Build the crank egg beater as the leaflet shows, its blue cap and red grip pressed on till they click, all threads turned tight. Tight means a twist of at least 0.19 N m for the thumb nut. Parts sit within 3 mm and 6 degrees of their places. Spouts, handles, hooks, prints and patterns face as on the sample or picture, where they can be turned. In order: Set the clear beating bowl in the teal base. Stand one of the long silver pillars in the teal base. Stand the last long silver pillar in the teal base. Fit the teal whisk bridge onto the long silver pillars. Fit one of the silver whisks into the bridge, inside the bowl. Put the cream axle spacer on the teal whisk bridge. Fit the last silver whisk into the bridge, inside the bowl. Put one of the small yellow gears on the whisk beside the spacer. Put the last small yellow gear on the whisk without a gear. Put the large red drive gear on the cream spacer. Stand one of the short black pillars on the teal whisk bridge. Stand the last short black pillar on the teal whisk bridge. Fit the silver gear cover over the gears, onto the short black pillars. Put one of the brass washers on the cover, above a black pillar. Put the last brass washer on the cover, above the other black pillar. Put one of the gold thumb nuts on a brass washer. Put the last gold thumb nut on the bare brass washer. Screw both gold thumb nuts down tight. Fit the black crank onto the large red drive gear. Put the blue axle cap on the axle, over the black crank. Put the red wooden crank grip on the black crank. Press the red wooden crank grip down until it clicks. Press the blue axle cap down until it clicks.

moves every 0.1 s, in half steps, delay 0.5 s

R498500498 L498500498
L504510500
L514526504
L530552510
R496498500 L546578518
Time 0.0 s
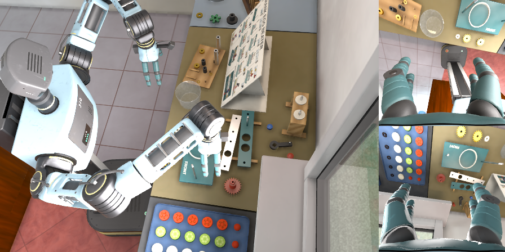C563 R495731342500600500499500600111t519434631i519566631m481566631r481434631e432690300 L446736429500600500501500400112t519566631i519434631m481434631r481566631e403696490

L556600526
L560612532
L558618538e518536504
L556620542
L558614542
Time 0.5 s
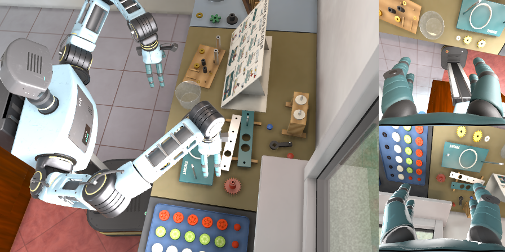C563 R495731342500600500499500600111t519434631i519566631m481566631r481434631e432690300 L450743430499600500501500400112t519566631i519434631m481434631r481566631e405698491

L560606540
R498500498 L550590530
L532576518
L512554508
L502530502
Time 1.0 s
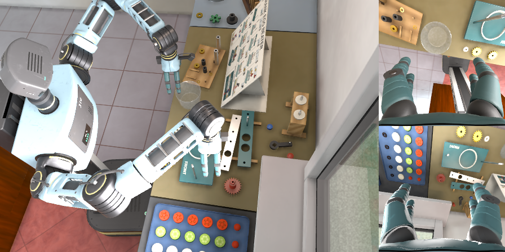C563 R495731342500600500499500600111t519434631i519566631m481566631r481434631e432690300 L462766437499600500501500400112t519566631i519434631m481434631r481566631e409706492

hold
hold
hold
hold
hold
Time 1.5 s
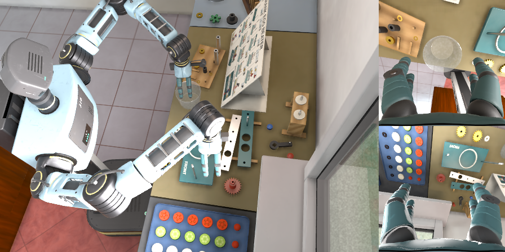C563 R495731342500600500499500600111t519434631i519566631m481566631r481434631e432690300 L469780441499600500501500400112t519566631i519434631m481434631r481566631e412710491

hold
L496498498
hold
hold
hold
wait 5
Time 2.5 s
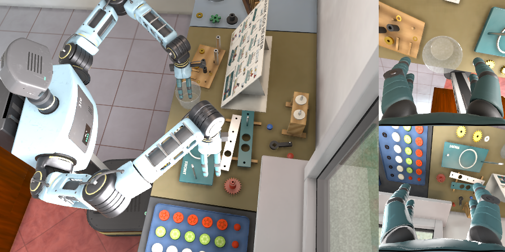C563 R495731342500600500499500600111t519434631i519566631m481566631r481434631e432690300 L468781441500600500501500400112t519566631i519434631m481434631r481566631e412711491

L498512498
L500530498
L500550498
L502564498502500498500e518512490
L500570498
L498566498
L498552498
L498538498
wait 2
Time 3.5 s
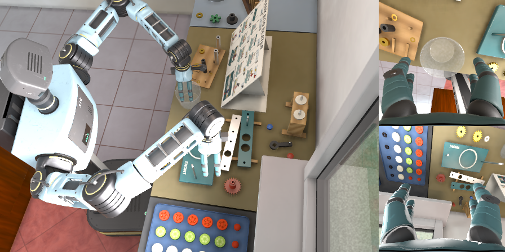C563 R495731342500600500499500600111t519434631i519566631m481566631r481434631e432690300 L469789441500600500501500400112t519566631i519434631m481434631r481566631e414713490

hold
Lt500494500i500506500m500506500r500494500
Lt500493501i500505501m500505501r500495501
Lt500494502i500509503m500509503r500491503
Lt500496500i500504500m500504500r500496500
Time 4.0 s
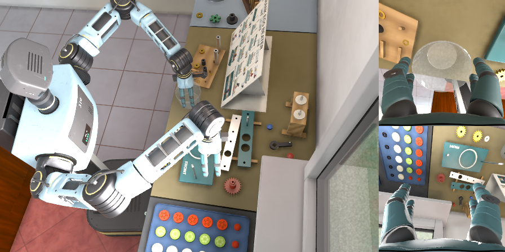C563 R495731342500600500499500600111t519434631i519566631m481566631r481434631e432690300 L469798441500600501501501400112t519566631i519434631m481434631r481566631e416715489

Lt500502499i500498499r500501499
Lt500497500i500505501m500504501r500495501
Lt500492502i500514503m500513503r500486503
Lt500486503i500522504m500521504r500478504
hold
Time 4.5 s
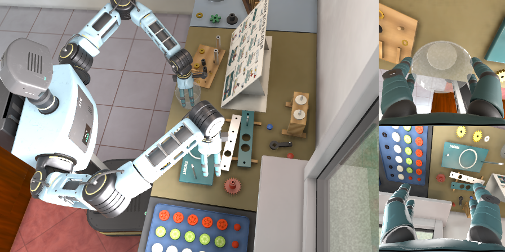C563 R495731342500600500499500600111t519434631i519566631m481566631r481434631e432690300 L469798441500600501501501400105t519560632i519439632m481440632r481561632e416715489

L498486500
L498472500
L498458500
L498456498
L498466498
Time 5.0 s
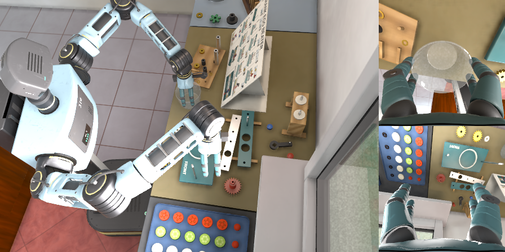C563 R495731342500600500499500600111t519434631i519566631m481566631r481434631e432690300 L469798441500600501501501400101t519558632i519441632m481442633r481559632e416715489

L498480498
hold
hold
hold
R496498498
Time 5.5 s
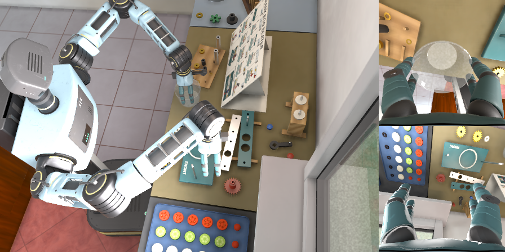C563 R495731342500600500499500600111t519434631i519566631m481566631r481434631e432690300 L469792441501600501501501400101t519558632i519441632m481442633r481559632e414713490

R496492498e502496504 L496492498e502490498
R496480498e502484504 L496480498e502478498
R498464498e502468504 L498464498e502462498
R498450498e502454504 L498448498e502450498
R496436498e502444506 L498434498e502442498
R496430498e502442508 L498428498e500440500
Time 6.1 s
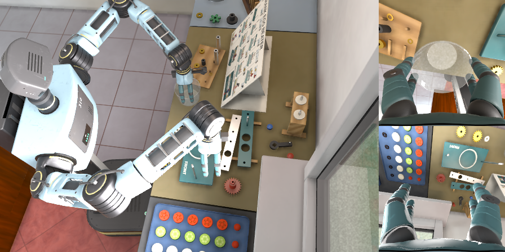C563 R495731342500600500499500600111t519434631i519566631m481566631r481434631e432690300 L469790441500600501501501400101t519558632i519441632m481442633r481559632e414713490

R496434498e502444506 L498432500e500440498
R498438498e502446506 L498438500e502442498
R498442498e502446504 L498442500e502444498
R498444498e502446504 L498442498e502444498
R496446498e502446502 L498444498e504446498
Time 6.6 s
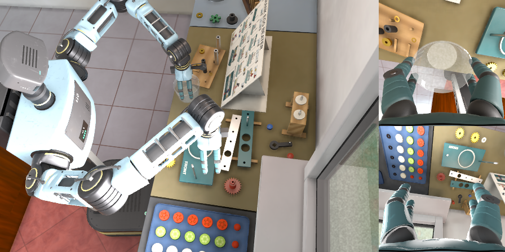C563 R495721342500600500499500600111t519434631i519566631m481566631r481434631e432681301 L469781441500600501501501400101t519558632i519441632m481442633r481559632e414704490

R496444498e502446504 L496442498e502444498
R496444498e502448504 L498444498e502444498
R496446498e502450504 L498446498e502446498
R496448500e504450504 L498448498e504448498
R498448498e504448504 L498446498e504446498
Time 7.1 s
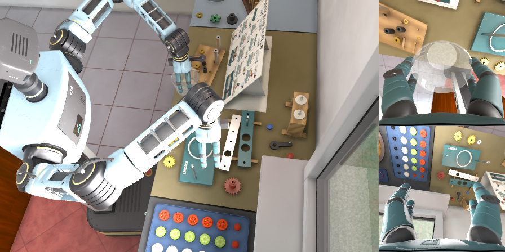C563 R495709342500600500499500600111t519434631i519566631m481566631r481434631e432670301 L469769441500600501501501400101t519558632i519441632m481442633r481559632e414692490

R498448498e504448502 L498446500e504444498
R498454498e504448500 L498452500e504446498
R496466498e504462500 L496466498e506458498
R496482498 L496480498
hold
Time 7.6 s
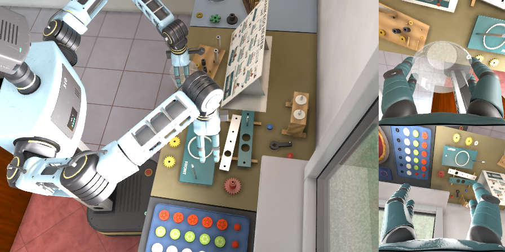C563 R495699342500600500499500600111t519434631i519566631m481566631r481434631e432659301 L469758441500600501501501400101t519558632i519441632m481442633r481559632e414682490

hold
hold
hold
hold
B501503495
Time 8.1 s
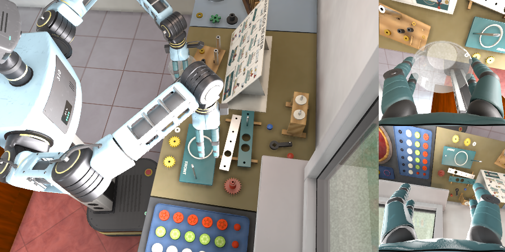C563 R495693342500600500499500600111t519434631i519566631m481566631r481434631e432652300 L469752441500600501501501400101t519558632i519441632m481442633r481559632e414674490

B503509485
B506517472
B509525459
B511532448
B514537439
B516542431
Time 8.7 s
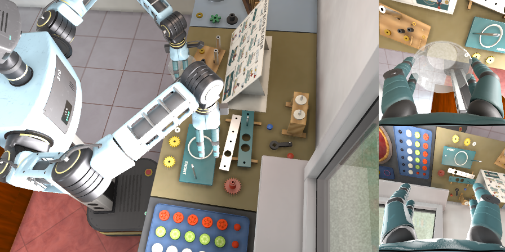C563 R495693341500600500500500600111t519434631i519566631m481566631r481434631e431652300 L470752440501600501500501400101t519558632i519441632m481442633r481559632e417674490

L498498500 B517545425
B518547421
B519547420
B519547421
B518545425
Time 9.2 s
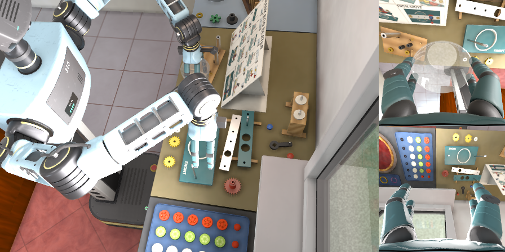C563 R493693333500600500518500598111t519434631i519566631m481566631r481434631e422652304 L485752435501600501482501402101t519558632i519441632m481442633r481559632e445674493

B516542431
B514537438
B511532447
B509525458
B506518470
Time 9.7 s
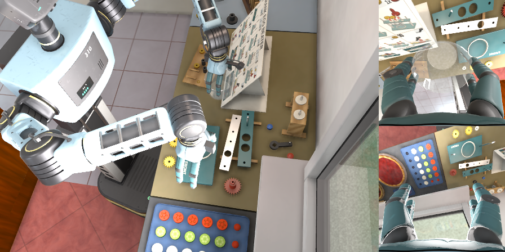C563 R487693320500600500545500589111t519434631i519566631m481566631r481434631e410652313 L508752420501600500455501411101t519558632i519441632m481442633r481559632e485674487

B504510483
hold
hold
hold
hold
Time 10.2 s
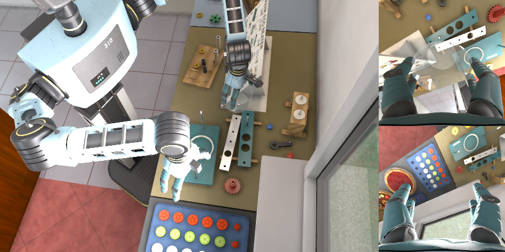C563 R480693313500600500561500579111t519434631i519566631m481566631r481434631e404652319 L521752407501600500439501421101t519558632i519441632m481442633r481559632e509674478

hold
hold
hold
hold
hold
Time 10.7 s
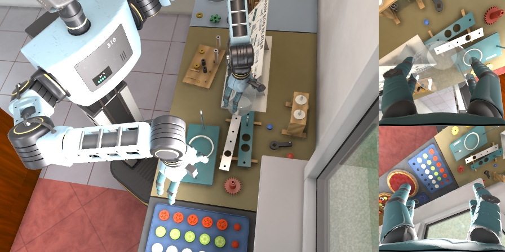C563 R479693312500600500563500578111t519434631i519566631m481566631r481434631e404652320 L521752405501600500437501422101t519558632i519441632m481442633r481559632e510674478

L476502490
L454510478
L430524454
L412536433
L399548419
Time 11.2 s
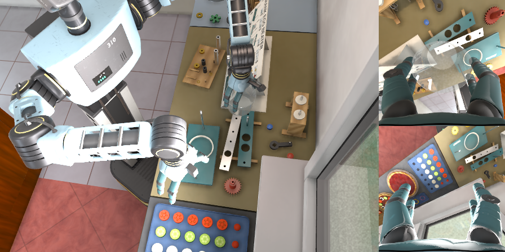C563 R479693312500600500563500578111t519434631i519566631m481566631r481434631e404652320 L522752405501600500437501422101t519558632i519441632m481442633r481559632e510674478

L389556417e507512388
L381562425e499516382
L378566437
L382578451
L396588461
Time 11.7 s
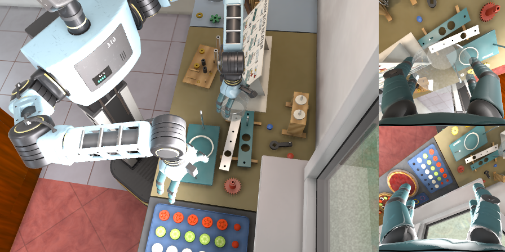C563 R479693312500600500563500578111t519434631i519566631m481566631r481434631e404652320 L511756398501600501437501422100t519558632i519441632m481442633r481559632e512674467

L424588475
L452580484
L476554494
hold
hold
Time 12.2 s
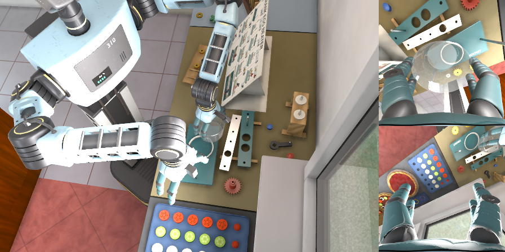C563 R479693312500600500563500578111t519434631i519566631m481566631r481434631e404652320 L489770384501600501437502422100t519558632i519441632m481442633r481559632e511680445

hold
Lt499488502i501519503m501518503r501479503
hold
hold
hold
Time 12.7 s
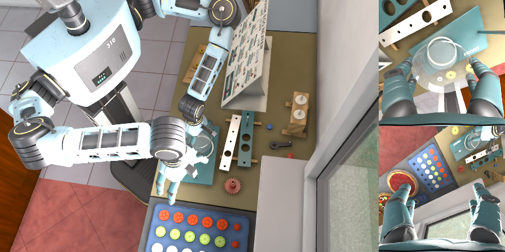C563 R479693312500600500563500578111t519434631i519566631m481566631r481434631e404652320 L481782381501600501437501422100t519558632i519441632m481442633r481559632e509686438

L500500502
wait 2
L500512504
L502524506
L500534506
L500536504
L500536502
L498534502
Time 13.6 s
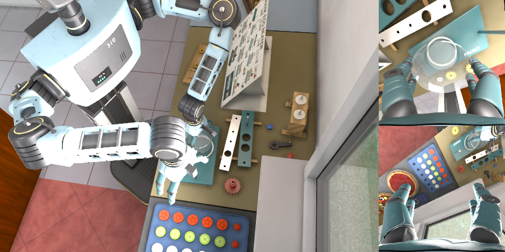C563 R479693312500600500563500578111t519434631i519566631m481566631r481434631e404652320 L481783381501600500437501422100t518558632i519441632m481442633r481559632e510686438

L498528502
L498522502
hold
hold
hold
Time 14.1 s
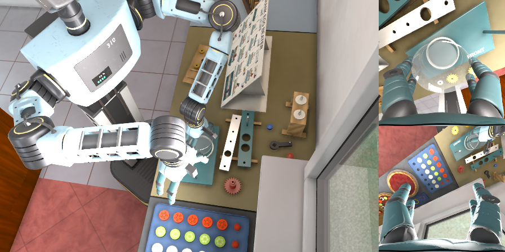C563 R479693312500600500563500578111t519434631i519566631m481566631r481434631e404652320 L481789382501600500437501422100t518558632i519441632m481442633r481559632e509691437

hold
L498502502
L498504502
hold
hold
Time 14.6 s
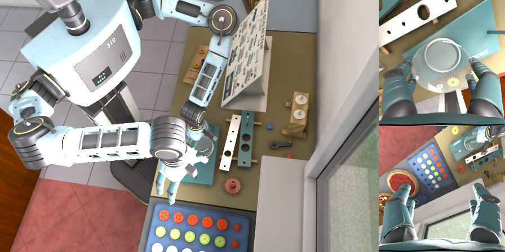C563 R479693312500600500563500578111t519434631i519566631m481566631r481434631e404652320 L481793382501600500437501422100t518558632i519441632m481442633r481559632e509692437

Lt500491502i500515503m500514503r500485503
L498500502t500497501i500505501m500505501r500495501
L498498502t500501500i500499500m500499500r500501500
L498494502t500503500i500497500m500497500r500503500
L498476502t500504500r500503500
L500456502e506470510
L506432506t500503500i500499500m500499500r500502500e510454520
Re504500502 L514418512t500502500i500498500m500498500r500502500e512446532
L534418528500502500500t500502499i500497499m500497499r500502499
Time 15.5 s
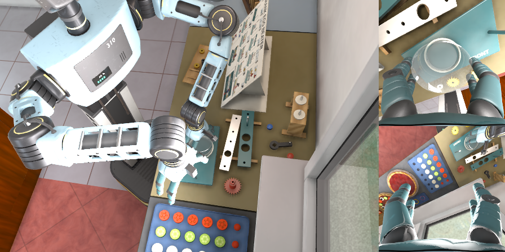C563 R479693312500600500563500578111t519434631i519566631m481566631r481434631e404652320 L481793382501600500437501422105t518560632i519439632m481439632r481561632e508693437

L554428544500504500500t500496499i500504499m500503499r500495499
L576446569500506500500t500490499i500510499m500509499r500489499
L589462589500508500500t500489500i500511500m500510500r500489500
L591478609500508500500t500488500i500511500m500510500r500489500e507504640
L583486623502508500500t500488500i500511500m500510500r500488500e495526654
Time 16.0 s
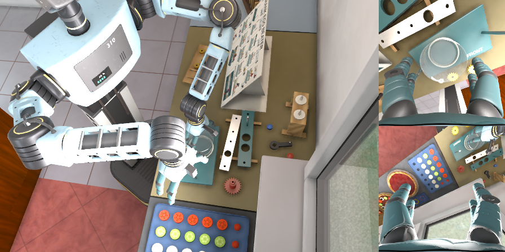C563 R479693312500600500563500578111t519434631i519566631m481566631r481434631e404652320 L483781383501600500437500422112t518564632i519436632m481437632r481564632e510684441

L569490634502508500500t500488500i500511500m500510500r500488500e481530660
L555492642502510500500t500488500i500511500m500510500r500489500e463534664
L541492646502510500500t500488500i500511500m500510500r500489500e447528662
L527492650502508500500t500488500i500511500m500510500r500488500e425530659
L517492652502508500500t500488500i500511500m500510500r500488500e409528651
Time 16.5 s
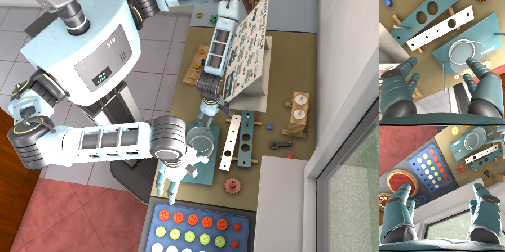C563 R479693312500600500563500578111t519434631i519566631m481566631r481434631e404652320 L500773400500600499433500425083t518549631i519449632m481449632r481550631e513681467

L511494654504508498500t500493500i500512500m500511500r500488500
L503494654504508498500t500495500i500511500m500512500r500495500
L497496654502508500500t500496500i500506500m500510500r500494500
L491498654502508500500i500505500m500507500
L487500654502508500500t500496499i500505498m500505498r500494498
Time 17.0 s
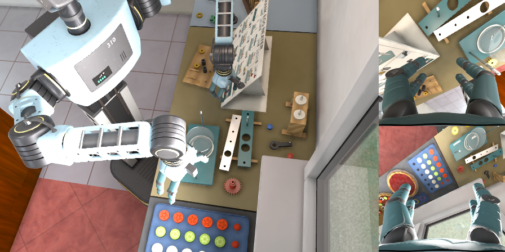C563 R479693312500600500563500578111t519434631i519566631m481566631r481434631e404652320 L509772429500600499429499430050t518531631i519465632m481463632r481533631e501687500

L485504654504508500500t500500499i500502499m500502499r500498499
L483504652504510500500t500501500
L481506652504510500500t500501500
L477508654504510500500e378480519
L475512654502508500500e394476509
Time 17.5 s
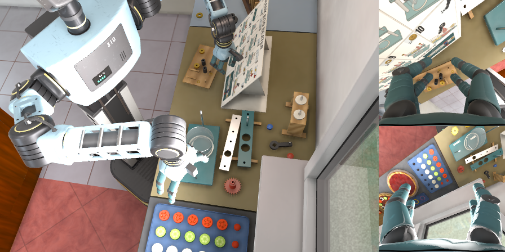C563 R479693312500600500563500578111t519434631i519566631m481566631r481434631e404652320 L509771459500600498425499434032t518524631i519475631m481475632r481525631e473692523

L473514652502508500500e416454503
L473518644502508500500e450432498
L475524632e486426494
L483534594e508446496
L488542556502504498500e520476498
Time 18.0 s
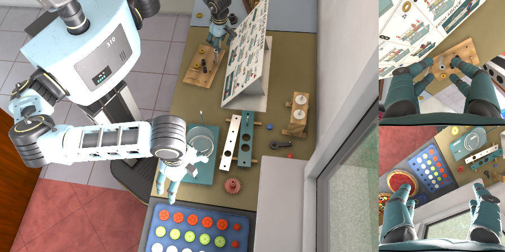C563 R479693312500600500563500578111t519434631i519566631m481566631r481434631e404652320 L505773489500600499421499439032t518524631i519476631m481476631r481524630e447689530

L494534524e520494500
Le512504500
hold
hold
hold
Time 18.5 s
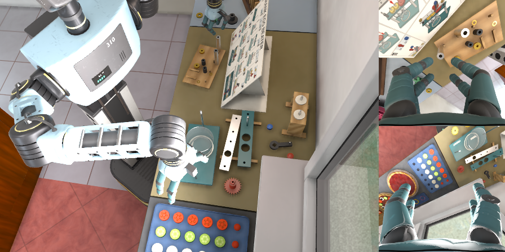C563 R479693312500600500563500578111t519434631i519566631m481566631r481434631e404652320 L501778512500600499419499442032t518524631i519476631m481476631r481524630e442678529

hold
hold
hold
L496498498
hold
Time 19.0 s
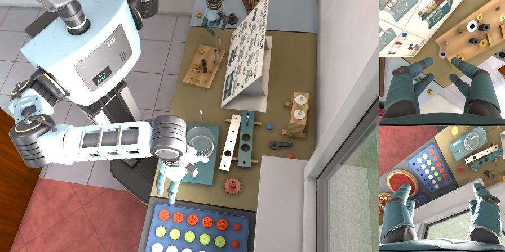C563 R479693312500600500563500578111t519434631i519566631m481566631r481434631e404652320 L501781513500600500418500443032t518524631i519476631m481476631r481524630e443678529

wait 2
L496514498
L494530496
L494548496
L496554496
L496548498e530524500
L498536500502500500500e522522500
L496520500
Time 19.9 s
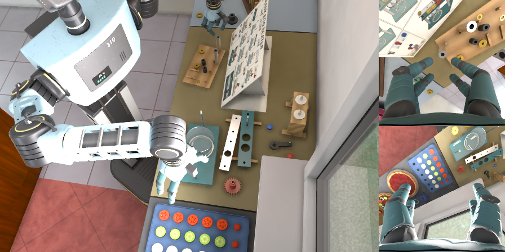C563 R479693312500600500563500578111t519434631i519566631m481566631r481434631e404652320 L501782513500600500418500443032t518524631i519476631m481476631r481524630e444679529

hold
hold
Lt500495500i500505500m500505500r500496500
Lt500489500i500511500m500511500r500490500
Lr500490500
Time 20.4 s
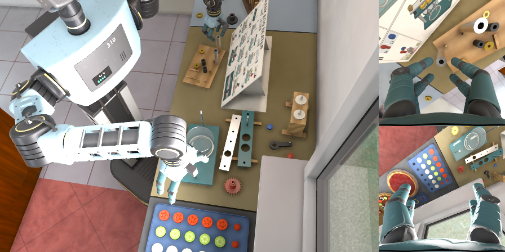C563 R479693312500600500563500578111t519434631i519566631m481566631r481434631e404652320 L501791512500600500418500443032t518524631i519476631m481476631r481524630e449682529

Lt500497499i500505499m500506499r500495499
Lt500492497i500513495m500513495r500487496
Lt500487494i500521490m500520490r500481491
L498496500t500486494i500522490m500520490r500480491
L498484500t500485494i500522490m500514493
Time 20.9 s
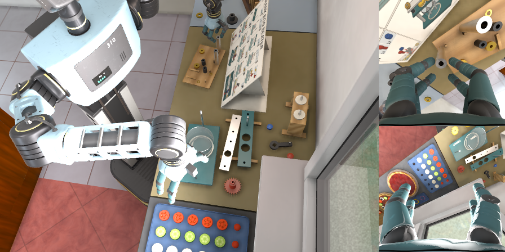C563 R479693312500600500563500578111t519434631i519566631m481566631r481434631e404652320 L501792512500600501418500443015t518515631i519484631m481485631r481516630e450683529

L498470500
L496460498
L496458498
L496468500
hold
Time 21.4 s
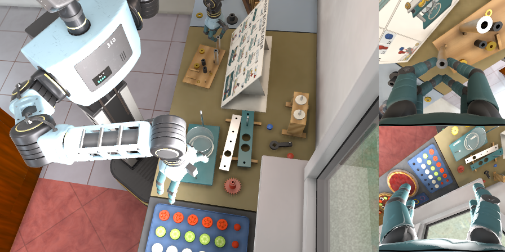C563 R479693312500600500563500578111t519434631i519566631m481566631r481434631e404652320 L501792512500600501418500443012t518514630i519486630m481495627r481506627e449682529

hold
hold
hold
L508492482
L518484460e520510500
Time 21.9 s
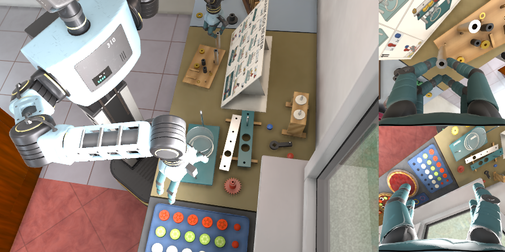C563 R479693312500600500563500578111t519434631i519566631m481566631r481434631e404652320 L501785512500600501418500443012t518514630i519486630m481495627r481506627e446679529

L536474430e536512500
L547466406e550520498
L551460386
L545456376
L531452370498500500500
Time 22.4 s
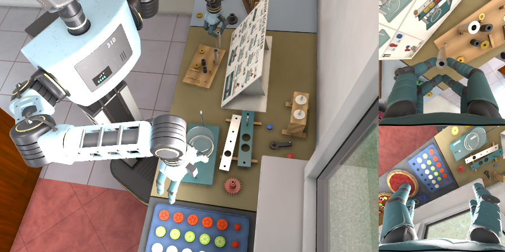C563 R479693312500600500563500578111t519434631i519566631m481566631r481434631e404652320 L502784510500600501418500443012t518514630i519486630m481495627r481506627e447679529

L517450366
L501448364e570518482
L489448364e570522478
L479446366
L473448368
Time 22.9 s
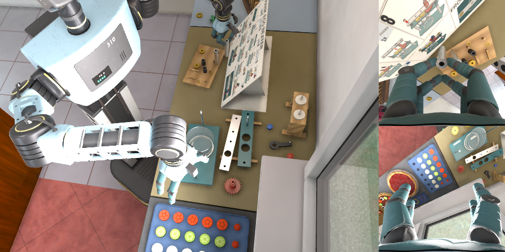C563 R479693312500600500563500578111t519434631i519566631m481566631r481434631e404652320 L512777489500600501418500443012t518514630i519486630m481495627r481506627e459682528

L469448368t500487495i500523489
L463448368
L459448370
L455448370
L451448372
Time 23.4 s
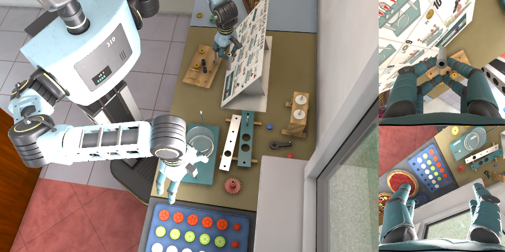C563 R479693312500600500563500578111t519434631i519566631m481566631r481434631e404652320 L510766459500600501418500443012t518514630i519486630m481495627r481506627e473686524

L447448374
L439450376e591496383
L433452380e581490375
L425456393e569486376
L421462407e553488384
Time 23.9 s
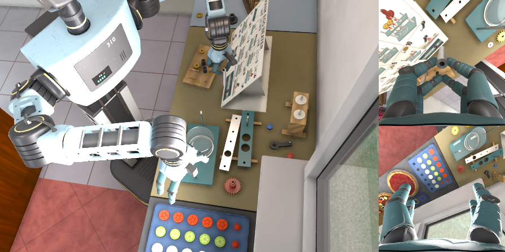C563 R479693312500600500563500578111t519434631i519566631m481566631r481434631e404652320 L503757436500600501418500443012t518514630i519486630m481495627r481506627e493688510

L425476429e537492402
L436488448e525498420
L456498470e514500450
Le506500474
hold
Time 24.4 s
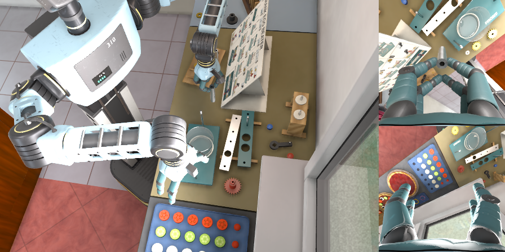C563 R479693312500600500563500578111t519434631i519566631m481566631r481434631e404652320 L489747411500600501418501443012t518514630i519486630m481495627r481506627e508686487

hold
hold
hold
hold
hold
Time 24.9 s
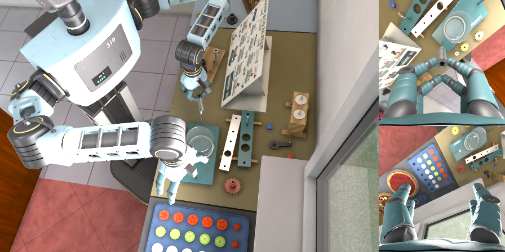C563 R479693312500600500563500578111t519434631i519566631m481566631r481434631e404651320 L483746406500600500418500443012t518514630i519486630m481495627r481506627e512686476

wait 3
L494508504500500498500
L492518506
L490524506
L494524504500500498500
L496522504
L498518502
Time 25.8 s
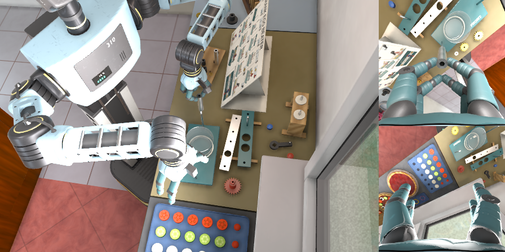C563 R479693312500600500563500578111t519434631i519566631m481566631r481434631e404651320 L482747406500600500418500443012t518514630i519486630m481495627r481506627e512686476

hold
hold
hold
hold
L496518500
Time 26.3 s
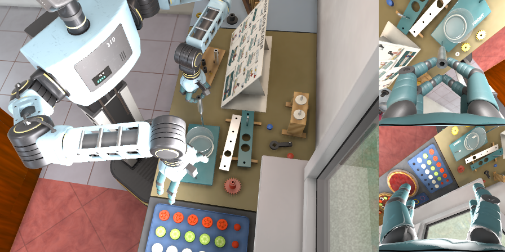C563 R479693312500600500563500578111t519434631i519566631m481566631r481434631e404651320 L482751407501600500418501443012t518514630i519486630m481495627r481506627e512688476

L496540500
L498566502
L498582502
L498592502
L496596502
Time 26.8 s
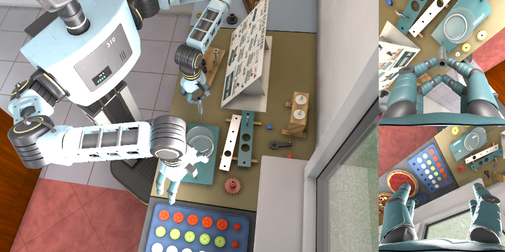C563 R479693312500600500563500578111t519434631i519566631m481566631r481434631e404651320 L482753407501600500418501443012t518514630i519486630m481495627r481506627e512688476

L498598502
L498596502e498534482
L498594502
L498586500
L498568500
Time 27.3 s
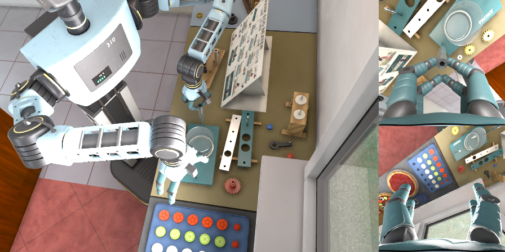C563 R479693312500600500563500578111t519434631i519566631m481566631r481434631e404651320 L482769407501600501418501443012t518514630i519486630m481495627r481506627e511695474

L498548502
L498526502
hold
hold
L498500500
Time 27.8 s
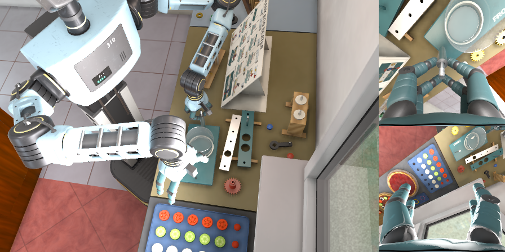C563 R479693312500600500563500578111t519434631i519566631m481566631r481434631e404652320 L482787407501600501418501443012t518514630i519486630m481495627r481506627e511702471

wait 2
Lt500493498i500512495m500506497r500493497
L498494500t500501500i500500501m500501500r500501500
L498478500t500502500i500498500m500498500r500502500
L496460502t500504500i500496500m500496500r500504500
L492448512t500507500i500492499m500489501r500509501
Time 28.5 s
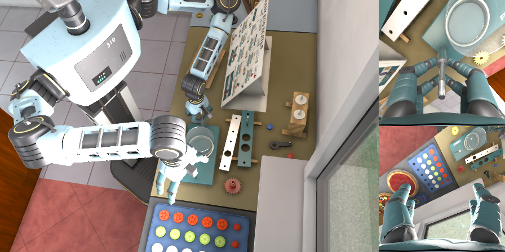C563 R479693312500600500563500578111t519434631i519566631m481566631r481434631e404652320 L482790407501600500418501443012t518514630i519486630m481495627r481506627e510704470

L484446526t500508501i500492500m500487503r500511503
L474462548t500505500i500495500m500487503r500511503
L466484568t500502500i500497500m500490502r500509502
L461508590m500494501r500506501
L459522604m500496501r500504501
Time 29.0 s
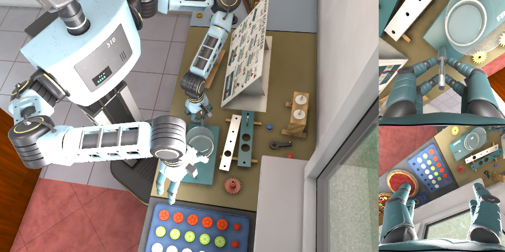C563 R479693312500600500563500578111t519434631i519566631m481566631r481434631e404652320 L481786407501600500418501443021t518519630i519482631m481491627r481511628e511702471

L469532604
L485534594i500500501
L513532576
L538526562
L568514556
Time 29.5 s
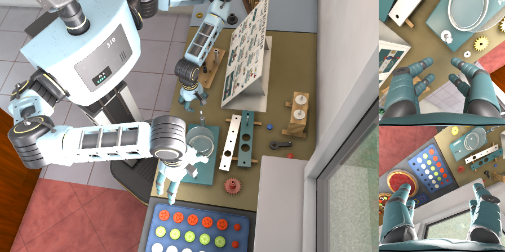C563 R479693312500600500563500578111t519434631i519566631m481566631r481434631e404652320 L475783423501600500418501443032t518524631i519476631m481477631r481523631e508700484

L586502561
L587486579
L577474599
L559466618500498500500e387450599
L543464628e373454593
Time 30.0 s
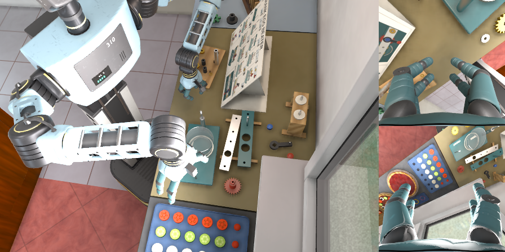C563 R479693312500600500563500578111t519434631i519566631m481566631r481434631e404652320 L479789436501600500418501443032t518524631i519476631m481476631r481524631e500697500

L529462632e363454579
L521462634502500500500e362456563
L515462636
L511466636
L507474632
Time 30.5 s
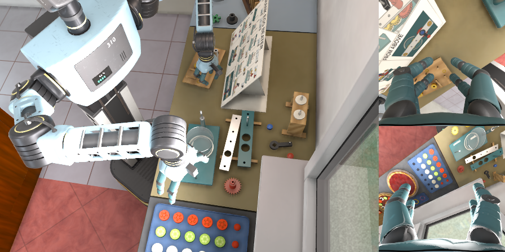C563 R479693312500600500563500578111t519434631i519566631m481566631r481434631e404652320 L494784456500600500418500442032t518524631i519476631m481476631r481524631e482688519

L503484620e416462509
L501506586
L500524548
L498528518
hold
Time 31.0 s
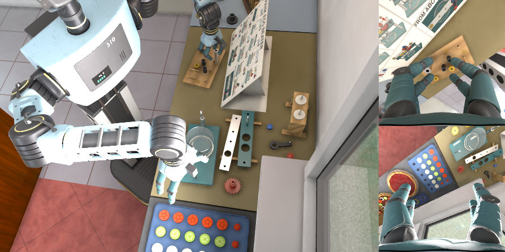C563 R479693312500600500563500578111t519434631i519566631m481566631r481434631e404652320 L497778482500600500418500442032t518524631i519476631m481476631r481524631e456678528

L498506500
hold
hold
hold
hold
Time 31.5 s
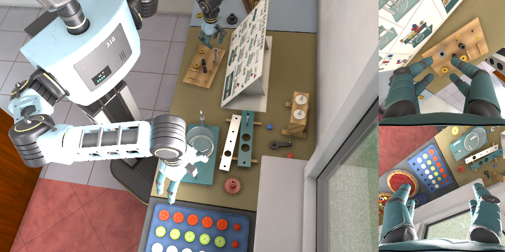C563 R479693312500600500563500578111t519434631i519566631m481566631r481434631e404652320 L498781493500600500418500442032t518524631i519476631m481476631r481524631e452676529

L498514500
L496530500
L496548500
L496554498e536526498
L496548500
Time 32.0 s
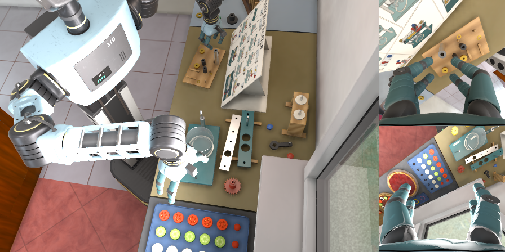C563 R479693312500600500563500578111t519434631i519566631m481566631r481434631e404652320 L498781493500600500418500442032t518524631i519476631m481476631r481524631e452676529

L496536500
L496522500
hold
hold
Lt500495500i500507499m500506500r500494500
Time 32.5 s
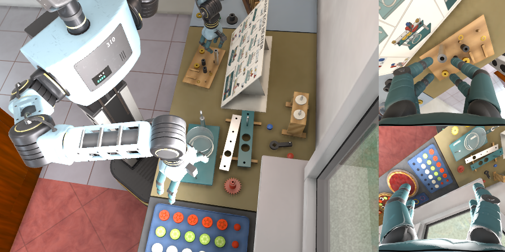C563 R479693312500600500563500578111t519434631i519566631m481566631r481434631e404652320 L498790493500600500418500442032t518524631i519476631m481476631r481524631e457679528

L498498500t500497500i500503499m500502499r500498499
Lt500494499i500511497m500510497r500490497
Lt500496500i500505500m500505500r500495500
Lm500503501r500497501
Lt500497501i500502502m500501502r500498502
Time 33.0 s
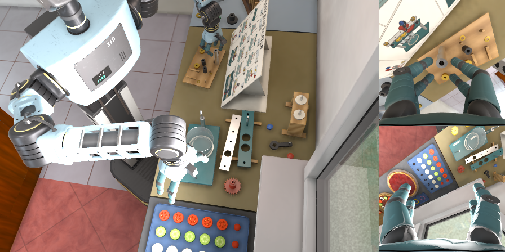C563 R479693312500600500563500578111t519434631i519566631m481566631r481434631e404652320 L498792493500600500418500442030t518523631i519477631m481477631r481523631e459681528

Lt500496501i500503501m500503501r500497501
Lt500498500m500504500r500496500
Lt500495498i500509496m500508497r500491497
Lt500490495i500518491m500516492r500484492
L498498500t500487494i500522489m500518491r500482491
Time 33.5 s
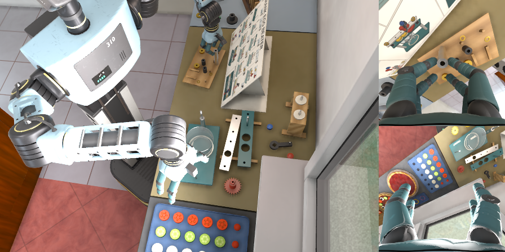C563 R479693312500600500563500578111t519434631i519566631m481566631r481434631e404652320 L498792493500600500418500442017t518517631i519484631m481483631r481517631e459681528

L498484500
L498470500t500486494i500521490m500512494r500488494
L496460500i500522489r500488493
L498458498
L496468500
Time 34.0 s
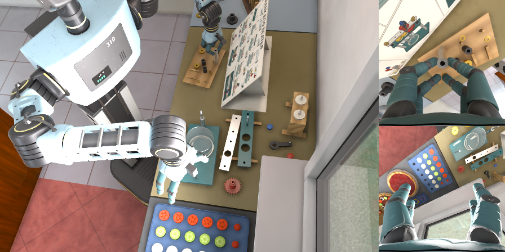C563 R479693312500600500563500578111t519434631i519566631m481566631r481434631e404652320 L498792493500600500418500442012t518515630i519487631m481494627r481505627e459681528

L498480500
hold
hold
hold
hold
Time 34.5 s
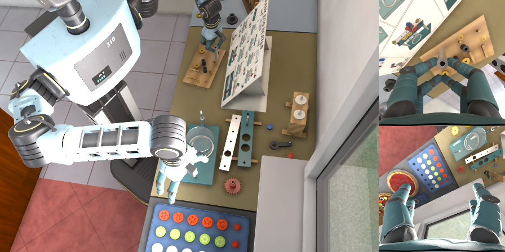C563 R479693312500600500563500578111t519434631i519566631m481566631r481434631e404652320 L498786493500600500418501442012t518515630i519487631m481494627r481505627e455678528

L498496478e506512500
L500492452
L503486416
L505482386
L509478366
L507476358498500500500
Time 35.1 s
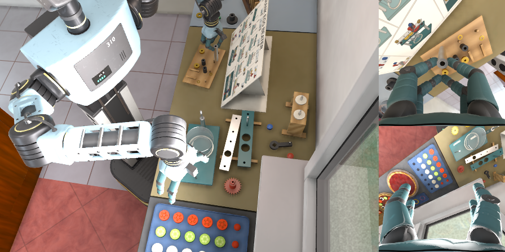C563 R479693312500600500563500578111t519434631i519566631m481566631r481434631e404652320 L498785493500600500418500442012t518515630i519487631m481494627r481505627e455677529

L507472354
L503470354
L501468354
L497464356
L493460358
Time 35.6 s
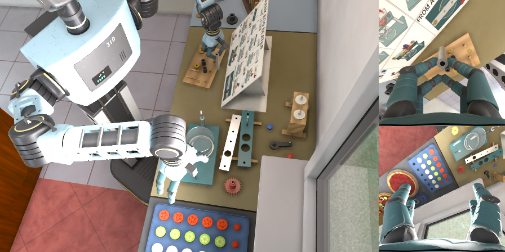C563 R479693312500600500563500578111t519434631i519566631m481566631r481434631e404652320 L499782474500600501418500442012t518515630i519487631m481494627r481505627e468683526

L489454358
L485448362e595504387
L479442364e585496377
L475438366e573492373
L469438368e563488370
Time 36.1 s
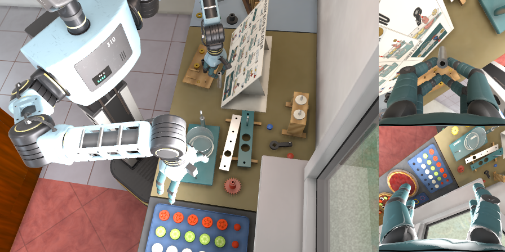C563 R479693312500600500563500578111t519434631i519566631m481566631r481434631e404652320 L501776446500600500418500442012t518515630i519487631m481494627r481505627e491690512

L463438368e551486368
L459440370
L455440370
L451446370
L447450370
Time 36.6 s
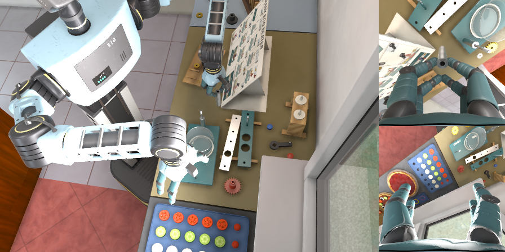C563 R479693312500600500563500578111t519434631i519566631m481566631r481434631e404651320 L498766418500600501418501442012t518515630i519487631m481494627r481505627e508690488

L445456370
L443460368
L441464368
L441470370
L443476374
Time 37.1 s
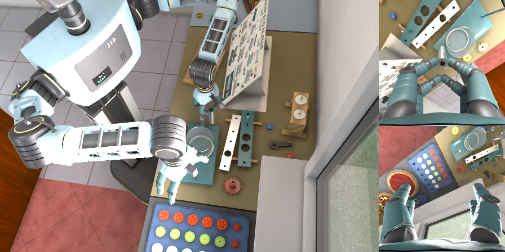C563 R479693312500600500563500578111t519434631i519566631m481566631r481434631e404652320 L490754392500600501418501442012t518515630i519487631m481494627r481505627e513687461

L449488392
L459496416
L476500450
hold
L498500494
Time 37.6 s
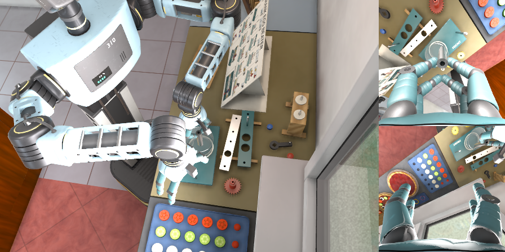C563 R479693312500600500563500578111t519434631i519566631m481566631r481434631e404652320 L479747366500600501418501442012t518515630i519487631m481494627r481505627e507685433

L500500502
hold
hold
hold
hold
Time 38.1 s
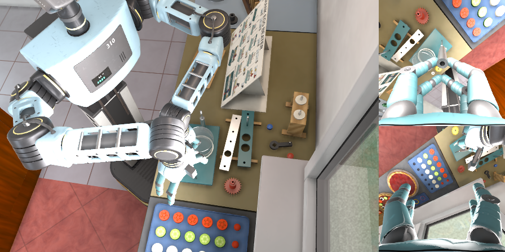C563 R479693311500600500563500578111t519434631i519566631m481566631r481434631e404652320 L473746352500600501418500442012t518515630i519487631m481494627r481505627e502686423

L500500504
hold
hold
L500498504
hold
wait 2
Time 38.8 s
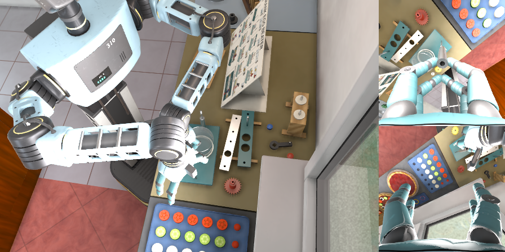C563 R479693311500600500563500578111t519434631i519566631m481566631r481434631e404652320 L473747352500600500418500442012t518515630i519487631m481494627r481505627e502686423

hold
L498514504
L498528506
L498534506
L498528504
L500516504
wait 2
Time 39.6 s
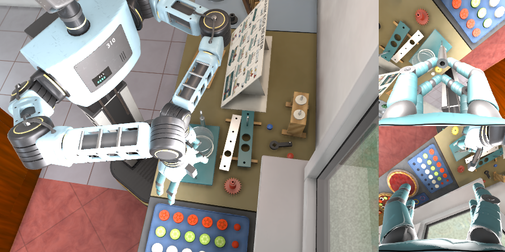C563 R479693312500600500563500578111t519434631i519566631m481566631r481434631e404652320 L473748352500600500418500442012t518515630i519487631m481494627r481505627e502687423

hold
hold
L498518502
L498540502
L498566502
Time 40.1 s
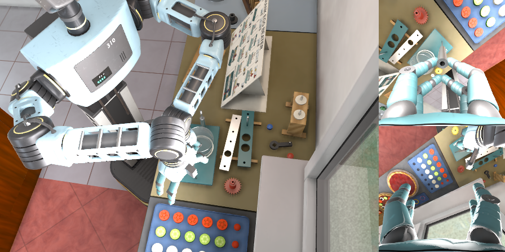C563 R479693312500600500563500578111t519434631i519566631m481566631r481434631e404652320 L473752352500600500418500442012t518515630i519487631m481494627r481505627e502688423

L498582502
L500596504
L500604502
L500600502
L498596504
L498592504
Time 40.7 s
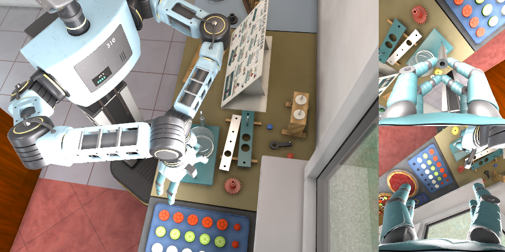C563 R479693312500600500563500578111t519434631i519566631m481566631r481434631e404652320 L473760352500600500418500442012t518515630i519487630m481494627r481505627e501692423

L498586504
L498568502
L498550502
hold
hold
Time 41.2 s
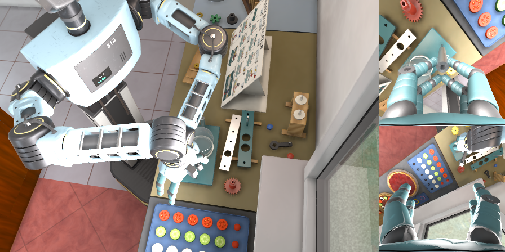C563 R479693311500600500563500578111t519434631i519566631m481566631r481434631e404652320 L473778352500600501418500442012t518515630i519487630m481494627r481505627e498702421

L498502504500500498500
hold
hold
hold
Lt500493498i500512495m500506497r500494497
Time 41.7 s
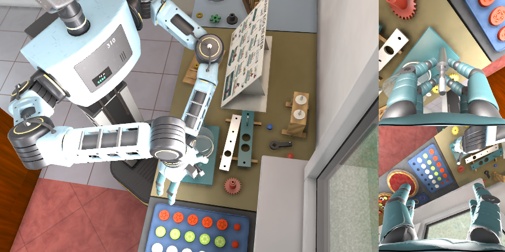C563 R479693311500600500563500578111t519434631i519566631m481566631r481434631e404652320 L473790352500600500418500442012t518515630i519487630m481494627r481505627e496707420

L500494502t500501500i500501500m500499500r500499500
L500476502t500502500i500498500m500498500r500502500
L498458506t500504500i500496500m500496500r500504500e510474500
L486448518t500507500i500492500m500490501r500511501
L478450532t500508500i500491499m500488502r500513502
L478468550t500504501i500494500m500488503r500512503
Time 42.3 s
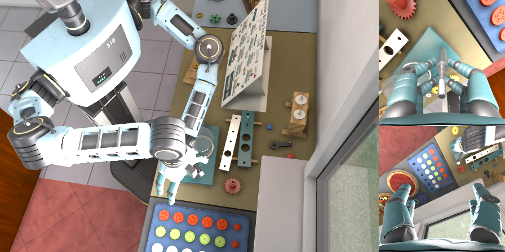C563 R479693311500600500563500578111t519434631i519566631m481566631r481434631e404652320 L473790352501600500418501442013t518515630i519486631m481493627r481506627e496707420

L488486564t500497501i500502501m500496503r500505503
L518502568t500496499i500508499m500504500r500496500
L550510568500502502500t500496500i500504500m500501501r500499501
L586512561500512502500t500495499i500507498m500506498r500493498
L614510557500526500500t500490497i500513495m500513495r500487495
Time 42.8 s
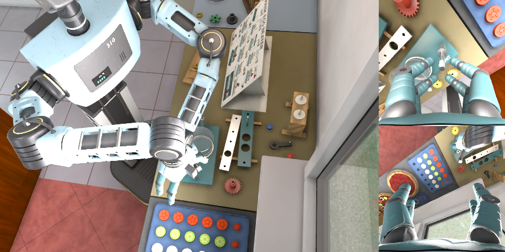C563 R479693311500600500563500578111t519434631i519566631m481566631r481434631e404651320 L471782356501600500418501442031t518524631i519477631m481482629r481518629e499702422

L630508553502542500500t500500501i500499501m500499501r500502501
L638502551502552500500m500495502
L640496547502558500500t500505502
L644492545500558500500
L644488541500560500500i500498500r500502500
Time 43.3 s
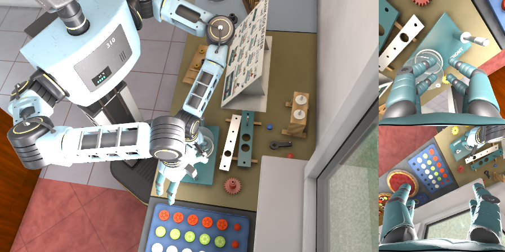C563 R479693312500600500563500578111t519434631i519566631m481566631r481434631e404652320 L481783368500600500415500447014t518516630i519486629m481486629r481513629e507700435

L642486541500560500500
L636488539500558498500
L624496535500550498500
L590514525500536498500
L550530516
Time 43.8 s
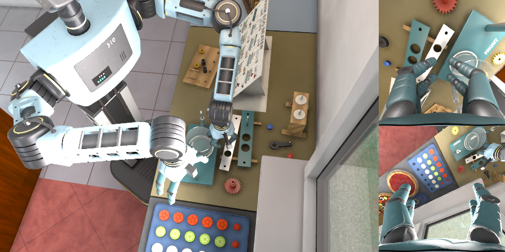C563 R479693312500600500563500578111t519434631i519566631m481566631r481434631e404651320 L510783378500600500402500481021t518519631i519482631m481482631r481518631e511697448

L518530508
hold
hold
hold
hold
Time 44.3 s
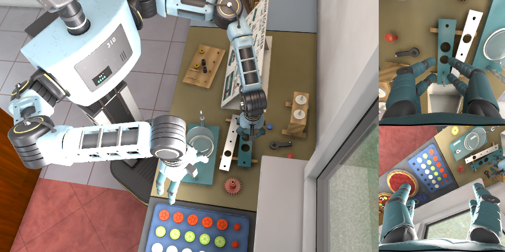C563 R479693312500600500563500578111t519434631i519566631m481566631r481434631e404651320 L532784384499600500401499512021t518519631i519481631m481481631r481519631e512698451

hold
hold
L498498500
L496498498
hold
hold
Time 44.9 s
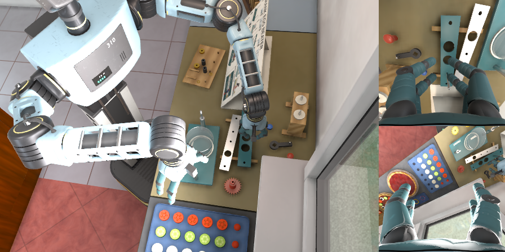C563 R479693312500600500563500578111t519434631i519566631m481566631r481434631e404651320 L533787384500600500401500513021t518519631i519481631m481481631r481519631e511699451

hold
L498514502
L498532502
L496556502
L496570500500502500500
L496578502
L496578502
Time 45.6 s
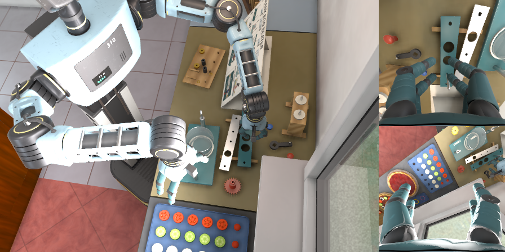C563 R479693312500600500563500578111t519434631i519566631m481566631r481434631e404651320 L533787384500600500401500513021t518519631i519481631m481481631r481519631e511699450

L498574502
L498568502
L498554500
L496538500
L496522502
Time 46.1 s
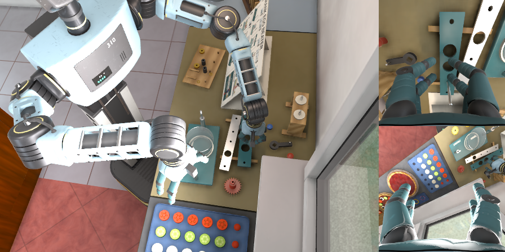C563 R479693312500600500563500578111t519434631i519566631m481566631r481434631e404651320 L533800384499600501401499514021t518519631i519481631m481481631r481519631e508707446

hold
hold
Lt500495500i500505500m500505500r500495500
hold
Lt500495500m500505500
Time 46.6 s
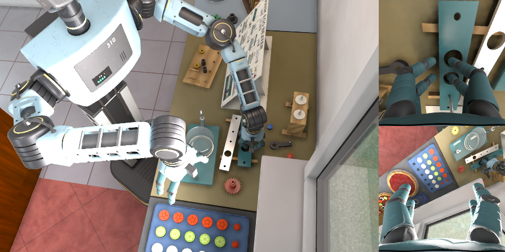C563 R479693312500600500563500578111t519434631i519566631m481566631r481434631e404651320 L532811384500600500401500514021t518519631i519481631m481481631r481519631e505713441

Lt500495500i500505500m500505500r500495500
Lt500495500i500505500m500505500r500495500
Lt500495500i500505500m500505500r500495500
Lt500495500i500505500m500503500r500495500
Lt500500499i500500499m500500499r500498500
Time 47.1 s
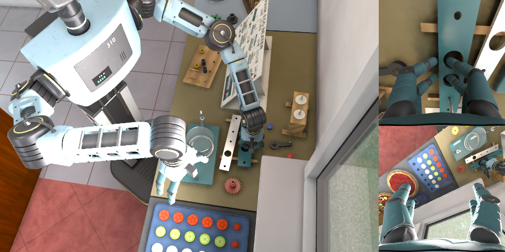C563 R479693312500600500563500578111t519434631i519566631m481566631r481434631e404651320 L532811384500600500401500514013t518514631i519485631m481486631r481515631e504714441

Lt500492496i500512494m500513494r500489495
Lt500484492i500524487m500525487r500478488
L498496500t500479488i500531481m500532480r500471481
L498484502t500480489m500531481
L498468502m500530481
L498458502
L498454500
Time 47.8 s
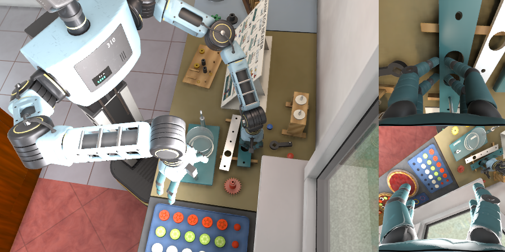C563 R479693312500600500563500578111t519434631i519566631m481566631r481434631e404651320 L532811384500600500401500514004t518509631i519489631m481489631r481509631e504714441

L498464502
hold
hold
hold
hold
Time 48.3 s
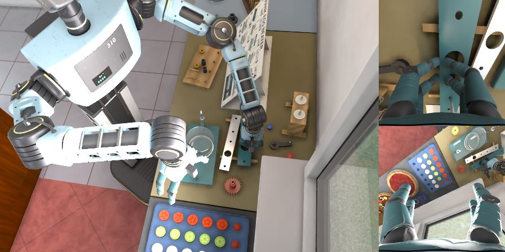C563 R479693312500600500563500578111t519434631i519566631m481566631r481434631e404651320 L533807384500600500401500514002t518508630i519490630m481490631r481509630e507710444

L492478504500486500500
L484458506500470500500e514470516
L476428510500446500500
L468406514500426500500
L464390518502412500500
L460382518502406502500
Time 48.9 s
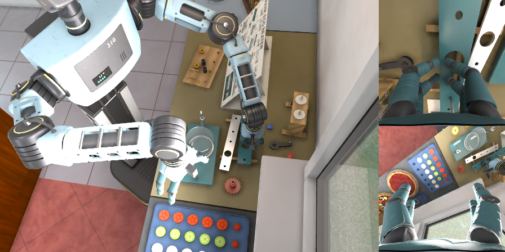C563 R479693312500600500563500578111t519434631i519566631m481566631r481434631e404651320 L533804384500600500401500514002t518508630i519490630m481490631r481509630e508709445

L460380518502404502500
L458380518500404502500
L458380518500404500500
L456380520502404500500
L454382520502402502500
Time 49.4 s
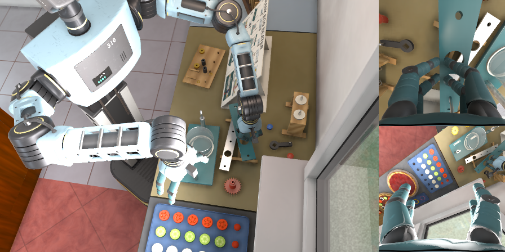C563 R479693312500600500563500578111t519434631i519566631m481566631r481434631e404652320 L528789386501600500404500472002t518508630i519490630m481490631r481509630e512698454

L450384520502402502500e498450532
L446386520500402502500
L440392520502404502500
L428406523502406502500
L416426523502408502500
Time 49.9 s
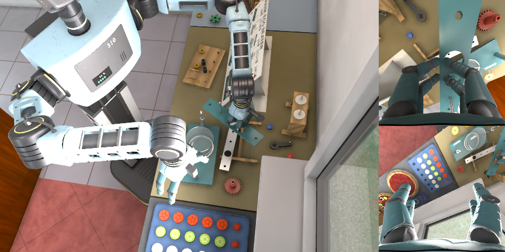C563 R479693312500600500563500578111t519434631i519566631m481566631r481434631e404652320 L520765389501600500441500419002t518508630i519490630m481491631r481509630e513688464

L404460521500408502500
L396492517500408502500
L394524505500406502500
L398548489502406502500
L416562463502404502500e507516426
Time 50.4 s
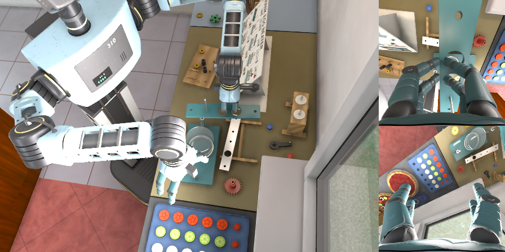C563 R479693312500600500563500578111t519434631i519566631m481566631r481434631e404652320 L509745393500600500503500400002t518508630i519490630m481491631r481509630e512680470

L436570440500404502500e503524408
L460578430500404500500e499530408
L478586434498408500500e495540418
L490584454498420500500e494542444
L496570472498436500500e494536462
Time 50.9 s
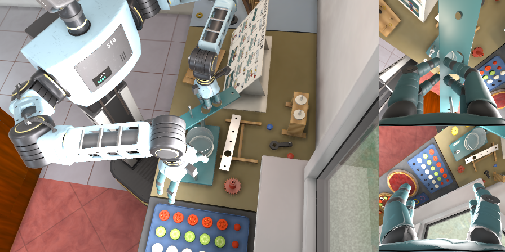C563 R479693312500600500563500578111t519434631i519566631m481566631r481434631e404652320 L490746394500600500562500422002t518508630i519490630m481491631r481509630e513681464

L498546488498460500500
hold
L498508500
hold
hold
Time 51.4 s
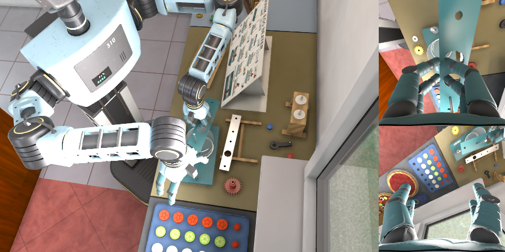C563 R479693311500600500563500578111t519434631i519566631m481566631r481434631e404652320 L483762382500600501596501472002t518508630i519490630m481491631r481509630e512687449

hold
hold
Lt500481490r500471481
L498498502498500498500
hold
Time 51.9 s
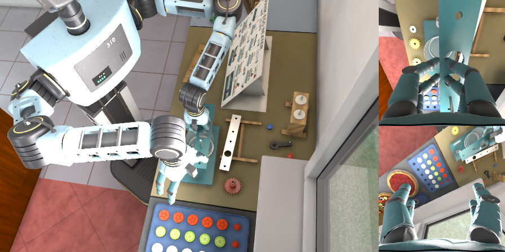C563 R479693312500600500563500578111t519434631i519566631m481566631r481434631e404651320 L483767381499600501599501485002t518508630i519490630m481491631r481509630e512689448

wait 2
L482504502498500502500
L468512504
L458520506498500504500
L458524506
L470524504498502502500
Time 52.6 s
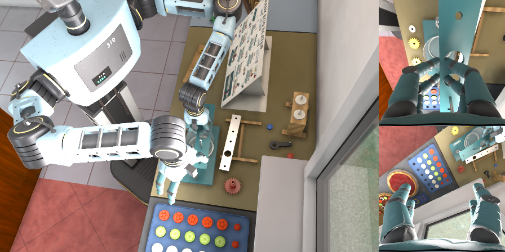C563 R479693312500600500563500578111t519434631i519566631m481566631r481434631e404651320 L483767382500600500599500485002t518508630i519490630m481491631r481508630e512689449

L484520502
L492512502
L498506502498500500500
hold
hold
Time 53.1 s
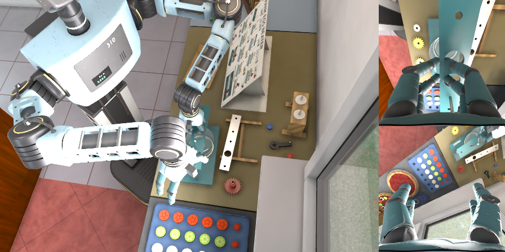C563 R479693312500600500563500578111t519434631i519566631m481566631r481434631e404651320 L477771382498600499599502485002t518508630i519490630m481491631r481508630e512692447

hold
L498516502
L498536500
L498560500
L498570500
L498564502t500483491
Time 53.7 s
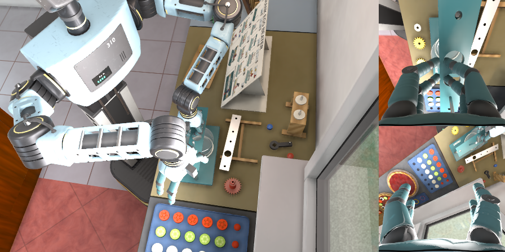C563 R479693312500600500563500578111t519434631i519566631m481566631r481434631e404652320 L476773382498600498599502484002t518508630i519490630m481491631r481509630e512693447

L498546502
L498524502
L498510502
hold
hold
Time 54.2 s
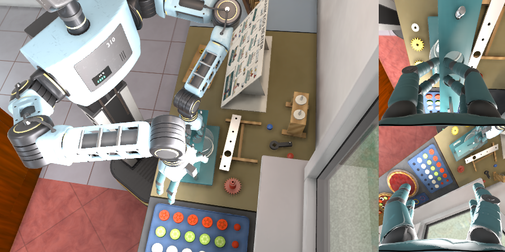C563 R479693312500600500563500578111t519434631i519566631m481566631r481434631e404652320 L476782382498600499599502484002t518508630i519490631m481490631r481508630e510698445

hold
L498498500
hold
Lt500491496i500516492m500517492r500484492
Lt500499500i500499500m500499500r500499500
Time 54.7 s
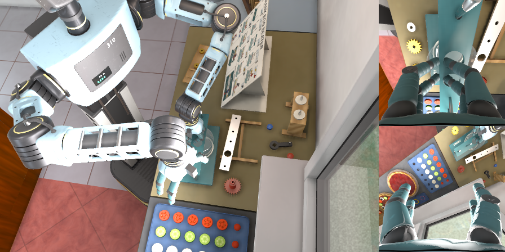C563 R479693312500600500563500578111t519434631i519566631m481566631r481434631e404651320 L476786382498600498599502484002t518508630i519490631m481490631r481508630e510700445

L498496500t500502500i500498500m500498500r500502500
Lt500504500i500496500m500496500r500504500
L498484502t500508500i500493500m500493500r500508500
L498466502t500509501i500493500m500493500r500508500
L500448502t500506501i500496500m500495500e506470504
L500438502r500503500
L512444502502500500500
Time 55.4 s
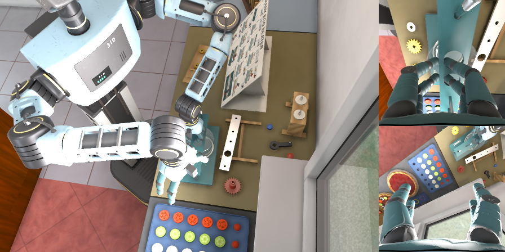C563 R479693312500600500563500578111t519434631i519566631m481566631r481434631e404651320 L476786382498600498599502484009t518511630i519486631m481487631r481512631e510700445

L530456504502500498500
L548468504504500498500
L560474506
L552480506502500498500
L534488504
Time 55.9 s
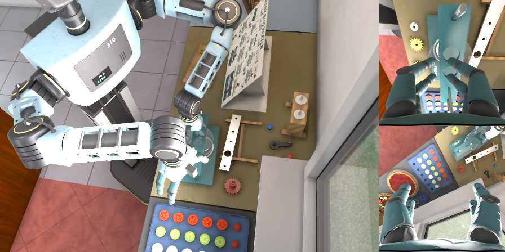C563 R479693312500600500563500578111t519434631i519566631m481566631r481434631e404652320 L476777382498600498599502484021t518518631i519481631m481481631r481518631e511695446

L514494502
hold
hold
hold
B500501500
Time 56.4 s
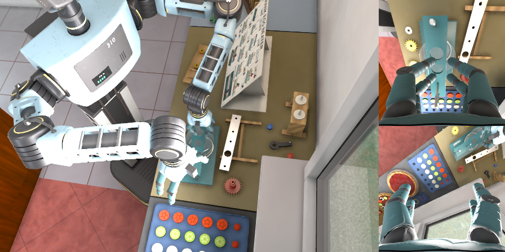C563 R479693312500600500563500578111t519434631i519566631m481566631r481434631e404652320 L486772383499600500599501484021t518518631i519481631m481481631r481518631e512691450

B504507500
B512519499
B521532499
B527542498
B531548499
L506500506500500500500 B532550498
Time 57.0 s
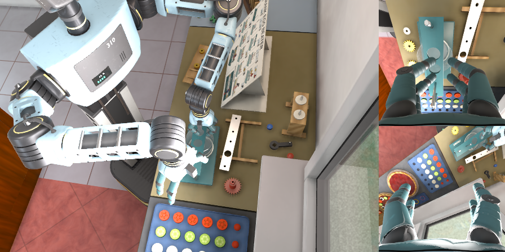C563 R479693312500600500563500578111t519434631i519566631m481566631r481434631e405652320 L487772383500600500599500484021t518518631i519481631m481481631r481518631e513691451

B529547498
B524539498
B517527499
B509513500
L490498496
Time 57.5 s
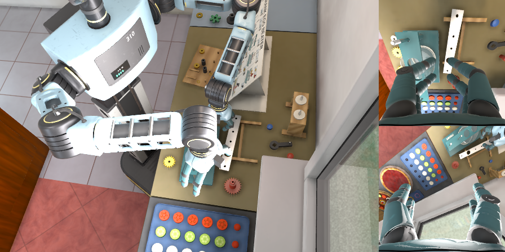C563 R502693319500600500563500578111t519434631i519566631m481566631r481434631e429652328 L510772390499600500599501484021t518518631i519481631m481481631r481518631e537691459

hold
hold
hold
hold
hold
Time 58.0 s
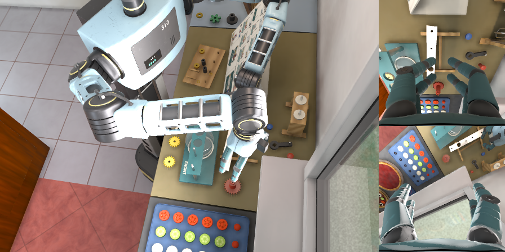C563 R518693325500600500563500577111t519434631i519566631m481566631r481434631e441651332 L526772396499600500599500483021t518518631i519481631m481481631r481518631e551691462

hold
hold
hold
hold
hold
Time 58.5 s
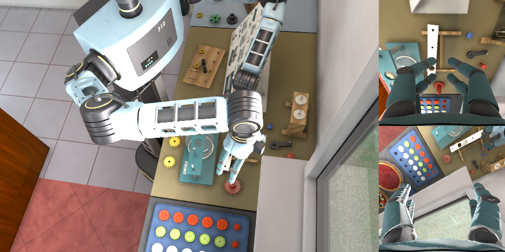C563 R517693324500600500563500577111t519434631i519566631m481566631r481434631e441652333 L526772395500600500599500483021t518518631i519481631m481481631r481518631e551691462

hold
L514496506500514500500
L528492510500532500500
L550488516500556500500
L566486520500576500500
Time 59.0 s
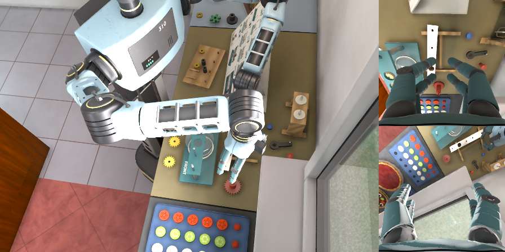C563 R516693324500600500563500577111t519434631i519566631m481566631r481434631e441652333 L525772395500600500599500483021t518518631i519481631m481481631r481518631e551691462

L580488523500588500500
L586492523500594500500
L588498521500598498500
L588502519500600498500
L586508521500600498500
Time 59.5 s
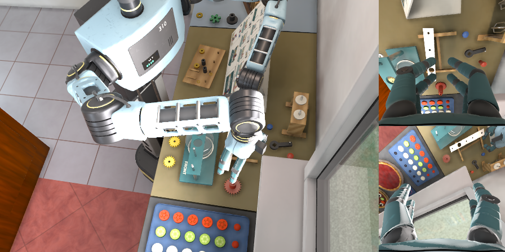C563 R517693324500600500563500577111t519434631i519566631m481566631r481434631e441652333 L530771396500600500594500465021t518518631i519481631m481481631r481518631e552690466

L584510523500600500500e500498518
L584510529500598500500e500498516
L582508535500598498500e500496518
L578506543498598498500
L574502551498600498500
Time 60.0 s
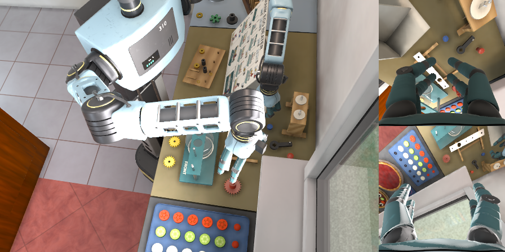C563 R517693324500600500563500577111t519434631i519566631m481566631r481434631e441652333 L548770400499600500553500415021t518518631i519481631m481481631r481518631e552689473

L570498558500600498500
L566496562500600498500
L564498564500598498500
L558502562500596500500
L548508554500582500500
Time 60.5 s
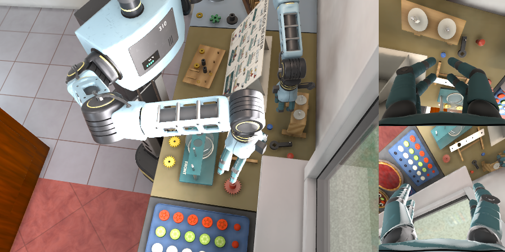C563 R517693324500600500563500577111t519434631i519566631m481566631r481434631e441652333 L566772408499600500482500402021t518518631i519481631m481481631r481518631e552689478

L534514540500566500500
L518512524500542498500
hold
hold
hold
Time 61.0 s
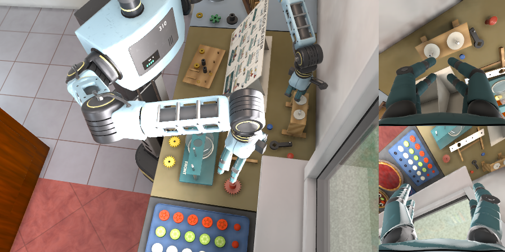C563 R517693324500600500563500577111t519434631i519566631m481566631r481434631e441652333 L578773419500600500429500429021t518518631i519481631m481481631r481518631e551689486

hold
hold
hold
hold
hold
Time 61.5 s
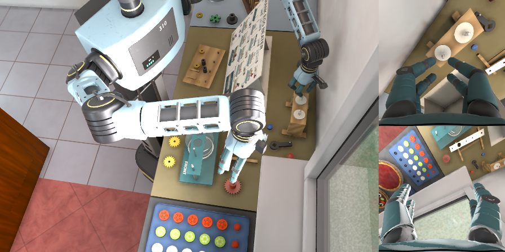C563 R517693324500600500563500577111t519434631i519566631m481566631r481434631e441652333 L582775423500600500414500448021t518518631i519481631m481481631r481518631e551690487

hold
L494512502
L492528502502498500500
L492546502
L494554502
L494550502500500500500
L496538502
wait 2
L496502500
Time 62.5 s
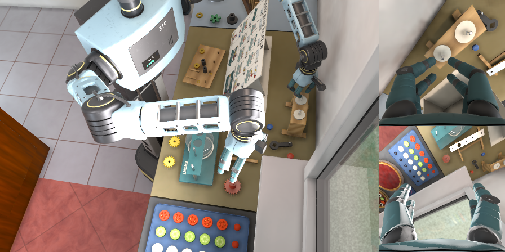C563 R517693324500600500563500577111t519434631i519566631m481566631r481434631e441652333 L581779423500600501415500448021t518518631i519481631m481481631r481518631e551693485

Lt500494500i500505500m500506500r500495500
hold
Lt500494500i500505500
Lt500494500i500505500m500506500r500495500
Lt500494500i500505500m500506500r500495500
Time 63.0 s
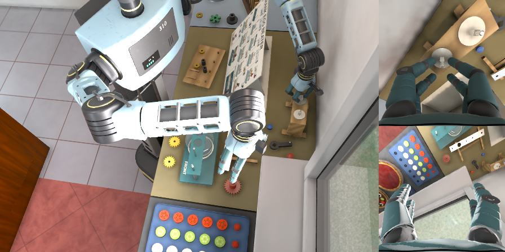C563 R517693324500600500563500577111t519434631i519566631m481566631r481434631e441652333 L581785423500600500415500448021t518518631i519481631m481481631r481518631e551695484

Lt500494500i500505500m500506500
Lt500498500i500501500m500506500r500495500
Lt500500499i500500499m500505499r500495500
Lm500504500r500495500
Lt500495498i500507498m500505498r500497498
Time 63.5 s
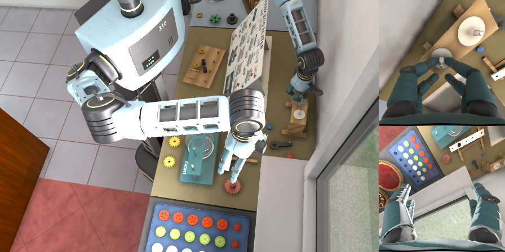C563 R517693324500600500563500577111t519434631i519566631m481566631r481434631e441652333 L581785423500600500415500448007t518511631i519487631m481488631r481513631e551695484

Lt500489496i500516494m500513493r500488494
Lt500484493i500523489m500521487r500480488
L498496502t500483492i500525487m500523486r500478487
L498480502
L498458500e502480504
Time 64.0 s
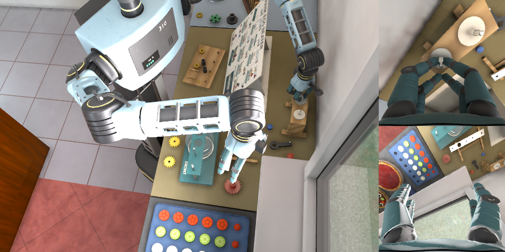C563 R517693324500600500563500577111t519434631i519566631m481566631r481434631e441652333 L581786423500600500415500448005t518509631i519488631m481494632r481507631e551695484

L498426500e500468514
L498400500e500458518
L496382500
L496380500
L496394500
L496416500
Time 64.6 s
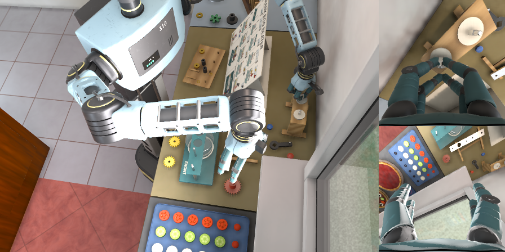C563 R517693324500600500563500577111t519434631i519566631m481566631r481434631e441652333 L581782423500600500415500448002t518507631i519489631m481496630r481506630e551692486

L498446500
hold
hold
hold
hold
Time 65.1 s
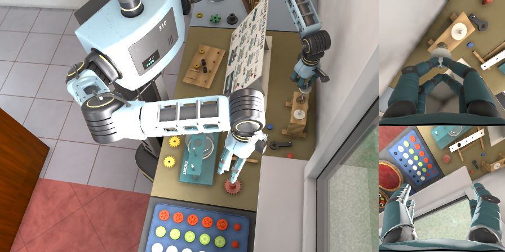C563 R517693324500600500563500577111t519434631i519566631m481566631r481434631e441651333 L581761423500600500415500448002t518507631i519489631m481496630r481506630e550685491

L478496492500492500500
L458492482500480500500
L426488467500464500500
L400486455500452500500
L382484447500444500500
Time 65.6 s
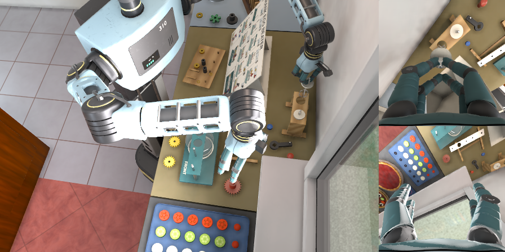C563 R517693324500600500563500577111t519434631i519566631m481566631r481434631e441651333 L581756423500600500415500448002t518507631i519489631m481496630r481506630e550684491

L374484443500440500500e508488460
L372484443500436500500e508482452
L370484443500436502500
L370486443500436502500
L370488445500436502500
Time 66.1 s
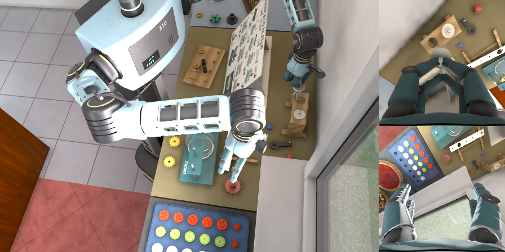C563 R517693324500600500563500577111t519434631i519566631m481566631r481434631e441651333 L567754417500600500429500429002t518507631i519489631m481496630r481506630e550683490

L368490445500436502500
L366492449498434502500
L366494451498436502500
L366494453498436500500
L366496455500436500500e481490396
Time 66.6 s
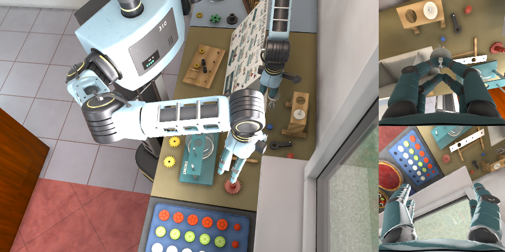C563 R517693324500600500563500577111t519434631i519566631m481566631r481434631e441652333 L542751405500600501466501406002t518507631i519489631m481496630r481506630e552680479

L364498457500436500500
L364500459500434502500
L364502461500436502500
L364504463498438502500
L370508465498442502500
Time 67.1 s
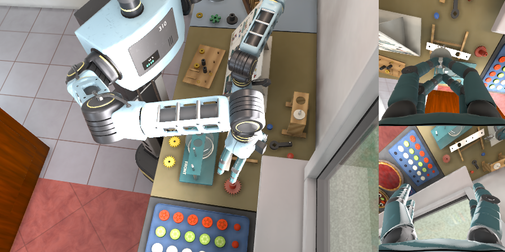C563 R517693324500600500563500577111t519434631i519566631m481566631r481434631e441652333 L516750395500600500509500400002t518507631i519489631m481496630r481506630e551679461

L388510473498458502500
L414512481500474502500
L446510488
Lt500485492i500526486
hold
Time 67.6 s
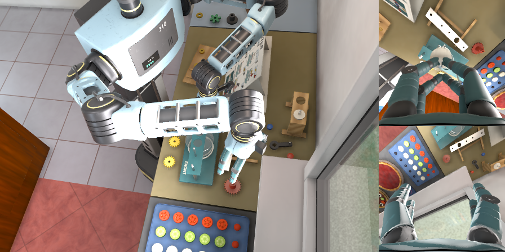C563 R517693324500600500563500577111t519434631i519566631m481566631r481434631e441652333 L489751386500600500550500413002t518507631i519489631m481496630r481506630e542679439

hold
L500500504498500500500
hold
hold
hold
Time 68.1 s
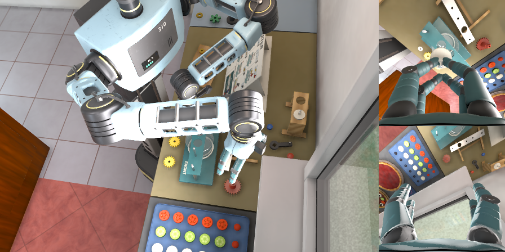C563 R516693324500600500563500577111t519434631i519566631m481566631r481434631e441652333 L478753383499600500559501419002t518507631i519489631m481496630r481506630e536680430

L500498502
hold
L502498502
hold
hold
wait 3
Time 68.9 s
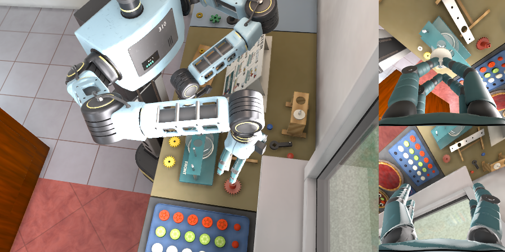C563 R517693324500600500563500577111t519434631i519566631m481566631r481434631e441652333 L478753383499600500559500419002t518507631i519489631m481496630r481506630e536680430

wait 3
L500512506498500504500
L502526508496500508500
L502536508
L502538506
L500532504
L498526502
L498516502
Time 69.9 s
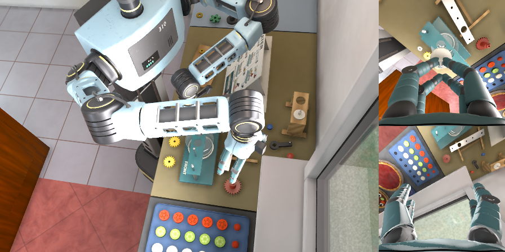C563 R516693324500600500563500577111t519434631i519566631m481566631r481434631e441652333 L479754383498600499559500419002t518507631i519489631m481496630r481506630e537681431

hold
hold
hold
hold
L498516502
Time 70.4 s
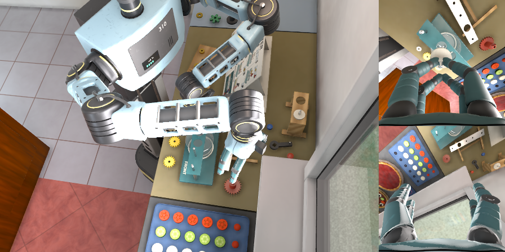C563 R517693324500600500563500577111t519434631i519566631m481566631r481434631e441652333 L479760384496600498559501419002t518507631i519489631m481496630r481506630e538685432

L498536502
L498560502
L498576502
L500582504
L500578504
L500562504
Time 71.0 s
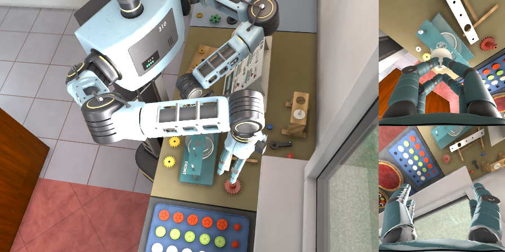C563 R517693324500600500563500577111t519434631i519566631m481566631r481434631e441652333 L479762384496600498559501419002t518507631i519489631m481496630r481506630e538686431

L498542502
L500524502
hold
hold
hold
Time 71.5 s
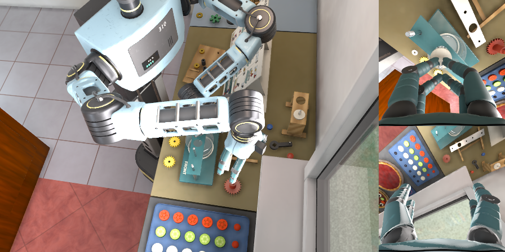C563 R517693324500600500563500577111t519434631i519566631m481566631r481434631e441652333 L479777384496600498559501419002t518507631i519489631m481496630r481506630e536694430

hold
hold
hold
hold
hold
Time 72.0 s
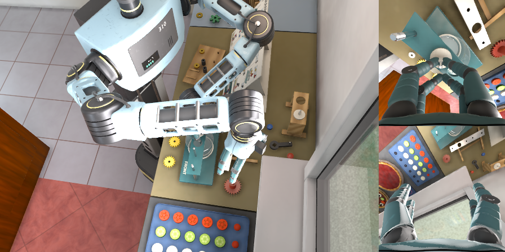C563 R516693324500600500563500577111t519434631i519566631m481566631r481434631e441652333 L479781384496600498559501419002t518507631i519489631m481496630r481506630e535696429

hold
Lm500521487
Lm500520487r500480488
Lt500485493r500481488
R496502504500498500500t500506500i500494500m500494500r500506500 Lt500489495i500520490m500514491r500486491
R486516502500486500500t500512500i500488500m500488500r500512500 L498498502t500496498i500507497m500503497r500497497
R470534502498470498500t500512500 L498494502t500501500i500499500m500495500r500504500
R448562500498448496500t500511500i500489500m500489500r500511500 L498478502t500503500i500497500m500493501r500507501
R428586501498428494500t500511500i500489500m500489500r500511500 L500460502500498500500t500505500i500495500m500492501r500508501
R416602501498414494500t500511496i500489498m500489498r500511498 L506442504500494500500t500510499i500491499m500488501r500510501e514466512
R410610503498408494500t500511490i500489493m500489493r500511493 L520432506498488502500i500494500e524460526
R410612505500406494500t500515484i500488487m500488487r500512487 L550436514496476504500t500505500i500498500e540460552
R412612507500404496500t500514484i500484483m500484483r500516483 L584446521494460506500e555462580
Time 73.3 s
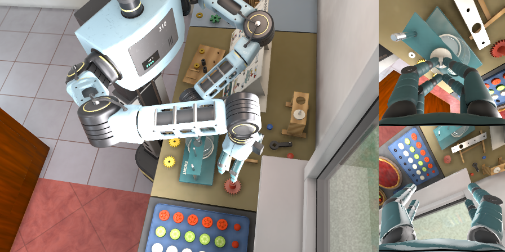C563 R513697324501600499553500585090t519447631i519554631m481554631r481446631e437653329 L479781384496600498559501419006t518509631i519487632m481492630r481509630e535695429

R412612507502404496500t500512488i500487485m500487485r500513485 L612458527494448506500m500499500e563472604
R412614509502404496500t500505494i500490489m500490489r500510489 L628466529492442506500e557476616
R410614509504404496500t500502497i500496495m500496495r500504495 L634470529492440506500
R408612513504404494500t500502498i500498497m500498497r500502497 L636474527492438506500t500501500
R408612515504404496500t500502499i500498499m500498499r500502499 L636478525490438504500m500501500r500499500
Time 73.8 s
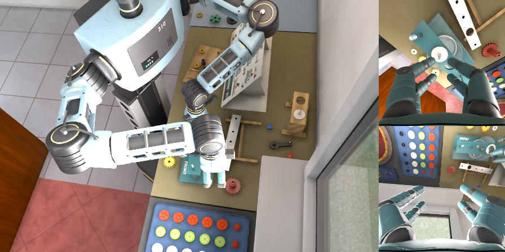C563 R496719323506600500494500600052t519468617i519536621m481536621r481464621e417662318 L485769385495600496568500427021t518518631i519481631m481481631r481519631e541688437

R410610519504404496500t500506497i500491496m500491496r500509496 L638482523490438502500
R412610527504404496500t500502499i500497499m500497499r500503499 L638486521490438502500
R412608533506404496500t500499500i500501499m500501499r500499499e448538510 L640490517490438500500
R412606543506404498500 L640498515490438500500
R414604551506404498500 L640504511490438498500e500504548
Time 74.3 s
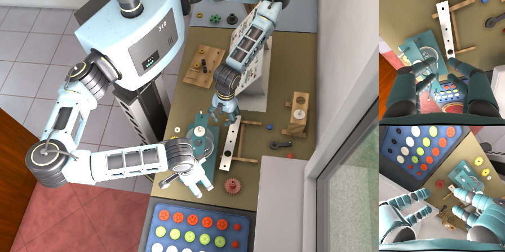C563 R479742324507599507434500575035t519475610i519526611m481526611r481474611e399675315 L511763390493599487592501460021t518518631i519482631m481481631r481519631e551684460

R416600561506404500500e476536506 L638512509490438498500e500504534
R418598569506404500500e482542506 L638518509490438496500e500502516
R421594577506404502500e492544504 L636528513488436496500e500512518
R425590583506404502500e506540500 L634530517488438494500
R431586592506404502500e522540496 L630536525490448494500
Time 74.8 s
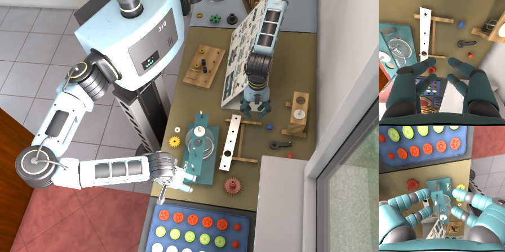C563 R460766332502599515401500511033t519475609i519525609m481525609r481475609e388684317 L542761393500597478600501506021t518519631i519482631m481482631r481518631e552685477

R437582600506406504500e540550494 L622540527494460494500
R443578608506406504500e556556492 L600540527496474496500
R451574614506406506500e578564491 L576536521
R463566622506404504500e608568495 L544524514
R475560630504404506500e636578505 L520512508
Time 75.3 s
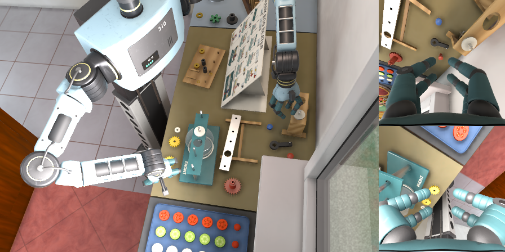C563 R446783346491598516412500453034t519475609i519525609m481525609r481475609e387691317 L567766395511596474591501542021t518519631i519482631m481482631r481518631e552687481

R495550634504406504500
R515540636502406506500
R541526634502406506500
R559514632500406506500
R573508621500408504500
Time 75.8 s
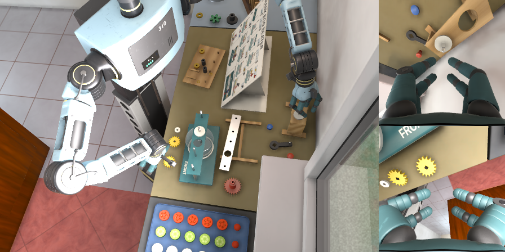C563 R436798368478597509459500409034t519475609i519525609m481525609r481475609e404704316 L582773399516595473585501552021t518519631i519482631m481482631r481518631e552690481

R575508603500416504500
R557520572500440502500 L498498500
R532532540
R510530516
R500518504502496498500
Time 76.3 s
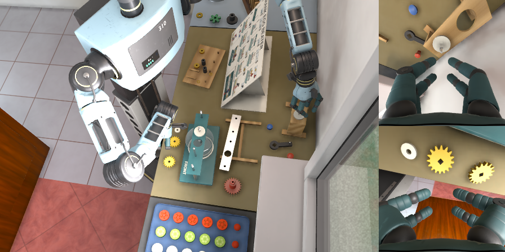C563 R445804395472596491529499404034t519475609i519525609m481525609r481475609e439720331 L582773399516595474585500552021t518519631i519482631m481482631r481518631e552690481

R498506500
hold
hold
hold
hold
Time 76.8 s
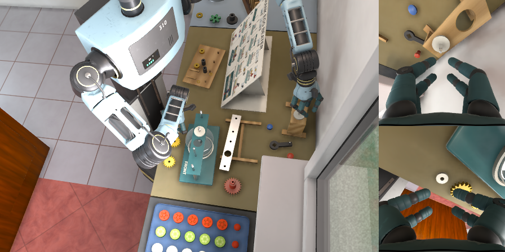C563 R451808402474595486548500412034t519475609i519525609m481525609r481475609e450724343 L582773399516595473585500552021t518519631i519482631m481482631r481518631e552690481

L494498498
R496500500 L492498498
hold
R496500500
hold
hold
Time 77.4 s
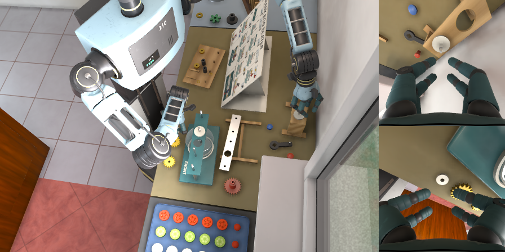C563 R451809402474596486548500412034t519475609i519525609m481525609r481475609e450724343 L582773399516595473585500552021t518519631i519482631m481482631r481518631e552690481

R496512498
R494524496
R494538496
R494542498
R496538498
R496530500
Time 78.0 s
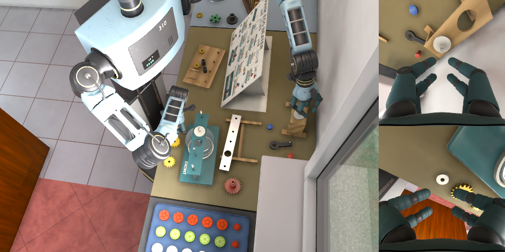C563 R451809402474596486548500412034t519475609i519525609m481525609r481475609e450724343 L582773399516595473585500552021t518519631i519482631m481482631r481518631e552690481

R496518500
hold
hold
Rt500505500i500495500m500495500r500505500
hold
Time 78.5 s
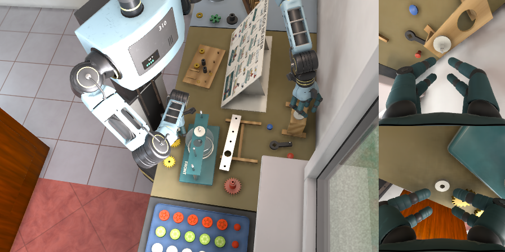C563 R450816402474596486548500412034t519475609i519525609m481525609r481475609e449727345 L582773399516595473585500552021t518519631i519482631m481482631r481518631e552690481

Rt500505500i500495500
Rt500505500i500495500m500495500r500505500
Rt500505500i500495500m500495500r500505500
Rt500505500m500495500r500505500
Rt500499500i500501500m500495500r500505500
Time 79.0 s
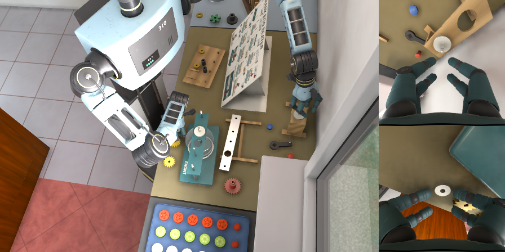C563 R450817402475596486548500412025t519479609i519521609m481521609r481479609e449728345 L582773399516595473585500552021t518519631i519482631m481482631r481518631e552690481

Rm500495500r500505500
Rt500498500i500501500m500495500r500505500
Rm500495500r500505500
Rm500495500r500505500
Rm500495500r500505500
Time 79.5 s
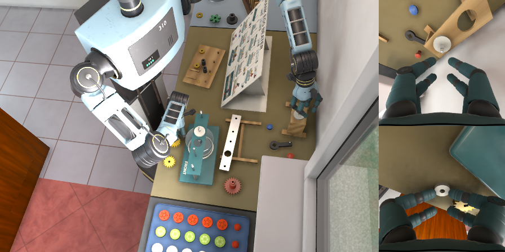C563 R450817402475596486548500412018t519484609i519518609m481516609r481484609e449728345 L582773399516595473585500552021t518519631i519482631m481482631r481518631e552690481

Rm500495500r500505500
Rm500500499r500500499
Rt500502499i500497499m500499498r500501498
Ri500498499
Ri500497499
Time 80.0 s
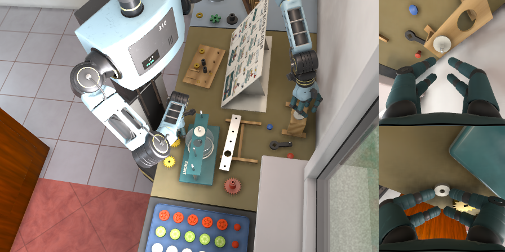C563 R450817402474596486548500412020t519482608i519519608m481509609r481491609e449728345 L582773399516595473585500552021t518519631i519482631m481482631r481518631e552690481

Rt500501500
R498498500
Rm500499500r500501500
R498496500
Ri500499500
Rt500501500
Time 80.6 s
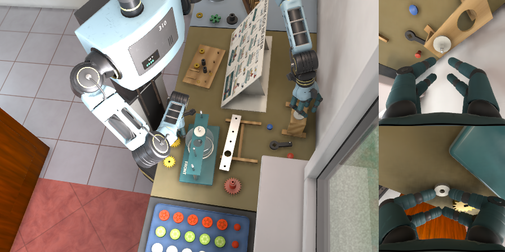C563 R450817402474596486548500412018t519483608i519517608m481507608r481493608e449728345 L582773399516595473585500552021t518519631i519482631m481482631r481518631e552690481

R498496498i500499500m500498499r500502499
hold
R498494500t500504501i500497501m500497501r500503501
R498490500i500496501
R498484500t500504501i500496501
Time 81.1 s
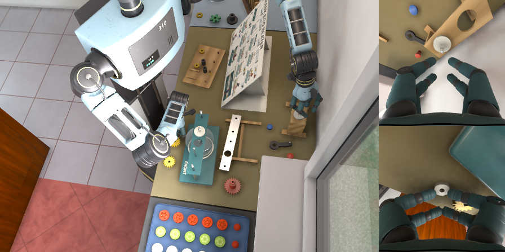C563 R450817402474596486548500412016t519484608i519516608m481507608r481493608e449728345 L582773399516595473585500552021t518519631i519482631m481482631r481518631e552690481

R498480500t500500499i500499499m500499499r500501499
R498476500t500502497i500496496m500496496r500504496
R496474500
R498478500t500503498i500495497m500495496r500505496
R498482500
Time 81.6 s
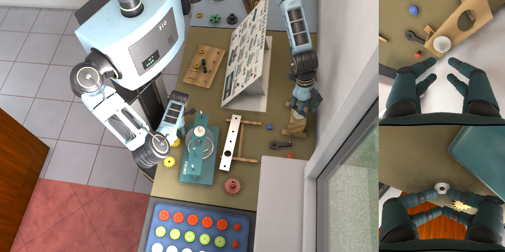C563 R451815402474596486548500412012t519486610i519515610m481506610r481494610e449727344 L582773399516595473585500552021t518519631i519482631m481482631r481518631e552690481

hold
hold
hold
hold
R480500484
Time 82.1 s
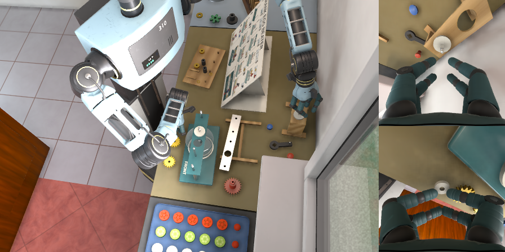C563 R451811402474596486548500412012t519486609i519515609m481506609r481494609e449725343 L582773399516595473585500552021t518519631i519482631m481482631r481518631e552690481

R464500464
R448494436
R441486414500496500500 L496498498
R455466398500476500500e437450420
R473446392500454502500e441436424
R499424392500430502500e444426430
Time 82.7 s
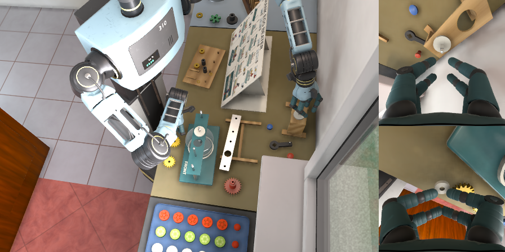C563 R449810400474596486548500412012t519486609i519515609m481506609r481494609e448724341 L582773399516595473585500552021t518519631i519482631m481482631r481518631e552690481

R519410394498414502500e444418436
R537400400498406500500e446410444
R549394406498402500500e444406452
R559390418498402500500e446406460
R569388428498402500500e454402472
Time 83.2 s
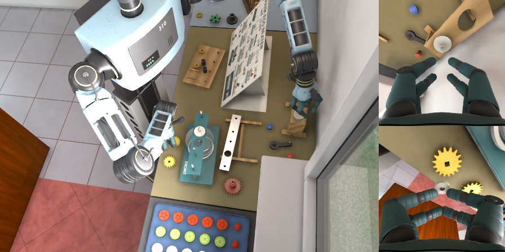C563 R442803381478596482564501423012t519486609i519515609m481506609r481494609e437714326 L582773398516595473585500552021t518519631i519482631m481482631r481518631e552690481

R580388443496402500500
R590388455496402500500
R598394469496410500500
R600402481498424500500
R592424489498450500500
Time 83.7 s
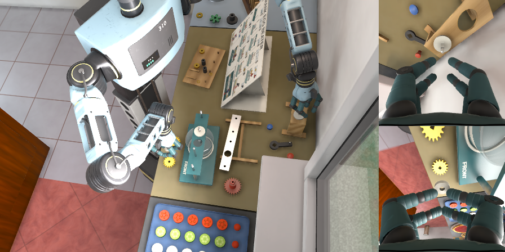C563 R453780361496596473599500484012t519486609i519515609m481506609r481494609e426695316 L582773398516595473585500552021t518519631i519482631m481482631r481518631e552690481

R580448497
R562482502t500503499i500494496
R546508504500496500500
R526518502
hold
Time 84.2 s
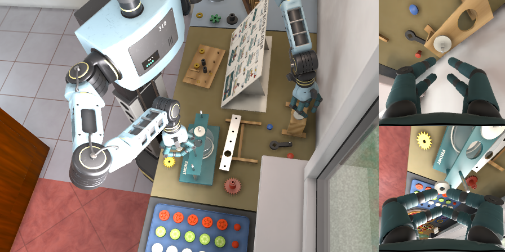C563 R471763356510596473594500534012t519486609i519515609m481506609r481494609e424678316 L582773398516595473585500552021t518519631i519482631m481482631r481518631e552690481

hold
hold
R498500502
hold
hold
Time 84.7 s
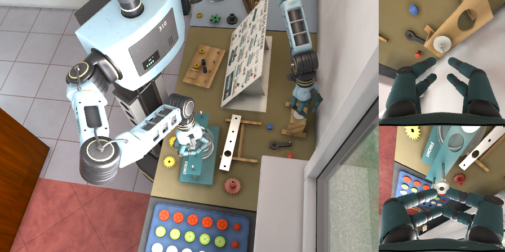C563 R480762356510596473592501539012t519486610i519514609m481506609r481494609e430677318 L582773398516595473585500552021t518519631i519482631m481482631r481518631e552690481

hold
hold
hold
hold
hold
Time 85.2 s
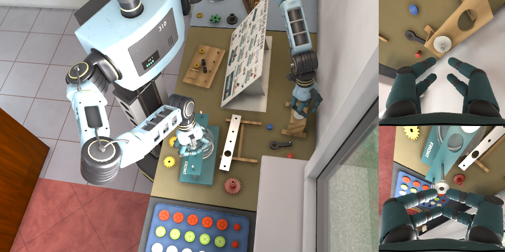C563 R480762356511596473592501539012t519486610i519514609m481506609r481494609e430678318 L582773398516595473585500552021t518519631i519482631m481482631r481518631e552690481

R500514498
R500528498500500502500
R500532498
R498528500
R498518500
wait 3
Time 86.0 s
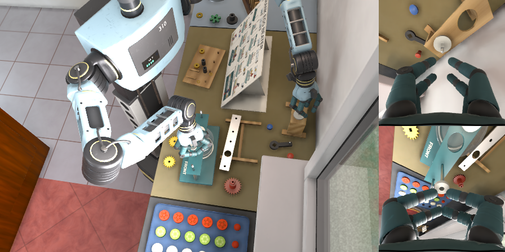C563 R481766356510596473592501539012t519486610i519514609m481506609r481494609e431679318 L582773399516595473585500552021t518519631i519482631m481482631r481518631e552690481

hold
R498514500
R498532500
R498554500
R498568500
R496574500
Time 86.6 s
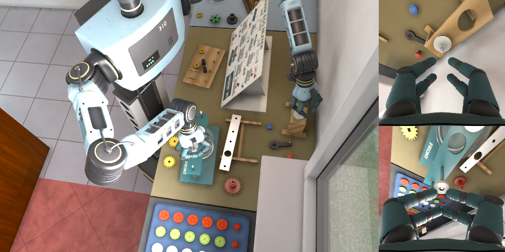C563 R481768356510596473592501539012t519486610i519514609m481506609r481494609e432681318 L582773399516595473585500552021t518519631i519482631m481482631r481518631e552690481

R496570500
R496556500
R496538500
R498522500
hold
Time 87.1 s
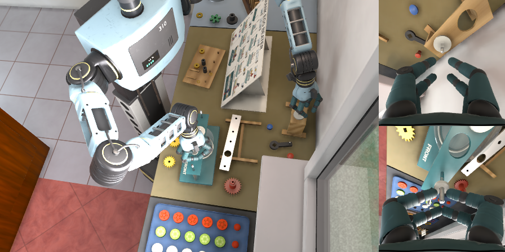C563 R481778356510596473592502539012t519486610i519514609m481506609r481494609e435686319 L582773399516595473585500552021t518519631i519482631m481482631r481518631e552690481

Ri500495497
hold
hold
R498498500t500502499i500498499m500498499r500502499 L496514502
R498496500t500499500i500499500m500501500r500500501 L496530504
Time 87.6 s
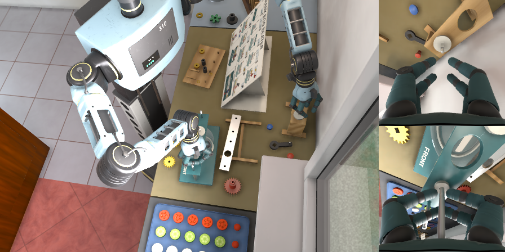C563 R481786356510596473592502539012t519486610i519514609m481506609r481494609e437691320 L582773399516595473585500552021t518519631i519482631m481482631r481518631e552690481

R498486500t500498500i500502500m500502500r500498500 L496548504
R496474500500502500500t500495500i500505500m500504500r500496500 L496554504
R494460496502504500500t500490500i500510501m500515500r500484499 L496548504
R490450490504510502500t500490501i500511502m500517501r500478500 L498536502t500495500i500505500m500504500r500496500
R482442478506516502500t500493500i500507501r500477499 L496522500
R474440464508522502500m500508500r500482499 Lt500495500i500505500m500504500
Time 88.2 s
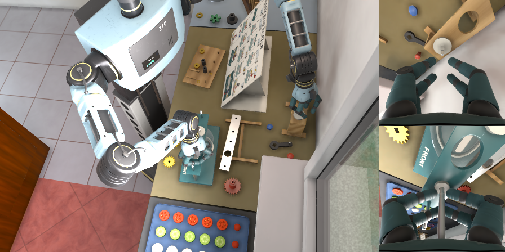C563 R481785356510596473592501539013t519485610i519514609m481507610r481493610e437691320 L582777399516595473585500552021t518519631i519482631m481482631r481518631e552692480

R462444446510528502500r500485500 Lt500495500i500505500m500504500r500496500
R448454438514532502500r500494501 L496500498t500495500i500505500m500504500r500496500
R434470434514536504500r500498501 Lt500495500i500505500m500504500
R424486433516538504500r500499501 Lt500501500i500505500m500504500r500496500
R416506437516540502500 Lt500501500i500501500m500504501r500496501
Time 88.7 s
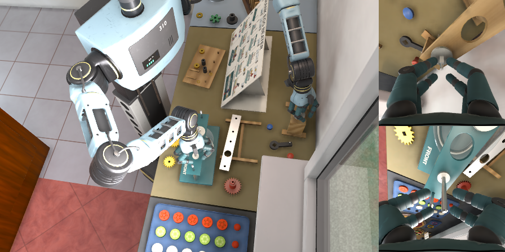C563 R479776354507596475595501532034t519474610i519525610m481524610r481476608e431685317 L582784400516595473585501552013t518514631i519486631m481485631r481515631e551695478

R412522439516540500500e362532507 Lm500504500r500496500
R412538447514540500500e372542519 Lm500505500r500496500
R414550455514540500500e388542525 Lt500499499i500502499m500501499r500499499
R422560467512538500500e414534525 Lt500493497i500511496m500509496r500491496
R428570479512538498500e432528524 Lt500487494i500519490m500517490r500483491
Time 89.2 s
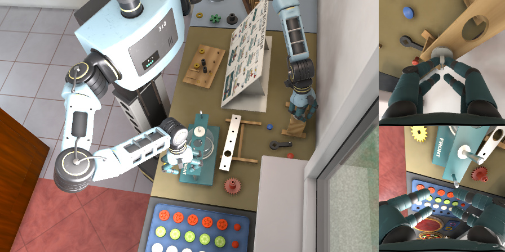C563 R466770341501599484600500508034t519474610i519525610m481525610r481475610e407682314 L581784399516595473585500552006t518512631i519490632m481490631r481510631e551695478

R438576492512536498500e454524518 Lt500484493i500524487m500522487r500478488
R448580502510532498500 L500496502t500487494i500520489m500518490r500482490
R460572508508522498500 L498480502t500492497i500512494m500510495r500490495
R470558510 L500458502t500494498i500510496m500508497r500492497
R480536508 L500428502m500508496r500492496
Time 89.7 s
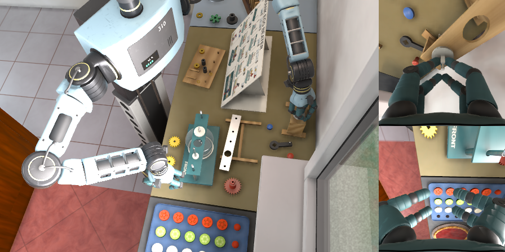C563 R450780332499600495598500481034t519474610i519525610m481525610r481475610e385690318 L581784399516595474585500552003t518511631i519492631m481495630r481506630e551695478

L498402500
L498384502t500492497i500512494m500510495r500490495
L498380502t500491496i500515493m500512494r500488494
L498394502t500489495i500517491m500514492r500486492e498460516
R500500502e500504500 L498416502t500488495i500519490m500517491r500484491e500466508
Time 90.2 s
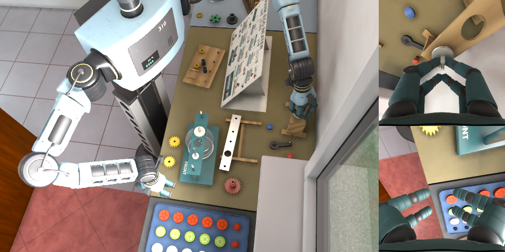C563 R442794333499600500594501467034t519474610i519525610m481525610r481475610e382693319 L581779399516595473585500552003t518511631i519492631m481494630r481506630e552693480

L498446500t500487494i500521489m500519490r500482490
Lt500485493i500523487m500521488r500480488
hold
Lt500488495i500520490m500517491r500483491
Lt500493497i500513494m500510495r500490495
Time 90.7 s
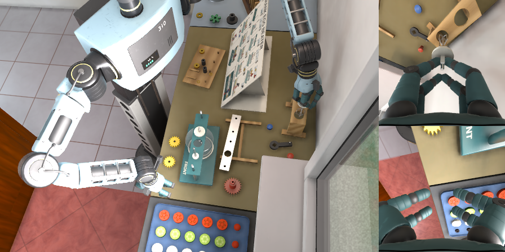C563 R442795333500600500594500467034t519474610i519525610m481525610r481475610e382693319 L581758399516595473585500552002t518510630i519492631m481495630r481506630e551685485

Lt500494498i500511495m500508496r500492496
hold
hold
R500498502 L500500504i500511495
hold
hold
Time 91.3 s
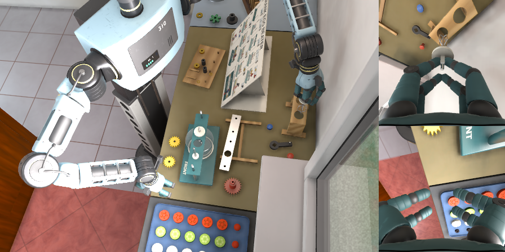C563 R442795333500600500594500467034t519474610i519525610m481525610r481475610e382694319 L581755399516595473585500552003t518511630i519492631m481495630r481506630e551684485

hold
hold
L476496496500508500500
L452492488500518500500
L414486477500532500500
L388482469500542500500
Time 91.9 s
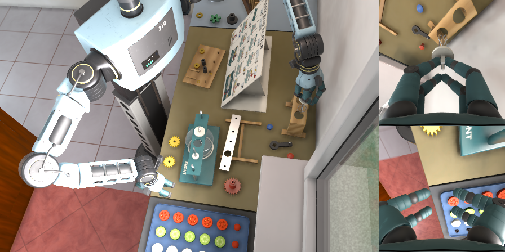C563 R442795333500600500594500467034t519474610i519525610m481525610r481475610e382694319 L581755399516595473585500552003t518511631i519492631m481494630r481506630e551684485

L368480463500548500500
L358480461500552500500t500491497i500513494m500511495r500489495
L354482459500552500500t500490495i500515492m500513493r500487493e504488464
L354486457500554500500t500488495i500518491m500515492r500485492e504486450
L354492457500554502500t500487494i500520489m500518490r500483490
L354496457500554502500t500486493i500522487m500519488r500481489
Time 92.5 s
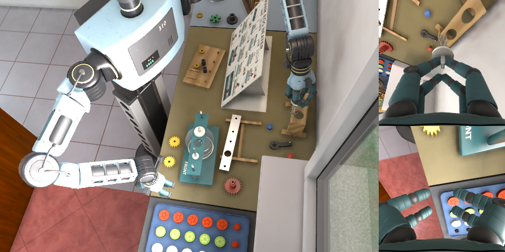C563 R442795333500600500594500467034t519474610i519525610m481525610r481475610e382694319 L568753395512595471593500537003t518511631i519492631m481494630r481506630e551683485

L354500459500554502500i500523486m500520488r500480488
L352502461500554502500i500523487
L352502465500552502500
L350502469500552502500
L350500471498552500500e481498406
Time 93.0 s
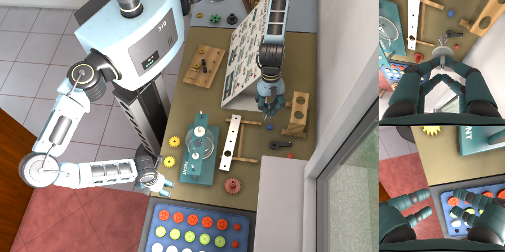C563 R442795333500600500594500467034t519474610i519525610m481525610r481475610e382695320 L540750386501595469600499502002t518510630i519492631m481495630r481506630e552681476

L350498473498554500500
L352496477498552500500
L356498479500550502500
L376502483500542502500
L404508489500532502500
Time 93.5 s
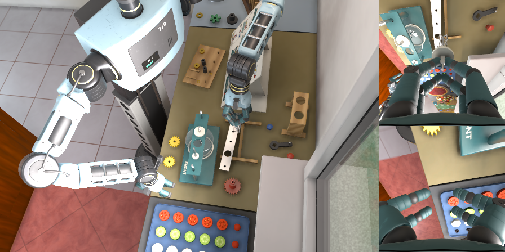C563 R442795333500600500594500467034t519474610i519525610m481525610r481475610e382695320 L510751378490595472594500466002t518510630i519492631m481495630r481506630e550682458

L440508494500520502500
hold
Lt500490496i500517492m500514493r500486493
Lt500494498i500511495m500508496r500492496
L500498504498500500500
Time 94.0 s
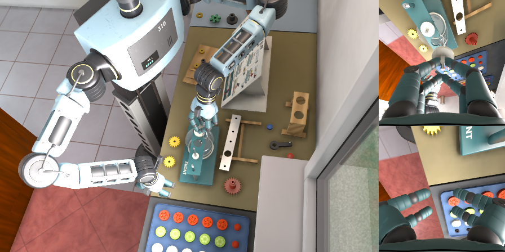C563 R442795333500600500594500467034t519474610i519525610m481525610r481475610e382694319 L480751373481595477577500436002t518510630i519492631m481495630r481506630e543682440

Lt500494498m500508496
hold
hold
hold
hold
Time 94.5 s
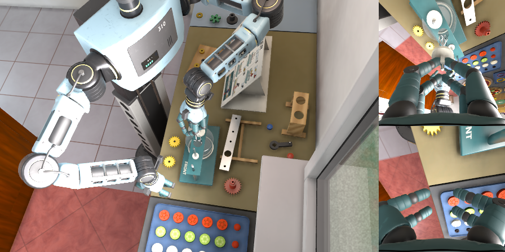C563 R442795333500600500594500467034t519474610i519525610m481525610r481475610e382694319 L477752373479595478574500432003t518511631i519492631m481495630r481506630e542683437

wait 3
L500514502504500498500
L502528500506500494500
L502540500
L502540502
L502534502
L500526504
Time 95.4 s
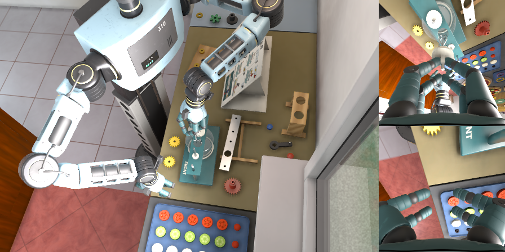C563 R442795333500600500594500467034t519474610i519525610m481525610r481475610e382694319 L477752373479595478574500432003t518511631i519492631m481494630r481506630e542683437

hold
L500506504
hold
hold
hold
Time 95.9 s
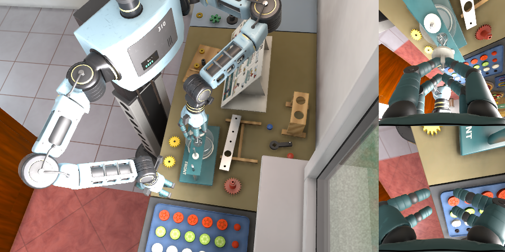C563 R442795333500600500594500467034t519474610i519525610m481525610r481475610e382694319 L477759372481596480574500432003t518511631i519492631m481494630r481506630e540686435

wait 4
L500516504
L500536504
L500562504e494524492
L500576504
L500582504t500493497i500512494m500510495r500490496
L500578504t500491496i500515493m500512494r500488494
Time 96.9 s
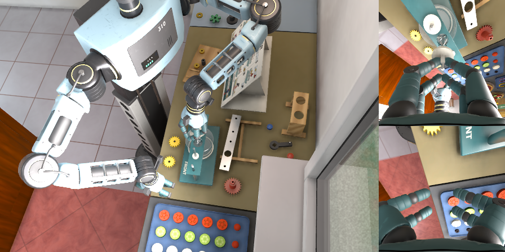C563 R442795333500600500594500467034t519474610i519525610m481525610r481475610e382694319 L477761372482596480574500432003t518511631i519492631m481494630r481506630e540687435

L500562504t500489496i500517492m500514493r500486493
L500542504t500488495i500519490m500516491r500484491
L500524504t500487494i500521488m500518490r500482490
Lt500492496i500515492m500512494r500488494
Lt500494498i500511495m500508497r500492497
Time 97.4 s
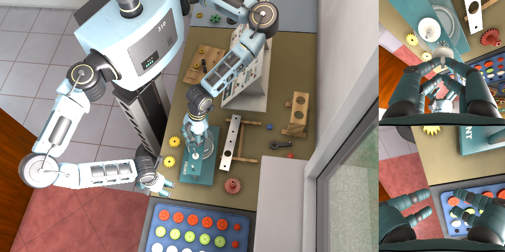C563 R442795333500600500594500467034t519474610i519525610m481525610r481475610e382694319 L477775372481596480574500432003t518511631i519492631m481495630r481506630e539694433

Li500512495m500509496r500491496
Lt500491496i500514493m500512494r500488494
Lt500489496i500516492m500514493r500486493
Rt500498503i500502503m500502503r500498503 Lt500488495i500517491m500515492r500485492
Rt500490512i500511512m500511512r500489512
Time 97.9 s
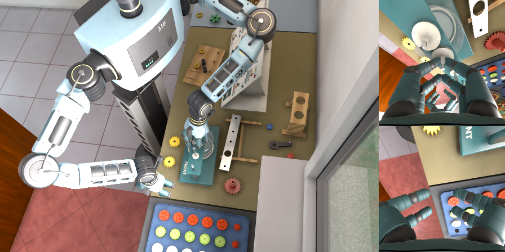C563 R442795333500600500594500467034t519474610i519525610m481525610r481475610e382694319 L477780373482596480574500432003t518511631i519492631m481494630r481506630e538697433

Rt500476520i500525520m500525520r500475520 Lt500489495
Rt500469518i500534518m500534518r500466518 Lm500515492
Rt500470510i500530511m500530511r500470511
Ri500518503m500518503r500483504
Ri500510500m500509500r500491500
Rr500496500 Lm500514492r500486492
Ri500502500m500502500 Lm500513492r500487492
Rm500501500 Lt500494498i500509496m500506496r500494496
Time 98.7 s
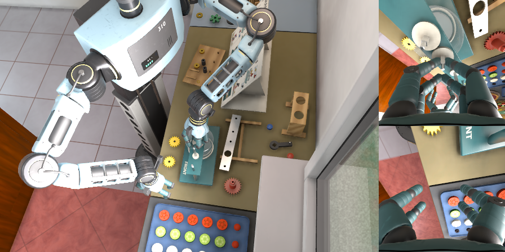C563 R442795333500600500594500467088t519447631i519552630m481552630r481448630e382694319 L477780373482596480574500432002t518511631i519492631m481495630r481506630e538697433

Rt500500499 L500498502t500499500i500499500m500498500r500502500
R502498514t500512499i500488500m500488500r500512500 L500488502t500502500i500498500m500495501r500505501
R506500534 L500468502t500504500i500496500m500493501r500506501
R514502564t500511500i500489500m500488500r500511500 L506450506t500508500i500492500m500489501r500510501
R523506596t500511499i500490499m500489499r500510499 L518438510502500498500t500508500i500492500r500509501
R527508620t500512500i500489500m500489500r500511500 L542450520506500496500t500503500i500494500
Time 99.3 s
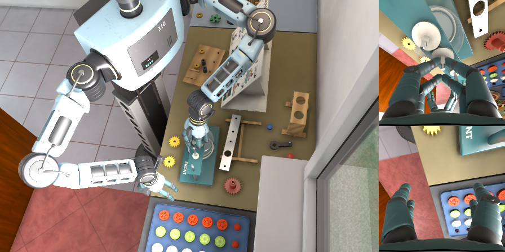C563 R442795333500600500594500467111t519434632i519566631m481566631r481434631e382694319 L477780373482596480574500432003t518511631i519492631m481494630r481507629e538697433

R527508634t500512500i500489500m500489500r500511500 L572476531510500492500
R523510632t500512500i500489500m500488500r500511500e592546489 L600504541514500488500e528476544
R515514618t500505500i500489500m500490500r500511500e586548497 L618522547516500486500
R509524588t500505500i500496500m500495500r500504500e570544504 L626532549518500484500
R504536554i500496500m500496500r500504500e548536506 L628540549518500482500
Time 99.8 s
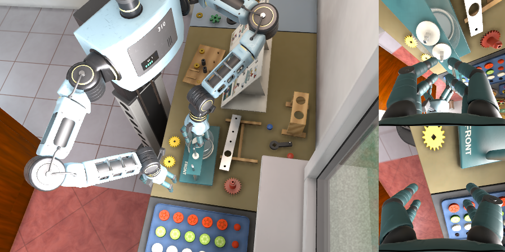C563 R445796348499600500594500467077t519455631i519548631m481547631r481452631e389698317 L481771374483597481574500432020t518519631i519483631m481482631r481518631e540692435

R500536526t500503500i500497500m500496500r500503500 L626544555518500482500
R500526510t500508499i500488498m500488498r500512498 L622544561518500482500
Rt500503500i500496500m500496500r500504500 L608538565516500486500
Rt500499500i500501500m500502500r500499500 L586530559
Rr500496501 L558520548
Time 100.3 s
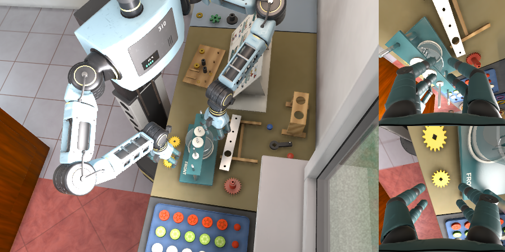C563 R448799366499600500594500467059t519463631i519538631m481538631r481462631e404707317 L502776382491599491574500432020t518518631i519482631m481482631r481518631e546689445

Ri500503500m500504500r500497500 L532510530
hold
hold
hold
hold
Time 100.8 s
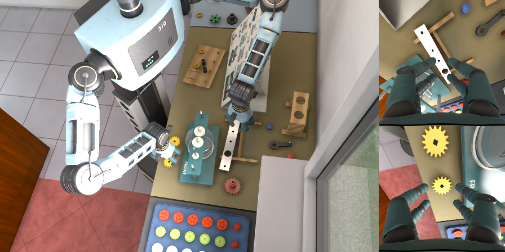C563 R448803367500600500594500467052t519466631i519534631m481534631r481466631e406709317 L523783393499600500574500432020t518518631i519482631m481482631r481518631e549689454

hold
hold
L498500500
hold
hold
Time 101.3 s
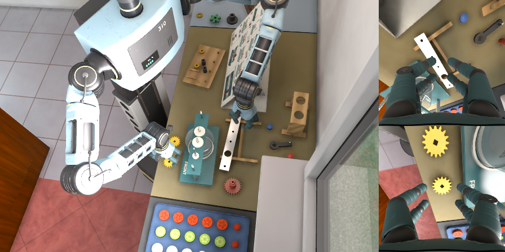C563 R448803367500600500594500467054t519465631i519535631m481535631r481465631e406709317 L525783395500600500574500432020t518518631i519482631m481482631r481518631e550689456

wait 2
R498504502500512500500 L498498502
R498510502500526500500
R498520502500548500500
R500528502500560498500
R500540502500556498500
R500546502500540498500
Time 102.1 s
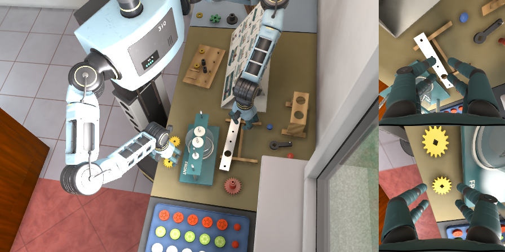C563 R448803367500600500594500467054t519465631i519535631m481535631r481465631e406709317 L525784395500600500574500432020t518518631i519482631m481482631r481518631e550689456

R498546502498522500500
R498538502t500506500i500494500m500494500r500506500
R498524502t500512500i500488500m500488500r500512500
Rt500512500i500488500m500488500r500512500
Rt500507500i500492500m500492500r500508500
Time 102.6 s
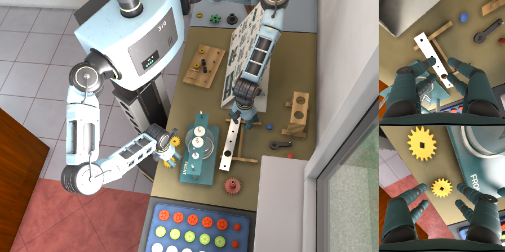C563 R448808367500600500579500439054t519465631i519535631m481535631r481465631e405713319 L525783395500600500574500432020t518518631i519482631m481482631r481518631e550689456

R498504500t500503499i500493499m500494499r500507499
Rt500506498i500489497m500491497r500511497
R498502500t500508497i500486496m500487496r500513496
R498490500t500508498m500488497
R498476500m500489497
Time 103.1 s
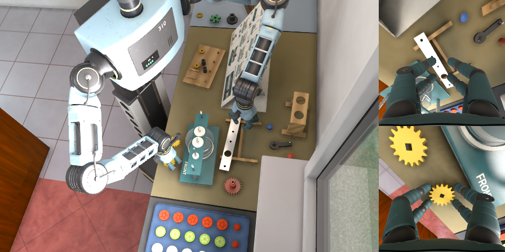C563 R448814368500600500575500434035t519476631i519527631m481526631r481473631e406716320 L525783395500600500574500432020t518518631i519482631m481482631r481518631e550689456

R498462502
R500458502
R500468502
hold
R498492502
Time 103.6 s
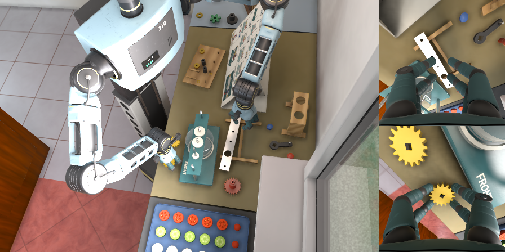C563 R448813367500600500575500434031t519477630i519525631m481523630r481476630e406715320 L525784395500600500574500432020t518518631i519482631m481482631r481518631e550689456

hold
hold
hold
R504482510
R508460516500496500500
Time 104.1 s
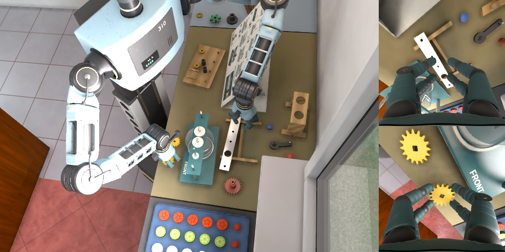C563 R448807367500600500575500434031t519477630i519525631m481523630r481476630e404713319 L525783395500600500574500432020t518518631i519482631m481482631r481518631e550689456

R516430528500490500500
R522404538500480500500
R528388546500474500500
R534380548500472500500e556468490
R544382546500470500500
R556390540500470500500
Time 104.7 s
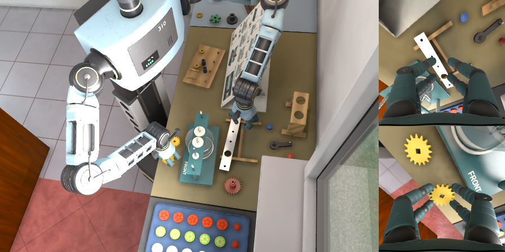C563 R449802369500600500576500435031t519477630i519525631m481523630r481476630e405712318 L525783395500600500574500432020t518518631i519482631m481482631r481518631e550689456

R574406529500470502500
R592422517500470502500
R600444503500474500500
R598464491500476500500
R582486481500480498500
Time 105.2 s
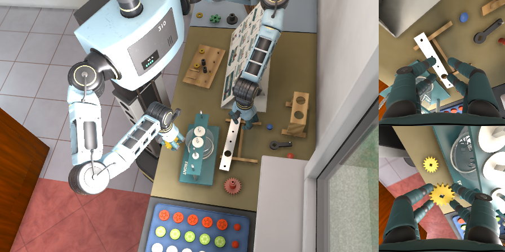C563 R457780378501600500587499450031t519477630i519525631m481523630r481476630e415706317 L525783395500600500574500432020t518518631i519482631m481482631r481518631e550689456

R564500478500484498500
R538506482500488498500
R520504490
hold
hold
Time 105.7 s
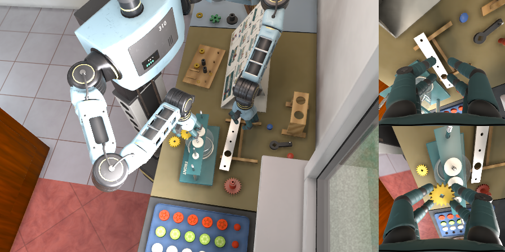C563 R475769378500600500594500467031t519477630i519525631m481523630r481476630e430701318 L525783395500600500574500432020t518518631i519482631m481482631r481518631e550689456

hold
hold
hold
hold
hold
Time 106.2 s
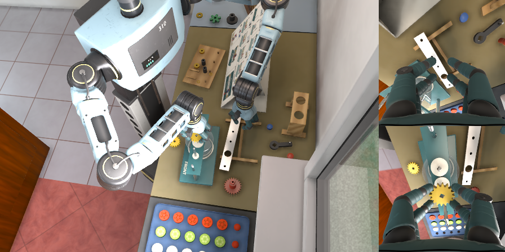C563 R481770376500600500596500472031t519477630i519525631m481523630r481476630e431700319 L525783395500600500574500432020t518518631i519482631m481482631r481518631e550689456

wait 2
R498514500
R498530500
R498544500
R498546500
R498540500
R496530500500502500500
R496518500
hold
R498502502500500500500
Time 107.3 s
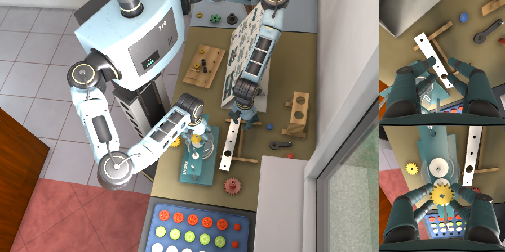C563 R481775375500600500596500472031t519477630i519525631m481523630r481476630e432703320 L525783395500600500574500432020t518518631i519482631m481482631r481518631e550689456

hold
hold
R500504502
R500510502
R498514502
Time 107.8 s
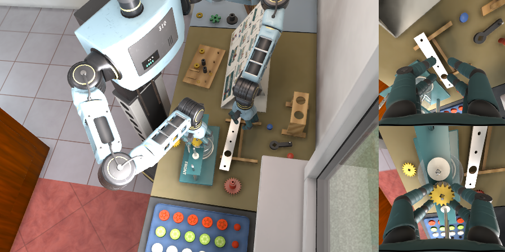C563 R480780375500600500596500471031t519477630i519525631m481523630r481476630e431705320 L525783395500600500574500432020t518518631i519482631m481482631r481518631e550689456

R498514500
hold
hold
hold
Rt500505499i500490498m500492498r500509498
R498498502t500502499i500497499m500497499r500503499
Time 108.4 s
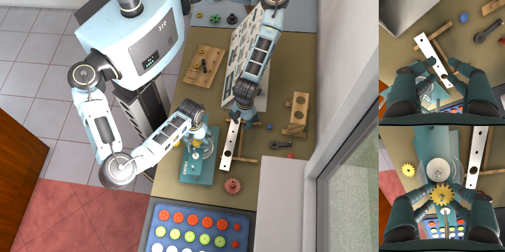C563 R480781375500600500596500471031t519477630i519525631m481523630r481476630e432706320 L525783395500600500574500432020t518518631i519482631m481482631r481518631e550689456

Rt500499500i500501500m500501500r500499500
R498494502t500497500i500503500m500503500r500497500
R498478502t500495500i500505500m500505500r500495500
R500456500t500493500i500506500m500507500r500494500
R510430498500502500500i500504500r500496500
R522414496500504500500t500497501m500503501 L496498504500502500500t500507500i500493500m500494500r500506500
R544416486500508500500 L484488510500514500500t500518500i500483500m500483500r500517500
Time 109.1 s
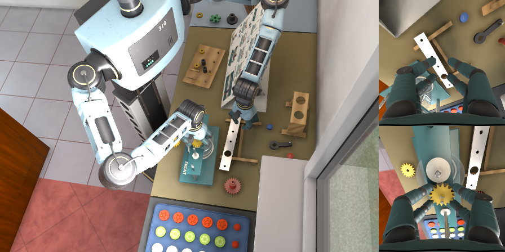C563 R480782375500600500596500471034t519476630i519526631m481525630r481474631e432706320 L525783395500600500574500432020t518518631i519482631m481482631r481518631e550689456

R562430474500512500500t500503501i500497501m500497501r500503501 L468476520500530498500
R570458454500516500500t500503500i500495500m500495500r500505500 L452464528500552498500t500511500i500488500
R568482432500518500500t500503500i500497500m500497500r500503500 L442456534500572500500m500494500e502466508
R559508408500522500500t500504499i500495499m500495499r500504499 L436452536500586500500e500462504
R551526388500522500500t500501500i500499500m500500499r500499500 L434450538500594500500e498462502
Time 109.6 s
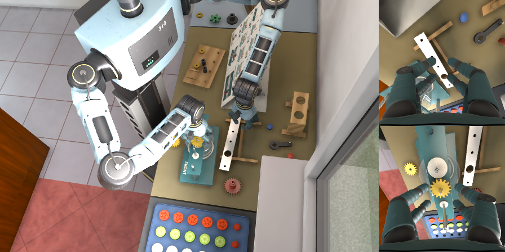C563 R482771375500600500595500470046t519469631i519531631m481531631r481469631e432700319 L524783395500600500573500432026t518521631i519479631m481479631r481521631e550689456

R551538376500524498500m500501500r500499500 L432450536502596500500e496462496
R553548374498524498500i500501500m500501500 L430452534502596500500e494466490
R555560386498524498500 L428452531502596500500e494466486
R553574406498524498500i500501500 L428454525502596502500e490468478
R542592434498520498500 L426454517500596502500
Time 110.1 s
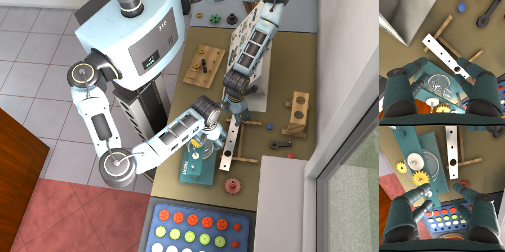C563 R496765363499600500591501459037t519473631i519527631m481527631r481473631e434698319 L515776401500600499539499408054t518535631i519465631m481465631r481535631e550682457

R528604458498516498500 L424458507500596502500
R514600478 L422462493500596500500
R504582492 L424468479500596500500
R498554498 L428476463502596500500
L432482450502596500500
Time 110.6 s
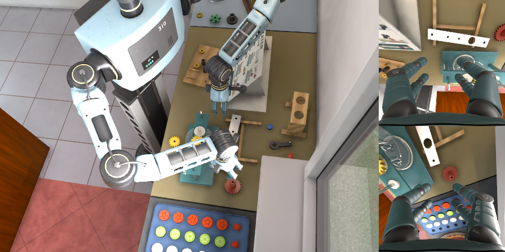C563 R507776340499600501583501445038t519473631i519527631m481528631r481472631e436702321 L501766406500600500474500403054t518535631i519465631m481465631r481535631e548675454

L436490440500596502500
L440494436500596502500
L444500432498596502500e454510434
L448504430498596502500
L450508430498596502500
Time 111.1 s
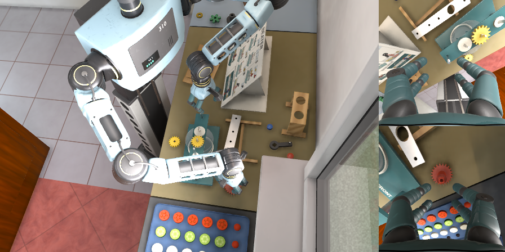C563 R509793336500600501580501440039t519473631i519528631m481528631r481472631e439709325 L487760403501600500420501440054t518535631i519465631m481465631r481535631e542673441

L450514430498596500500
L452520430498596500500
L452524432498596500500
L452532436498596502500
L452540444498596502500
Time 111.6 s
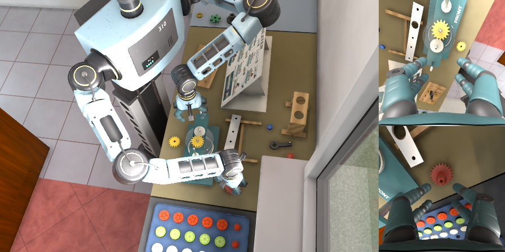C563 R509793336500600500580500440039t519473631i519528631m481528631r481472631e439709325 L475759389500600501400500502054t518535631i519465631m481465631r481535631e533675427

L456554460498596500500
L458564478498598500500
L466574502498598500500e470562484
L470582524498594500500e486578498
L474596548498576502500e500604514
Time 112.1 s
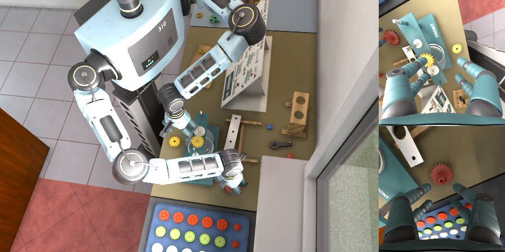C563 R509793336500600500580500440039t519473631i519528631m481528631r481472631e439709325 L466764376500600501423499563054t518535631i519465631m481465631r481535631e522682417

L476606564498556502500e506618528
L477614576498532500500e504620536
L477612580498516500500e500616544
L481596574e498592540
L484574560500502500500e496564530
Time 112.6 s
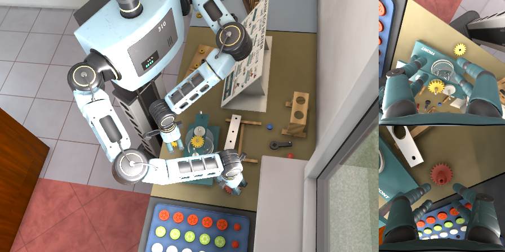C563 R509793336500600500580500440039t519473631i519528631m481528631r481472631e439709325 L458778373500600501478499598054t518535631i519465631m481465631r481535631e516695414

L492544538
L496522520
hold
hold
hold
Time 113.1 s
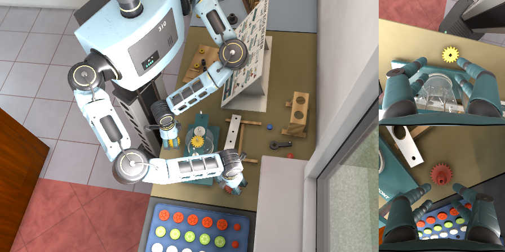C563 R509793336500600500580500440039t519473631i519528631m481528631r481472631e439709325 L454799387500600500497500600054t518535631i519465631m481465631r481535631e516716421

hold
hold
hold
R500498504
hold
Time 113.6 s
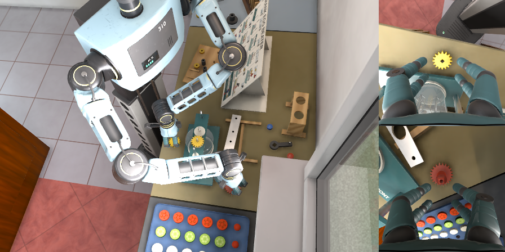C563 R509793336500600500580500440039t519473631i519528631m481528631r481472631e439709325 L453803390500600500498500600054t518535631i519465631m481465631r481535631e515718422

hold
L500514504e498518510
L500530504e494534520
L502548506e490542522
L502556506e486538518
L500550504e486532516
L500538502e488528514
L500522502
hold
L500504504
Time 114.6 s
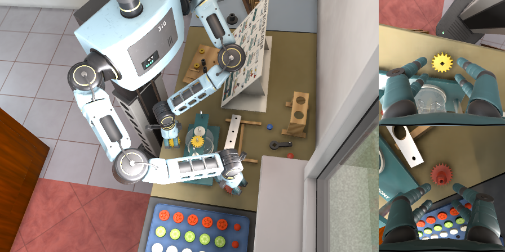C563 R509793336500600500580500440039t519473631i519528631m481528631r481472631e439709325 L453809390500600501498499600054t518535631i519465631m481465631r481535631e514723424

Lt500494500i500506500m500506500r500494500
Lt500488500i500512500m500512500r500488500
hold
Lt500489500i500512500m500512500r500489500
Lt500497499i500505499m500505499r500495499
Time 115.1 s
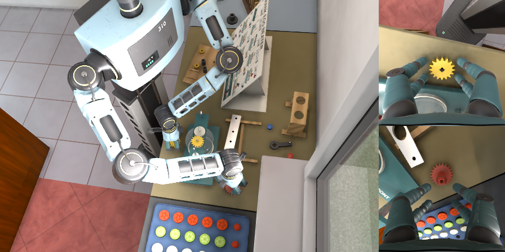C563 R509793336500600500580500440039t519473631i519528631m481528631r481472631e439709325 L453814390500600500498500600054t518535631i519465631m481465631r481535631e513727426

Lt500494499i500510498m500509498r500491498
L500502504t500492497i500514496m500513496r500487496
L500490504
L500476502
L500462502
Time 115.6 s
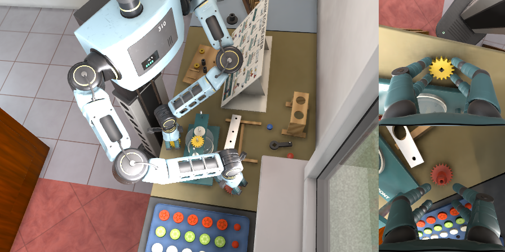C563 R509793336500600500580500440039t519473631i519528631m481528631r481472631e439709325 L453814390500600500498500600034t518524631i519474631m481474631r481525631e513727426

L498458502
L500468502
hold
hold
hold
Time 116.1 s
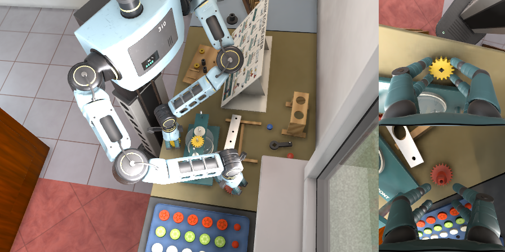C563 R509793336500600500580500440039t519473631i519528631m481528631r481472631e439709325 L453811390500600500498500600032t518523630i519475631m481476631r481524631e514725426

hold
L500482492500490500500
L500462478500476500500
L500430458500456500500
L502408444500440500500
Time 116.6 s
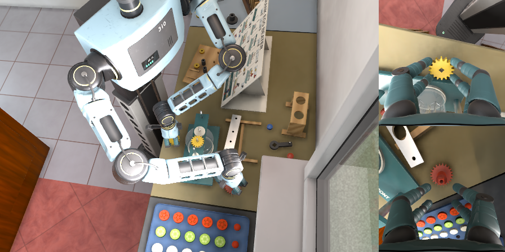C563 R509793336500600500580500440039t519473631i519528631m481528631r481472631e439709325 L453807390500600500498500600032t518523630i519475631m481476631r481524631e515724425

L510390436500430500500e504474486
L520382436500426498500e508472488
L538380444500424498500
L554382456500422498500
L572390469498424500500
L584400487498426500500
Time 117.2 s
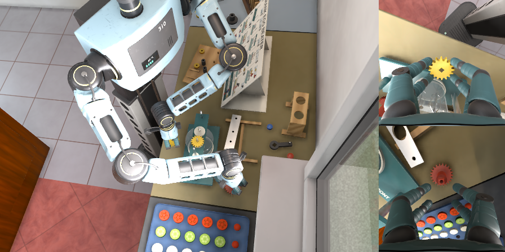C563 R509793336500600500580500440039t519473631i519528631m481528631r481472631e439709325 L454794382500600500469499595032t518523630i519475631m481476631r481524631e515720423

L588422509500432500500
L586444529500436498500
L578474553500440498500
L566500568500442498500e557518574
L550522570502448498500
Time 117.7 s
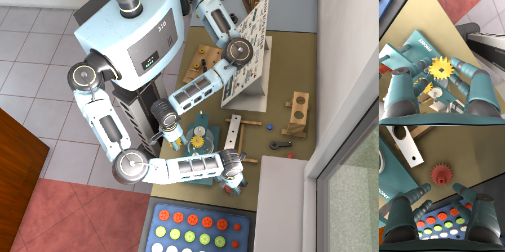C563 R509793336500600500580500440039t519473631i519528631m481528631r481472631e439709325 L463773373500600500429500571032t518523630i519475631m481476631r481524631e522714424

L534534562502456500500
L518528542502470500500
hold
hold
hold
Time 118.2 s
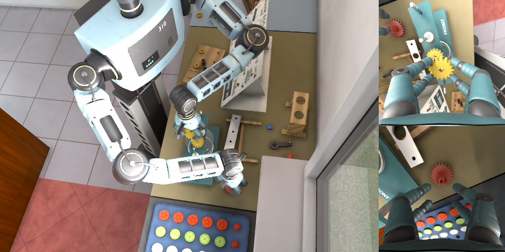C563 R509793336500600500580500440039t519473631i519528631m481528631r481472631e439709325 L478765380500600499406500534032t518523630i519475631m481476631r481524631e533714436

hold
hold
hold
hold
hold
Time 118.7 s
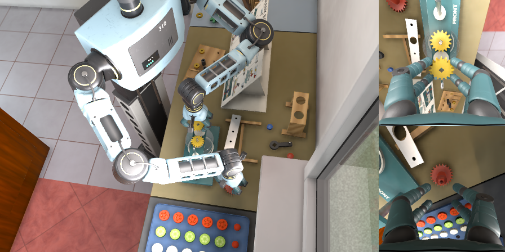C563 R509793336500600500580500440039t519473631i519528631m481528631r481472631e439709325 L482770387500600500402500518032t518523630i519475631m481476631r481524631e536717441

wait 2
L500516502
L502532502500500498500
L502544502
L502546502
L500538502t500494499i500514496
L500530502
hold
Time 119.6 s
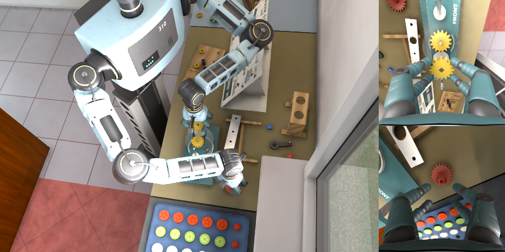C563 R509793336500600500580500440039t519473631i519528631m481528631r481472631e439709325 L482772387500600500402500518032t518523630i519475631m481476631r481524631e535717441

hold
hold
hold
L498506502
L498510502
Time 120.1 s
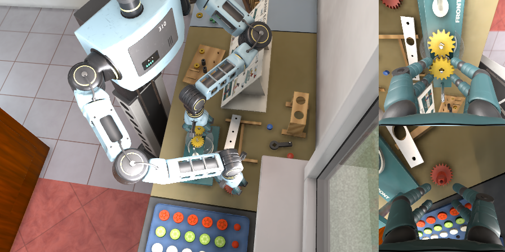C563 R509793336500600500580500440039t519473631i519528631m481528631r481472631e439709325 L482779387501600501402501518032t518523631i519476631m481476631r481524631e534719441

L498514502
L500514502
L500510502
hold
hold
hold
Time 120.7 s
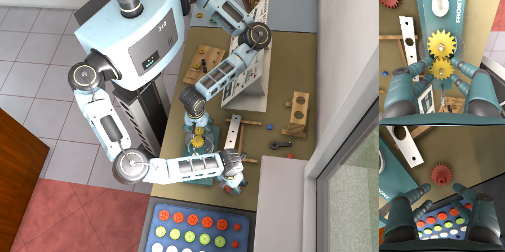C563 R509793336500600500580500440039t519473631i519528631m481528631r481472631e439709325 L482781387501600501402501518032t518523631i519476631m481476631r481524631e534720441

R498516502 Lt500497499i500507498m500506498r500494498
R498534502 L500498502t499500500i500501500m500501500r500501500
R498552504 Lt500502500i500498500m500498500r500502500
R498560502 L500496502t500504500i500496500m500496500r500504500
R496554502 L498490502t500506500i500494500m500493500r500506500
R498542502t500506500i500495500m500495500r500505500 L498480502t500506500
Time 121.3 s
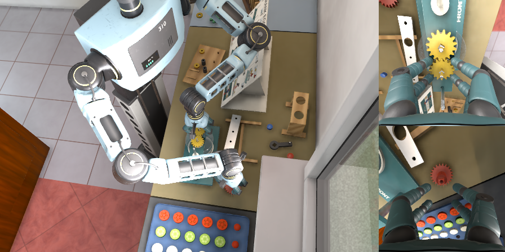C563 R509793336500600500580500440039t519473631i519528631m481528631r481472631e439709325 L482782387501600501402500518032t518523631i519476631m481476631r481524631e534720442

R498524502t500511500i500489500m500489500r500511500 L496466506m500496500
Rt500506500i500495500m500495500r500506500 L496456510
Rt500505499i500492499m500492499r500507499 L494446518
Rt500509496i500485495m500486495r500514495 L492440524
Rt500515494i500477491m500477491r500522491 L490444538
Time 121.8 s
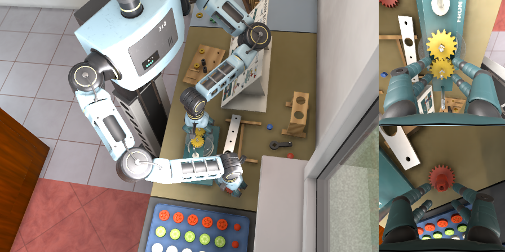C563 R509804336500600501580501440038t519473631i519528631m481528631r481472631e441714328 L482781387501600501402501518042t518529631i519471631m481471631r481529631e534720442

L490456550
Rt500515494i500476490m500486494r500514494 L498474564
Rt500516494r500509496 L508492570
L523512576
Rr500509496 L533528580
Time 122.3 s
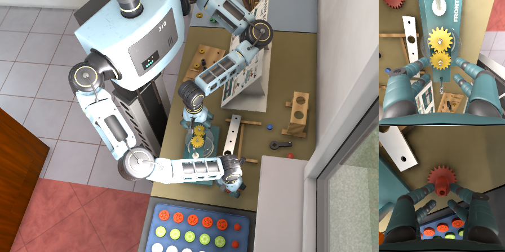C563 R509806336500600500580500440021t519482630i519519630m481514629r481486629e441715329 L481772389501600500402501518047t518532631i519469631m481469631r481531631e536717442

L543542580e529506596
L547552576
L548558570500500500500
R498496502 L548558560
R498486502 L542552548
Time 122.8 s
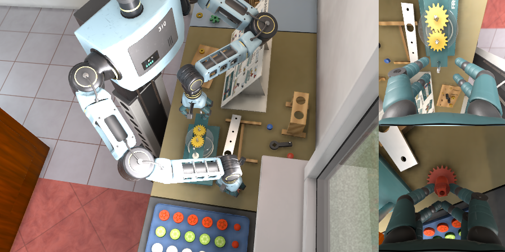C563 R509806336500600500580500440019t519483630i519518630m481505626r481494626e441715329 L483768401501600500402501518047t518532631i519469631m481469631r481531631e542716452

R498472502 L534542536
R498460500 L520526522
R498456500 L508514512
R498466500
hold
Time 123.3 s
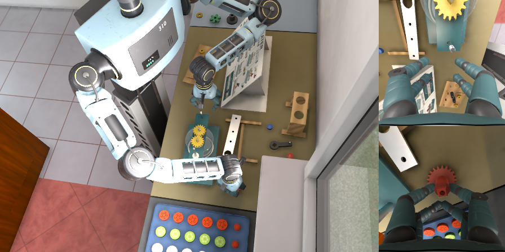C563 R509806337500600500580500440019t519483630i519519631m481505626r481494626e441715329 L492779415500600500402500518047t518532631i519469631m481469631r481531631e545716471

hold
R498496500
Rt500514495i500476489
hold
hold
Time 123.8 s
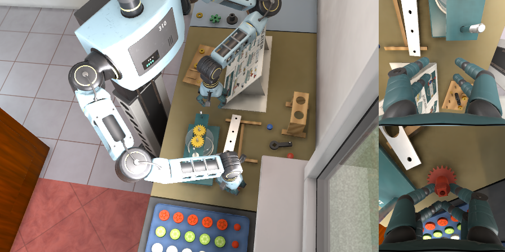C563 R509799337500600500580500440019t519483630i519519631m481505626r481494626e440712327 L496784419500600500402500518047t518532631i519469631m481469631r481531631e545716475

hold
R496498500 L498500500
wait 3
R494484504500514500500
R488466510500530500500
R480438516500554500500
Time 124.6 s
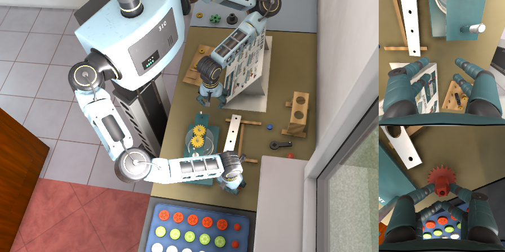C563 R509799336500600500580500440020t519483630i519519631m481505626r481494626e440712326 L496784419500600500402500518047t518532631i519469631m481469631r481531631e545716475

R472418524500572500500
R466402526500584500500
R464396530500590500500
R462394530500594502500
R462394532502596502500
R460394534502596502500
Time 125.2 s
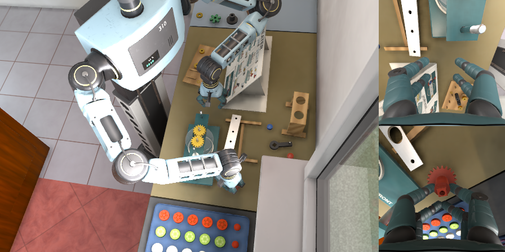C563 R507793338500600500568500427020t519483630i519519630m481505626r481494626e436709323 L496784419500600500402500518047t518532631i519469631m481469631r481531631e545716475

R456398538500596502500
R450404544500596502500e474468486
R442412550500596502500e472466486
R434428558500594500500e470476488
R426444565502594500500e470486492
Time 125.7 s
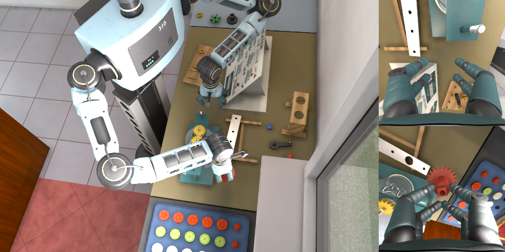C563 R501773343501600500513500401020t519483630i519519630m481505626r481494626e429702318 L496784419500600500402500518047t518532631i519469631m481469631r481531631e545716475

R421462573502594502500
R421476573502592502500
R432488564502578502500
R450496550500562502500
R470500532500538502500
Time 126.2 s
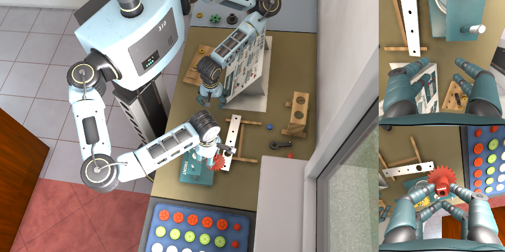C563 R490755353501600500450500413020t519483630i519519630m481505626r481494626e422696316 L496784419500600500402500518047t518532631i519469631m481469631r481531631e545716475

R486502516500520502500
R494500506
hold
hold
hold
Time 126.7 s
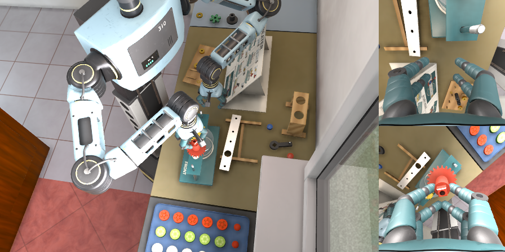C563 R477751365501600500412501452020t519483630i519519630m481505626r481494626e419697315 L496784419500600500402500518047t518532631i519469631m481469631r481531631e545716475

hold
Ri500475488
hold
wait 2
R500514502
R502528504498500502500
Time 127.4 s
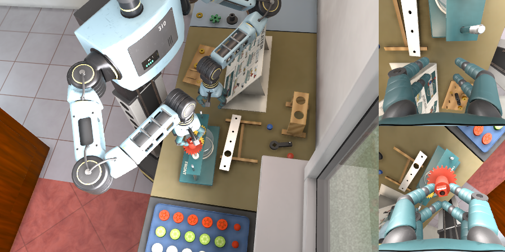C563 R476752366500600500410500457020t519483630i519519630m481505626r481494626e419697315 L496784419500600500402500518047t518532631i519469631m481469631r481531631e545716475

R502534504
R500528502
R498518502
hold
R498502502
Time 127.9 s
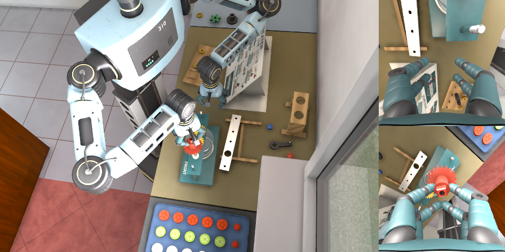C563 R476754366500600500410500457019t519482630i519518630m481505626r481494626e419698315 L496784419500600500402500518047t518532631i519469631m481469631r481531631e545716475

hold
hold
hold
R500518502
R498538502
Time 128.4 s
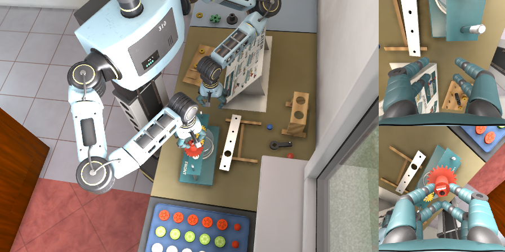C563 R476758366499600499410499457019t519482630i519518630m481505626r481494626e420700316 L496784419500600500402500518047t518532631i519469631m481469631r481531631e545716475

R498562502
R498572502
R498564500
R498550500
R498536502
R498528502
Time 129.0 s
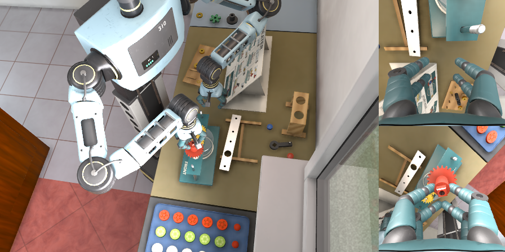C563 R477762366499600499410498457019t519482630i519518630m481505626r481494626e420702316 L496784419500600500402500518047t518532631i519469631m481469631r481531631e545716475

hold
R498508502
hold
hold
hold
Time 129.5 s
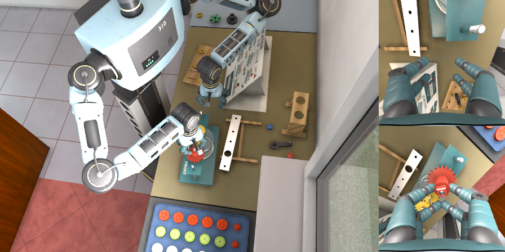C563 R477773366499600499410498457019t519482630i519518630m481505626r481494626e420706317 L496784419500600500402500518047t518532631i519469631m481469631r481531631e545716475

Rt500507498i500487495m500495498r500505498 L506486496
R498494502t500501500i500501500m500500501r500500501 L514470490
R498478502t500498500i500502500m500502500r500498500 L524446480
R498460500t500496500i500504500m500504500r500496500 L532426474
R498438500t500491500i500507500m500513501r500488501 L536410470
R498426502t500491500i500508500m500516503r500485503 L536406470
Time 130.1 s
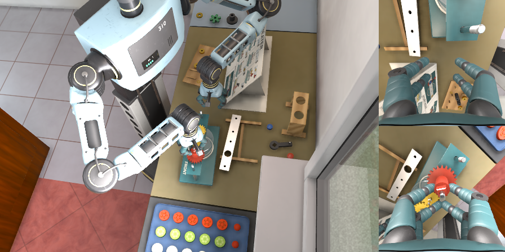C563 R477774366499600499410499457020t519482630i519518630m481505626r481494626e420707318 L496783418500600500402500518047t518532631i519469631m481469631r481531631e546716475

R498424502502500498500t500495500i500505500m500515503r500486503e498462490 L530418474
R498430502m500511503r500490503 L524436480
R498452500r500493502 L514460488
Rm500504501
R500490502
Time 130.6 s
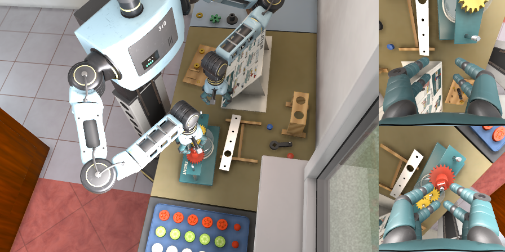C563 R477766366499600499410499457035t519474631i519525631m481516628r481484628e419704317 L502769413500600500402500518047t518532631i519469631m481469631r481531631e548709474

hold
hold
hold
hold
hold
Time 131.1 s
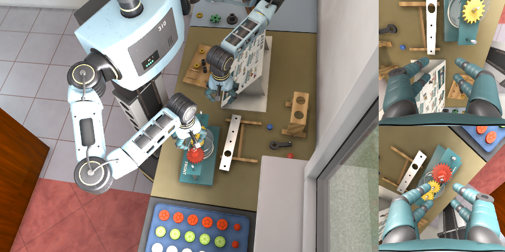C563 R477757366500600500410500457039t519473631i519528631m481527631r481473631e419699315 L505761411500600500402500518047t518532631i519469631m481469631r481531631e550705472

B496494500
B489483500
B481470500
R484498496 B475460500
B470452500
B467448500
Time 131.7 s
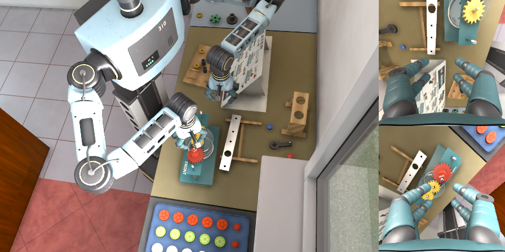C563 R476757366500600500410500457039t519473631i519528631m481527631r481473631e419699315 L505761410500600500402500518047t518532631i519469631m481469631r481531631e549705472

B466447500
B468449500
B472455500
B477463500
B484474500
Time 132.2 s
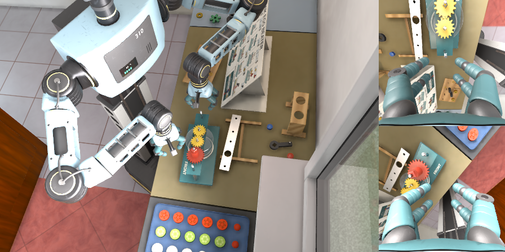C563 R452757358500600500410500457039t519473631i519528631m481527631r481473631e394699307 L480761402501600500402501518047t518532631i519469631m481469631r481531631e525705464

B491486500
hold
hold
hold
hold
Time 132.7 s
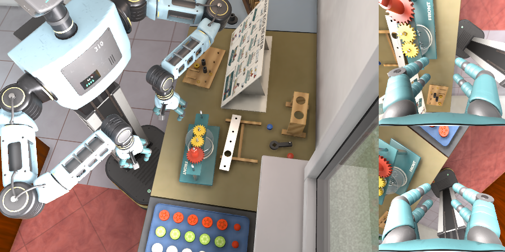C563 R426757349500600500410501457039t519473631i519528631m481527631r481473631e371699299 L455761393501600500402501518047t518532631i519469631m481469631r481531631e501705456

hold
hold
hold
hold
L504502506t500499500i500501500m500501500r500499500
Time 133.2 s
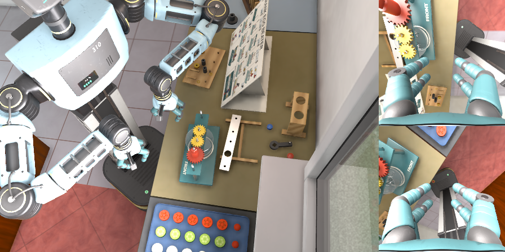C563 R428757350500600500410500457039t519473631i519528631m481527631r481473631e370699299 L456761394500600500402500518047t518532631i519469631m481469631r481531631e500705456

L512508520t500495500i500505500m500504500r500496500
L524518538
L544532564t500496500i500505500m500504500r500496500
L565544588t500496500i500505500m500504500r500496500
L577552605t500496500m500504500r500496500
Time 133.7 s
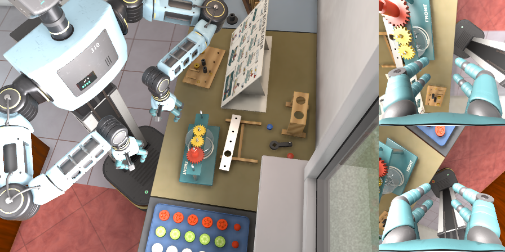C563 R427757349500600500410500457039t519473631i519528631m481527631r481473631e370699299 L456761394500600500402500518047t518532631i519469631m481469631r481531631e500705456

L581552615t501500500i500501500m500501500r500499500
L577550621t500496499i500508498m500508498r500492498
L573544625t500499500i500501500m500502500r500498500
L563538632t500494499i500508498m500508498r500492498
L555530638t500501501i500498501m500498501r500502501
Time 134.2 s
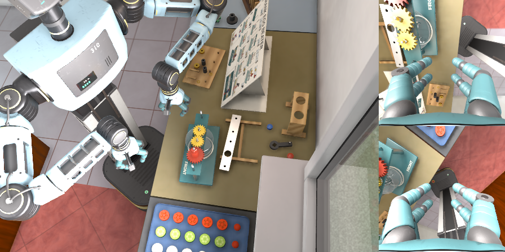C563 R427757349500600500410500457039t519473631i519528631m481527631r481473631e369699299 L465768406500600500402500518033t518525631i519475631m481474631r481526631e498703474

L543526642t500501501m500498501r500502501
L533524646i500496501
L525524648
L517524650e402434561
L513526650e410442545
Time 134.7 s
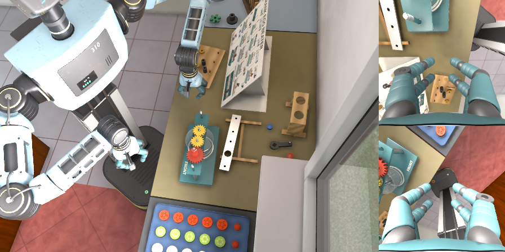C563 R427757349500600500410500457039t519473631i519528631m481527631r481473631e369699299 L479777431500600499402500518024t519521630i519481630m481480630r481520630e485693502

L509530648e420446535
L507532648e436454520
L505536646e452460512
L503540640e468472506
L503544628502500500500
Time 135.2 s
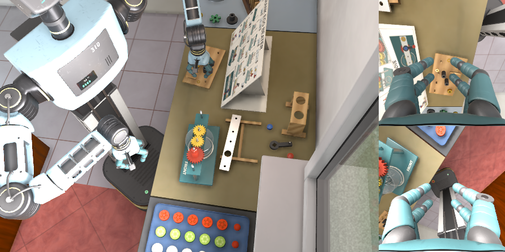C563 R427757349500600500410500457039t519473631i519528631m481527631r481473631e370699299 L485783463500600499402500518030t518523631i519477631m481477631r481523631e466679517

L501548592
L500550554
L498536522
L498520506
hold
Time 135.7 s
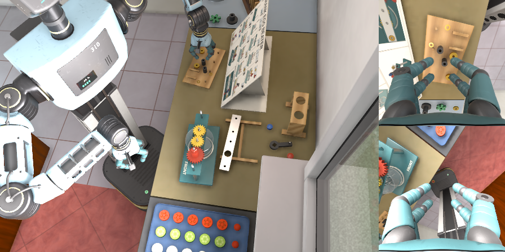C563 R427757349500600500410500457039t519473631i519528631m481527631r481473631e370699299 L486790488500600499402500518030t518523631i519477631m481477631r481523631e456672520

hold
hold
hold
hold
hold
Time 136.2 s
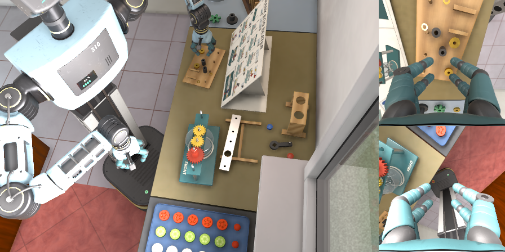C563 R427757349500600500410500457039t519473631i519528631m481527631r481473631e370699299 L487797495500600500402500518030t518523631i519477631m481477631r481523631e460674520

hold
L498498498
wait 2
L496514498
L494530496
L494548496
L494554496
L496548498
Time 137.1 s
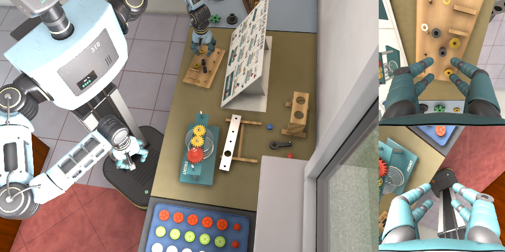C563 R427757350500600500410500457039t519473631i519528631m481527631r481473631e370699299 L487797495500600500402500518030t518523631i519477631m481477631r481523631e460674519

L496536500
L496520500
hold
L498502500
Lt500494500i500505500m500506500r500494500
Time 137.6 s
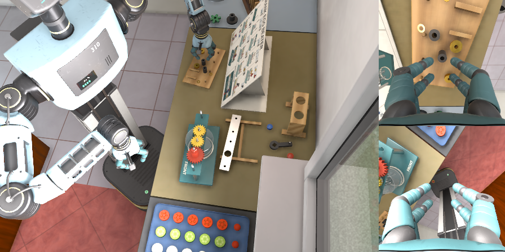C563 R427757349500600500410500457039t519473631i519528631m481527631r481473631e370699299 L486805494500600500402500518030t518523631i519477631m481477631r481523631e466680518

Lt500498500i500502500m500502500r500498500
Lt500493497i500510497m500510497r500490497
Lt500494500i500504500m500505500r500495500
Lt500496500
Lt500503501i500497501m500502501r500498501
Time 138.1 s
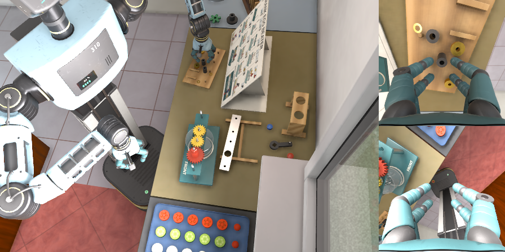C563 R427757349500600500410500457039t519473631i519528631m481527631r481473631e370699299 L486808494500600500402500518029t518522631i519478631m481477631r481523631e468682517

Lm500503501r500497501
Lt500494499i500508498m500507498r500493498
Lt500486496i500518494m500515494r500485494
Lt500497500i500503500m500501500r500499500
Lt500499499i500504499m500502500r500498500
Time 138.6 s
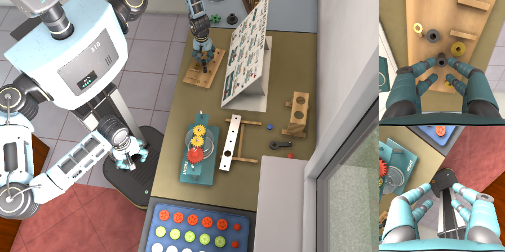C563 R427757349500600500410500457039t519473631i519528631m481527631r481473631e370699299 L486808494500600500402500518018t518517631i519482631m481484631r481516631e468682517

Lt500493497i500513495m500508497r500492497
Lt500486494i500522490m500518491r500482491
Lt500486494i500522490m500517491r500483491
L498496500t500485494i500522490m500517491r500483491
L498486500
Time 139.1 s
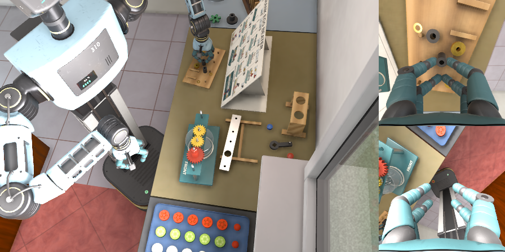C563 R427757350500600500410500457039t519473631i519528631m481527631r481473631e370699299 L486808494500600500402500518015t518515631i519484631m481491629r481509629e468682517

L496472500t500486494
L496460500m500516491r500484491e468476514
L496458500
L498468500t500487495i500521490m500515492r500485492
hold
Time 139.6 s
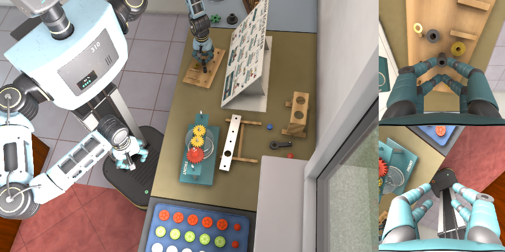C563 R427757349500600500410500457039t519473631i519528631m481527631r481473631e370699299 L486807494500600500402500518012t518514630i519486630m481495628r481505628e467681517

hold
Lt500488495m500514492r500486492
Li500520490
Li500520491m500514493
L498492490
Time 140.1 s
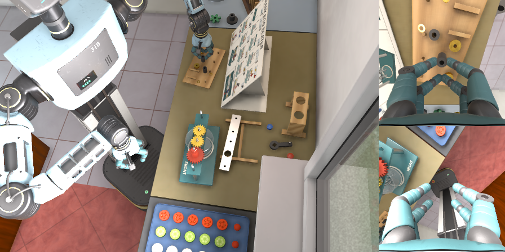C563 R427757349500600500410500457039t519473631i519528631m481527631r481473631e370699299 L486801494500600500402500518012t518514630i519486630m481495628r481505628e462677519

L500482474
L506468448
L509454420
L513442396
L515436384
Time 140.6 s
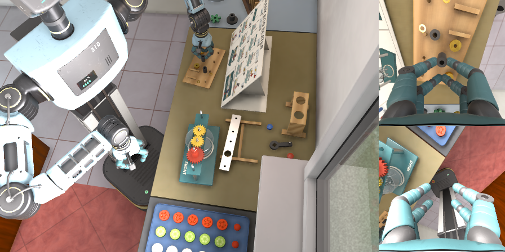C563 R427757350500600500410500457039t519473631i519528631m481527631r481473631e370699299 L486800494500600500402500518012t518514630i519486630m481494629r481505628e462677519

L515432378
L515432378
L517432378
L519434376
L519434376
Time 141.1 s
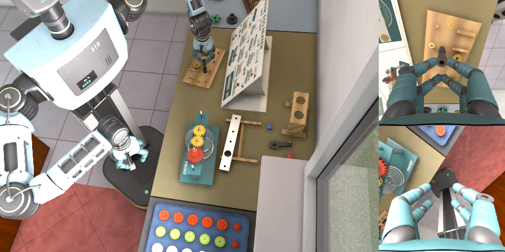C563 R427757349500600500410500457039t519473631i519528631m481527631r481473631e370699299 L489792479500600500402500518012t518514630i519486630m481494629r481505628e462677519

L519436376
L517438376
L511440374
L499444372
L485448370
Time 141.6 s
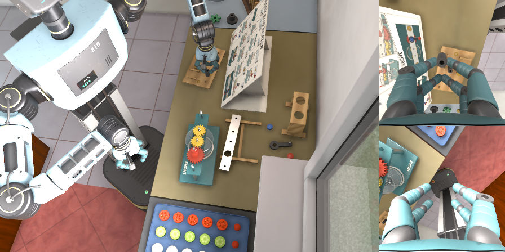C563 R427757349500600500410500457039t519473631i519528631m481527631r481473631e370699299 L493779454500600500402500518012t518514630i519486630m481494629r481505628e471683515

L469454372e573534405
L455460380e567526398
L447470394
L451484416
L462494442
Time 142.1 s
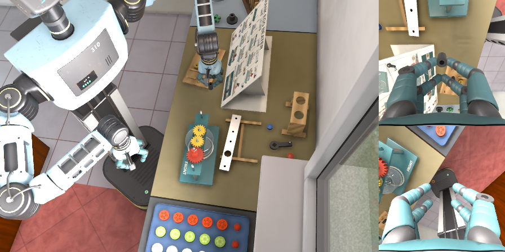C563 R427757349500600500410500457039t519473631i519528631m481527631r481473631e370699299 L495767429500600501402500518012t518514630i519486630m481494629r481505628e486691502

L476500468
hold
hold
hold
hold
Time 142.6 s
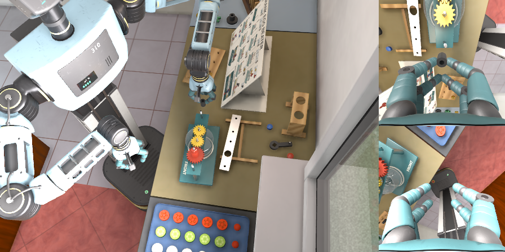C563 R427757349500600500410500457039t519473631i519528631m481527631r481473631e370699299 L487762409500600501402500518012t518514630i519486630m481494629r481505628e496696484

hold
hold
hold
hold
hold
L498514502500500498500
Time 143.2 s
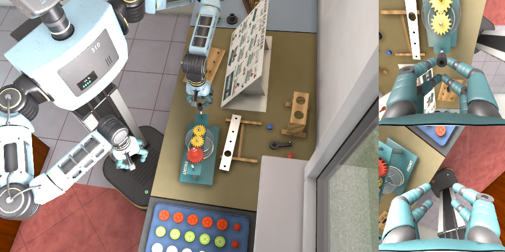C563 R427757349500600500410500457039t519473631i519528631m481527631r481473631e370699299 L485762407500600500402500518012t518514630i519486630m481494629r481505628e497697482

L498528502500500496500
L496534502
L496528500
L496518500
L498508500
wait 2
L498516502
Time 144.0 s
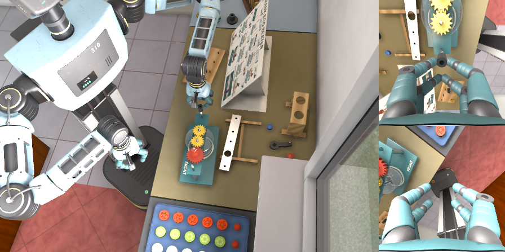C563 R427757349500600500410500457039t519473631i519528631m481527631r481473631e370699299 L485766407501600500402501518012t518514630i519486630m481494629r481505628e497698481

L498534502
L498552502
L498560500
L498554502
L498540500t500489496i500520490r500486493
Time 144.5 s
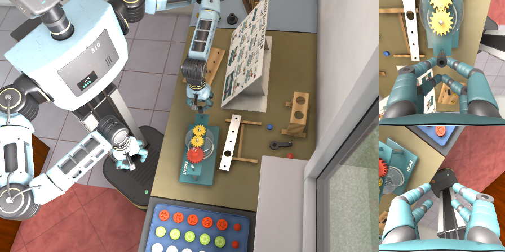C563 R427757349500600500410500457039t519473631i519528631m481527631r481473631e370699299 L485768407502600500402502518012t518514630i519486630m481494629r481505628e497699481

hold
hold
hold
hold
Lt500491497i500515494m500510495r500490495
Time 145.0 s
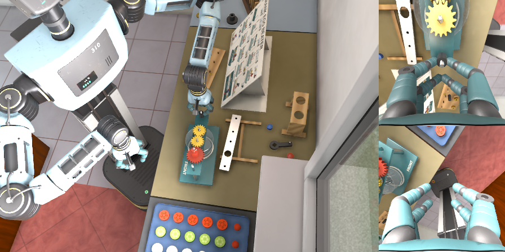C563 R427757349500600500410500457039t519473631i519528631m481527631r481473631e370699299 L485779407502600500402501518012t518514630i519486630m481494629r481505628e497702480

L498494502t500497499i500505498m500503498r500497498
L498478502t500501500i500499500m500499500r500501500
L498462504t500503500i500497500m500497500r500503500
L504454518t500505500i500495500m500495500r500505500
L510456540t500510500i500490500m500487501r500513501
L520472568t500507501i500493501m500486502r500514502
L525488594t500503501i500497501
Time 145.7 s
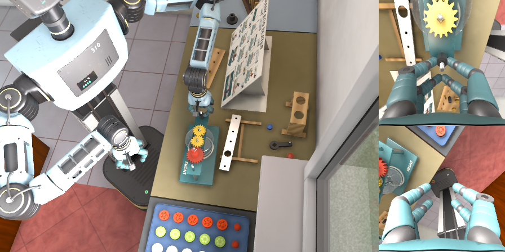C563 R427757349500600500410500457039t519473631i519528631m481527631r481473631e370699299 L485779407502600500402502518014t518515631i519485630m481494629r481506629e497703480

L531504614t500499500
L531516630r500503501
L527524636
L521528640m500499500
L509532640r500501500
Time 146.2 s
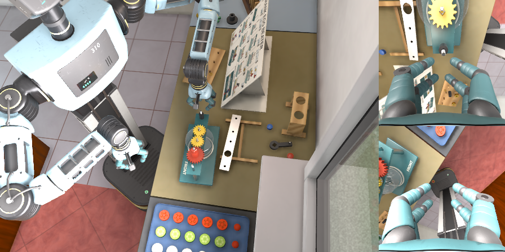C563 R427757349500600500410500457039t519473631i519528631m481527631r481473631e369699299 L487772414502600500402502518032t518524631i519477631m481482630r481518630e493697490

L497534640i500499500
L485538638500500502500e416452557
L477540638
L473544636
L471546634
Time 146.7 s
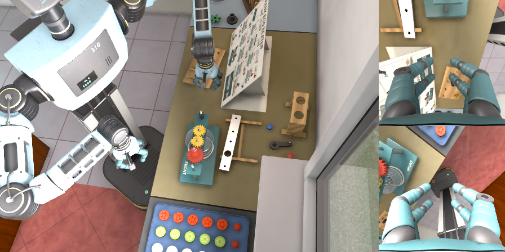C563 R427757350500600500410500457039t519473631i519528631m481527631r481473631e369699299 L493776440501600500402502518029t518523631i519477631m481478631r481523631e478688510

L477548622502500500500
L483550604
L488552570
L492552538
L496538516
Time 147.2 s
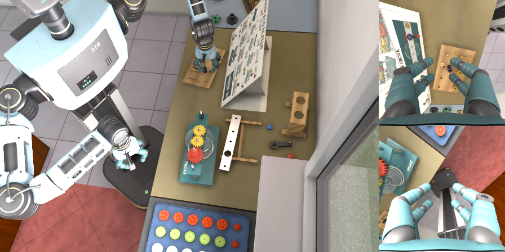C563 R427757350500600500410500457039t519473631i519528631m481527631r481473631e370699299 L490784467500600499402501518030t518523631i519477631m481477631r481523631e463678519

hold
hold
L496500500
hold
hold
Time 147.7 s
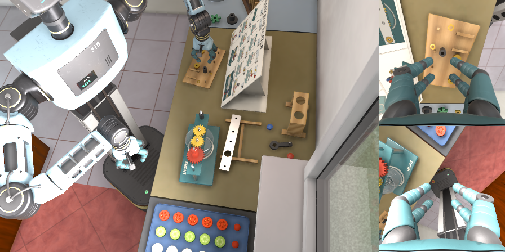C563 R427757349500600500410500457039t519473631i519528631m481527631r481473631e370699299 L488795483500600500402500518030t518523631i519476631m481477631r481523631e463677519

L498514500
L498530500
L496546500
L496554498
L496548498
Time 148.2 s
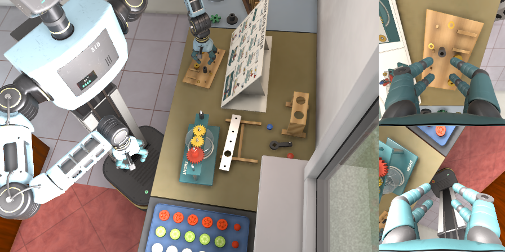C563 R427757349500600500410500457039t519473631i519528631m481527631r481473631e370699299 L488797484500600500402500518030t518523631i519476631m481477631r481523631e463678518

L496538498
L498522500500500500500
hold
hold
Lt500495500i500506500m500505500r500494500
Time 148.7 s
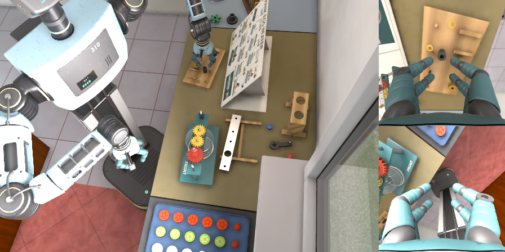C563 R427757349500600500410500457039t519473631i519528631m481527631r481473631e370699299 L488804484500600500402500518030t518523631i519476631m481477631r481523631e469683516

Lt500499500i500503500m500502500r500497500
Lt500494498i500511497m500510497r500489497
Lt500488496i500520493m500519493r500481493
Lt500484494i500525490m500523490r500477490
Lm500518492
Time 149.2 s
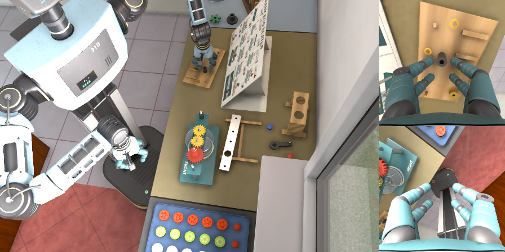C563 R427757349500600500410500457039t519473631i519528631m481527631r481473631e370699299 L487807483500600500402501518030t518523631i519477631m481477631r481523631e471684515

L498496498t500487495i500519492m500511495r500489495
L498484498t500489497i500516494m500507498r500492497
L498470498t500494499i500509498m500500501r500499501
L496460500t500496499i500507498m500498501r500501501e468480518
L496456502m500499501e464480518
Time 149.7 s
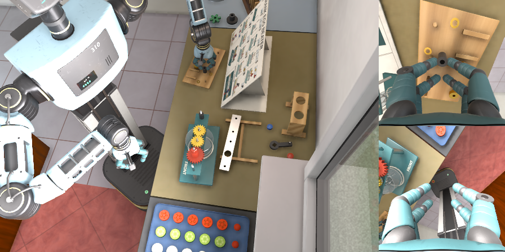C563 R427757350500600500410500457039t519473631i519528631m481527631r481473631e370699299 L488808484500600500402500518013t518515629i519486629m481494626r481506626e471685515

L496468500e476484512
Lt500494499i500509497m500502500r500498500
L498492500
hold
Lt500493498i500510497m500503499r500498499
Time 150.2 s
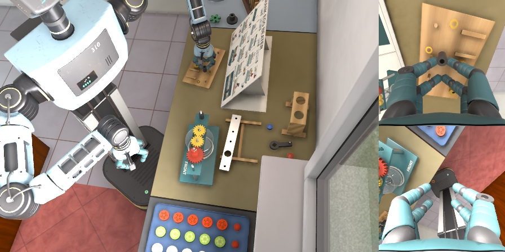C563 R427757349500600500410500457039t519473631i519528631m481527631r481473631e370699299 L488804483500600500402500518014t518515630i519485630m481492627r481507628e467682517

hold
hold
Li500511496r500497499
L496498500
hold
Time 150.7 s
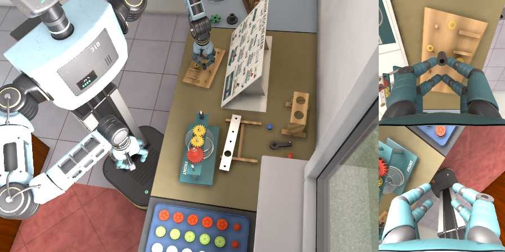C563 R427757349500600500410500457039t519473631i519528631m481527631r481473631e370699299 L488800483500600500402500518014t518515631i519485630m481493628r481507628e466680518

hold
L498488480500490500500
L502476458500478500500
L505458424500462500500
L507444398500450500500
L507436380500442500500
L507432372500438500500t500491497i500514495m500505498r500495498
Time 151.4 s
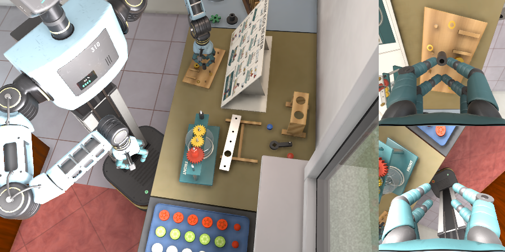C563 R427757349500600500410500457039t519473631i519528631m481527631r481473631e370699299 L487800483500600500402500518014t518515631i519485630m481493628r481506628e465680518

L505430368500436500500t500490496i500516494m500507497r500493497
L505432366500434500500t500488495i500519492m500509495r500491495
L503434364500434500500t500487495i500521491m500511495r500489495
L499438364500434500500t500486494i500523489m500513493r500487493
L497440362498434500500t500485494m500514493r500486493
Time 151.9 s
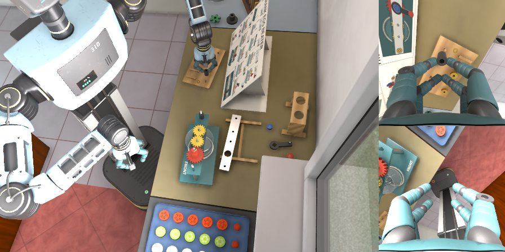C563 R427757349500600500410500457039t519473631i519528631m481527631r481473631e370699299 L489790464500600500401500485013t518515631i519485630m481493628r481506628e469683516

L493444360498434498500
L491446360498434498500e579528395
L487450358500434500500e577522383
L487452358500434500500e569518374
L483456358500434500500t500486494i500522489m500513493r500488493e559514366
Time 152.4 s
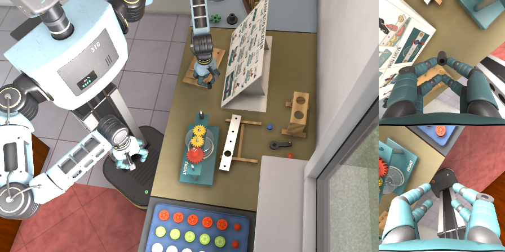C563 R427757349500600500410500457039t519473631i519528631m481527631r481473631e370699299 L490777437500600501418500443012t518514630i519486630m481494627r481505628e482690506

L481458358498434500500
L479460356498434500500
L477462356498434500500
L475464356498436500500
L471466356498436498500
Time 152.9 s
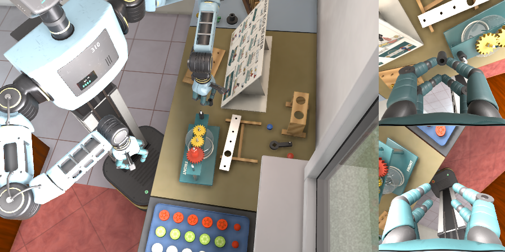C563 R427757349500600500410500457039t519473631i519528631m481527631r481473631e370699299 L489767409500600501451501413012t518514630i519486630m481494628r481505628e497695483

L467470356498434498500
L461476358498434498500
L457484362498434500500
L449496372498438500500
L445510388498442500500
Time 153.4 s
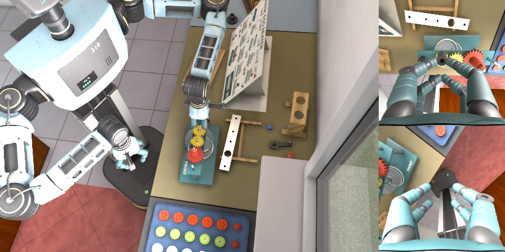C563 R427757349500600500410500457039t519473631i519528631m481527631r481473631e370699299 L485760380499600501493501400012t518514630i519486630m481494628r481505628e501697454

L449524414498452498500
L458532440498462498500
L474526468498476498500
hold
Lt500489496i500519492m500509496r500491496
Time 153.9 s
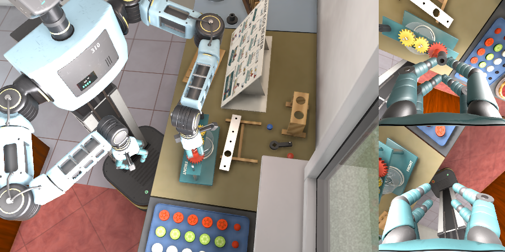C563 R427757349500600500410500457039t519473631i519528631m481527631r481473631e370699299 L477758353499600501536501407012t518514630i519486630m481494628r481505628e494699427

Lt500493498i500512495m500503499r500497499
L500500504498500500500t500495499i500510497m500501500r500499500
Lt500494498i500510496r500499499
Li500509496m500501499r500499499
Lt500494498i500509497
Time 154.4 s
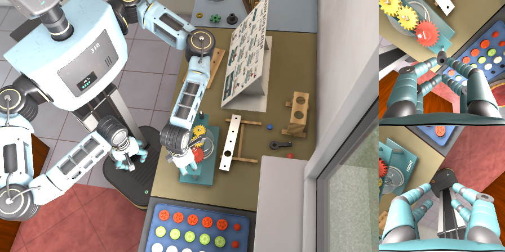C563 R427757349500600500410500457039t519473631i519528631m481527631r481473631e370699299 L471762345500600501552501415012t518514630i519486630m481494628r481505628e489701419

Lr500499500
Lm500501500
L500500504i500510496r500499499
hold
hold
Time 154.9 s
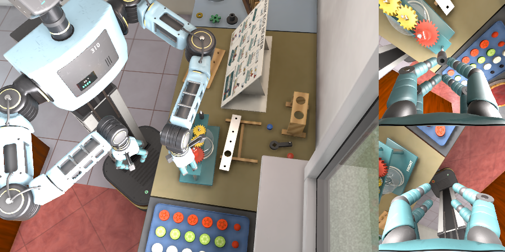C563 R427757349500600500410500457039t519473631i519528631m481527631r481473631e370699299 L471762345500600500552500415013t518515631i519485631m481493628r481507628e489701419

L500498504
hold
hold
hold
hold
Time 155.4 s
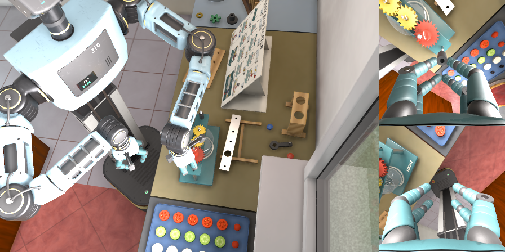C563 R427757349500600500410500457039t519473631i519528631m481527631r481473631e370699299 L471762345500600500552500415013t518515631i519486631m481493629r481507628e489701420

L504510502
L508518502502500500500
L508524502
L506524502
L502520502
L500516502500500498500
L500510502
Lt500493497i500511496m500503498r500497499
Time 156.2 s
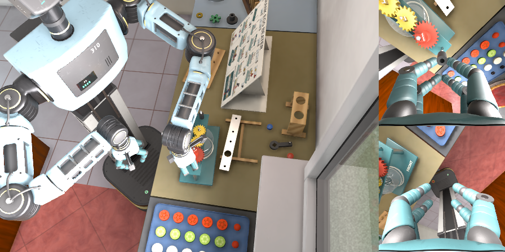C563 R427757349500600500410500457039t519473631i519528631m481527631r481473631e370699299 L472764345500600501552501415013t518515631i519486631m481493629r481507628e489702419

Lt500491496i500512495m500505497r500495498
Lt500490496i500515494m500508496r500492497
Lt500488495i500518492m500510495r500490495
Lt500487495i500520491m500512494r500488494
L500512504t500485494i500522489m500514493r500486493
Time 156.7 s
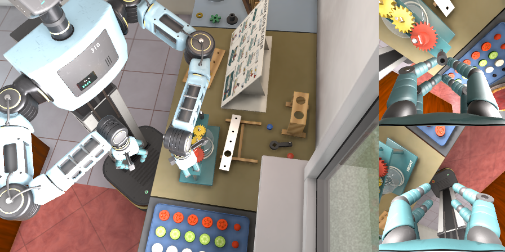C563 R427757349500600500410500457039t519473631i519528631m481527631r481473631e370699299 L473767345501600501552501415012t518515631i519486630m481493628r481507628e488703419

L500528504
L500546504t500486494
L500562504i500519491
L500558502t500506503i500491505m500493503r500508503
L500556502i500489507
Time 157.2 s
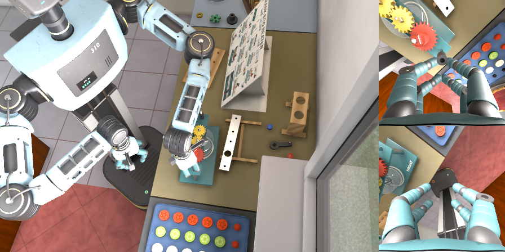C563 R427757349500600500410500457039t519473631i519528631m481527631r481473631e370699299 L473767345501600501552501415010t518514630i519487630m481494628r481505628e488703419

L502556500i500485509m500495502r500505502
Lt500497499i500489510m500504499r500495499
R508504490 L508506490502500500500t500493497i500490511m500509497r500490497
L508502490502500502500t500492497i500489513m500510496r500490496
Lt500492497i500487514m500508497
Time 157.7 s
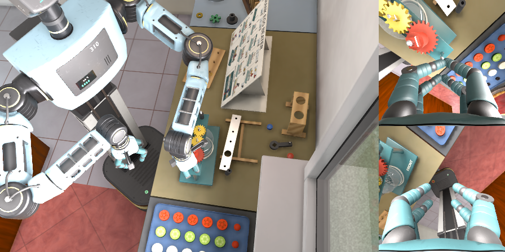C563 R426756350500600500410500457039t519473631i519528631m481527631r481473631e370699299 L472773346502600501552500415000t518513630i519501620m481491629r481509629e487706418

Lt500491497i500490510m500508496r500493496
Lt500490496i500493507m500509496r500492496
L494494510t500500501i500483509m500494502r500507502
L496478508i500479511
L498460510i500475513
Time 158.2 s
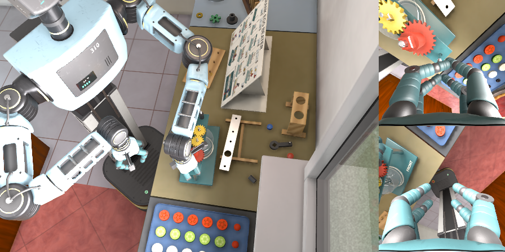C563 R427757348500600501410500457039t519473631i519528631m481527631r481473631e370699299 L474775344503600502552500415000t518512631i519505620m481494629r481506629e487706418

L496440524t500499499i500472513
L492432546498494502500i500472511m500498501
L493432574494480506500i500493503
L495442598492466512500t500509500i500497498m500491500r500509500
L505456616488450516500t500512500i500499496m500488500r500512500
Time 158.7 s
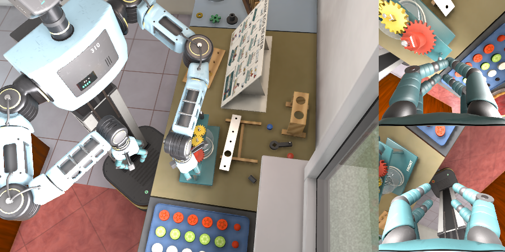C563 R427757349500600500410500457039t519473631i519528631m481527631r481473631e369699299 L473771345502600502552500415004t518513632i519493628m481489630r481512630e487705418

L519470620486440518500i500498497m500489500
L539488610484436518500
L559504590482436516500
L582520561480434514500t500501500
L600536535476432512500
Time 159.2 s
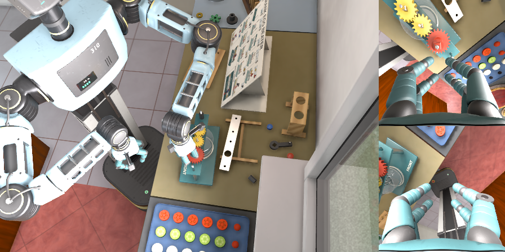C563 R427757349500600500410500457039t519473631i519528631m481527631r481473631e369699299 L472760358498600497564499423026t518519631i519477632m481482631r481518631e496701433

L614550511474428510500
L618560491472424508500
L616570475470422504500
L610578463468420500500
L600588455468420496500
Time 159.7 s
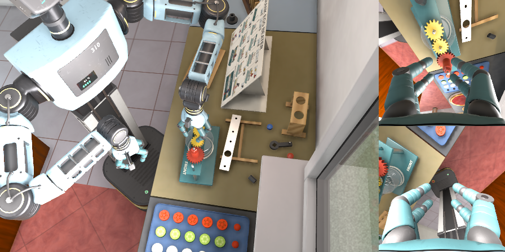C563 R427757350500600500410500457039t519473631i519528631m481527631r481473631e369699299 L484761374492598481591499459033t518525631i519475631m481475631r481524631e500703460

L590594447466420492500
L580600441468420490500
L572602435470422486500e466572434
L566604434474430486500e457574414
L558600436478442486500e451568404
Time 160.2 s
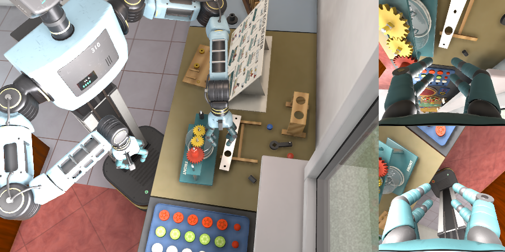C563 R427757349500600500410500457039t519473631i519528631m481527631r481473631e370699299 L507775369504592460599500511033t518525631i519475631m481475631r481524631e498710466

L546586446
L534564460492480492500
L520536476
hold
hold
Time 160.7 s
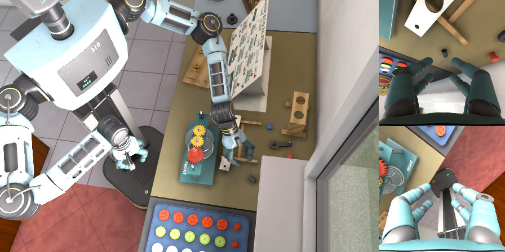C563 R427757349500600500410500457039t519473631i519528631m481527631r481473631e370699299 L524795356533582453582500558033t518525631i519475631m481475631r481524631e491723453

hold
hold
hold
hold
hold
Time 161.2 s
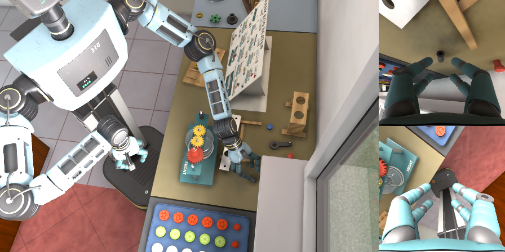C563 R427757349500600500410500457039t519473631i519528631m481527631r481473631e370699299 L528804351539579454576500565033t518525631i519475631m481475631r481524631e487727443

L496500500
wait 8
L504508494500498502500
L510518486500496502500
L516528478500494502500
L518532474502492500500
L516528478
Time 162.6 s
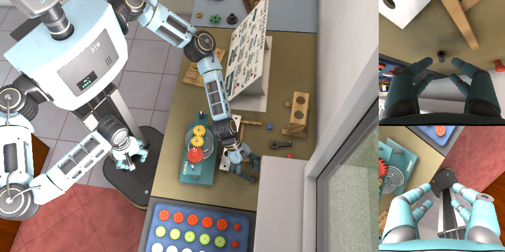C563 R427757349500600500410500457039t519473631i519528631m481527631r481473631e370699299 L528804351540579454576500565033t518525631i519475631m481475631r481524631e487728443

L512522486
L506512494500498500500
hold
hold
Lt500494500i500506500m500506500r500495500
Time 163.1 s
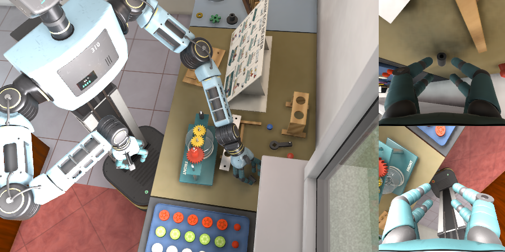C563 R427757349500600500410500457039t519473631i519528631m481527631r481473631e370699299 L531809347540580456574500567033t518525631i519475631m481475631r481524631e482728433

Lt500488500i500512500m500512500r500489500
hold
L498500502t500497499i500506498m500506498r500495499
Lt500495498i500510496m500510496r500491497
Li500510496r500492497
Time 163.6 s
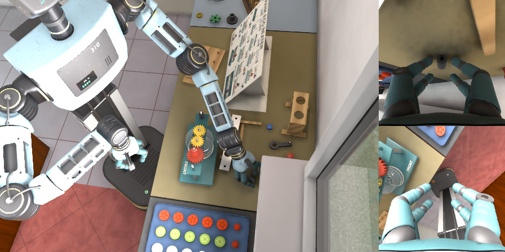C563 R427757349500600500410500457039t519473631i519528631m481527631r481473631e369699299 L532811346541580456573500568032t518524631i519476631m481476631r481524631e480728429

L498498504t500496499i500505499m500504499r500496499
L492488508t500496499i500505499m500501500r500498500
L486476514i500504499m500499501r500501501
L482466518t500498499i500503499m500497501r500503501
L482464520
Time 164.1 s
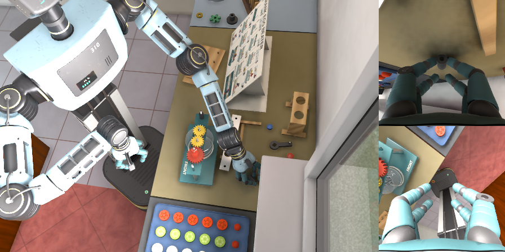C563 R427757349500600500410500457039t519473631i519528631m481527631r481473631e370699299 L532811345541580456573500568014t518515630i519485630m481491629r481511629e480728429

L486474516i500504499m500498500r500502500
Lt500497500i500505499m500501500r500499500
Lt500498500i500504499m500501500r500499500
Lm500500501r500501500
L498498502r500501500
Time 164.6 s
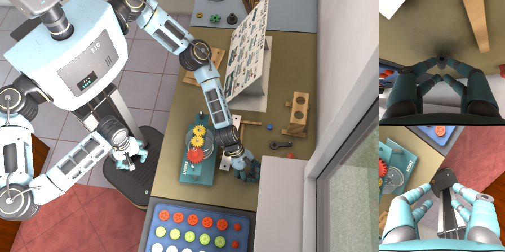C563 R427757349500600500410500457039t519473631i519528631m481527631r481473631e369699299 L530807348541580456573500568015t518515630i519484631m481490629r481511629e484728436

Lm500499500
hold
hold
hold
hold
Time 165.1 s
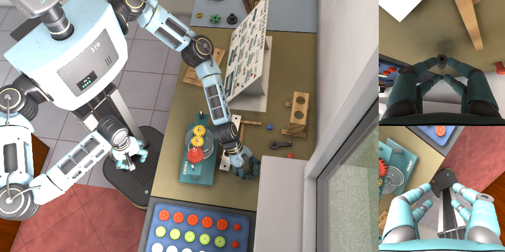C563 R427757349500600500410500457039t519473631i519528631m481527631r481473631e369699299 L529805349541580456573500568015t518515631i519484631m481489630r481512629e485728439

hold
R500502480 L498484516506510504500
R502504454 L496468536512522510500
R505506416 L494444562524542516500
R507508388 L491424582532558522500
R509510368 L487410596540568524500t500497499i500505499m500501500r500499500
R509512358 L483400600546574522500t500496498i500506498m500502499r500498499
R509512356 L481396600550576518500t500495498i500507498m500503499r500497499
R507512358 L477394596552578514500i500508497m500504499r500496499e532426524
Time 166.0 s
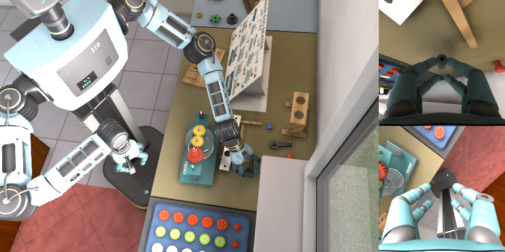C563 R427758343500600500410500457039t519473631i519528631m481527631r481473631e366698298 L529802353534584457579499561015t518515631i519484631m481489629r481512629e489725444

R505510378 L475394588552576510500t500495498
R503508404 L471392576550572504500t500494498i500509497m500503499r500497499
R502504440 L466392550548568500500
L460392524546566494500
L450400484546566490500
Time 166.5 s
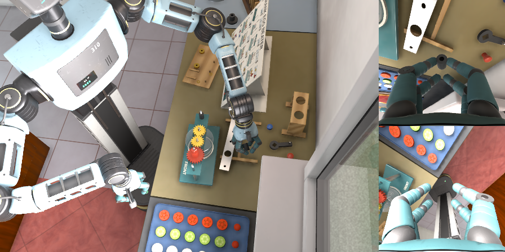C563 R430760313500600501410500457039t519473631i519528631m481527631r481473631e356696298 L525782374505598479599498512014t518515630i519485631m481492628r481509628e498711456

L442408452546566484500
L429422422546570480500
L419436407546572474500
L407452401542574468500t500495499i500508497m500501500r500500501
L395464401538574464500t500496500i500507498m500499501r500501501e435452354
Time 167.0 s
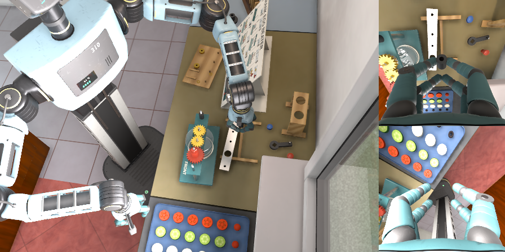C563 R430761303500600500410500457039t519473631i519528631m481527631r481473631e354696298 L519763382504600506595498470013t518514630i519485631m481493628r481508628e501700453

L385480411534574460500t500495499i500508497m500501500r500499500e425444367
L379496423530574458500i500509497e415450375
L376516437524574454500t500494498i500510497m500502499r500498499e409464393
L376534447518574454500r500498499e405484405
L386556461514570454500
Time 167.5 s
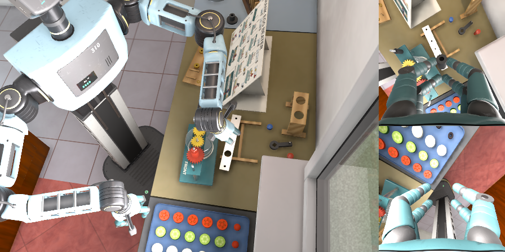C563 R430761303500600500410500457039t519473631i519528631m481527631r481473631e354696298 L504751364530591528569499428014t518515631i519485631m481493628r481508629e494693425

L404572473510562460500e422538441
L432574484504542472500
L458568492
L478548498
Lt500495498i500508497m500500499r500500499
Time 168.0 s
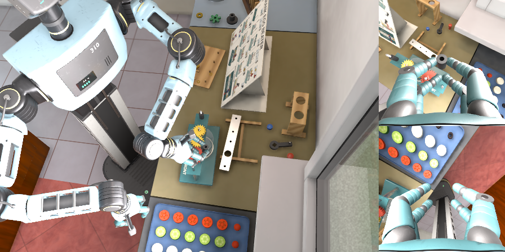C563 R430761303500600500410500457039t519473631i519528631m481527631r481473631e355696298 L481754350568571517525499403013t518514631i519485631m481493628r481508628e477686404

R500498502 Lt500497499i500505498m500497501r500503501
Li500504498
hold
hold
hold
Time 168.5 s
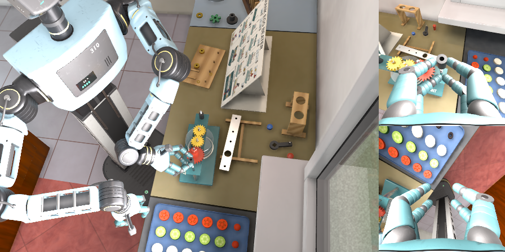C563 R430761303500600500410500457039t519473631i519528631m481527631r481473631e355696298 L472766347579562505507499400013t518514631i519485631m481493628r481508628e468694398

hold
R502498506 L502498506
hold
R502498506
hold
hold
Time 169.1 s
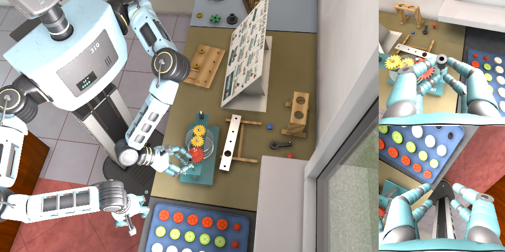C563 R430761303500600500410500457039t519473631i519528631m481527631r481473631e355696298 L472766347578562505507499400014t518515631i519484631m481491629r481510629e468694398

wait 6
L500512502
L500524500502502500500
L498530500
L498528502
L498524504
L500518504
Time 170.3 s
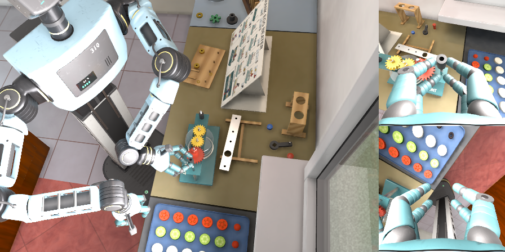C563 R431761303500600500410500457039t519473631i519528631m481527631r481473631e355696298 L472766348578562505507499400014t518515631i519484631m481491629r481510629e469694398

hold
hold
hold
hold
L500506502
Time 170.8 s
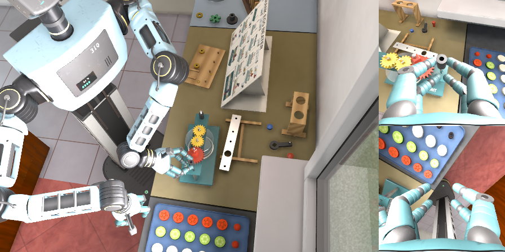C563 R431761303500600500410500457039t519473631i519528631m481527631r481473631e355696298 L472772347579562505506500400014t518515631i519484631m481491629r481510629e467697398

L500514502e496522502
L498518502e496530504
L500520504498498500500e498532506
L500516504498496506500
L500512502498492512500
L498508500498488520500
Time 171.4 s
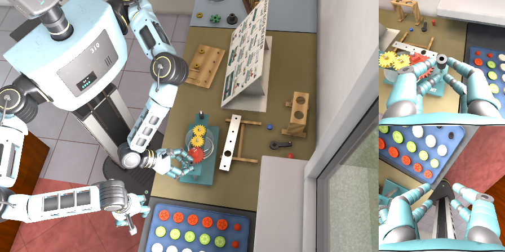C563 R431761303500600500410500457039t519473631i519528631m481527631r481473631e355696298 L472773347578562505506500400014t518515631i519484631m481491629r481510629e466699398

L498506500496482526500
L500504498494478532500
L500504498492476536500
L502504498492476538500
L502504498490476538500
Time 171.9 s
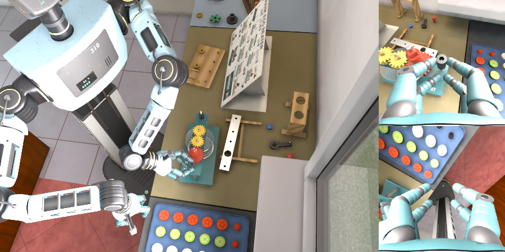C563 R431761303500600500410500457039t519473631i519528631m481527631r481473631e355696298 L472777347576565506509500400014t518515631i519484631m481491629r481510629e467703399

L502502498490476536500
L502502498488476536500
L502502498486476536500
L504504500486476534500
L504504500486478530500
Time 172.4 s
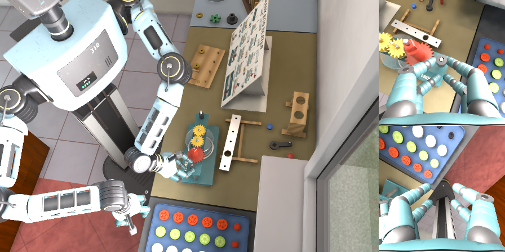C563 R431761303500600500410500457039t519473631i519528631m481527631r481473631e355696298 L472778347558580514524500403014t518515631i519484631m481491629r481510629e472703402

L502506502488480526500
L502506502490484520500
L500506502492490516500i499505499
L500506502
L500506502
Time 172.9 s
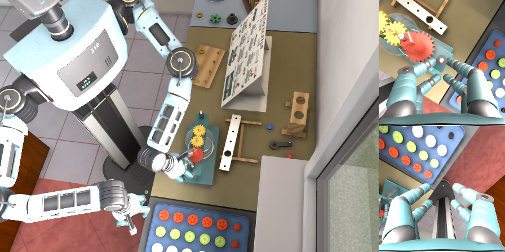C563 R431761303500600500410500457039t519473631i519528631m481527631r481473631e355696298 L472780346534593515540500408014t518515631i519484631m481491629r481510629e477704407

hold
hold
hold
L500498504500498500500t500498499i499503499
L500494504t500499500i500501500
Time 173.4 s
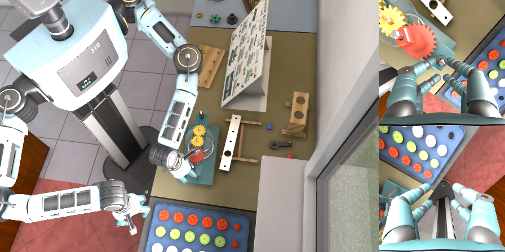C563 R431761303500600500410500457039t519473631i519528631m481527631r481473631e355696298 L472781345521597512547500412014t518515631i519484631m481491629r481510629e480705410

L500478504t500501500i500499500m500499500r500501500
L500458504t500503500i500497500m500496500r500504500
L502436502500498500500t500505500i500495500m500494500r500506500
L506422502500496500500t500508500i500492500m500489501r500510501
L522420500498488502500i500495500m500490502r500509502
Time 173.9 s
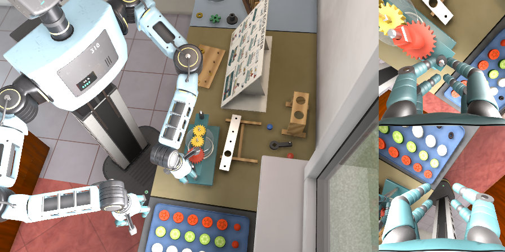C563 R431761303500600500410500457039t519473631i519528631m481527631r481473631e355696298 L472781345521597512548500412015t518515631i519484631m481491629r481510629e480706410

L542426500498482506500m500492502r500507502
L570440506496474506500m500495501r500505501
L592454517494470508500t500505500i500495500m500492500r500507500
L602468543494466508500t500511500i500489500m500487500r500513500
L603480571492464508500r500511500
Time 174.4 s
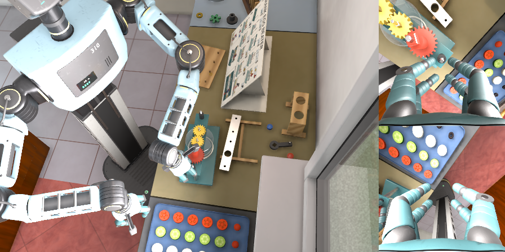C563 R431761303500600500410500457039t519473631i519528631m481527631r481473631e355696298 L472771345521597512549500413027t518521631i519478631m481484630r481517630e483700411

L593498595492462508500
L583516611492460508500
L573536619492460508500
L567550622492460508500
L561564618490460506500
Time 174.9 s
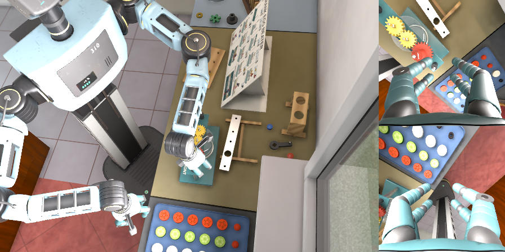C563 R431761303500600500410500457039t519473631i519528631m481527631r481473631e355696298 L489761350513598512566500425047t518532631i519469631m481469631r481531631e490696419

L557574614490460506500
L551586606490460506500
L547594598490460506500
L537602580492464504500
L526602562492470502500
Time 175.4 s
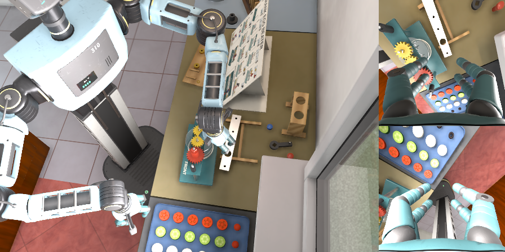C563 R431761303500600500410500457039t519473631i519528631m481527631r481473631e355696298 L503766369506600508583500444052t518535631i519466631m481466631r481534631e500699443

L514592538494480500500
L506574520
L502548508
L500524502500498500500
hold
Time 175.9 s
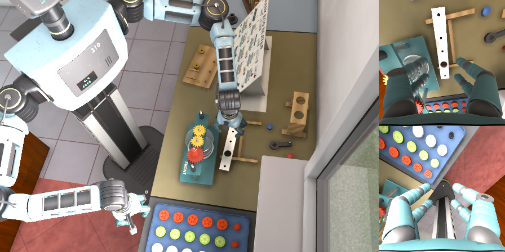C563 R431761304500600500410500457039t519473631i519528631m481527631r481473631e355696298 L513785388500600502595501468052t518535631i519466631m481466631r481534631e500706460

hold
L498498502
hold
L498508502
L496528504
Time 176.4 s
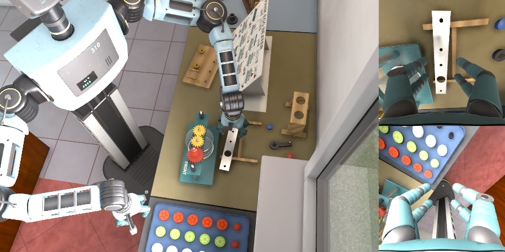C563 R431761303500600500410500457039t519473631i519528631m481527631r481473631e355696298 L514797392500600500597500474052t518535631i519466631m481466631r481534631e498710460

L496552504
L496570504
L496570504
L498558504
L498540502498500498500
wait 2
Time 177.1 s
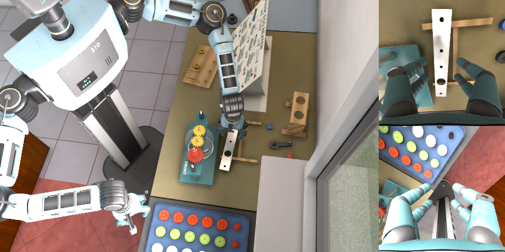C563 R431761304500600500410500457039t519473631i519528631m481527631r481473631e355696298 L514802392500600501597501475052t518535631i519466631m481466631r481534631e497713458

hold
Lt500488500i500512500m500512500r500488500
Lt500496499i500506499m500505499r500495499
Lt500490498i500517497m500516497r500484497
Lt500495500i500506500m500505500r500495500
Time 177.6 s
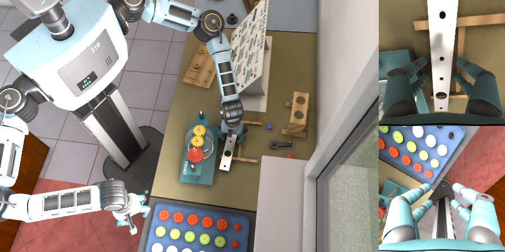C563 R431761304500600500410500457039t519473631i519528631m481527631r481473631e355696298 L514811392500600500597500475052t518535631i519466631m481466631r481534631e495717455

Lt500496501i500500501m500500501r500500501
Lt500495499i500508498m500508499r500491498
Lt500487496i500522492m500521493r500478493
Lt500480492i500533485m500533486r500468486
L498492502
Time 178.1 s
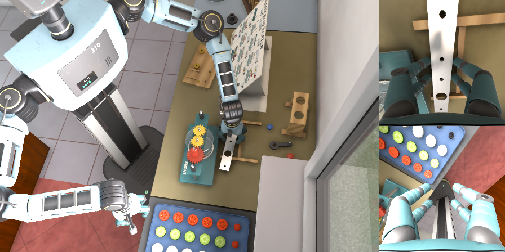C563 R431761303500600500410500457039t519473631i519528631m481527631r481473631e355696298 L514812392500600500597500475036t518527630i519475631m481474630r481526630e495717456

L498478502
L498464500
L498456500
L498458502
hold
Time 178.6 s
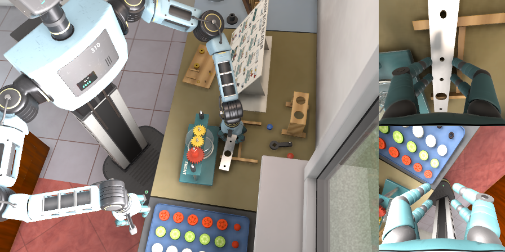C563 R431761303500600500410500457039t519473631i519528631m481527631r481473631e355696298 L514812392500600500597500475032t518524630i519476631m481475631r481524631e495717456

hold
hold
hold
hold
hold
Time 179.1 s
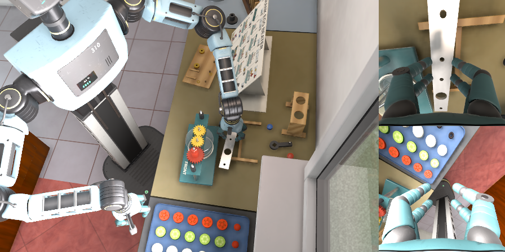C563 R431761304500600500410500457039t519473631i519528631m481527631r481473631e355696298 L514805392500600500597500475032t518524630i519476631m481475631r481524631e497714458

hold
L496498500
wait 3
L496480498
L492458494
L486426488500496500500
L476402482500494500500
L466388470500492500500e514458500
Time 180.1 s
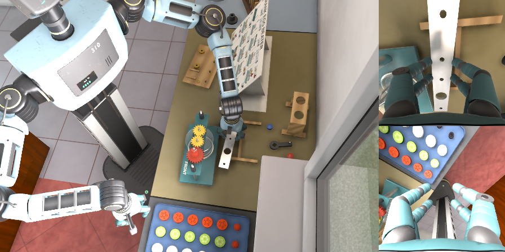C563 R431761304500600500410500457039t519473631i519528631m481527631r481473631e355696298 L513804392500600500597500475032t518524630i519476631m481475631r481524631e497713458

L452386462500492500500e514460488
L438390454500490500500e512462478
L428394455500490502500
L426396461500490502500
L426398471500492502500
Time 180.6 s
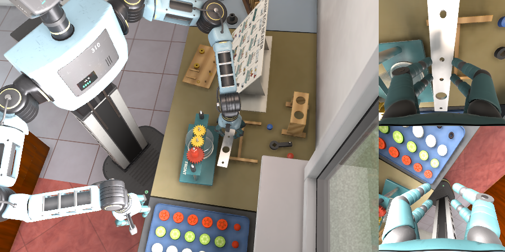C563 R431761304500600500410500457039t519473631i519528631m481527631r481473631e355696298 L511791389501600500597499477032t518524630i519476631m481475631r481524631e499708460

L436412482500492500500
L448430490
L466456496
hold
hold
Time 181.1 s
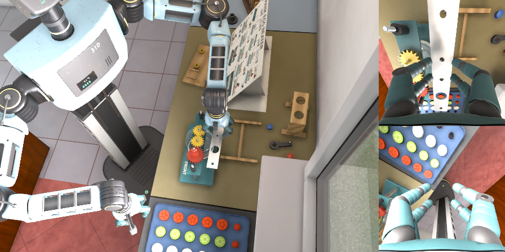C563 R431761303500600500410500457039t519473631i519528631m481527631r481473631e355696298 L498770381501600500599499484032t518524630i519476631m481475631r481524631e501702457

hold
hold
hold
hold
hold
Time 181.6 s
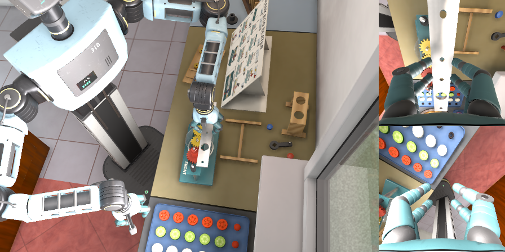C563 R431761303500600500410500457039t519473631i519528631m481527631r481473631e355696298 L491761379501600500599499486032t518524630i519476631m481475631r481524631e501699455

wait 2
L482504504500500502500
L464510508
L446516510498498502500
L440520510496498502500
L452528508
L470536506
L486540504t500482494m500531486
L496538502
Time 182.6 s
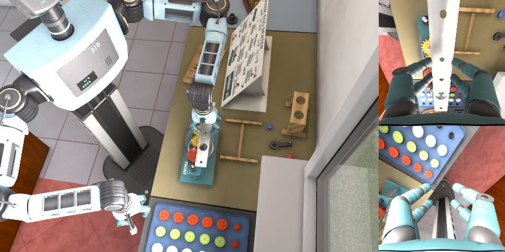C563 R431761303500600500410500457039t519473631i519528631m481527631r481473631e355696298 L488762380500600500599500486032t518524630i519476631m481475631r481524631e501700455

L498532502
L498524504
L498514504
L498512504
hold
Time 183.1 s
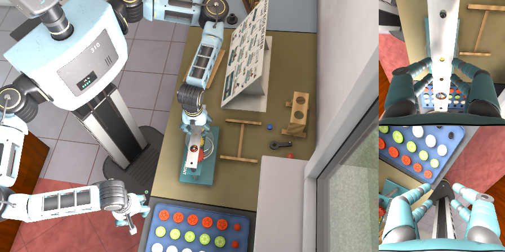C563 R431761303500600500410500457039t519473631i519528631m481527631r481473631e355696298 L481769381499600498599501487032t518524630i519476631m481475631r481524631e500704455

hold
L500504502
L500496502
L500490502
L500484502
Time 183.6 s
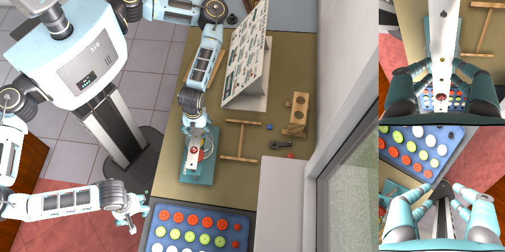C563 R431761304500600500410500457039t519473631i519528631m481527631r481473631e355696298 L481771381499600498599500486032t518525630i519476630m481476630r481524630e500704455

L498484504
hold
hold
hold
hold
hold
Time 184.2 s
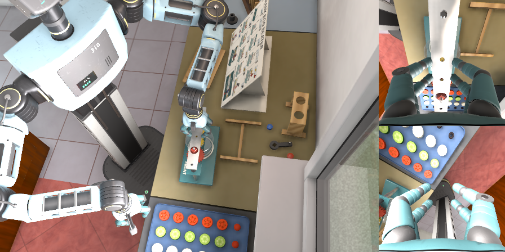C563 R431761303500600500410500457039t519473631i519528631m481527631r481473631e355696298 L481770380499600498599501487032t518525630i519476630m481476630r481524630e500704455

hold
hold
hold
hold
hold
L500508500
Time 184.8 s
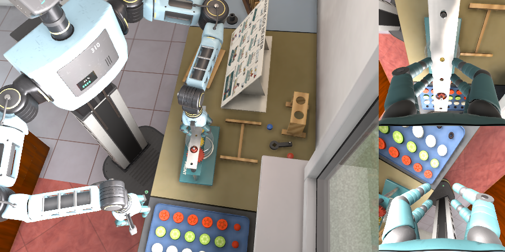C563 R431761303500600500410500457039t519473631i519528631m481527631r481473631e355696298 L481769381499600498599501487032t518525630i519476630m481476630r481524630e500704455

L498516500500502498500
L498520500
L498518500
hold
hold
R500500502
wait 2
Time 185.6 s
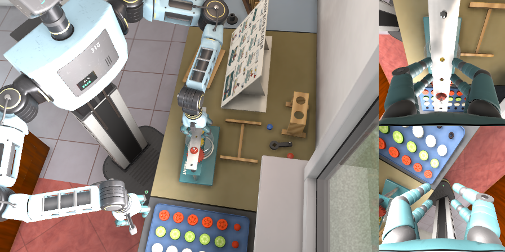C563 R431761303500600500410500457039t519473631i519528631m481527631r481473631e355696298 L481772380500600499599500486032t518525630i519476630m481476630r481524630e500705455

L498494502
L498482502
L498470502
L500460502
L498456504
L498458502
L498470502
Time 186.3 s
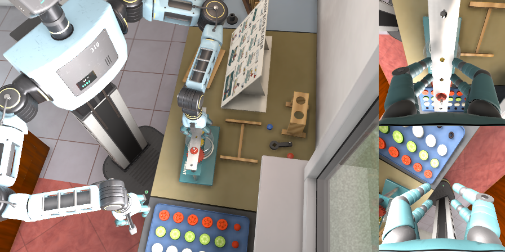C563 R431761304500600500410500457039t519473631i519528631m481527631r481473631e355696298 L481772381500600499599500486032t518525630i519476630m481476630r481524630e500705455

hold
hold
hold
hold
hold
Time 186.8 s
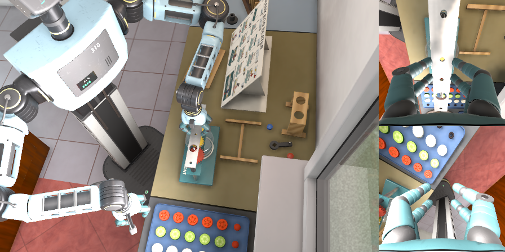C563 R431761304500600500410500457039t519473631i519528631m481527631r481473631e355696298 L481764381500600498599500486032t518525630i519476630m481476630r481524630e501702455

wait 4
L498508500500498500500
L498518500
L498530500t501482494i500530487
L498534500e498508494
L498534502
L498530502
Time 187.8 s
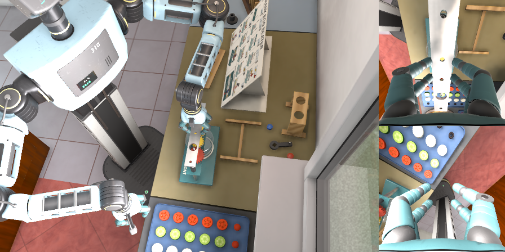C563 R431761304500600500410500457039t519473631i519528631m481527631r481473631e355696298 L481763380500600499599500486032t518525630i519476630m481476630r481524630e501702455

L498526502
L498520502
L500512502
hold
hold
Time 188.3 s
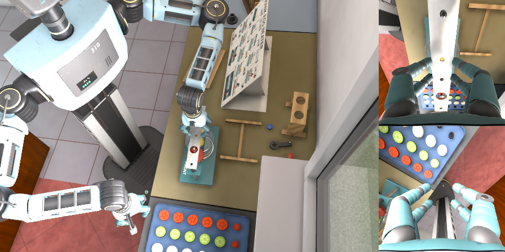C563 R431761304500600500410500457039t519473631i519528631m481527631r481473631e355696298 L481769380500600499599500487032t519525630i519476630m481476630r481524630e500704454

hold
L500498502
L500486502
L500474502
L498462502
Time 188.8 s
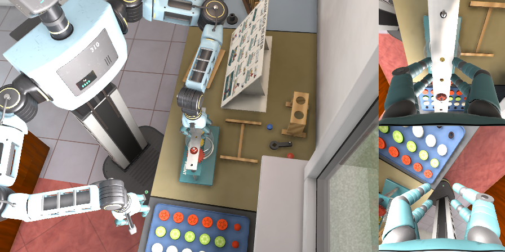C563 R431761304500600500410500457039t519473631i519528631m481527631r481473631e355696298 L481771380500600498599500486032t519525630i519476630m481476630r481524630e500704454

L496456504
L496458504
L498470502
L500482502
hold
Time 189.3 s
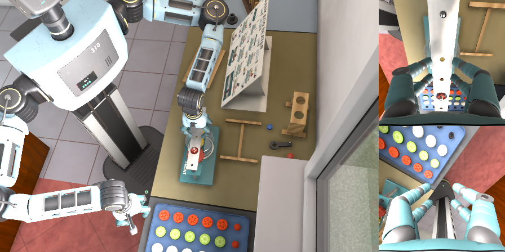C563 R431761303500600500410500457039t519473631i519528631m481527631r481473631e355696298 L481769380500600499599500487032t519525630i519476630m481476630r481524630e500703454

hold
hold
hold
hold
hold
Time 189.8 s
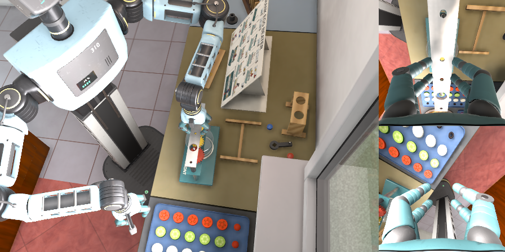C563 R431761304500600500410500457039t519473631i519528631m481527631r481473631e355696298 L481763380500600499599500487032t519525630i519476630m481476630r481524630e501701455

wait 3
L498508504
L498518508
L498530508
L500534506
L500534504
L500532502
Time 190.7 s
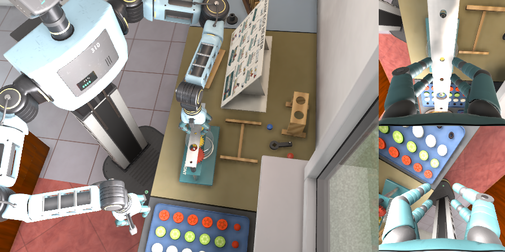C563 R431761304500600500410500457039t519473631i519528631m481527631r481473631e355696298 L481764380500600499599500487032t519525630i519476630m481476630r481524630e501701455

L498526502
L498520502
L498512502
Lt499483495m501531486r501469486
hold
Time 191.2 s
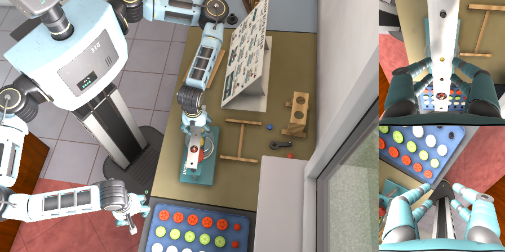C563 R431761304500600500410500457039t519473631i519528631m481527631r481473631e355696298 L481770381500600499599500487032t519525630i519476630m481476630r481524630e500704455

hold
hold
L498508502
L498518502
L498524502
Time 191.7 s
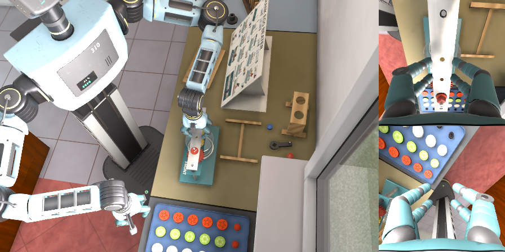C563 R431761304500600500410500457039t519473631i519528631m481527631r481473631e355696298 L481773381500600499599500487032t518525630i519476630m481476630r481524630e500705455

L498524502
L500518502
hold
hold
L500510502
hold
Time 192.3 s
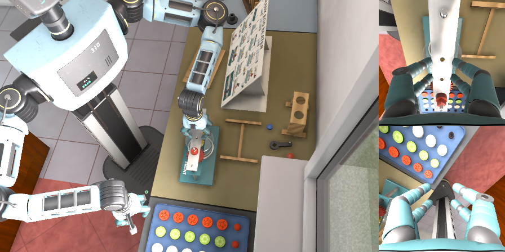C563 R431761304500600500410500457039t519473631i519528631m481527631r481473631e355696298 L481776381500600499599500487032t518525630i519476630m481476630r481524630e499706455

hold
L500506502
L500502502
hold
L502502502
L500504504
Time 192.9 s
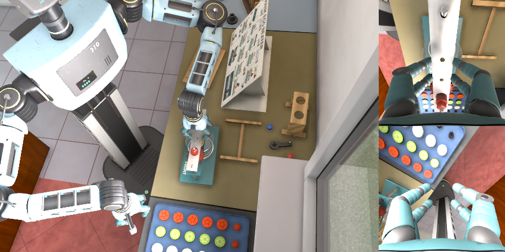C563 R431761304500600500410500457039t519473631i519528631m481527631r481473631e355696298 L481776381500600499599500487032t518525630i519476630m481476630r481524630e499707454

hold
L498504504
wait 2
L496504502
hold
L498504500
L500506500
hold
L502506502
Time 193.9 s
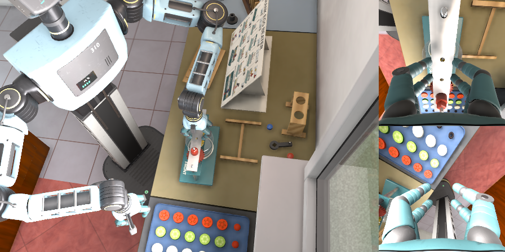C563 R431761304500600500410500457039t519473631i519528631m481527631r481473631e355696298 L481776381500600499599500487032t518525630i519477630m481476630r481524630e499706455

hold
L500508502
L500510502
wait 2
L500500502
L498492500
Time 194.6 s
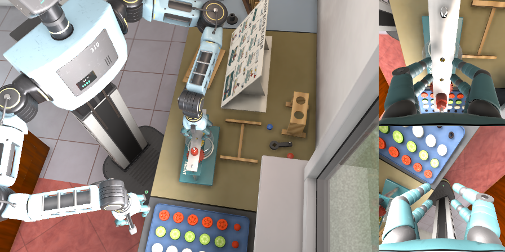C563 R431761304500600500410500457039t519473631i519528631m481527631r481473631e355696298 L481776381500600499599500487032t518525630i519476630m481476630r481524630e499707454

L498490500
hold
hold
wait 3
L500502500
L500508498
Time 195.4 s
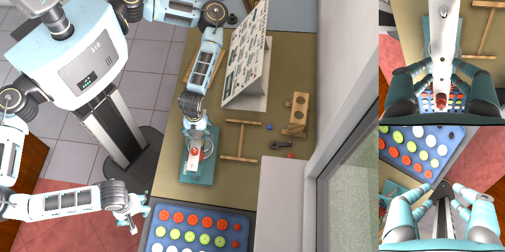C563 R431761304500600500410500457039t519473631i519528631m481527631r481473631e355696298 L481776381500600499599500487032t518525630i519476630m481476630r481524630e499706454

L500512498i500529488m500531485
L498514498
hold
hold
hold
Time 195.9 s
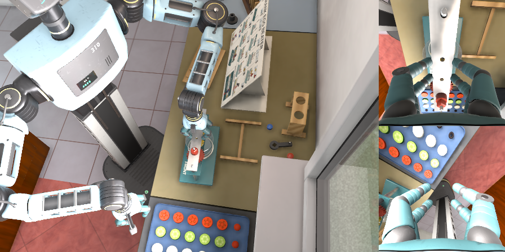C563 R431761304500600500410500457039t519473631i519528631m481527631r481473631e355696298 L481776381500600499599500487032t518525630i519476630m481476630r481524630e499706454

L498504500
L498500500
hold
L498500502
hold
hold
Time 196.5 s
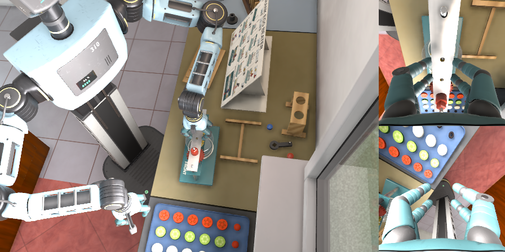C563 R431761304500600500410500457039t519473631i519528631m481527631r481473631e355696298 L481776381500600499599500487032t518525630i519477630m481476630r481524630e499707454

hold
hold
L498502504
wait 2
L500502504
hold
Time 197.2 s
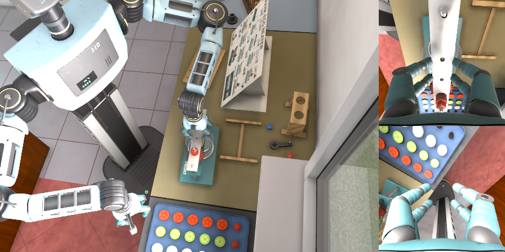C563 R431761304500600500410500457039t519473631i519528631m481527631r481473631e355696298 L481776381500600499599500486032t518525630i519477630m481476630r481524630e499707454

L500504504
L500506502
L498506502
hold
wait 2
Lt500486496i500522492m500524490r500475490
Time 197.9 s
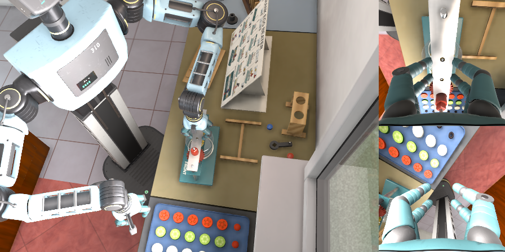C563 R431761304500600500410500457039t519473631i519528631m481527631r481473631e355696298 L481777381500600499599500487032t518525630i519476630m481476630r481524630e499707455

Lt500495499i500508498m500509498r500491498
L498498502t500501500i500499500m500499500r500501500
L498494502t500503500i500497500m500497500r500503500e502492496
L500478502t500505500i500495500m500495500r500505500
L500464502t500507500i500492500m500493500r500508500
L502464510r500506500
L506474520
L512488536502500498500
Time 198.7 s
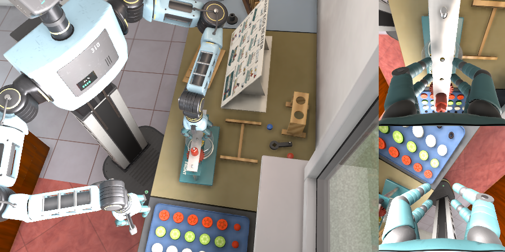C563 R431761304500600500410500457039t519473631i519528631m481527631r481473631e355696298 L481777381500600499599500486036t518526630i519475631m481474630r481526631e499707455

L518498546t501506501i500494501m500493501r500506501
L514502538t501517501i500482501m500482501r500518501
L508502524502500500500t500528500i500471500m500471500r500529500
Lt500524501i500472500m500472500r500528500
Lt500517499i500481499r500519499
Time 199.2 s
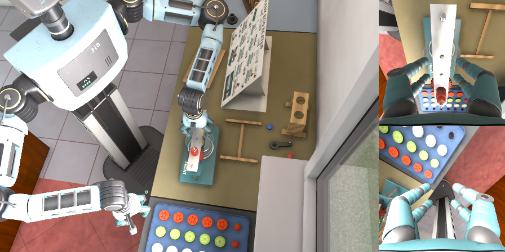C563 R431761303500600500410500457039t519473631i519528631m481527631r481473631e355696298 L482772383500600499599500487050t518534630i519467631m481467630r481533631e500704458

hold
hold
hold
hold
hold
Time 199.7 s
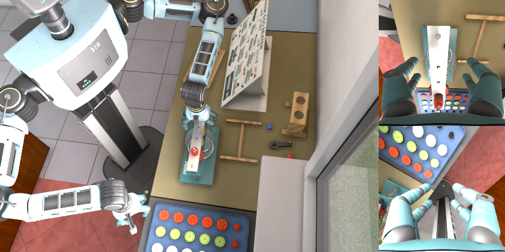C563 R431761304500600500410500457039t519473631i519528631m481527631r481473631e355696298 L484772388500600500599500487110t519563632i519437632m481437632r481563632e500703462

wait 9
L504498520498514500500t500488500i500512500m500512500r500488500
L510498542496530500500
L519496574494552502500t500488500i500511500r500489500
L523496598494568504500t500489499i500510499m500510499r500490499
L525496602494570504500t500488496i500511499m500510499r500490499
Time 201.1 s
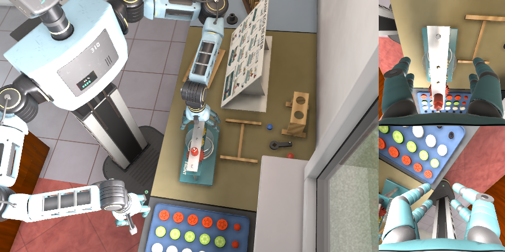C563 R431761304500600500410500457039t519473631i519528631m481527631r481473631e355696298 L484772388500600500599500487112t519566631i519434631m481434631r481566631e500703462

L523496596494568504500t500488491i500511496m500511497r500490496
L523498598494570504500t500483483i500512489m500512490r500489489
L523500606494576506500t500485484i500517482m500515485r500483483
L519504604494574506500t500488488i500515484m500516484r500485484
L513508598496570506500t500491493i500512488m500512487r500488488
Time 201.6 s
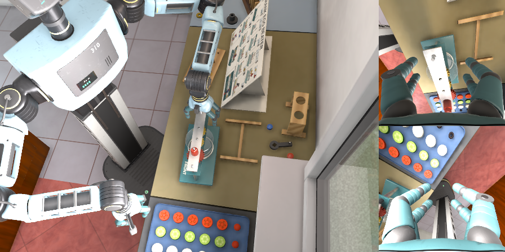C563 R431761304500600500410500457039t519473631i519528631m481527631r481473631e355696298 L487772401498600496589500455080t519547630i519450631m481450631r481549631e498700477

L509516598496572506500t500493496i500509492m500509490r500491491
L503524604498576508500t500498498i500508495m500508494r500492495
L501528600498574508500t500497500i500502498m500507497r500498498
L497530594498570508500t500498500i500502499m500503499r500497499
L493534592498570508500t500499500i500502499m500501499r500498499
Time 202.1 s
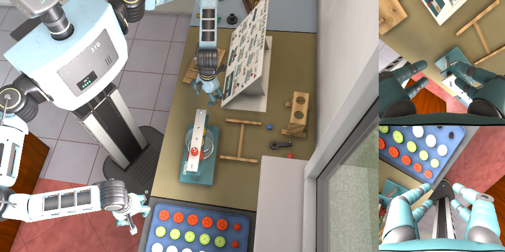C563 R431761304500600500410500457039t519473631i519528631m481527631r481473631e355696298 L492772421492600494558499418038t519526611i519471614m481470615r481529614e489693497

L491540596500574508500t500497498i500506497m500504497r500494497
L491542594500574508500t500499500i500502500m500501500r500498500
L491542590502572508500t500500501
L493542590502572508500t500501501
L495544594504576508500
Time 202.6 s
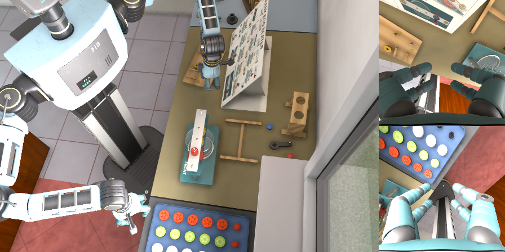C563 R431761304500600500410500457039t519473631i519528631m481527631r481473631e355696298 L492778440485599498512499401028t519521609i519477609m481478609r481523609e481689507

L499550600504582508500
L501558606506588508500
L505572600508590506500
L505582586508590506500
L502580560508578504500
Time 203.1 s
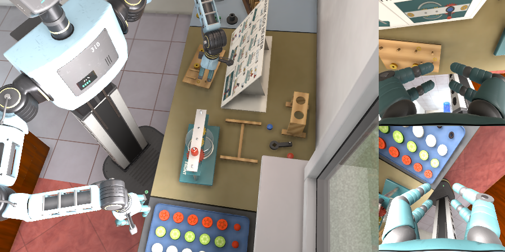C563 R431761304500600500410500457039t519473631i519528631m481527631r481473631e355696298 L490786458480598507462499407025t519521609i519480609m481479609r481521609e477687511

L500570536506562504500
L498546516504538502500
L498524506502520500500
hold
L498500502
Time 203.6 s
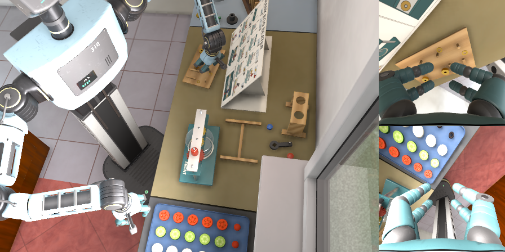C563 R431761304500600500410500457039t519473631i519528631m481527631r481473631e355696298 L491801477484596522417499444025t519521609i519480609m481479609r481521609e478689509

hold
hold
hold
hold
hold
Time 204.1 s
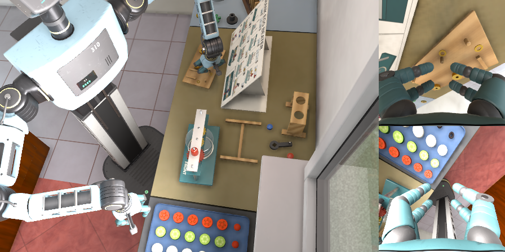C563 R431761304500600500410500457039t519473631i519528631m481527631r481473631e355696298 L492807479487596527409499459025t519521609i519480609m481479609r481521609e481693507

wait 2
L496512502
L494524504
L494538504
L494544502
L496540502500500498500
L498532500
hold
L498508500
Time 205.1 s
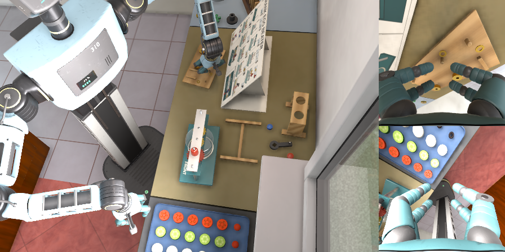C563 R431761304500600500410500457039t519473631i519528631m481527631r481473631e355696298 L491810480487596527409499459025t519521609i519480609m481479609r481521609e481694506

hold
Lt500496501i500505501m500505500r500495500
Li500504501
Lt500496501i500504501m500505500r500495500
Lt500496501i500504501m500505500r500495500
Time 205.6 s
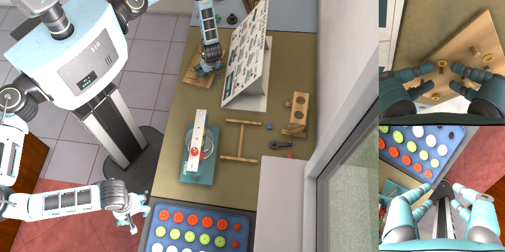C563 R431761304500600500410500457039t519473631i519528631m481527631r481473631e355696298 L491815480488596527409500459025t518520609i519479609m481479609r481521609e483698503

Lt500496501i500504501m500505500r500495500
Lt500496501i500504501m500505500r500495500
Lt500496501i500504501m500505500r500495500
Lt500496501i500504501m500505500r500495500
Lt500496501i500504501m500505500r500495500
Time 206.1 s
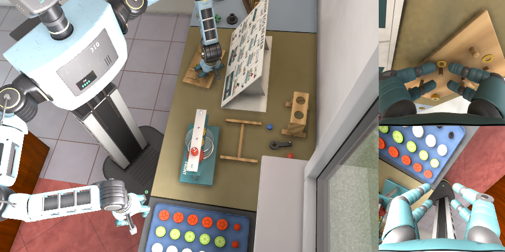C563 R431761304500600500410500457039t519473631i519528631m481527631r481473631e355696298 L491815480488596526409500459016t518516608i519483608m481484609r481516609e483698503

Lt500500501i500499501m500505500r500495500
Li500501500m500501499r500499499
Lt500498498i500503498m500502497r500498497
Li500504498m500502497r500498497
Lm500503498r500497498
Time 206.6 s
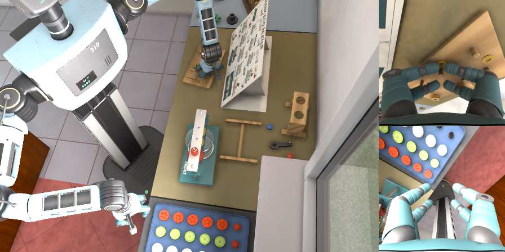C563 R431761304500600500410500457039t519473631i519528631m481527631r481473631e355696298 L491815480488596526409500459005t518510608i519489608m481491609r481509609e483698503

hold
L498500502
L498494502
L498486502
L498476502i500503499m500501499r500498499
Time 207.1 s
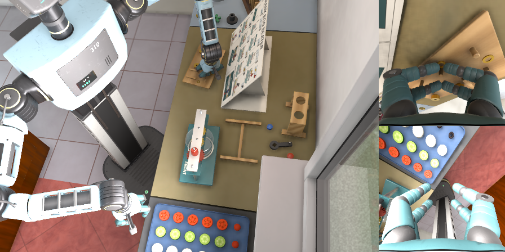C563 R431761304500600500410500457039t519473631i519528631m481527631r481473631e355696298 L491815480489596526409500459005t518510608i519489608m481493608r481506608e483698503

L498466500t500499499i500502499r500499499
L498464500t500499500
L498470500
L498482500
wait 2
L498498500
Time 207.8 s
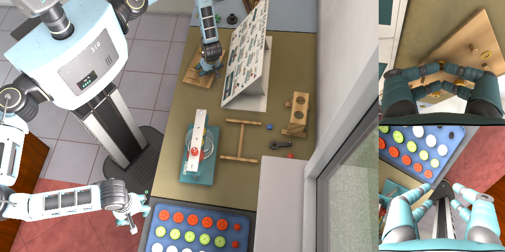C563 R431761304500600500410500457039t519473631i519528631m481527631r481473631e355696298 L491811480488596527409500459005t518510608i519489609m481493608r481506608e482695505

hold
hold
hold
hold
hold
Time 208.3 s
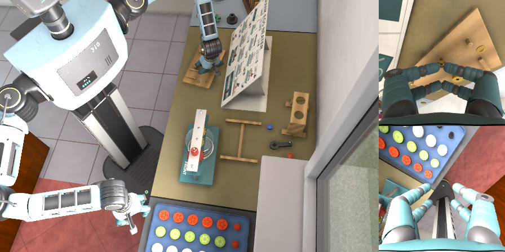C563 R431761304500600500410500457039t519473631i519528631m481527631r481473631e355696298 L491809480488596527409500459005t518510609i519489609m481493608r481506608e481694506

L498500498
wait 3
L498486486
L500472466
L502450438
L503434416
L503422400
L505416394
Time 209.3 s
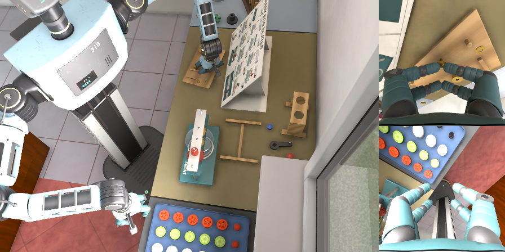C563 R431761304500600500410500457039t519473631i519528631m481527631r481473631e355696298 L491808479488596527409500459005t518510609i519489609m481493608r481506608e481694506

L503414390
L501414388t500498499i500503498
L497416386m500502499r500498499
L493418384i500504498
L485424382t500497498m500503498r500497498
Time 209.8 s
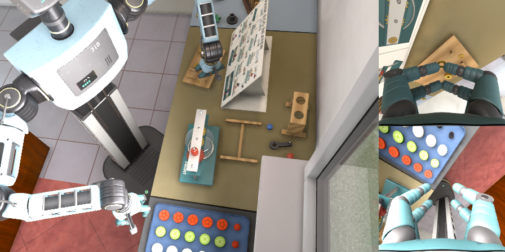C563 R431761304500600500410500457039t519473631i519528631m481527631r481473631e355696298 L492796463488596527409500459005t518510609i519489609m481493608r481506608e483693505

L475430380e547520420
L461440380
L453450380
L451460384
L457470392t500498499m500502499r500498499
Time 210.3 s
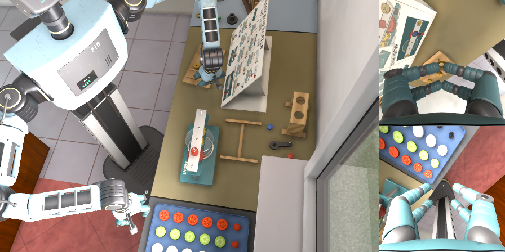C563 R431761304500600500410500457039t519473631i519528631m481527631r481473631e355696298 L492780441488596527409500459004t518510609i519489609m481493608r481506608e489697496

L469484410i500505497
L481494428i500504497
L490500456
Li500503498m500501499r500499499
Lt500498499
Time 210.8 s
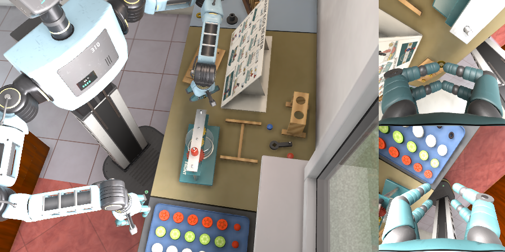C563 R431761304500600500410500457039t519473631i519528631m481527631r481473631e355696298 L483770415489596527409501459004t518509609i519489609m481493608r481506608e498702477

L498500500
hold
hold
hold
hold
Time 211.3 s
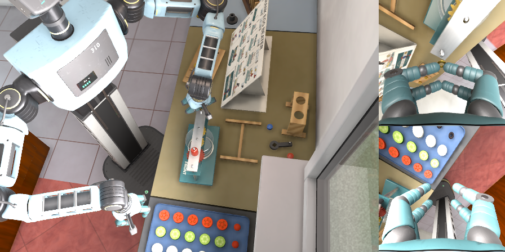C563 R431761304500600500410500457039t519473631i519528631m481527631r481473631e355696298 L482769408488596527409500459004t518510609i519489609m481493608r481506608e499704468

L500500504
hold
hold
hold
hold
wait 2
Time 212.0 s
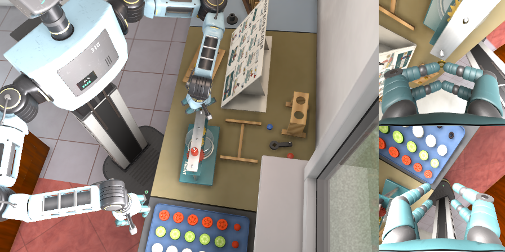C563 R431761304500600500410500457039t519473631i519528631m481527631r481473631e355696298 L482770408488596527409500459004t518510609i519489609m481493608r481506608e499704468

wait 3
L498514500498500500500
L498528500496500500500
L498534500
L500528502
L498518502
hold
L498502502498500500500
hold
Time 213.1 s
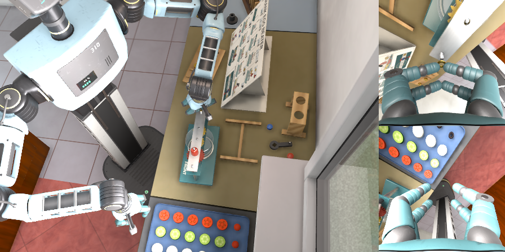C563 R431761304500600500410500457039t519473631i519528631m481527631r481473631e355696298 L482773407488596526409500459004t518510609i519489609m481493608r481506608e499705468

hold
hold
L498506502
L498514502
L498518502
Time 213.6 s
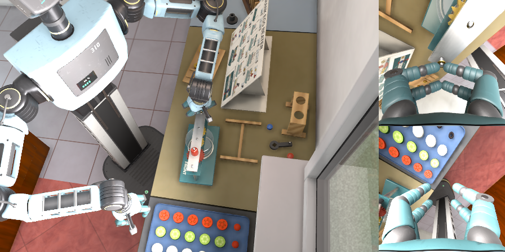C563 R431761304500600500410500457039t519473631i519528631m481527631r481473631e355696298 L482775407488596525409499459004t518510609i519489609m481493608r481506608e498706468

L498518502
hold
hold
hold
hold
Lt500499499i500502498
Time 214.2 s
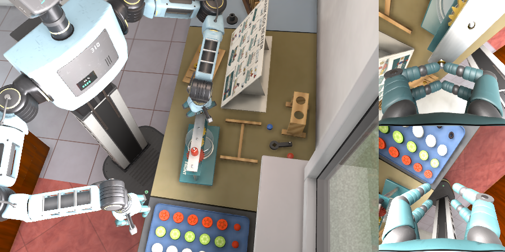C563 R431761304500600500410500457039t519473631i519528631m481527631r481473631e355696298 L482777407488596525409499459004t518510609i519489609m481493608r481506608e498707468

L500496502t500499500i500501500m500501500r500499500
L498480502t500501500i500499500m500499500r500501500
L496464506500494500500t500504500i500497500m500496500r500504500
L486460524500470500500t500506500i500494500m500494500r500506500
L476466546500444500500t500512500i500488500m500487500r500514500
L468480562502422500500t500509500i500492500
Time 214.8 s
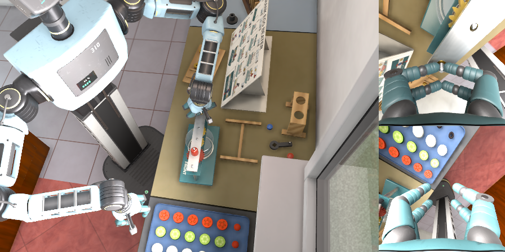C563 R431761304500600500410500457039t519473631i519528631m481527631r481473631e355696298 L482778408488596525409499459004t518510609i519489609m481493608r481506608e498707468

L464492570502408500500t500504500i500497500m500493501r500507501
L465500574502402500500t500501500i500499500m500496501r500503501
L467504574500400502500
L471508574500400502500m500499500r500501500
L477514576500400502500
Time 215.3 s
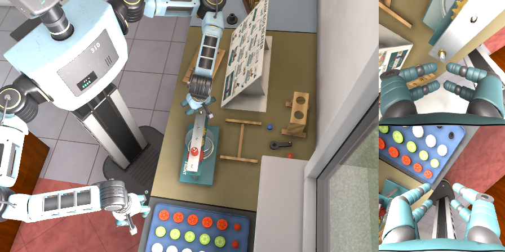C563 R431761303500600500410500457039t519473631i519528631m481527631r481473631e355696298 L480773411484596522417499444021t518518609i519481609m481485609r481515609e497704476

L485518576502400502500
L493524576502400502500
L501528574500402502500
L509532572500402500500
L514534570500400500500
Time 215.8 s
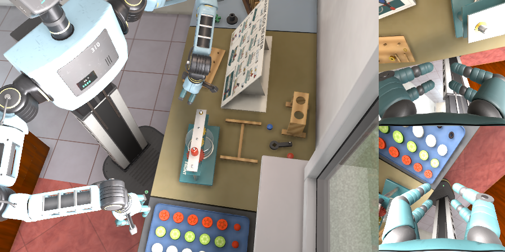C563 R431761304500600500410500457039t519473631i519528631m481527631r481473631e355696298 L473773425474596507470499404026t518521609i519479609m481479609r481520609e489697497

L518536568500400500500e444454540
L520538566500400500500
L520542564500400500500
L518546562500400500500
L516550558500402500500
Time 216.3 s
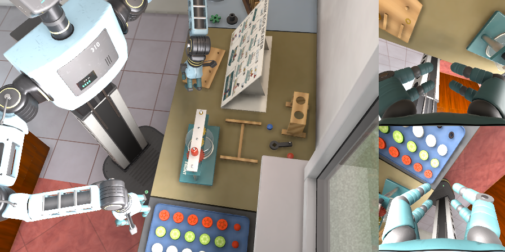C563 R431761304500600500410500457039t519473631i519528631m481527631r481473631e355696298 L473778439474596489538500408026t518521609i519479609m481479609r481521609e476685511

L516554552500402500500
L512558544498402500500
L510564536498400500500
L506568526498404500500
L502566518500418500500
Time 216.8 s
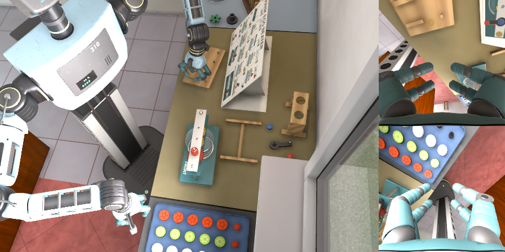C563 R431761304500600500410500457039t519473631i519528631m481527631r481473631e355696298 L477787452487596475589500454026t518521609i519479609m481479609r481521609e468678516

L500560510500436500500
L500542506500460500500
hold
hold
hold
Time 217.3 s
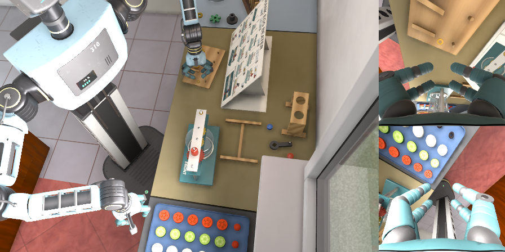C563 R431761304500600500410500457039t519473631i519528631m481527631r481473631e355696298 L480800459505596471598500519026t518521609i519479609m481479609r481521609e468684517

hold
hold
hold
hold
hold
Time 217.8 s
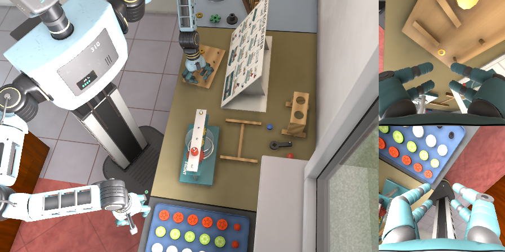C563 R431761304500600500410500457039t519473631i519528631m481527631r481473631e355696298 L481806460512596473591500540026t518521609i519479609m481479609r481521609e470689515

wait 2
L500510500510500504500
L500522498520500508500
L500538496524500510500
L498548494522500508500
L498548496e550534450
L496540498e532528466
hold
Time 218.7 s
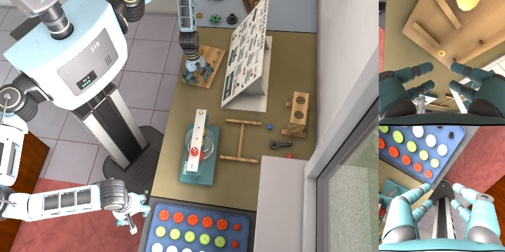C563 R431761304500600500410500457039t519473631i519528631m481527631r481473631e355696298 L481808461510597477591500541026t518521609i519479609m481479609r481521609e473690514

hold
Lt500495500i500505500m500505500r500495500
L498504500
Li500504501m500505500r500495500
Lt500496501i500504501m500505500r500495500
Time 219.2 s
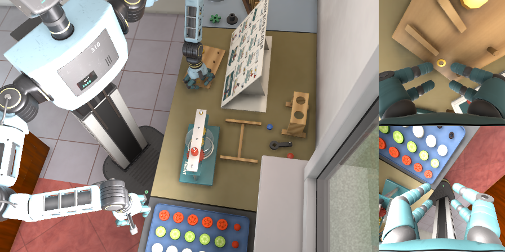C563 R431761304500600500410500457039t519473631i519528631m481527631r481473631e355696298 L481816460506599487591500541025t518521609i519479609m481479609r481521609e482695506

Lt500496501i500504501m500505500r500495500
Lt500496501i500504501m500505500r500495500
Lt500496501i500504501m500505500r500495500
Lt500496501i500504501m500505500r500495500
Lt500496501i500504501m500505500r500495500
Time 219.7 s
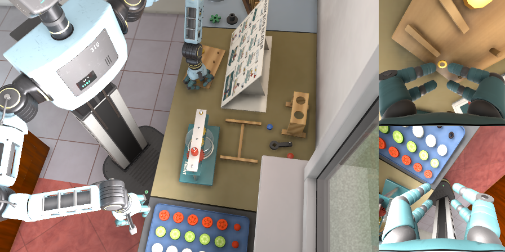C563 R431761304500600500410500457039t519473631i519528631m481527631r481473631e355696298 L481816460506599487591499541015t518516608i519484608m481485609r481516609e482696505

Lt500501501i500499501m500505500r500495500
Lt500499500i500501500m500501499r500499499
Lt500498498i500503498m500502497r500498497
Lm500502497r500498497
L500500502t500497499i500504499m500503498r500497498
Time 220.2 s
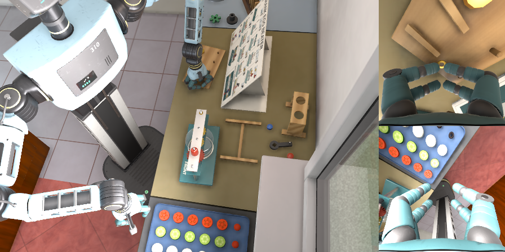C563 R431761304500600500410500457039t519473631i519528631m481527631r481473631e355696298 L481816460506599487591499541005t518510609i519489608m481492609r481508609e482696505

L500496502
L500490502
L500482500
L500470500
L498464500
L498468502i500505496
L498476502
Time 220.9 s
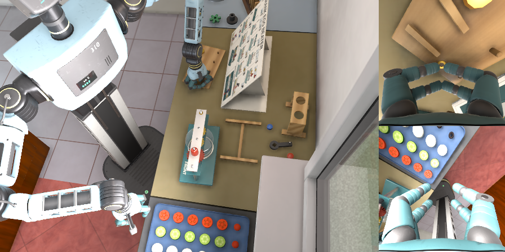C563 R431761304500600500410500457039t519473631i519528631m481527631r481473631e355696298 L481816460506599487591500541005t518510609i519489609m481494608r481506608e481695506

hold
hold
hold
L498498500
hold
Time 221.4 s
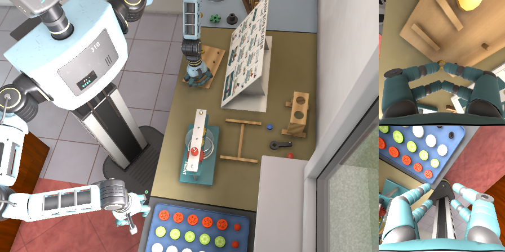C563 R431761304500600500410500457039t519473631i519528631m481527631r481473631e355696298 L481810460507599486591499541005t518510609i519489609m481494608r481506608e478692509

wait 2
L502486484
L508470466
L514448438
L519430418
L521418402
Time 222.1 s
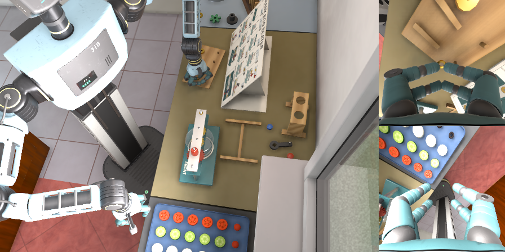C563 R431761304500600500410500457039t519473631i519528631m481527631r481473631e355696298 L481809460507599486591500541005t518510609i519489609m481494608r481506608e477691510

L523412394
L523412390
L523412386
L521416384
L519420382
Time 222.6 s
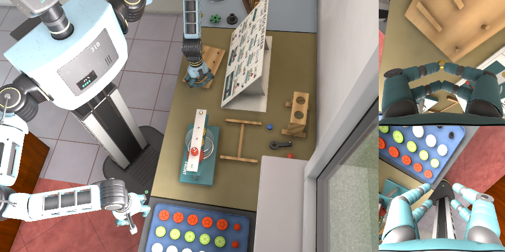C563 R431761304500600500410500457039t519473631i519528631m481527631r481473631e355696298 L484799448507599487591499541005t518510609i519489609m481494608r481506608e478691510

L517426376
L515434372
L511442368
L507450366
L505458362
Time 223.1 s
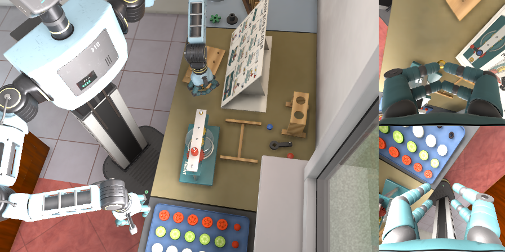C563 R431761304500600500410500457039t519473631i519528631m481527631r481473631e355696298 L489784428507599487591499541005t518510609i519489609m481494608r481506608e486693501

L501464360
L497472358
L495476358
L491482358
L485486358e493504360
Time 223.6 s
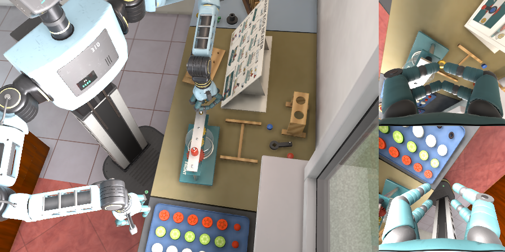C563 R431761304500600500410500457039t519473631i519528631m481527631r481473631e355696298 L492772402506599487591499541005t518510609i519489609m481494608r481506608e498695479

L475490360
L465496364
L451502378
L441510396
L439518424
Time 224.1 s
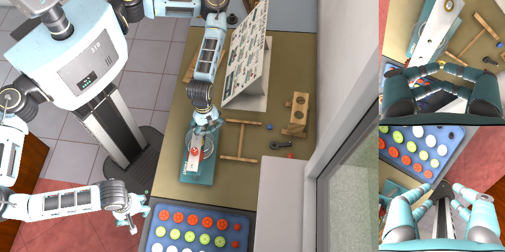C563 R431761304500600500410500457039t519473631i519528631m481527631r481473631e355696298 L492767374506599487591499540005t518510609i519489609m481494608r481506608e501697452

L448524450
L464522476
L482514492498500500500
L494506500
hold
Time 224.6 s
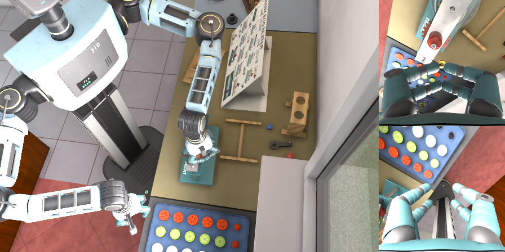C563 R431761303500600500410500457039t519473631i519528631m481527631r481473631e355696298 L484767348506599488591499540005t518510609i519489609m481494608r481506608e495699428

hold
hold
hold
hold
L500498506
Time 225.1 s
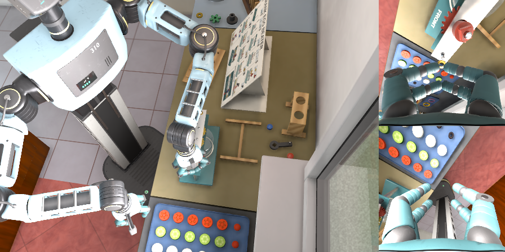C563 R431761303500600500410500457039t519473631i519528631m481527631r481473631e355696298 L478770343506599487591499541005t518510609i519489609m481494608r481506608e492701424

hold
hold
hold
hold
hold
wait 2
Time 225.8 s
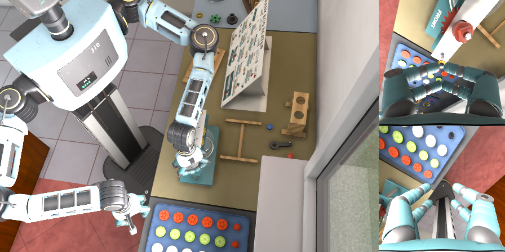C563 R431761303500600500410500457039t519473631i519528631m481527631r481473631e355696298 L478770344506599487591500541005t518510609i519489609m481494608r481506608e492701424

hold
hold
L502510504504500502500
L502520504508500504500
L502526504
L500524504
L500520504502500500500
L500516504
L500510504
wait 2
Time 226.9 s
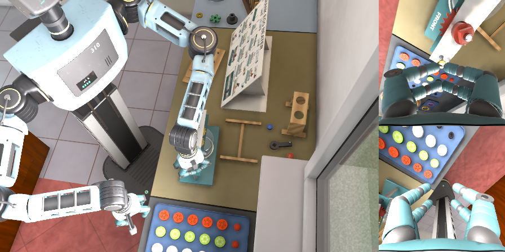C563 R431761303500600500410500457039t519473631i519528631m481527631r481473631e355696298 L478774344505599490591500541005t518510609i519489609m481494608r481506608e491703423

L500508504
L500516504
L500520504
L500516502
L500510502t500498499
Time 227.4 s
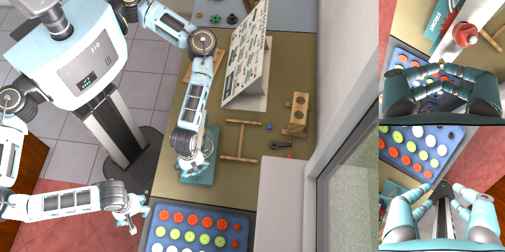C563 R431761303500600500410500457039t519473631i519528631m481527631r481473631e355696298 L478776344505599491591499541004t518510609i519489608m481494608r481506608e490703422

Li500503498m500501499r500499499
hold
hold
hold
Lt500499500i500502500m500501500r500499500
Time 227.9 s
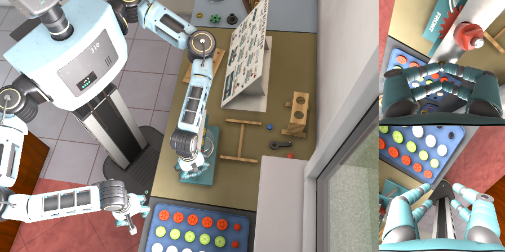C563 R431761303500600500410500457039t519473631i519528631m481527631r481473631e355696298 L478779344505599491591499541004t518510609i519489608m481494608r481506608e490705422

L500496504t500501500i500500501m500501500r500499500
L500480504t500502500i500498500m500498500r500502500
L500462510t500505500i500495500m500496500r500504500
L502450534502500502500t500510500i500489500m500487500r500512500
L506444566504500502500t500510500i500489500m500487500r500513500
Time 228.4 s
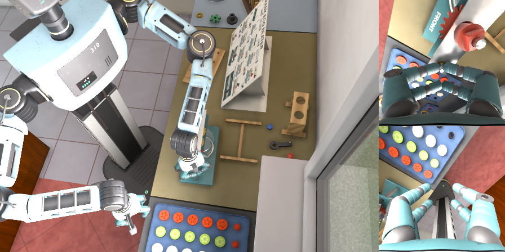C563 R431761303500600500410500457039t519473631i519528631m481527631r481473631e355696298 L478779344505599491591499541004t518510609i519489608m481493608r481507608e490705422

L507442598508502504500i500493500
L505440618510504504500i500497500m500494500r500506500e547460592
L497444630512504506500t500511506i500489507m500487507r500513507
L489452632512504506500t500520517i500478521m500476521r500524521
L483466616512502506500t500533520i500468521m500467521r500533521
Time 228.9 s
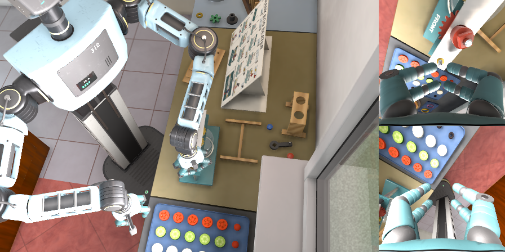C563 R431761303500600500410500457039t519473631i519528631m481527631r481473631e355696298 L479773347505600491591499541022t518519609i519481609m481484609r481516609e493702426

L481478592t500533516i500467516m500466516r500534516
L486488560t500522506i500477506r500523506
Lt500512501i500484501m500485501r500515501
Lt500505499
hold
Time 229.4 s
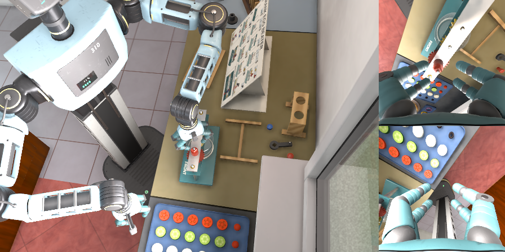C563 R431761304500600500410500457039t519473631i519528631m481527631r481473631e355696298 L478762373501600498592500538077t518548628i519455628m481455628r481545628e501695445

hold
Lr500501500
hold
hold
hold
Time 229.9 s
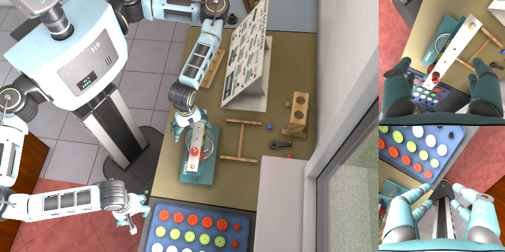C563 R431761303500600500410500457039t519473631i519528631m481527631r481473631e355696298 L476761378501600499592500538112t518566631i519434631m481435631r481565631e502695450

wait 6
L504502518500514500500t500488500i500512500m500512500r500488500
L510508534500530500500
L522514560500554500500t500488500i500511500m500511500r500489500
L531518580500574500500t500489499i500510499m500510499r500490499
L537522594500586500500t500488500i500511500m500511500r500489500
L537524600502592500500t500488500i500511500m500511500r500489500
L537526600502594500500t500487500i500511500m500511500r500489500
L537526600502596500500t500488500i500511500m500511500r500489500
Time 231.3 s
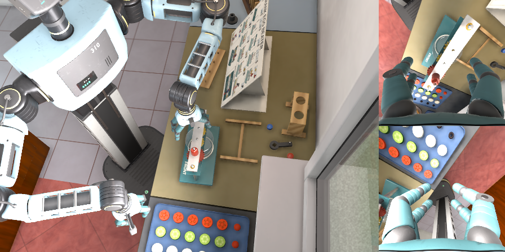C563 R431761303500600500410500457039t519473631i519528631m481527631r481473631e355696298 L477762381500600500595500530096t518555631i519443632m481444632r481557632e502695454

L537526600500596500500t500488500i500511500m500511500r500489500
L537526602500598500500t500495500i500511500m500511500r500489500
L537528602500598498500t500495500i500510500m500505500r500490500
L535530602502596498500i500505500m500505500r500495500
L529536600502596498500t500499500
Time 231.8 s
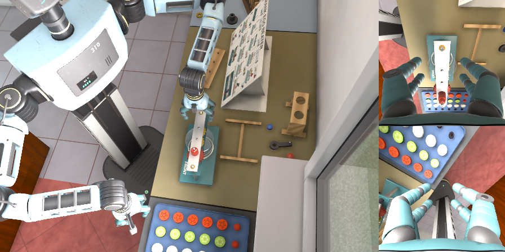C563 R431761304500600500410500457039t519473631i519528631m481527631r481473631e355696298 L485766399500600500596500471064t518538631i519457631m481458631r481542631e500694474

L523540598502596500500t500495499i500507498m500509498r500493498
L509544598500596500500t500499500i500502500m500503500r500498500
L497544598500596500500m500501500r500499500
L483540602500596498500t500502500
L473532602500598498500
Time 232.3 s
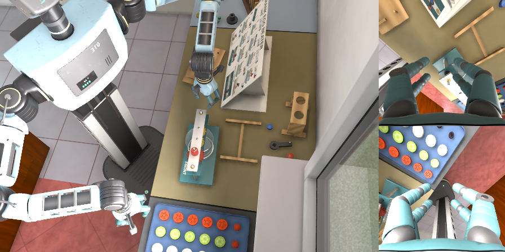C563 R431761304500600500410500457039t519473631i519528631m481527631r481473631e355696298 L492772419500600499558500418042t518528631i519470631m481469632r481530632e492692493

L469526604500598498500t500501500
Re502498500 L469520604500596500500e422478561
L469518604502596500500e418476557
L469516604502596500500
L467518604502596500500
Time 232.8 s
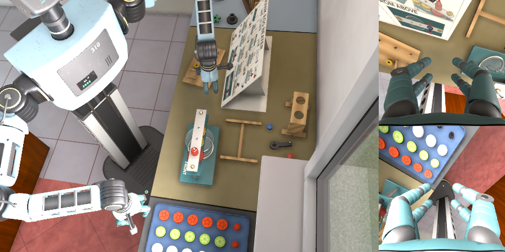C563 R431761304500600500410500457039t519473631i519528631m481527631r481473631e355696298 L493781438500600499496499400039t518527631i519472631m481473631r481528631e480690507

L469518606500596500500
L471518604500596500500
L471520604500598500500e446454516
L473522604502596500500
L473528600502594500500
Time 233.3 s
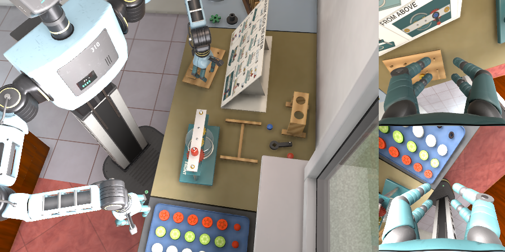C563 R431761304500600500410500457039t519473631i519528631m481527631r481473631e355696298 L487785459500600500435500424040t518528631i519472631m481473631r481528631e464684518

L475536588502588500500
L481544572500580500500
L486550548500556500500e528510492
L492552526500532500500e530526494
L496538510
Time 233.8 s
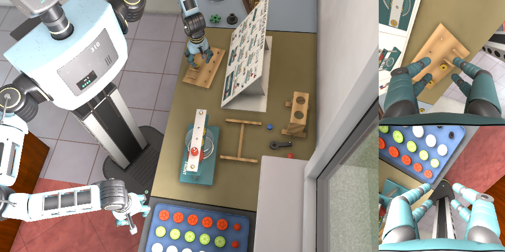C563 R431761304500600500410500457039t519473631i519528631m481527631r481473631e355696298 L481789480500600500402500480040t518528631i519472631m481473631r481528631e454675522

hold
hold
hold
L498500500
hold
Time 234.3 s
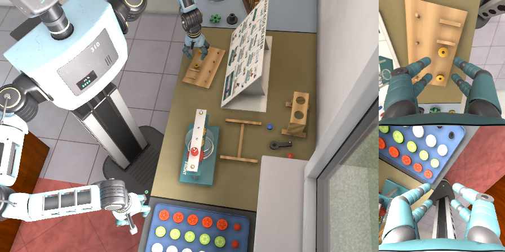C563 R431761304500600500410500457039t519473631i519528631m481527631r481473631e355696298 L478798491500600500403500522040t518528631i519472631m481473631r481528631e459676520

L498508500
L496522500
L494538498
L494552500
L496552500e548536478
L498544500e544532478
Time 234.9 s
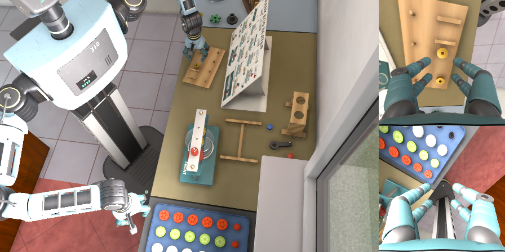C563 R431761304500600500410500457039t519473631i519528631m481527631r481473631e355696298 L478800491500600500403500523040t518528631i519472631m481473631r481528631e460677520

L498530500e532518484
Le518512490
L496506500
hold
Lt500488500i500512500m500511500r500489500
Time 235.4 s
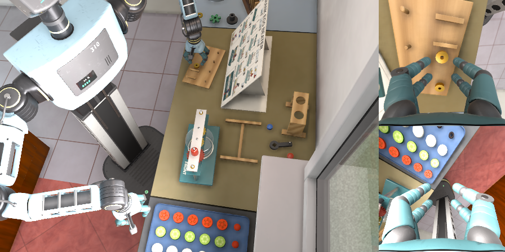C563 R431761304500600500410500457039t519473631i519528631m481527631r481473631e355696298 L478809491500600500403500523040t518528631i519472631m481473631r481528631e467683517

Lt500497500i500505499m500505499r500495499
Lt500494498i500512497m500511497r500489497
Lt500491497i500518495m500516495r500483495
Lt500490497i500517495m500515495
Li500513496m500511497
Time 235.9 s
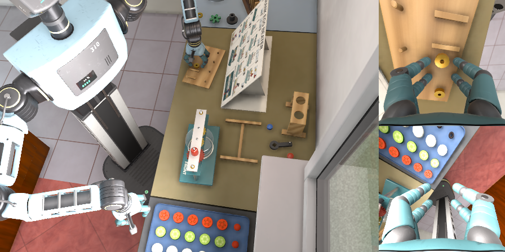C563 R431761304500600500410500457039t519473631i519528631m481527631r481473631e355696298 L478811491500600500403500523040t518528631i519472631m481472631r481527631e469684516

L498492502t500491498
L498478502i500513496m500503500r500497499
L498466500
L498458500
L498462500
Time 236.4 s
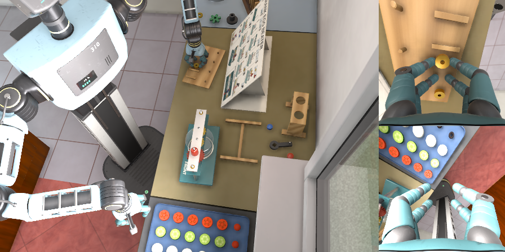C563 R431761304500600500410500457039t519473631i519528631m481527631r481473631e355696298 L478811491500600500403500523022t518520630i519482630m481491627r481509627e469685516

hold
hold
hold
L498498500
L498498500
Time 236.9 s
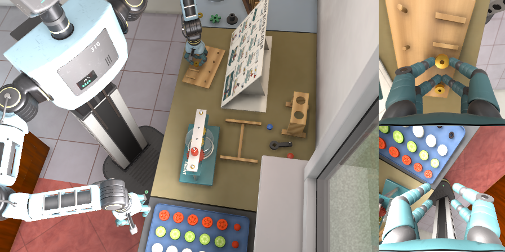C563 R431761304500600500410500457039t519473631i519528631m481527631r481473631e355696298 L478806491500600500403500523021t518519630i519482630m481493627r481507627e465680518

L498498496
L494494478500492498500
L490492452500482498500
L483486416500466500500
L479482386500454500500
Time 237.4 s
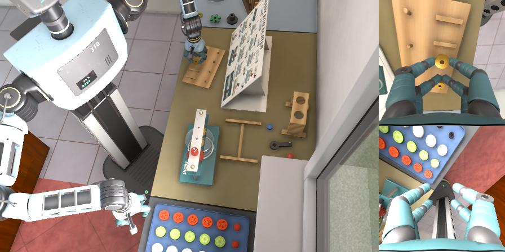C563 R431761304500600500410500457039t519473631i519528631m481527631r481473631e355696298 L478804491500600500403500523021t518519630i519482630m481493627r481507627e464679518

L475476366500444500500
L473474356500440500500
L473472354500440500500
L473472354500440500500
L473470354500440498500
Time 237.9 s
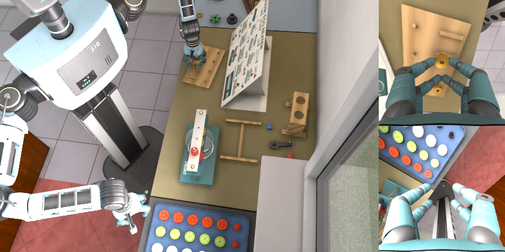C563 R431761304500600500410500457039t519473631i519528631m481527631r481473631e355696298 L476803480500600500400500509021t518519630i519482630m481493627r481507627e466682518

L471468354498438498500
L469466354498438500500
L469462356498438500500
L469458356498438500500
L471454358498438500500
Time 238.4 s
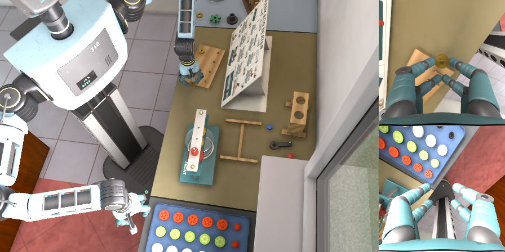C563 R431761304500600500410500457039t519473631i519528631m481527631r481473631e355696298 L471798452500600501405500468021t518519630i519482630m481493627r481507627e480692508

L471450358498438500500
L471448360498438500500
L471444362498440500500
L473442362498440500500e513518366
L477440362498440500500
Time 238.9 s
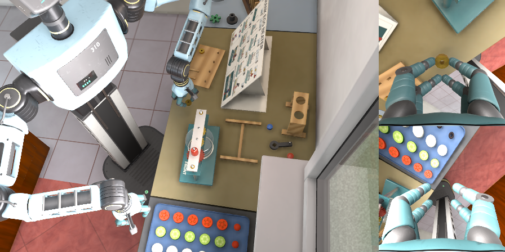C563 R431761304500600500410500457039t519473631i519528631m481527631r481473631e355696298 L466790423500600501427500432021t518519630i519482630m481493627r481507627e494702485

L481438362498438500500
L487440362498438502500
L495440362498440502500
L507444362498440500500
L521450364498440500500
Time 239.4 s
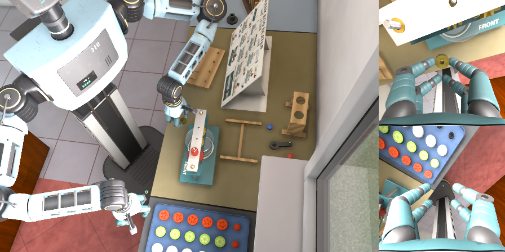C563 R431761304500600500410500457039t519473631i519528631m481527631r481473631e355696298 L461780395500600501461501408021t518519630i519482630m481493627r481507627e499708459

L539460370498440500500
L551470380498444500500
L553486404498452500500
L549498428498462498500
L536504460498476498500
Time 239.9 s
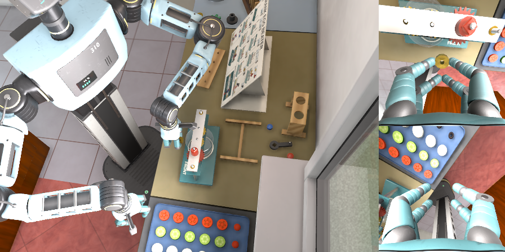C563 R431761303500600500410500457039t519473631i519528631m481527631r481473631e355696298 L461768366499600501502501400021t518519630i519482630m481493627r481507627e495708435

L522504482
hold
hold
L502500504498500498500
hold
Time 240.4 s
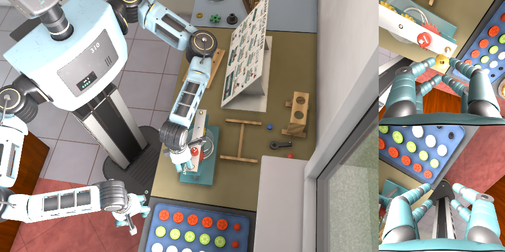C563 R431761303500600500410500457039t519473631i519528631m481527631r481473631e355696298 L470765347499600501533501406021t518519630i519482630m481493627r481507627e489706421

hold
hold
hold
hold
hold
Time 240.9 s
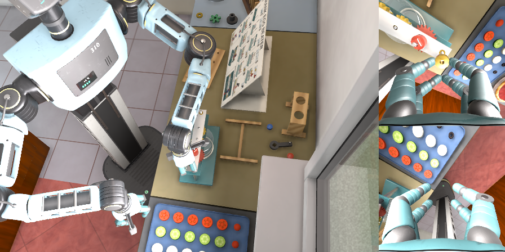C563 R431761303500600500410500457039t519473631i519528631m481527631r481473631e355696298 L472766346500600500535500406021t518519630i519482630m481493627r481507627e489706421

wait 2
L498510502500500498500
L498522502500500496500
L498528504
L498526504500500496500
L500522504
L500516502
L500510502
hold
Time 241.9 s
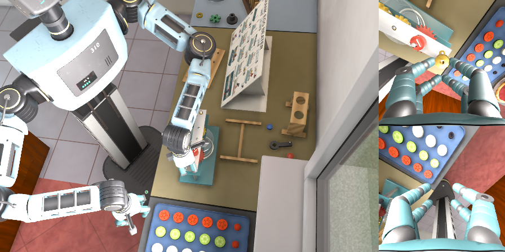C563 R431761303500600500410500457039t519473631i519528631m481527631r481473631e355696298 L472768346501600500535500406021t518519630i519482630m481493627r481507627e488707421

hold
hold
L498506504
L498512504
L498512504
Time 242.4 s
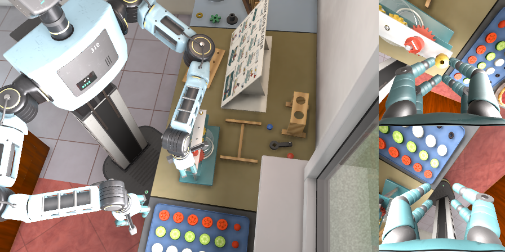C563 R431761303500600500410500457039t519473631i519528631m481527631r481473631e355696298 L472772346502600500535499406021t518519630i519482630m481493627r481507627e488708421

hold
Lt500491497i500515495m500503499r500497499
L498502502
hold
hold
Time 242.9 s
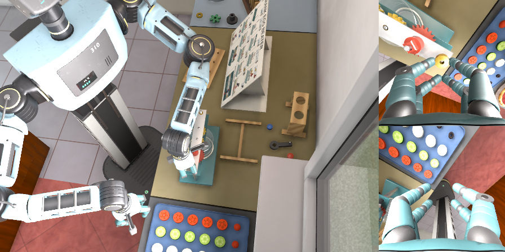C563 R431761303500600500410500457039t519473631i519528631m481527631r481473631e355696298 L472773346502600500535499406021t518519630i519482630m481493627r481507627e487709421

Lt500495499i500507498m500501500r500499500
L500496502t500501500i500501500m500499500r500500499
L498480502t500502500i500498500m500498500r500502500
L500460504t500504500i500496500m500496500r500504500
L504432506t500508500i500492500m500487502r500513502
L510414514m500485503r500515503
L522410530t500504500m500485503r500514503
L536418550m500490502r500510502
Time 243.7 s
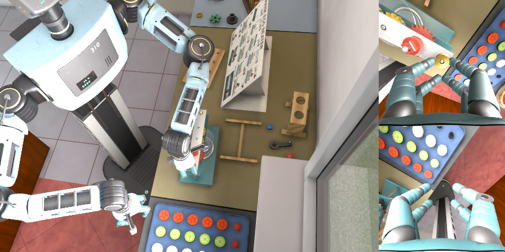C563 R431761303500600500410500457039t519473631i519528631m481527631r481473631e355696298 L472773346502600500535499406024t518520630i519481631m481492627r481508627e487709420

L553436574m500493501r500507501
L565456596t500500501r500504501
L573476613
L571490626502500502500
L567500634
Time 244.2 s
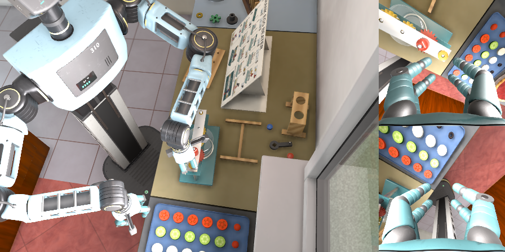C563 R431761303500600500410500457039t519473631i519528631m481527631r481473631e355696298 L474758349502600500535499406038t518528630i519473631m481476630r481523630e492702424

L559508638
L551514642
L541516644
L533520646
L525522648502500502500
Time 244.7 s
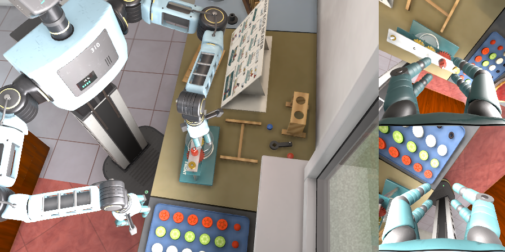C563 R431761304500600500410500457039t519473631i519528631m481527631r481473631e355696298 L489753373502600499534499406039t518528631i519473631m481473631r481527631e500700446

L515524648
L507524648
L499526648
L493526648
L489526646
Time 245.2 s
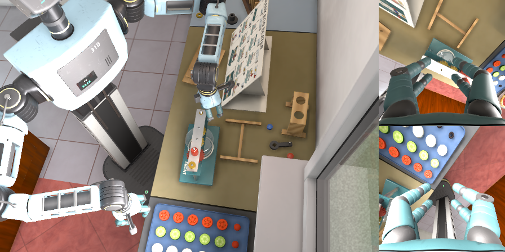C563 R431761304500600500410500457039t519473631i519528631m481527631r481473631e355696298 L496756398502600499535499406039t518528631i519473631m481473631r481528631e499698475

L485526644
L479528644502500502500
L475528644e393436581
L473528642e388438569
L471530640e388440555
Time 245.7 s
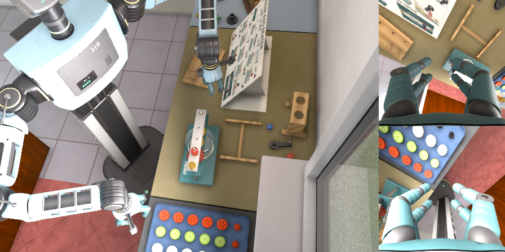C563 R431761304500600500410500457039t519473631i519528631m481527631r481473631e355696298 L497761427501600499535499406039t518528631i519473631m481473631r481528631e486690502

L469534640e392442541
L467536640
L465540638
L465542636
L465548634
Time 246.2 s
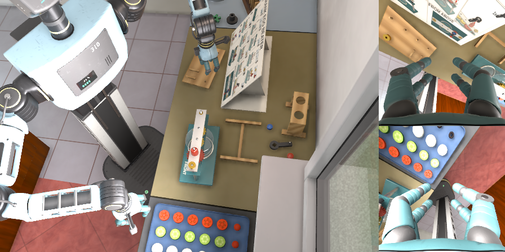C563 R431761304500600500410500457039t519473631i519528631m481527631r481473631e355696298 L492767455500600500534500406039t518528631i519473631m481473631r481528631e464677518

L465556632e464476500
L465566626e484494500
L465576616e502510502
L471586594e522528504
L476592570e538544504
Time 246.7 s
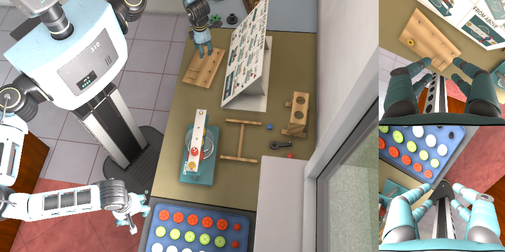C563 R431761304500600500410500457039t519473631i519528631m481527631r481473631e355696298 L486775482500600500534500406039t518528631i519473631m481473631r481527631e447667522

L486584542
L492570522
L496544508
hold
hold
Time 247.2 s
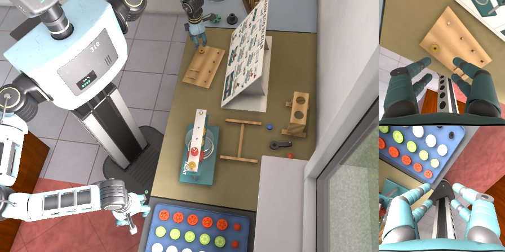C563 R431761304500600500410500457039t519473631i519528631m481527631r481473631e355696298 L480791504500600500535500406039t518528631i519473631m481473631r481527631e448669522

hold
L498500500
hold
L498508500
L498522498
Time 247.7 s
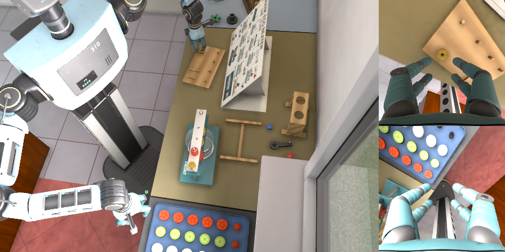C563 R431761304500600500410500457039t519473631i519528631m481527631r481473631e355696298 L479800507500600500535500406039t518528631i519473631m481473631r481527631e453675522

L496538498e538528490
L496552500e558536482
L496552500e562534478
L498544500e552530480
L498530500e530522488
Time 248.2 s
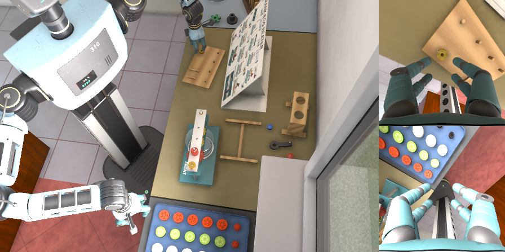C563 R431761304500600500410500457039t519473631i519528631m481527631r481473631e355696298 L479801506500600500535500406039t518528631i519473631m481473631r481527631e454676522

L496516500500500500500
hold
Lt500494500i500505500m500505500r500494500
Lt500498500i500502500m500502500r500498500
Lt500494499i500508499m500508499r500492499
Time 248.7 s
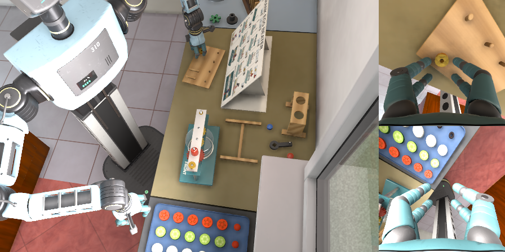C563 R431761304500600500410500457039t519473631i519528631m481527631r481473631e355696298 L479811506500600500535500406039t518528631i519473631m481473631r481527631e464682518

Lt500491497i500513496m500513496r500486496
L498500502t500489497i500515496m500515496r500484496
L498486502t500491497i500512496m500512496r500487496
L498472500t500492498i500510497m500508498r500492497e492474502
L498460500t500492498i500511497r500495499e492464500
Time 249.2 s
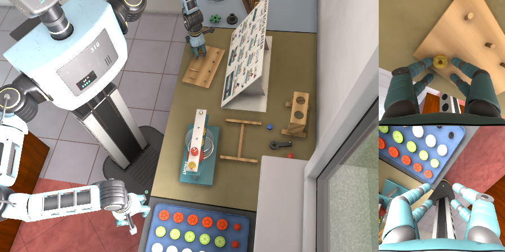C563 R431761304500600500410500457039t519473631i519528631m481527631r481473631e355696298 L479811506500600500535500406033t519525631i519476631m481476631r481525631e465682518

L498458500e490462500
L498468500t500492498i500513496m500502500e488472502
Le490484502
hold
hold
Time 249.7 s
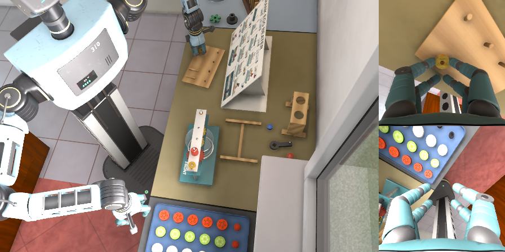C563 R431761304500600500410500457039t519473631i519528631m481527631r481473631e355696298 L479808506500600500535500406020t519518629i519482629m481491626r481508626e464679519

L498498500
hold
L500494488
L502488470
L508478440
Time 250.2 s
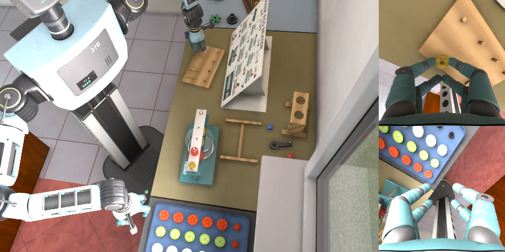C563 R431761304500600500410500457039t519473631i519528631m481527631r481473631e355696298 L479804506500600500535500406020t519518630i519482630m481493627r481507627e462676519

L513466408
L517456382
L519452370
L521450364
L521448364
L521446364
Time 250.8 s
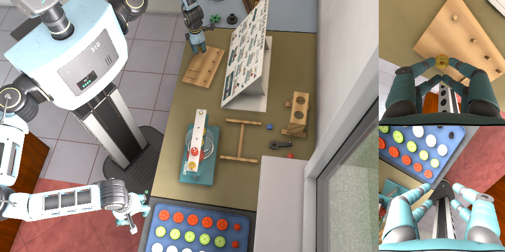C563 R431761304500600500410500457039t519473631i519528631m481527631r481473631e355696298 L480802499500600500535500406020t519518630i519482630m481493627r481507627e461676519

L523444366
L525440368
L527434370
L525426374
L521420378
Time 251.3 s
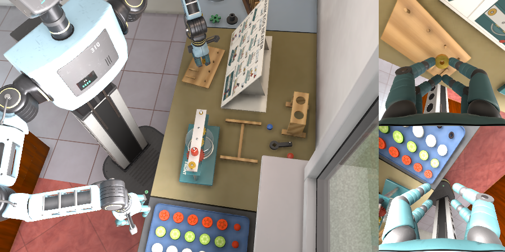C563 R431761304500600500410500457039t519473631i519528631m481527631r481473631e355696298 L485792472500600501535501406020t519518630i519482630m481493627r481507627e465679518

L511420378
L497426374
L481438370e579536411
L467452366e583532391
L457464366
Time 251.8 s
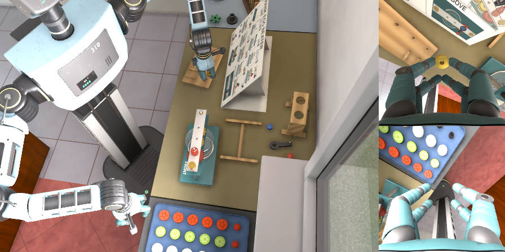C563 R431761304500600500410500457039t519473631i519528631m481527631r481473631e355696298 L490779446500600501535501406020t519518630i519482630m481493627r481507627e476687511

L451476368
L453486382
L457498402
L468504432
hold
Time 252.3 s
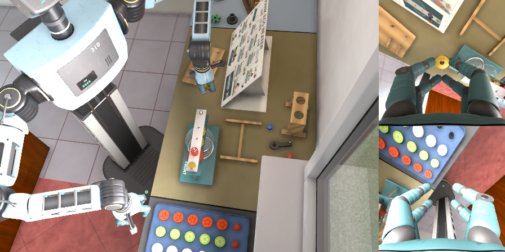C563 R431761304500600500410500457039t519473631i519528631m481527631r481473631e355696298 L487767420500600501535501406020t519518630i519482630m481493627r481507627e491693494

L490502486
hold
hold
hold
hold
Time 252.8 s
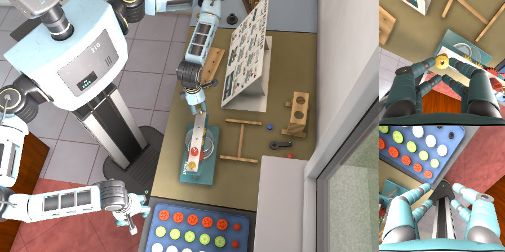C563 R431761303500600500410500457039t519473631i519528631m481527631r481473631e355696298 L480766401500600501535501406020t519518630i519482630m481493627r481507627e499698475

hold
hold
L498498500
hold
hold
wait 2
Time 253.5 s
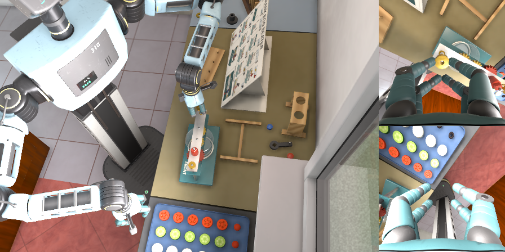C563 R431761304500600500410500457039t519473631i519528631m481527631r481473631e355696298 L480766401500600500535500406020t519518630i519482630m481493627r481507627e499699474

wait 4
L498512502498500502500
L498522504
L498528504
L498526504
L500520502
L500516500
L498510500
hold
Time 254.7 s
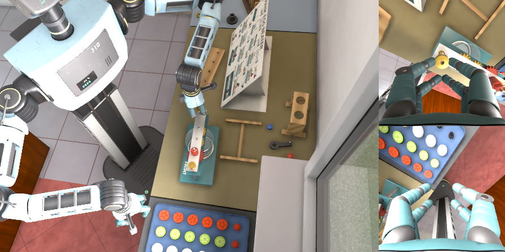C563 R431761304500600500410500457039t519473631i519528631m481527631r481473631e355696298 L480769401499600500535500406020t519518630i519482630m481493627r481507627e499700474

hold
L498500502
hold
hold
L498506502
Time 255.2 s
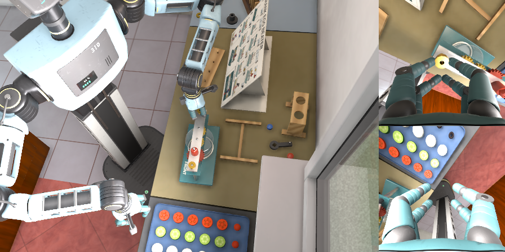C563 R431761304500600500410500457039t519473631i519528631m481527631r481473631e355696298 L480772401499600500535500406020t519518630i519482630m481493627r481507627e499701474

L498512502
L498514502
hold
L496504500
hold
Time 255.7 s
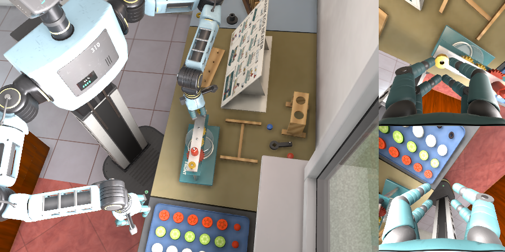C563 R431761304500600500410500457039t519473631i519528631m481527631r481473631e355696298 L480772401499600499535500406020t519518630i519482630m481493627r481507627e499701474

hold
R506500508500484500500
R516502516500468500500
R530504528500442500500
R540506538500424502500
R548506546502410502500
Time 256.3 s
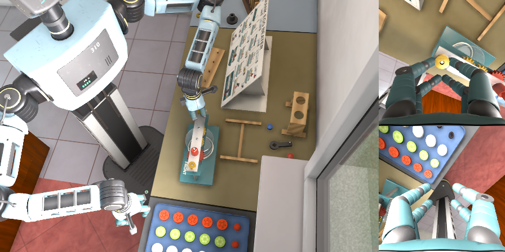C563 R431761304500600500410500457039t519473631i519528631m481527631r481473631e355696298 L480774401499600500535500406020t519518630i519482630m481493627r481507627e499701474

R552506548502404502500
R554506550502402502500
R554506548502400500500
R554506548500400500500
R554506548500400500500
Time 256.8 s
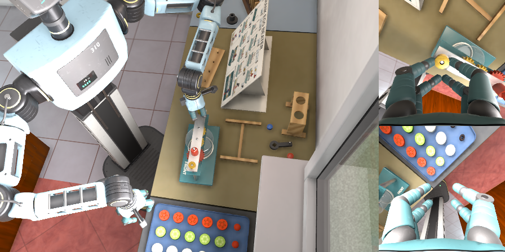C563 R436762308499600500427499431039t519473631i519528631m481527631r481473631e362697298 L480774401499600500535500406020t519518630i519482630m481493627r481507627e499701474

R554508548500400502500
R554508548500400502500
R554506548500400502500
R554504548500400500500
R554502546500400500500
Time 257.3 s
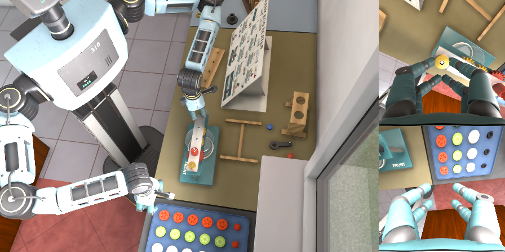C563 R448763318497600500494500400039t519473631i519528631m481527631r481473631e376699300 L480774401499600500535500406020t519518630i519482630m481493627r481507627e499701474

R554500546498400500500
R554496548498400500500
R554492548498402500500
R552488548498402500500 Lt500493499i500514495
R550484548498402500500
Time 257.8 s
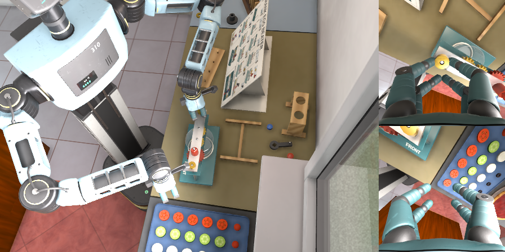C563 R458765327496600498553500415039t519473631i519528631m481527631r481473631e389699305 L480774401499600500535500406020t519518630i519482630m481493627r481507627e499701474

R548482550498402500500
R546486548498406500500
R536500538498426500500
R524516526498450498500
R512518512500474498500
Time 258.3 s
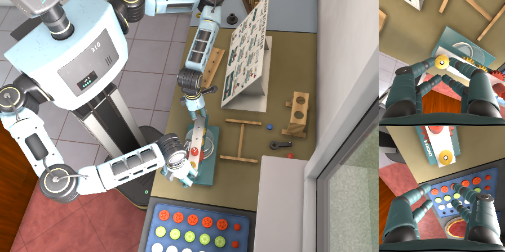C563 R469764336498600495595500468039t519473631i519528631m481527631r481473631e401697312 L480774401499600500535500406020t519518630i519482630m481493627r481507627e499701474

hold
hold
hold
hold
hold
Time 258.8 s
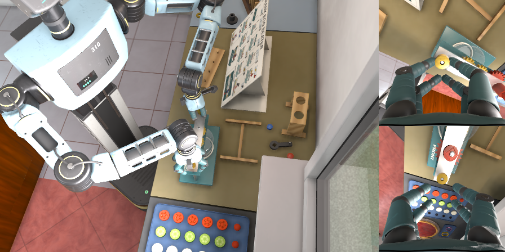C563 R478763344501600493598500520039t519473631i519528631m481527631r481473631e407697318 L480774401499600499534500406020t519519631i519483629m481493627r481507627e499701474

hold
R494500498
hold
R494500496
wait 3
R494510498 L496500500500508502500i501511497
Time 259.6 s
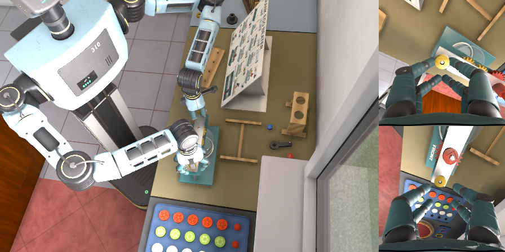C563 R478765344502600494597500523039t519473631i519528631m481527631r481473631e407697318 L480774401499600499534500406020t519519631i519483629m481493627r481507627e499701474

R494522496498500500500 L496498502500520504500t500497499i500505499
R492530496 L496496506502542504500t500501500i500499500m500499500r500501500
R494532496 L496496510502568506500t500503500i500497500m500497500r500503500
R494530498 L498496514502596506500t500505500i500496500m500495501r500505501
R496528500t500505500i500495500m500495500r500505500 L500494518502614508500
Rt500510500i500490500 L502494518500616506500t500501500m500497500r500503500e502482504
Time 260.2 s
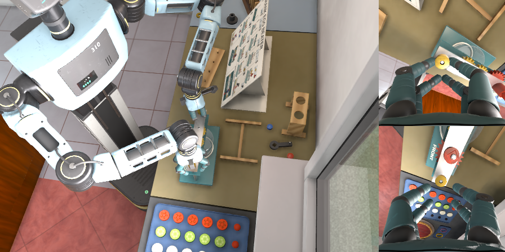C563 R478765344502600494597500523039t519473631i519528631m481527631r481473631e407698318 L480773401499600499533500405020t519519631i519482630m481493627r481507627e499701474

R498510500t500506500r500505500 L504494516500606506500t500496501i500503501m500493504r500507504
Rt500504500i500496500m500495500r500505500 L504496510500580504500i500503501
Rt500502500i500502500m500495500r500505500 L502500506500556502500t500496500
R494500498500508500500i500495499m500496499r500504499 L500502504500540502500i500502500m500500501r500500501
R492500498500520500500t500508497i500485495m500488495r500512495 L500502504500536500500t500495498i500507498m500507498r500493498
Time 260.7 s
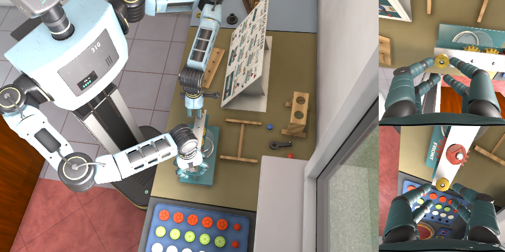C563 R477772343501600493597500523035t519475631i519526631m481525631r481475631e407701318 L480773404495600502479501402029t519524631i519478630m481489627r481511627e499700475

R490500500500546500500t500512495i500478491m500482492r500518492 L502500506500550500500t500493497i500511496m500511496r500488496
R486500500500572500500t500510496i500481493m500487494r500513494 L506500508500572500500r500490496
R480498502500602500500t500511496i500480492m500491496r500509496 L510498508500602500500i500510497m500506498r500494498
R478498506500624500500t500512496i500479492m500494498r500506498 L514498508500624500500t500494499i500508498m500501500r500499500
R478498510500638500500i500478491 L518498504500638500500t500495499
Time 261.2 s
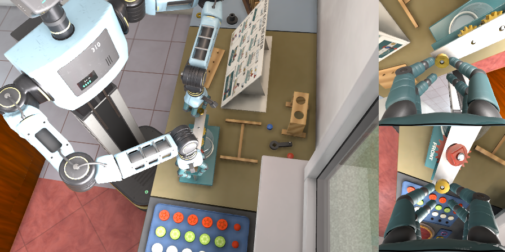C563 R477772343501600493598500521024t519481631i519521631m481519631r481482631e407701318 L481773406495600505435500424023t519519631i519480631m481483631r481517631e499698475

R478498514500642500500 L518498502500642500500i500507498m500499501r500501501e504486492
R482498514500632500500i500480492m500496498r500505498 L518500498500632498500t500497499i500505498m500497501r500503501
R486498514500616500500t500510496i500482493m500497498r500503498 L514500496500616498500i500504499m500496501r500504501
R490498512500586500500t500509497i500483494m500498499r500502499 L510500496500586500500t500498499i500503499m500495501r500505501
R494498508500558500500t500507498i500488496m500499500r500501500 L506498496500558500500t500499500i500502500m500497501r500503501
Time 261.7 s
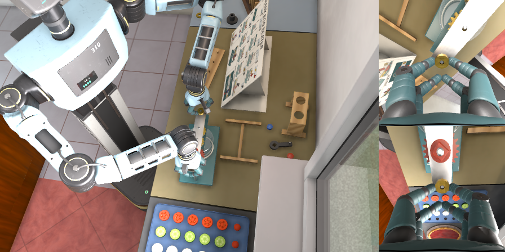C563 R474773343497600493593500463021t519482630i519519630m481506626r481494626e406702318 L483773407498600507403500474021t519518630i519481631m481492628r481507628e499697476

R496496502500524498500t500502499i500496499m500499500r500501500 L500496498500524500500i500501500m500501500r500499500
R498494498500494498500t500499500i500501500m500501500r500499500 L496494500500494500500t500501500i500499500
R500494494500458500500t500497500i500503500m500503500r500497500 L492494502500458500500t500503500i500497500m500500499r500500499
R502496490500428500500t500497500i500504500m500504500r500496500 L488496504500428500500t500505500i500495500m500496500r500504500
R506498488500398500500 L482498504500398500500t500505500i500495500m500490501r500511501
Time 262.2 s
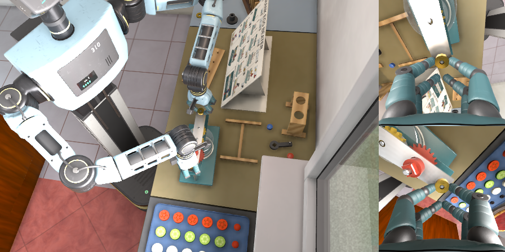C563 R472773346493600497538500407021t518482630i519519630m481507626r481494626e406705319 L487773407504600506414500551022t519519631i519481631m481488629r481512629e499695475

R510498486500376500500t500499500i500501500m500507502r500493502 L478500504500376500500t500502500i500498500m500489502r500511502
R514498488500362500500t500499500m500509503r500490503 L476500500500362500500r500509502e500504498
R516498490500358500500i500501500m500510503r500489503 L476500498500358500500m500495501e498508498
R516498494500368500500t500499501m500509503r500491503 L478498494500368500500e500504500
R514500496500384500500t500503501i500496500m500501502r500500502 L482498492502384500500t499495500i500505500m500504500r500496500
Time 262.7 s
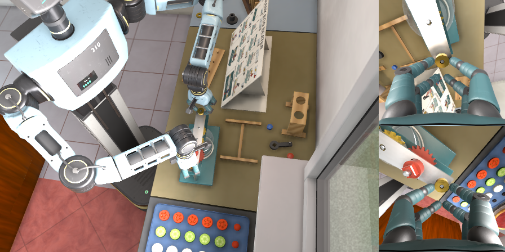C563 R472772345494600496553500415028t518478630i519522631m481510626r481490626e406703318 L486772407502600506407500536030t519523631i519477631m481487629r481513629e499696475

R510502500500414500500r500502502 L486500492500414500500
R506502500500444500500t500505500r500503501 L490502494500444500500t500495500i500505500
R500504500500478500500t500501500i500500501m500501500r500501500 L494504498500478500500t500498499i500503499r500497499
R496502500500506498500t500504499i500494499m500495499r500506498 L498502502500506500500t500493498i500512496m500510497r500489496
R490500500500540498500t500507497i500487496m500489496r500512495 L502500504500540500500t500488495i500520492m500518493r500481492
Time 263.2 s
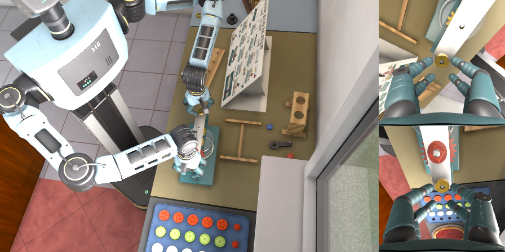C563 R476772343499600493600500497030t518477631i519523631m481521630r481479630e407701318 L482772406496600506418500442031t519523631i519477631m481478631r481522631e499697476

R486500500500570500500t500505498i500491497m500492497r500507497 L506500506500570500500t500485494i500523490m500521490r500479490
R480500502500602500500m500495498 L512500508500602500500t500485494i500523490m500515493r500485493
R478498504500624500500t500504499i500491497r500501500 L514500508500624500500t500487496i500521492m500508497r500492497
R478498508500638500500t500506498i500490496m500498499r500502499 L518498504500638498500t500488496i500519493m500506498r500494498
R478500512500642500500i500488496m500496499r500504499 L518498500500642498500t500489497i500518494m500505498r500495499e504486492
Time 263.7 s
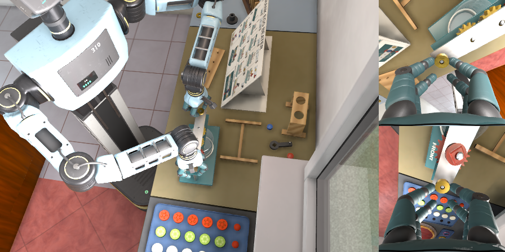C563 R477773343501600493599500517023t518481631i519520631m481518630r481484630e407701318 L481773406495600505431500427022t518519631i519481631m481485630r481514629e499698475

R482500512500632500500t500508497i500487495m500495498r500505498 L518498498500634498500t500490497i500516495m500503499r500497499
R486498512500616500500i500486495m500495498r500505498 L514500496500616500500t500491498i500514496m500502500r500499500
R490498510500586500500t500510497i500485495m500495499r500505499 L510500496502586500500t500493498i500511496m500499500r500501500
R492498506500558500500t500507498i500489496m500497499r500502499 L506500496500556500500t500495499i500508498r500501501
R494496502500524500500t500502499i500497499m500499500r500501500 L500498498500524500500t500498499i500503499r500499500
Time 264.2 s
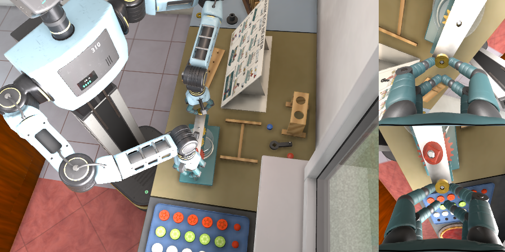C563 R474773344496600494584500446021t518482630i519519630m481510628r481490628e406703318 L484773407499600507400500493020t518518630i519482630m481493627r481506626e499697475

R496494498500494500500t500499500i500502500m500502500r500498500 L496496500500494500500t500501500i500499500r500500499
R500494494500460498500t500497500i500504500m500504500r500496500 L492494502500460500500t500503500i500497500m500498500r500502500
R502496490500428498500t500496500i500505500m500505500r500495500 L486496504500428500500t500505500i500495500m500496500r500505500
R506496486500398498500 L482496504500398500500
R510498486500376500500i500501500m500504501r500496501 L478498504500376500500t500501500i500498500m500491502r500510502
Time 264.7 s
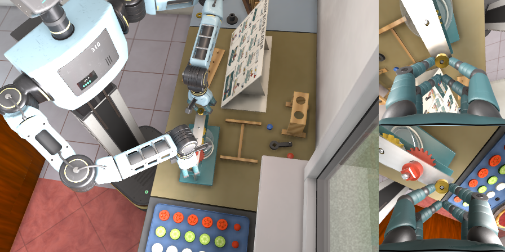C563 R472773346493600498533500406020t518482630i519518630m481507627r481494627e406704319 L487773407504600506417500556022t518519631i519481631m481492627r481507628e499695475

R514498488500362500500m500508502r500491502 L476498500502362500500i500499500m500490503r500511503e500506498
R518498490500358500500i500500501m500509503r500490503 L476500496500358500500t500499500m500490503r500510503e500504494
R516500494500368500500t500499501m500509503r500491503 L480500492500368500500m500493502r500508502e500506496
R514500496500384500500t500503501i500496501m500501503r500499503 L482500492500384500500t500496500i500505500m500501501r500499501
R510500500500414500500 L486500494500414500500
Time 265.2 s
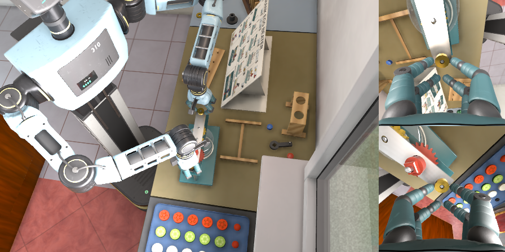C563 R473772345495600495566500425030t518477630i519524630m481512627r481489627e406702318 L485772407501600507402500521032t518524631i519477631m481489627r481511628e499696475

R504502500500444500500t500505500i500495500m500497501r500503501 L490502496500442500500t500496500i500505500
R500504500500476500500t500503499i500495499m500496499r500504499 L494502498500476500500t500499500i500503499
R496502500500506500500t500507497i500488496m500490496r500510496 L498502500500506500500t500493498i500512496m500510497r500490497
R490500500500540500500t500501500i500497500m500500499r500500499 L502502504500542500500t500487495i500520491m500518492r500482492
R484500500500572500500i500497500m500502501r500498501 L506500506500572500500t500485494i500523490m500521490r500479490
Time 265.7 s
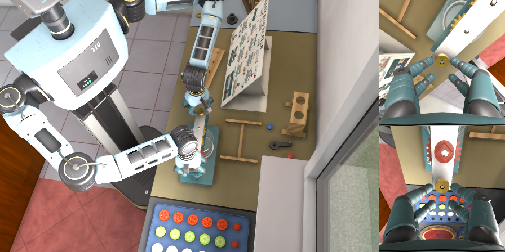C563 R477772343500600493600500510026t518479631i519521631m481520631r481481631e407700318 L481772406495600505426500433026t518521631i519479631m481480631r481520631e499698476

R480500502500602500500t500501500i500496499m500500501r500500501 L510500508500602498500t500485495i500523491m500515493r500485493
R478500504500624500500t500505498i500490496m500493498r500507498 L514498506500624498500t500487496i500520492m500507497r500493497
R478500508498638500500t500506498i500488496m500490497r500510497 L518498504500638498500t500488496i500519493m500506498r500494498e504486492
R478500510498642500500t500504499i500490497m500494498r500506498 L518498500502642500500t500489497i500518494m500504499r500496499
R480500512500632500500t500503499i500493498m500499500r500501500 L518500498502632500500t500490497i500516495m500503499r500497499
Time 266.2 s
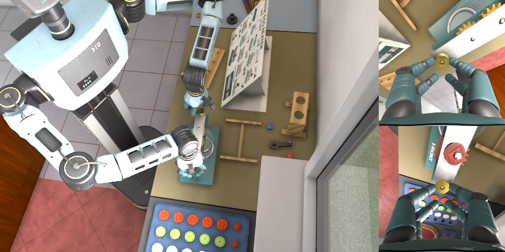C563 R477773343500600493600500509022t518482631i519520631m481514629r481486629e407700318 L481773406495600505426500433021t518519630i519481630m481492627r481508627e499698476

R484500512500616500500t501502499i500495498m500503501r500497501 L514500496502616500500t500491498i500514496m500502500r500499500
R488500510500586500500t501501500i500496499m500505502r500495502 L510500496500586500500t500493498i500512496m500499500r500501500
R492500508500558500500i500497499 L504500496500558500500t500494498i500509497m500498501r500502501
R494498504500532500500t500501500 L502500498500532500500t500495499i500507498m500496502r500504502
Lt500496499i500506498m500495502r500505502
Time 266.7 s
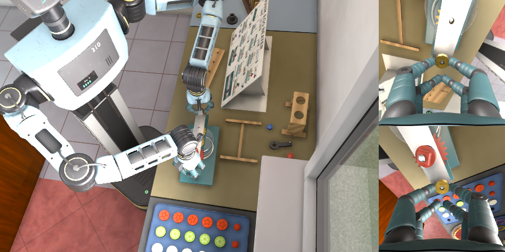C563 R473773345495600495572500430021t518482631i519519631m481508628r481492628e406703318 L485773407501600507401500513021t519519630i519482631m481494627r481506627e499696475

Rm500502500r500498500
Ri500498500 Lt500496499i500505499m500497501
hold
Rt500503499i500496499m500499499r500501499 Lt500495499i500507498m500501500r500499500
R498498498500496500500t500501500i500497500m500499500r500501500 L496498500500496498500t500497500i500504499m500501500r500499500
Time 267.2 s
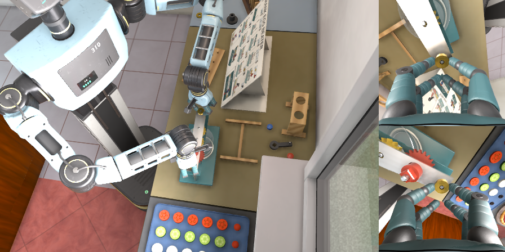C563 R472773346493600498530500405022t519481631i519519631m481513630r481487630e406704318 L487773407504600506419500559022t519519631i519481631m481491628r481509628e500695475

R498496498500488500500t500499500i500500499 L494496500500486498500t500501500i500501500r500499500
R500496496500468500500t500497500i500502500m500503501r500497501 L492494502500466500500t500502500i500498500m500497500r500503500
R500496492500442500500t500496500i500505500m500505501r500495501 L488496504500442500500t500504500i500496500m500495500r500505500
R504496490500412498500t500496500i500505500m500506500r500494500 L484496504500412500500t500504499i500496499m500494500r500506500
R508498488500384498500t500498500i500503500m500507500r500493500 L480498504500386500500t500503500m500496500e500502502
R512498488500366500500t500499500m500506500r500494500 L478498502500368500500t500501500i500498500m500493501r500507501
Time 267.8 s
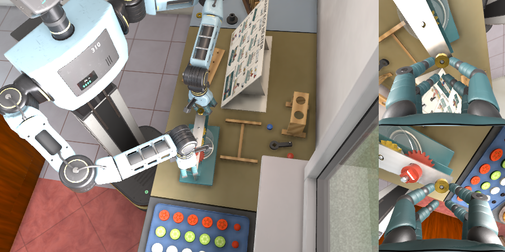C563 R472773346493600498531500405023t519480631i519520631m481514630r481487630e406704318 L487773407504600506418500558023t519520631i519481631m481489629r481511629e500695475

R516498488500358500500 L476500498500358500500m500494501r500506501
R518500492500362500500m500503501r500497501 L478500496500362500500m500494501r500506501
R516498496500376500500 L480500494500374500500m500496501r500504501
R514500500500400500500t500505500i500495500m500496500r500504500 L484500492500400500500t500495500i500505500m500503501r500497501
R508502500500428500500m500495500r500505500 L488502494500428500500m500503501r500497501
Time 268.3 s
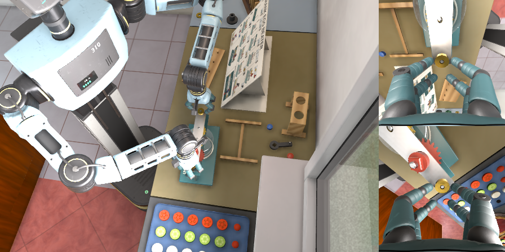C563 R473772344496600495579500438032t519476631i519524631m481521630r481479630e406702318 L484772407500600507400500502032t519524631i519476631m481482630r481518629e499696475

Rt500505500i500495500m500495500r500505500 Lt500495500i500505500m500504500r500496500
R498502500500490498500t500502499i500496499m500496499r500504499 L496502500500490500500i500504499m500503499r500497499
R494500500500524500500t500507497i500488496m500489496r500511496 L500500502500524500500t500493497i500511496m500511496r500489496
R488500500500556500500t500513495i500480492m500481492r500519492 L504500506500556500500t500487495i500519492m500519492r500481492
R484500502500588500500i500479491m500482492r500518492e498514502 L510500508500588500500t500486494i500521491m500520492r500480492
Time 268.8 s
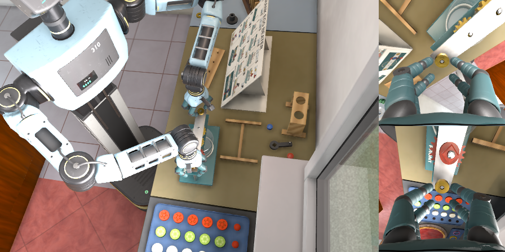C563 R477772343500600493599501514026t519479631i519521631m481521631r481479631e407700319 L481773406495600505429500430026t519521631i519479631m481479631r481521631e499698476

R480500504500614500500t500514495i500479491e494518500 L514500508500614498500i500521492r500487495e504486494
R478500508500634500500t500512496i500481493m500494498r500506498 L518498506500632498500t500488496i500519493m500506498r500494498
R478500510500642500500t500511497i500483494m500496499r500504499 L520498502500642498500t500490497i500516494m500503499r500497499
R480500514500638500500t500509498i500485495m500498500r500502500 L518498500500638500500t500491498i500514496m500501500r500499500
R484500514500626500500t500508498i500486495m500499500r500501500 L516500496500626500500t500492498i500512496m500500501r500500501
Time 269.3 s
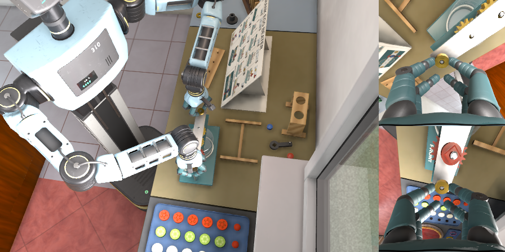C563 R476773343499600493600500497020t519482630i519518631m481506626r481494626e407700319 L482773407495600506418500443020t519518630i519482630m481494626r481506626e499698476

R488500512500600500500t500506499i500488497m500501501r500499501 L512500494500602500500t500493498i500510497m500498501r500502501
R492500510500572500500t500504499i500491498m500504502r500496502 L508500494500572500500t500495498i500508497m500497501r500504501
R494498506t500502500i500495499m500502501r500498501 L502498496t500497499i500504499m500499500r500501500
R496496502500510500500t500500499i500500499m500499499r500501499 L498496500500508500500t500499500i500501500m500501499r500499499
R498496496500476500500t500498500i500502500m500500499r500500499 L494494502500476500500t500502500i500498500m500500499r500500499
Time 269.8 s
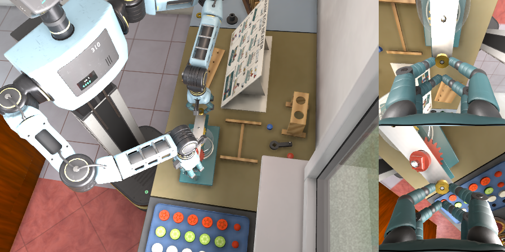C563 R473773345494600496559500419020t519482631i519519631m481507627r481493627e406704319 L486773407502600507404500529020t519518631i519482631m481493627r481507627e499696475

R500496492500444500500t500496499i500503499m500503499r500497499 L490494504500444500500t500504500i500496500m500497500r500503500
R504496488500412500500t500494500i500505500m500510501r500490501 L484496504500414500500t500506500i500494500m500490502r500509502e500502496
R508496486500386500500t500496501i500504500m500512503r500488503 L480498504502386500500t500505500m500488503r500512503e500504496
R512498486500368500500t500498501i500501500m500511503r500489503 L476500502502368500500t500502500i500498500m500488503r500511503e500506496
R516500488500358500500m500508502r500492502 L476500498502358500500r500508502
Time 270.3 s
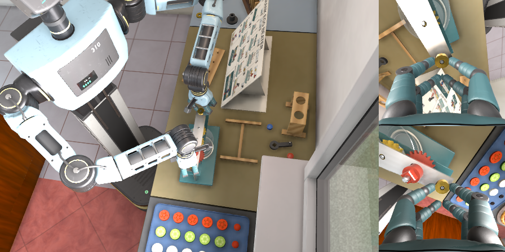C563 R472773346493600498535500406024t519481631i519521631m481508628r481492628e406704319 L487773407504600506416500554023t519519631i519480631m481492627r481508627e499695475

R516500492500362500500m500505501r500495501 L478500494500362498500m500495501r500505501
R516498496500374500500 L480498492500374498500m500497501
R512500498500400500500t500506500i500495500m500497501r500503501 L484500492500398500500t500496500i500505500m500504500r500496500
R508502500500428498500 L488502494500428500500m500504500r500496500
Ri500495500 Lt500496500i500505500
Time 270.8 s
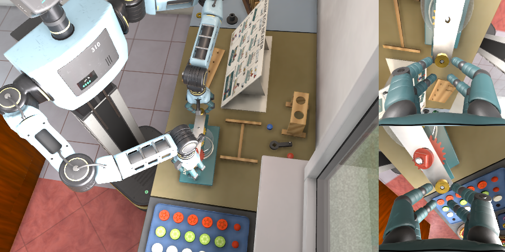C563 R475772344497600494593500464032t519476631i519524631m481521630r481479630e407702319 L483773407498600507404500473033t519525631i519475631m481479630r481521630e499696475

R498502500500490498500t500502499i500498499m500498499r500502499 L496502500500492500500i500501500m500500501r500500501
R494500498500524500500t500507497i500490496m500490496r500510496 L500500502500524500500t500496499i500507498m500506498r500494498
R488500498500556500500t500512495i500482493m500483493r500517493 L504500506500556500500t500490497i500516495m500515495r500485495
R484500500500588500500t500514495i500479492m500482492r500518492 L508500508500588500500t500485494i500524490m500524490r500477490
R480500504500614500500t500514495i500479492m500486494r500514494 L512500508500614500500i500523490e504486494
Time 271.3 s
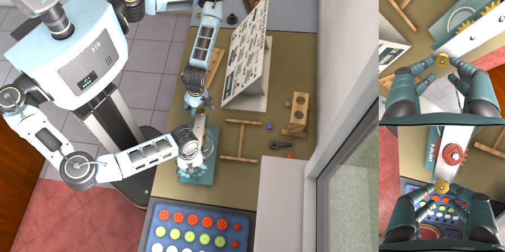C563 R477773344501600493598500519024t519480632i519521631m481520631r481480631e407700319 L481773406495600505433500426025t519521631i519480631m481481631r481519630e499698475

R478500506500632500500t500515495i500479492m500492497r500508497 L516498506500632500500i500521491m500511495r500489495
R478500510500642500500t500513496i500481494m500495499r500505499 L518498502500642500500t499489497i500518493m500506498r500494498
R480498514500638500500t500511496i500483494m500497499r500503499 L518498500500638500500t499490497i500516494m500503499r500497499
R484498514500626500500t500510497i500485495m500499500r500501500 L516498496500626500500t500492498i500514495m500502500r500498500
R488500512500602500500t500507498i500488496m500501501r500499501 L512500496500602500500t500493498i500512496m500500501r500500501
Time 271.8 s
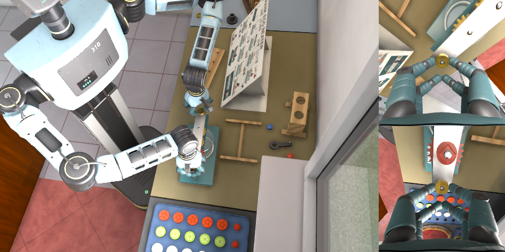C563 R475773344499600493598500481021t519482630i519519630m481506626r481494626e407701319 L482773407497600507410500457019t519518630i519483631m481495626r481506626e499698475

R490500510500572500500t500506498i500490497m500504501r500496501 L506498496500572498500t500494499i500509497m500498501r500502501
R492498506t500503499i500495498m500501500r500499500 Lt500497499i500505499m500499500r500501500
R496496502500510500500t500501500i500499500m500499499r500501499 L498496500500508500500t500499500i500501500m500501499r500499499
R498494496500476500500t500498500i500502500m500500499r500500499 L494494502500476500500t500502500i500498500m500499499r500501499
R502494492500444500500t500496500i500504500m500503500r500497500 L490496504500444500500t500504500i500496500m500497500r500503500
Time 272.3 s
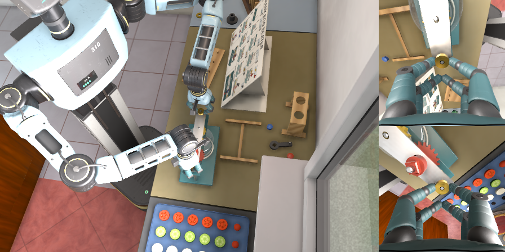C563 R472773346494600497547500412021t519482631i519519631m481507627r481493627e406703319 L486773407503600507410500543020t519519630i519482631m481493628r481507627e499695475

R504496488500412500500t500495500i500504500m500504501r500496501 L484496504500414500500t500505499i500496499m500495500r500505500e500504498
R508498486500386500500 L480498504500386500500t500503500m500495501r500505501e500504498
R512500486500368500500t500499500i500501500m500508502r500492502 L478498502500368500500t500501500i500498500m500490502r500510502e500504500
R516498488500358500500t500499500m500510503r500490503 L476498498500358500500m500489503r500510503
R516498492500362500500m500510503r500490503 L478498494500362500500r500509503
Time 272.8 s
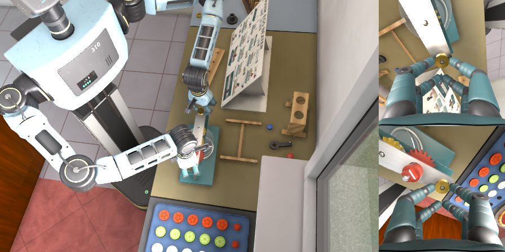C563 R472772346493600497542500409026t519480631i519522631m481509627r481491627e406703319 L487773407503600506412500547025t519521631i519480631m481492627r481509627e499695475

R514498496500374500500m500508502r500492502 L480500492500374500500m500493502r500506502
R512500498500400500500t500504500i500495500m500499501r500501501 L484500492500398500500t500496501i500505500m500502501r500498501
R508502500500428500500 L488502494500428500500
R504504500t500504500 L492504496t500496500i500505500
R498502500500490498500 L496502500500492500500t500497499i500505499m500505499r500495499
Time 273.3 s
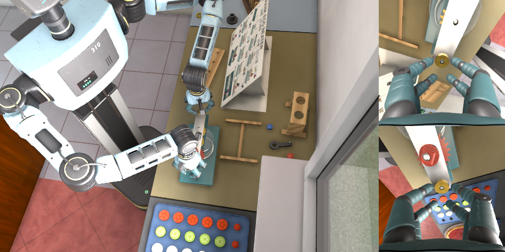C563 R475772344498600493596500473032t519476631i519524631m481519630r481481630e407701319 L483772407497600507407500464031t519524631i519476631m481480630r481520630e499697475

R494502500500524498500t500506498i500490497m500490497r500510497 L500502502500524500500t500491496i500513495m500513495r500487495
R488500500500556500500t500512496i500481493m500482493r500518493 L504500506500556500500t500486494i500521491m500520491r500480491
R484500500500588500500t500515494i500477490m500479490r500521490 L508500508500588500500t500488496i500519492m500516493r500484493
R480498504500614500500t500512496i500480492m500487494r500513494 L512498508500614500500t500488496i500519493m500509496r500491496e504486494
R478498506500632500500t500511497i500483494m500495498r500505498 L516498506500632498500t500489497i500517494m500505499r500495499
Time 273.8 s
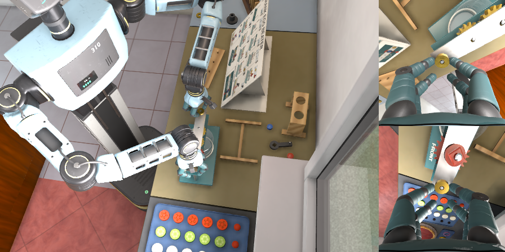C563 R477773343501600493598500520024t519480631i519520631m481518631r481482631e407700319 L481773406494600505434500425024t519520631i519480631m481482631r481518631e499698476

R478498510500642500500t500508498i500486496m500498500r500502500e494520502 L518498502500642498500t500490497i500516494m500504499r500496499
R480500514500638500500t500507499i500489497m500500501r500500501 L518498500500638500500t500491497i500515495m500503499r500497499
R484500514500626500500t500505498i500491497m500502501r500498501 L516500496500626500500t500493498i500513496m500501500r500499500
R488500512500602500500t500503499i500493498m500504502r500496502 L512500496500602500500t500494499i500510497m500498501r500502501
R490500510500572500500t500502499i500494498m500505502r500495502 L508500496500572500500t500495499i500509497m500497501r500503501
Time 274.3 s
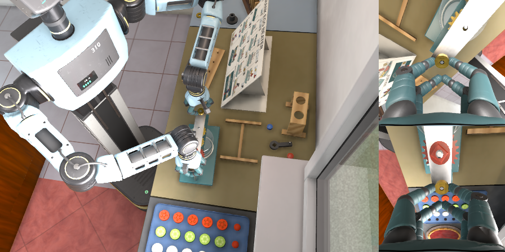C563 R475773344497600493593500463019t518482630i519518630m481506627r481494627e407701319 L483773407498600507404500474020t519518630i519482630m481494627r481506626e499697475

R494500506500544500500i500496499m500505502r500495502 L504498498500544500500t500496499i500507498m500496501r500504501
R494500504500522500500t500502500m500505501r500495501 L500500498t500497499i500505498m500495501r500505501
Rt500501500i500497499m500504501r500496501 Li500505499r500505502
Lt500496499i500506499m500499501r500502501
Ri500496499r500499500 Lt500493498i500510497m500503499r500497499
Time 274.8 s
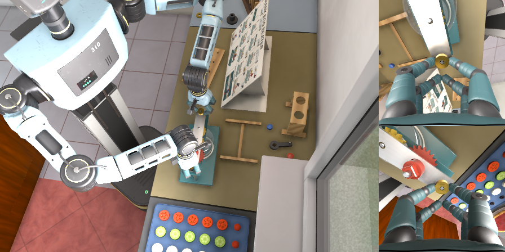C563 R472773346493600498538500407021t518482631i519519631m481510629r481490629e406705319 L487773407504600506414500552021t519519631i519482631m481492628r481508628e499695475

Rt500502500i500494499m500499500r500501500 Lt500492498i500513496m500506498r500493498
Ri500495499 Lt500494498i500509497m500504498r500496498
R498496498500492500500t500501500i500498500m500499500 L496496502500492498500t500498499i500503499m500499500r500501500
R498494496500478500500t500499500i500501500m500502500r500498500 L494494502500480498500t500502500i500498500m500495501r500506501
R500494494500454500500t500496500i500504500m500504500r500496500 L490494504500454500500t500504500i500496500m500493502r500508502
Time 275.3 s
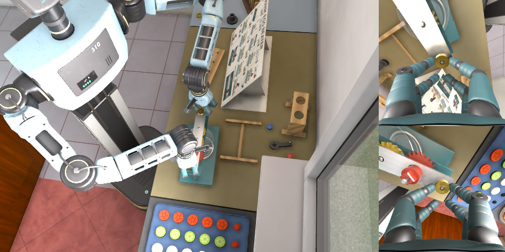C563 R472773347493600498529500404022t518481631i519520631m481515630r481486630e406705319 L487773406504600506420500559022t519519631i519481631m481489629r481512629e499695475

R502496490500428500500t500494499i500505499m500506500r500494500 L486496504500428500500t500505500i500495500m500492501r500508501
R506498488500398500500t500496500m500505500r500495500 L482498504500398500500t500503500
R510498486500376500500i500502500m500506501r500494501 L480498502500376500500i500498500m500492501r500507501e500504496
R514498488500362500500m500505501r500495501 L478498500500362500500i500499500m500493501r500507501
R516498490500358500500r500496501 L476498496500358500500m500494501
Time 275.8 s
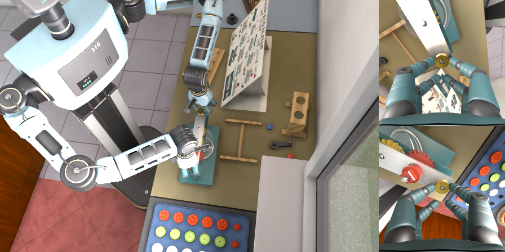C563 R472773346493600497542500409026t518479631i519522632m481516630r481484630e406704319 L487773407503600506412500547026t519522631i519479631m481487629r481513629e499695475

R516498494500368498500m500503500 L478498494500368500500m500496501r500504501
R514500498500384500500t500505500i500495500m500496500r500504500 L482500492500384500500t500496500i500505500m500502501r500497501
R510502500500414500500r500505500 L486502494500414500500r500497501
R506502500500444500500t500505500i500494500 L490504494500442500500t500496500
R500502500500476500500t500503499i500495499m500497499r500504499 L494502498500476500500t499500500i500501500m500501500r500499500
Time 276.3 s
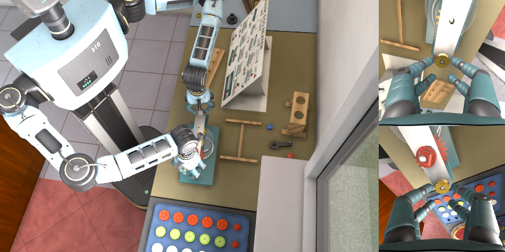C563 R475772344497600493593500464032t518476631i519525631m481522631r481478631e407702319 L483773407498600507404500473032t519524631i519476631m481479630r481522630e499696475

R496502500500506498500t500507497i500489496m500490496r500510496 L498502500500506500500t500494498i500510497m500509497r500491497
R490500500500540500500t500512495i500483493m500484493r500517493 L502500504500542500500t500488496i500518493m500517493r500482493
R486500500500572500500i500483493 L506500506500572500500t500485494i500524489m500522490r500477490
R482500502500602500500i500483493m500490496r500510496 L510500508500602500500t500486495i500522490m500516493r500484492
R478500504500624500500t500510497i500484494m500496499r500503499 L514500508500624500500t500485495i500524490m500510496r500490496e504486494
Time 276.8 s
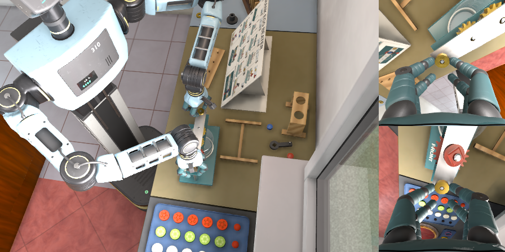C563 R477773344501600493598500520023t518481631i519520631m481519631r481482631e407701319 L481773406495600505434500425025t519521631i519480631m481480631r481520631e499698476

R478498508500638500500t500509497i500486495m500498500r500502500 L518498504500638498500i500522491m500508497r500492497
R478498512500642500500t500508498i500487496m500499501r500501501 L518498500500642498500t500487496
R482498514500632500500t501507498i500488496m500500501r500500501 L518498498500632498500t500488496i500520492m500506498r500494497
R486500514500616500500t501506499i500489497m500501501r500499501 L514498496502616500500t500489496i500518493m500504498r500496498
R488500512500586500500t500505499i500491497m500503501r500497501 L510498494502586500500t500490497i500516494m500502499r500497499
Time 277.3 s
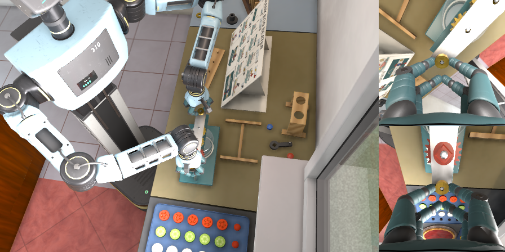C563 R475773344498600493596500472019t518482630i519518630m481507626r481494626e407702319 L483773407497600507406500465020t519518630i519482630m481494626r481506626e499697476

R492500508500558500500t500503500i500494499 L504498496500558500500t500493498i500512496m500501499r500498499
R494498504500524500500t500501499i500498499m500501500r500499500 L500496498500524500500t500498500i500504499m500501500r500499500
R496496500500494500500t500499500i500501500 L496494502500494500500t500501500i500499500m500499500r500501500
R498494494500458500500t500497500i500503500m500501500r500499500 L492494502500458500500t500503500i500497500m500497500r500503500
R502496490500428500500t500495500i500504500m500504500r500496500 L486496504500428500500t500504500i500496500m500496500r500504500
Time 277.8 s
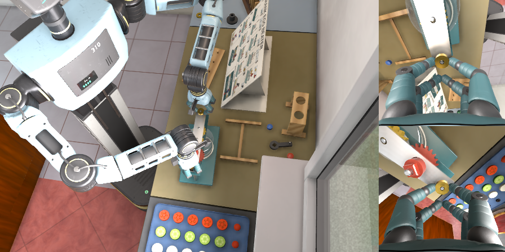C563 R472773346493600497542500409020t519482631i519519631m481508628r481493628e406704319 L487773407503600507412500548021t519519630i519482630m481493627r481506627e500695475

R506496486500398500500t500494500i500505500m500510502r500489502 L482498504500398500500
R510498486500376500500t500497500i500502500m500511502r500488502 L478498504500376500500t500501500i500498500m500492502r500509502e498508500
R514498488500362500500m500510502r500489502 L476500500500362500500i500499500m500490503r500511503e500504498
R516498490500358498500 L476500496500358500500t500501500i500499500m500490503r500511503
R516500494500368500500m500504501r500496501 L478500494500368500500m500492502r500508502
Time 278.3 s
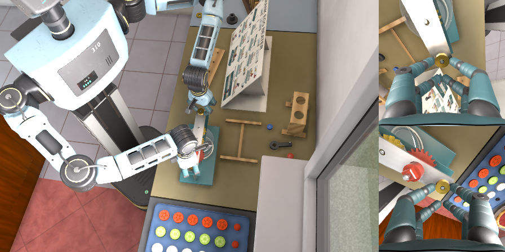C563 R472773346493600497547500412026t519480631i519522631m481511628r481490628e406704319 L486773407503600507409500542027t519522631i519479631m481491627r481508627e499695475

R514500496500384500500t500504500i500495500m500497501r500503501 L482498492500384500500t500496501i500504501m500500502r500500502
R510500498500414500500m500497501 L486500494500414500500i500504500
R506502500500444500500i500495500m500496501 L490502494500444500500i500505500
R500502500500478500500i500497499m500498499r500503499 L496504498500478500500t500497499i500504499m500503499r500497499
R496502500500506500500t500507498i500488496m500489496r500511496 L498502500500506500500t500493497i500512496m500510496r500490496
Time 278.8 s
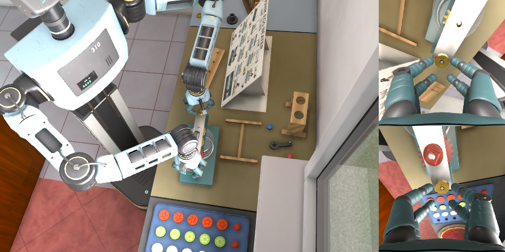C563 R475773344498600493598500482032t519477631i519525631m481522630r481478630e407701319 L482773407497600506410500456031t519524631i519477631m481480630r481520630e499697475

R490502500500540500500t500513496i500480492m500481492r500519492 L502502504500540500500t500491496i500514495m500512495r500487495
R486500500500570498500t500515494i500476490m500478490r500521490 L506500506500570498500t500492497r500490496
R482500502500602498500t500513495i500478491m500486494r500514494 L512500508500602498500t500491498i500514496m500506498r500493498
R478500504500624500500i500479492m500493497r500507497 L516498506500624498500i500514495m500503499
R478500508500640500500t500510497i500482494m500496499r500504499 L518498504500640500500t500491497i500516495m500503499r500497499e504486492
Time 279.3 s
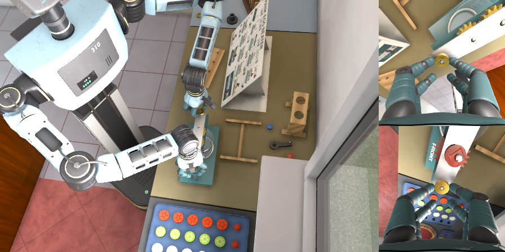C563 R477773344501600493598501519023t519480631i519520631m481517630r481483630e407700319 L481773406494600505433500426023t518520631i519480631m481483630r481516630e499698476

R478500512500642500500t500509498i500484495m500497500r500503500 L520500500502642500500i500515495m500502500e506482490
R482500514500632500500t500508498i500486495m500499500r500501500e494520502 L516500498502632500500t500493498i500511497m500499501r500501501
R486500514500614500500t500507498i500488496m500500501r500500501e496520504 L514500496500616500500t500495499i500508498m500497502r500503502
R490500512500586500500t500504499i500490497m500503501r500497501 L508500496500586500500m500496502r500504502
R492500508500558500500t500503499i500494498 L506498498500556500500t500497499i500506498m500498501r500503501
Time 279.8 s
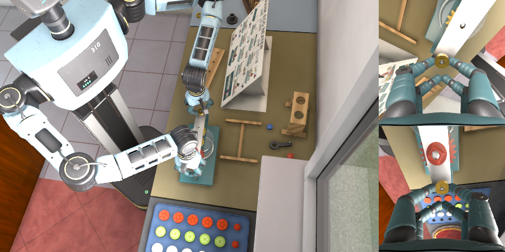C563 R474773344497600494589500454020t519482630i519519631m481506626r481494626e407702319 L484773407499600507401500483021t519519631i519481631m481493627r481507627e499697475

R494498504500524500500t500501500i500498500m500501500r500499500 L500496500500524498500t500499499i500502499m500501499r500500499
R496496498500494500500t500499500i500501500m500499499r500501499 L496494500500494498500t500501500i500499500m500501499
R498494494500460500500t500497500i500503500m500501499r500499499 L490496502500460500500t500503500i500497500m500499499r500501499
R502496490500428500500t500495500i500504500m500504500r500496500 L486496504500428500500t500505500i500495500m500496500r500504500
R506496488500398500500t500494500i500505499m500511502r500488502 L482498504500398500500
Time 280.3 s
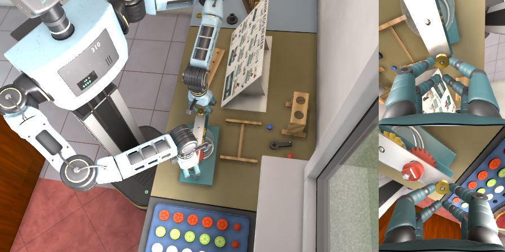C563 R472773347493600498533500405022t519482631i519520631m481509628r481491628e406705319 L487773407504600506417500556022t519519631i519481631m481490629r481510629e500695475

R510498486500374500500t500497500i500502500m500512503r500487503 L478498504500376500500t500501500i500498500m500493501r500508501
R514498488500362500500m500511503r500489503 L476498500500362500500m500492502r500509502
R516500490500358500500i500499500r500493502 L476498496500358500500t500499500m500491502r500509502
R516498494500368500500m500504501 L480500494500368500500t500501500m500493502r500507502e498510498
R514500496500384500500t500504501i500495500m500496501r500504501 L482500492500384500500t500496500i500505500m500500502r500499502e500504498
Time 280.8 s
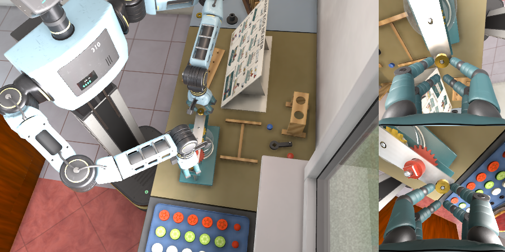C563 R473773346494600496559500419030t519477631i519524631m481512628r481488628e406704319 L486773407502600507404500529031t519524631i519477631m481488628r481512628e499695475

R510500498500414500500t500504500m500496500r500504500 L488502492500414500500r500498501
R506502500500444500500t500504500i500495500r500505500 L490502494500444500500i500505500r500497501
R500502500500478498500i500497499m500497499r500503499 L494502498500476500500t500499500m500502500r500498500
R496502500500506498500t500507498i500489497m500489497r500510497 L498502500500506500500t500494498i500510497m500510497r500490497
R490500500500540500500t500513495i500481492m500481492r500518492 L502500504500540500500t500488495i500519492m500518492r500482492
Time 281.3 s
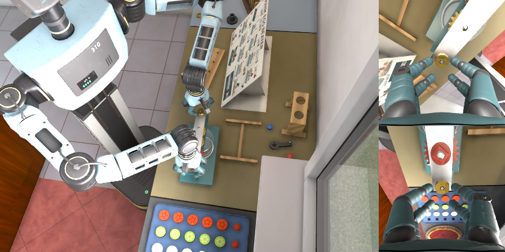C563 R476773344500600493600501504029t519478631i519523631m481521631r481479631e407701319 L481773406496600506422500437028t519522631i519478631m481479631r481521631e499698475

R486500500500570500500t500516494i500477490m500478490r500521490 L506500506500572500500t500486494i500522490m500521490r500479490
R482500502500602500500t500513495i500479492m500487494r500514494 L510500508500602500500t500488496i500519492m500513494r500487494
R478500504500626500500t500512496i500481493m500494498r500507498 L514498508500624500500i500518493m500506498r500494498
R478500506500640500500t500510497i500484494m500496499r500504499 L518498504500638500500t500489497i500517494m500505499r500495499
R478500510500642500500t500509497i500485495m500497499r500503499 L518498502500642500500t500490497i500516494m500504499r500496499e504484492
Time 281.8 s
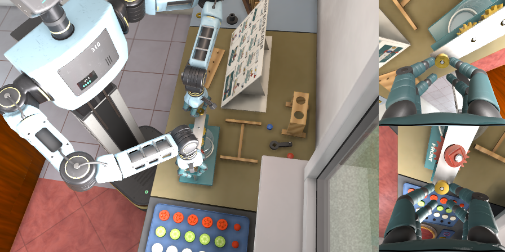C563 R477773344501600493599500514022t519481630i519519631m481511629r481489629e407701319 L481773406495600505429500430020t519519630i519482631m481488629r481512629e499698475

R480500512500632500500t500507498i500487496m500499500r500501500 L516498498500634498500t500491498i500514495m500503499r500497499
R484500512500614500500t500506499i500489497m500501501r500499501 L514498496500616498500t500493498i500512496m500501500r500499500
R488500510500586500500t500505499i500491497m500502501r500498501 L508498494500586498500t500494499i500509497m500498501r500502501
R490500508500558500500t500504499i500492498m500503501r500497501 L504500496500558500500t500496499i500507498m500496501r500504501
R492500506500532500500t500503499i500494498m500504501r500496501 L500500498500532500500t500497500i500505499m500494502r500505502
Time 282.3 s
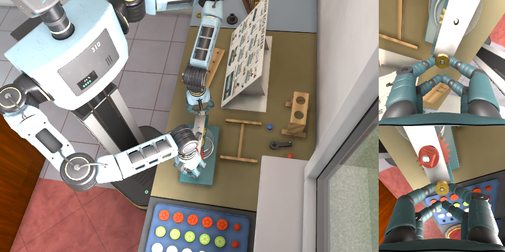C563 R474773345495600495578500437021t519482630i519519631m481506627r481494627e407703319 L485774407500600507400500503020t519518630i519482631m481494627r481506627e499696475

R494500502i500495499m500505502r500495502 Lt500498500i500504499m500494502r500506502
Rt500502500 Li500504499
Rt500503499i500492498m500501500r500499500 Li500503499m500497501r500504501
R496500500500500500500t500504499i500491497m500498499r500502499 Lt500499500m500497501
Ri500492498m500498499r500502499
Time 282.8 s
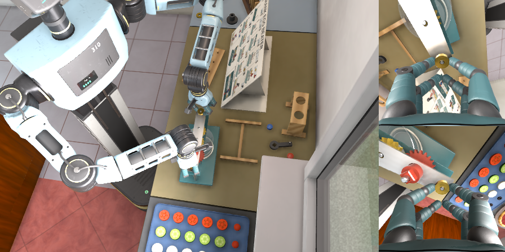C563 R472773347493600498531500405022t519481631i519520631m481509628r481491628e406704319 L487774407504600506418500558021t519519631i519482631m481490628r481509628e500695475

Ri500491497 Lt500498499m500499500
R496498500500494500500t500502500i500496499 L496498500500496500500t500499500i500502500
R496496498500486500500t500499500i500501500m500501500r500499500 L496496500500486500500t500499500i500499500m500501500r500499500
R498494496500466500500t500498500i500502500m500503500r500497500 L492494502500468500500t500502500i500498500m500499500r500502500
R500496492500440500500t500496500i500504500m500506501r500494501 L490494504502442500500t500504500i500496500m500496500r500504500
R504496488500412500500t500496500i500504500 L484496504500412500500t500505500i500495500m500495500r500505500
R508498486500386500500t500498500i500503500m500507501r500493501 L480498504500386500500i500497500m500494500r500506500
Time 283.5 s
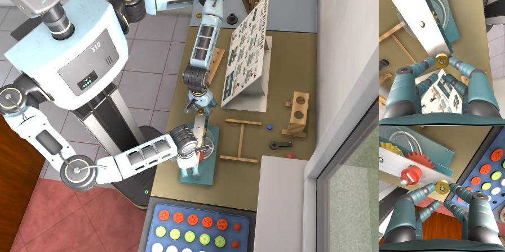C563 R472773347493600498528500404023t519481631i519520631m481511629r481489629e406705319 L487774407504600505420500559022t519519631i519481631m481485630r481515630e500695475

R512498486500368500500t500499500i500500499m500507501r500493501 L476500502500368500500m500495501r500505501
R516498488500358500500t500499500i500499500m500507501r500493501 L476498498500358500500m500496501r500505501
R516498492500362500500 L478500496502362500500m500497501e500506498
R514500496500374500500m500504501 L480498492502374500500
R512500498500400500500t500505500i500495500m500496501r500504501 L484500492500400500500t500494500i500505500m500504500r500496500
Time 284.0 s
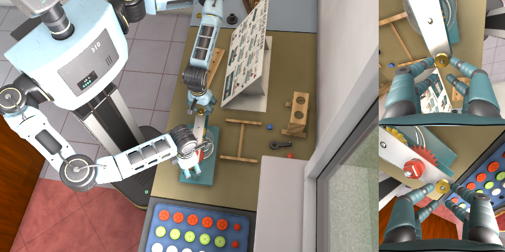C563 R473773345494600496559500420031t519477631i519525631m481515630r481484630e406703319 L486773407502600507404500529030t519523631i519477631m481482630r481518630e499696475

R508502500500428500500t500505500m500496500r500504500 L488502492500428500500m500505500
R504502500i500495500m500495500r500504500 L492504496t500494500i500505500
R498502500500490500500i500497499m500496499r500503499 L496502500500490500500t500497499i500505499m500504499r500496499
R494502500500524500500t500507497i500488496m500488496r500511496 L500502502500524500500t500492497i500512496m500511496r500489497
R488500500500556500500t500513495i500479492m500481492r500519492 L504500506500556500500t500488495i500519493m500518493r500483494
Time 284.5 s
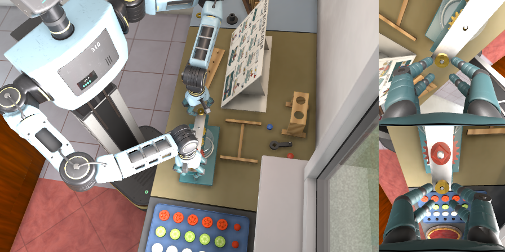C563 R476773344499600493600500498032t519476631i519524631m481523631r481477631e407700319 L482773407496600506418500442032t519524631i519476631m481477631r481523631e499697475

R484500502500588498500t500515494i500477490m500480491r500520491e496516500 L508500508500588498500t500490496i500516494m500514495r500487495
R480498504500614498500t500514495i500478491m500486494r500514494 L512500508500614498500i500515495m500507498r500493498
R478500506500632500500t500512496i500481493m500494498r500507498 L516498506500632498500t500493498i500511496m500499501r500501501
R478498510500642500500t500510497i500483494m500496499r500504499 L518498502500642500500t500495499i500509497m500496501r500503501e504486492
R480500514500638500500t500508497i500485495m500498499r500502499 L518498500500638500500t500496500i500507498m500495502r500505502
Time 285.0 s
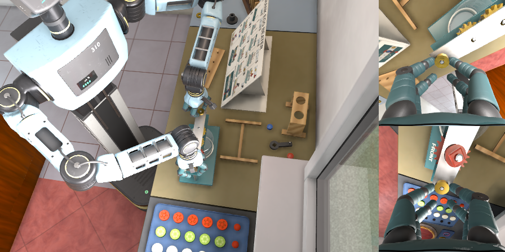C563 R477773344500600493599501514021t519481630i519519630m481513629r481486629e408700319 L481774406494600505429500430021t519518631i519481631m481486629r481514629e499698475

R484500514500626500500t500507498i500488496m500499500r500500501 L516500496500626500500t500497500i500505499m500494502r500506502
R486500512500602500500t500505499i500490497m500502501r500498501 L512500496500602500500t500497499i500504499m500495502r500506502
R490498510500572500500t500504499i500491497m500503501r500497501 L508500496500572500500t500498499i500504499m500495501
Rt500502499i500495499m500501500r500499500 L502498498t500499499i500502499m500499500r500501500
R496496502500508500500t500501500i500499500m500499499r500501499 L498496498502510500500t500499500i500501500m500503499r500497499
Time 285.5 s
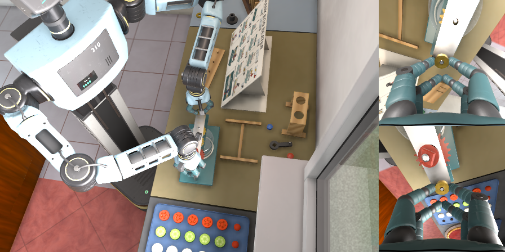C563 R474773345495600495578500438020t518482630i519519631m481506627r481494627e406704319 L484774407500600507400500503021t519518631i519481631m481492628r481509628e499696475

R496494496500476500500t500498500i500502500m500500499r500500499 L492494502500476500500t500502500i500498500m500501499r500499499
R500496492500444500500t500496500i500504500m500503500r500497500 L488494504500444498500t500504500i500496500m500498499r500502499
R504496488500412500500t500495499i500504499m500504500r500496500 L484496504500412500500t500506500i500494500m500492501r500508501
R508498486500386500500t500497500 L480498504500386500500t500504500m500491502r500509502
R512498486500368500500t500499500i500500499m500508501r500493501 L478500500500368500500i500498500m500492502r500508502e500506498
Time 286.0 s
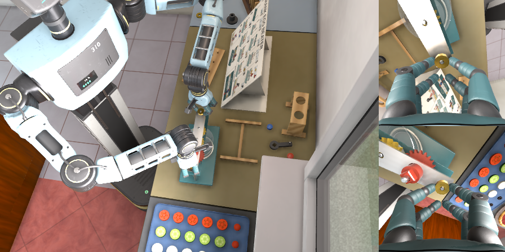C563 R472773347493600498532500405022t518482630i519520631m481508628r481491628e406705319 L487774407504600506418500557022t519519631i519481631m481486629r481515630e500695475

R516500488500358500500t500500501i500500501m500510503r500491503 L476500498500358500500m500494501
R516498492500362500500t500499501i500500501m500510503r500490503 L478498494500362500500i500501500m500496501
R516498496500374500500m500508503 L480498492500374500500r500502500
R512500498500400500500t500504500i500495500m500499501r500501501 L484500492500400500500t500495500i500506500m500504501r500495500
R508502500500428500500m500497501r500503501 L488502494500428500500r500495500
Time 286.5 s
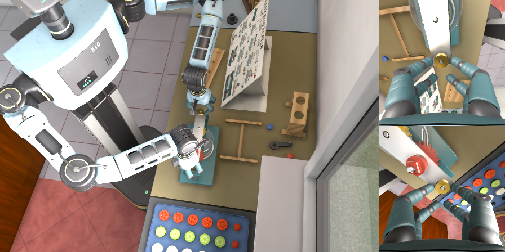C563 R473773345495600495572500431031t518477630i519524631m481511627r481488627e406703319 L485773407501600507401500512033t519525631i519475631m481481630r481520630e499696475

Rt500505500i500495500 L492504496t500495500i500506500m500505500
R498502500500490498500t500502499i500495499m500496499r500503499 L496502500500490500500t500498500i500503499m500503499
R492500500500524498500t500507498i500488496m500489496r500511496 L500502502500524500500t500493498i500512496m500511496r500490497
R488500500500556500500t500513495i500480492m500482492r500518492 L504500506500556500500t500488495i500520492m500519492r500482493
R484500500500588500500i500480492m500483493r500517493 L508500508500588500500t500487495i500520492m500518492r500482492
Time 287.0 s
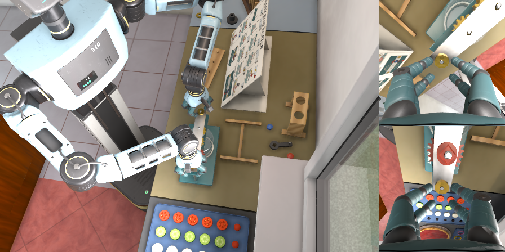C563 R477773344500600493600501509028t518478631i519522631m481520631r481480631e407701319 L481773406495600505426500433029t519523631i519478631m481478631r481522631e499698475

R480500502500614500500m500489496r500511496 L512498508500614500500m500512495r500488495e504486492
R478500506500632500500t500510497i500484494m500496499r500504499 L516498506500632498500t500490497i500516494m500503499r500497499
R478500510500642500500t500508498i500487495m500499500r500501500 L520498502500642498500t499492498i500514495m500501500r500499500
R480500514500638500500t500506499i500489497m500501501r500499501 L518498498500638498500t499493498i500512496m500499501r500500501
R482500514500626500500t501505499i500492497m500503501r500497501 L516498496500626500500t500494498i500511497m500498501r500502501
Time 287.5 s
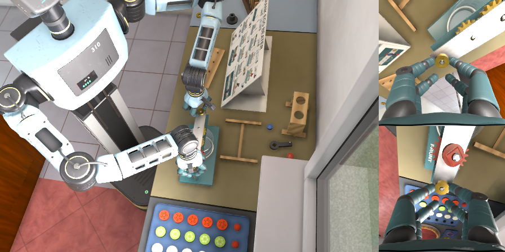C563 R476773344500600493600500504019t518482630i519518631m481507627r481493627e407701319 L481774406495600505422500437021t519518630i519482631m481493627r481508627e499698476

R486500512500602500500t501503499i500493498m500505502r500495502 L512498494500602500500t500495499i500509498m500497502r500503501
R490500510500572500500t500502500i500495499m500506502r500494502 L506498496500572500500i500508498m500496502r500504501
R494498506t500501500i500497500m500502501r500498501 Lt500498500i500504499m500499501r500501501
R496496502500508500500t499500500i500499500m500497499r500503499 L498496500502510500500t500499500i500500499m500502499r500498500
R498496496500476500500t500498500i500501500m500498499r500502499 L494494502502476500500t500502500i500498500m500500499r500500499
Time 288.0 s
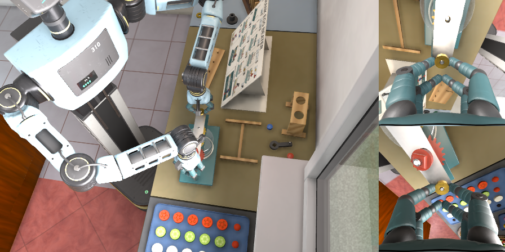C563 R473773345494600495565500424020t518482631i519519631m481507628r481493628e406703319 L485774407502600507402500521021t518519631i519482631m481493627r481508628e499696475

R500496492500444500500t500496500i500503499m500501499r500499499 L488496504500444500500t500504499i500496499m500497499r500503499
R504496488500414500500t500494500i500505499m500509501r500491501 L484496504500412500500t500505500i500496500m500495500r500505500
R508496488500386500500i500505500m500512502r500489502 L480498504500386498500t500503500i500497500m500492501r500508501e500504498
R512498488500368500500t500498500i500502500m500511502r500489502 L478498502500368500500t500501500m500490502r500509502e500502496
R516498488500358500500m500508502 L476500498500358500500m500491502r500509502e500504498
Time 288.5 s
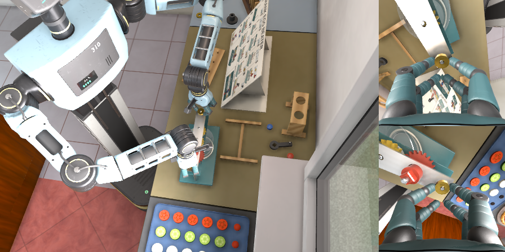C563 R472773347493600498533500406022t518482631i519520632m481510629r481490629e406704319 L487774407504600506417500556023t519520631i519480631m481491628r481509629e500695475

R516500490500362500500i500499500r500495501 L476500494500362500500m500492502r500507502e498512500
R514500494500374500500 L480498492500374500500r500505501e498512500
R512500498500398500500t500505500i500495500m500496500r500503501 L484500492500400500500t500496500i500505500m500502501r500497501
R508502500500428500500 L488502494500428500500m500503501r500497501
Ri500495500m500495500 L492504496t500496500
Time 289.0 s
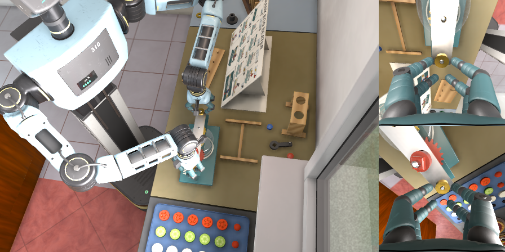C563 R474773344496600494584500446033t518476631i519525631m481520630r481480630e407702319 L484773407499600507400500493031t519524631i519477631m481483629r481517629e499696475

R498502500500492500500i500497499r500503499 L496502498500490500500t500499500i500502500m500501500r500499500
R492500500500524498500t500506498i500490497m500490497r500510497 L500500502500524500500t500495499i500510497m500509497r500491497
R488500500500556498500t500512496i500482493m500483493r500518493 L504500506500556500500t500493497i500514495m500512495r500488495
R484500500500588500500t500514494i500479491m500480491r500520491 L508500508500588500500t500495498i500511496m500508497r500492497
R480500502500614500500t500512495i500481492m500488494r500513494 L512500506500614500500t500493498i500512496m500506498r500494498
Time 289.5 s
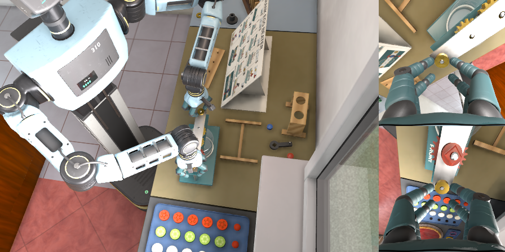C563 R477773344501600493599501517025t518480631i519521631m481520631r481480631e408701319 L481773406495600505431500427025t519521631i519479631m481480631r481520631e499698475

R478500506500632500500t500512496i500482494m500495498r500505498 L516498504500632498500t500492498i500513496m500504499r500496499
R478498510500642500500t500510497i500485495m500498499r500502499e494520502 L518498502500644498500t500490497i500516494m500506498r500494498e504486492
R480498514500638500500t500509498i500486496m500499500r500501500 L518498498500640498500t500489497i500518494m500506498r500494498e504486494
R484500514500626500500t501508498i500487496m500500501r500500501 L516498496500626500500i500519493m500505498r500495498e504484494
R488500512500600500500t501506498i500488496m500501501r500499501 L512500494500602500500i500518493
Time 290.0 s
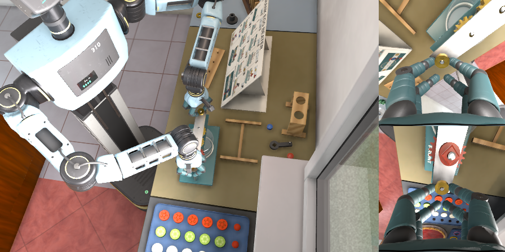C563 R476774344499600493599500489020t518482630i519518630m481506626r481494626e407701319 L482774407496600506414500449022t519519630i519481631m481490628r481510628e499698475

R490500510500572500500t500504499i500491498m500503502r500497502 L506500494500572500500t500491497i500517494m500503499r500497499
R492500506500544500500t500503499i500493498m500504502r500496502 L502498496500546500500t500493498i500514495m500501500r500499500
Rt500502500i500494499m500506502r500495502 Lt500494498i500512496m500498501r500502501
R494500500500510500500i500495499r500495502 Lt500495499i500510497m500497501r500503501
Rt500501500i500496499m500505501r500495501 Lt500495499i500509497m500496501r500503501
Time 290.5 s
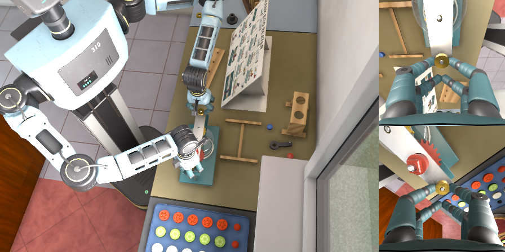C563 R472774346493600496552500415020t518483630i519519631m481507627r481493627e406705319 L486774407503600506407500536021t519519630i519481631m481493627r481506627e500695475

R496500500 Lt500496499m500497501r500503501
Ri500497499m500503501r500497501
R496500500500498500500t500501500 L496500500500498500500t500497499i500507498
R496498498500490500500i500499500m500499500r500501500 L494498500500490500500t500499500i500502500m500501500r500499500
R496496496500478500500t500499500i500501500m500500499r500500499 L494494500500478500500t500501500i500499500m500500499r500500499
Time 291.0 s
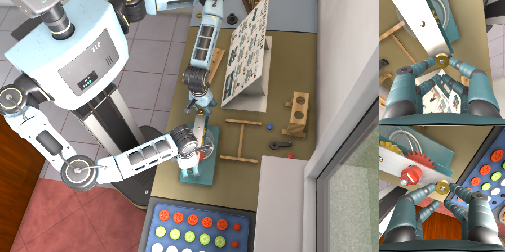C563 R472774347493600498529500404022t519482631i519520631m481512629r481487630e406705319 L487774407504600505420500560022t519519631i519481631m481492628r481508628e500695475

R498494494500454500500t500497500i500503500m500502500r500498500 L490494502500454498500t500503500i500497500m500497500r500502500
R502496490500428500500t500494500i500505500m500505500r500495500 L486496504500428498500t500505500i500496500m500495500r500505500
R506496488500398500500t500495500i500505500m500507501r500493501 L482498504500398500500
R512498486500376498500t500497500i500502500m500507501r500494501 L478498504500376500500t500501500i500498500m500493501r500508501
R516498488500362500500r500495501 L478498500500362500500m500492502r500508502
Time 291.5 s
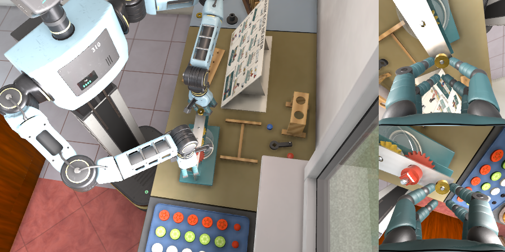C563 R472773347493600498532500405023t519481631i519521631m481515630r481485630e406705319 L487774407504600506417500556024t518520631i519480631m481490628r481510628e500695475

R516500490500358500500i500499500r500497500 L478498498500358500500m500492502r500508502e498508498
R516498494500368500500m500502500 L480500494500368500500t500501500m500494502r500506502
R514498496500384500500t500505500i500494500m500496500r500505500 L482500492500386500500t500495500i500506499m500502501r500498501
R510500500500414500500r500505500 L486502492500414500500i500506500m500503501r500497501
R506504500500444500500t500505500i500494500r500505500 L490502494500444500500r500496500
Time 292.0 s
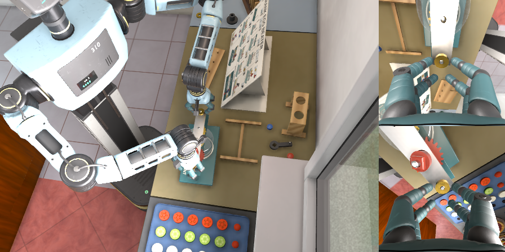C563 R474773344496600494584500446033t519476631i519525631m481522631r481478631e406703319 L484773407500600507400500492032t518524631i519476631m481482629r481518629e499697475

R500504500500478500500t500503499i500496499m500497499r500503499 L494502498500476500500i500503499m500503499r500497499
R496502500500506500500t500508497i500488496m500489497r500511496 L498502502500506500500t500493497i500512496m500511496r500489496
R490500500500540500500t500513495i500480492m500482493r500519493 L502502504500540500500t500487495i500520491m500519492r500481492
R486500500500570500500t500513495i500479492m500482493r500518493 L506502506500572500500t500487494i500521491m500518492r500482492
R482500502500602498500t500513495m500488495 L510500508500602500500t500487496m500513495r500488495
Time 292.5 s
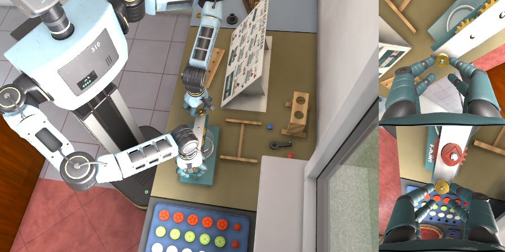C563 R477773344501600493599500517024t519480631i519520632m481520631r481481631e407701319 L481773406495600505431500427023t518520631i519480631m481481631r481519631e499698475

R478500504500624498500t500511497i500483494m500496499r500503499 L514500508500626500500t500489496i500518493m500505498r500495498
R478498508500638500500t500509498i500486495m500499500r500501500 L518498504500638500500t500490497i500517494m500504499r500496499e504488494
R480498512500642500500t500507498i500488496m500502501r500498501 L518500502500642500500i500516494m500502499r500497499e504486492
R482500514500634500500t500505499i500491497m500504502r500496502 L516500498500632500500t500491498i500514495m500501500r500498500e504486490
R486500514500616500500t500504499i500493498m500505502r500495502 L514500496500616498500t500492498i500513496r500499500e504486490
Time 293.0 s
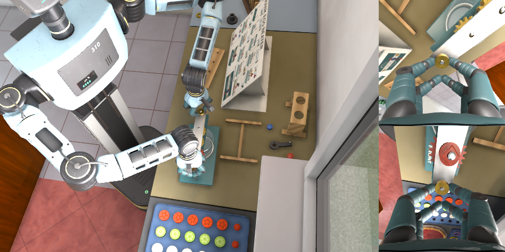C563 R476774344499600493599500489020t519482630i519518631m481506626r481494627e407701319 L482774407496600506414500449020t518518630i519482630m481494626r481506626e499698475

R488500510500586500500t500503499i500494498m500506502r500494502 L508498496500586498500t500493498i500512496m500500501r500500501e502494492
R492498508500556500500t500502500i500496499m500504501r500496501 L504498496500558498500t500495498i500509497m500499500r500501500e502496494
R494496502500524500500t500501500i500498500m500499500r500501500 L500496498502524500500t500498500i500503499m500500499r500500499
R496496500500494500500t500499500i500501500m500498499r500502499 L496496500502494500500t500501500i500499500m500499500r500500499
R498496494500460500500t500497500i500503500m500500499r500500499 L492496502500460500500t500503500i500497500m500497500r500503500
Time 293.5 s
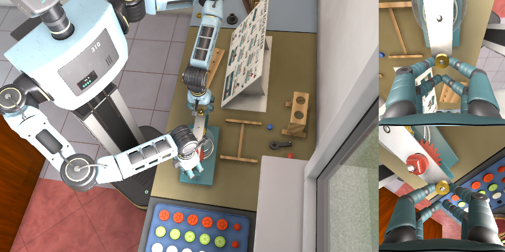C563 R473774346494600496552500415021t519482631i519520631m481510628r481491628e406704319 L486774407502600506407500536020t519518630i519482630m481493627r481507627e499695475

R502496490500428500500t500495500i500504500m500503500r500497500 L486496504500428500500t500505500i500496500m500495501r500505501
R506496488500398500500t500495500i500505499m500509501r500490501 L482496504500398500500
R510498486500376500500t500497500i500502500m500510502r500489502 L478498504500374500500t500502500m500496501r500504501
R514500488500362500500m500509502 L476500500500362500500m500492502r500509502
R516498490500358500500i500499500r500494502 L476500496500358500500m500491502r500510502e498510498
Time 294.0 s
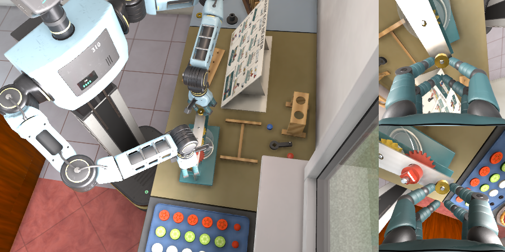C563 R472773346493600497538500407025t519480631i519522632m481511629r481489629e406704319 L487774407504600506414500552024t519520631i519480631m481492627r481508627e500695474

R516498494500368500500 L478498494500368500500m500491502r500509502e500504500
R514498496500384500500t500505500i500494500m500496501r500504501 L482498492500384500500t500496500i500504500m500499502r500501502
R510502498500414500500m500496500r500505500 L486502494500414500500
R506502500500444500500t500505500m500496500 L490504494500444500500i500504500
R500502500500476500500t500503499i500496499m500496499r500504499 L496504498500478500500t500499500m500502500r500499500
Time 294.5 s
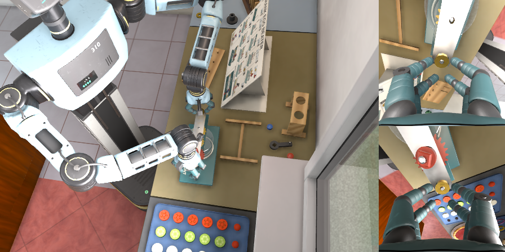C563 R475773344497600493593500464033t519476631i519525631m481522631r481478630e407702319 L483773407498600507404500473031t519523631i519477631m481483629r481517629e499697475

R496502500500506500500t500508497i500487496m500488496r500512496 L498502500500506500500t500494498i500510497m500509497r500491497
R490502500500540500500t500513495i500479492m500481492r500519492 L502500504500540500500t500488496i500519493m500518493r500482493
R486500500500572498500i500479491r500517492 L506500506500570500500t500485494i500523490m500522490r500478490
R482500502500602498500t500512496i500480492m500490496r500511495 L512498508500602498500i500521491m500515493r500485493
R478500504500624500500t500510497i500484494m500497499r500504499 L514498506500626498500t500487496i500519492m500508497r500493497
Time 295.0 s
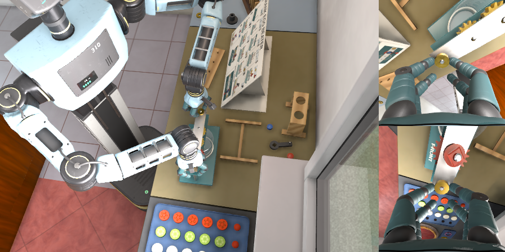C563 R477774344501600493598501520024t519480631i519521632m481519631r481482631e408701319 L481774406494600505434500425024t519520631i519480631m481482631r481518631e499698475

R478500508500638500500t500509498i500486495m500498500r500502500 L518498504500640498500t500489497i500516494m500505498r500496498
R478500512500642500500t500508498i500487495m500499500r500500501e494522502 L518498500500642500500t500491498i500515495m500503499r500497500e502486492
R482500514500632500500t500506499i500489497m500501501r500499501 L518498498500632500500t500492498i500512496m500501500r500499500
R484500512500616500500t500504499i500491497m500503501r500497501 L514498496500614500500t500494498i500510497m500498501r500501501
R488500510500586500500t500502499i500492498m500505502r500496501 L508498494500586500500t500496499i500508498m500496502r500503502
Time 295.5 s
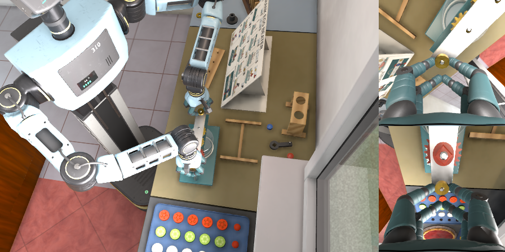C563 R475774344498600493596500472021t518482630i519519631m481507627r481494627e407702319 L483774407497600507406500465019t519518630i519482630m481494627r481506626e499697475

R492500508500558500500t500502500i500495499m500503501 L504498496500556500500t500497499i500505499m500497501r500503501
R494498504500524500500t500501500i500498500m500499500r500501500 L500496498500524500500t500499500i500502500m500501500r500501500
R496494500500494500500t500499500i500501500m500498499r500501499 L496494500500494498500t500501500i500499500m500501499r500499499
R498494494500458500500t500497500i500503500m500501499r500499500 L490494502500460498500t500503500i500497499m500499499r500501499
R502496490500428500500t500495500i500505500m500504500r500496500 L486496504500430500500t500505500i500495500m500496500r500504500
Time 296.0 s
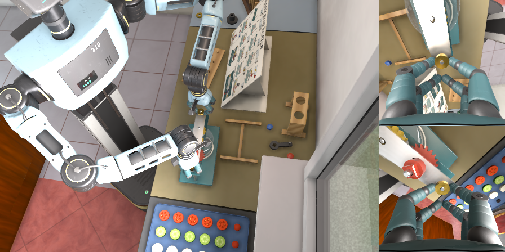C563 R472774346493600497542500409022t518482631i519520631m481509628r481491628e406705319 L487774407503600506412500548020t519518631i519482631m481492628r481508628e499695475

R506498486500398500500t500494500i500506499m500511502r500489502 L482498504500398500500t500506500i500495500m500488502r500511502
R510498486500376500500t500497500i500503499m500511502r500488502 L478500504500374500500t500503500i500497500m500488503r500512503e500504498
R514498488500362500500i500499499m500510502r500490502 L478500500500360500500i500499500m500489502r500511502e500504498
R516498490500358500500i500498500r500493501 L476500496500358500500m500493502r500507502e500506500
R516498494500368500500m500504501r500496501 L478498494500368500500r500504501
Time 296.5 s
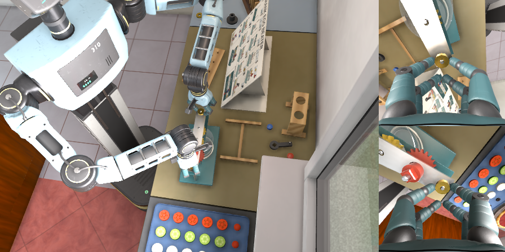C563 R472773346493600497547500412028t518479631i519523632m481511628r481490628e406705319 L486773407503600506409500542027t519521631i519479631m481491628r481510628e499695475

R514498496500384500500t500505500i500496500m500497501r500503501 L482498492500386500500t500496500i500505500m500503501r500497501
R510502498500414500500i500496500m500497501 L486500492500414500500
R506504500500442500500i500495500m500496500 L490504494500444500500t500496500i500505500r500495500
R500504500500476498500t500503500i500496500m500497500r500503500 L494504498500476500500i500501500m500501500r500499500
R496502500500506498500m500496499r500504499 L498502500500506500500t500495499i500508498m500508498r500492498
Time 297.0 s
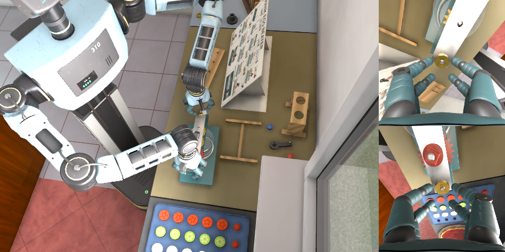C563 R476773344499600493599501490032t518476631i519525631m481523630r481477631e407702319 L482774407497600506414500448032t519525631i519476631m481477631r481523631e499697475

R490500500500542500500t500507498i500490497m500489497r500511496 L502500504500540500500t500490497i500516494m500517494r500484494
R486500500500572500500t500512495i500483493m500482493r500518492 L506500506500572500500t500485494i500524489m500524489r500476489
R482500502500602500500r500516493 L512498508500602500500t500487495i500521491m500517492r500484492
R480498504500624500500t500510497i500485495m500492497r500508497 L516498508500626500500t500489496i500518493m500507497r500493497
R478498508500638500500t500508498i500489497m500499500r500501501 L518498504500638500500t500491497i500515495m500503499r500497499e504486494
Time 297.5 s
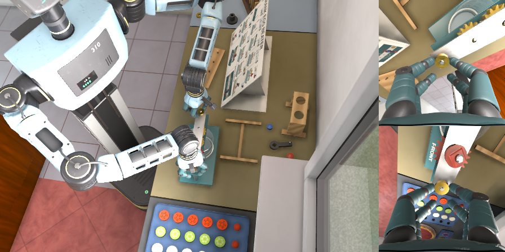C563 R477774344501600493598500519023t518481631i519520631m481518631r481482631e407701319 L481774406495600505433500426023t519520631i519480631m481482631r481518631e499698475

R480498512500642500500t500506499i500491498m500501501r500499502 L518498502500642500500t500493498i500513496m500501500r500499500e504484492
R482500514500632500500t500505499i500493498m500503501r500497501 L516498498500632500500t500494499i500511497m500500501r500500501
R486500514500616500500t500503499i500494498m500504501r500496501 L514498496500616500500t500495499i500510497m500499501r500501501
R490500510500586500500t500502500i500496499m500505502r500495502 L508498494500586498500i500509498m500498501r500502501
R492500508500558500500i500496499m500505502r500495502 L504500496500558498500t500497499i500507498m500497501r500504501
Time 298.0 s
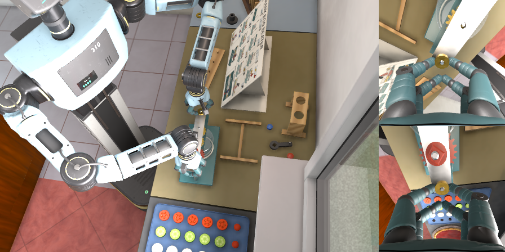C563 R474774344496600494589500454020t518483630i519519630m481507627r481494627e407703319 L484774407499600507401500483020t519518630i519482630m481494627r481506627e499697475

R494500504500532500500t501501500i500497500m500504502 L500500498500532500500i500505499m500496502r500505502
Ri500498499m500504501r500497501 Lt500498500i500504499m500495502r500505502
Lt500499500i500502500m500494502r500506502
Ri500498499r500498500 Lr500504501
Rt500501500 Lt500499500
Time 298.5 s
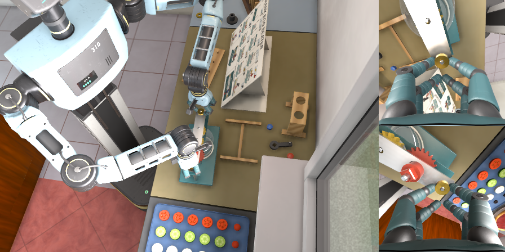C563 R472774347493600498533500405021t518482631i519520631m481512630r481488630e406705319 L487774407504600506417500556021t519519631i519481631m481491629r481509629e500695474

Ri500498500
R496498498500496498500i500499500 L496498500500496500500t500499500i500501500
R498494498500488498500t500500499i500499500r500501500 L496496500500486500500t500500499i500501500m500501500r500499500
R498494494500468500500t500498500i500502500m500502500r500498500 L492496502502466500500t500502500i500498500m500499500r500502500
R500494492500442500500t500496500i500504500m500504500r500496500 L488496504502442498500t500504500i500496500m500496500r500504500
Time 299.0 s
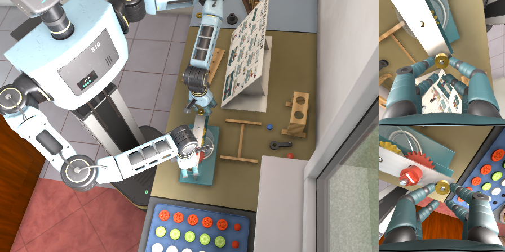C563 R472774347493600498529500404022t519482631i519521631m481516630r481485630e406705319 L487774407504600505420500560023t519519631i519481631m481485631r481515631e500695475

R504496488500412500500t500494500i500506500m500507500r500492501 L484496504500412498500t500506500i500494499m500491500r500508500
R508498488500386500500i500503500r500493501 L480498504500386500500t500503500i500496499
R512498486500368500500i500500499m500505501r500494501 L478498502500368500500i500498499m500494500e498510500
R516500490500358500500t500499500i500499500 L476498498500358500500r500503500e500506502
R518498492500362500500i500499500 L478500496500362500500i500501500
R516498496500374500500m500501500 L480498492500374500500
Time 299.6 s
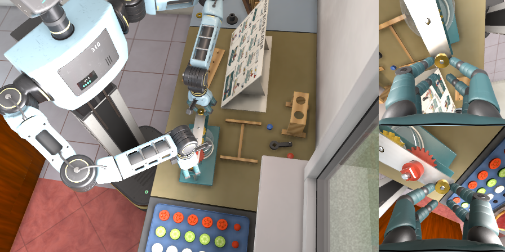C563 R472773346494600497553500415029t519478631i519524631m481519630r481482630e406704319 L486774407503600507407500536030t519523631i519477632m481482631r481519631e499695475

R512500498500398498500t500505500i500495500m500495500r500505500 L484500492500398500500t500495500i500504500m500505500r500496500
R506502500500428500500 L488502494500428500500i500504500
R502504500t500505500i500495500m500495500r500505500 L492504496i500504500
R498502500500492500500t500502499m500497499r500503499 L496502498500492500500t500501500i500504500m500503500r500496500
R494500500500524500500t500507498i500490497m500490497r500510497 L500502502500524500500t500497499i500504499m500505499r500496499
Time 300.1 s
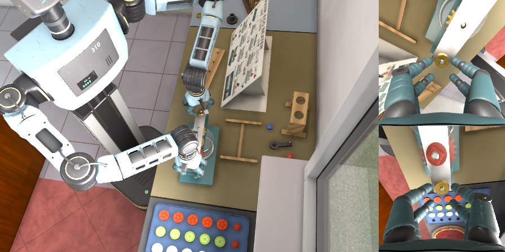C563 R476773344499600493599501490033t519475631i519524631m481524631r481476631e407701319 L482774407496600506414500448032t519524631i519476631m481476631r481524631e499697475

R488500500500556498500t500512496i500481493m500482493r500518493 L504500506500556500500t500490497i500513496m500513495r500488496
R484500500500586500500t500515495i500478491m500479491r500521491 L508500508500588500500t500486495i500519493m500519492r500482493
R480500502500614500500t500513495i500480492m500486494r500514494 L514500508500614500500i500519492
R478500506500632500500t500511496i500483493m500495498r500505498 L518500506500632498500t500487495i500519492e504486492
R478498510500642500500t500508498i500488496m500499500r500501500e494520502 L520498502500642498500t500489496i500517493m500504498r500496498e504484492
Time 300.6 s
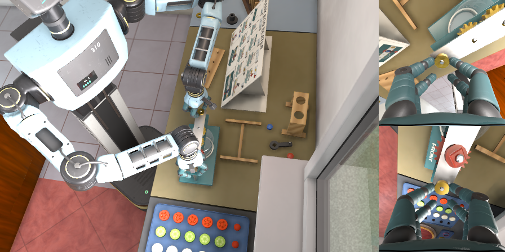C563 R477774344501600493599500517022t519481631i519519631m481517630r481483630e407701319 L481774406495600505431500427025t519521631i519480631m481482631r481518630e499698475

R480498514500638500500t500505499i500490497m500502501r500498501 L518498500500638500500t500495498i500508497m500496501r500504501e504484492
R484500514500626500500t500504499i500492498m500504502r500496502 L516498496500626500500m500497501r500503501
R488500512500602500500t500503499i500494498m500505502r500495502 L512498496500600500500t500494498i500510497m500498501r500502501
R490500510500572500500t500502500i500495499m500505502r500494502 L506498496500572498500t500490497i500514495m500504499r500496499
R492500506500544500500i500496499m500505502 L502498496500544500500t500487496i500518493m500508497r500492497
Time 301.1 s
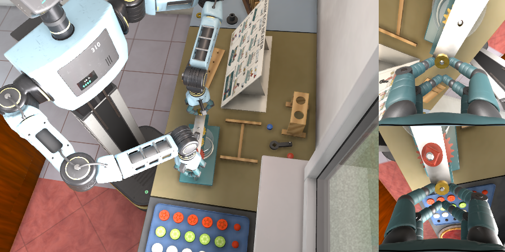C563 R474774345495600495578500438020t519482630i519519631m481507627r481494627e407703319 L484774407500600507400500503020t519518630i519482630m481494626r481507626e499696475

R494500504500522500500t500501500i500496499m500504501r500496501 Lt500490497i500515494m500505498r500495498
Ri500497499m500503501r500497501 L498498498500510500500t500496499i500508497m500496501r500504501
Rm500503501 Lt500498500i500504499m500493503r500507503
Rr500498501 Lm500493503
Ri500496499m500501500r500499500 Lm500495502
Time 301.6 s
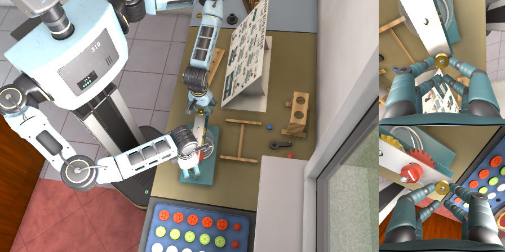C563 R472774347493600498532500405022t519482631i519520631m481512629r481488629e406706319 L487774407504600506417500556021t519518630i519481630m481494626r481507627e500695474

Ri500495499m500499500r500501500 Lr500502500
Lt500495499i500507499m500501500r500499500
Ri500494498m500498499
Ri500494499 L494500498
Ri500495499m500500499
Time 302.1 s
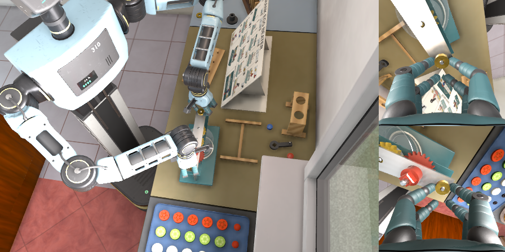C563 R472774347493600498529500404022t519482631i519521631m481516631r481485630e406706319 L487774407504600506420500560023t519519631i519481630m481488629r481513629e500695474

Rm500501500r500499500 Li500506498r500501500
Ri500496499
hold
Ri500495499r500501500
Rm500499500 L496500500500498500500t500497499i500505499
R496496498500492500500i500498500m500499500r500501500 L494496500500490500500t500499500i500502500
R498494496500480500500t500499500i500501500m500501500r500498500 L494494500500478500500t500501500i500499500m500499500r500501500
R500494492500454500500t500496500i500503500m500504500r500496500 L490494502502454500500t500503500i500497500m500496500r500503500
R502496490500428500500t500494500i500505500m500506500r500494500 L486496504502428500500t500505500i500495500m500494500r500505500
R506498488500398500500m500506500r500494500 L482498504500398500500m500495500
R510500486500376500500i500501500m500506501r500494501 L478500504500376500500i500498500m500492501r500506501
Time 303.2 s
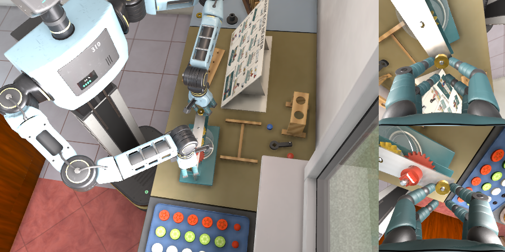C563 R472774347493600498529500404022t519482631i519520631m481514630r481486630e406706319 L487774407504600505419500559022t518519631i519480631m481489629r481513629e500695474

R514498488500362500500r500495501 L478500500500362498500m500493502r500506501e500506502
R516498490500358500500m500503501 L476500498500358500500m500494502
R516498494500368498500m500502500 L478498492500368500500m500496501r500504501
R514498496500384498500t500505500i500494499m500496500r500505500 L480498492500386500500t500495500i500505500m500503501r500497501
R510502500500414500500r500505500 L486500492500414500500
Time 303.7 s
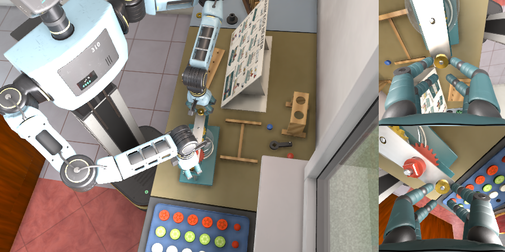C563 R473774345494600496566500425032t519476631i519525632m481519630r481480630e406704319 L485774407501600507402500520032t518524631i519476631m481484629r481518629e499696475

R504504500500442500500t500505500i500494500r500505500 L490504494500444500500t500495500i500505500
R500504502500476500500i500496499r500503499 L494504498500476500500t500499499i500504499m500503499r500497499
R496502500500502500500t500507497i500488496m500490496r500511496 L498502500500502500500t500495498i500511496m500509496r500491497
R492500498500534500500t500513495i500480492m500482493r500519492 L500500504500532500500t500492497i500514495m500513495r500488495
R488500498500558500500t500514494i500479491m500482492r500519492 L504500504500558500500t500494498i500511496m500509497r500491497
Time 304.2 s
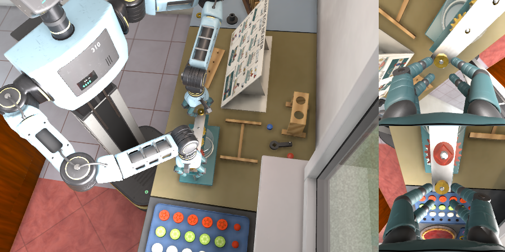C563 R476773344500600493600500504028t519478631i519522631m481521631r481479631e407701319 L481774406495600506423500437029t518522631i519477631m481479631r481522631e499698475

R484500500500584500500m500487495 L508500506500584500500t500493498i500512496m500506498r500494498
R482498502500602500500t500512496i500481493m500494498r500505498 L510500506500600500500m500502499r500498499
R482498504500604500500t500510497i500483494m500496499r500503499 L512500504500602500500t500495498i500510497m500499500r500501500e504488494
R484498504500594500500t500509498i500484495m500498500r500502500 L510498502500592498500i500511496m500499500r500501500
R486498504500570500500t500508498i500486495m500499500r500501500 L508498500500570498500t500494498i500513496m500501500r500499500
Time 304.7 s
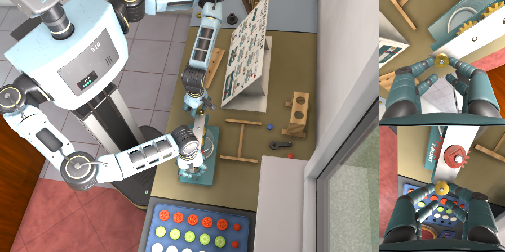C563 R477774344500600493599500511020t519481630i519518630m481508627r481493627e407702319 L481774406495600505428500431022t518519630i519480631m481490628r481511628e499698475

R488500502500548500500t500507498i500487496m500501500r500500501 L504498498500548500500t500491497i500516494m500504498r500496498
R492500502500526500500t500506499i500490497m500502501r500498501 L500498498500528500500t500489496i500519492m500508496r500492496
Rt500504499i500492498m500505502r500495502 Li500518493m500506497r500494497
Rt500503499i500494498m500505502r500494502 Lt500487496i500520492m500507497r500493497
Rt500502500i500495499m500506502r500494502 Li500520493m500506498r500494498
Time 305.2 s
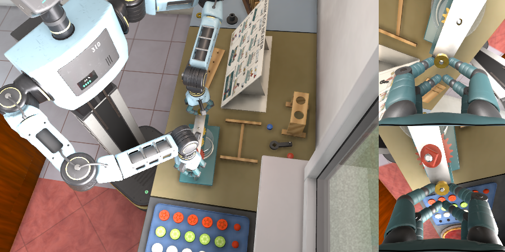C563 R474774344496600494586500450020t519482630i519518631m481507627r481494627e407703319 L483774408499600507401500486022t518519630i519480631m481492627r481509627e499696475

Rt500501500i500496499r500495502
Ri500495499m500503501r500497501 Lt500489496i500519493m500505498r500495498
R496498498500498500500i500497499m500501500r500499500 L496498498500498500500t500495499i500510497m500503499r500497499
R496496498500492500500t500500499i500499500m500498500r500502499 L496496498500492500500t500501500i500500499m500500499r500500499
R498494498500480500500t500498500i500502500m500500499r500500499 L494494498500480500500t500502500i500498500m500498500r500502500
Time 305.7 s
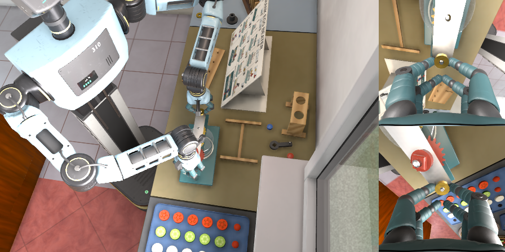C563 R474774345495600495577500437022t519481631i519520631m481512629r481489629e406703319 L484774408500600507400500503021t518518630i519481630m481494626r481506626e499696475

R500496496500464500500t500496500i500504500m500503500r500497500 L492494498500464500500t500504500i500496500m500496500r500504500
R504496496500446500500t500495500i500505500m500505500r500496500 L488496498500448500500m500496500r500504500
R506498496500430498500t500497500i500503500m500505500r500495500 L486498498500432500500
R510498496500420498500i500501500m500506501r500493501 L486500498500420500500i500499500m500491502r500508502
R510498496500414500500m500505501r500494501 L486498496500414500500t500501500m500489503r500510503
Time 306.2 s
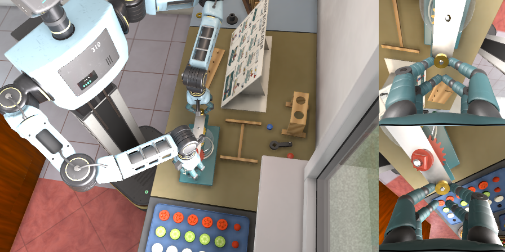C563 R473774345495600495580501440024t519480631i519521632m481514630r481487630e406703319 L484774407500600507400500499024t518519630i519479631m481493627r481508627e499696475

R510498498500416500500m500505501r500495501 L486498494500418500500t500502501m500489504r500510504
R508498500500424500500r500497501 L488498494500426500500m500492503r500508503
R506500500500440500500t500505500i500494499m500496500r500504500 L490500494500440500500t500496501i500505500m500501502r500499502
R504502500500456500500m500496500r500504500 L492504496500458500500e500502494
R500504500500478500500 Lt500495500e502496494
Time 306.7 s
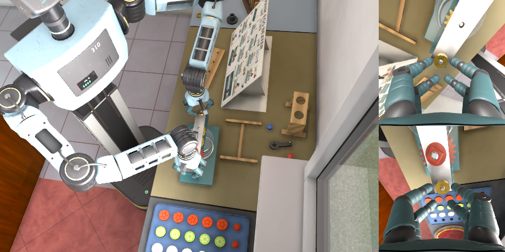C563 R475773344499600493598500481032t519476631i519525632m481521630r481480630e407702319 L482774407497600506411500455030t518522630i519476631m481485628r481515628e499697475

R498502500500498500500i500496499m500498499r500503499 L496502500500498500500t500497499i500503499m500503499r500497499
R494502500500522498500t500506498i500489497m500491497r500510497 L500502502500522500500t500493498i500510497m500509497r500491497
R490500500500548498500t500512495i500481493m500482493r500518493 L502500504500546500500t500489496i500517494m500515494r500485494
R486500500500572500500t500515494i500477490m500479491r500521491 L506500506500572498500t500491497i500515495m500513495r500487495
R482500502500596500500t500514495i500479491m500486494r500514494 L510500508500594498500t500493498i500512497m500505499r500495499
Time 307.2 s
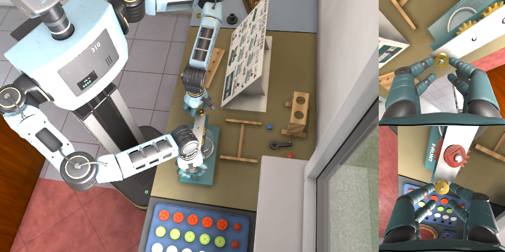C563 R477774344501600493598501521024t519480631i519520631m481519631r481481631e407701319 L480774406494600505434500425024t518520631i519479631m481482631r481518631e499698475

R482500504500604500500t500513496i500480492m500493498r500507497 L512500506500602498500t500495498i500509497m500498501r500502501
R482500506500600500500t500511497i500483494m500496499r500504499 L512500504500598500500t500497499i500507498m500495502r500505502
R484498506500582500500t500509498i500485495m500498500r500502500 L510500502500582500500i500505499m500495502r500506502
R488498504500560500500t500507498i500487496m500500501r500499501 L506500500500558500500t500498500i500504499m500494502r500506502
R492500502500536500500t500505499i500490497m500503501r500497501 L502500500500536500500i500505499m500497501r500503501
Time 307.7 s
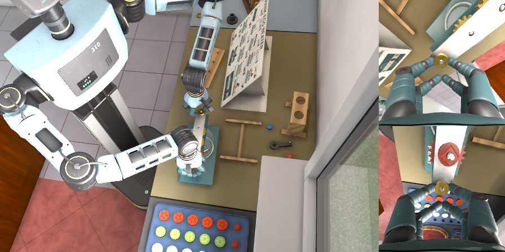C563 R476774344499600493599500488019t519482630i519518630m481506626r481495626e407702319 L482774407496600506414500449021t518518631i519481631m481493627r481507627e499697475

R494500502500518500500t500503499i500492498m500505502r500495502 Lt500497499i500507498m500499500r500500501
Rt500502499i500494498m500506502r500494502 L498498498502508500500t500496499m500501500r500499500
Rt500502500i500495499m500506502r500494502
Rt500501500i500496499m500505502 Li500506498
Rm500503501r500497501 Lt501497499m500499500r500501500
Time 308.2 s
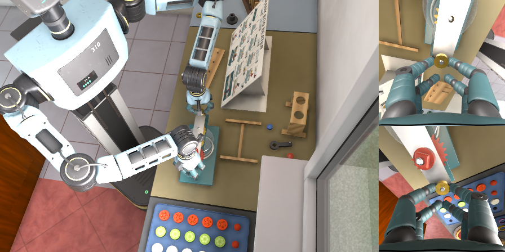C563 R474774345496600494579500439020t519483631i519519631m481508628r481493628e406703319 L484774408500600507400500499022t518518631i519480631m481487629r481513629e499697475

Ri500496499 Lt500498499i500504499
R496498498500494500500t500501500i500499500m500499500r500501500 L496498500500494500500t500499500i500501500m500499500r500501500
R498496498500486500500t500499500i500501500m500499500r500500499 L494496500500486500500t500501500i500499500
R500496496500472500500t500497500i500503500m500502500r500498500 L492494498500472500500t500503500i500497500m500497500r500503500
R502496496500456500500t500494500i500505500m500505500r500495500 L490496498500456500500t500505500i500495500m500495500r500505500
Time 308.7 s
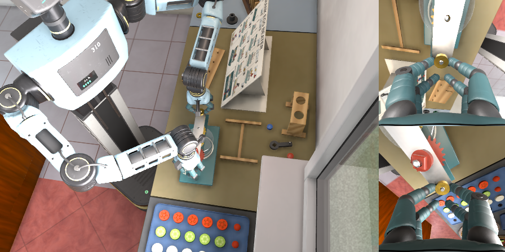C563 R473774345495600495577500436022t519482631i519520631m481515630r481486630e406703319 L484774408500600508400500503022t518518631i519480631m481488629r481513630e499696475

R506496496500438500500t500495500m500508500r500492501 L488498498500440500500i500495500m500491501r500509501
R508498496500424500500i500502500r500492501 L486498498500426498500i500498500m500492501r500508501e500502496
R510498496500416500500m500505501e504500504 L486498496500418498500m500494501r500506501e500502498
R510498498500414500500i500499500m500503501 L486498494500414500500i500501500m500496501e500502498
R510498498500420500500 L486500492500422500500
R508500500500430500500t500505500i500494499m500496500r500504500 L488500494500432500500t500495500i500505500m500504500r500496500
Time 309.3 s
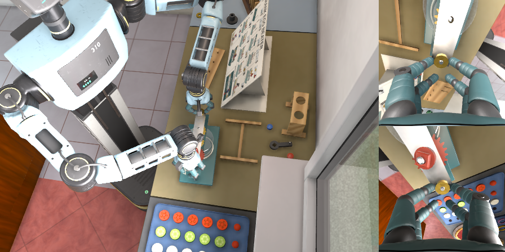C563 R474774344496600494587500450030t519478631i519524631m481517630r481483630e407702319 L483774407499600508401500487029t518522631i519476631m481484630r481516630e499697475

R504502500500448500500m500495500 L490502494500450500500i500505500
R502504500500466498500t500505500i500494500 L494502496500466500500t500495500i500505500
R498502500500488498500t500502499i500497499m500497499 L496502498500488500500t500499500m500502500
R496502500500510500500t500507498i500489497m500490497r500510498 L498502502500508500500t500494498i500510497m500509497r500491497
R492500500500536500500t500513495i500481492m500482492r500518493 L500500504500534500500t500488496i500519493m500517494r500483494
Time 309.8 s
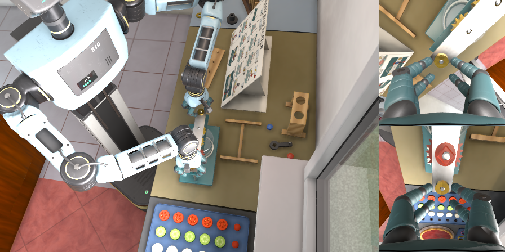C563 R476773344500600493600501503032t519476631i519524632m481523631r481477631e407702319 L481774406495600506422500437032t518524631i519475631m481477631r481523631e499698475

R488500500500560500500t500515494i500478490m500480491r500520491 L504500506500558500500t500486495i500522491m500520492r500480492
R484500500500584500500t500513495i500481492m500488494r500512494 L508500506500584500500t500491497i500515495m500509497r500491497
R482500502500602500500t500511497i500483494m500496499r500504499 L510500506500600500500t500496499i500508498m500495502r500505502
R482498504500604500500t500509497i500486495m500498500r500501500 L512500506500602500500t500501500i500501500m500489504r500511504
R482498506500594500500t500508498i500487496m500500501r500500501 L512500502500592500500
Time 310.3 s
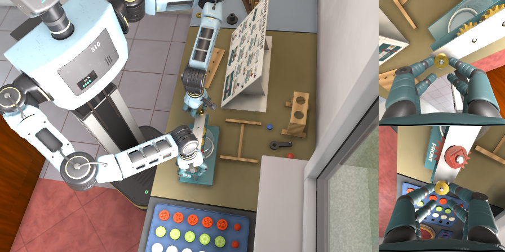C563 R477774344501600493598500518021t519481631i519518631m481515630r481485630e407702319 L481774406494600505433500426022t518518631i519480631m481484630r481516630e499698475

R486500504500570500500t500507498i500489497m500501501r500499501 L508500502500570500500m500492503r500508503e504488496
R490500504500548500500t500505499i500491498m500503502r500497502 L504500500500548500500t500496499i500506498m500500501r500500501
R492500502t500503500i500493498m500505502r500495502 Lt500493498i500511496m500507497r500493497
R494500500500512500500t500502500i500494498m500506502r500494502 L498500500500512500500t500489497i500517494m500514495r500486495
Ri500495499m500506502r500494502 Lt500492498i500513496m500508497r500492497
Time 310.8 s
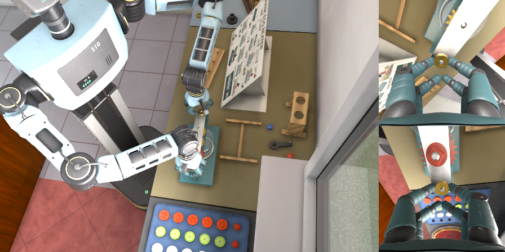C563 R475774344497600493592500460020t519482630i519518631m481506627r481493627e407703319 L483774407498600507403500475022t518518631i519480631m481488629r481512629e499697475

R496500500t500501500i500496499 Lt500494498i500510497m500501499r500499499
Rm500504501r500496501 Lt500496499i500508498m500496502r500504502
Ri500496499 Lt500497499i500506498m500494502r500506502
R496498500500496500500t500501500i500498500m500501500r500499500 L496498500500498500500t500498500i500503500m500498501r500502501
R496496498500492500500t500501500i500499500m500498500r500502500 L496496500500492500500t500499500i500501500m500503499r500497499
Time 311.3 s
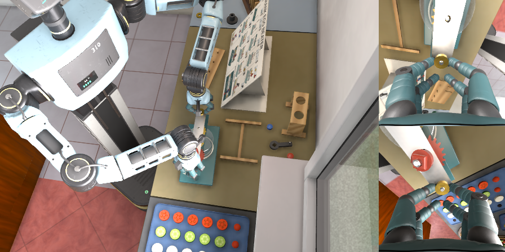C563 R473774345495600495577500437021t518482631i519519631m481511629r481488629e406704319 L484774407500600507400500502021t518517630i519481631m481492628r481508628e500696474

R498496498500480500500t500498500i500502500m500501500r500499500 L494494500500480498500t500502500i500498500m500502499r500498499
R500496496500464500500t500495500i500504500m500503500r500497500 L492494498500466498500t500504500i500496500m500499499r500501499
R504496496500446500500t500493499i500506499m500507500r500493500 L488496498500448500500t500506500i500494500m500491501r500509501
R508498496500430498500t500496499m500507500r500493500 L486498496500432500500i500496500m500489502r500511502
R510498496500420498500t500498500i500501500m500506501 L486498496500420500500i500499500m500489503r500511503
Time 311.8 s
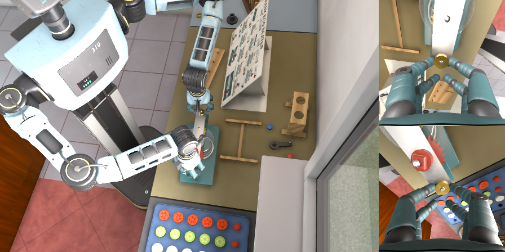C563 R473774345495600495578500437022t518482631i519520631m481515630r481484631e406704319 L484774407500600507400500502022t518518631i519480631m481489629r481511629e499696475

R510498496500414500500i500499500m500504501 L486500496500414500500i500501500m500492502r500508502
R510498498500416500500 L486500494500418500500
R508498500500424500500r500499500 L488498494500426500500
R506500500500440500500t500505500i500495500m500495500r500504500 L490500494500440500500t500495500i500506500m500504501r500496501
R504502500500456500500 L492502496500458500500m500504500r500496500
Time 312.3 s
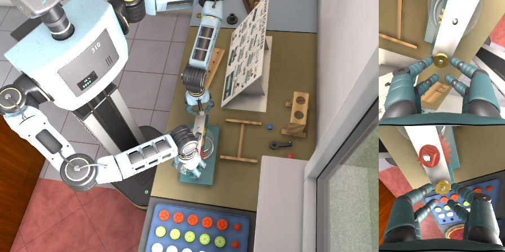C563 R475774344497600494593500464034t519476631i519526631m481521630r481478631e407703319 L483774407498600507404500472033t518524631i519474631m481483629r481517629e499697475

R500504500500478500500t500505500i500495500 Lt500495500i500506500m500505500r500496500
R498504500500498500500t500501500i500498500m500498500r500501500 L496502500500498500500t500498499i500504499m500504499r500496499
R492502500500522500500t500505499i500492498m500493498r500507499 L500502502500522500500t500494498i500511496m500510497r500490497
R490500500500548498500t500511496i500485494m500485494r500515495 L502500504500546500500t500490496i500517493m500516494r500484494
R486500500500572498500t500515494i500479491m500480491r500520492 L506500506500572500500t500489496i500519492m500516493r500484493
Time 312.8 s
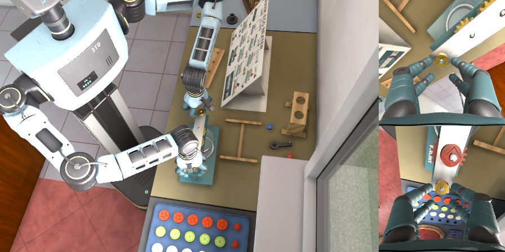C563 R477774344501600493599500515029t519478631i519523631m481522631r481478631e407701319 L481774406495600505430500428029t518522631i519478631m481479631r481521631e499698475

R482500500500596500500t500511495i500483493m500487494r500513494 L510500504500594500500t500491497i500518493m500509496r500490496e504488494
R482498502500604500500t500510497i500485495m500496499r500504499 L514500502498604500500t500495498i500513495m500499500r500501500e504484492
R484498504500600500500t500507498i500488496m500500501r500500501 L516500496498602500500t500497500i500510497m500496502r500504502e504486492
R486498506500582500500t501506499i500489497m500502502r500498502 L512498490498586500500t500502502i500502500m500489504r500511504
R490500504502560500500t501505499i500491497m500503501r500497501 L508498486498564500500t500503502m500490504r500510504
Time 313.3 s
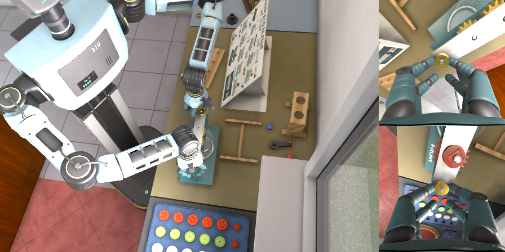C563 R477774344500600493600500507020t518482631i519518631m481510628r481488629e407702319 L481774407495600506425500434022t518518630i519480631m481491628r481509628e499698475

R492500502502536500500t500502500i500493498m500504502r500495502 L504498484498540500500i500503501
Rt500498501i500497499m500505502r500495502 L500500490498522500500i500504500
R494498500500508500500i500499500m500505502r500495502 L496498494
Rt500496501i500503501m500508502r500494502 Li500505499
Rm500507502
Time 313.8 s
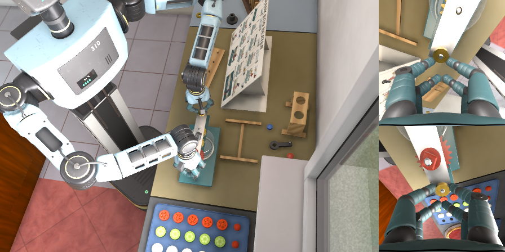C563 R474774345496600493584500446016t518485630i519518631m481507628r481492628e407703319 L484774409499600508401500489020t518516630i519480631m481488629r481512629e499696474

Ri500503501 Li500507498
Ri500501501
Li500507498
R496498500t500493500i500505500m500506500r500493500 L496496496t500506500i500501498m500493500r500506500
R496496500t500488500i500509500m500510500r500490500 L496494496t500509500i500496498m500490500r500510500
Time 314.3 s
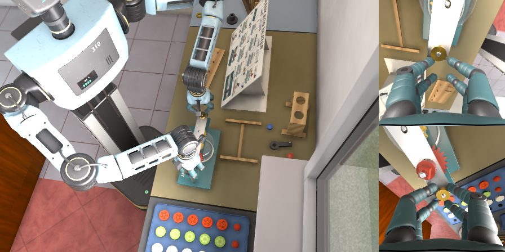C563 R473774345495600494577500436017t519483631i519517630m481514630r481485630e406703319 L484774408500600508400500502023t518518631i519479632m481483631r481517631e499696474

Li500494498
R496494498t500495500 L496492498t500505500i500494499
R496494498t500499500 L496492500i500495500
R498484500t500501500 L498484500i500497501
R498472502 L498474500
R498460502t500501500 L498462500
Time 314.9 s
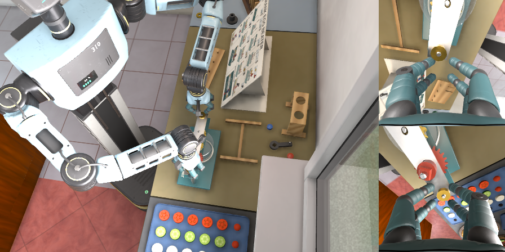C563 R473774345495600494577500436033t519474631i519524631m481523631r481477631e406703319 L484774408500600507400500502029t518524631i519479631m481476631r481523631e499696474

R496454500 L498454500
R496454498 L496452500
R496458498 L496456500
R496470500 L496470500
hold
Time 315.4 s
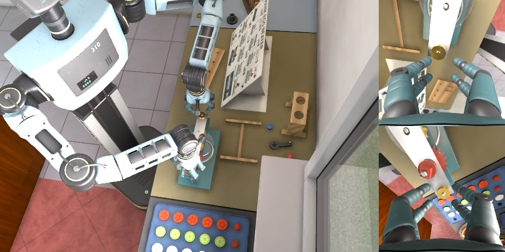C563 R473771345495600494577500436039t519472631i519527631m481528631r481473631e406702318 L484771407500600507400500503038t518527631i519473631m481473631r481527631e499695475

hold
L498498500
hold
hold
R498498496500486500500 L498498494500488500500
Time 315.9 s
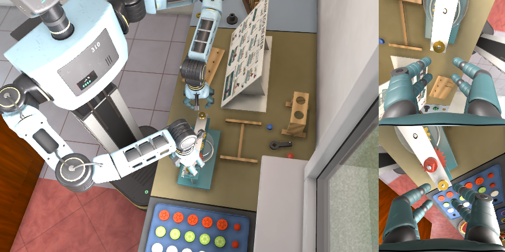C563 R473763345495600494577500436039t519472631i519527631m481528631r481473631e406698317 L484763407500600507400500503038t518527631i519473631m481473631r481527631e499692477

R500498494500472498500 L498496486500476500500
R502498488500448498500 L500496478500460498500
R502496484500432498500 L500498476500450498500
R504494482500418500500 L500510482500456498500
R502492482500412500500 L498522490500470500500
R502496484500412500500 L498522496500484500500
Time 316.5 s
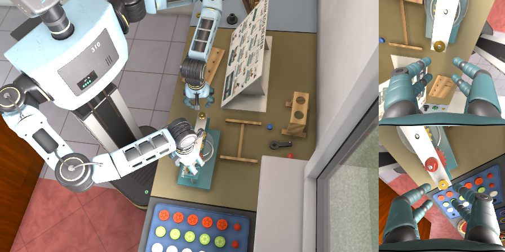C563 R473763344496600494582500443039t519472631i519527631m481528631r481473631e406698317 L484763406499600507400500495038t518527631i519473631m481473631r481527631e499692476

R500502488500416500500
R500516492500436500500
R498524496500458500500
R498522498500478500500
hold
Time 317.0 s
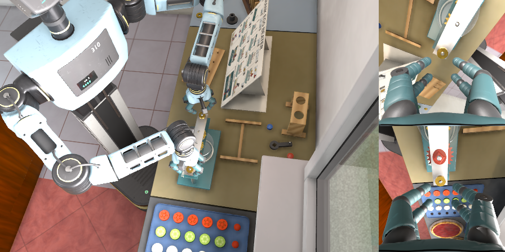C563 R475762341499600493599500489039t519472631i519527631m481528631r481473631e405696315 L485765403498600507404500473038t518527631i519473631m481473631r481527631e500694473

hold
hold
hold
R496512500 L496510500
R496524500 L494522500
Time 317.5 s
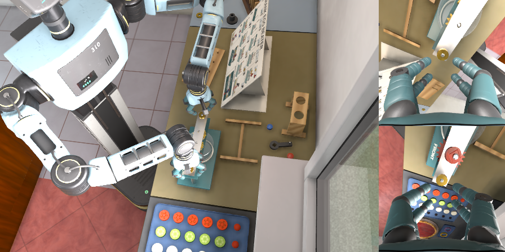C563 R475766340501600493598500520039t519472631i519527631m481528631r481473631e404697315 L485766403498600507404500472038t518527631i519473631m481473631r481527631e500694473

R496532500 L494532500
R498534500500502500500 L494534502
R498532500 L496530502
R496528502t500505500i500494500m500495500r500505500 L496526502t500495500i500505500m500505500r500495500
R496518500 L498518500
Rt500505500i500494500m500495500r500505500 Lt500495500i500505500
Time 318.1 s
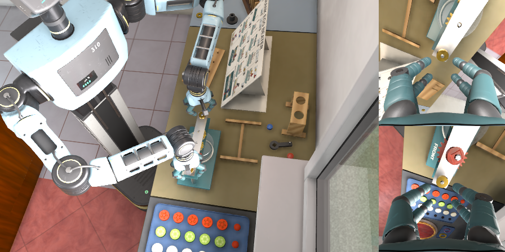C563 R475769340501600493598500520039t519472631i519527631m481528631r481473631e404699316 L484769403498600507404500472038t518527631i519473631m481473631r481527631e500695472

Rt500505500i500494500m500495500r500505500 Lt500495500i500505500m500505500r500495500
Rt500505500m500495500r500505500 Lt500495500i500505500m500505500r500495500
Rt500502499i500496498m500497499r500503499 Lt500499500i500501500m500501500r500499500
Rt500505498i500488496m500490497r500510497 Lt500496498i500507498m500507498r500493498
Rt500511496i500480492m500483493r500517493 Lt500491496i500514495m500513495r500487495
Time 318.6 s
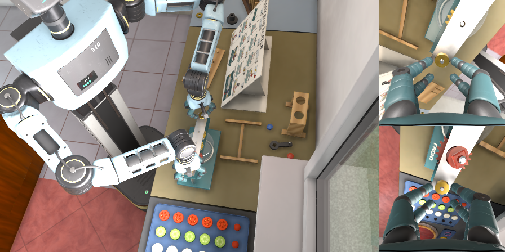C563 R475774340501600493598500519029t519477631i519522631m481523631r481477631e405701317 L484774403498600507404500472030t518523631i519477631m481477631r481523631e500697471

Rt500514495i500476490m500480491r500520491 Lt500489496i500516494m500515494r500485494
Lt500488496i500517494m500513495r500487495
R496498500t500513496i500479492m500494498r500506498 L496498500500502500500t500487496i500518493m500509496r500491496
R496498500502506498500t500509497i500483494m500499500r500501500 L498498500500508500500i500519492m500507497r500493497
R494498500502516498500m500498500 L500498500500516500500m500506498r500494498
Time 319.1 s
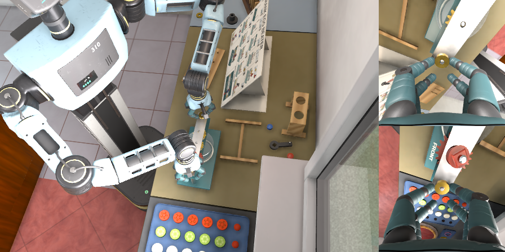C563 R475774340501600493598500519022t519481630i519519631m481513629r481487629e405701317 L484774403498600507404500472022t518519630i519481631m481485629r481516630e500697471

R490498498500536500500t500505499i500489497m500504502r500496502 L502498500500534500500t500489497i500517494m500503499r500497499
R488498500500556500500t500504500i500492498m500506503r500494503 L506498502500554500500t500491497i500514495m500501500r500499500e504486494
R484498502500578500500t500503500m500506503r500494503 L508498500500578500500t500492497i500513495m500499500r500500501
R482500502500594500500t500504499 L512498498500594498500t500493498i500511496m500498501r500502501
R482500504500594500500 L512498496500596498500t500494498i500509497m500497501r500503501
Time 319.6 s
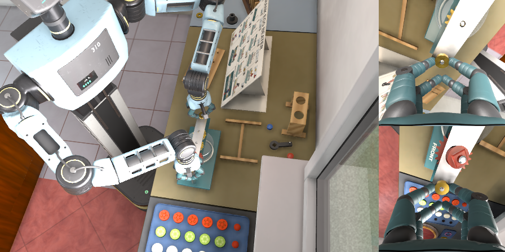C563 R475774340501600494599500516021t519482630i519519631m481507626r481494626e404701316 L484774403498600507403500475020t518518630i519482630m481494626r481506626e500697471

R484498504500586500500t500503499i500492498 L510498496500586500500r500503501
R488498504500564500500t500502499i500493498m500502500r500498500e496514502 L506498496500566500500t500495499i500508498m500497501r500503501
R490498504500544500500 L504498498500544500500m500498501
R494498502500524500500i500494498m500502500r500498500 L500498500500524500500t500494498i500510497m500500501r500499500
Rt500503500i500492498m500499500r500501500 Lm500501500r500499500
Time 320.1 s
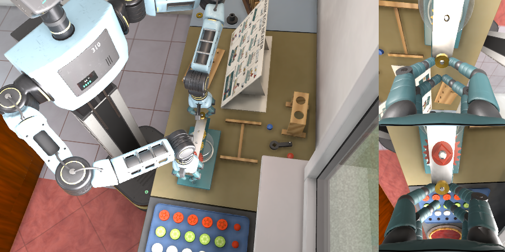C563 R473774340498600494594500467021t519482631i519520631m481513630r481488629e404702316 L487774403502600507403500525021t519518630i519482630m481492627r481508627e500695471

Rt500506498i500487496m500495498r500505498 L498498500500504500500i500509497
Rt500507497i500486495m500492497r500508497 Li500508497m500499500r500501500
R496500502t500507498i500487496m500495498r500505498 Lt499495499i500507498r500502501
Rt500505499i500489497m500499500r500501500 Lm500498501
R496498500500496500500t500502500i500495499 L496498500500498500500t500498499i500504499m500499500r500501500
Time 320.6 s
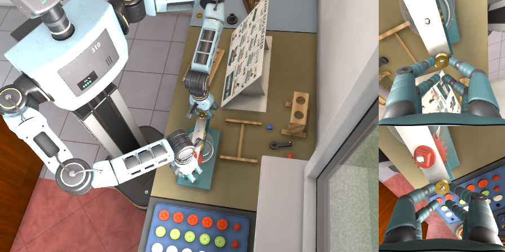C563 R471774341496600495579500439021t519481631i519519631m481515630r481486630e403704316 L488774403504600506415500553020t519518631i519482631m481490628r481510628e501695471

R498494500500490500500t500499500i500499500m500502501r500498501 L496496502500492500500t501500500i500501500m500501500r500499500
R500494498500478500500t500498500i500502500m500504501r500496501 L494494502500478500500t500502500i500498500m500499500r500501500
R502494498500460500500t500496500i500504500m500506501r500494501 L490494504500458500500t500504500i500496500m500497500r500503500
R506496496500438500500t500496499i500504499m500506500r500494500 L488496504500438500500t500504500i500496500m500496500r500504500
R508498496500418500500t500497500 L484498504500418498500t500502500
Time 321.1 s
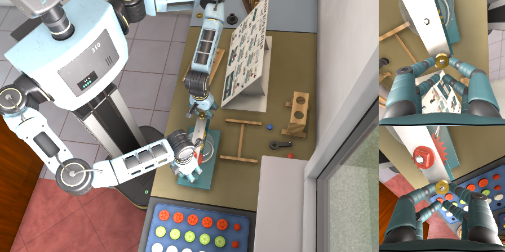C563 R471774341496600495579500439021t518482631i519519631m481509628r481491628e403704316 L488774403504600506416500554021t519519631i519482631m481489629r481511629e501695470

R510500496500412500500m500507501r500493501 L484498502500412498500m500493501r500507501
R510500496500416500500m500507502r500493502 L484498502500416500500i500499500m500492502r500508502
R508498498500432498500t500499500m500507502r500493502 L488498500500430500500t500501500i500499500m500492502r500508502
R506498500500450498500 L490500500500450500500m500494502r500506502
R502498500500468500500t500499500m500503501r500497501 L492500500500468500500r500504501
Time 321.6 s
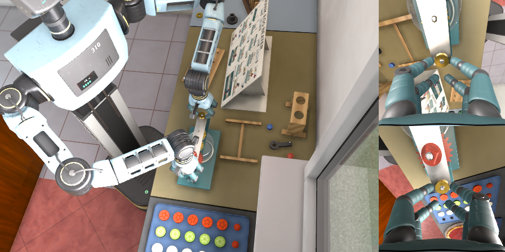C563 R473773340498600493596500472030t518477630i519524631m481516629r481485628e404703316 L486773404502600507402500520030t519523631i519477631m481486628r481514629e500695471

hold
hold
Rr500499500 L498498500m500499500
hold
hold
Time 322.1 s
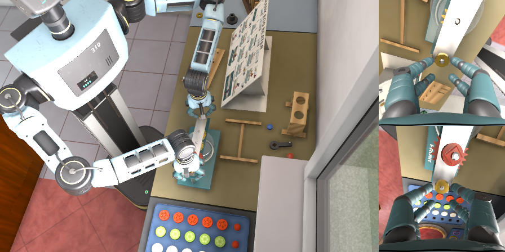C563 R475773340501600493599500511032t518476631i519524631m481523631r481477631e404702316 L484773404499600507402500480031t519524631i519476631m481477631r481523631e500697471

hold
R496502500 L498502500
R496504500 L498504500
L498506500
R498504498t500504500i500495500m500495500r500504500 Lt500495500i500505500m500505500r500495500
L496502500
Rt500504500m500495500r500504500 Li500505500m500505500r500495500
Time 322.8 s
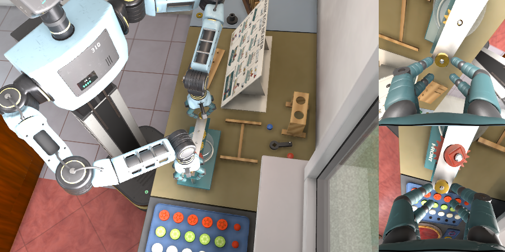C563 R475773340501600493599500513032t518476631i519524631m481524631r481476631e405702317 L484773403498600507402500478032t519524631i519476631m481476631r481524631e500697472

Rt500504500i500496500m500495500r500504500 Lt500501500i500505500m500505500r500495500
Rt500504500i500495500m500495500r500504500 Li500501500m500505500r500495500
Rt500502500i500501500m500495500r500504500 Lm500505500r500495500
Rt500499500m500495500r500504500 Lm500505500r500495500
R496500500500500498500m500495500r500504500 Lm500505500r500495500
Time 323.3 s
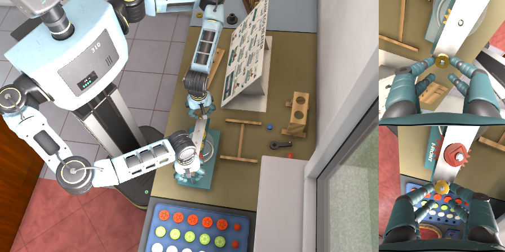C563 R475774340501600493599500513024t518480631i519520631m481519631r481479631e405702317 L484774403498600507402500479025t519521631i519480631m481480631r481520631e500697471

Rm500495500r500504500 Lm500505500r500495500
Rm500495500r500504500 Lm500505500r500495500
Rm500495500r500504500 Lm500505500r500495500
Rm500495500r500504500 Lm500505500r500495500
Rm500495500r500502500 Lm500505500r500495500
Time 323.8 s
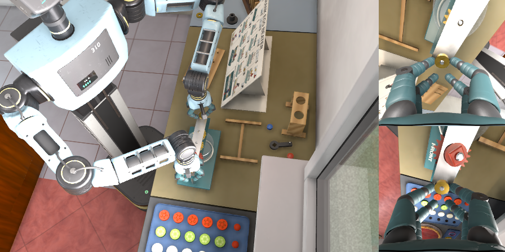C563 R475774340501600493599500513024t518480631i519521631m481513631r481485631e404702317 L484774403499600507402500478026t519522631i519480631m481487631r481513631e500697471

Rt500507498i500488496m500490495r500510496 Lt500493498i500512496m500510495r500490495
Rt500515495i500477491m500481489r500520490 Lt500485495i500523491m500520488r500480488
Rt500520491i500469485m500474482r500527483 Lt500480492i500530485m500527481r500473481
R498500500500502500500i500471486m500476483 L496500500500502500500
R496498500500508500500t500519492m500476483r500525484 L498500500500508500500t499482493i500529485m500526483
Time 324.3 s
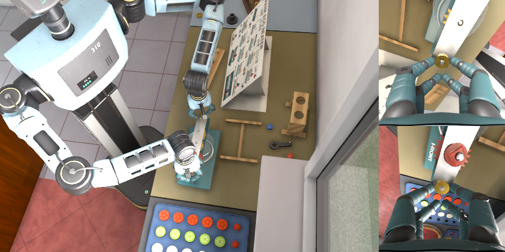C563 R475774340501600493599500513024t518480631i519521631m481506631r481490631e404702316 L484774403499600507402500479026t519522631i519480631m481493631r481507631e500697471

R494498500500520500500 L500500500500520500500r500474483
R490498500500544500500 L504500500500546500500
R488498502500566500500 L508498500500566500500e502490492
R488498502500566500500 L506498500500566500500e502490492
R490498502500550500500 L504500500500550500500
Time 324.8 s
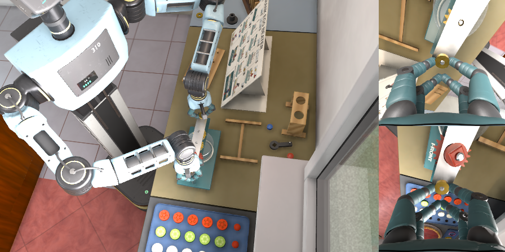C563 R475774340501600493599500512018t518483630i519518630m481503629r481493630e404702316 L485774404499600507402500479019t519518630i519483630m481495630r481505630e500697471

R492498502500528500500 L502500500500530500500
hold
R496498500
R496498500500502500500
hold
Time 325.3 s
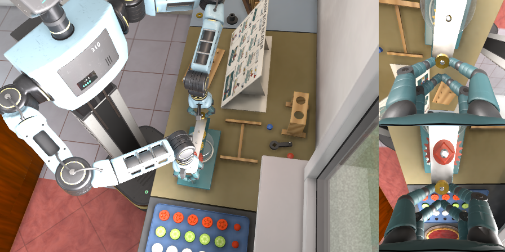C563 R473774340499600493597500477018t518483630i519518630m481503629r481493630e404703316 L486774403501600507401500514019t518518630i519483630m481495630r481505630e500696471

hold
hold
R496498500500508500500 L498498500500508500500
R494498502500520500500 L500498500500520500500
R492498504500544500500 L504498498500546500500
R488498506500566500500 L506498498500566500500
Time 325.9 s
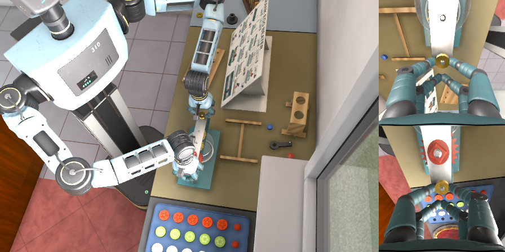C563 R473774340498600493596500471018t518483630i519518630m481503629r481493630e404703316 L487774403502600507402500520019t518518630i519483630m481495630r481505630e500696471

R488498506500566500500 L506498496500566500500
R490498504500550500500 L504498498500550500500
R494498502500528500500 L500498498500530500500
hold
hold
R496498500500502498500
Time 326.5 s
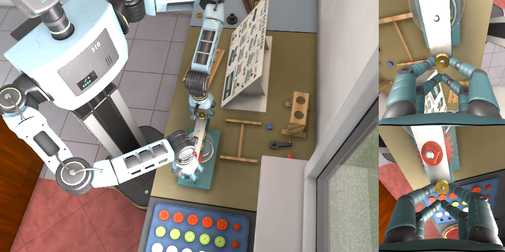C563 R472774341497600494586500449018t518483630i519518630m481503629r481493630e404704316 L488774403503600506410500543019t518518630i519483630m481495630r481505630e500695471

hold
hold
Lt500483493i499529485
R496498500500504500500 L498498500500506500500i499529485
R496498502500512500500 L498498500500512500500i499529485
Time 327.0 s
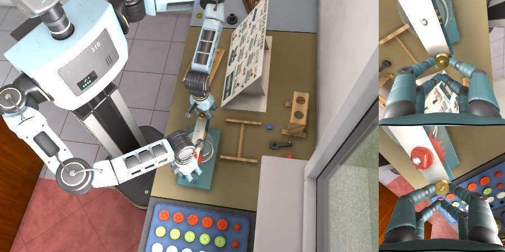C563 R471774341495600494576500435018t518483630i519518630m481503629r481493630e403704316 L488774403504600505419500558019t519518630i519483630m481495630r481505630e500695471

R494498504500532500500 L500498498500532500500i499529485
R492498508500558500500 L502498494500558500500i499529485
R490498508500568500500 L504498492500570500500i499530485
R492498508500560500500 L502498494500560500500i499530485
R494498506500540500500 L500498496500540500500i499530485
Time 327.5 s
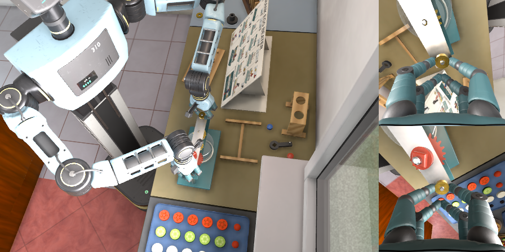C563 R471774341496600494575499434018t518483630i519518630m481503629r481493630e403704316 L488774403504600505420500560019t519518630i519483630m481495630r481505630e500695471

Li499530485
Li499530485
L496500500500504500500i499530485
Li499530485
Li499530484
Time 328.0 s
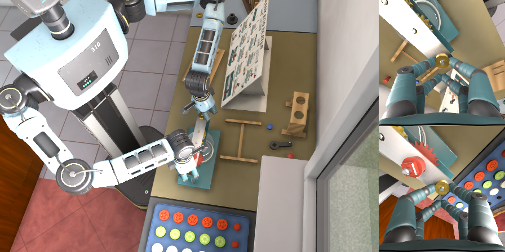C563 R470774342494600496546499411018t518483630i519518630m481503629r481493630e403705317 L489774401506600503446500584019t519518630i519483631m481495630r481505630e501694470

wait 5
Rt500509497i500484494m500487493r500513493 L496498502t500491497i499516494m500514493r500486493
Rt499500500i500501500m500501500r500501500 Lt500501500i500501500m500499500r500499500
R496496502t500498500i500502500m500502500r500498500 Lt500502500i500498500m500498500r500502500
Rt500496500i500504500m500504500r500496500 Lt500504500i500496500m500496500r500504500
Rt501492500i500507500m500513500r500487500 Lt500508501i500493500m500488500r500513500
Ri500508500m500517501r500487501 Lt499508501i500492500m500485500r500516500
Rt501498501i500504500m500515501r500489501 Lt499503501i500492500r500514500
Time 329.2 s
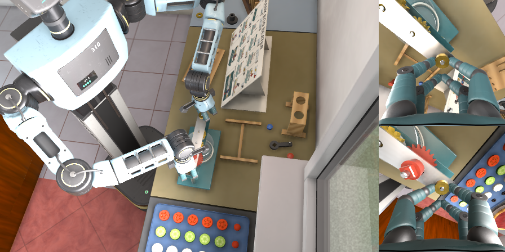C563 R470774343494600496543499410019t518482630i519518630m481503630r481492630e403705317 L490774401506600503449501586019t520518630i519483631m481495630r481505630e501694471

R498500498i500499501m500510501r500493501 Lt499498500m500492500
Ri500497500 Li500499500m500496500r500504500
R498496500 L498496500t500498500i500501500
R498494500500496500500 L498494500500496498500i500502500
R498492500500490500500 L498492502500490498500i500503500
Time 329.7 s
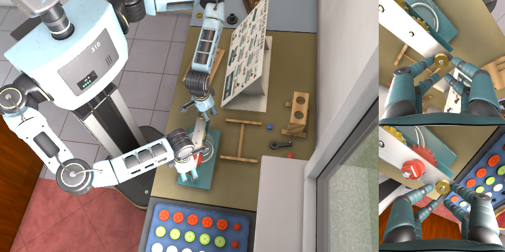C563 R470774343494600496543499410035t518474630i519526631m481517631r481481630e403705317 L489774401506600503449500586036t519527631i519475631m481482631r481518631e501694471

R498494496500474500500 L496492504500472500500i500503500e502492498
R500496494500452500500 L492494506500452500500
R504498492500428500500 L490498508500428500500
R508498490502406500500 L486498508500406500500
R512498490502390500500 L484500508500390500500
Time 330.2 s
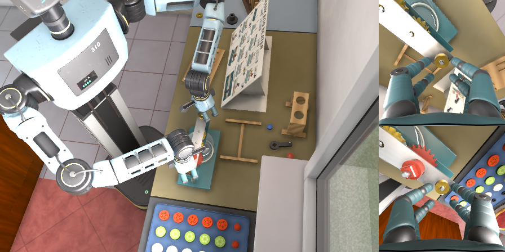C563 R470774343494600496544499410032t519476631i519524631m481524631r481476631e403705317 L489774401506600503449500586035t519524631i519473631m481476631r481523631e501694471

R512498490500382500500 L480498508500382500500
R512498494500386500500 L480498506500386500500
R512498496500396500500 L482498502500396500500
R510498498500418500500 L486500500500416500500
R506500500500440498500 L488500500500440500500
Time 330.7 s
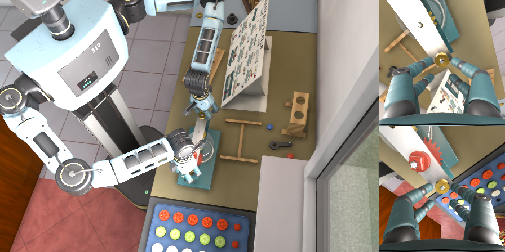C563 R472773341496600494581500442032t519476631i519524631m481524631r481476631e404703316 L488773403504600506414500551032t519524631i519476631m481476631r481523631e501694471

R502500500500464498500 L492500500500464500500
hold
R498498500500492500500
hold
hold
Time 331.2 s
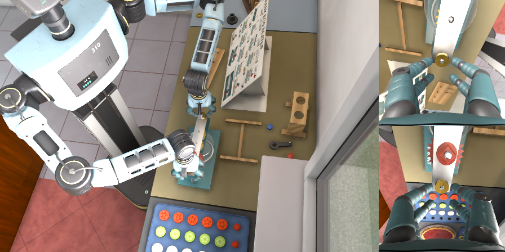C563 R474773340500600493600500501032t519476631i519524631m481524631r481476631e404701316 L485773404500600507400500490032t519524631i519476631m481476631r481523631e500697472

hold
R498502498 L496502500
R498506498 L496504500502498500500
L496504500
R496506498t500505500i500495500m500495500r500505500 L496504500t500495500i500505500m500505500r500496500
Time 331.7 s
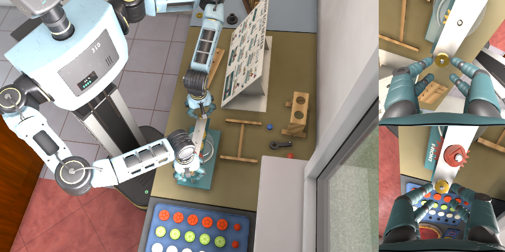C563 R475773340501600493599500513032t519476631i519524631m481524631r481476631e404701316 L485773403499600507402500479032t519524631i519476631m481476631r481523631e500697472

hold
Rt500505500m500495500r500505500 Lt500495500i500505500r500496500
Rt500501500i500496500m500495500r500505500 Lt500495500i500505500m500505500r500496500
R498500500i500501500m500495500r500505500 Lt500501500i500501500m500504500r500496500
Rt500499500m500495500r500505500 Lt500501500m500504500r500496500
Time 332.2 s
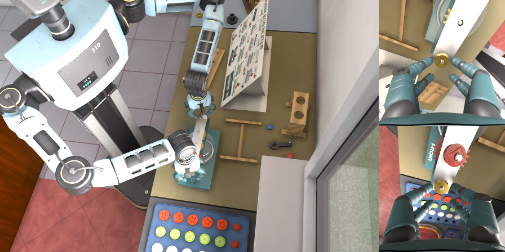C563 R475774340501600493599500513028t519478631i519522631m481522631r481478631e404702316 L484774404498600508402500478028t519522631i519477631m481478631r481522631e500697471

Rm500495500r500505500 Li500500499m500504500r500496500
Rm500495500r500505500 L498500500m500504500r500496500
Ri500499500m500495500r500505500 Lm500504500r500496500
Rm500495500r500505500 Lm500504500r500496500
Rm500495500r500505500 Li500499500m500504500r500496500
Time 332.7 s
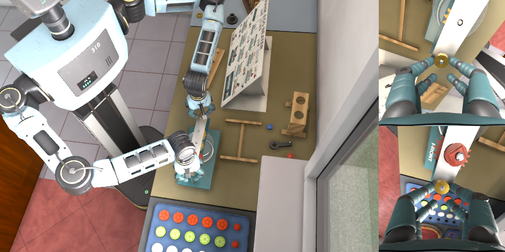C563 R475774340501600493599500513025t519480631i519521631m481515631r481484631e404702316 L484774404499600508402500478025t519521631i519479631m481484631r481517631e500697471

Rm500495500r500505500 Lm500504500r500496500
Rt500504499i500495499m500495498r500505498 Lm500504500r500496500
Rt500512496i500483494m500485492r500514492 Lm500504500r500501500
Rt500519493i500473488m500476485r500524485 Lm500504500
Rt500520491i500470485m500474482r500526482 Lt500492498i500510498m500509496r500490496
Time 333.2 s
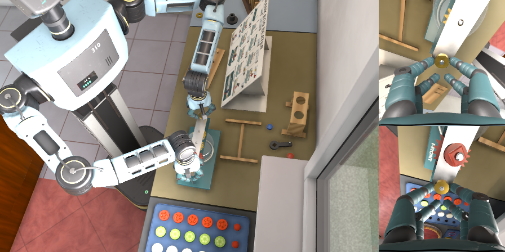C563 R475774340501600493599500513025t519479631i519521631m481509631r481491631e404702316 L484774404499600508402500478026t519521631i519479631m481489631r481512631e500697471

Rt500520491r500526483 Lt500495499i500504500m500502500r500496500
Rm500474483 Lt500499500i500499501
Rt500519492 Lr500497501
Lt500494498i500508497m500508496r500493496
Lt500486495i500520492m500519489r500482490
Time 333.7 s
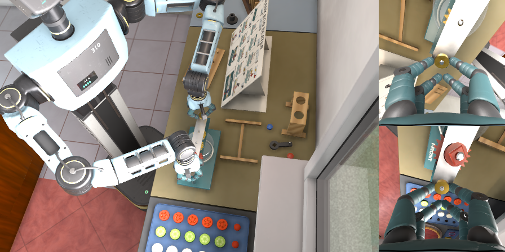C563 R475774340501600493599500513020t519482630i519519631m481505630r481495630e404702316 L484774403498600508402500478024t519520631i519480631m481495630r481508630e500697471

Lt500479491i500530486m500528482r500473482
R498498502500502500500 L498498500500502500500t500479491i500530486m500527482
R496498500500510500500 L500498500500508498500i500529486
R494498500500520500500 L502498502500518498500
R490498502500546500500 L504498502498544498500e502488498
R488498502500566500500 L508498502498566500500
R488498504500566500500 L508498500500566500500
R490498502500552500500 L506498498500550500500
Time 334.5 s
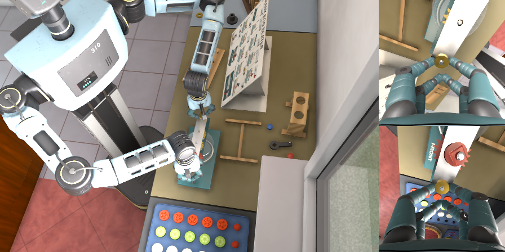C563 R475774340501600493599500513020t519482630i519519631m481505630r481495630e404702316 L484774403498600508402500479022t518519631i519481630m481496630r481506630e500697471

L502498498500528498500t500484493i500525488m500524484r500476485
Lt500482492i500528486m500526482r500474483
R498498504
R498498504500502500500 L498498500500502500500
hold
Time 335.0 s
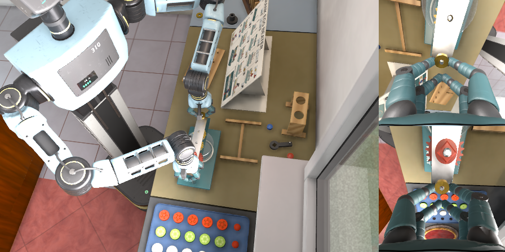C563 R473774340499600493598500480020t518482630i519519631m481505630r481495630e404702316 L486774404501600507401500511019t519517630i519482630m481496630r481506630e500696471

hold
R498498504500508500500 L500498500500508500500
R496498504500520500500 L502498500500520500500
R494498506500546500500 L506498498500546500500
R490498508500566500500 L508498496500568500500
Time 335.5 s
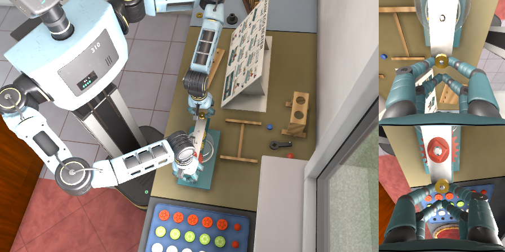C563 R473774340498600493596500471019t518482630i519518630m481505630r481495630e404703316 L486774403502600507402500519019t519517630i519482630m481496630r481506630e500695471

R490498508500566498500 L508498496500568500500
R492498504500550500500 L506498498500552500500
R494498502500530500500 L502498498500530500500
hold
hold
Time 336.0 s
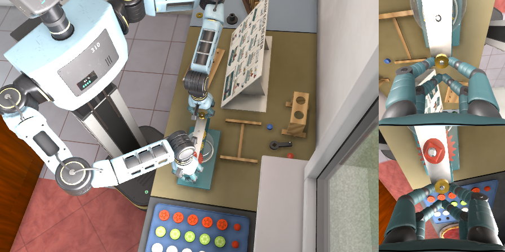C563 R472774340497600494588500453019t518483630i519518630m481505630r481495630e404703317 L487774403503600507407500538019t520517630i519482630m481496630r481506630e501695470

Li501528486
Li501528486
Li502528486
R498498500500504498500 L498498500500506500500i502528486
R496498502500512498500i499471485 L500498500500512500500i502528486
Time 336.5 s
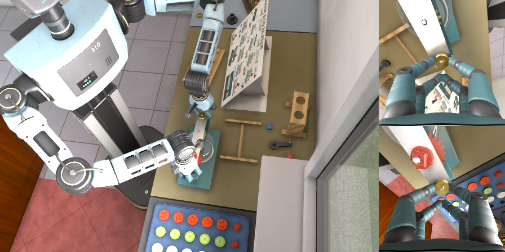C563 R471774341495600494576500435019t518483630i519518630m481505630r481495630e404704317 L488774403504600506418500558019t520517630i519482630m481496630r481506630e501695470

R494498504500532498500i499471485 L502498498500532500500t498482493i502528486
R492498506500558500500i499472485e498514504 L504498494500560500500i502528486
R492498508500568500500i499472485 L506498492500570500500i502529486
R492498508500560500500i499472485 L504498492498562500500i502529485
R494498506500540500500i499472486 L502500496498540500500i502529485
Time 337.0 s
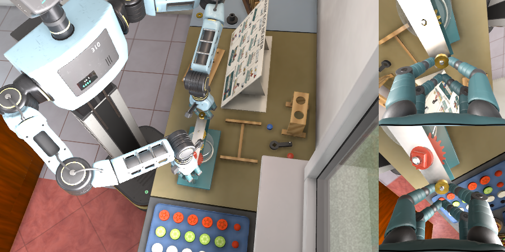C563 R471774341495600494575500433019t518483630i519518630m481505630r481495630e404704316 L488774403505600506419500559019t520517630i519482630m481496630r481506630e501695470

Ri498472486 Lt499482492i503528485
R500498502500510500500i498472486 L502500504500508500500i503528486
R500498500i498472486 Li503528486
Ri498472486 Lt499483493i503528486
Ri498472486 L500498504i503528485
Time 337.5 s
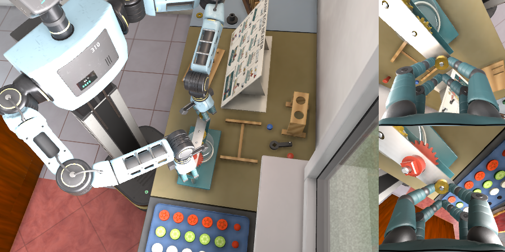C563 R470774342494600497545500411018t518483630i519517630m481505630r481495630e403706317 L489774401506600503447501585018t519517630i519483630m481496630r481506630e501694470

Rt501514494i499478490m500480488r500520488 Lt499488495i502522490m500521488r500480488
Rt500505499i499492498m500493497r500507497 Lt500496499i501508498m500507497r500493497
Rt500499500i500501500m500501500r500499500 Lt500501500i500499500m500499500r500501500
Rt500497500i500504500m500503500r500497500 Lt500503500i500497500m500497500r500503500
Rt500496500i500505500m500505500r500495500 L498498502t500505500i500496500m500495500r500505500
Rt500492500i500509500m500515500r500485500 Lt500510500i500492500m500483500r500515500
Rt501492500i500506501m500515501r500485501 Lt500508501i500491500
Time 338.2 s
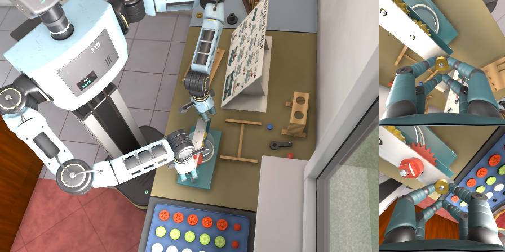C563 R470774343493600497543500410019t518482630i519517630m481505630r481495630e403706317 L489774401506600503449501586018t519516630i519482630m481496630r481506630e501694470

Rt501497501i500502501 Lt499502500i500496500m500487500
Rt500503500m500507500r500493500 Lt499499500i500502500m500493500r500506500
R496496500t500504500r500497500 L496496500t500498500
R496494500500498500500m500502500r500498500
R498494500500492500500 L498494500500494500500
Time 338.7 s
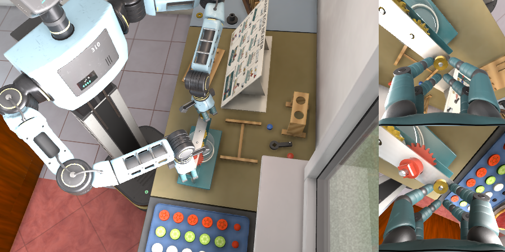C563 R470774342493600497542500409033t518475631i519524630m481514631r481486630e403706317 L489774401506600503449500586032t519524630i519475631m481486631r481515631e501694470

R498494498500482500500 L496494502500482500500
R500496496500462500500 L494494506500462498500
R502496492500440500500 L490496508500440498500
R506498490500416500500 L488498510500416500500
R508498490500398500500 L484498510500398500500e500502498
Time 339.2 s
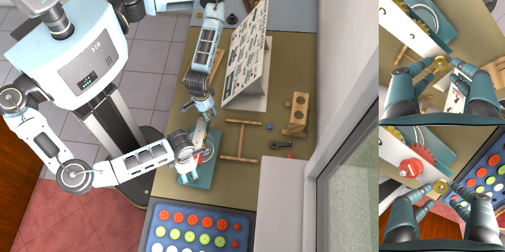C563 R470774342493600497543500410032t518476631i519524631m481524631r481476631e403706317 L489774401506600503449500586033t519524631i519475631m481476631r481524631e501694470

R512498490500386500500 L482498508500386500500
R514498492500382500500 L482498506500382500500
R512500494500390500500 L482500504500390500500
R512498498500406500500 L484500502500404500500
R508498500500430500500 L486500502500430500500i500501500
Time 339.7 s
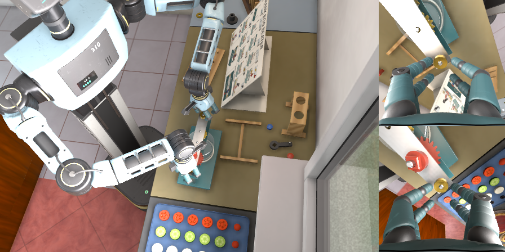C563 R471773341495600495571500430032t519476631i519524631m481524631r481476631e404704316 L488773403505600505422501563033t519524631i519475631m481476631r481524631e500695471

R504498500500452500500 L490498500500452500500
L492498500500474500500
hold
R498500500500496498500
hold
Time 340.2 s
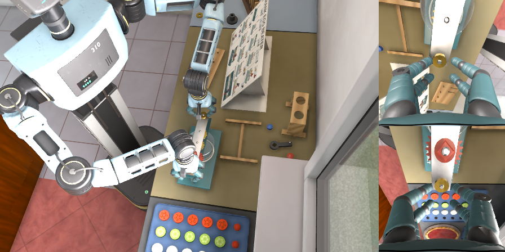C563 R474773340500600493600500496032t519476631i519524631m481524631r481476631e405702317 L485773404500600507400500494033t519524631i519475631m481476631r481524631e500696471

hold
R496498500
hold
R496500500502500500500 L500500500
R496502504 L504504500
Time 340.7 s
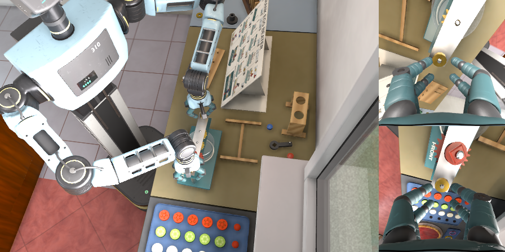C563 R475773340501600493599500512032t519476631i519524631m481524631r481476631e404701316 L484773404499600507402500478033t519524631i519475631m481476631r481524631e500696471

R496504504 L506506500
R498504504
R498504502t500505500i500494500m500495500r500505500 Lt500496500i500505500m500505500r500495500
hold
Rm500495500 Lt500496500i500505500
Rt500505500i500494500m500495500r500505500 Lt500496500i500505500m500505500r500495500
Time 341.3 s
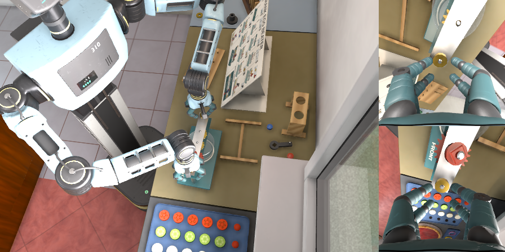C563 R475774340501600493599500513032t519476631i519524631m481524631r481476631e404702316 L485774404499600507402500478032t519524631i519476631m481476631r481524631e500696471

Rt500499500i500499499m500495500r500505500 Lt500496500i500505500m500505500r500495500
Rt500499500m500495500 Lt500498500i500500499
Ri500500499m500495500r500505500 Lt500501500i500500499m500505500r500495500
Rm500495500r500504500 Lm500505500r500495500
Rm500495500r500504500
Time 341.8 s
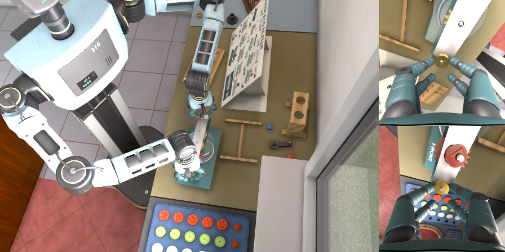C563 R475774341501600494599500513024t519480631i519520632m481519631r481481631e404702317 L486774404499600507402500478023t519520631i519480631m481481631r481519631e500697471

Rm500495500r500505500 Li500500501m500505500r500495500
Rm500495500 Lm500505500r500495500
Rm500495500r500505500
Rm500495500r500505500 Li500500499m500505500r500495500
Lt500499500i500503499m500501500r500499500
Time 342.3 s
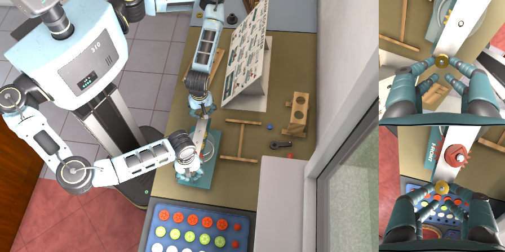C563 R475774341501600494599500513026t519479631i519521631m481511631r481488631e404702317 L486774404499600507402500478024t519520631i519480631m481488631r481512631e500697471

Rt500505498i500493498m500494497r500506497 Lt500491497i500515495m500511494r500489494
Rt500513496i500481493m500483490r500516491 Lt500484494i500526489m500521487r500479487
Rt500519492i500471486m500474482r500525483 Lt500480491i500531484m500527482r500473482
Rt500519492i500470486m500473482r500526483 Li500530485
R496498500500504500500t500519492i500471486r500526483 L498498500500504500500
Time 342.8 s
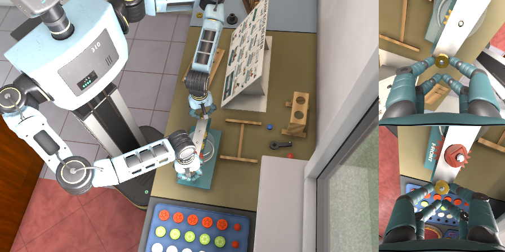C563 R475774341501600494599500513026t519479631i519521631m481506632r481493632e404702317 L486774404499600507402500478024t519520631i519480631m481493631r481507631e500697471

R494498500500510500500 L498498500500512500500
R492498500500530500500 L502498500500532500500
R488498500500558500500t500516494i500474488m500477485r500523486 L506498500500558500500
R486498500500568500500t500514495i500478490m500480488r500520488 L508498500500568500500
R486498500500560500500t500511496i500481492m500483490r500517490 L506498500500560500500
R490498500500538500500t500512496i500480492m500482490r500518490 L504498500500540500500
R494498500500520500500m500481489 L500498500500522500500
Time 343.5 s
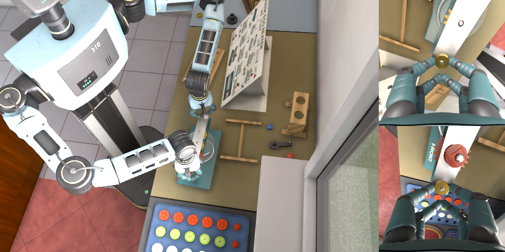C563 R475774341501600493600500509020t519482630i519518630m481504630r481494630e404702317 L486774404499600507402500482019t519517630i519483631m481495630r481505630e500697471

Rt500514495i500477490m500479487r500521488
Rt501516494i500475488m500476485r500524486
Rt501518492i500472486m500474482r500526483
hold
R496498500500502500500 L496498500500504500500
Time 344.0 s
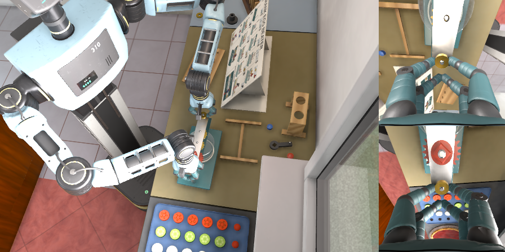C563 R473774341498600493596500474019t518482630i519518630m481504630r481494630e404703316 L488774404501600507401500517019t520518630i519482631m481495630r481505630e500696471

R496498500500508500500 L498498500500510500500t498482493i501531484
R494498502500520500500 L500498498500522500500
R490498504500546500500 L502498498500546500500i501531484
R488498506500568500500 L506498496500568500500i501531484e502492492
R488498506500566500500 L504498496500568500500i502531484
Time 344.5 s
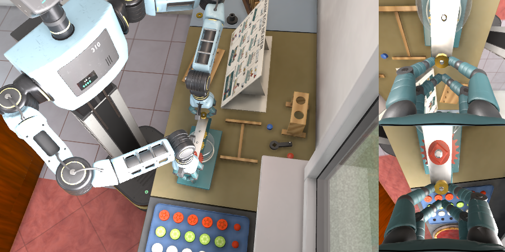C563 R473774341498600493596500472018t518482630i519517630m481504630r481494630e404703317 L488774404502600507402500519019t520517630i519482631m481495630r481505630e500696471

R490498504500552500500 L504500498500552500500i502531484
L502500504500530500500i502530484
Li502530484
R498498502500506500500 Li502530484
Li502530484
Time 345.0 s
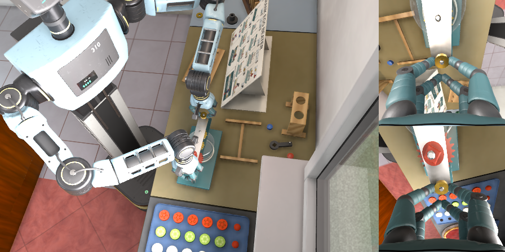C563 R472774341496600494586500449018t518482630i519517630m481504630r481494630e404704317 L489774403503600506409500542019t520517630i519482631m481495630r481505630e500695471

Lt499484493i502530484
Li502530484
Rt500518493i499474487m500474483 L500498506t499492497i501516493m500514493r500486493
Ri499474487m500475484r500525484 Lt500500501i500499500m500499500r500499500
Lt500502500i500498500m500498500r500502500
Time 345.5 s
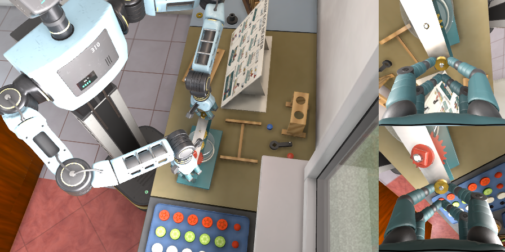C563 R471774342495600495576500436019t518482630i519517630m481504630r481494630e404704317 L489774402504600505418500557017t520516630i519483631m481495630r481505630e500695471

Rt500517494i499475488r500524485 Lt500504500i500496500m500496500r500504500
Lt500509500i500493500m500487500r500514500
Lt499510500i500493499m500485500r500515500
Rt501517493i499475488m500476485 Lt499505501i500496500m500487501r500513501
Lt499499501i500501500m500492501r500508501
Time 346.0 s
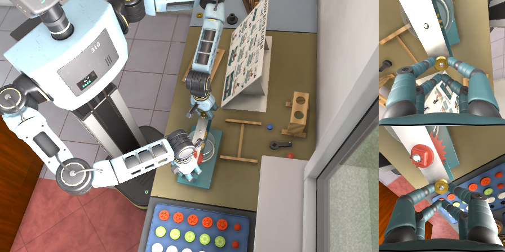C563 R471774342495600495576500435019t518482630i519517630m481504630r481494630e404704317 L489774402504600505418500558020t520517631i519481631m481493630r481506630e500695471

Li500502500
L496496500t500498500m500498500
L496494500500498500500
L496492500500490500500r500501500
L494494502500476500500
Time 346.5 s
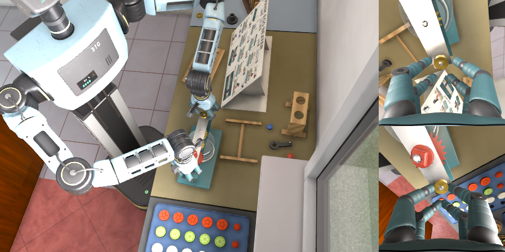C563 R471774342495600495576500435019t518482630i519517630m481504630r481494630e404704317 L489774403504600506418500558037t519527631i519474631m481479631r481521631e500695471

L492496504500456500500
L488498504500434500500
L484498504500414500500
L482498502500406500500
L484500502500410500500e500504498
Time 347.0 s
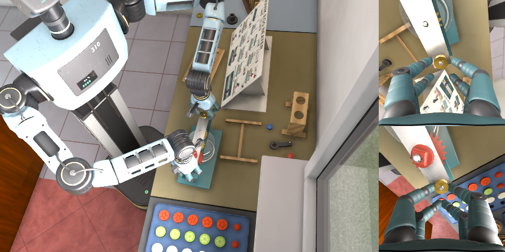C563 R471774342495600495576500435019t519482630i519517630m481504630r481494630e404704317 L489773403504600506417500556033t519524631i519475631m481476631r481524631e500694471

L486500500500426500500
L490498500500446500500
L492498500500468500500
hold
hold
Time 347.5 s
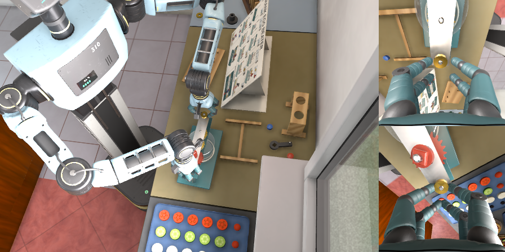C563 R471774342495600495576500435019t519482630i519517630m481504630r481494630e404704317 L487773404501600507400500509033t519524631i519475631m481476631r481524631e500696472

hold
hold
Ri499474487m500475484r500525484 L500502502502498498500
Rt500518492i499473486m500474482r500526483 L502504502
L502504502
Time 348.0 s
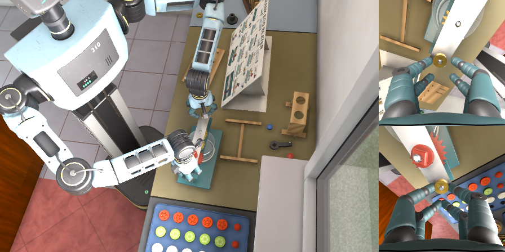C563 R471774342495600495576500435019t519482630i519517630m481504630r481494630e404704317 L486773404498600507402500479033t519524631i519475631m481476631r481524631e500696472

L500502502500500500500t500495500i500505500m500505500r500494500
hold
Lt500495500
Lt500495500i500505500m500505500r500494500
Lt500495500i500499500m500505500r500494500
Lt500500499i500499500
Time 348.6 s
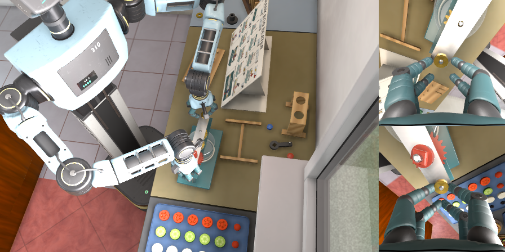C563 R471774342495600495576500435019t518482630i519517630m481504630r481494630e404704317 L486774404499600508402501478033t519524631i519475631m481476631r481524631e500696471

Lt500501500m500505500r500494500
Li500501500m500505500r500494500
Lm500505500r500494500
Lm500505500r500494500
Lm500505500r500494500
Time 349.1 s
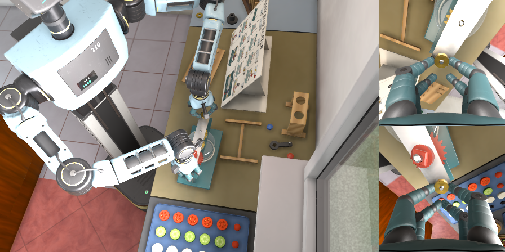C563 R471774342495600495576500435019t518482630i519517630m481504630r481494630e404704317 L486774404499600507402500478023t519518632i519479631m481484631r481515631e500696472

Lm500505500
Lm500505500
Lt500494498i500508497m500506497r500493496
Lt500486495i500520493m500517491r500482490
Lt500480491i500529486m500526483r500473481
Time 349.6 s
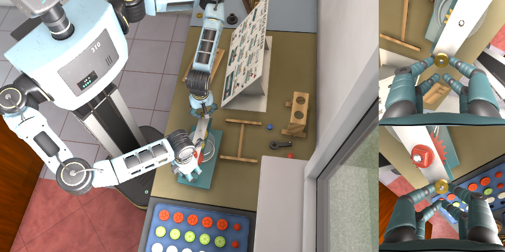C563 R471774342495600495576500435018t518482630i519517630m481504630r481494630e404704317 L486774404499600507402500478025t519520632i519478631m481490631r481507631e500696472

Lt500480491i500530486m500527482r500472481
L498498500500508500500i500530485r500472481
L500498500500518500500
L504498500500544500500
L508498500500566500500
Ri499472486 L508498500500566500500
L506498500500550500500
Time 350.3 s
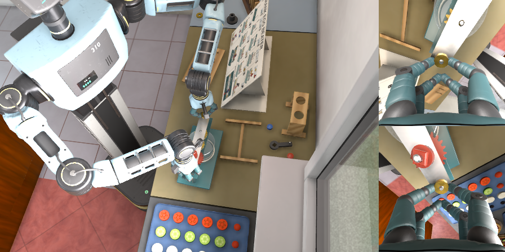C563 R471774342495600495576500435018t518482630i519517630m481504630r481494630e404704317 L486774404499600507402500478020t519516630i519481631m481494630r481504630e500696472

L502498500500528500500
hold
hold
Ri499472486
Ri499472486
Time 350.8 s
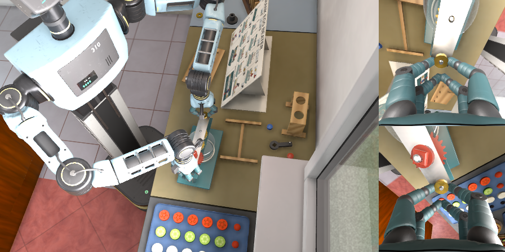C563 R471774342495600495576500435018t518482630i519517630m481504630r481494630e404704317 L488774404501600508401500511019t519516630i519481631m481494630r481504630e500696472

Ri499472486
Ri499472486 L498498500498506498500
Ri499472486 L498498500498514498500
Ri499472486 L502498498500534500500
Ri499472486 L504498496500560500500
Ri499472486 L506498496500570500500
Ri499472486 L504498496500562500500
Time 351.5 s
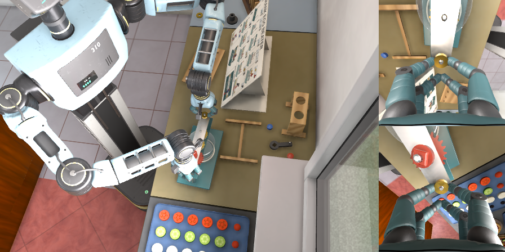C563 R471774342495600495576500435018t518482630i519517630m481504630r481494630e404704317 L488774404502600508402500519019t520516630i519481631m481494630r481504630e500696472

Ri499473486 L502498500502542500500i501531484
Ri499473486 Lt498483493i501530485
Ri499473486 L502498506
Rt500518493i499473486 Li501530485
Ri499473486 Li501530485
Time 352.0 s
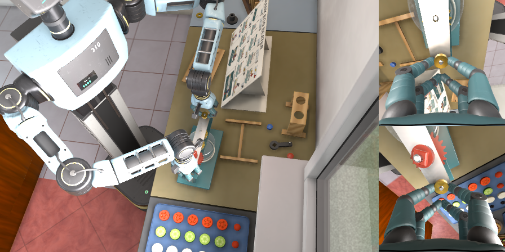C563 R471774342495600495576500435018t518482630i519517630m481504630r481494630e404704317 L489774403504600506411501546019t520516630i519481631m481494630r481504630e500695471

Ri499473486 Li502530485
Ri499473486m500474483 Lt499488495i501524490m500521488r500478487
Rt500517493i499474487m500475484r500525484 Lt500496499i500508498m500507497r500492497
Ri499474487 Lt500501500i500499500m500499500r500501500
Ri499475487 Lt500503500i500497500m500497500r500503500
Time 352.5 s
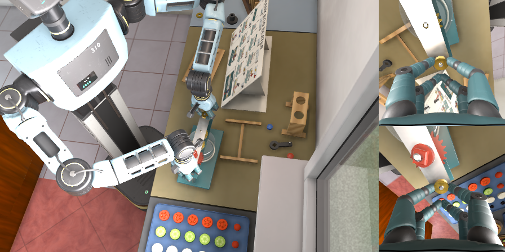C563 R471774342495600495576500435019t519482630i519517630m481504630r481494630e404704317 L490774402505600506418500558018t519515630i519481631m481494630r481504630e500695471

Rt500517494i499475488r500524485 Lt500505500i500496500m500495500r500505500
Ri499475488m500476485 Lt499511501i500491500m500485500r500517500
Ri499475488 Lt499509501i500491500r500517500
Ri499475488 Lt499503501i500495500
Ri499475488 Li500502500m500494500
Ri499475488 Lt500498500i500506500
Ri499475488
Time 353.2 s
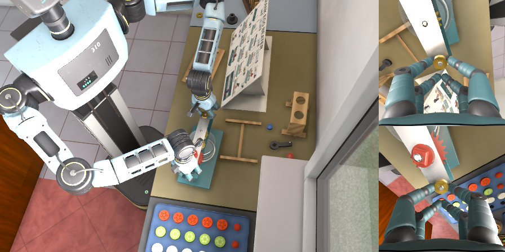C563 R471774342495600495576500435019t518482630i519517630m481504630r481494630e404704317 L490774403504600506419500558027t520519630i519476631m481490631r481508631e500695471

Ri499475488 L496496500
Ri499475488 L496494500
Ri499475488 L496494500500494500500e502492498
Ri499475488 L496494500500484500500
Ri499475488 L492496502500464500500
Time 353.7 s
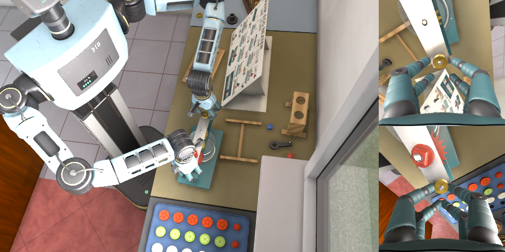C563 R471774342495600495576500435019t518482630i519517630m481504630r481494630e404704317 L490774403504600506418500558034t519524631i519474631m481476631r481524631e500695471

Ri499475488 L488498502500446500500
Ri499475488 L486498504500422498500
Ri499475488 L484498504500408498500
Ri499475488 L482498502500406500500
Ri499475488 L484498500500416500500
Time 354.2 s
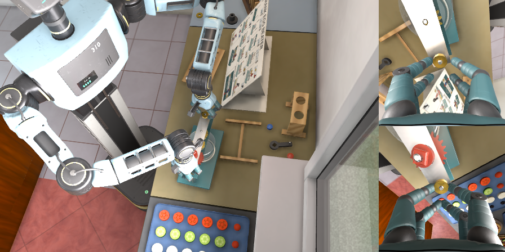C563 R471774342495600495576500435019t518482630i519517630m481504630r481494630e404704317 L490773403504600506416500554032t519524631i519476631m481476631r481524631e500694471

Ri499475488 L486500500500436500500
Ri499475488 L490500500500458500500
Ri499475488 L494500500500476500500
Ri498475488 L496498500
Ri498475488
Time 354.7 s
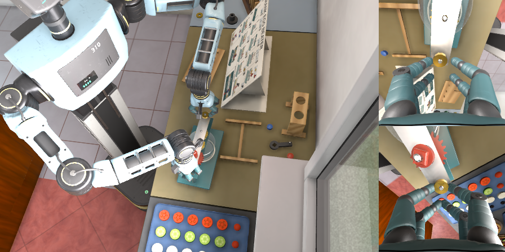C563 R471774342495600495576500435019t518482630i519517630m481504630r481494630e404704317 L488773404501600508400501503032t519524631i519476631m481476631r481524631e500696472

Ri498475488
Ri498475488
Ri498475488
Rt500518492i498473486m500474483r500526483 L498500500
Ri498473486 L502504498498502498500
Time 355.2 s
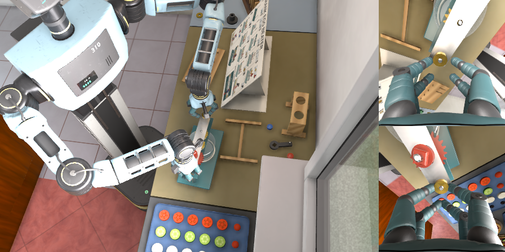C563 R471774342495600495576500435019t518482630i519517630m481504630r481494630e404704317 L486773404499600508402500478032t519524631i519476631m481476631r481524631e500696472

Ri498473486 L504504498
Ri498473486
Ri498472486 Lt500495500i500505500m500505500r500495500
Ri498472486
Ri498472486 Lt500495500i500505500m500505500r500495500
Ri498472486 Lt500495500i500505500m500505500r500495500
Ri498472486 Lt500500499i500501500m500505500r500495500
Ri498472486 Lm500505500r500495500
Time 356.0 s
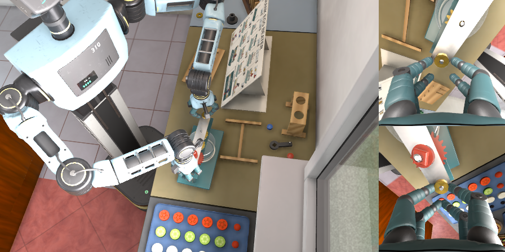C563 R471774342495600495576500435018t518482630i519517630m481504630r481494630e404704317 L487774404499600507402501479032t519524631i519476631m481476631r481524631e500697472

Ri498472486 Lt500501499m500505500r500495500
Ri498472486 Lm500505500r500495500
Ri498472486 Lt500501500m500505500r500495500
Ri498472486 Lm500505500r500495500
Ri498472486 Lm500505500r500495500
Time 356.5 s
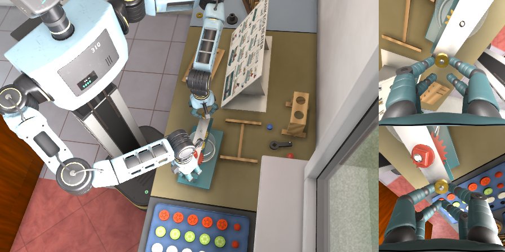C563 R471774342495600495576500435018t518482630i519517630m481504630r481494630e404704317 L487774404499600507402501479024t519520631i519480632m481484631r481516631e500697472

Ri498472486 Lm500505500r500495500
Ri498472486 Lm500505500r500495500
Ri498472486 Lt500493498i500513496m500510495r500490495
Ri498472486 Lt500486495i500524490m500520488r500480488
Ri498472486 Lt500481492i500531484m500527481r500473481
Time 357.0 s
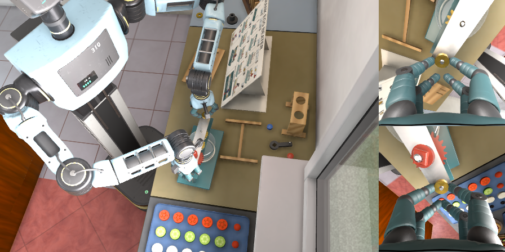C563 R471774342495600495576500435018t518482630i519517630m481504630r481494630e404704317 L487774404499600507402501479025t519521631i519480632m481490631r481510631e500697472

Ri498472486 L496498500500506500500
Ri498472486 L498498500500512500500t500482493i500530485
Ri498472486 L500498500500532500500m500526483
Ri498472486 L506498500500556500500e502492494
Ri498472485 L508498500500568500500
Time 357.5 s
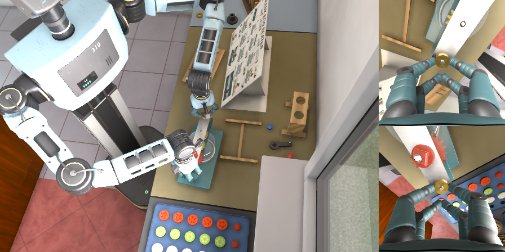C563 R471774342495600495576500435018t518482630i519517630m481504630r481494630e404704317 L487774404499600507402501479020t519519630i519483631m481495630r481505630e500697472

Ri498472485 L506498500500560500500
Ri498472485 L502498500500540500500
Ri498472485
Ri498472485 L498498500
Ri498472485
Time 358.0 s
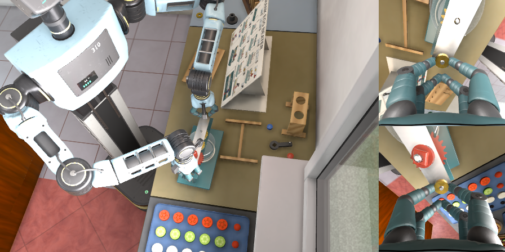C563 R471774342495600495576500435018t518482630i519517630m481504630r481494630e404704317 L489774404501600507400501503019t519518630i519483631m481495630r481505630e500696472

Ri498472485
Ri498472485
Ri498472485 L496498500500504500500
Ri498472485 L498498500500510500500
Rt501518493i498472485 L500498500500522500500
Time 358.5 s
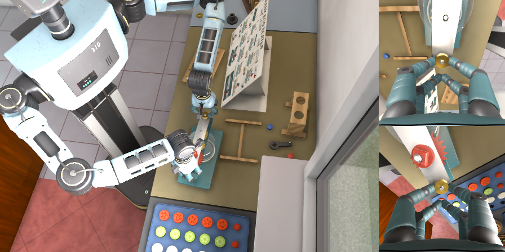C563 R471774342495600495576500435018t518482630i519517630m481504630r481494630e404704317 L489774404502600507402500520019t519518630i519483631m481495630r481505630e500695472

Ri498472485 L504498498500546500500
Ri498472485 L506498496500568500500
Rt500518493i498472485 L506498496500566500500
Ri498472486 L504498496500552500500
Ri498472485 L498498496500532500500
Ri498472485
Ri498472485
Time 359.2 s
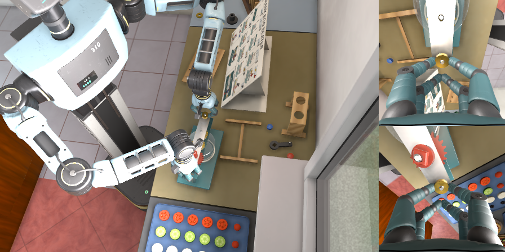C563 R471774342495600495576500435019t519482630i519517630m481504630r481494630e404704317 L490774403503600506407500538020t520519630i519482631m481495630r481505630e500695472

Ri498472485
Ri498472485
Ri498472485
R496498502500504498500i498472485
R496498504500512498500i498472485 L494498496
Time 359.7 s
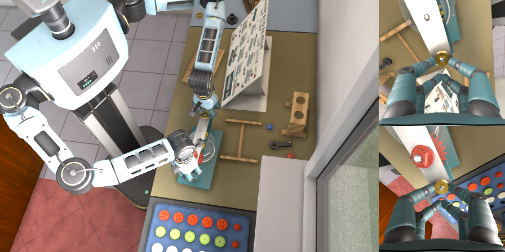C563 R471774341495600495576500435019t518482630i519517630m481504630r481494630e404704316 L492774404505600506419500558018t519518630i519484631m481495630r481505630e500695472

R494498506500532498500i498472485
R492498510502558500500i498472485
R492498510502568500500i498472485
R492498510502560500500i498472485
R494498506500542500500i498471485
Ri498471485
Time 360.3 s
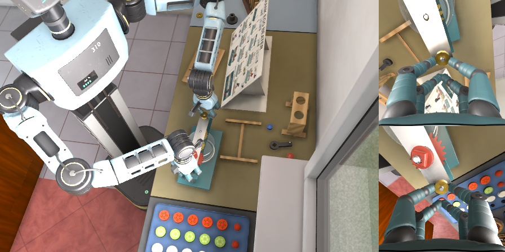C563 R471774341495600495572500431019t518482630i519517630m481504630r481494630e403704316 L491774404505600506419500559018t519518630i519484631m481495630r481505630e500695472

Ri497471485
Ri497471485
Ri497471485
Ri497471485
Ri497471485 Li501529484
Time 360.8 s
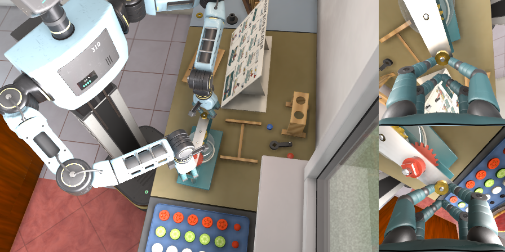C563 R470774343494600497545500411020t517482630i519517630m481504630r481494630e403705317 L491774403505600506419500559017t519518630i519484631m481495630r481505630e500695472

Ri497471485
R496496502t501514495i498478490m500480488r500520488 L494496498t500487495i501522489m500520488r500480488
Rt500505499i499492498m500493497r500507497 Lt500496499i500508498m500507497r500493497
R498494502t500499500i500501500m500501500r500499500 L494494498t500501500i500499500m500499500r500501500
R498494502t500497500i500503500m500503500r500497500 Lt500503500i500497500m500497500r500503500
R496492500t500495500i500504500m500505500r500495500 L496490498t500505500i500495500m500495500r500505500
R496480500t501488500i500511499m500520500r500482500 L496474498t500513500i500489499m500481500r500519500
R496464498t501491501i500511500r500482501 L496458498498500500500t500511501i500489499
R496446496502500496500t501497500i500505500m500516500 L496446490496500502500t500504501i500494500m500485500r500515500
R498438490502500494500i500500501m500508500 L494442482492500506500t500498501m500492500r500508500
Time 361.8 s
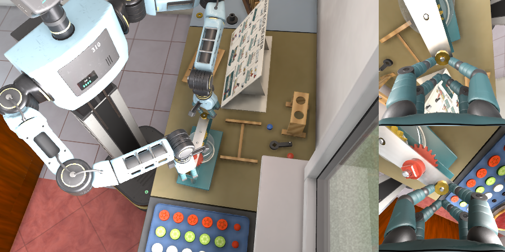C563 R470774343494600497543500410024t517480631i519520631m481506631r481492631e403705317 L491774403504600506419500559022t519520630i519481632m481493631r481507631e500695472

R500442478504500492500i500498500 L500448472492500506500i500501500e504476496
R502456464504500492500r500498500 L506458470492500506500e504480490
R504472452504500494500 L508474476494500504500e504486490
R506486448504500494500 L504486486e502494496
R504494462 L500494494e500504494
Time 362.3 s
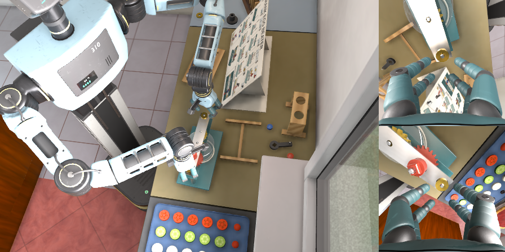C563 R470768343495600498543500410042t518471631i519529631m481525631r481475631e402702315 L491767402504600504419501559042t519530631i519471631m481475631r481525631e500692473

Le500504498
R498498494
hold
hold
hold
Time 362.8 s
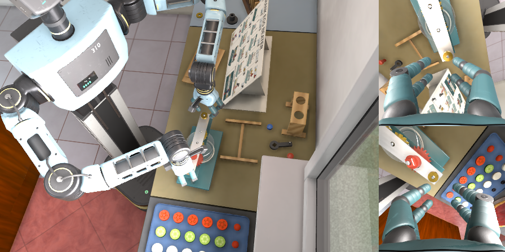C563 R471761334500600501543501410039t518472631i519528631m481527631r481473631e399700311 L492761398500600500419500559039t519527631i519472631m481473631r481527631e501690472

B501503499
B506512494
B513524487
B519536481
B524546476
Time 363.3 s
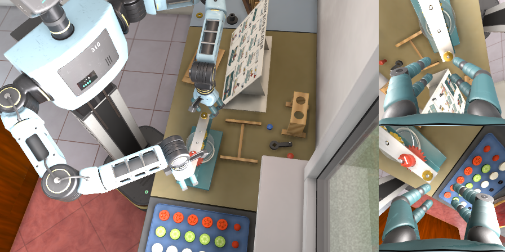C563 R472761334500600501543501410039t518472631i519528631m481527631r481473631e398700311 L492761398500600500419500559039t519527631i519472631m481473631r481527631e501690472

B528553473
B530555471
B530554471
B527550473
B523543477
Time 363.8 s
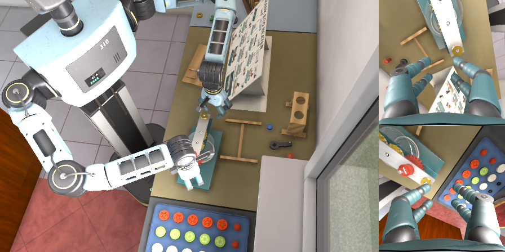C563 R481761335500600501538501408039t518472631i519528631m481527631r481473631e407700317 L504761398501600500422501563039t519527631i519472631m481473631r481527631e517690472

B518533483
B511521489
hold
hold
hold
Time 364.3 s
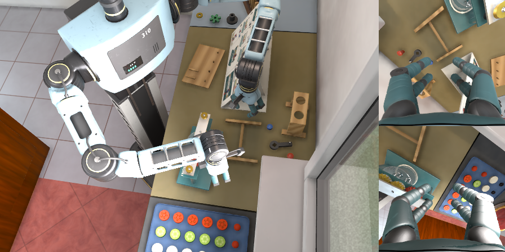C563 R501761337500600500529501404039t518472631i519528631m481527631r481473631e425700325 L531761397500600500429500570039t519527631i519472631m481473631r481527631e550690469

hold
hold
hold
hold
hold
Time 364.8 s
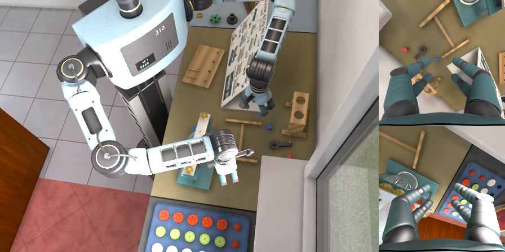C563 R504761337500600501527500404039t518472631i519528631m481527631r481473631e428700327 L535760396501600500430501572039t519527631i519472631m481473631r481527631e556690468

hold
hold
hold
hold
hold
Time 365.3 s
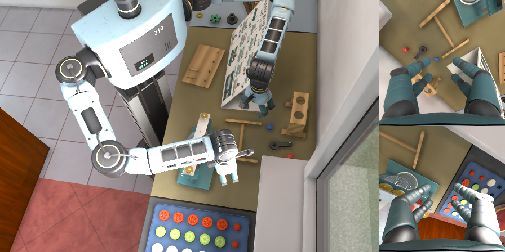C563 R505761337500600501527501404039t518472631i519528631m481527631r481473631e428700327 L536761397500600500430500572039t519527631i519472631m481473631r481527631e556690469

R498508502e502510502 L498508502e500510498
R496522500e502524502 L496522502e500524498
R496542500e502540502 L496540500e500538496
R496558500e502552502 L498558500e500550496
R498560500e502556502 L498560500e500556496
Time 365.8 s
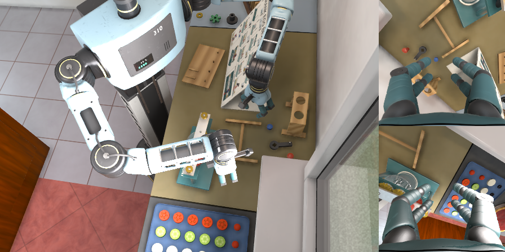C563 R505761337500600501527501404039t518472631i519528631m481527631r481473631e428700327 L536761397500600500430500572039t519527631i519472631m481473631r481527631e556690469

R498556500e502556502 L498558500e500556498
R498548500e502552500 L498548500e500552498
R496550502e502554500 L496550502e500554498
R496556502e502556500 L496556502e500558498
R496558500e502560502 L498558502e500560498
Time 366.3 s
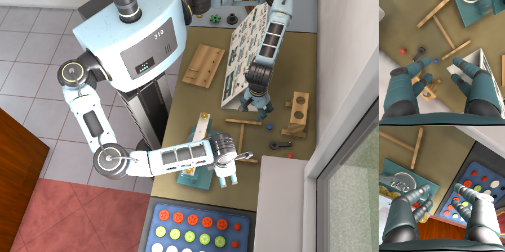C563 R504769337500600501527501404039t518472631i519528631m481527631r481473631e428707327 L535769397500600500430500572039t519527631i519472631m481473631r481527631e556697468

R498554500e502556502 L498554500e500556498
R498550500e502552502 L498550500e500552498
R498544500e502546500 L498544500e500548498
R498532502e502540500 L498532500e500542500
Re502528500
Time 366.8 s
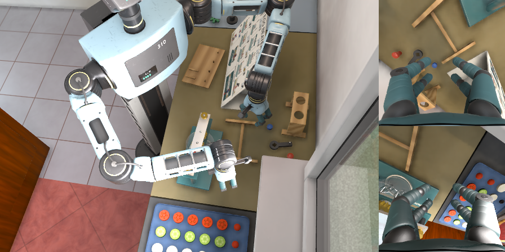C563 R504780337500600501527500404039t518472631i519528631m481527631r481473631e428718327 L535780397500600500430500572039t519527631i519472631m481473631r481527631e556708468

hold
hold
hold
hold
R490498484 L502500498500486500500t500503500i500497500m500497500r500503500
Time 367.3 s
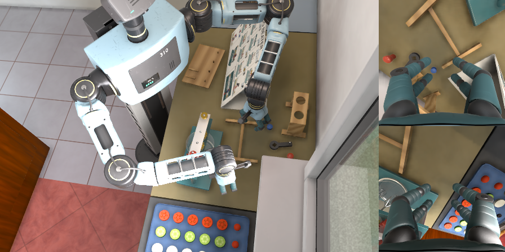C563 R505788337500600501527500404039t518472631i519528631m481527631r481473631e428727327 L535788396500600500430500572039t519527631i519472631m481473631r481527631e556717469

R482494464 L508500494500472500500
R470488434 L518500486500448500500i500498500
R459482410 L524500478500430500500
R451480394 L528502472500416500500
R451478390 L528502468500410500500
R457482404 L528504466500408500500e500500468
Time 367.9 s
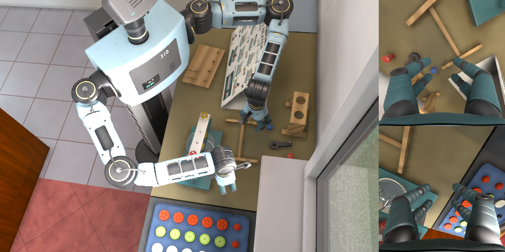C563 R504788335500600500527500404039t518472631i519528631m481527631r481473631e427727326 L536788396500600500426500567042t519529631i519471631m481471631r481529631e556718468

R465484426 L528504468500408498500
R478490456 L528504468500408498500
R488494478 L530504468498406498500
L530506470498406500500
L532506472498406500500
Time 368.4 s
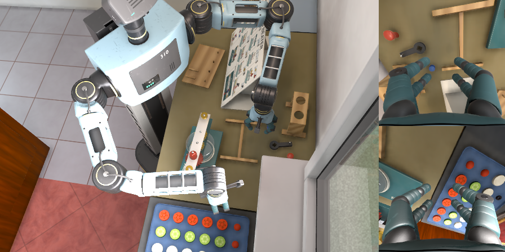C563 R496785316500600501527501404039t518472631i519528631m481527631r481473631e419725323 L542789391500600500402500520044t519530631i519470631m481470631r481530631e556719464

L534508474500408500500
L536510478500408498500
L538512484500408498500
L538514492500406498500
L538516500498406500500
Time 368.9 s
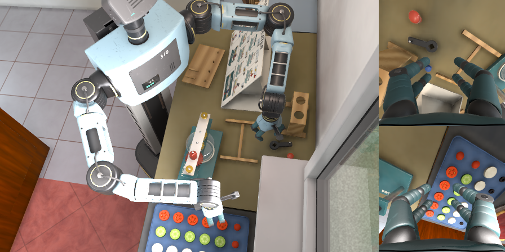C563 R493783310500600501527501404039t518472631i519528631m481527631r481473631e417724322 L548790384500600500410500457044t519530631i519470631m481470631r481530631e556720459

L536520504498408500500
L534526508498412500500e500506496
L528534510500420498500e498510498
L518542508500442498500e498510492
L510546506e496518490
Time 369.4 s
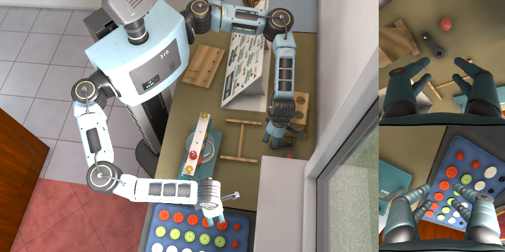C563 R493783310500600501527500404039t518472631i519528631m481527631r481473631e417724322 L556793381500600500460500408044t519530631i519470631m481470631r481530631e556722456

L502536502
hold
hold
hold
hold
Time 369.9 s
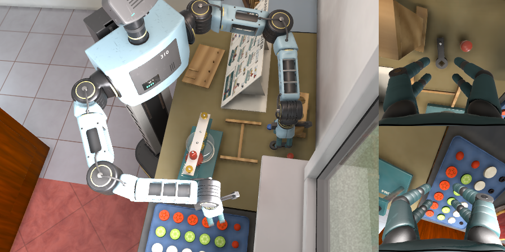C563 R493783310500600501527500404039t518472631i519528631m481527631r481473631e417724322 L561800382500600500501500400044t519530631i519470631m481470631r481530631e555724456

hold
hold
hold
L500498502
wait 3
L496514502
L496530504500498500500
L496548504
L496556504
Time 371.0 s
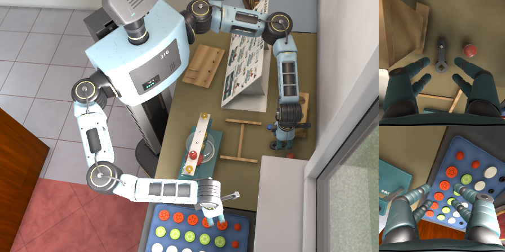C563 R493783310500600501527501404039t518472631i519528631m481527631r481473631e417724322 L561803382500600500503500400044t519530631i519470631m481470631r481530631e555725455

L496550502
L496538502
L498520500
L498510502
hold
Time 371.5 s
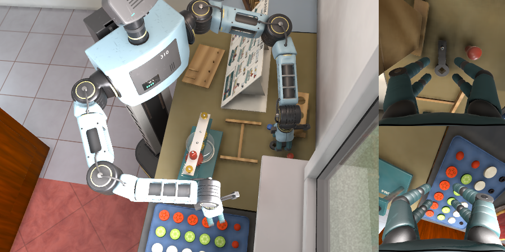C563 R493783310500600501527500404039t518472631i519528631m481527631r481473631e417724322 L561810382500600500504500400044t519530631i519470631m481470631r481530631e554728454

Lt500494500i500506500m500506500r500494500
Lt500488500i500512500m500512500r500488500
hold
Lt500488500i500512500
Lt500496500i500503500m500502499r500497499
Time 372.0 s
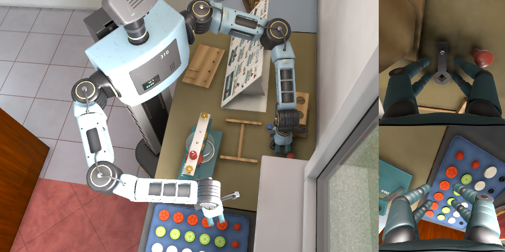C563 R493783310500600501527500404039t518472631i519528631m481527631r481473631e417724322 L561814382500600500504500400044t519530631i519470631m481470631r481530631e554730454

Lt500496498i500507497m500511496r500488496
Lt500492495i500514493m500521492r500479492
Lt500489494i500519491m500527490r500473490
L498498502i500516492m500526490r500474490
L498486502i500515493
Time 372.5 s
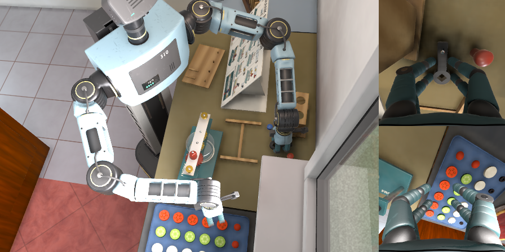C563 R493783310500600501527500404039t518472631i519528631m481527631r481473631e417724322 L561813382500600500504500400017t519516631i519483631m481475632r481525632e554730454

L498472500
L500460500
L498456502
L498466502
hold
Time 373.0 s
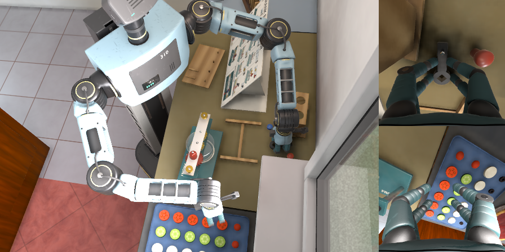C563 R493783310500600501527501404039t518472631i519528631m481527631r481473631e417724322 L561813383500600500504500400012t519515629i519486629m481477631r481523631e554730454

hold
hold
hold
L488484498500510500500
L474466494500524500500
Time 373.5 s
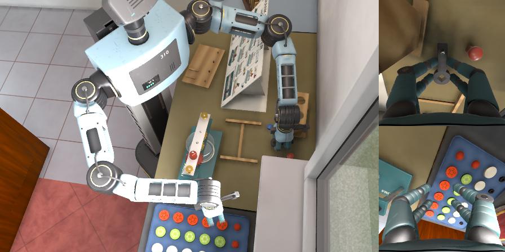C563 R493783310500600501527500404039t518472631i519528631m481527631r481473631e417724322 L561807382500600500504500400012t519515629i519486629m481477631r481523631e555727455

L458444488500548500500t500492497
L448428484500570500500
L440418480500586500500
L438414480500594500500
L436414480500596500500
L434414480502596500500
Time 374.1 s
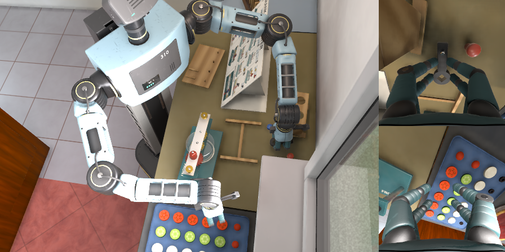C563 R493783310500600501527501404039t518472631i519528631m481527631r481473631e417724322 L559804382500600500496500400012t519515629i519486629m481477631r481523631e555726455

L432414478502596502500e496466468
L432416476502596502500e496462468
L430418476500598502500
L426422477500598500500i500514494r500474489
L422426475500596500500
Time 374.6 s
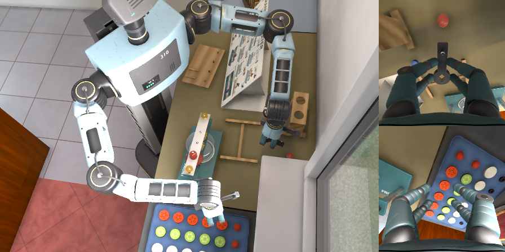C563 R493783310500600501527501404039t518472631i519528631m481527631r481473631e417724322 L548788378500600500441500419012t519515629i519486629m481477631r481523631e555720453

L418432473500596500500
L414440471500596500500
L410448469500596500500
L406458467500596500500
L402468467500596502500
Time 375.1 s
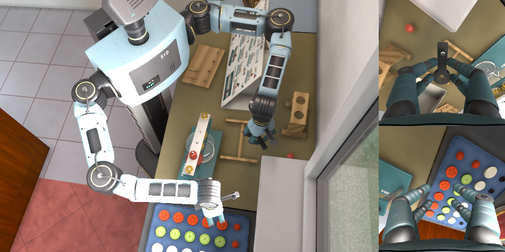C563 R493784310500600501527501404039t518472631i519528631m481527631r481473631e417724322 L534772373500600500404500473012t519515629i519486629m481477631r481523631e554713446

L400476467500596502500
L398484469500596502500
L396490471500598500500
L394494473500598500500
L392498479500596500500
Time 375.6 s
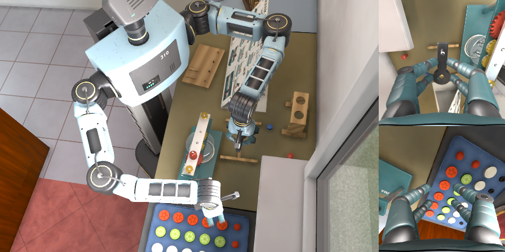C563 R493783310500600501527501404039t518472631i519528631m481527631r481473631e417724322 L517761366501600500408501539012t519515629i519486629m481476631r481523631e549709434

L392498485500596502500
L392500495500596502500
L396500503498592502500i500513495m500526489
L412506509498580500500
L430510512498562500500
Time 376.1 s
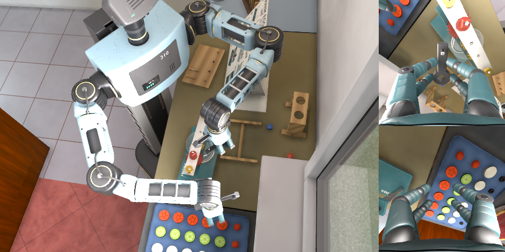C563 R493783310500600501527501404039t518472631i519528631m481527631r481473631e417724322 L496758360501600500452500588012t519515629i519486629m481476631r481523631e540708420

L458508510500540500500
Lt500495499i500510496m500523491r500477491
Lt500497500i500506498m500519493r500481493
L498500504m500520493
L500500504500500502500
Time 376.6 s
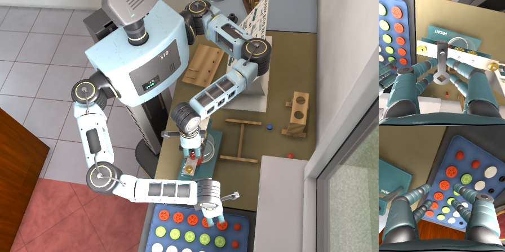C563 R493783310500600501527501404039t518472631i519528631m481527631r481473631e417724322 L476759358501600500512500599012t519515629i519486629m481477631r481523631e530709411

hold
hold
hold
hold
hold
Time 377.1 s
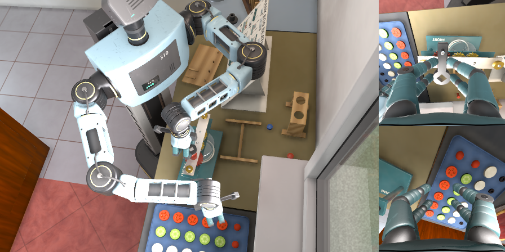C563 R493784310500600501527501404039t518472631i519528631m481527631r481473631e417724322 L472760359500600500525500597013t519515630i519486629m481476631r481523631e529709410

hold
L500512500500492498500
L500526500498488498500
L500536500498488498500
L500536502
L500530502
L500524504
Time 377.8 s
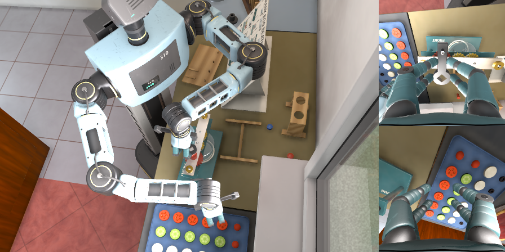C563 R493783310500600501527501404039t518472631i519528631m481527631r481473631e417724322 L472760359500600500524500597013t519515630i519486629m481476631r481523631e529710410

hold
L500506502500500500500
hold
hold
hold
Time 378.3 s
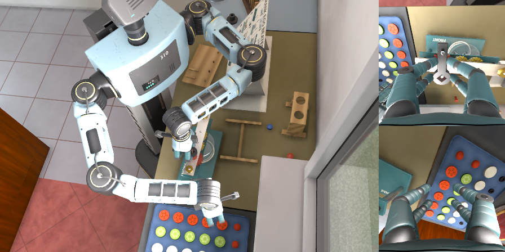C563 R493784310500600501527501404039t518472631i519528631m481527631r481473631e417724322 L472767359501600500519500598013t519515630i519486629m481476631r481523631e529712410

hold
hold
L500498504
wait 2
L500506504500506500500
L500512506500510500500i500506498
L500512506500510500500
L500508504
hold
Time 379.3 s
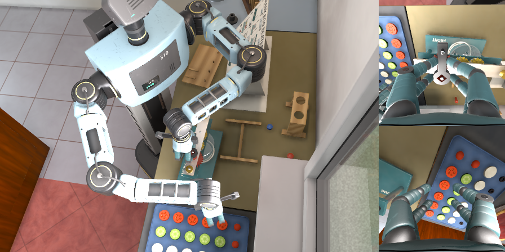C563 R493784310500600501527501404039t518472631i519528631m481527631r481473631e417724322 L472768359501600500519500598013t519515630i519486629m481476631r481523631e529713410

hold
hold
L500498504t500497499i500505499m500515495r500485495
Lt500499500i500502500m500505499r500495499
L500496504t500501500i500499500m500499500r500501500
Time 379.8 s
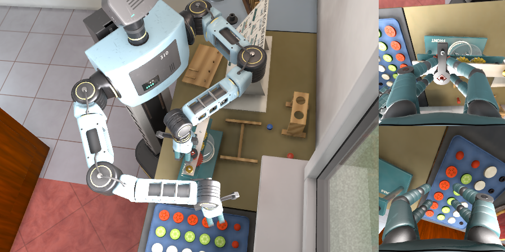C563 R493784310500600501527501404039t518472631i519528631m481527631r481473631e417724322 L472769359501600500523500597014t519515630i519486629m481476631r481523631e529714410

L500492502t500503500i500497500m500497500r500503500
L500476502t500505500i500495500m500495500r500505500
L502458504t500516501i500484501m500488500r500512500
L514446510500490498500t500514501m500491500r500510500
L532446516498476496500m500497500r500504500
L562466530500454494500r500499500
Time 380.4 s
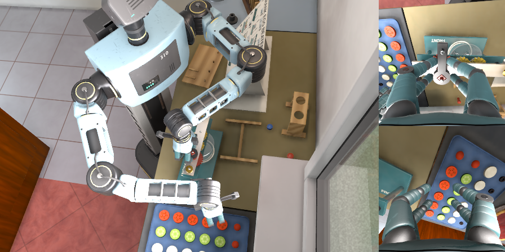C563 R493784310500600501527501404039t518472631i519528631m481527631r481473631e417724322 L472769359501600500524500597017t519517630i519484630m481474631r481525631e529713410

L590486541500436492500e558484554
L612506553502420490500e568486570
L622516559502412488500t500495500i500505500m500505500r500495500e569496576
L626524561504406488500i500505500r500495500e567502584
L626526563506406488500t500495500m500505500r500495500
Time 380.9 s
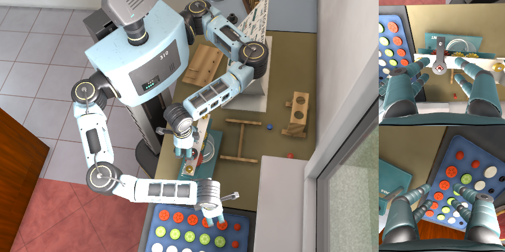C563 R493784310500600501527501404039t518472631i519528631m481527631r481473631e417724322 L476761361502600500513500599046t519532631i519469631m481466631r481534631e532709412

L626532565506404488500t500498500
L624536567508404488500t500493499i500510498m500511498r500489498
L621542573510404490500t500497499i500505499m500505499r500495499
L615548575512406492500t500501500i500499500m500501500r500499500
L611554579512406494500t500503501i500496501m500497501r500503501
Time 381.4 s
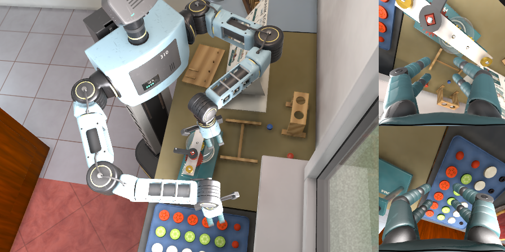C563 R493784310500600501527501404039t518472631i519528631m481527631r481473631e417724322 L500763372508600504456500590039t519527631i519472631m481471631r481529631e545708428

L609556579512406494500
L607558581514406496500t500501500
L607562579514406496500m500499500r500501500
L603570575514406498500
L595578571514408500500e504522562
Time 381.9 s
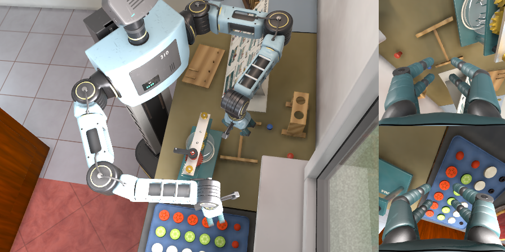C563 R493783310500600501527501404039t518472631i519528631m481527631r481473631e417724322 L526773387506598517408499538035t519526631i519475631m481475631r481525631e554712445

L576586557512414502500
L558588544510424502500
L534582526506446500500
L516570514
L504546506
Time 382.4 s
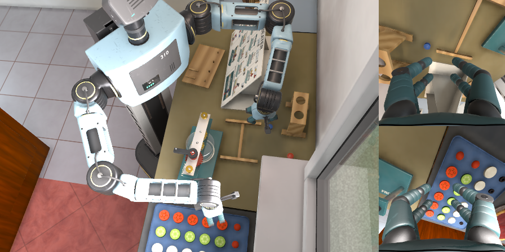C563 R493783310500600501527500404039t518472631i519528631m481527631r481473631e417724322 L545785401494596526402499480036t519526631i519474631m481474631r481526631e557717462

hold
hold
hold
L498498500500500500500
hold
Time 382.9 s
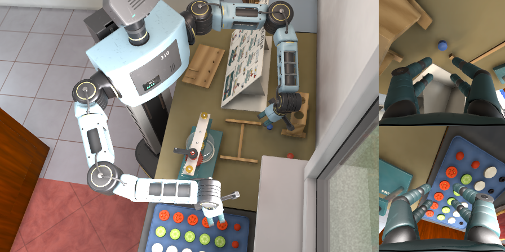C563 R493783310500600501527500404039t518472631i519528631m481527631r481473631e417725322 L552801407483595527415500447036t519526631i519474631m481474631r481526631e556723464

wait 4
L496500500
hold
hold
hold
L496512500
L494528500
L494546502
L494554502
L496550502
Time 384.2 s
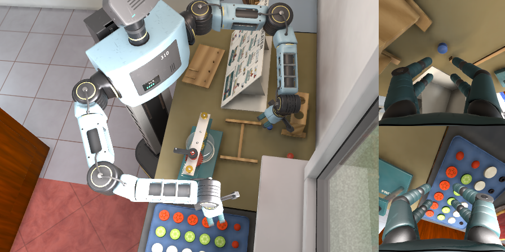C563 R493783310500600501527501404039t518472631i519528631m481527631r481473631e417725322 L552802407483595527415500447036t519526631i519474631m481474631r481526631e556723464

L496538502
L498522502
hold
Lt500494500i500506500m500506500r500495501
Lt500497500i500502500m500502500r500500501
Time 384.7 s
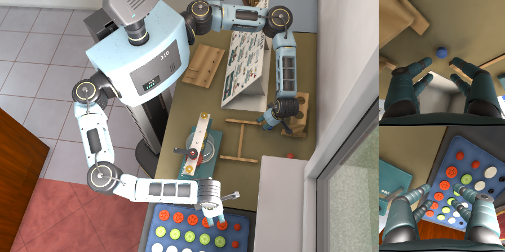C563 R493783310500600501527500404039t518472631i519528631m481527631r481473631e417725322 L552809406483595527415500447036t519526631i519474631m481474631r481526631e556726462

Lt500496499i500507498m500507498r500494499
Lt500495499i500509498m500509498r500491499
Lr500491499
hold
Lt500496499i500505499m500504499r500492499
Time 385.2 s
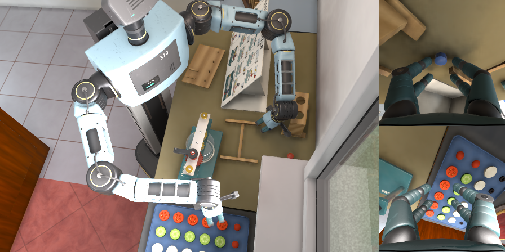C563 R493783310500600501527500404039t518472631i519528631m481527631r481473631e417725322 L551812406483595527415499447031t519524631i519476631m481476631r481524630e555727461

Li500505499m500503499
L500504504t500495499i500505499r500496500
L500490504i500506499m500502500r500498501
L500476502500500498500i500506498r500500501
L498462502r500498499
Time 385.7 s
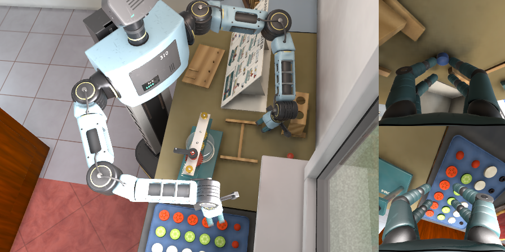C563 R493783310500600501527501404039t518472631i519528631m481527631r481473631e417725322 L551812406482595527415499447020t519520630i519483630m481485629r481519629e555727461

L498458502t500498500i500504499m500498501r500499500
L498466502i500502499r500501500
hold
hold
Lt500497499i500505499m500501500r500499500
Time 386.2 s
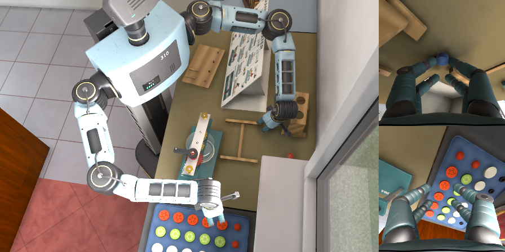C563 R493784310500600501527501404039t518472631i519528631m481527631r481473631e417725322 L552810406483595527415500447019t519518630i519483630m481488629r481515630e556726462

hold
hold
L480488492
L460478480
L432460462
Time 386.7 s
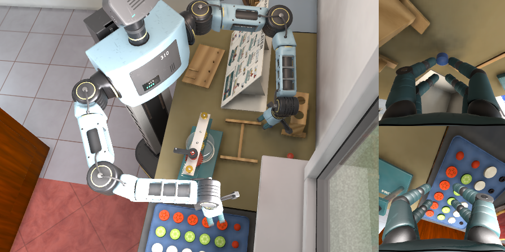C563 R493783310500600501527501404039t518472631i519528631m481527631r481473631e417725322 L552806407484595527415500447020t519519631i519483630m481486630r481515629e556725463

L412448449
L396438439
L388432437e492484430
L386430437e487478422
L388426437
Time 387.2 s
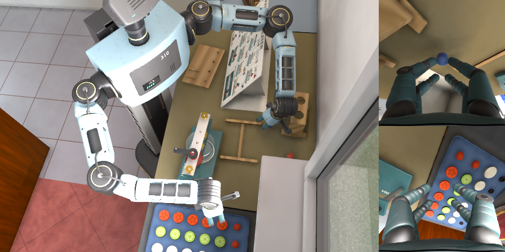C563 R493783310500600501527500404039t518472631i519528631m481527631r481473631e417725322 L548804405484595527415500447019t519519631i519483630m481487629r481513629e556724462

L388424441t500496499i500506498r500499500
L390418443i500507498m500502500r500498500
L394412449t500495499i500508498m500503499r500497499
L398404453
L400400457i500508497m500502499
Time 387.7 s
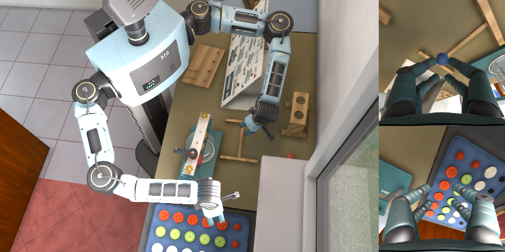C563 R493783310500600501527501404039t518472631i519528631m481527631r481473631e417724322 L528791393484595527415501447019t519519631i519483630m481488629r481513629e554721449

L400402457
L398410451t500495498
L394424445
L390442437
L392462435
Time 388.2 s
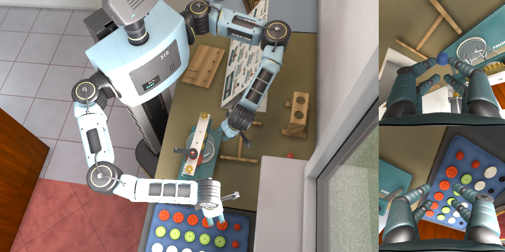C563 R493784310500600501527501404039t518472631i519528631m481527631r481473631e417724322 L507774381484595527415501447019t519518631i519483631m481490629r481511629e549715433

L408482441
L428498453
L456504470
hold
Lt500496499i500507498m500499500r500501500
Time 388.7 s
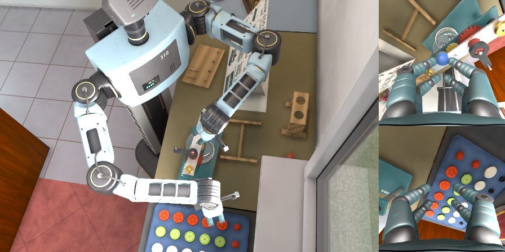C563 R493783310500600501527501404039t518472631i519528631m481527631r481473631e417724322 L486758370484595527415501447019t519518630i519484630m481490628r481511628e536709417

Lt500497500i500505499m500497501r500503501
hold
hold
hold
hold
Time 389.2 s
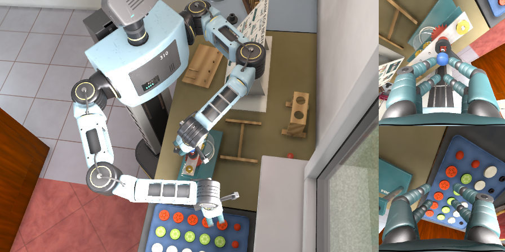C563 R493784310500600501527501404039t518472631i519528631m481527631r481473631e417724322 L475758362484595527415501447019t519518630i519484630m481490628r481511628e528709409

L502500504
hold
hold
L500500504
hold
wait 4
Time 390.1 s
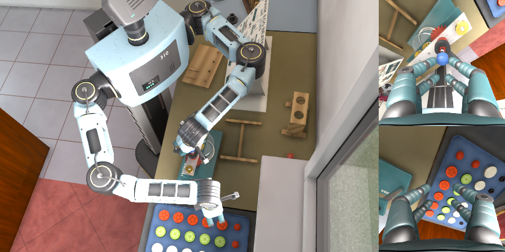C563 R493784310500600501527501404039t518472631i519528631m481527631r481473631e417724322 L475758362484595527415500447019t519519631i519483631m481488629r481513629e528709410

hold
hold
L500514504
L502528502498500498500
L502534502
L502530502
hold
L500508504
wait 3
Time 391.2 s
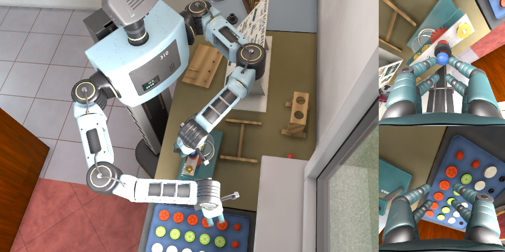C563 R493784310500600501527501404039t518472631i519528631m481527631r481473631e417724322 L475762362484595526415501447019t519519631i519483631m481488629r481513629e529711410

L500502502
L500504502
hold
L500502504
hold
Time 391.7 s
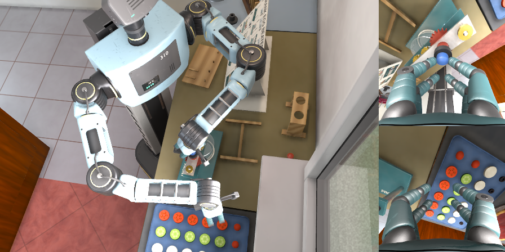C563 R493784310500600501527501404039t518472631i519528631m481527631r481473631e417724322 L475764362484595526415501447019t519519631i519483631m481488629r481513629e529711410

hold
hold
Lt500498499i500503499
L500496504t500501500i500499500
L500480504t500502500i500498500m500498500r500502500
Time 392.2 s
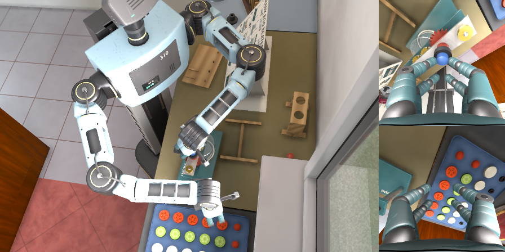C563 R493783310500600501527501404039t518472631i519528631m481527631r481473631e417724322 L475764362484595526415501447019t519519631i519483631m481488629r481513629e529712410

L502460504500498500500t500504500i500496500m500495500r500505500e498476500
L518444504500484500500t500507500i500492500m500490501r500509501
L540436506498466498500t500505500i500493500m500490501r500509501
L570442512498444498500m500492501r500507501
L598452521496428498500t500502500i500497500m500493501r500506501
L620466531498416498500i500498500
L630476539498410496500r500503501
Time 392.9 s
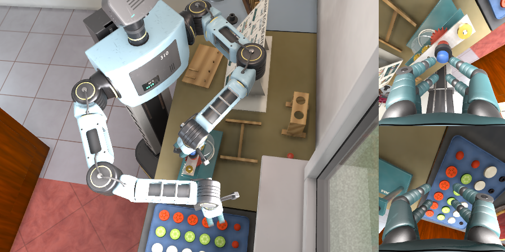C563 R493784310500600501527501404039t518472631i519528631m481527631r481473631e417725322 L476760362484595526416501445027t519523631i519479631m481484630r481517629e529709410

L634488543498408496500
L634500543500408494500
L634510541500406494500r500501500
L634518537500406494500
L636528527502406494500
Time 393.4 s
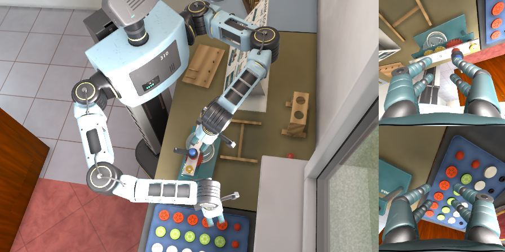C563 R493784310500600501527501404039t518472631i519528631m481527631r481473631e417725322 L494751365476596514451500413037t519527631i519474631m481474631r481526631e543705425

L634534519502406494500
L632544507502406494500e512508554
L628550495502406494500
L624556485502406494500
L620562477504406494500
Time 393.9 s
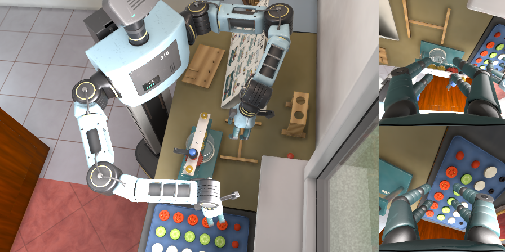C563 R493783310500600501527501404039t518472631i519528631m481527631r481473631e417725322 L521753372476597497514500401038t519527631i519473631m481474631r481527631e554706448

L614572469504406494500
L606582465504406494500
L594596465504410496500
L580606467504418496500
L558612476502442496500
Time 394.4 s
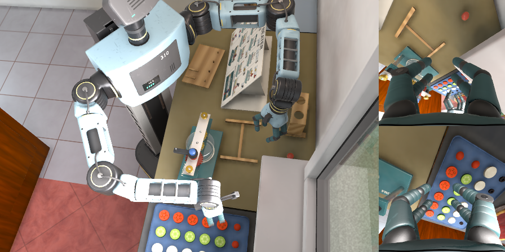C563 R493783310500600501527500404039t518472631i519528631m481527631r481473631e417725322 L547763371484598486571501430038t519527631i519473631m481474631r481527631e556708456

L538614482
L520600490
L506580494
L500550498
hold
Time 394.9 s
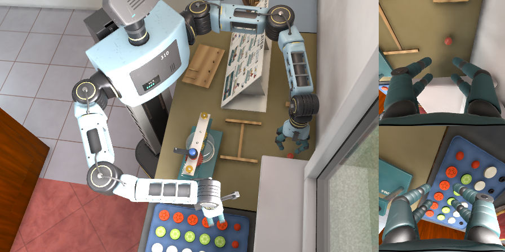C563 R493783310500600501527500404039t518472631i519528631m481527631r481473631e417725322 L567782365495598483598501481038t519527631i519473631m481474631r481527631e555715448

hold
hold
hold
hold
hold
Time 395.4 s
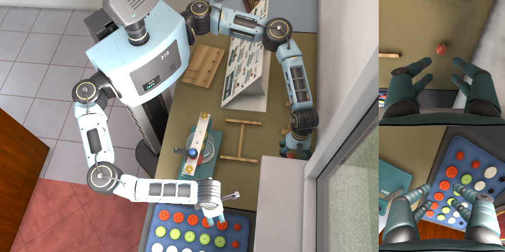C563 R493783310500600501527500404039t518472631i519528631m481527631r481473631e417725322 L570797363497599483599500487038t519527631i519473631m481474631r481527631e553721445

L496498500
L494496500
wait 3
L496514502
L496530502
L494548502
L496554502
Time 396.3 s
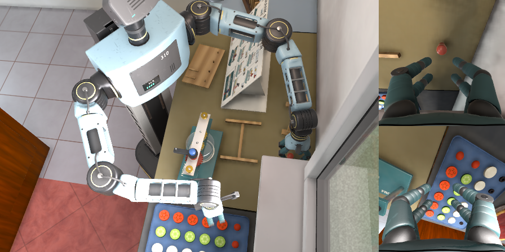C563 R493783310500600501527501404039t518472631i519528631m481527631r481473631e417725322 L569797363498598483599500486038t519527631i519473631m481474631r481527631e553722445

L496550502
L496538502
L498522504
L498510502
hold
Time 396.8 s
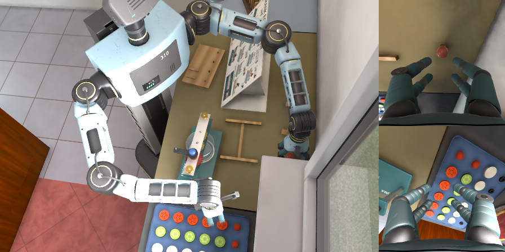C563 R493783310500600501527500404039t518472631i519528631m481527631r481473631e417725322 L569803363497599483599500486038t519527631i519473631m481474631r481527631e552724443

Lt500494500i500506500m500506500r500494500
Lt500497500i500502500m500502500r500497500
Lt500493498i500510498m500510498r500489498
Lt500494500i500505500m500505500r500495500
Lt500495500r500495500
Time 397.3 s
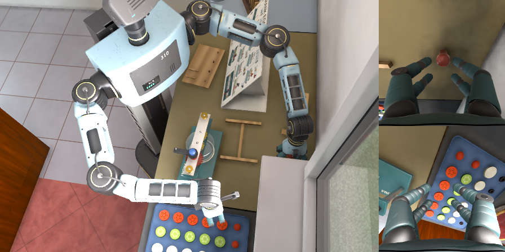C563 R493783310500600501527500404039t518472631i519528631m481527631r481473631e417725322 L568808363498598483599500486037t519527631i519473631m481474631r481527631e552727442

Lt500497501i500503501m500503501r500497501
Lt499500500i500500501m500501500r500498500
Lt500494498i500510497m500509497r500491497
Lt500488495i500518492m500517493r500483493
Lt500484493i500524489m500521490r500479490
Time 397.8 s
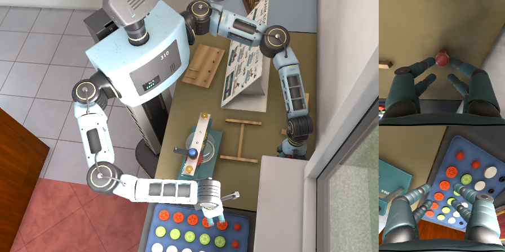C563 R493783310500600501527501404039t518472631i519528631m481527631r481473631e417725322 L568808363498598483599500486022t519519631i519481631m481481630r481519631e552727442

L498496502
L498484502t500484494i500524489r500489494
L498470502m500511495
L498460502e504476504
L498456502
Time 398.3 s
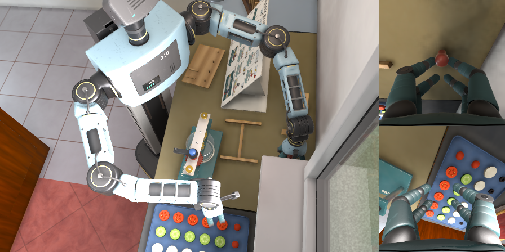C563 R493783310500600501527501404039t518472631i519528631m481527631r481473631e417725322 L568808363498598483599500486018t519517630i519483630m481494626r481506627e552727442

L498468502
L498480502
L498492502
hold
Lt500486495i500523490m500510495r500490495
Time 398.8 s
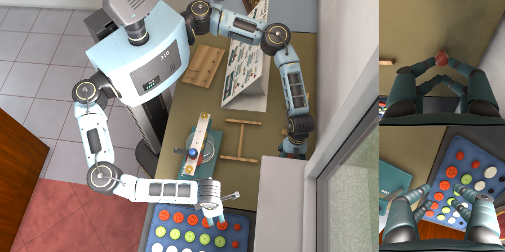C563 R493783310500600501527501404039t518472631i519528631m481527631r481473631e417725322 L569803363498598483599500486017t519516630i519483630m481494626r481506626e553724444

hold
R498492502 L488494508
R498478502 L472490522
R498464502 L448480540
R498454502 L424472563i500522491m500509496r500491496
R496460502 L412468571
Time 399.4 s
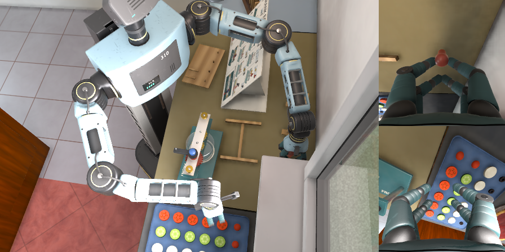C563 R493783310500600501527501404039t518472631i519528631m481527631r481473631e417725322 L568801363498598483599500486017t519516630i519483630m481494626r481506627e553723444

R496472502 L418470567t500487495
L438478548i499521491m500508496
L464488528t500488496m500507497r500492496
Lt500489496i499520492r500493497
Li499519492m500506497
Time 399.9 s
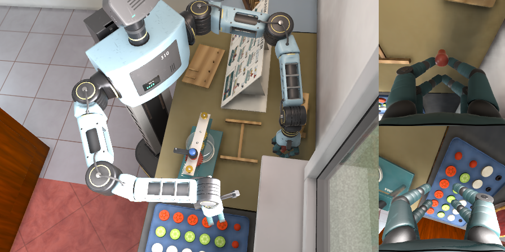C563 R493778310500600501527500404039t518472631i519528631m481527631r481473631e417722322 L559797371498598482599499487017t519516630i519483631m481494627r481506627e556719454

Li499519492r500494497
Li499518492m500505497
Lt500490497i499518493m500505498r500495498 B499499500
R498500502 Li499518493 B494492500
Li499518493 B486480499
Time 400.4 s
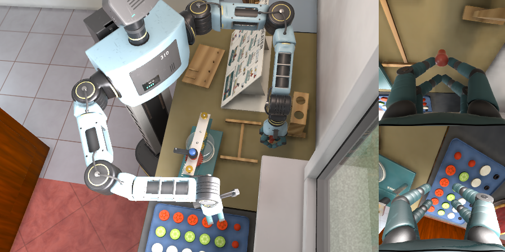C563 R493776310500600501527501404039t518472631i519528631m481527631r481473631e417722321 L551795377498598483599500487018t519516630i519483631m481494627r481506627e556718460

Li499517493m500505498 B477468498
B473462497
Lt500490497i499516494m500503498r500496498 B474464498
Lt500491497i499516494 B481474499
Li499515494m500503499r500497499 B491488500
L514508504i499515494m500503499
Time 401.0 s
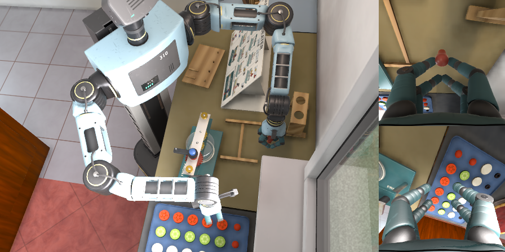C563 R488776310499600500527501404039t518472631i519528631m481527631r481473631e407722321 L546795376497598483599501486018t519517631i519483631m481494627r481506627e548717459

R514500504498500502500
R502498502
Li499515494
Li499514494m500502499
Lt500492497i499514495r500498499
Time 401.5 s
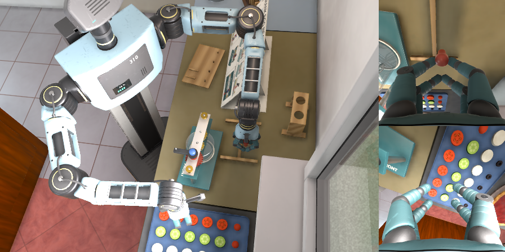C563 R468776307501600501526501404039t518472631i519528631m481527631r481473631e394722320 L527794374498599483599499486018t519517631i519483631m481493627r481506627e534718457

Li499514495
hold
Lt500491497i499515494r500497498
Li499516494m500504498r500496498
Lt500490497i499516494
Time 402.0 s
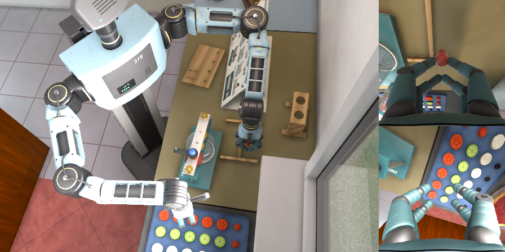C563 R470776308500600500526500404039t518472631i519528631m481527631r481473631e394721320 L528794374498598483599500486018t519517631i519483631m481493627r481506628e534718457

Li499516493r500496498
Li499516493m500504498
L490490500i499516493
L474476498i499516494
L450450494t500491497i499515494m500503499
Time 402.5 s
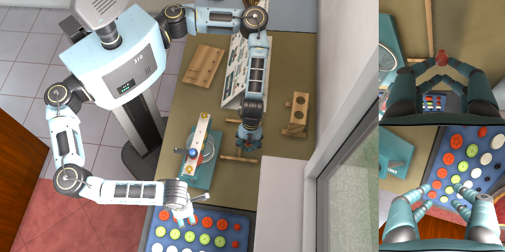C563 R470776308500600500526500404039t518472631i519528631m481527631r481473631e394721320 L528795374497598483599500486018t519517631i519483631m481493627r481506627e534718457

L426426491i499515494r500497499
L408408485i499515494
L400398481i499515494
L396394477i499515495
L394394473i499515495
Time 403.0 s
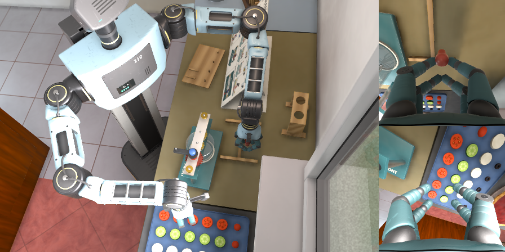C563 R470776308500600500526500404039t518472631i519528631m481527631r481473631e394721320 L526793374498598483599500486018t519517631i519483631m481493627r481506627e534717457

L390400469i499515495e482448436
L382410467i498515494m500502499r500497499e475450426
L374422465t500492497i498514494r500498499
L368434465i498514494
L364444465i498514495
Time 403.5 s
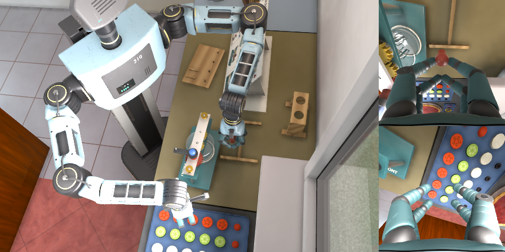C563 R470776308500600500526500404039t518472631i519528631m481527631r481473631e394721320 L509774370498598483599499486018t519517631i519483631m481493627r481506628e533709451

L362454467i498514495
L374466471t500490497i498515494m500504498r500496498
L394480477i498516494
L424492485i498516493
L456496492i498516493
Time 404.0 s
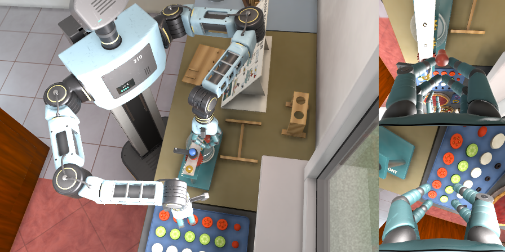C563 R470776307500600500526500404039t518472631i519528631m481527631r481473631e394721320 L485758363498599483599499486018t519517631i519483631m481493627r481507628e527700434

Li498516494
Li498515494
L500500504t500491497i498515494m500503499
Li498515494r500497499
Li498514495
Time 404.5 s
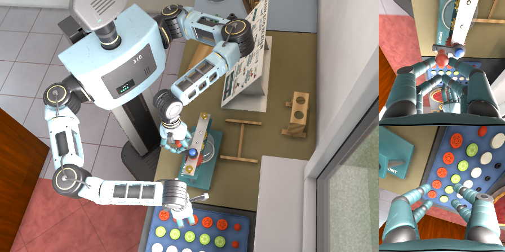C563 R470776307500600500526500404039t518472631i519528631m481527631r481473631e394721320 L463753357498599483599499486018t519517631i519483631m481493627r481506627e517697421

Li498514495
Li498514495
Li498514495m500502499
Li498514495r500498499
Lt500492497i498514495
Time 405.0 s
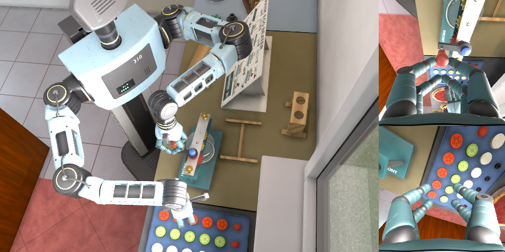C563 R470776307500600500526500404039t518472631i519528631m481527631r481473631e394721320 L462753357498599483599500486018t519517631i519483631m481493627r481506628e517697421

L498508500i498514495
L498518498502500502500i498514495
L498526498t500491497i498514494
L498526498i498515494m500504498r500496498
L498522500t500490497i498516494
L500518502i498516494
L500512504i498516493
Li498516494
Lt500491497i498515494
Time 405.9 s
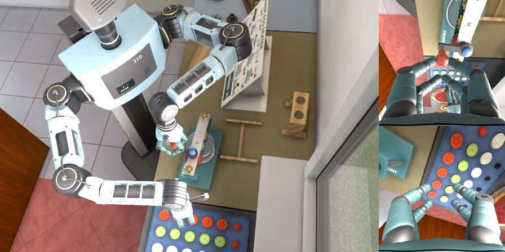C563 R470776307500600500526500404039t518472631i519528631m481527631r481473631e394721320 L462756357497599484599501486018t519517631i519483631m481493627r481507628e517699420

Li498515494m500503499
Li498515494r500497499
Li498515494
Li498515494
Li498514494
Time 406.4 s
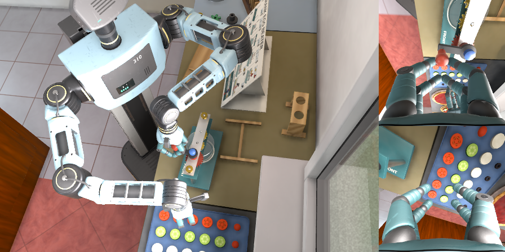C563 R470776307500600500526500404039t518472631i519528631m481527631r481473631e394721320 L462759356497599484599501486018t519517631i519483631m481493627r481506627e517700419

Li498514494
Li498514495m500502499r500498499
L500500504i498514495
Li498514495
Li498514495
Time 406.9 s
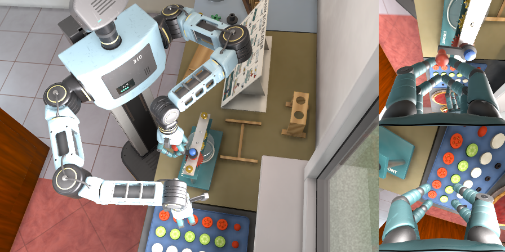C563 R470776307500600500526500404039t518472631i519528631m481527631r481473631e394721320 L462759356497599484599501486018t519517631i519483631m481493627r481506628e517700419

Li498514495
L500498502i497514495
L500500502i497514495
L500506502i497514495
L500512502i497514495
L500514502i497514495
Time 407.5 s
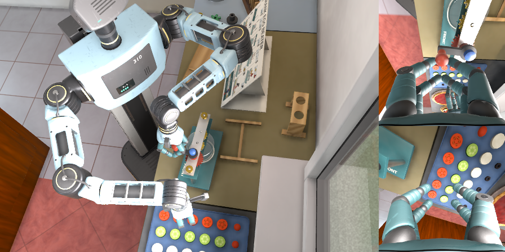C563 R470776307500600500526500404039t518472631i519528631m481527631r481473631e394721320 L462759357497599484599501486018t519517631i519483631m481493627r481507628e517700420

L500512502i497514495
Li497514495
L500504504i497515495
Li497515494m500503499
Li497515494
Li497515494
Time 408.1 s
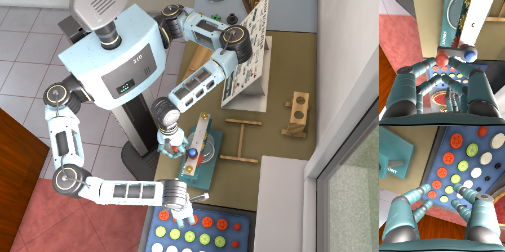C563 R470776307500600500526500404039t518472631i519528631m481527631r481473631e394721320 L462761356497599484599501486018t519517631i519483631m481493627r481507628e517701419

R500498504500502500500t500504500i500496500m500495500r500505500 Lt500494498i498512495m500502499
R496500508500514502500i500495500 L500500502t500498500i499505499m500501500r500499500
R490502514498530506500t500504500r500506500 L500496502t500501500i500499500m500499500r500501500
R482506524498552512500t501500500i500499500m500499500r500502500 L500482502t500503500i500497500m500497500r500503500
R476506530500574516500t500506499i500491498m500490498r500510497 L500466502t500505500i500495500m500495500r500505500
R474508538502588518500t500503500i500498500m500499500r500501500 L504446506498508500500t500510500i500491500m500486502r500514502
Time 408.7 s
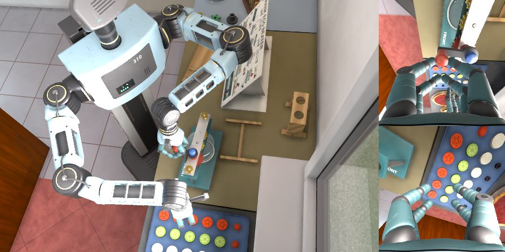C563 R470776307500600500526500403038t518473631i519527631m481526631r481473631e394721320 L462761357497599484599501486018t519517631i519482631m481493628r481507628e517701419

R472506540504594520500t500506498i500490497m500490497r500510497 L508434514498516500500t500507500i500494500m500485503r500515503
R472506542506596520500t500500501i500502501m500503501r500497501 L520430530496528500500t500504500m500487503r500513503
R474504544508598520500i500502501 L534434546496536500500t500495500i500505500m500501502r500499502
R476500544510598518500 L544450560494538500500t500495500i500505500m500503501r500497501
R480496546512600516500 L550466566496538500500t500495500i500505500r500495500
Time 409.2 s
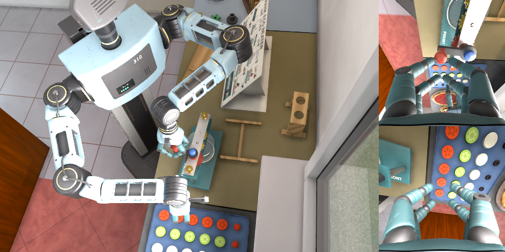C563 R466777312492600502484501401024t518479630i519519630m481518630r481482630e394722320 L462756357496599484599501484033t519524631i519475631m481485629r481515629e517699420

R486490546514598514500 L544484558496534500500t500495500i500505500m500505500r500494500
R490486546518598512500 L534498546498528500500t500495500i500505500m500505500
R494482546520598510500 L520504530t500495500i500505500m500505500r500495500
R498478544520600508500 Lt500495500i500505500m500505500r500495500
R500476544522600504500 Lt500495500i500505500m500505500r500496500
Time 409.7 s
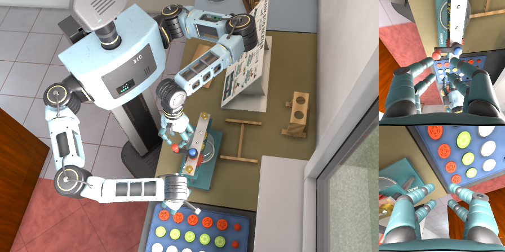C563 R461778321486598516426500433025t518479631i519520631m481521631r481480631e393724320 L469745366492598481592500462027t519521631i519478631m481481631r481518631e524697431

R502476544522598502500 L498500502500502500500t500495500i500505500
R502474542522598498500 L498500502t500496500i500505500
R502472542522598496500 Lt500496498i500507497m500507497r500492497
R500470542520598494500 Lt500499500i500503500m500501500r500499500
R500470544520598492500
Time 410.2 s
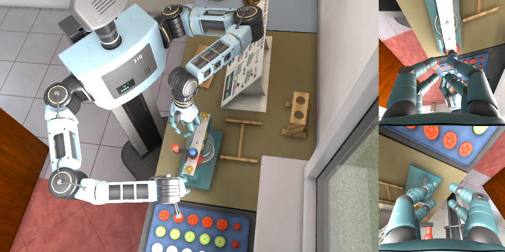C563 R461775329496594534401500488025t518479631i519521631m481521631r481479631e387727319 L473745370490598481588500453013t519514631i519485631m481488631r481512631e528699438

R498472544518598488500 Li500499501m500498501
R496476544516596486500
R494482540514584486500e426486511 Lr500501500
R494490534510568488500e446488510 Lm500499500e498494500
R496494522508544492500
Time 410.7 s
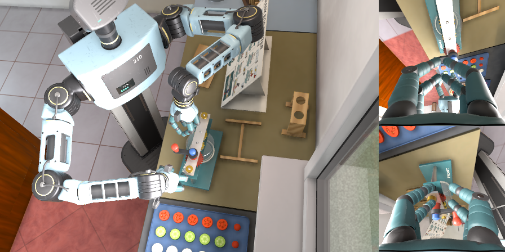C563 R462769337525589539415501553025t518479631i519521631m481521631r481479631e372728318 L473745370490598481588500452003t519510631i519491630m481492631r481508631e528699438

hold
R498500506502508498500
hold
hold
hold
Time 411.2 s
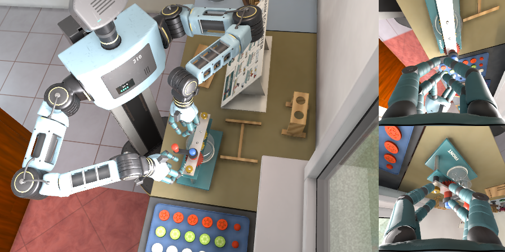C563 R462766344551582524457500590025t518479631i519521631m481521631r481479631e359726320 L473745370490598481588500452004t519511631i519490631m481490631r481510631e528698438

hold
R500498502
hold
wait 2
R492514510
R486532520
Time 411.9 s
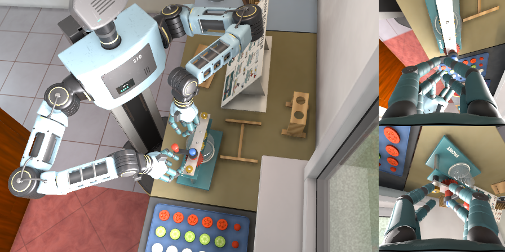C563 R462766344552582524459500591025t518479631i519521631m481521631r481479631e358726321 L473745370490598481588500452004t519511631i519490631m481490631r481510631e528698438

R476552530
R472564536500498500500
R474562540
R480552544
R492536546
R500522548
R506512548
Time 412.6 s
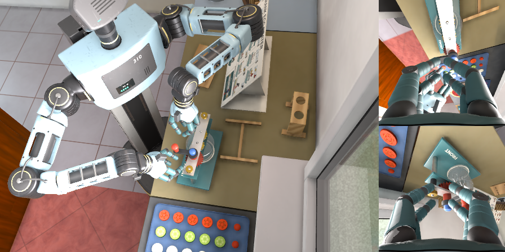C563 R460771347552582524459500591025t518479631i519521631m481521631r481479631e355728322 L473745370490598481588500452004t519511631i519490631m481490631r481510631e528698438

R508508546
R506504534
hold
hold
Rt500506500i500495500m500495500r500505500
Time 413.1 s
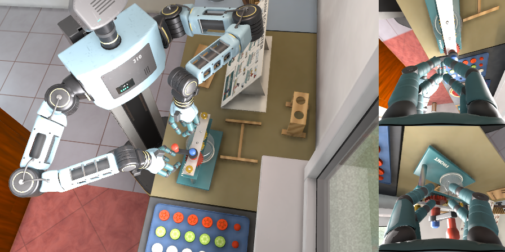C563 R457780355552582524458500591025t518479631i519521631m481521631r481479631e355731322 L473745370490598481588500452004t519511631i519490631m481490631r481510631e528698438

hold
Rt500506500m500495500r500505500
Rt500506500i500495500m500495500r500505500
Rt500506500i500495500m500495500r500505500
Rt500506500i500495500m500495500r500505500
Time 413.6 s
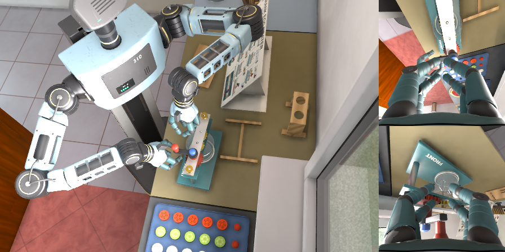C563 R458781360552582524458500591025t518479631i519521631m481521631r481479631e358733322 L473745370490598481588500452004t519511631i519490631m481490631r481510631e528698438

Rt500506500i500495500m500495500r500505500
Rt500506500i500495500m500495500r500505500
Ri500495500m500495500r500505500
Ri500495500m500495500r500505500
Rt500502499i500499499m500499499r500501499
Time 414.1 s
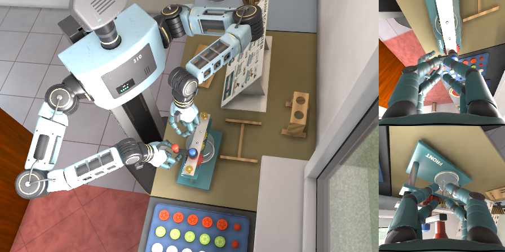C563 R458781360552582524458500591008t518489631i519513631m481513631r481487631e358733322 L473745370490598481588500452004t519511631i519490631m481490631r481510631e528698438

Rt500505498i500494498m500495498r500505498
L498502502
Rt500504498i500494498m500495498 L490512496
L480524490
L470538484500498500500
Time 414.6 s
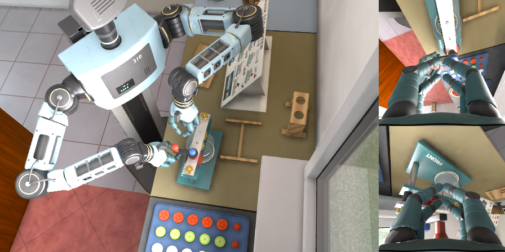C563 R458781360552582524458500591000t518495632i519509631m481507631r481493631e358733322 L473745370490598481588500452004t519511631i519490631m481490631r481510631e528698438

R500498502 L466544482
R500494502 L468546482
R500490502t500503498 L472542486
R500486502 L482538492
R498484502i500495497 L488532498
R498482502 L496524500
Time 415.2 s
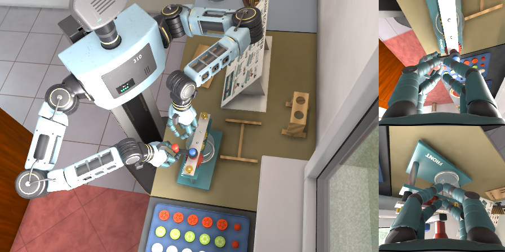C563 R458781360552582524458500591000t518496631i519508631m481507631r481494631e358733322 L470750369490598482588500453004t519511631i519490631m481490631r481510631e527700434

R500480502t500503499i500496498 L498520502500500500500
R500480502 L500518502
R500478504t500504499 L500518502
R502476504 L500520502
R502474504t500503499 L502522502m500499502
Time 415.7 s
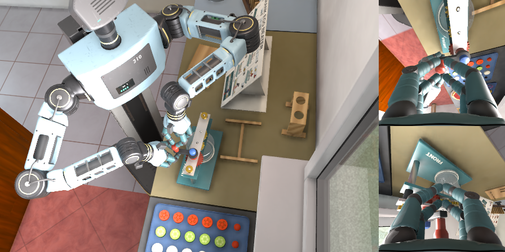C563 R458779360552582524458500591000t518495631i519508631m481507631r481494631e358732322 L465758366490598482588500453004t519511631i519490631m481490631r481510631e525702430

R504474502i500496498 L502524502
R504474502 L504528502m500498503
Rr500509496 Lm500497503r500497499
L506530502m500496504
Lm500496505r500496499
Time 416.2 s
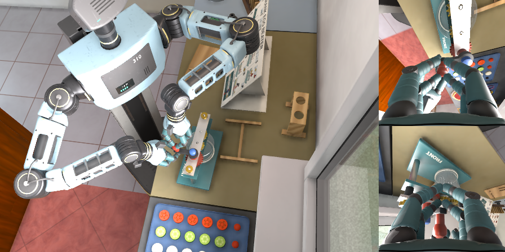C563 R458777360551583524458499591000t518496631i519508631m481507631r481491632e358732322 L465759366490598481588500453004t519511631i519490631m481492629r481512631e525703430

hold
Lr500496499
Ri500496498 Lm500496505
Lm500495506r500495499
Rm500491496
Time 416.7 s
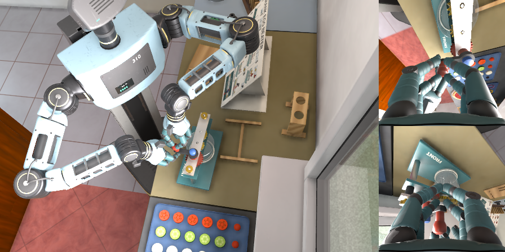C563 R457776360550583524458499591000t518496631i519509631m481510633r481488633e359731321 L464760366489597480588500452004t519511631i519490631m481491629r481512631e526704430

R508480504 L506524502m500495506
R508484504 L504518502r500495499
R508490504t500502499 L504512502
R506494504 L504506500
R506498504 L504500500m500494504
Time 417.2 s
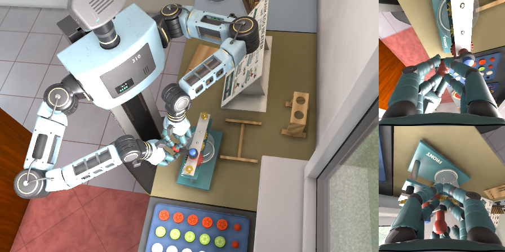C563 R457776360550583524458499591000t518496631i519509631m481511633r481488634e359731321 L464760366488597480588501452004t519511631i519490631m481491630r481511631e526704431

R506502504i500497499 L504496500
R504504502 L502484502
Rr500507497 L504472506m500499500
L512456512m500501499r500498499
Rt500501499 L528442522m500503497r500502500
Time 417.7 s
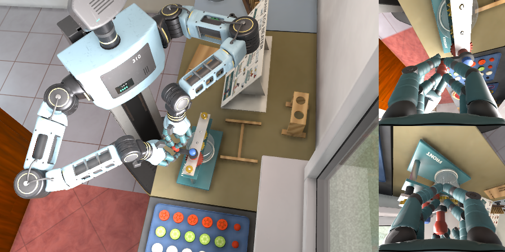C563 R458777360551583524458500591000t518496631i519509630m481511633r481490632e358732322 L465759366489598481588501453004t519511631i519490631m481487634r481509631e526704430

L538436528m500504496
L540442528m500503497r500503500
Rt500501499m500495498 L530456522r500502500
hold
hold
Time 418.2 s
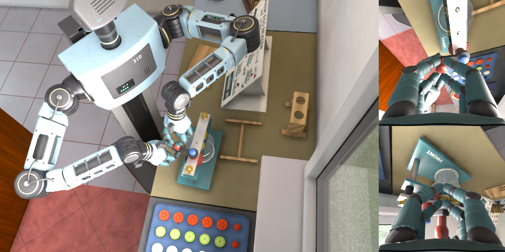C563 R458777360552582524458500591000t518496631i519509631m481507631r481494631e358732322 L467754367490598482588500453004t519511631i519490631m481487634r481507630e526701432

hold
Ri500497498
Rt500502499r500503498
Ri500497499
hold
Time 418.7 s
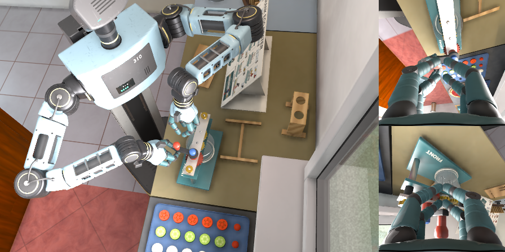C563 R458777360552582524458500591000t518495630i519508631m481507631r481494631e358732322 L473746370490598481588500453004t519511631i519490631m481490631r481510631e528699438

R500500502
R502500502r500503499
Ri500496499
hold
hold
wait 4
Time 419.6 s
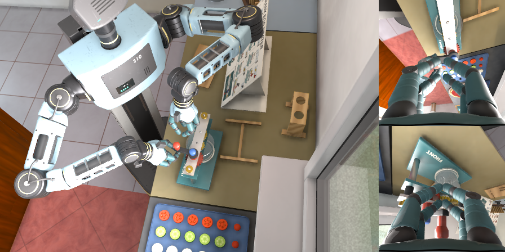C563 R459777360552582524458500591000t518495630i519508631m481507631r481494630e358732322 L472746370490598482588500453004t519511631i519490631m481490631r481510631e528699438

hold
hold
R498500500
R498500498
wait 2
Ri500497498m500496498 L502502502
Rt500497500i500502499m500500499r500499499 L508512496
Rt500488501i500510501m500508500r500491501 L514528488500502500500
Rt500483501i500514501m500514500r500486501 L522542478
Ri500513501r500487501 L526554472
Ri500508500 L530560470500504500500
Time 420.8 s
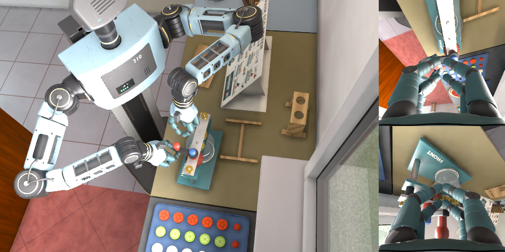C563 R458777360552582524458500591000t518495630i519508631m481507631r481494630e358732322 L472746370490598482588500453004t519511631i519490631m481490631r481510631e528699438

R500500502i500503500 L530560472e502524494
R500510502e500498498 L524552478
R498520498t500501500 L516542486
R494520484 L508532494
R490512466i500499500 L502526498
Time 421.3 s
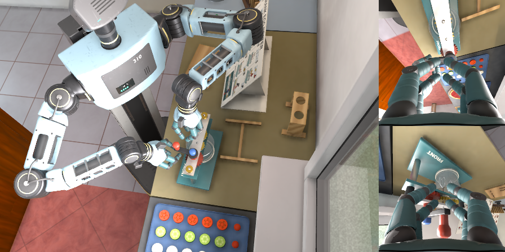C563 R458777360552582524458500591025t518479631i519520631m481519631r481482631e358732322 L476752367490598482588500452004t519511631i519490631m481490631r481510631e528703437

R490496452 L500522500
R494480446 L500520502
R508456446 L500516502
R522434450 L500516502
R530426458 L500518502500500500500m500501500r500500501
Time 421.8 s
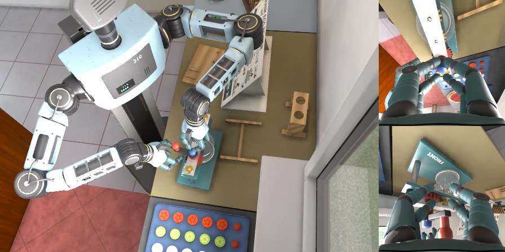C563 R458780358552582524458500591027t518478631i519522631m481521631r481479631e356732322 L480762363490598483587501451004t519511631i519490631m481490631r481510631e528706436

R530432466 L502520502
R522454478 L502522502
hold
L500522500m500502501
hold
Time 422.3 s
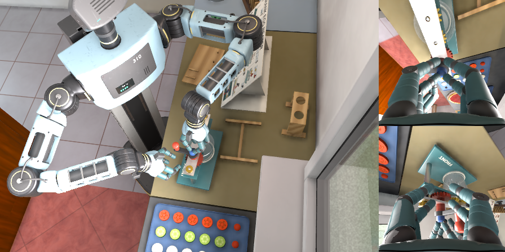C563 R459773348552582524458500591026t518479631i519521631m481521631r481479631e356728321 L480764363490598482587500451004t519511631i519490631m481489631r481510630e529707436

hold
L500522500
Lr500499501
R500500498 Lm500503500
R502500496
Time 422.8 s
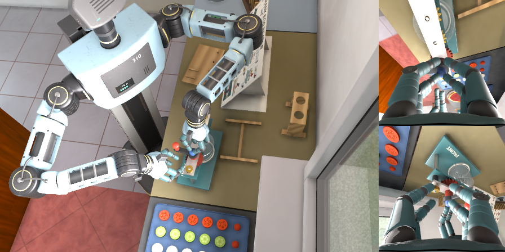C563 R462766345552582524458500591026t518479631i519521631m481521631r481479631e358727320 L480765363489597480587500451004t519511631i519490631m481489630r481510630e529708436

Lm500504500
Lm500504501r500499502
R500500498
hold
Lm500505500
L500518500
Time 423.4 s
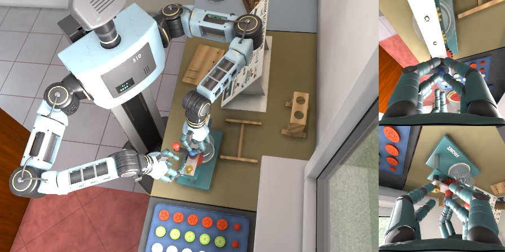C563 R462766344552582524458500591026t518479631i519521631m481521631r481479631e359727320 L480765363489597480587500451004t519511631i519490631m481489631r481511631e529708436

L500502500r500499500
L500484500r500498500
L498464502m500505499
L494442508
L478422526m500502498r500500499
L464414542m500498499
L460420548m500497500
L464434544
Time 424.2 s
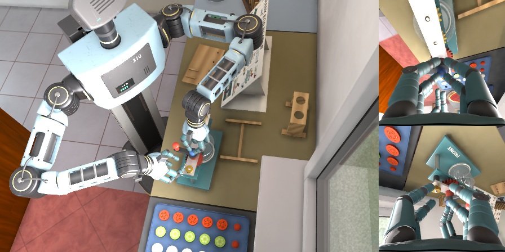C563 R462766344552582524458500591026t518479631i519521631m481521631r481479631e358727320 L480764362489598481587500451004t519511631i519490631m481489633r481510632e529707436

L476458530
hold
hold
hold
hold
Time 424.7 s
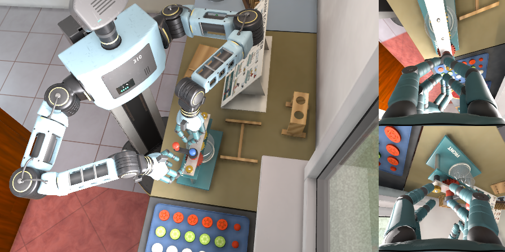C563 R462766344552582524458500591026t518479631i519521631m481521631r481479631e358727320 L475749368490598481587500451004t519511631i519490631m481491631r481509631e528700438

hold
hold
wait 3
L492516506
L484536508
L476560512
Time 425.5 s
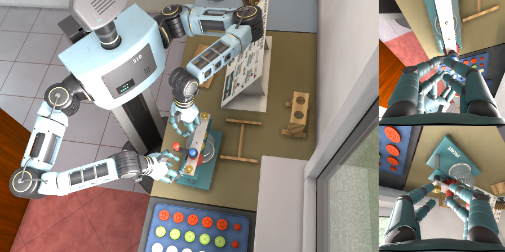C563 R462766344552582524458500591026t518479631i519521631m481521631r481479631e358727320 L473746370490598482587500451004t519511631i519490631m481491631r481510631e528699438

L470576514
L468584516
L470584516e498528484
L476574510e498522486
L484560506
L490548500
L494536496
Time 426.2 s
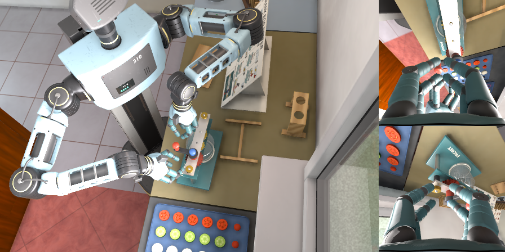C563 R462766344552582524458500591026t518479631i519521631m481521631r481479631e358727320 L469755372490598482587500451004t519511631i519490631m481491631r481510631e528703436

L496524494
L498512494
L498504494
L498500496
hold
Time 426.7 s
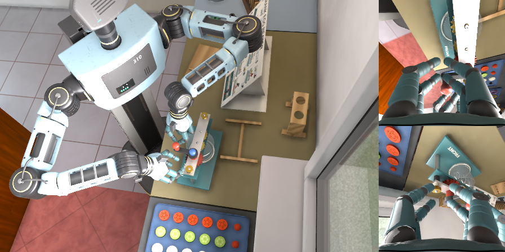C563 R462766344552582524458500591026t518479631i519521631m481521631r481479631e358727320 L466768373490598482587500451004t519511631i519490631m481491631r481510631e528707433

L498500500
hold
hold
hold
R496482494496500510500 L502492510
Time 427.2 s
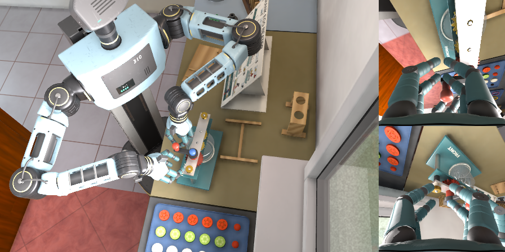C563 R462766344552582524458500591026t518479631i519521631m481521631r481479631e358727320 L465771371490598482587500451004t519511631i519490631m481491631r481510631e527708432

R492460482490500520500 L504482518
R486430466482500538500 L506456526
R480406454474500552500t500495500i500506500m500506500r500494500e586438479 L508432530
R476388444470500562500t500483500i500517500m500518500r500482500e604422481 L512412536
R474384444468500566500t500472500i500529500m500529500r500471500 L520404542t500506500i500494500m500493500r500507500
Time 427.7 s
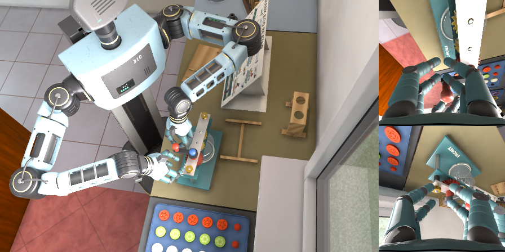C563 R462766343551583524458500591026t518479631i519521631m481521631r481479631e359727320 L465771371490598482587500451004t519511631i519490631m481491631r481510631e527708432

R478396452472500558500t500474500i500527500m500527500r500473500 L530400552t500518500i500482500m500481500r500519500
R482418464476500546500t500483499e576428505 L540398560t500529500i500471500m500470500r500530500
R488446478484500530500r500491499 L546398566t500536500i500463500m500463500r500537500
L546402566t500527500i500471500m500471500r500529500
L540416558m500482499r500518499
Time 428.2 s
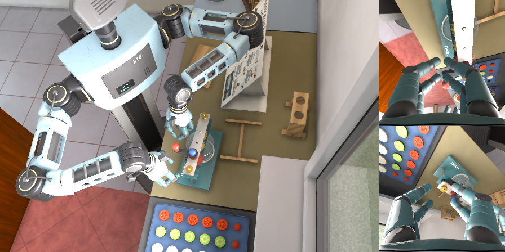C563 R458749333521597510458500591054t518464632i519534632m481535632r481465632e373716317 L467758377490598482587500451006t519511631i519489631m481490631r481511631e529702438

L532434546
L520458530
hold
Lm500499500
hold
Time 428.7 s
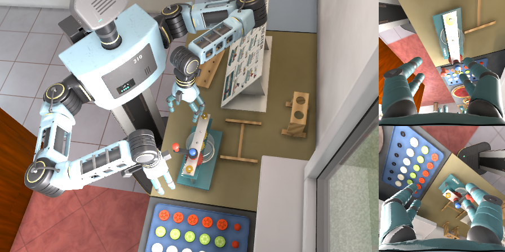C563 R455738328501600500458500591089t518447631i519553631m481553631r481447631e382706318 L476738389490598481587500451085t519552632i519450632m481450632r481550632e532697455

hold
hold
hold
R496498504
L498500500
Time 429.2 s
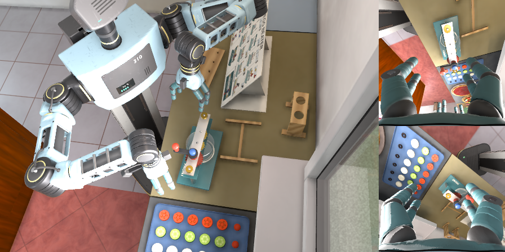C563 R455738328500600500458500591089t518447631i519553631m481553631r481447631e383706318 L478733392490598482587500451089t519553631i519448631m481447631r481553631e532696459

R496498504
hold
hold
hold
hold
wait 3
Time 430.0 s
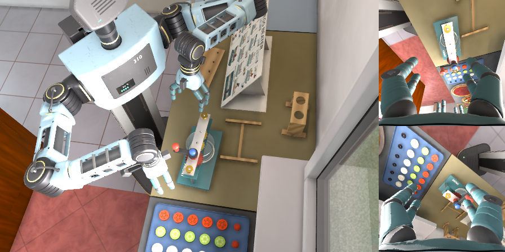C563 R455738328500600500458500591089t518447631i519553631m481553631r481447631e382706318 L478733392490598482587500451089t519553631i519448631m481447631r481553631e532696459

hold
hold
hold
hold
hold
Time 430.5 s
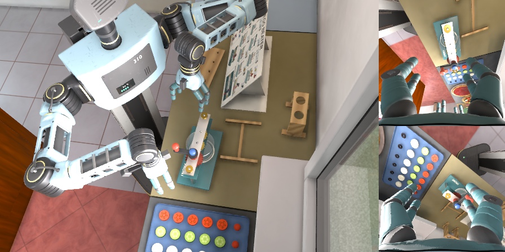C563 R455738328500600500458500591089t518447631i519553631m481553631r481447631e382706318 L478733392490598482587500451089t519553631i519448631m481447631r481553631e532696459

done
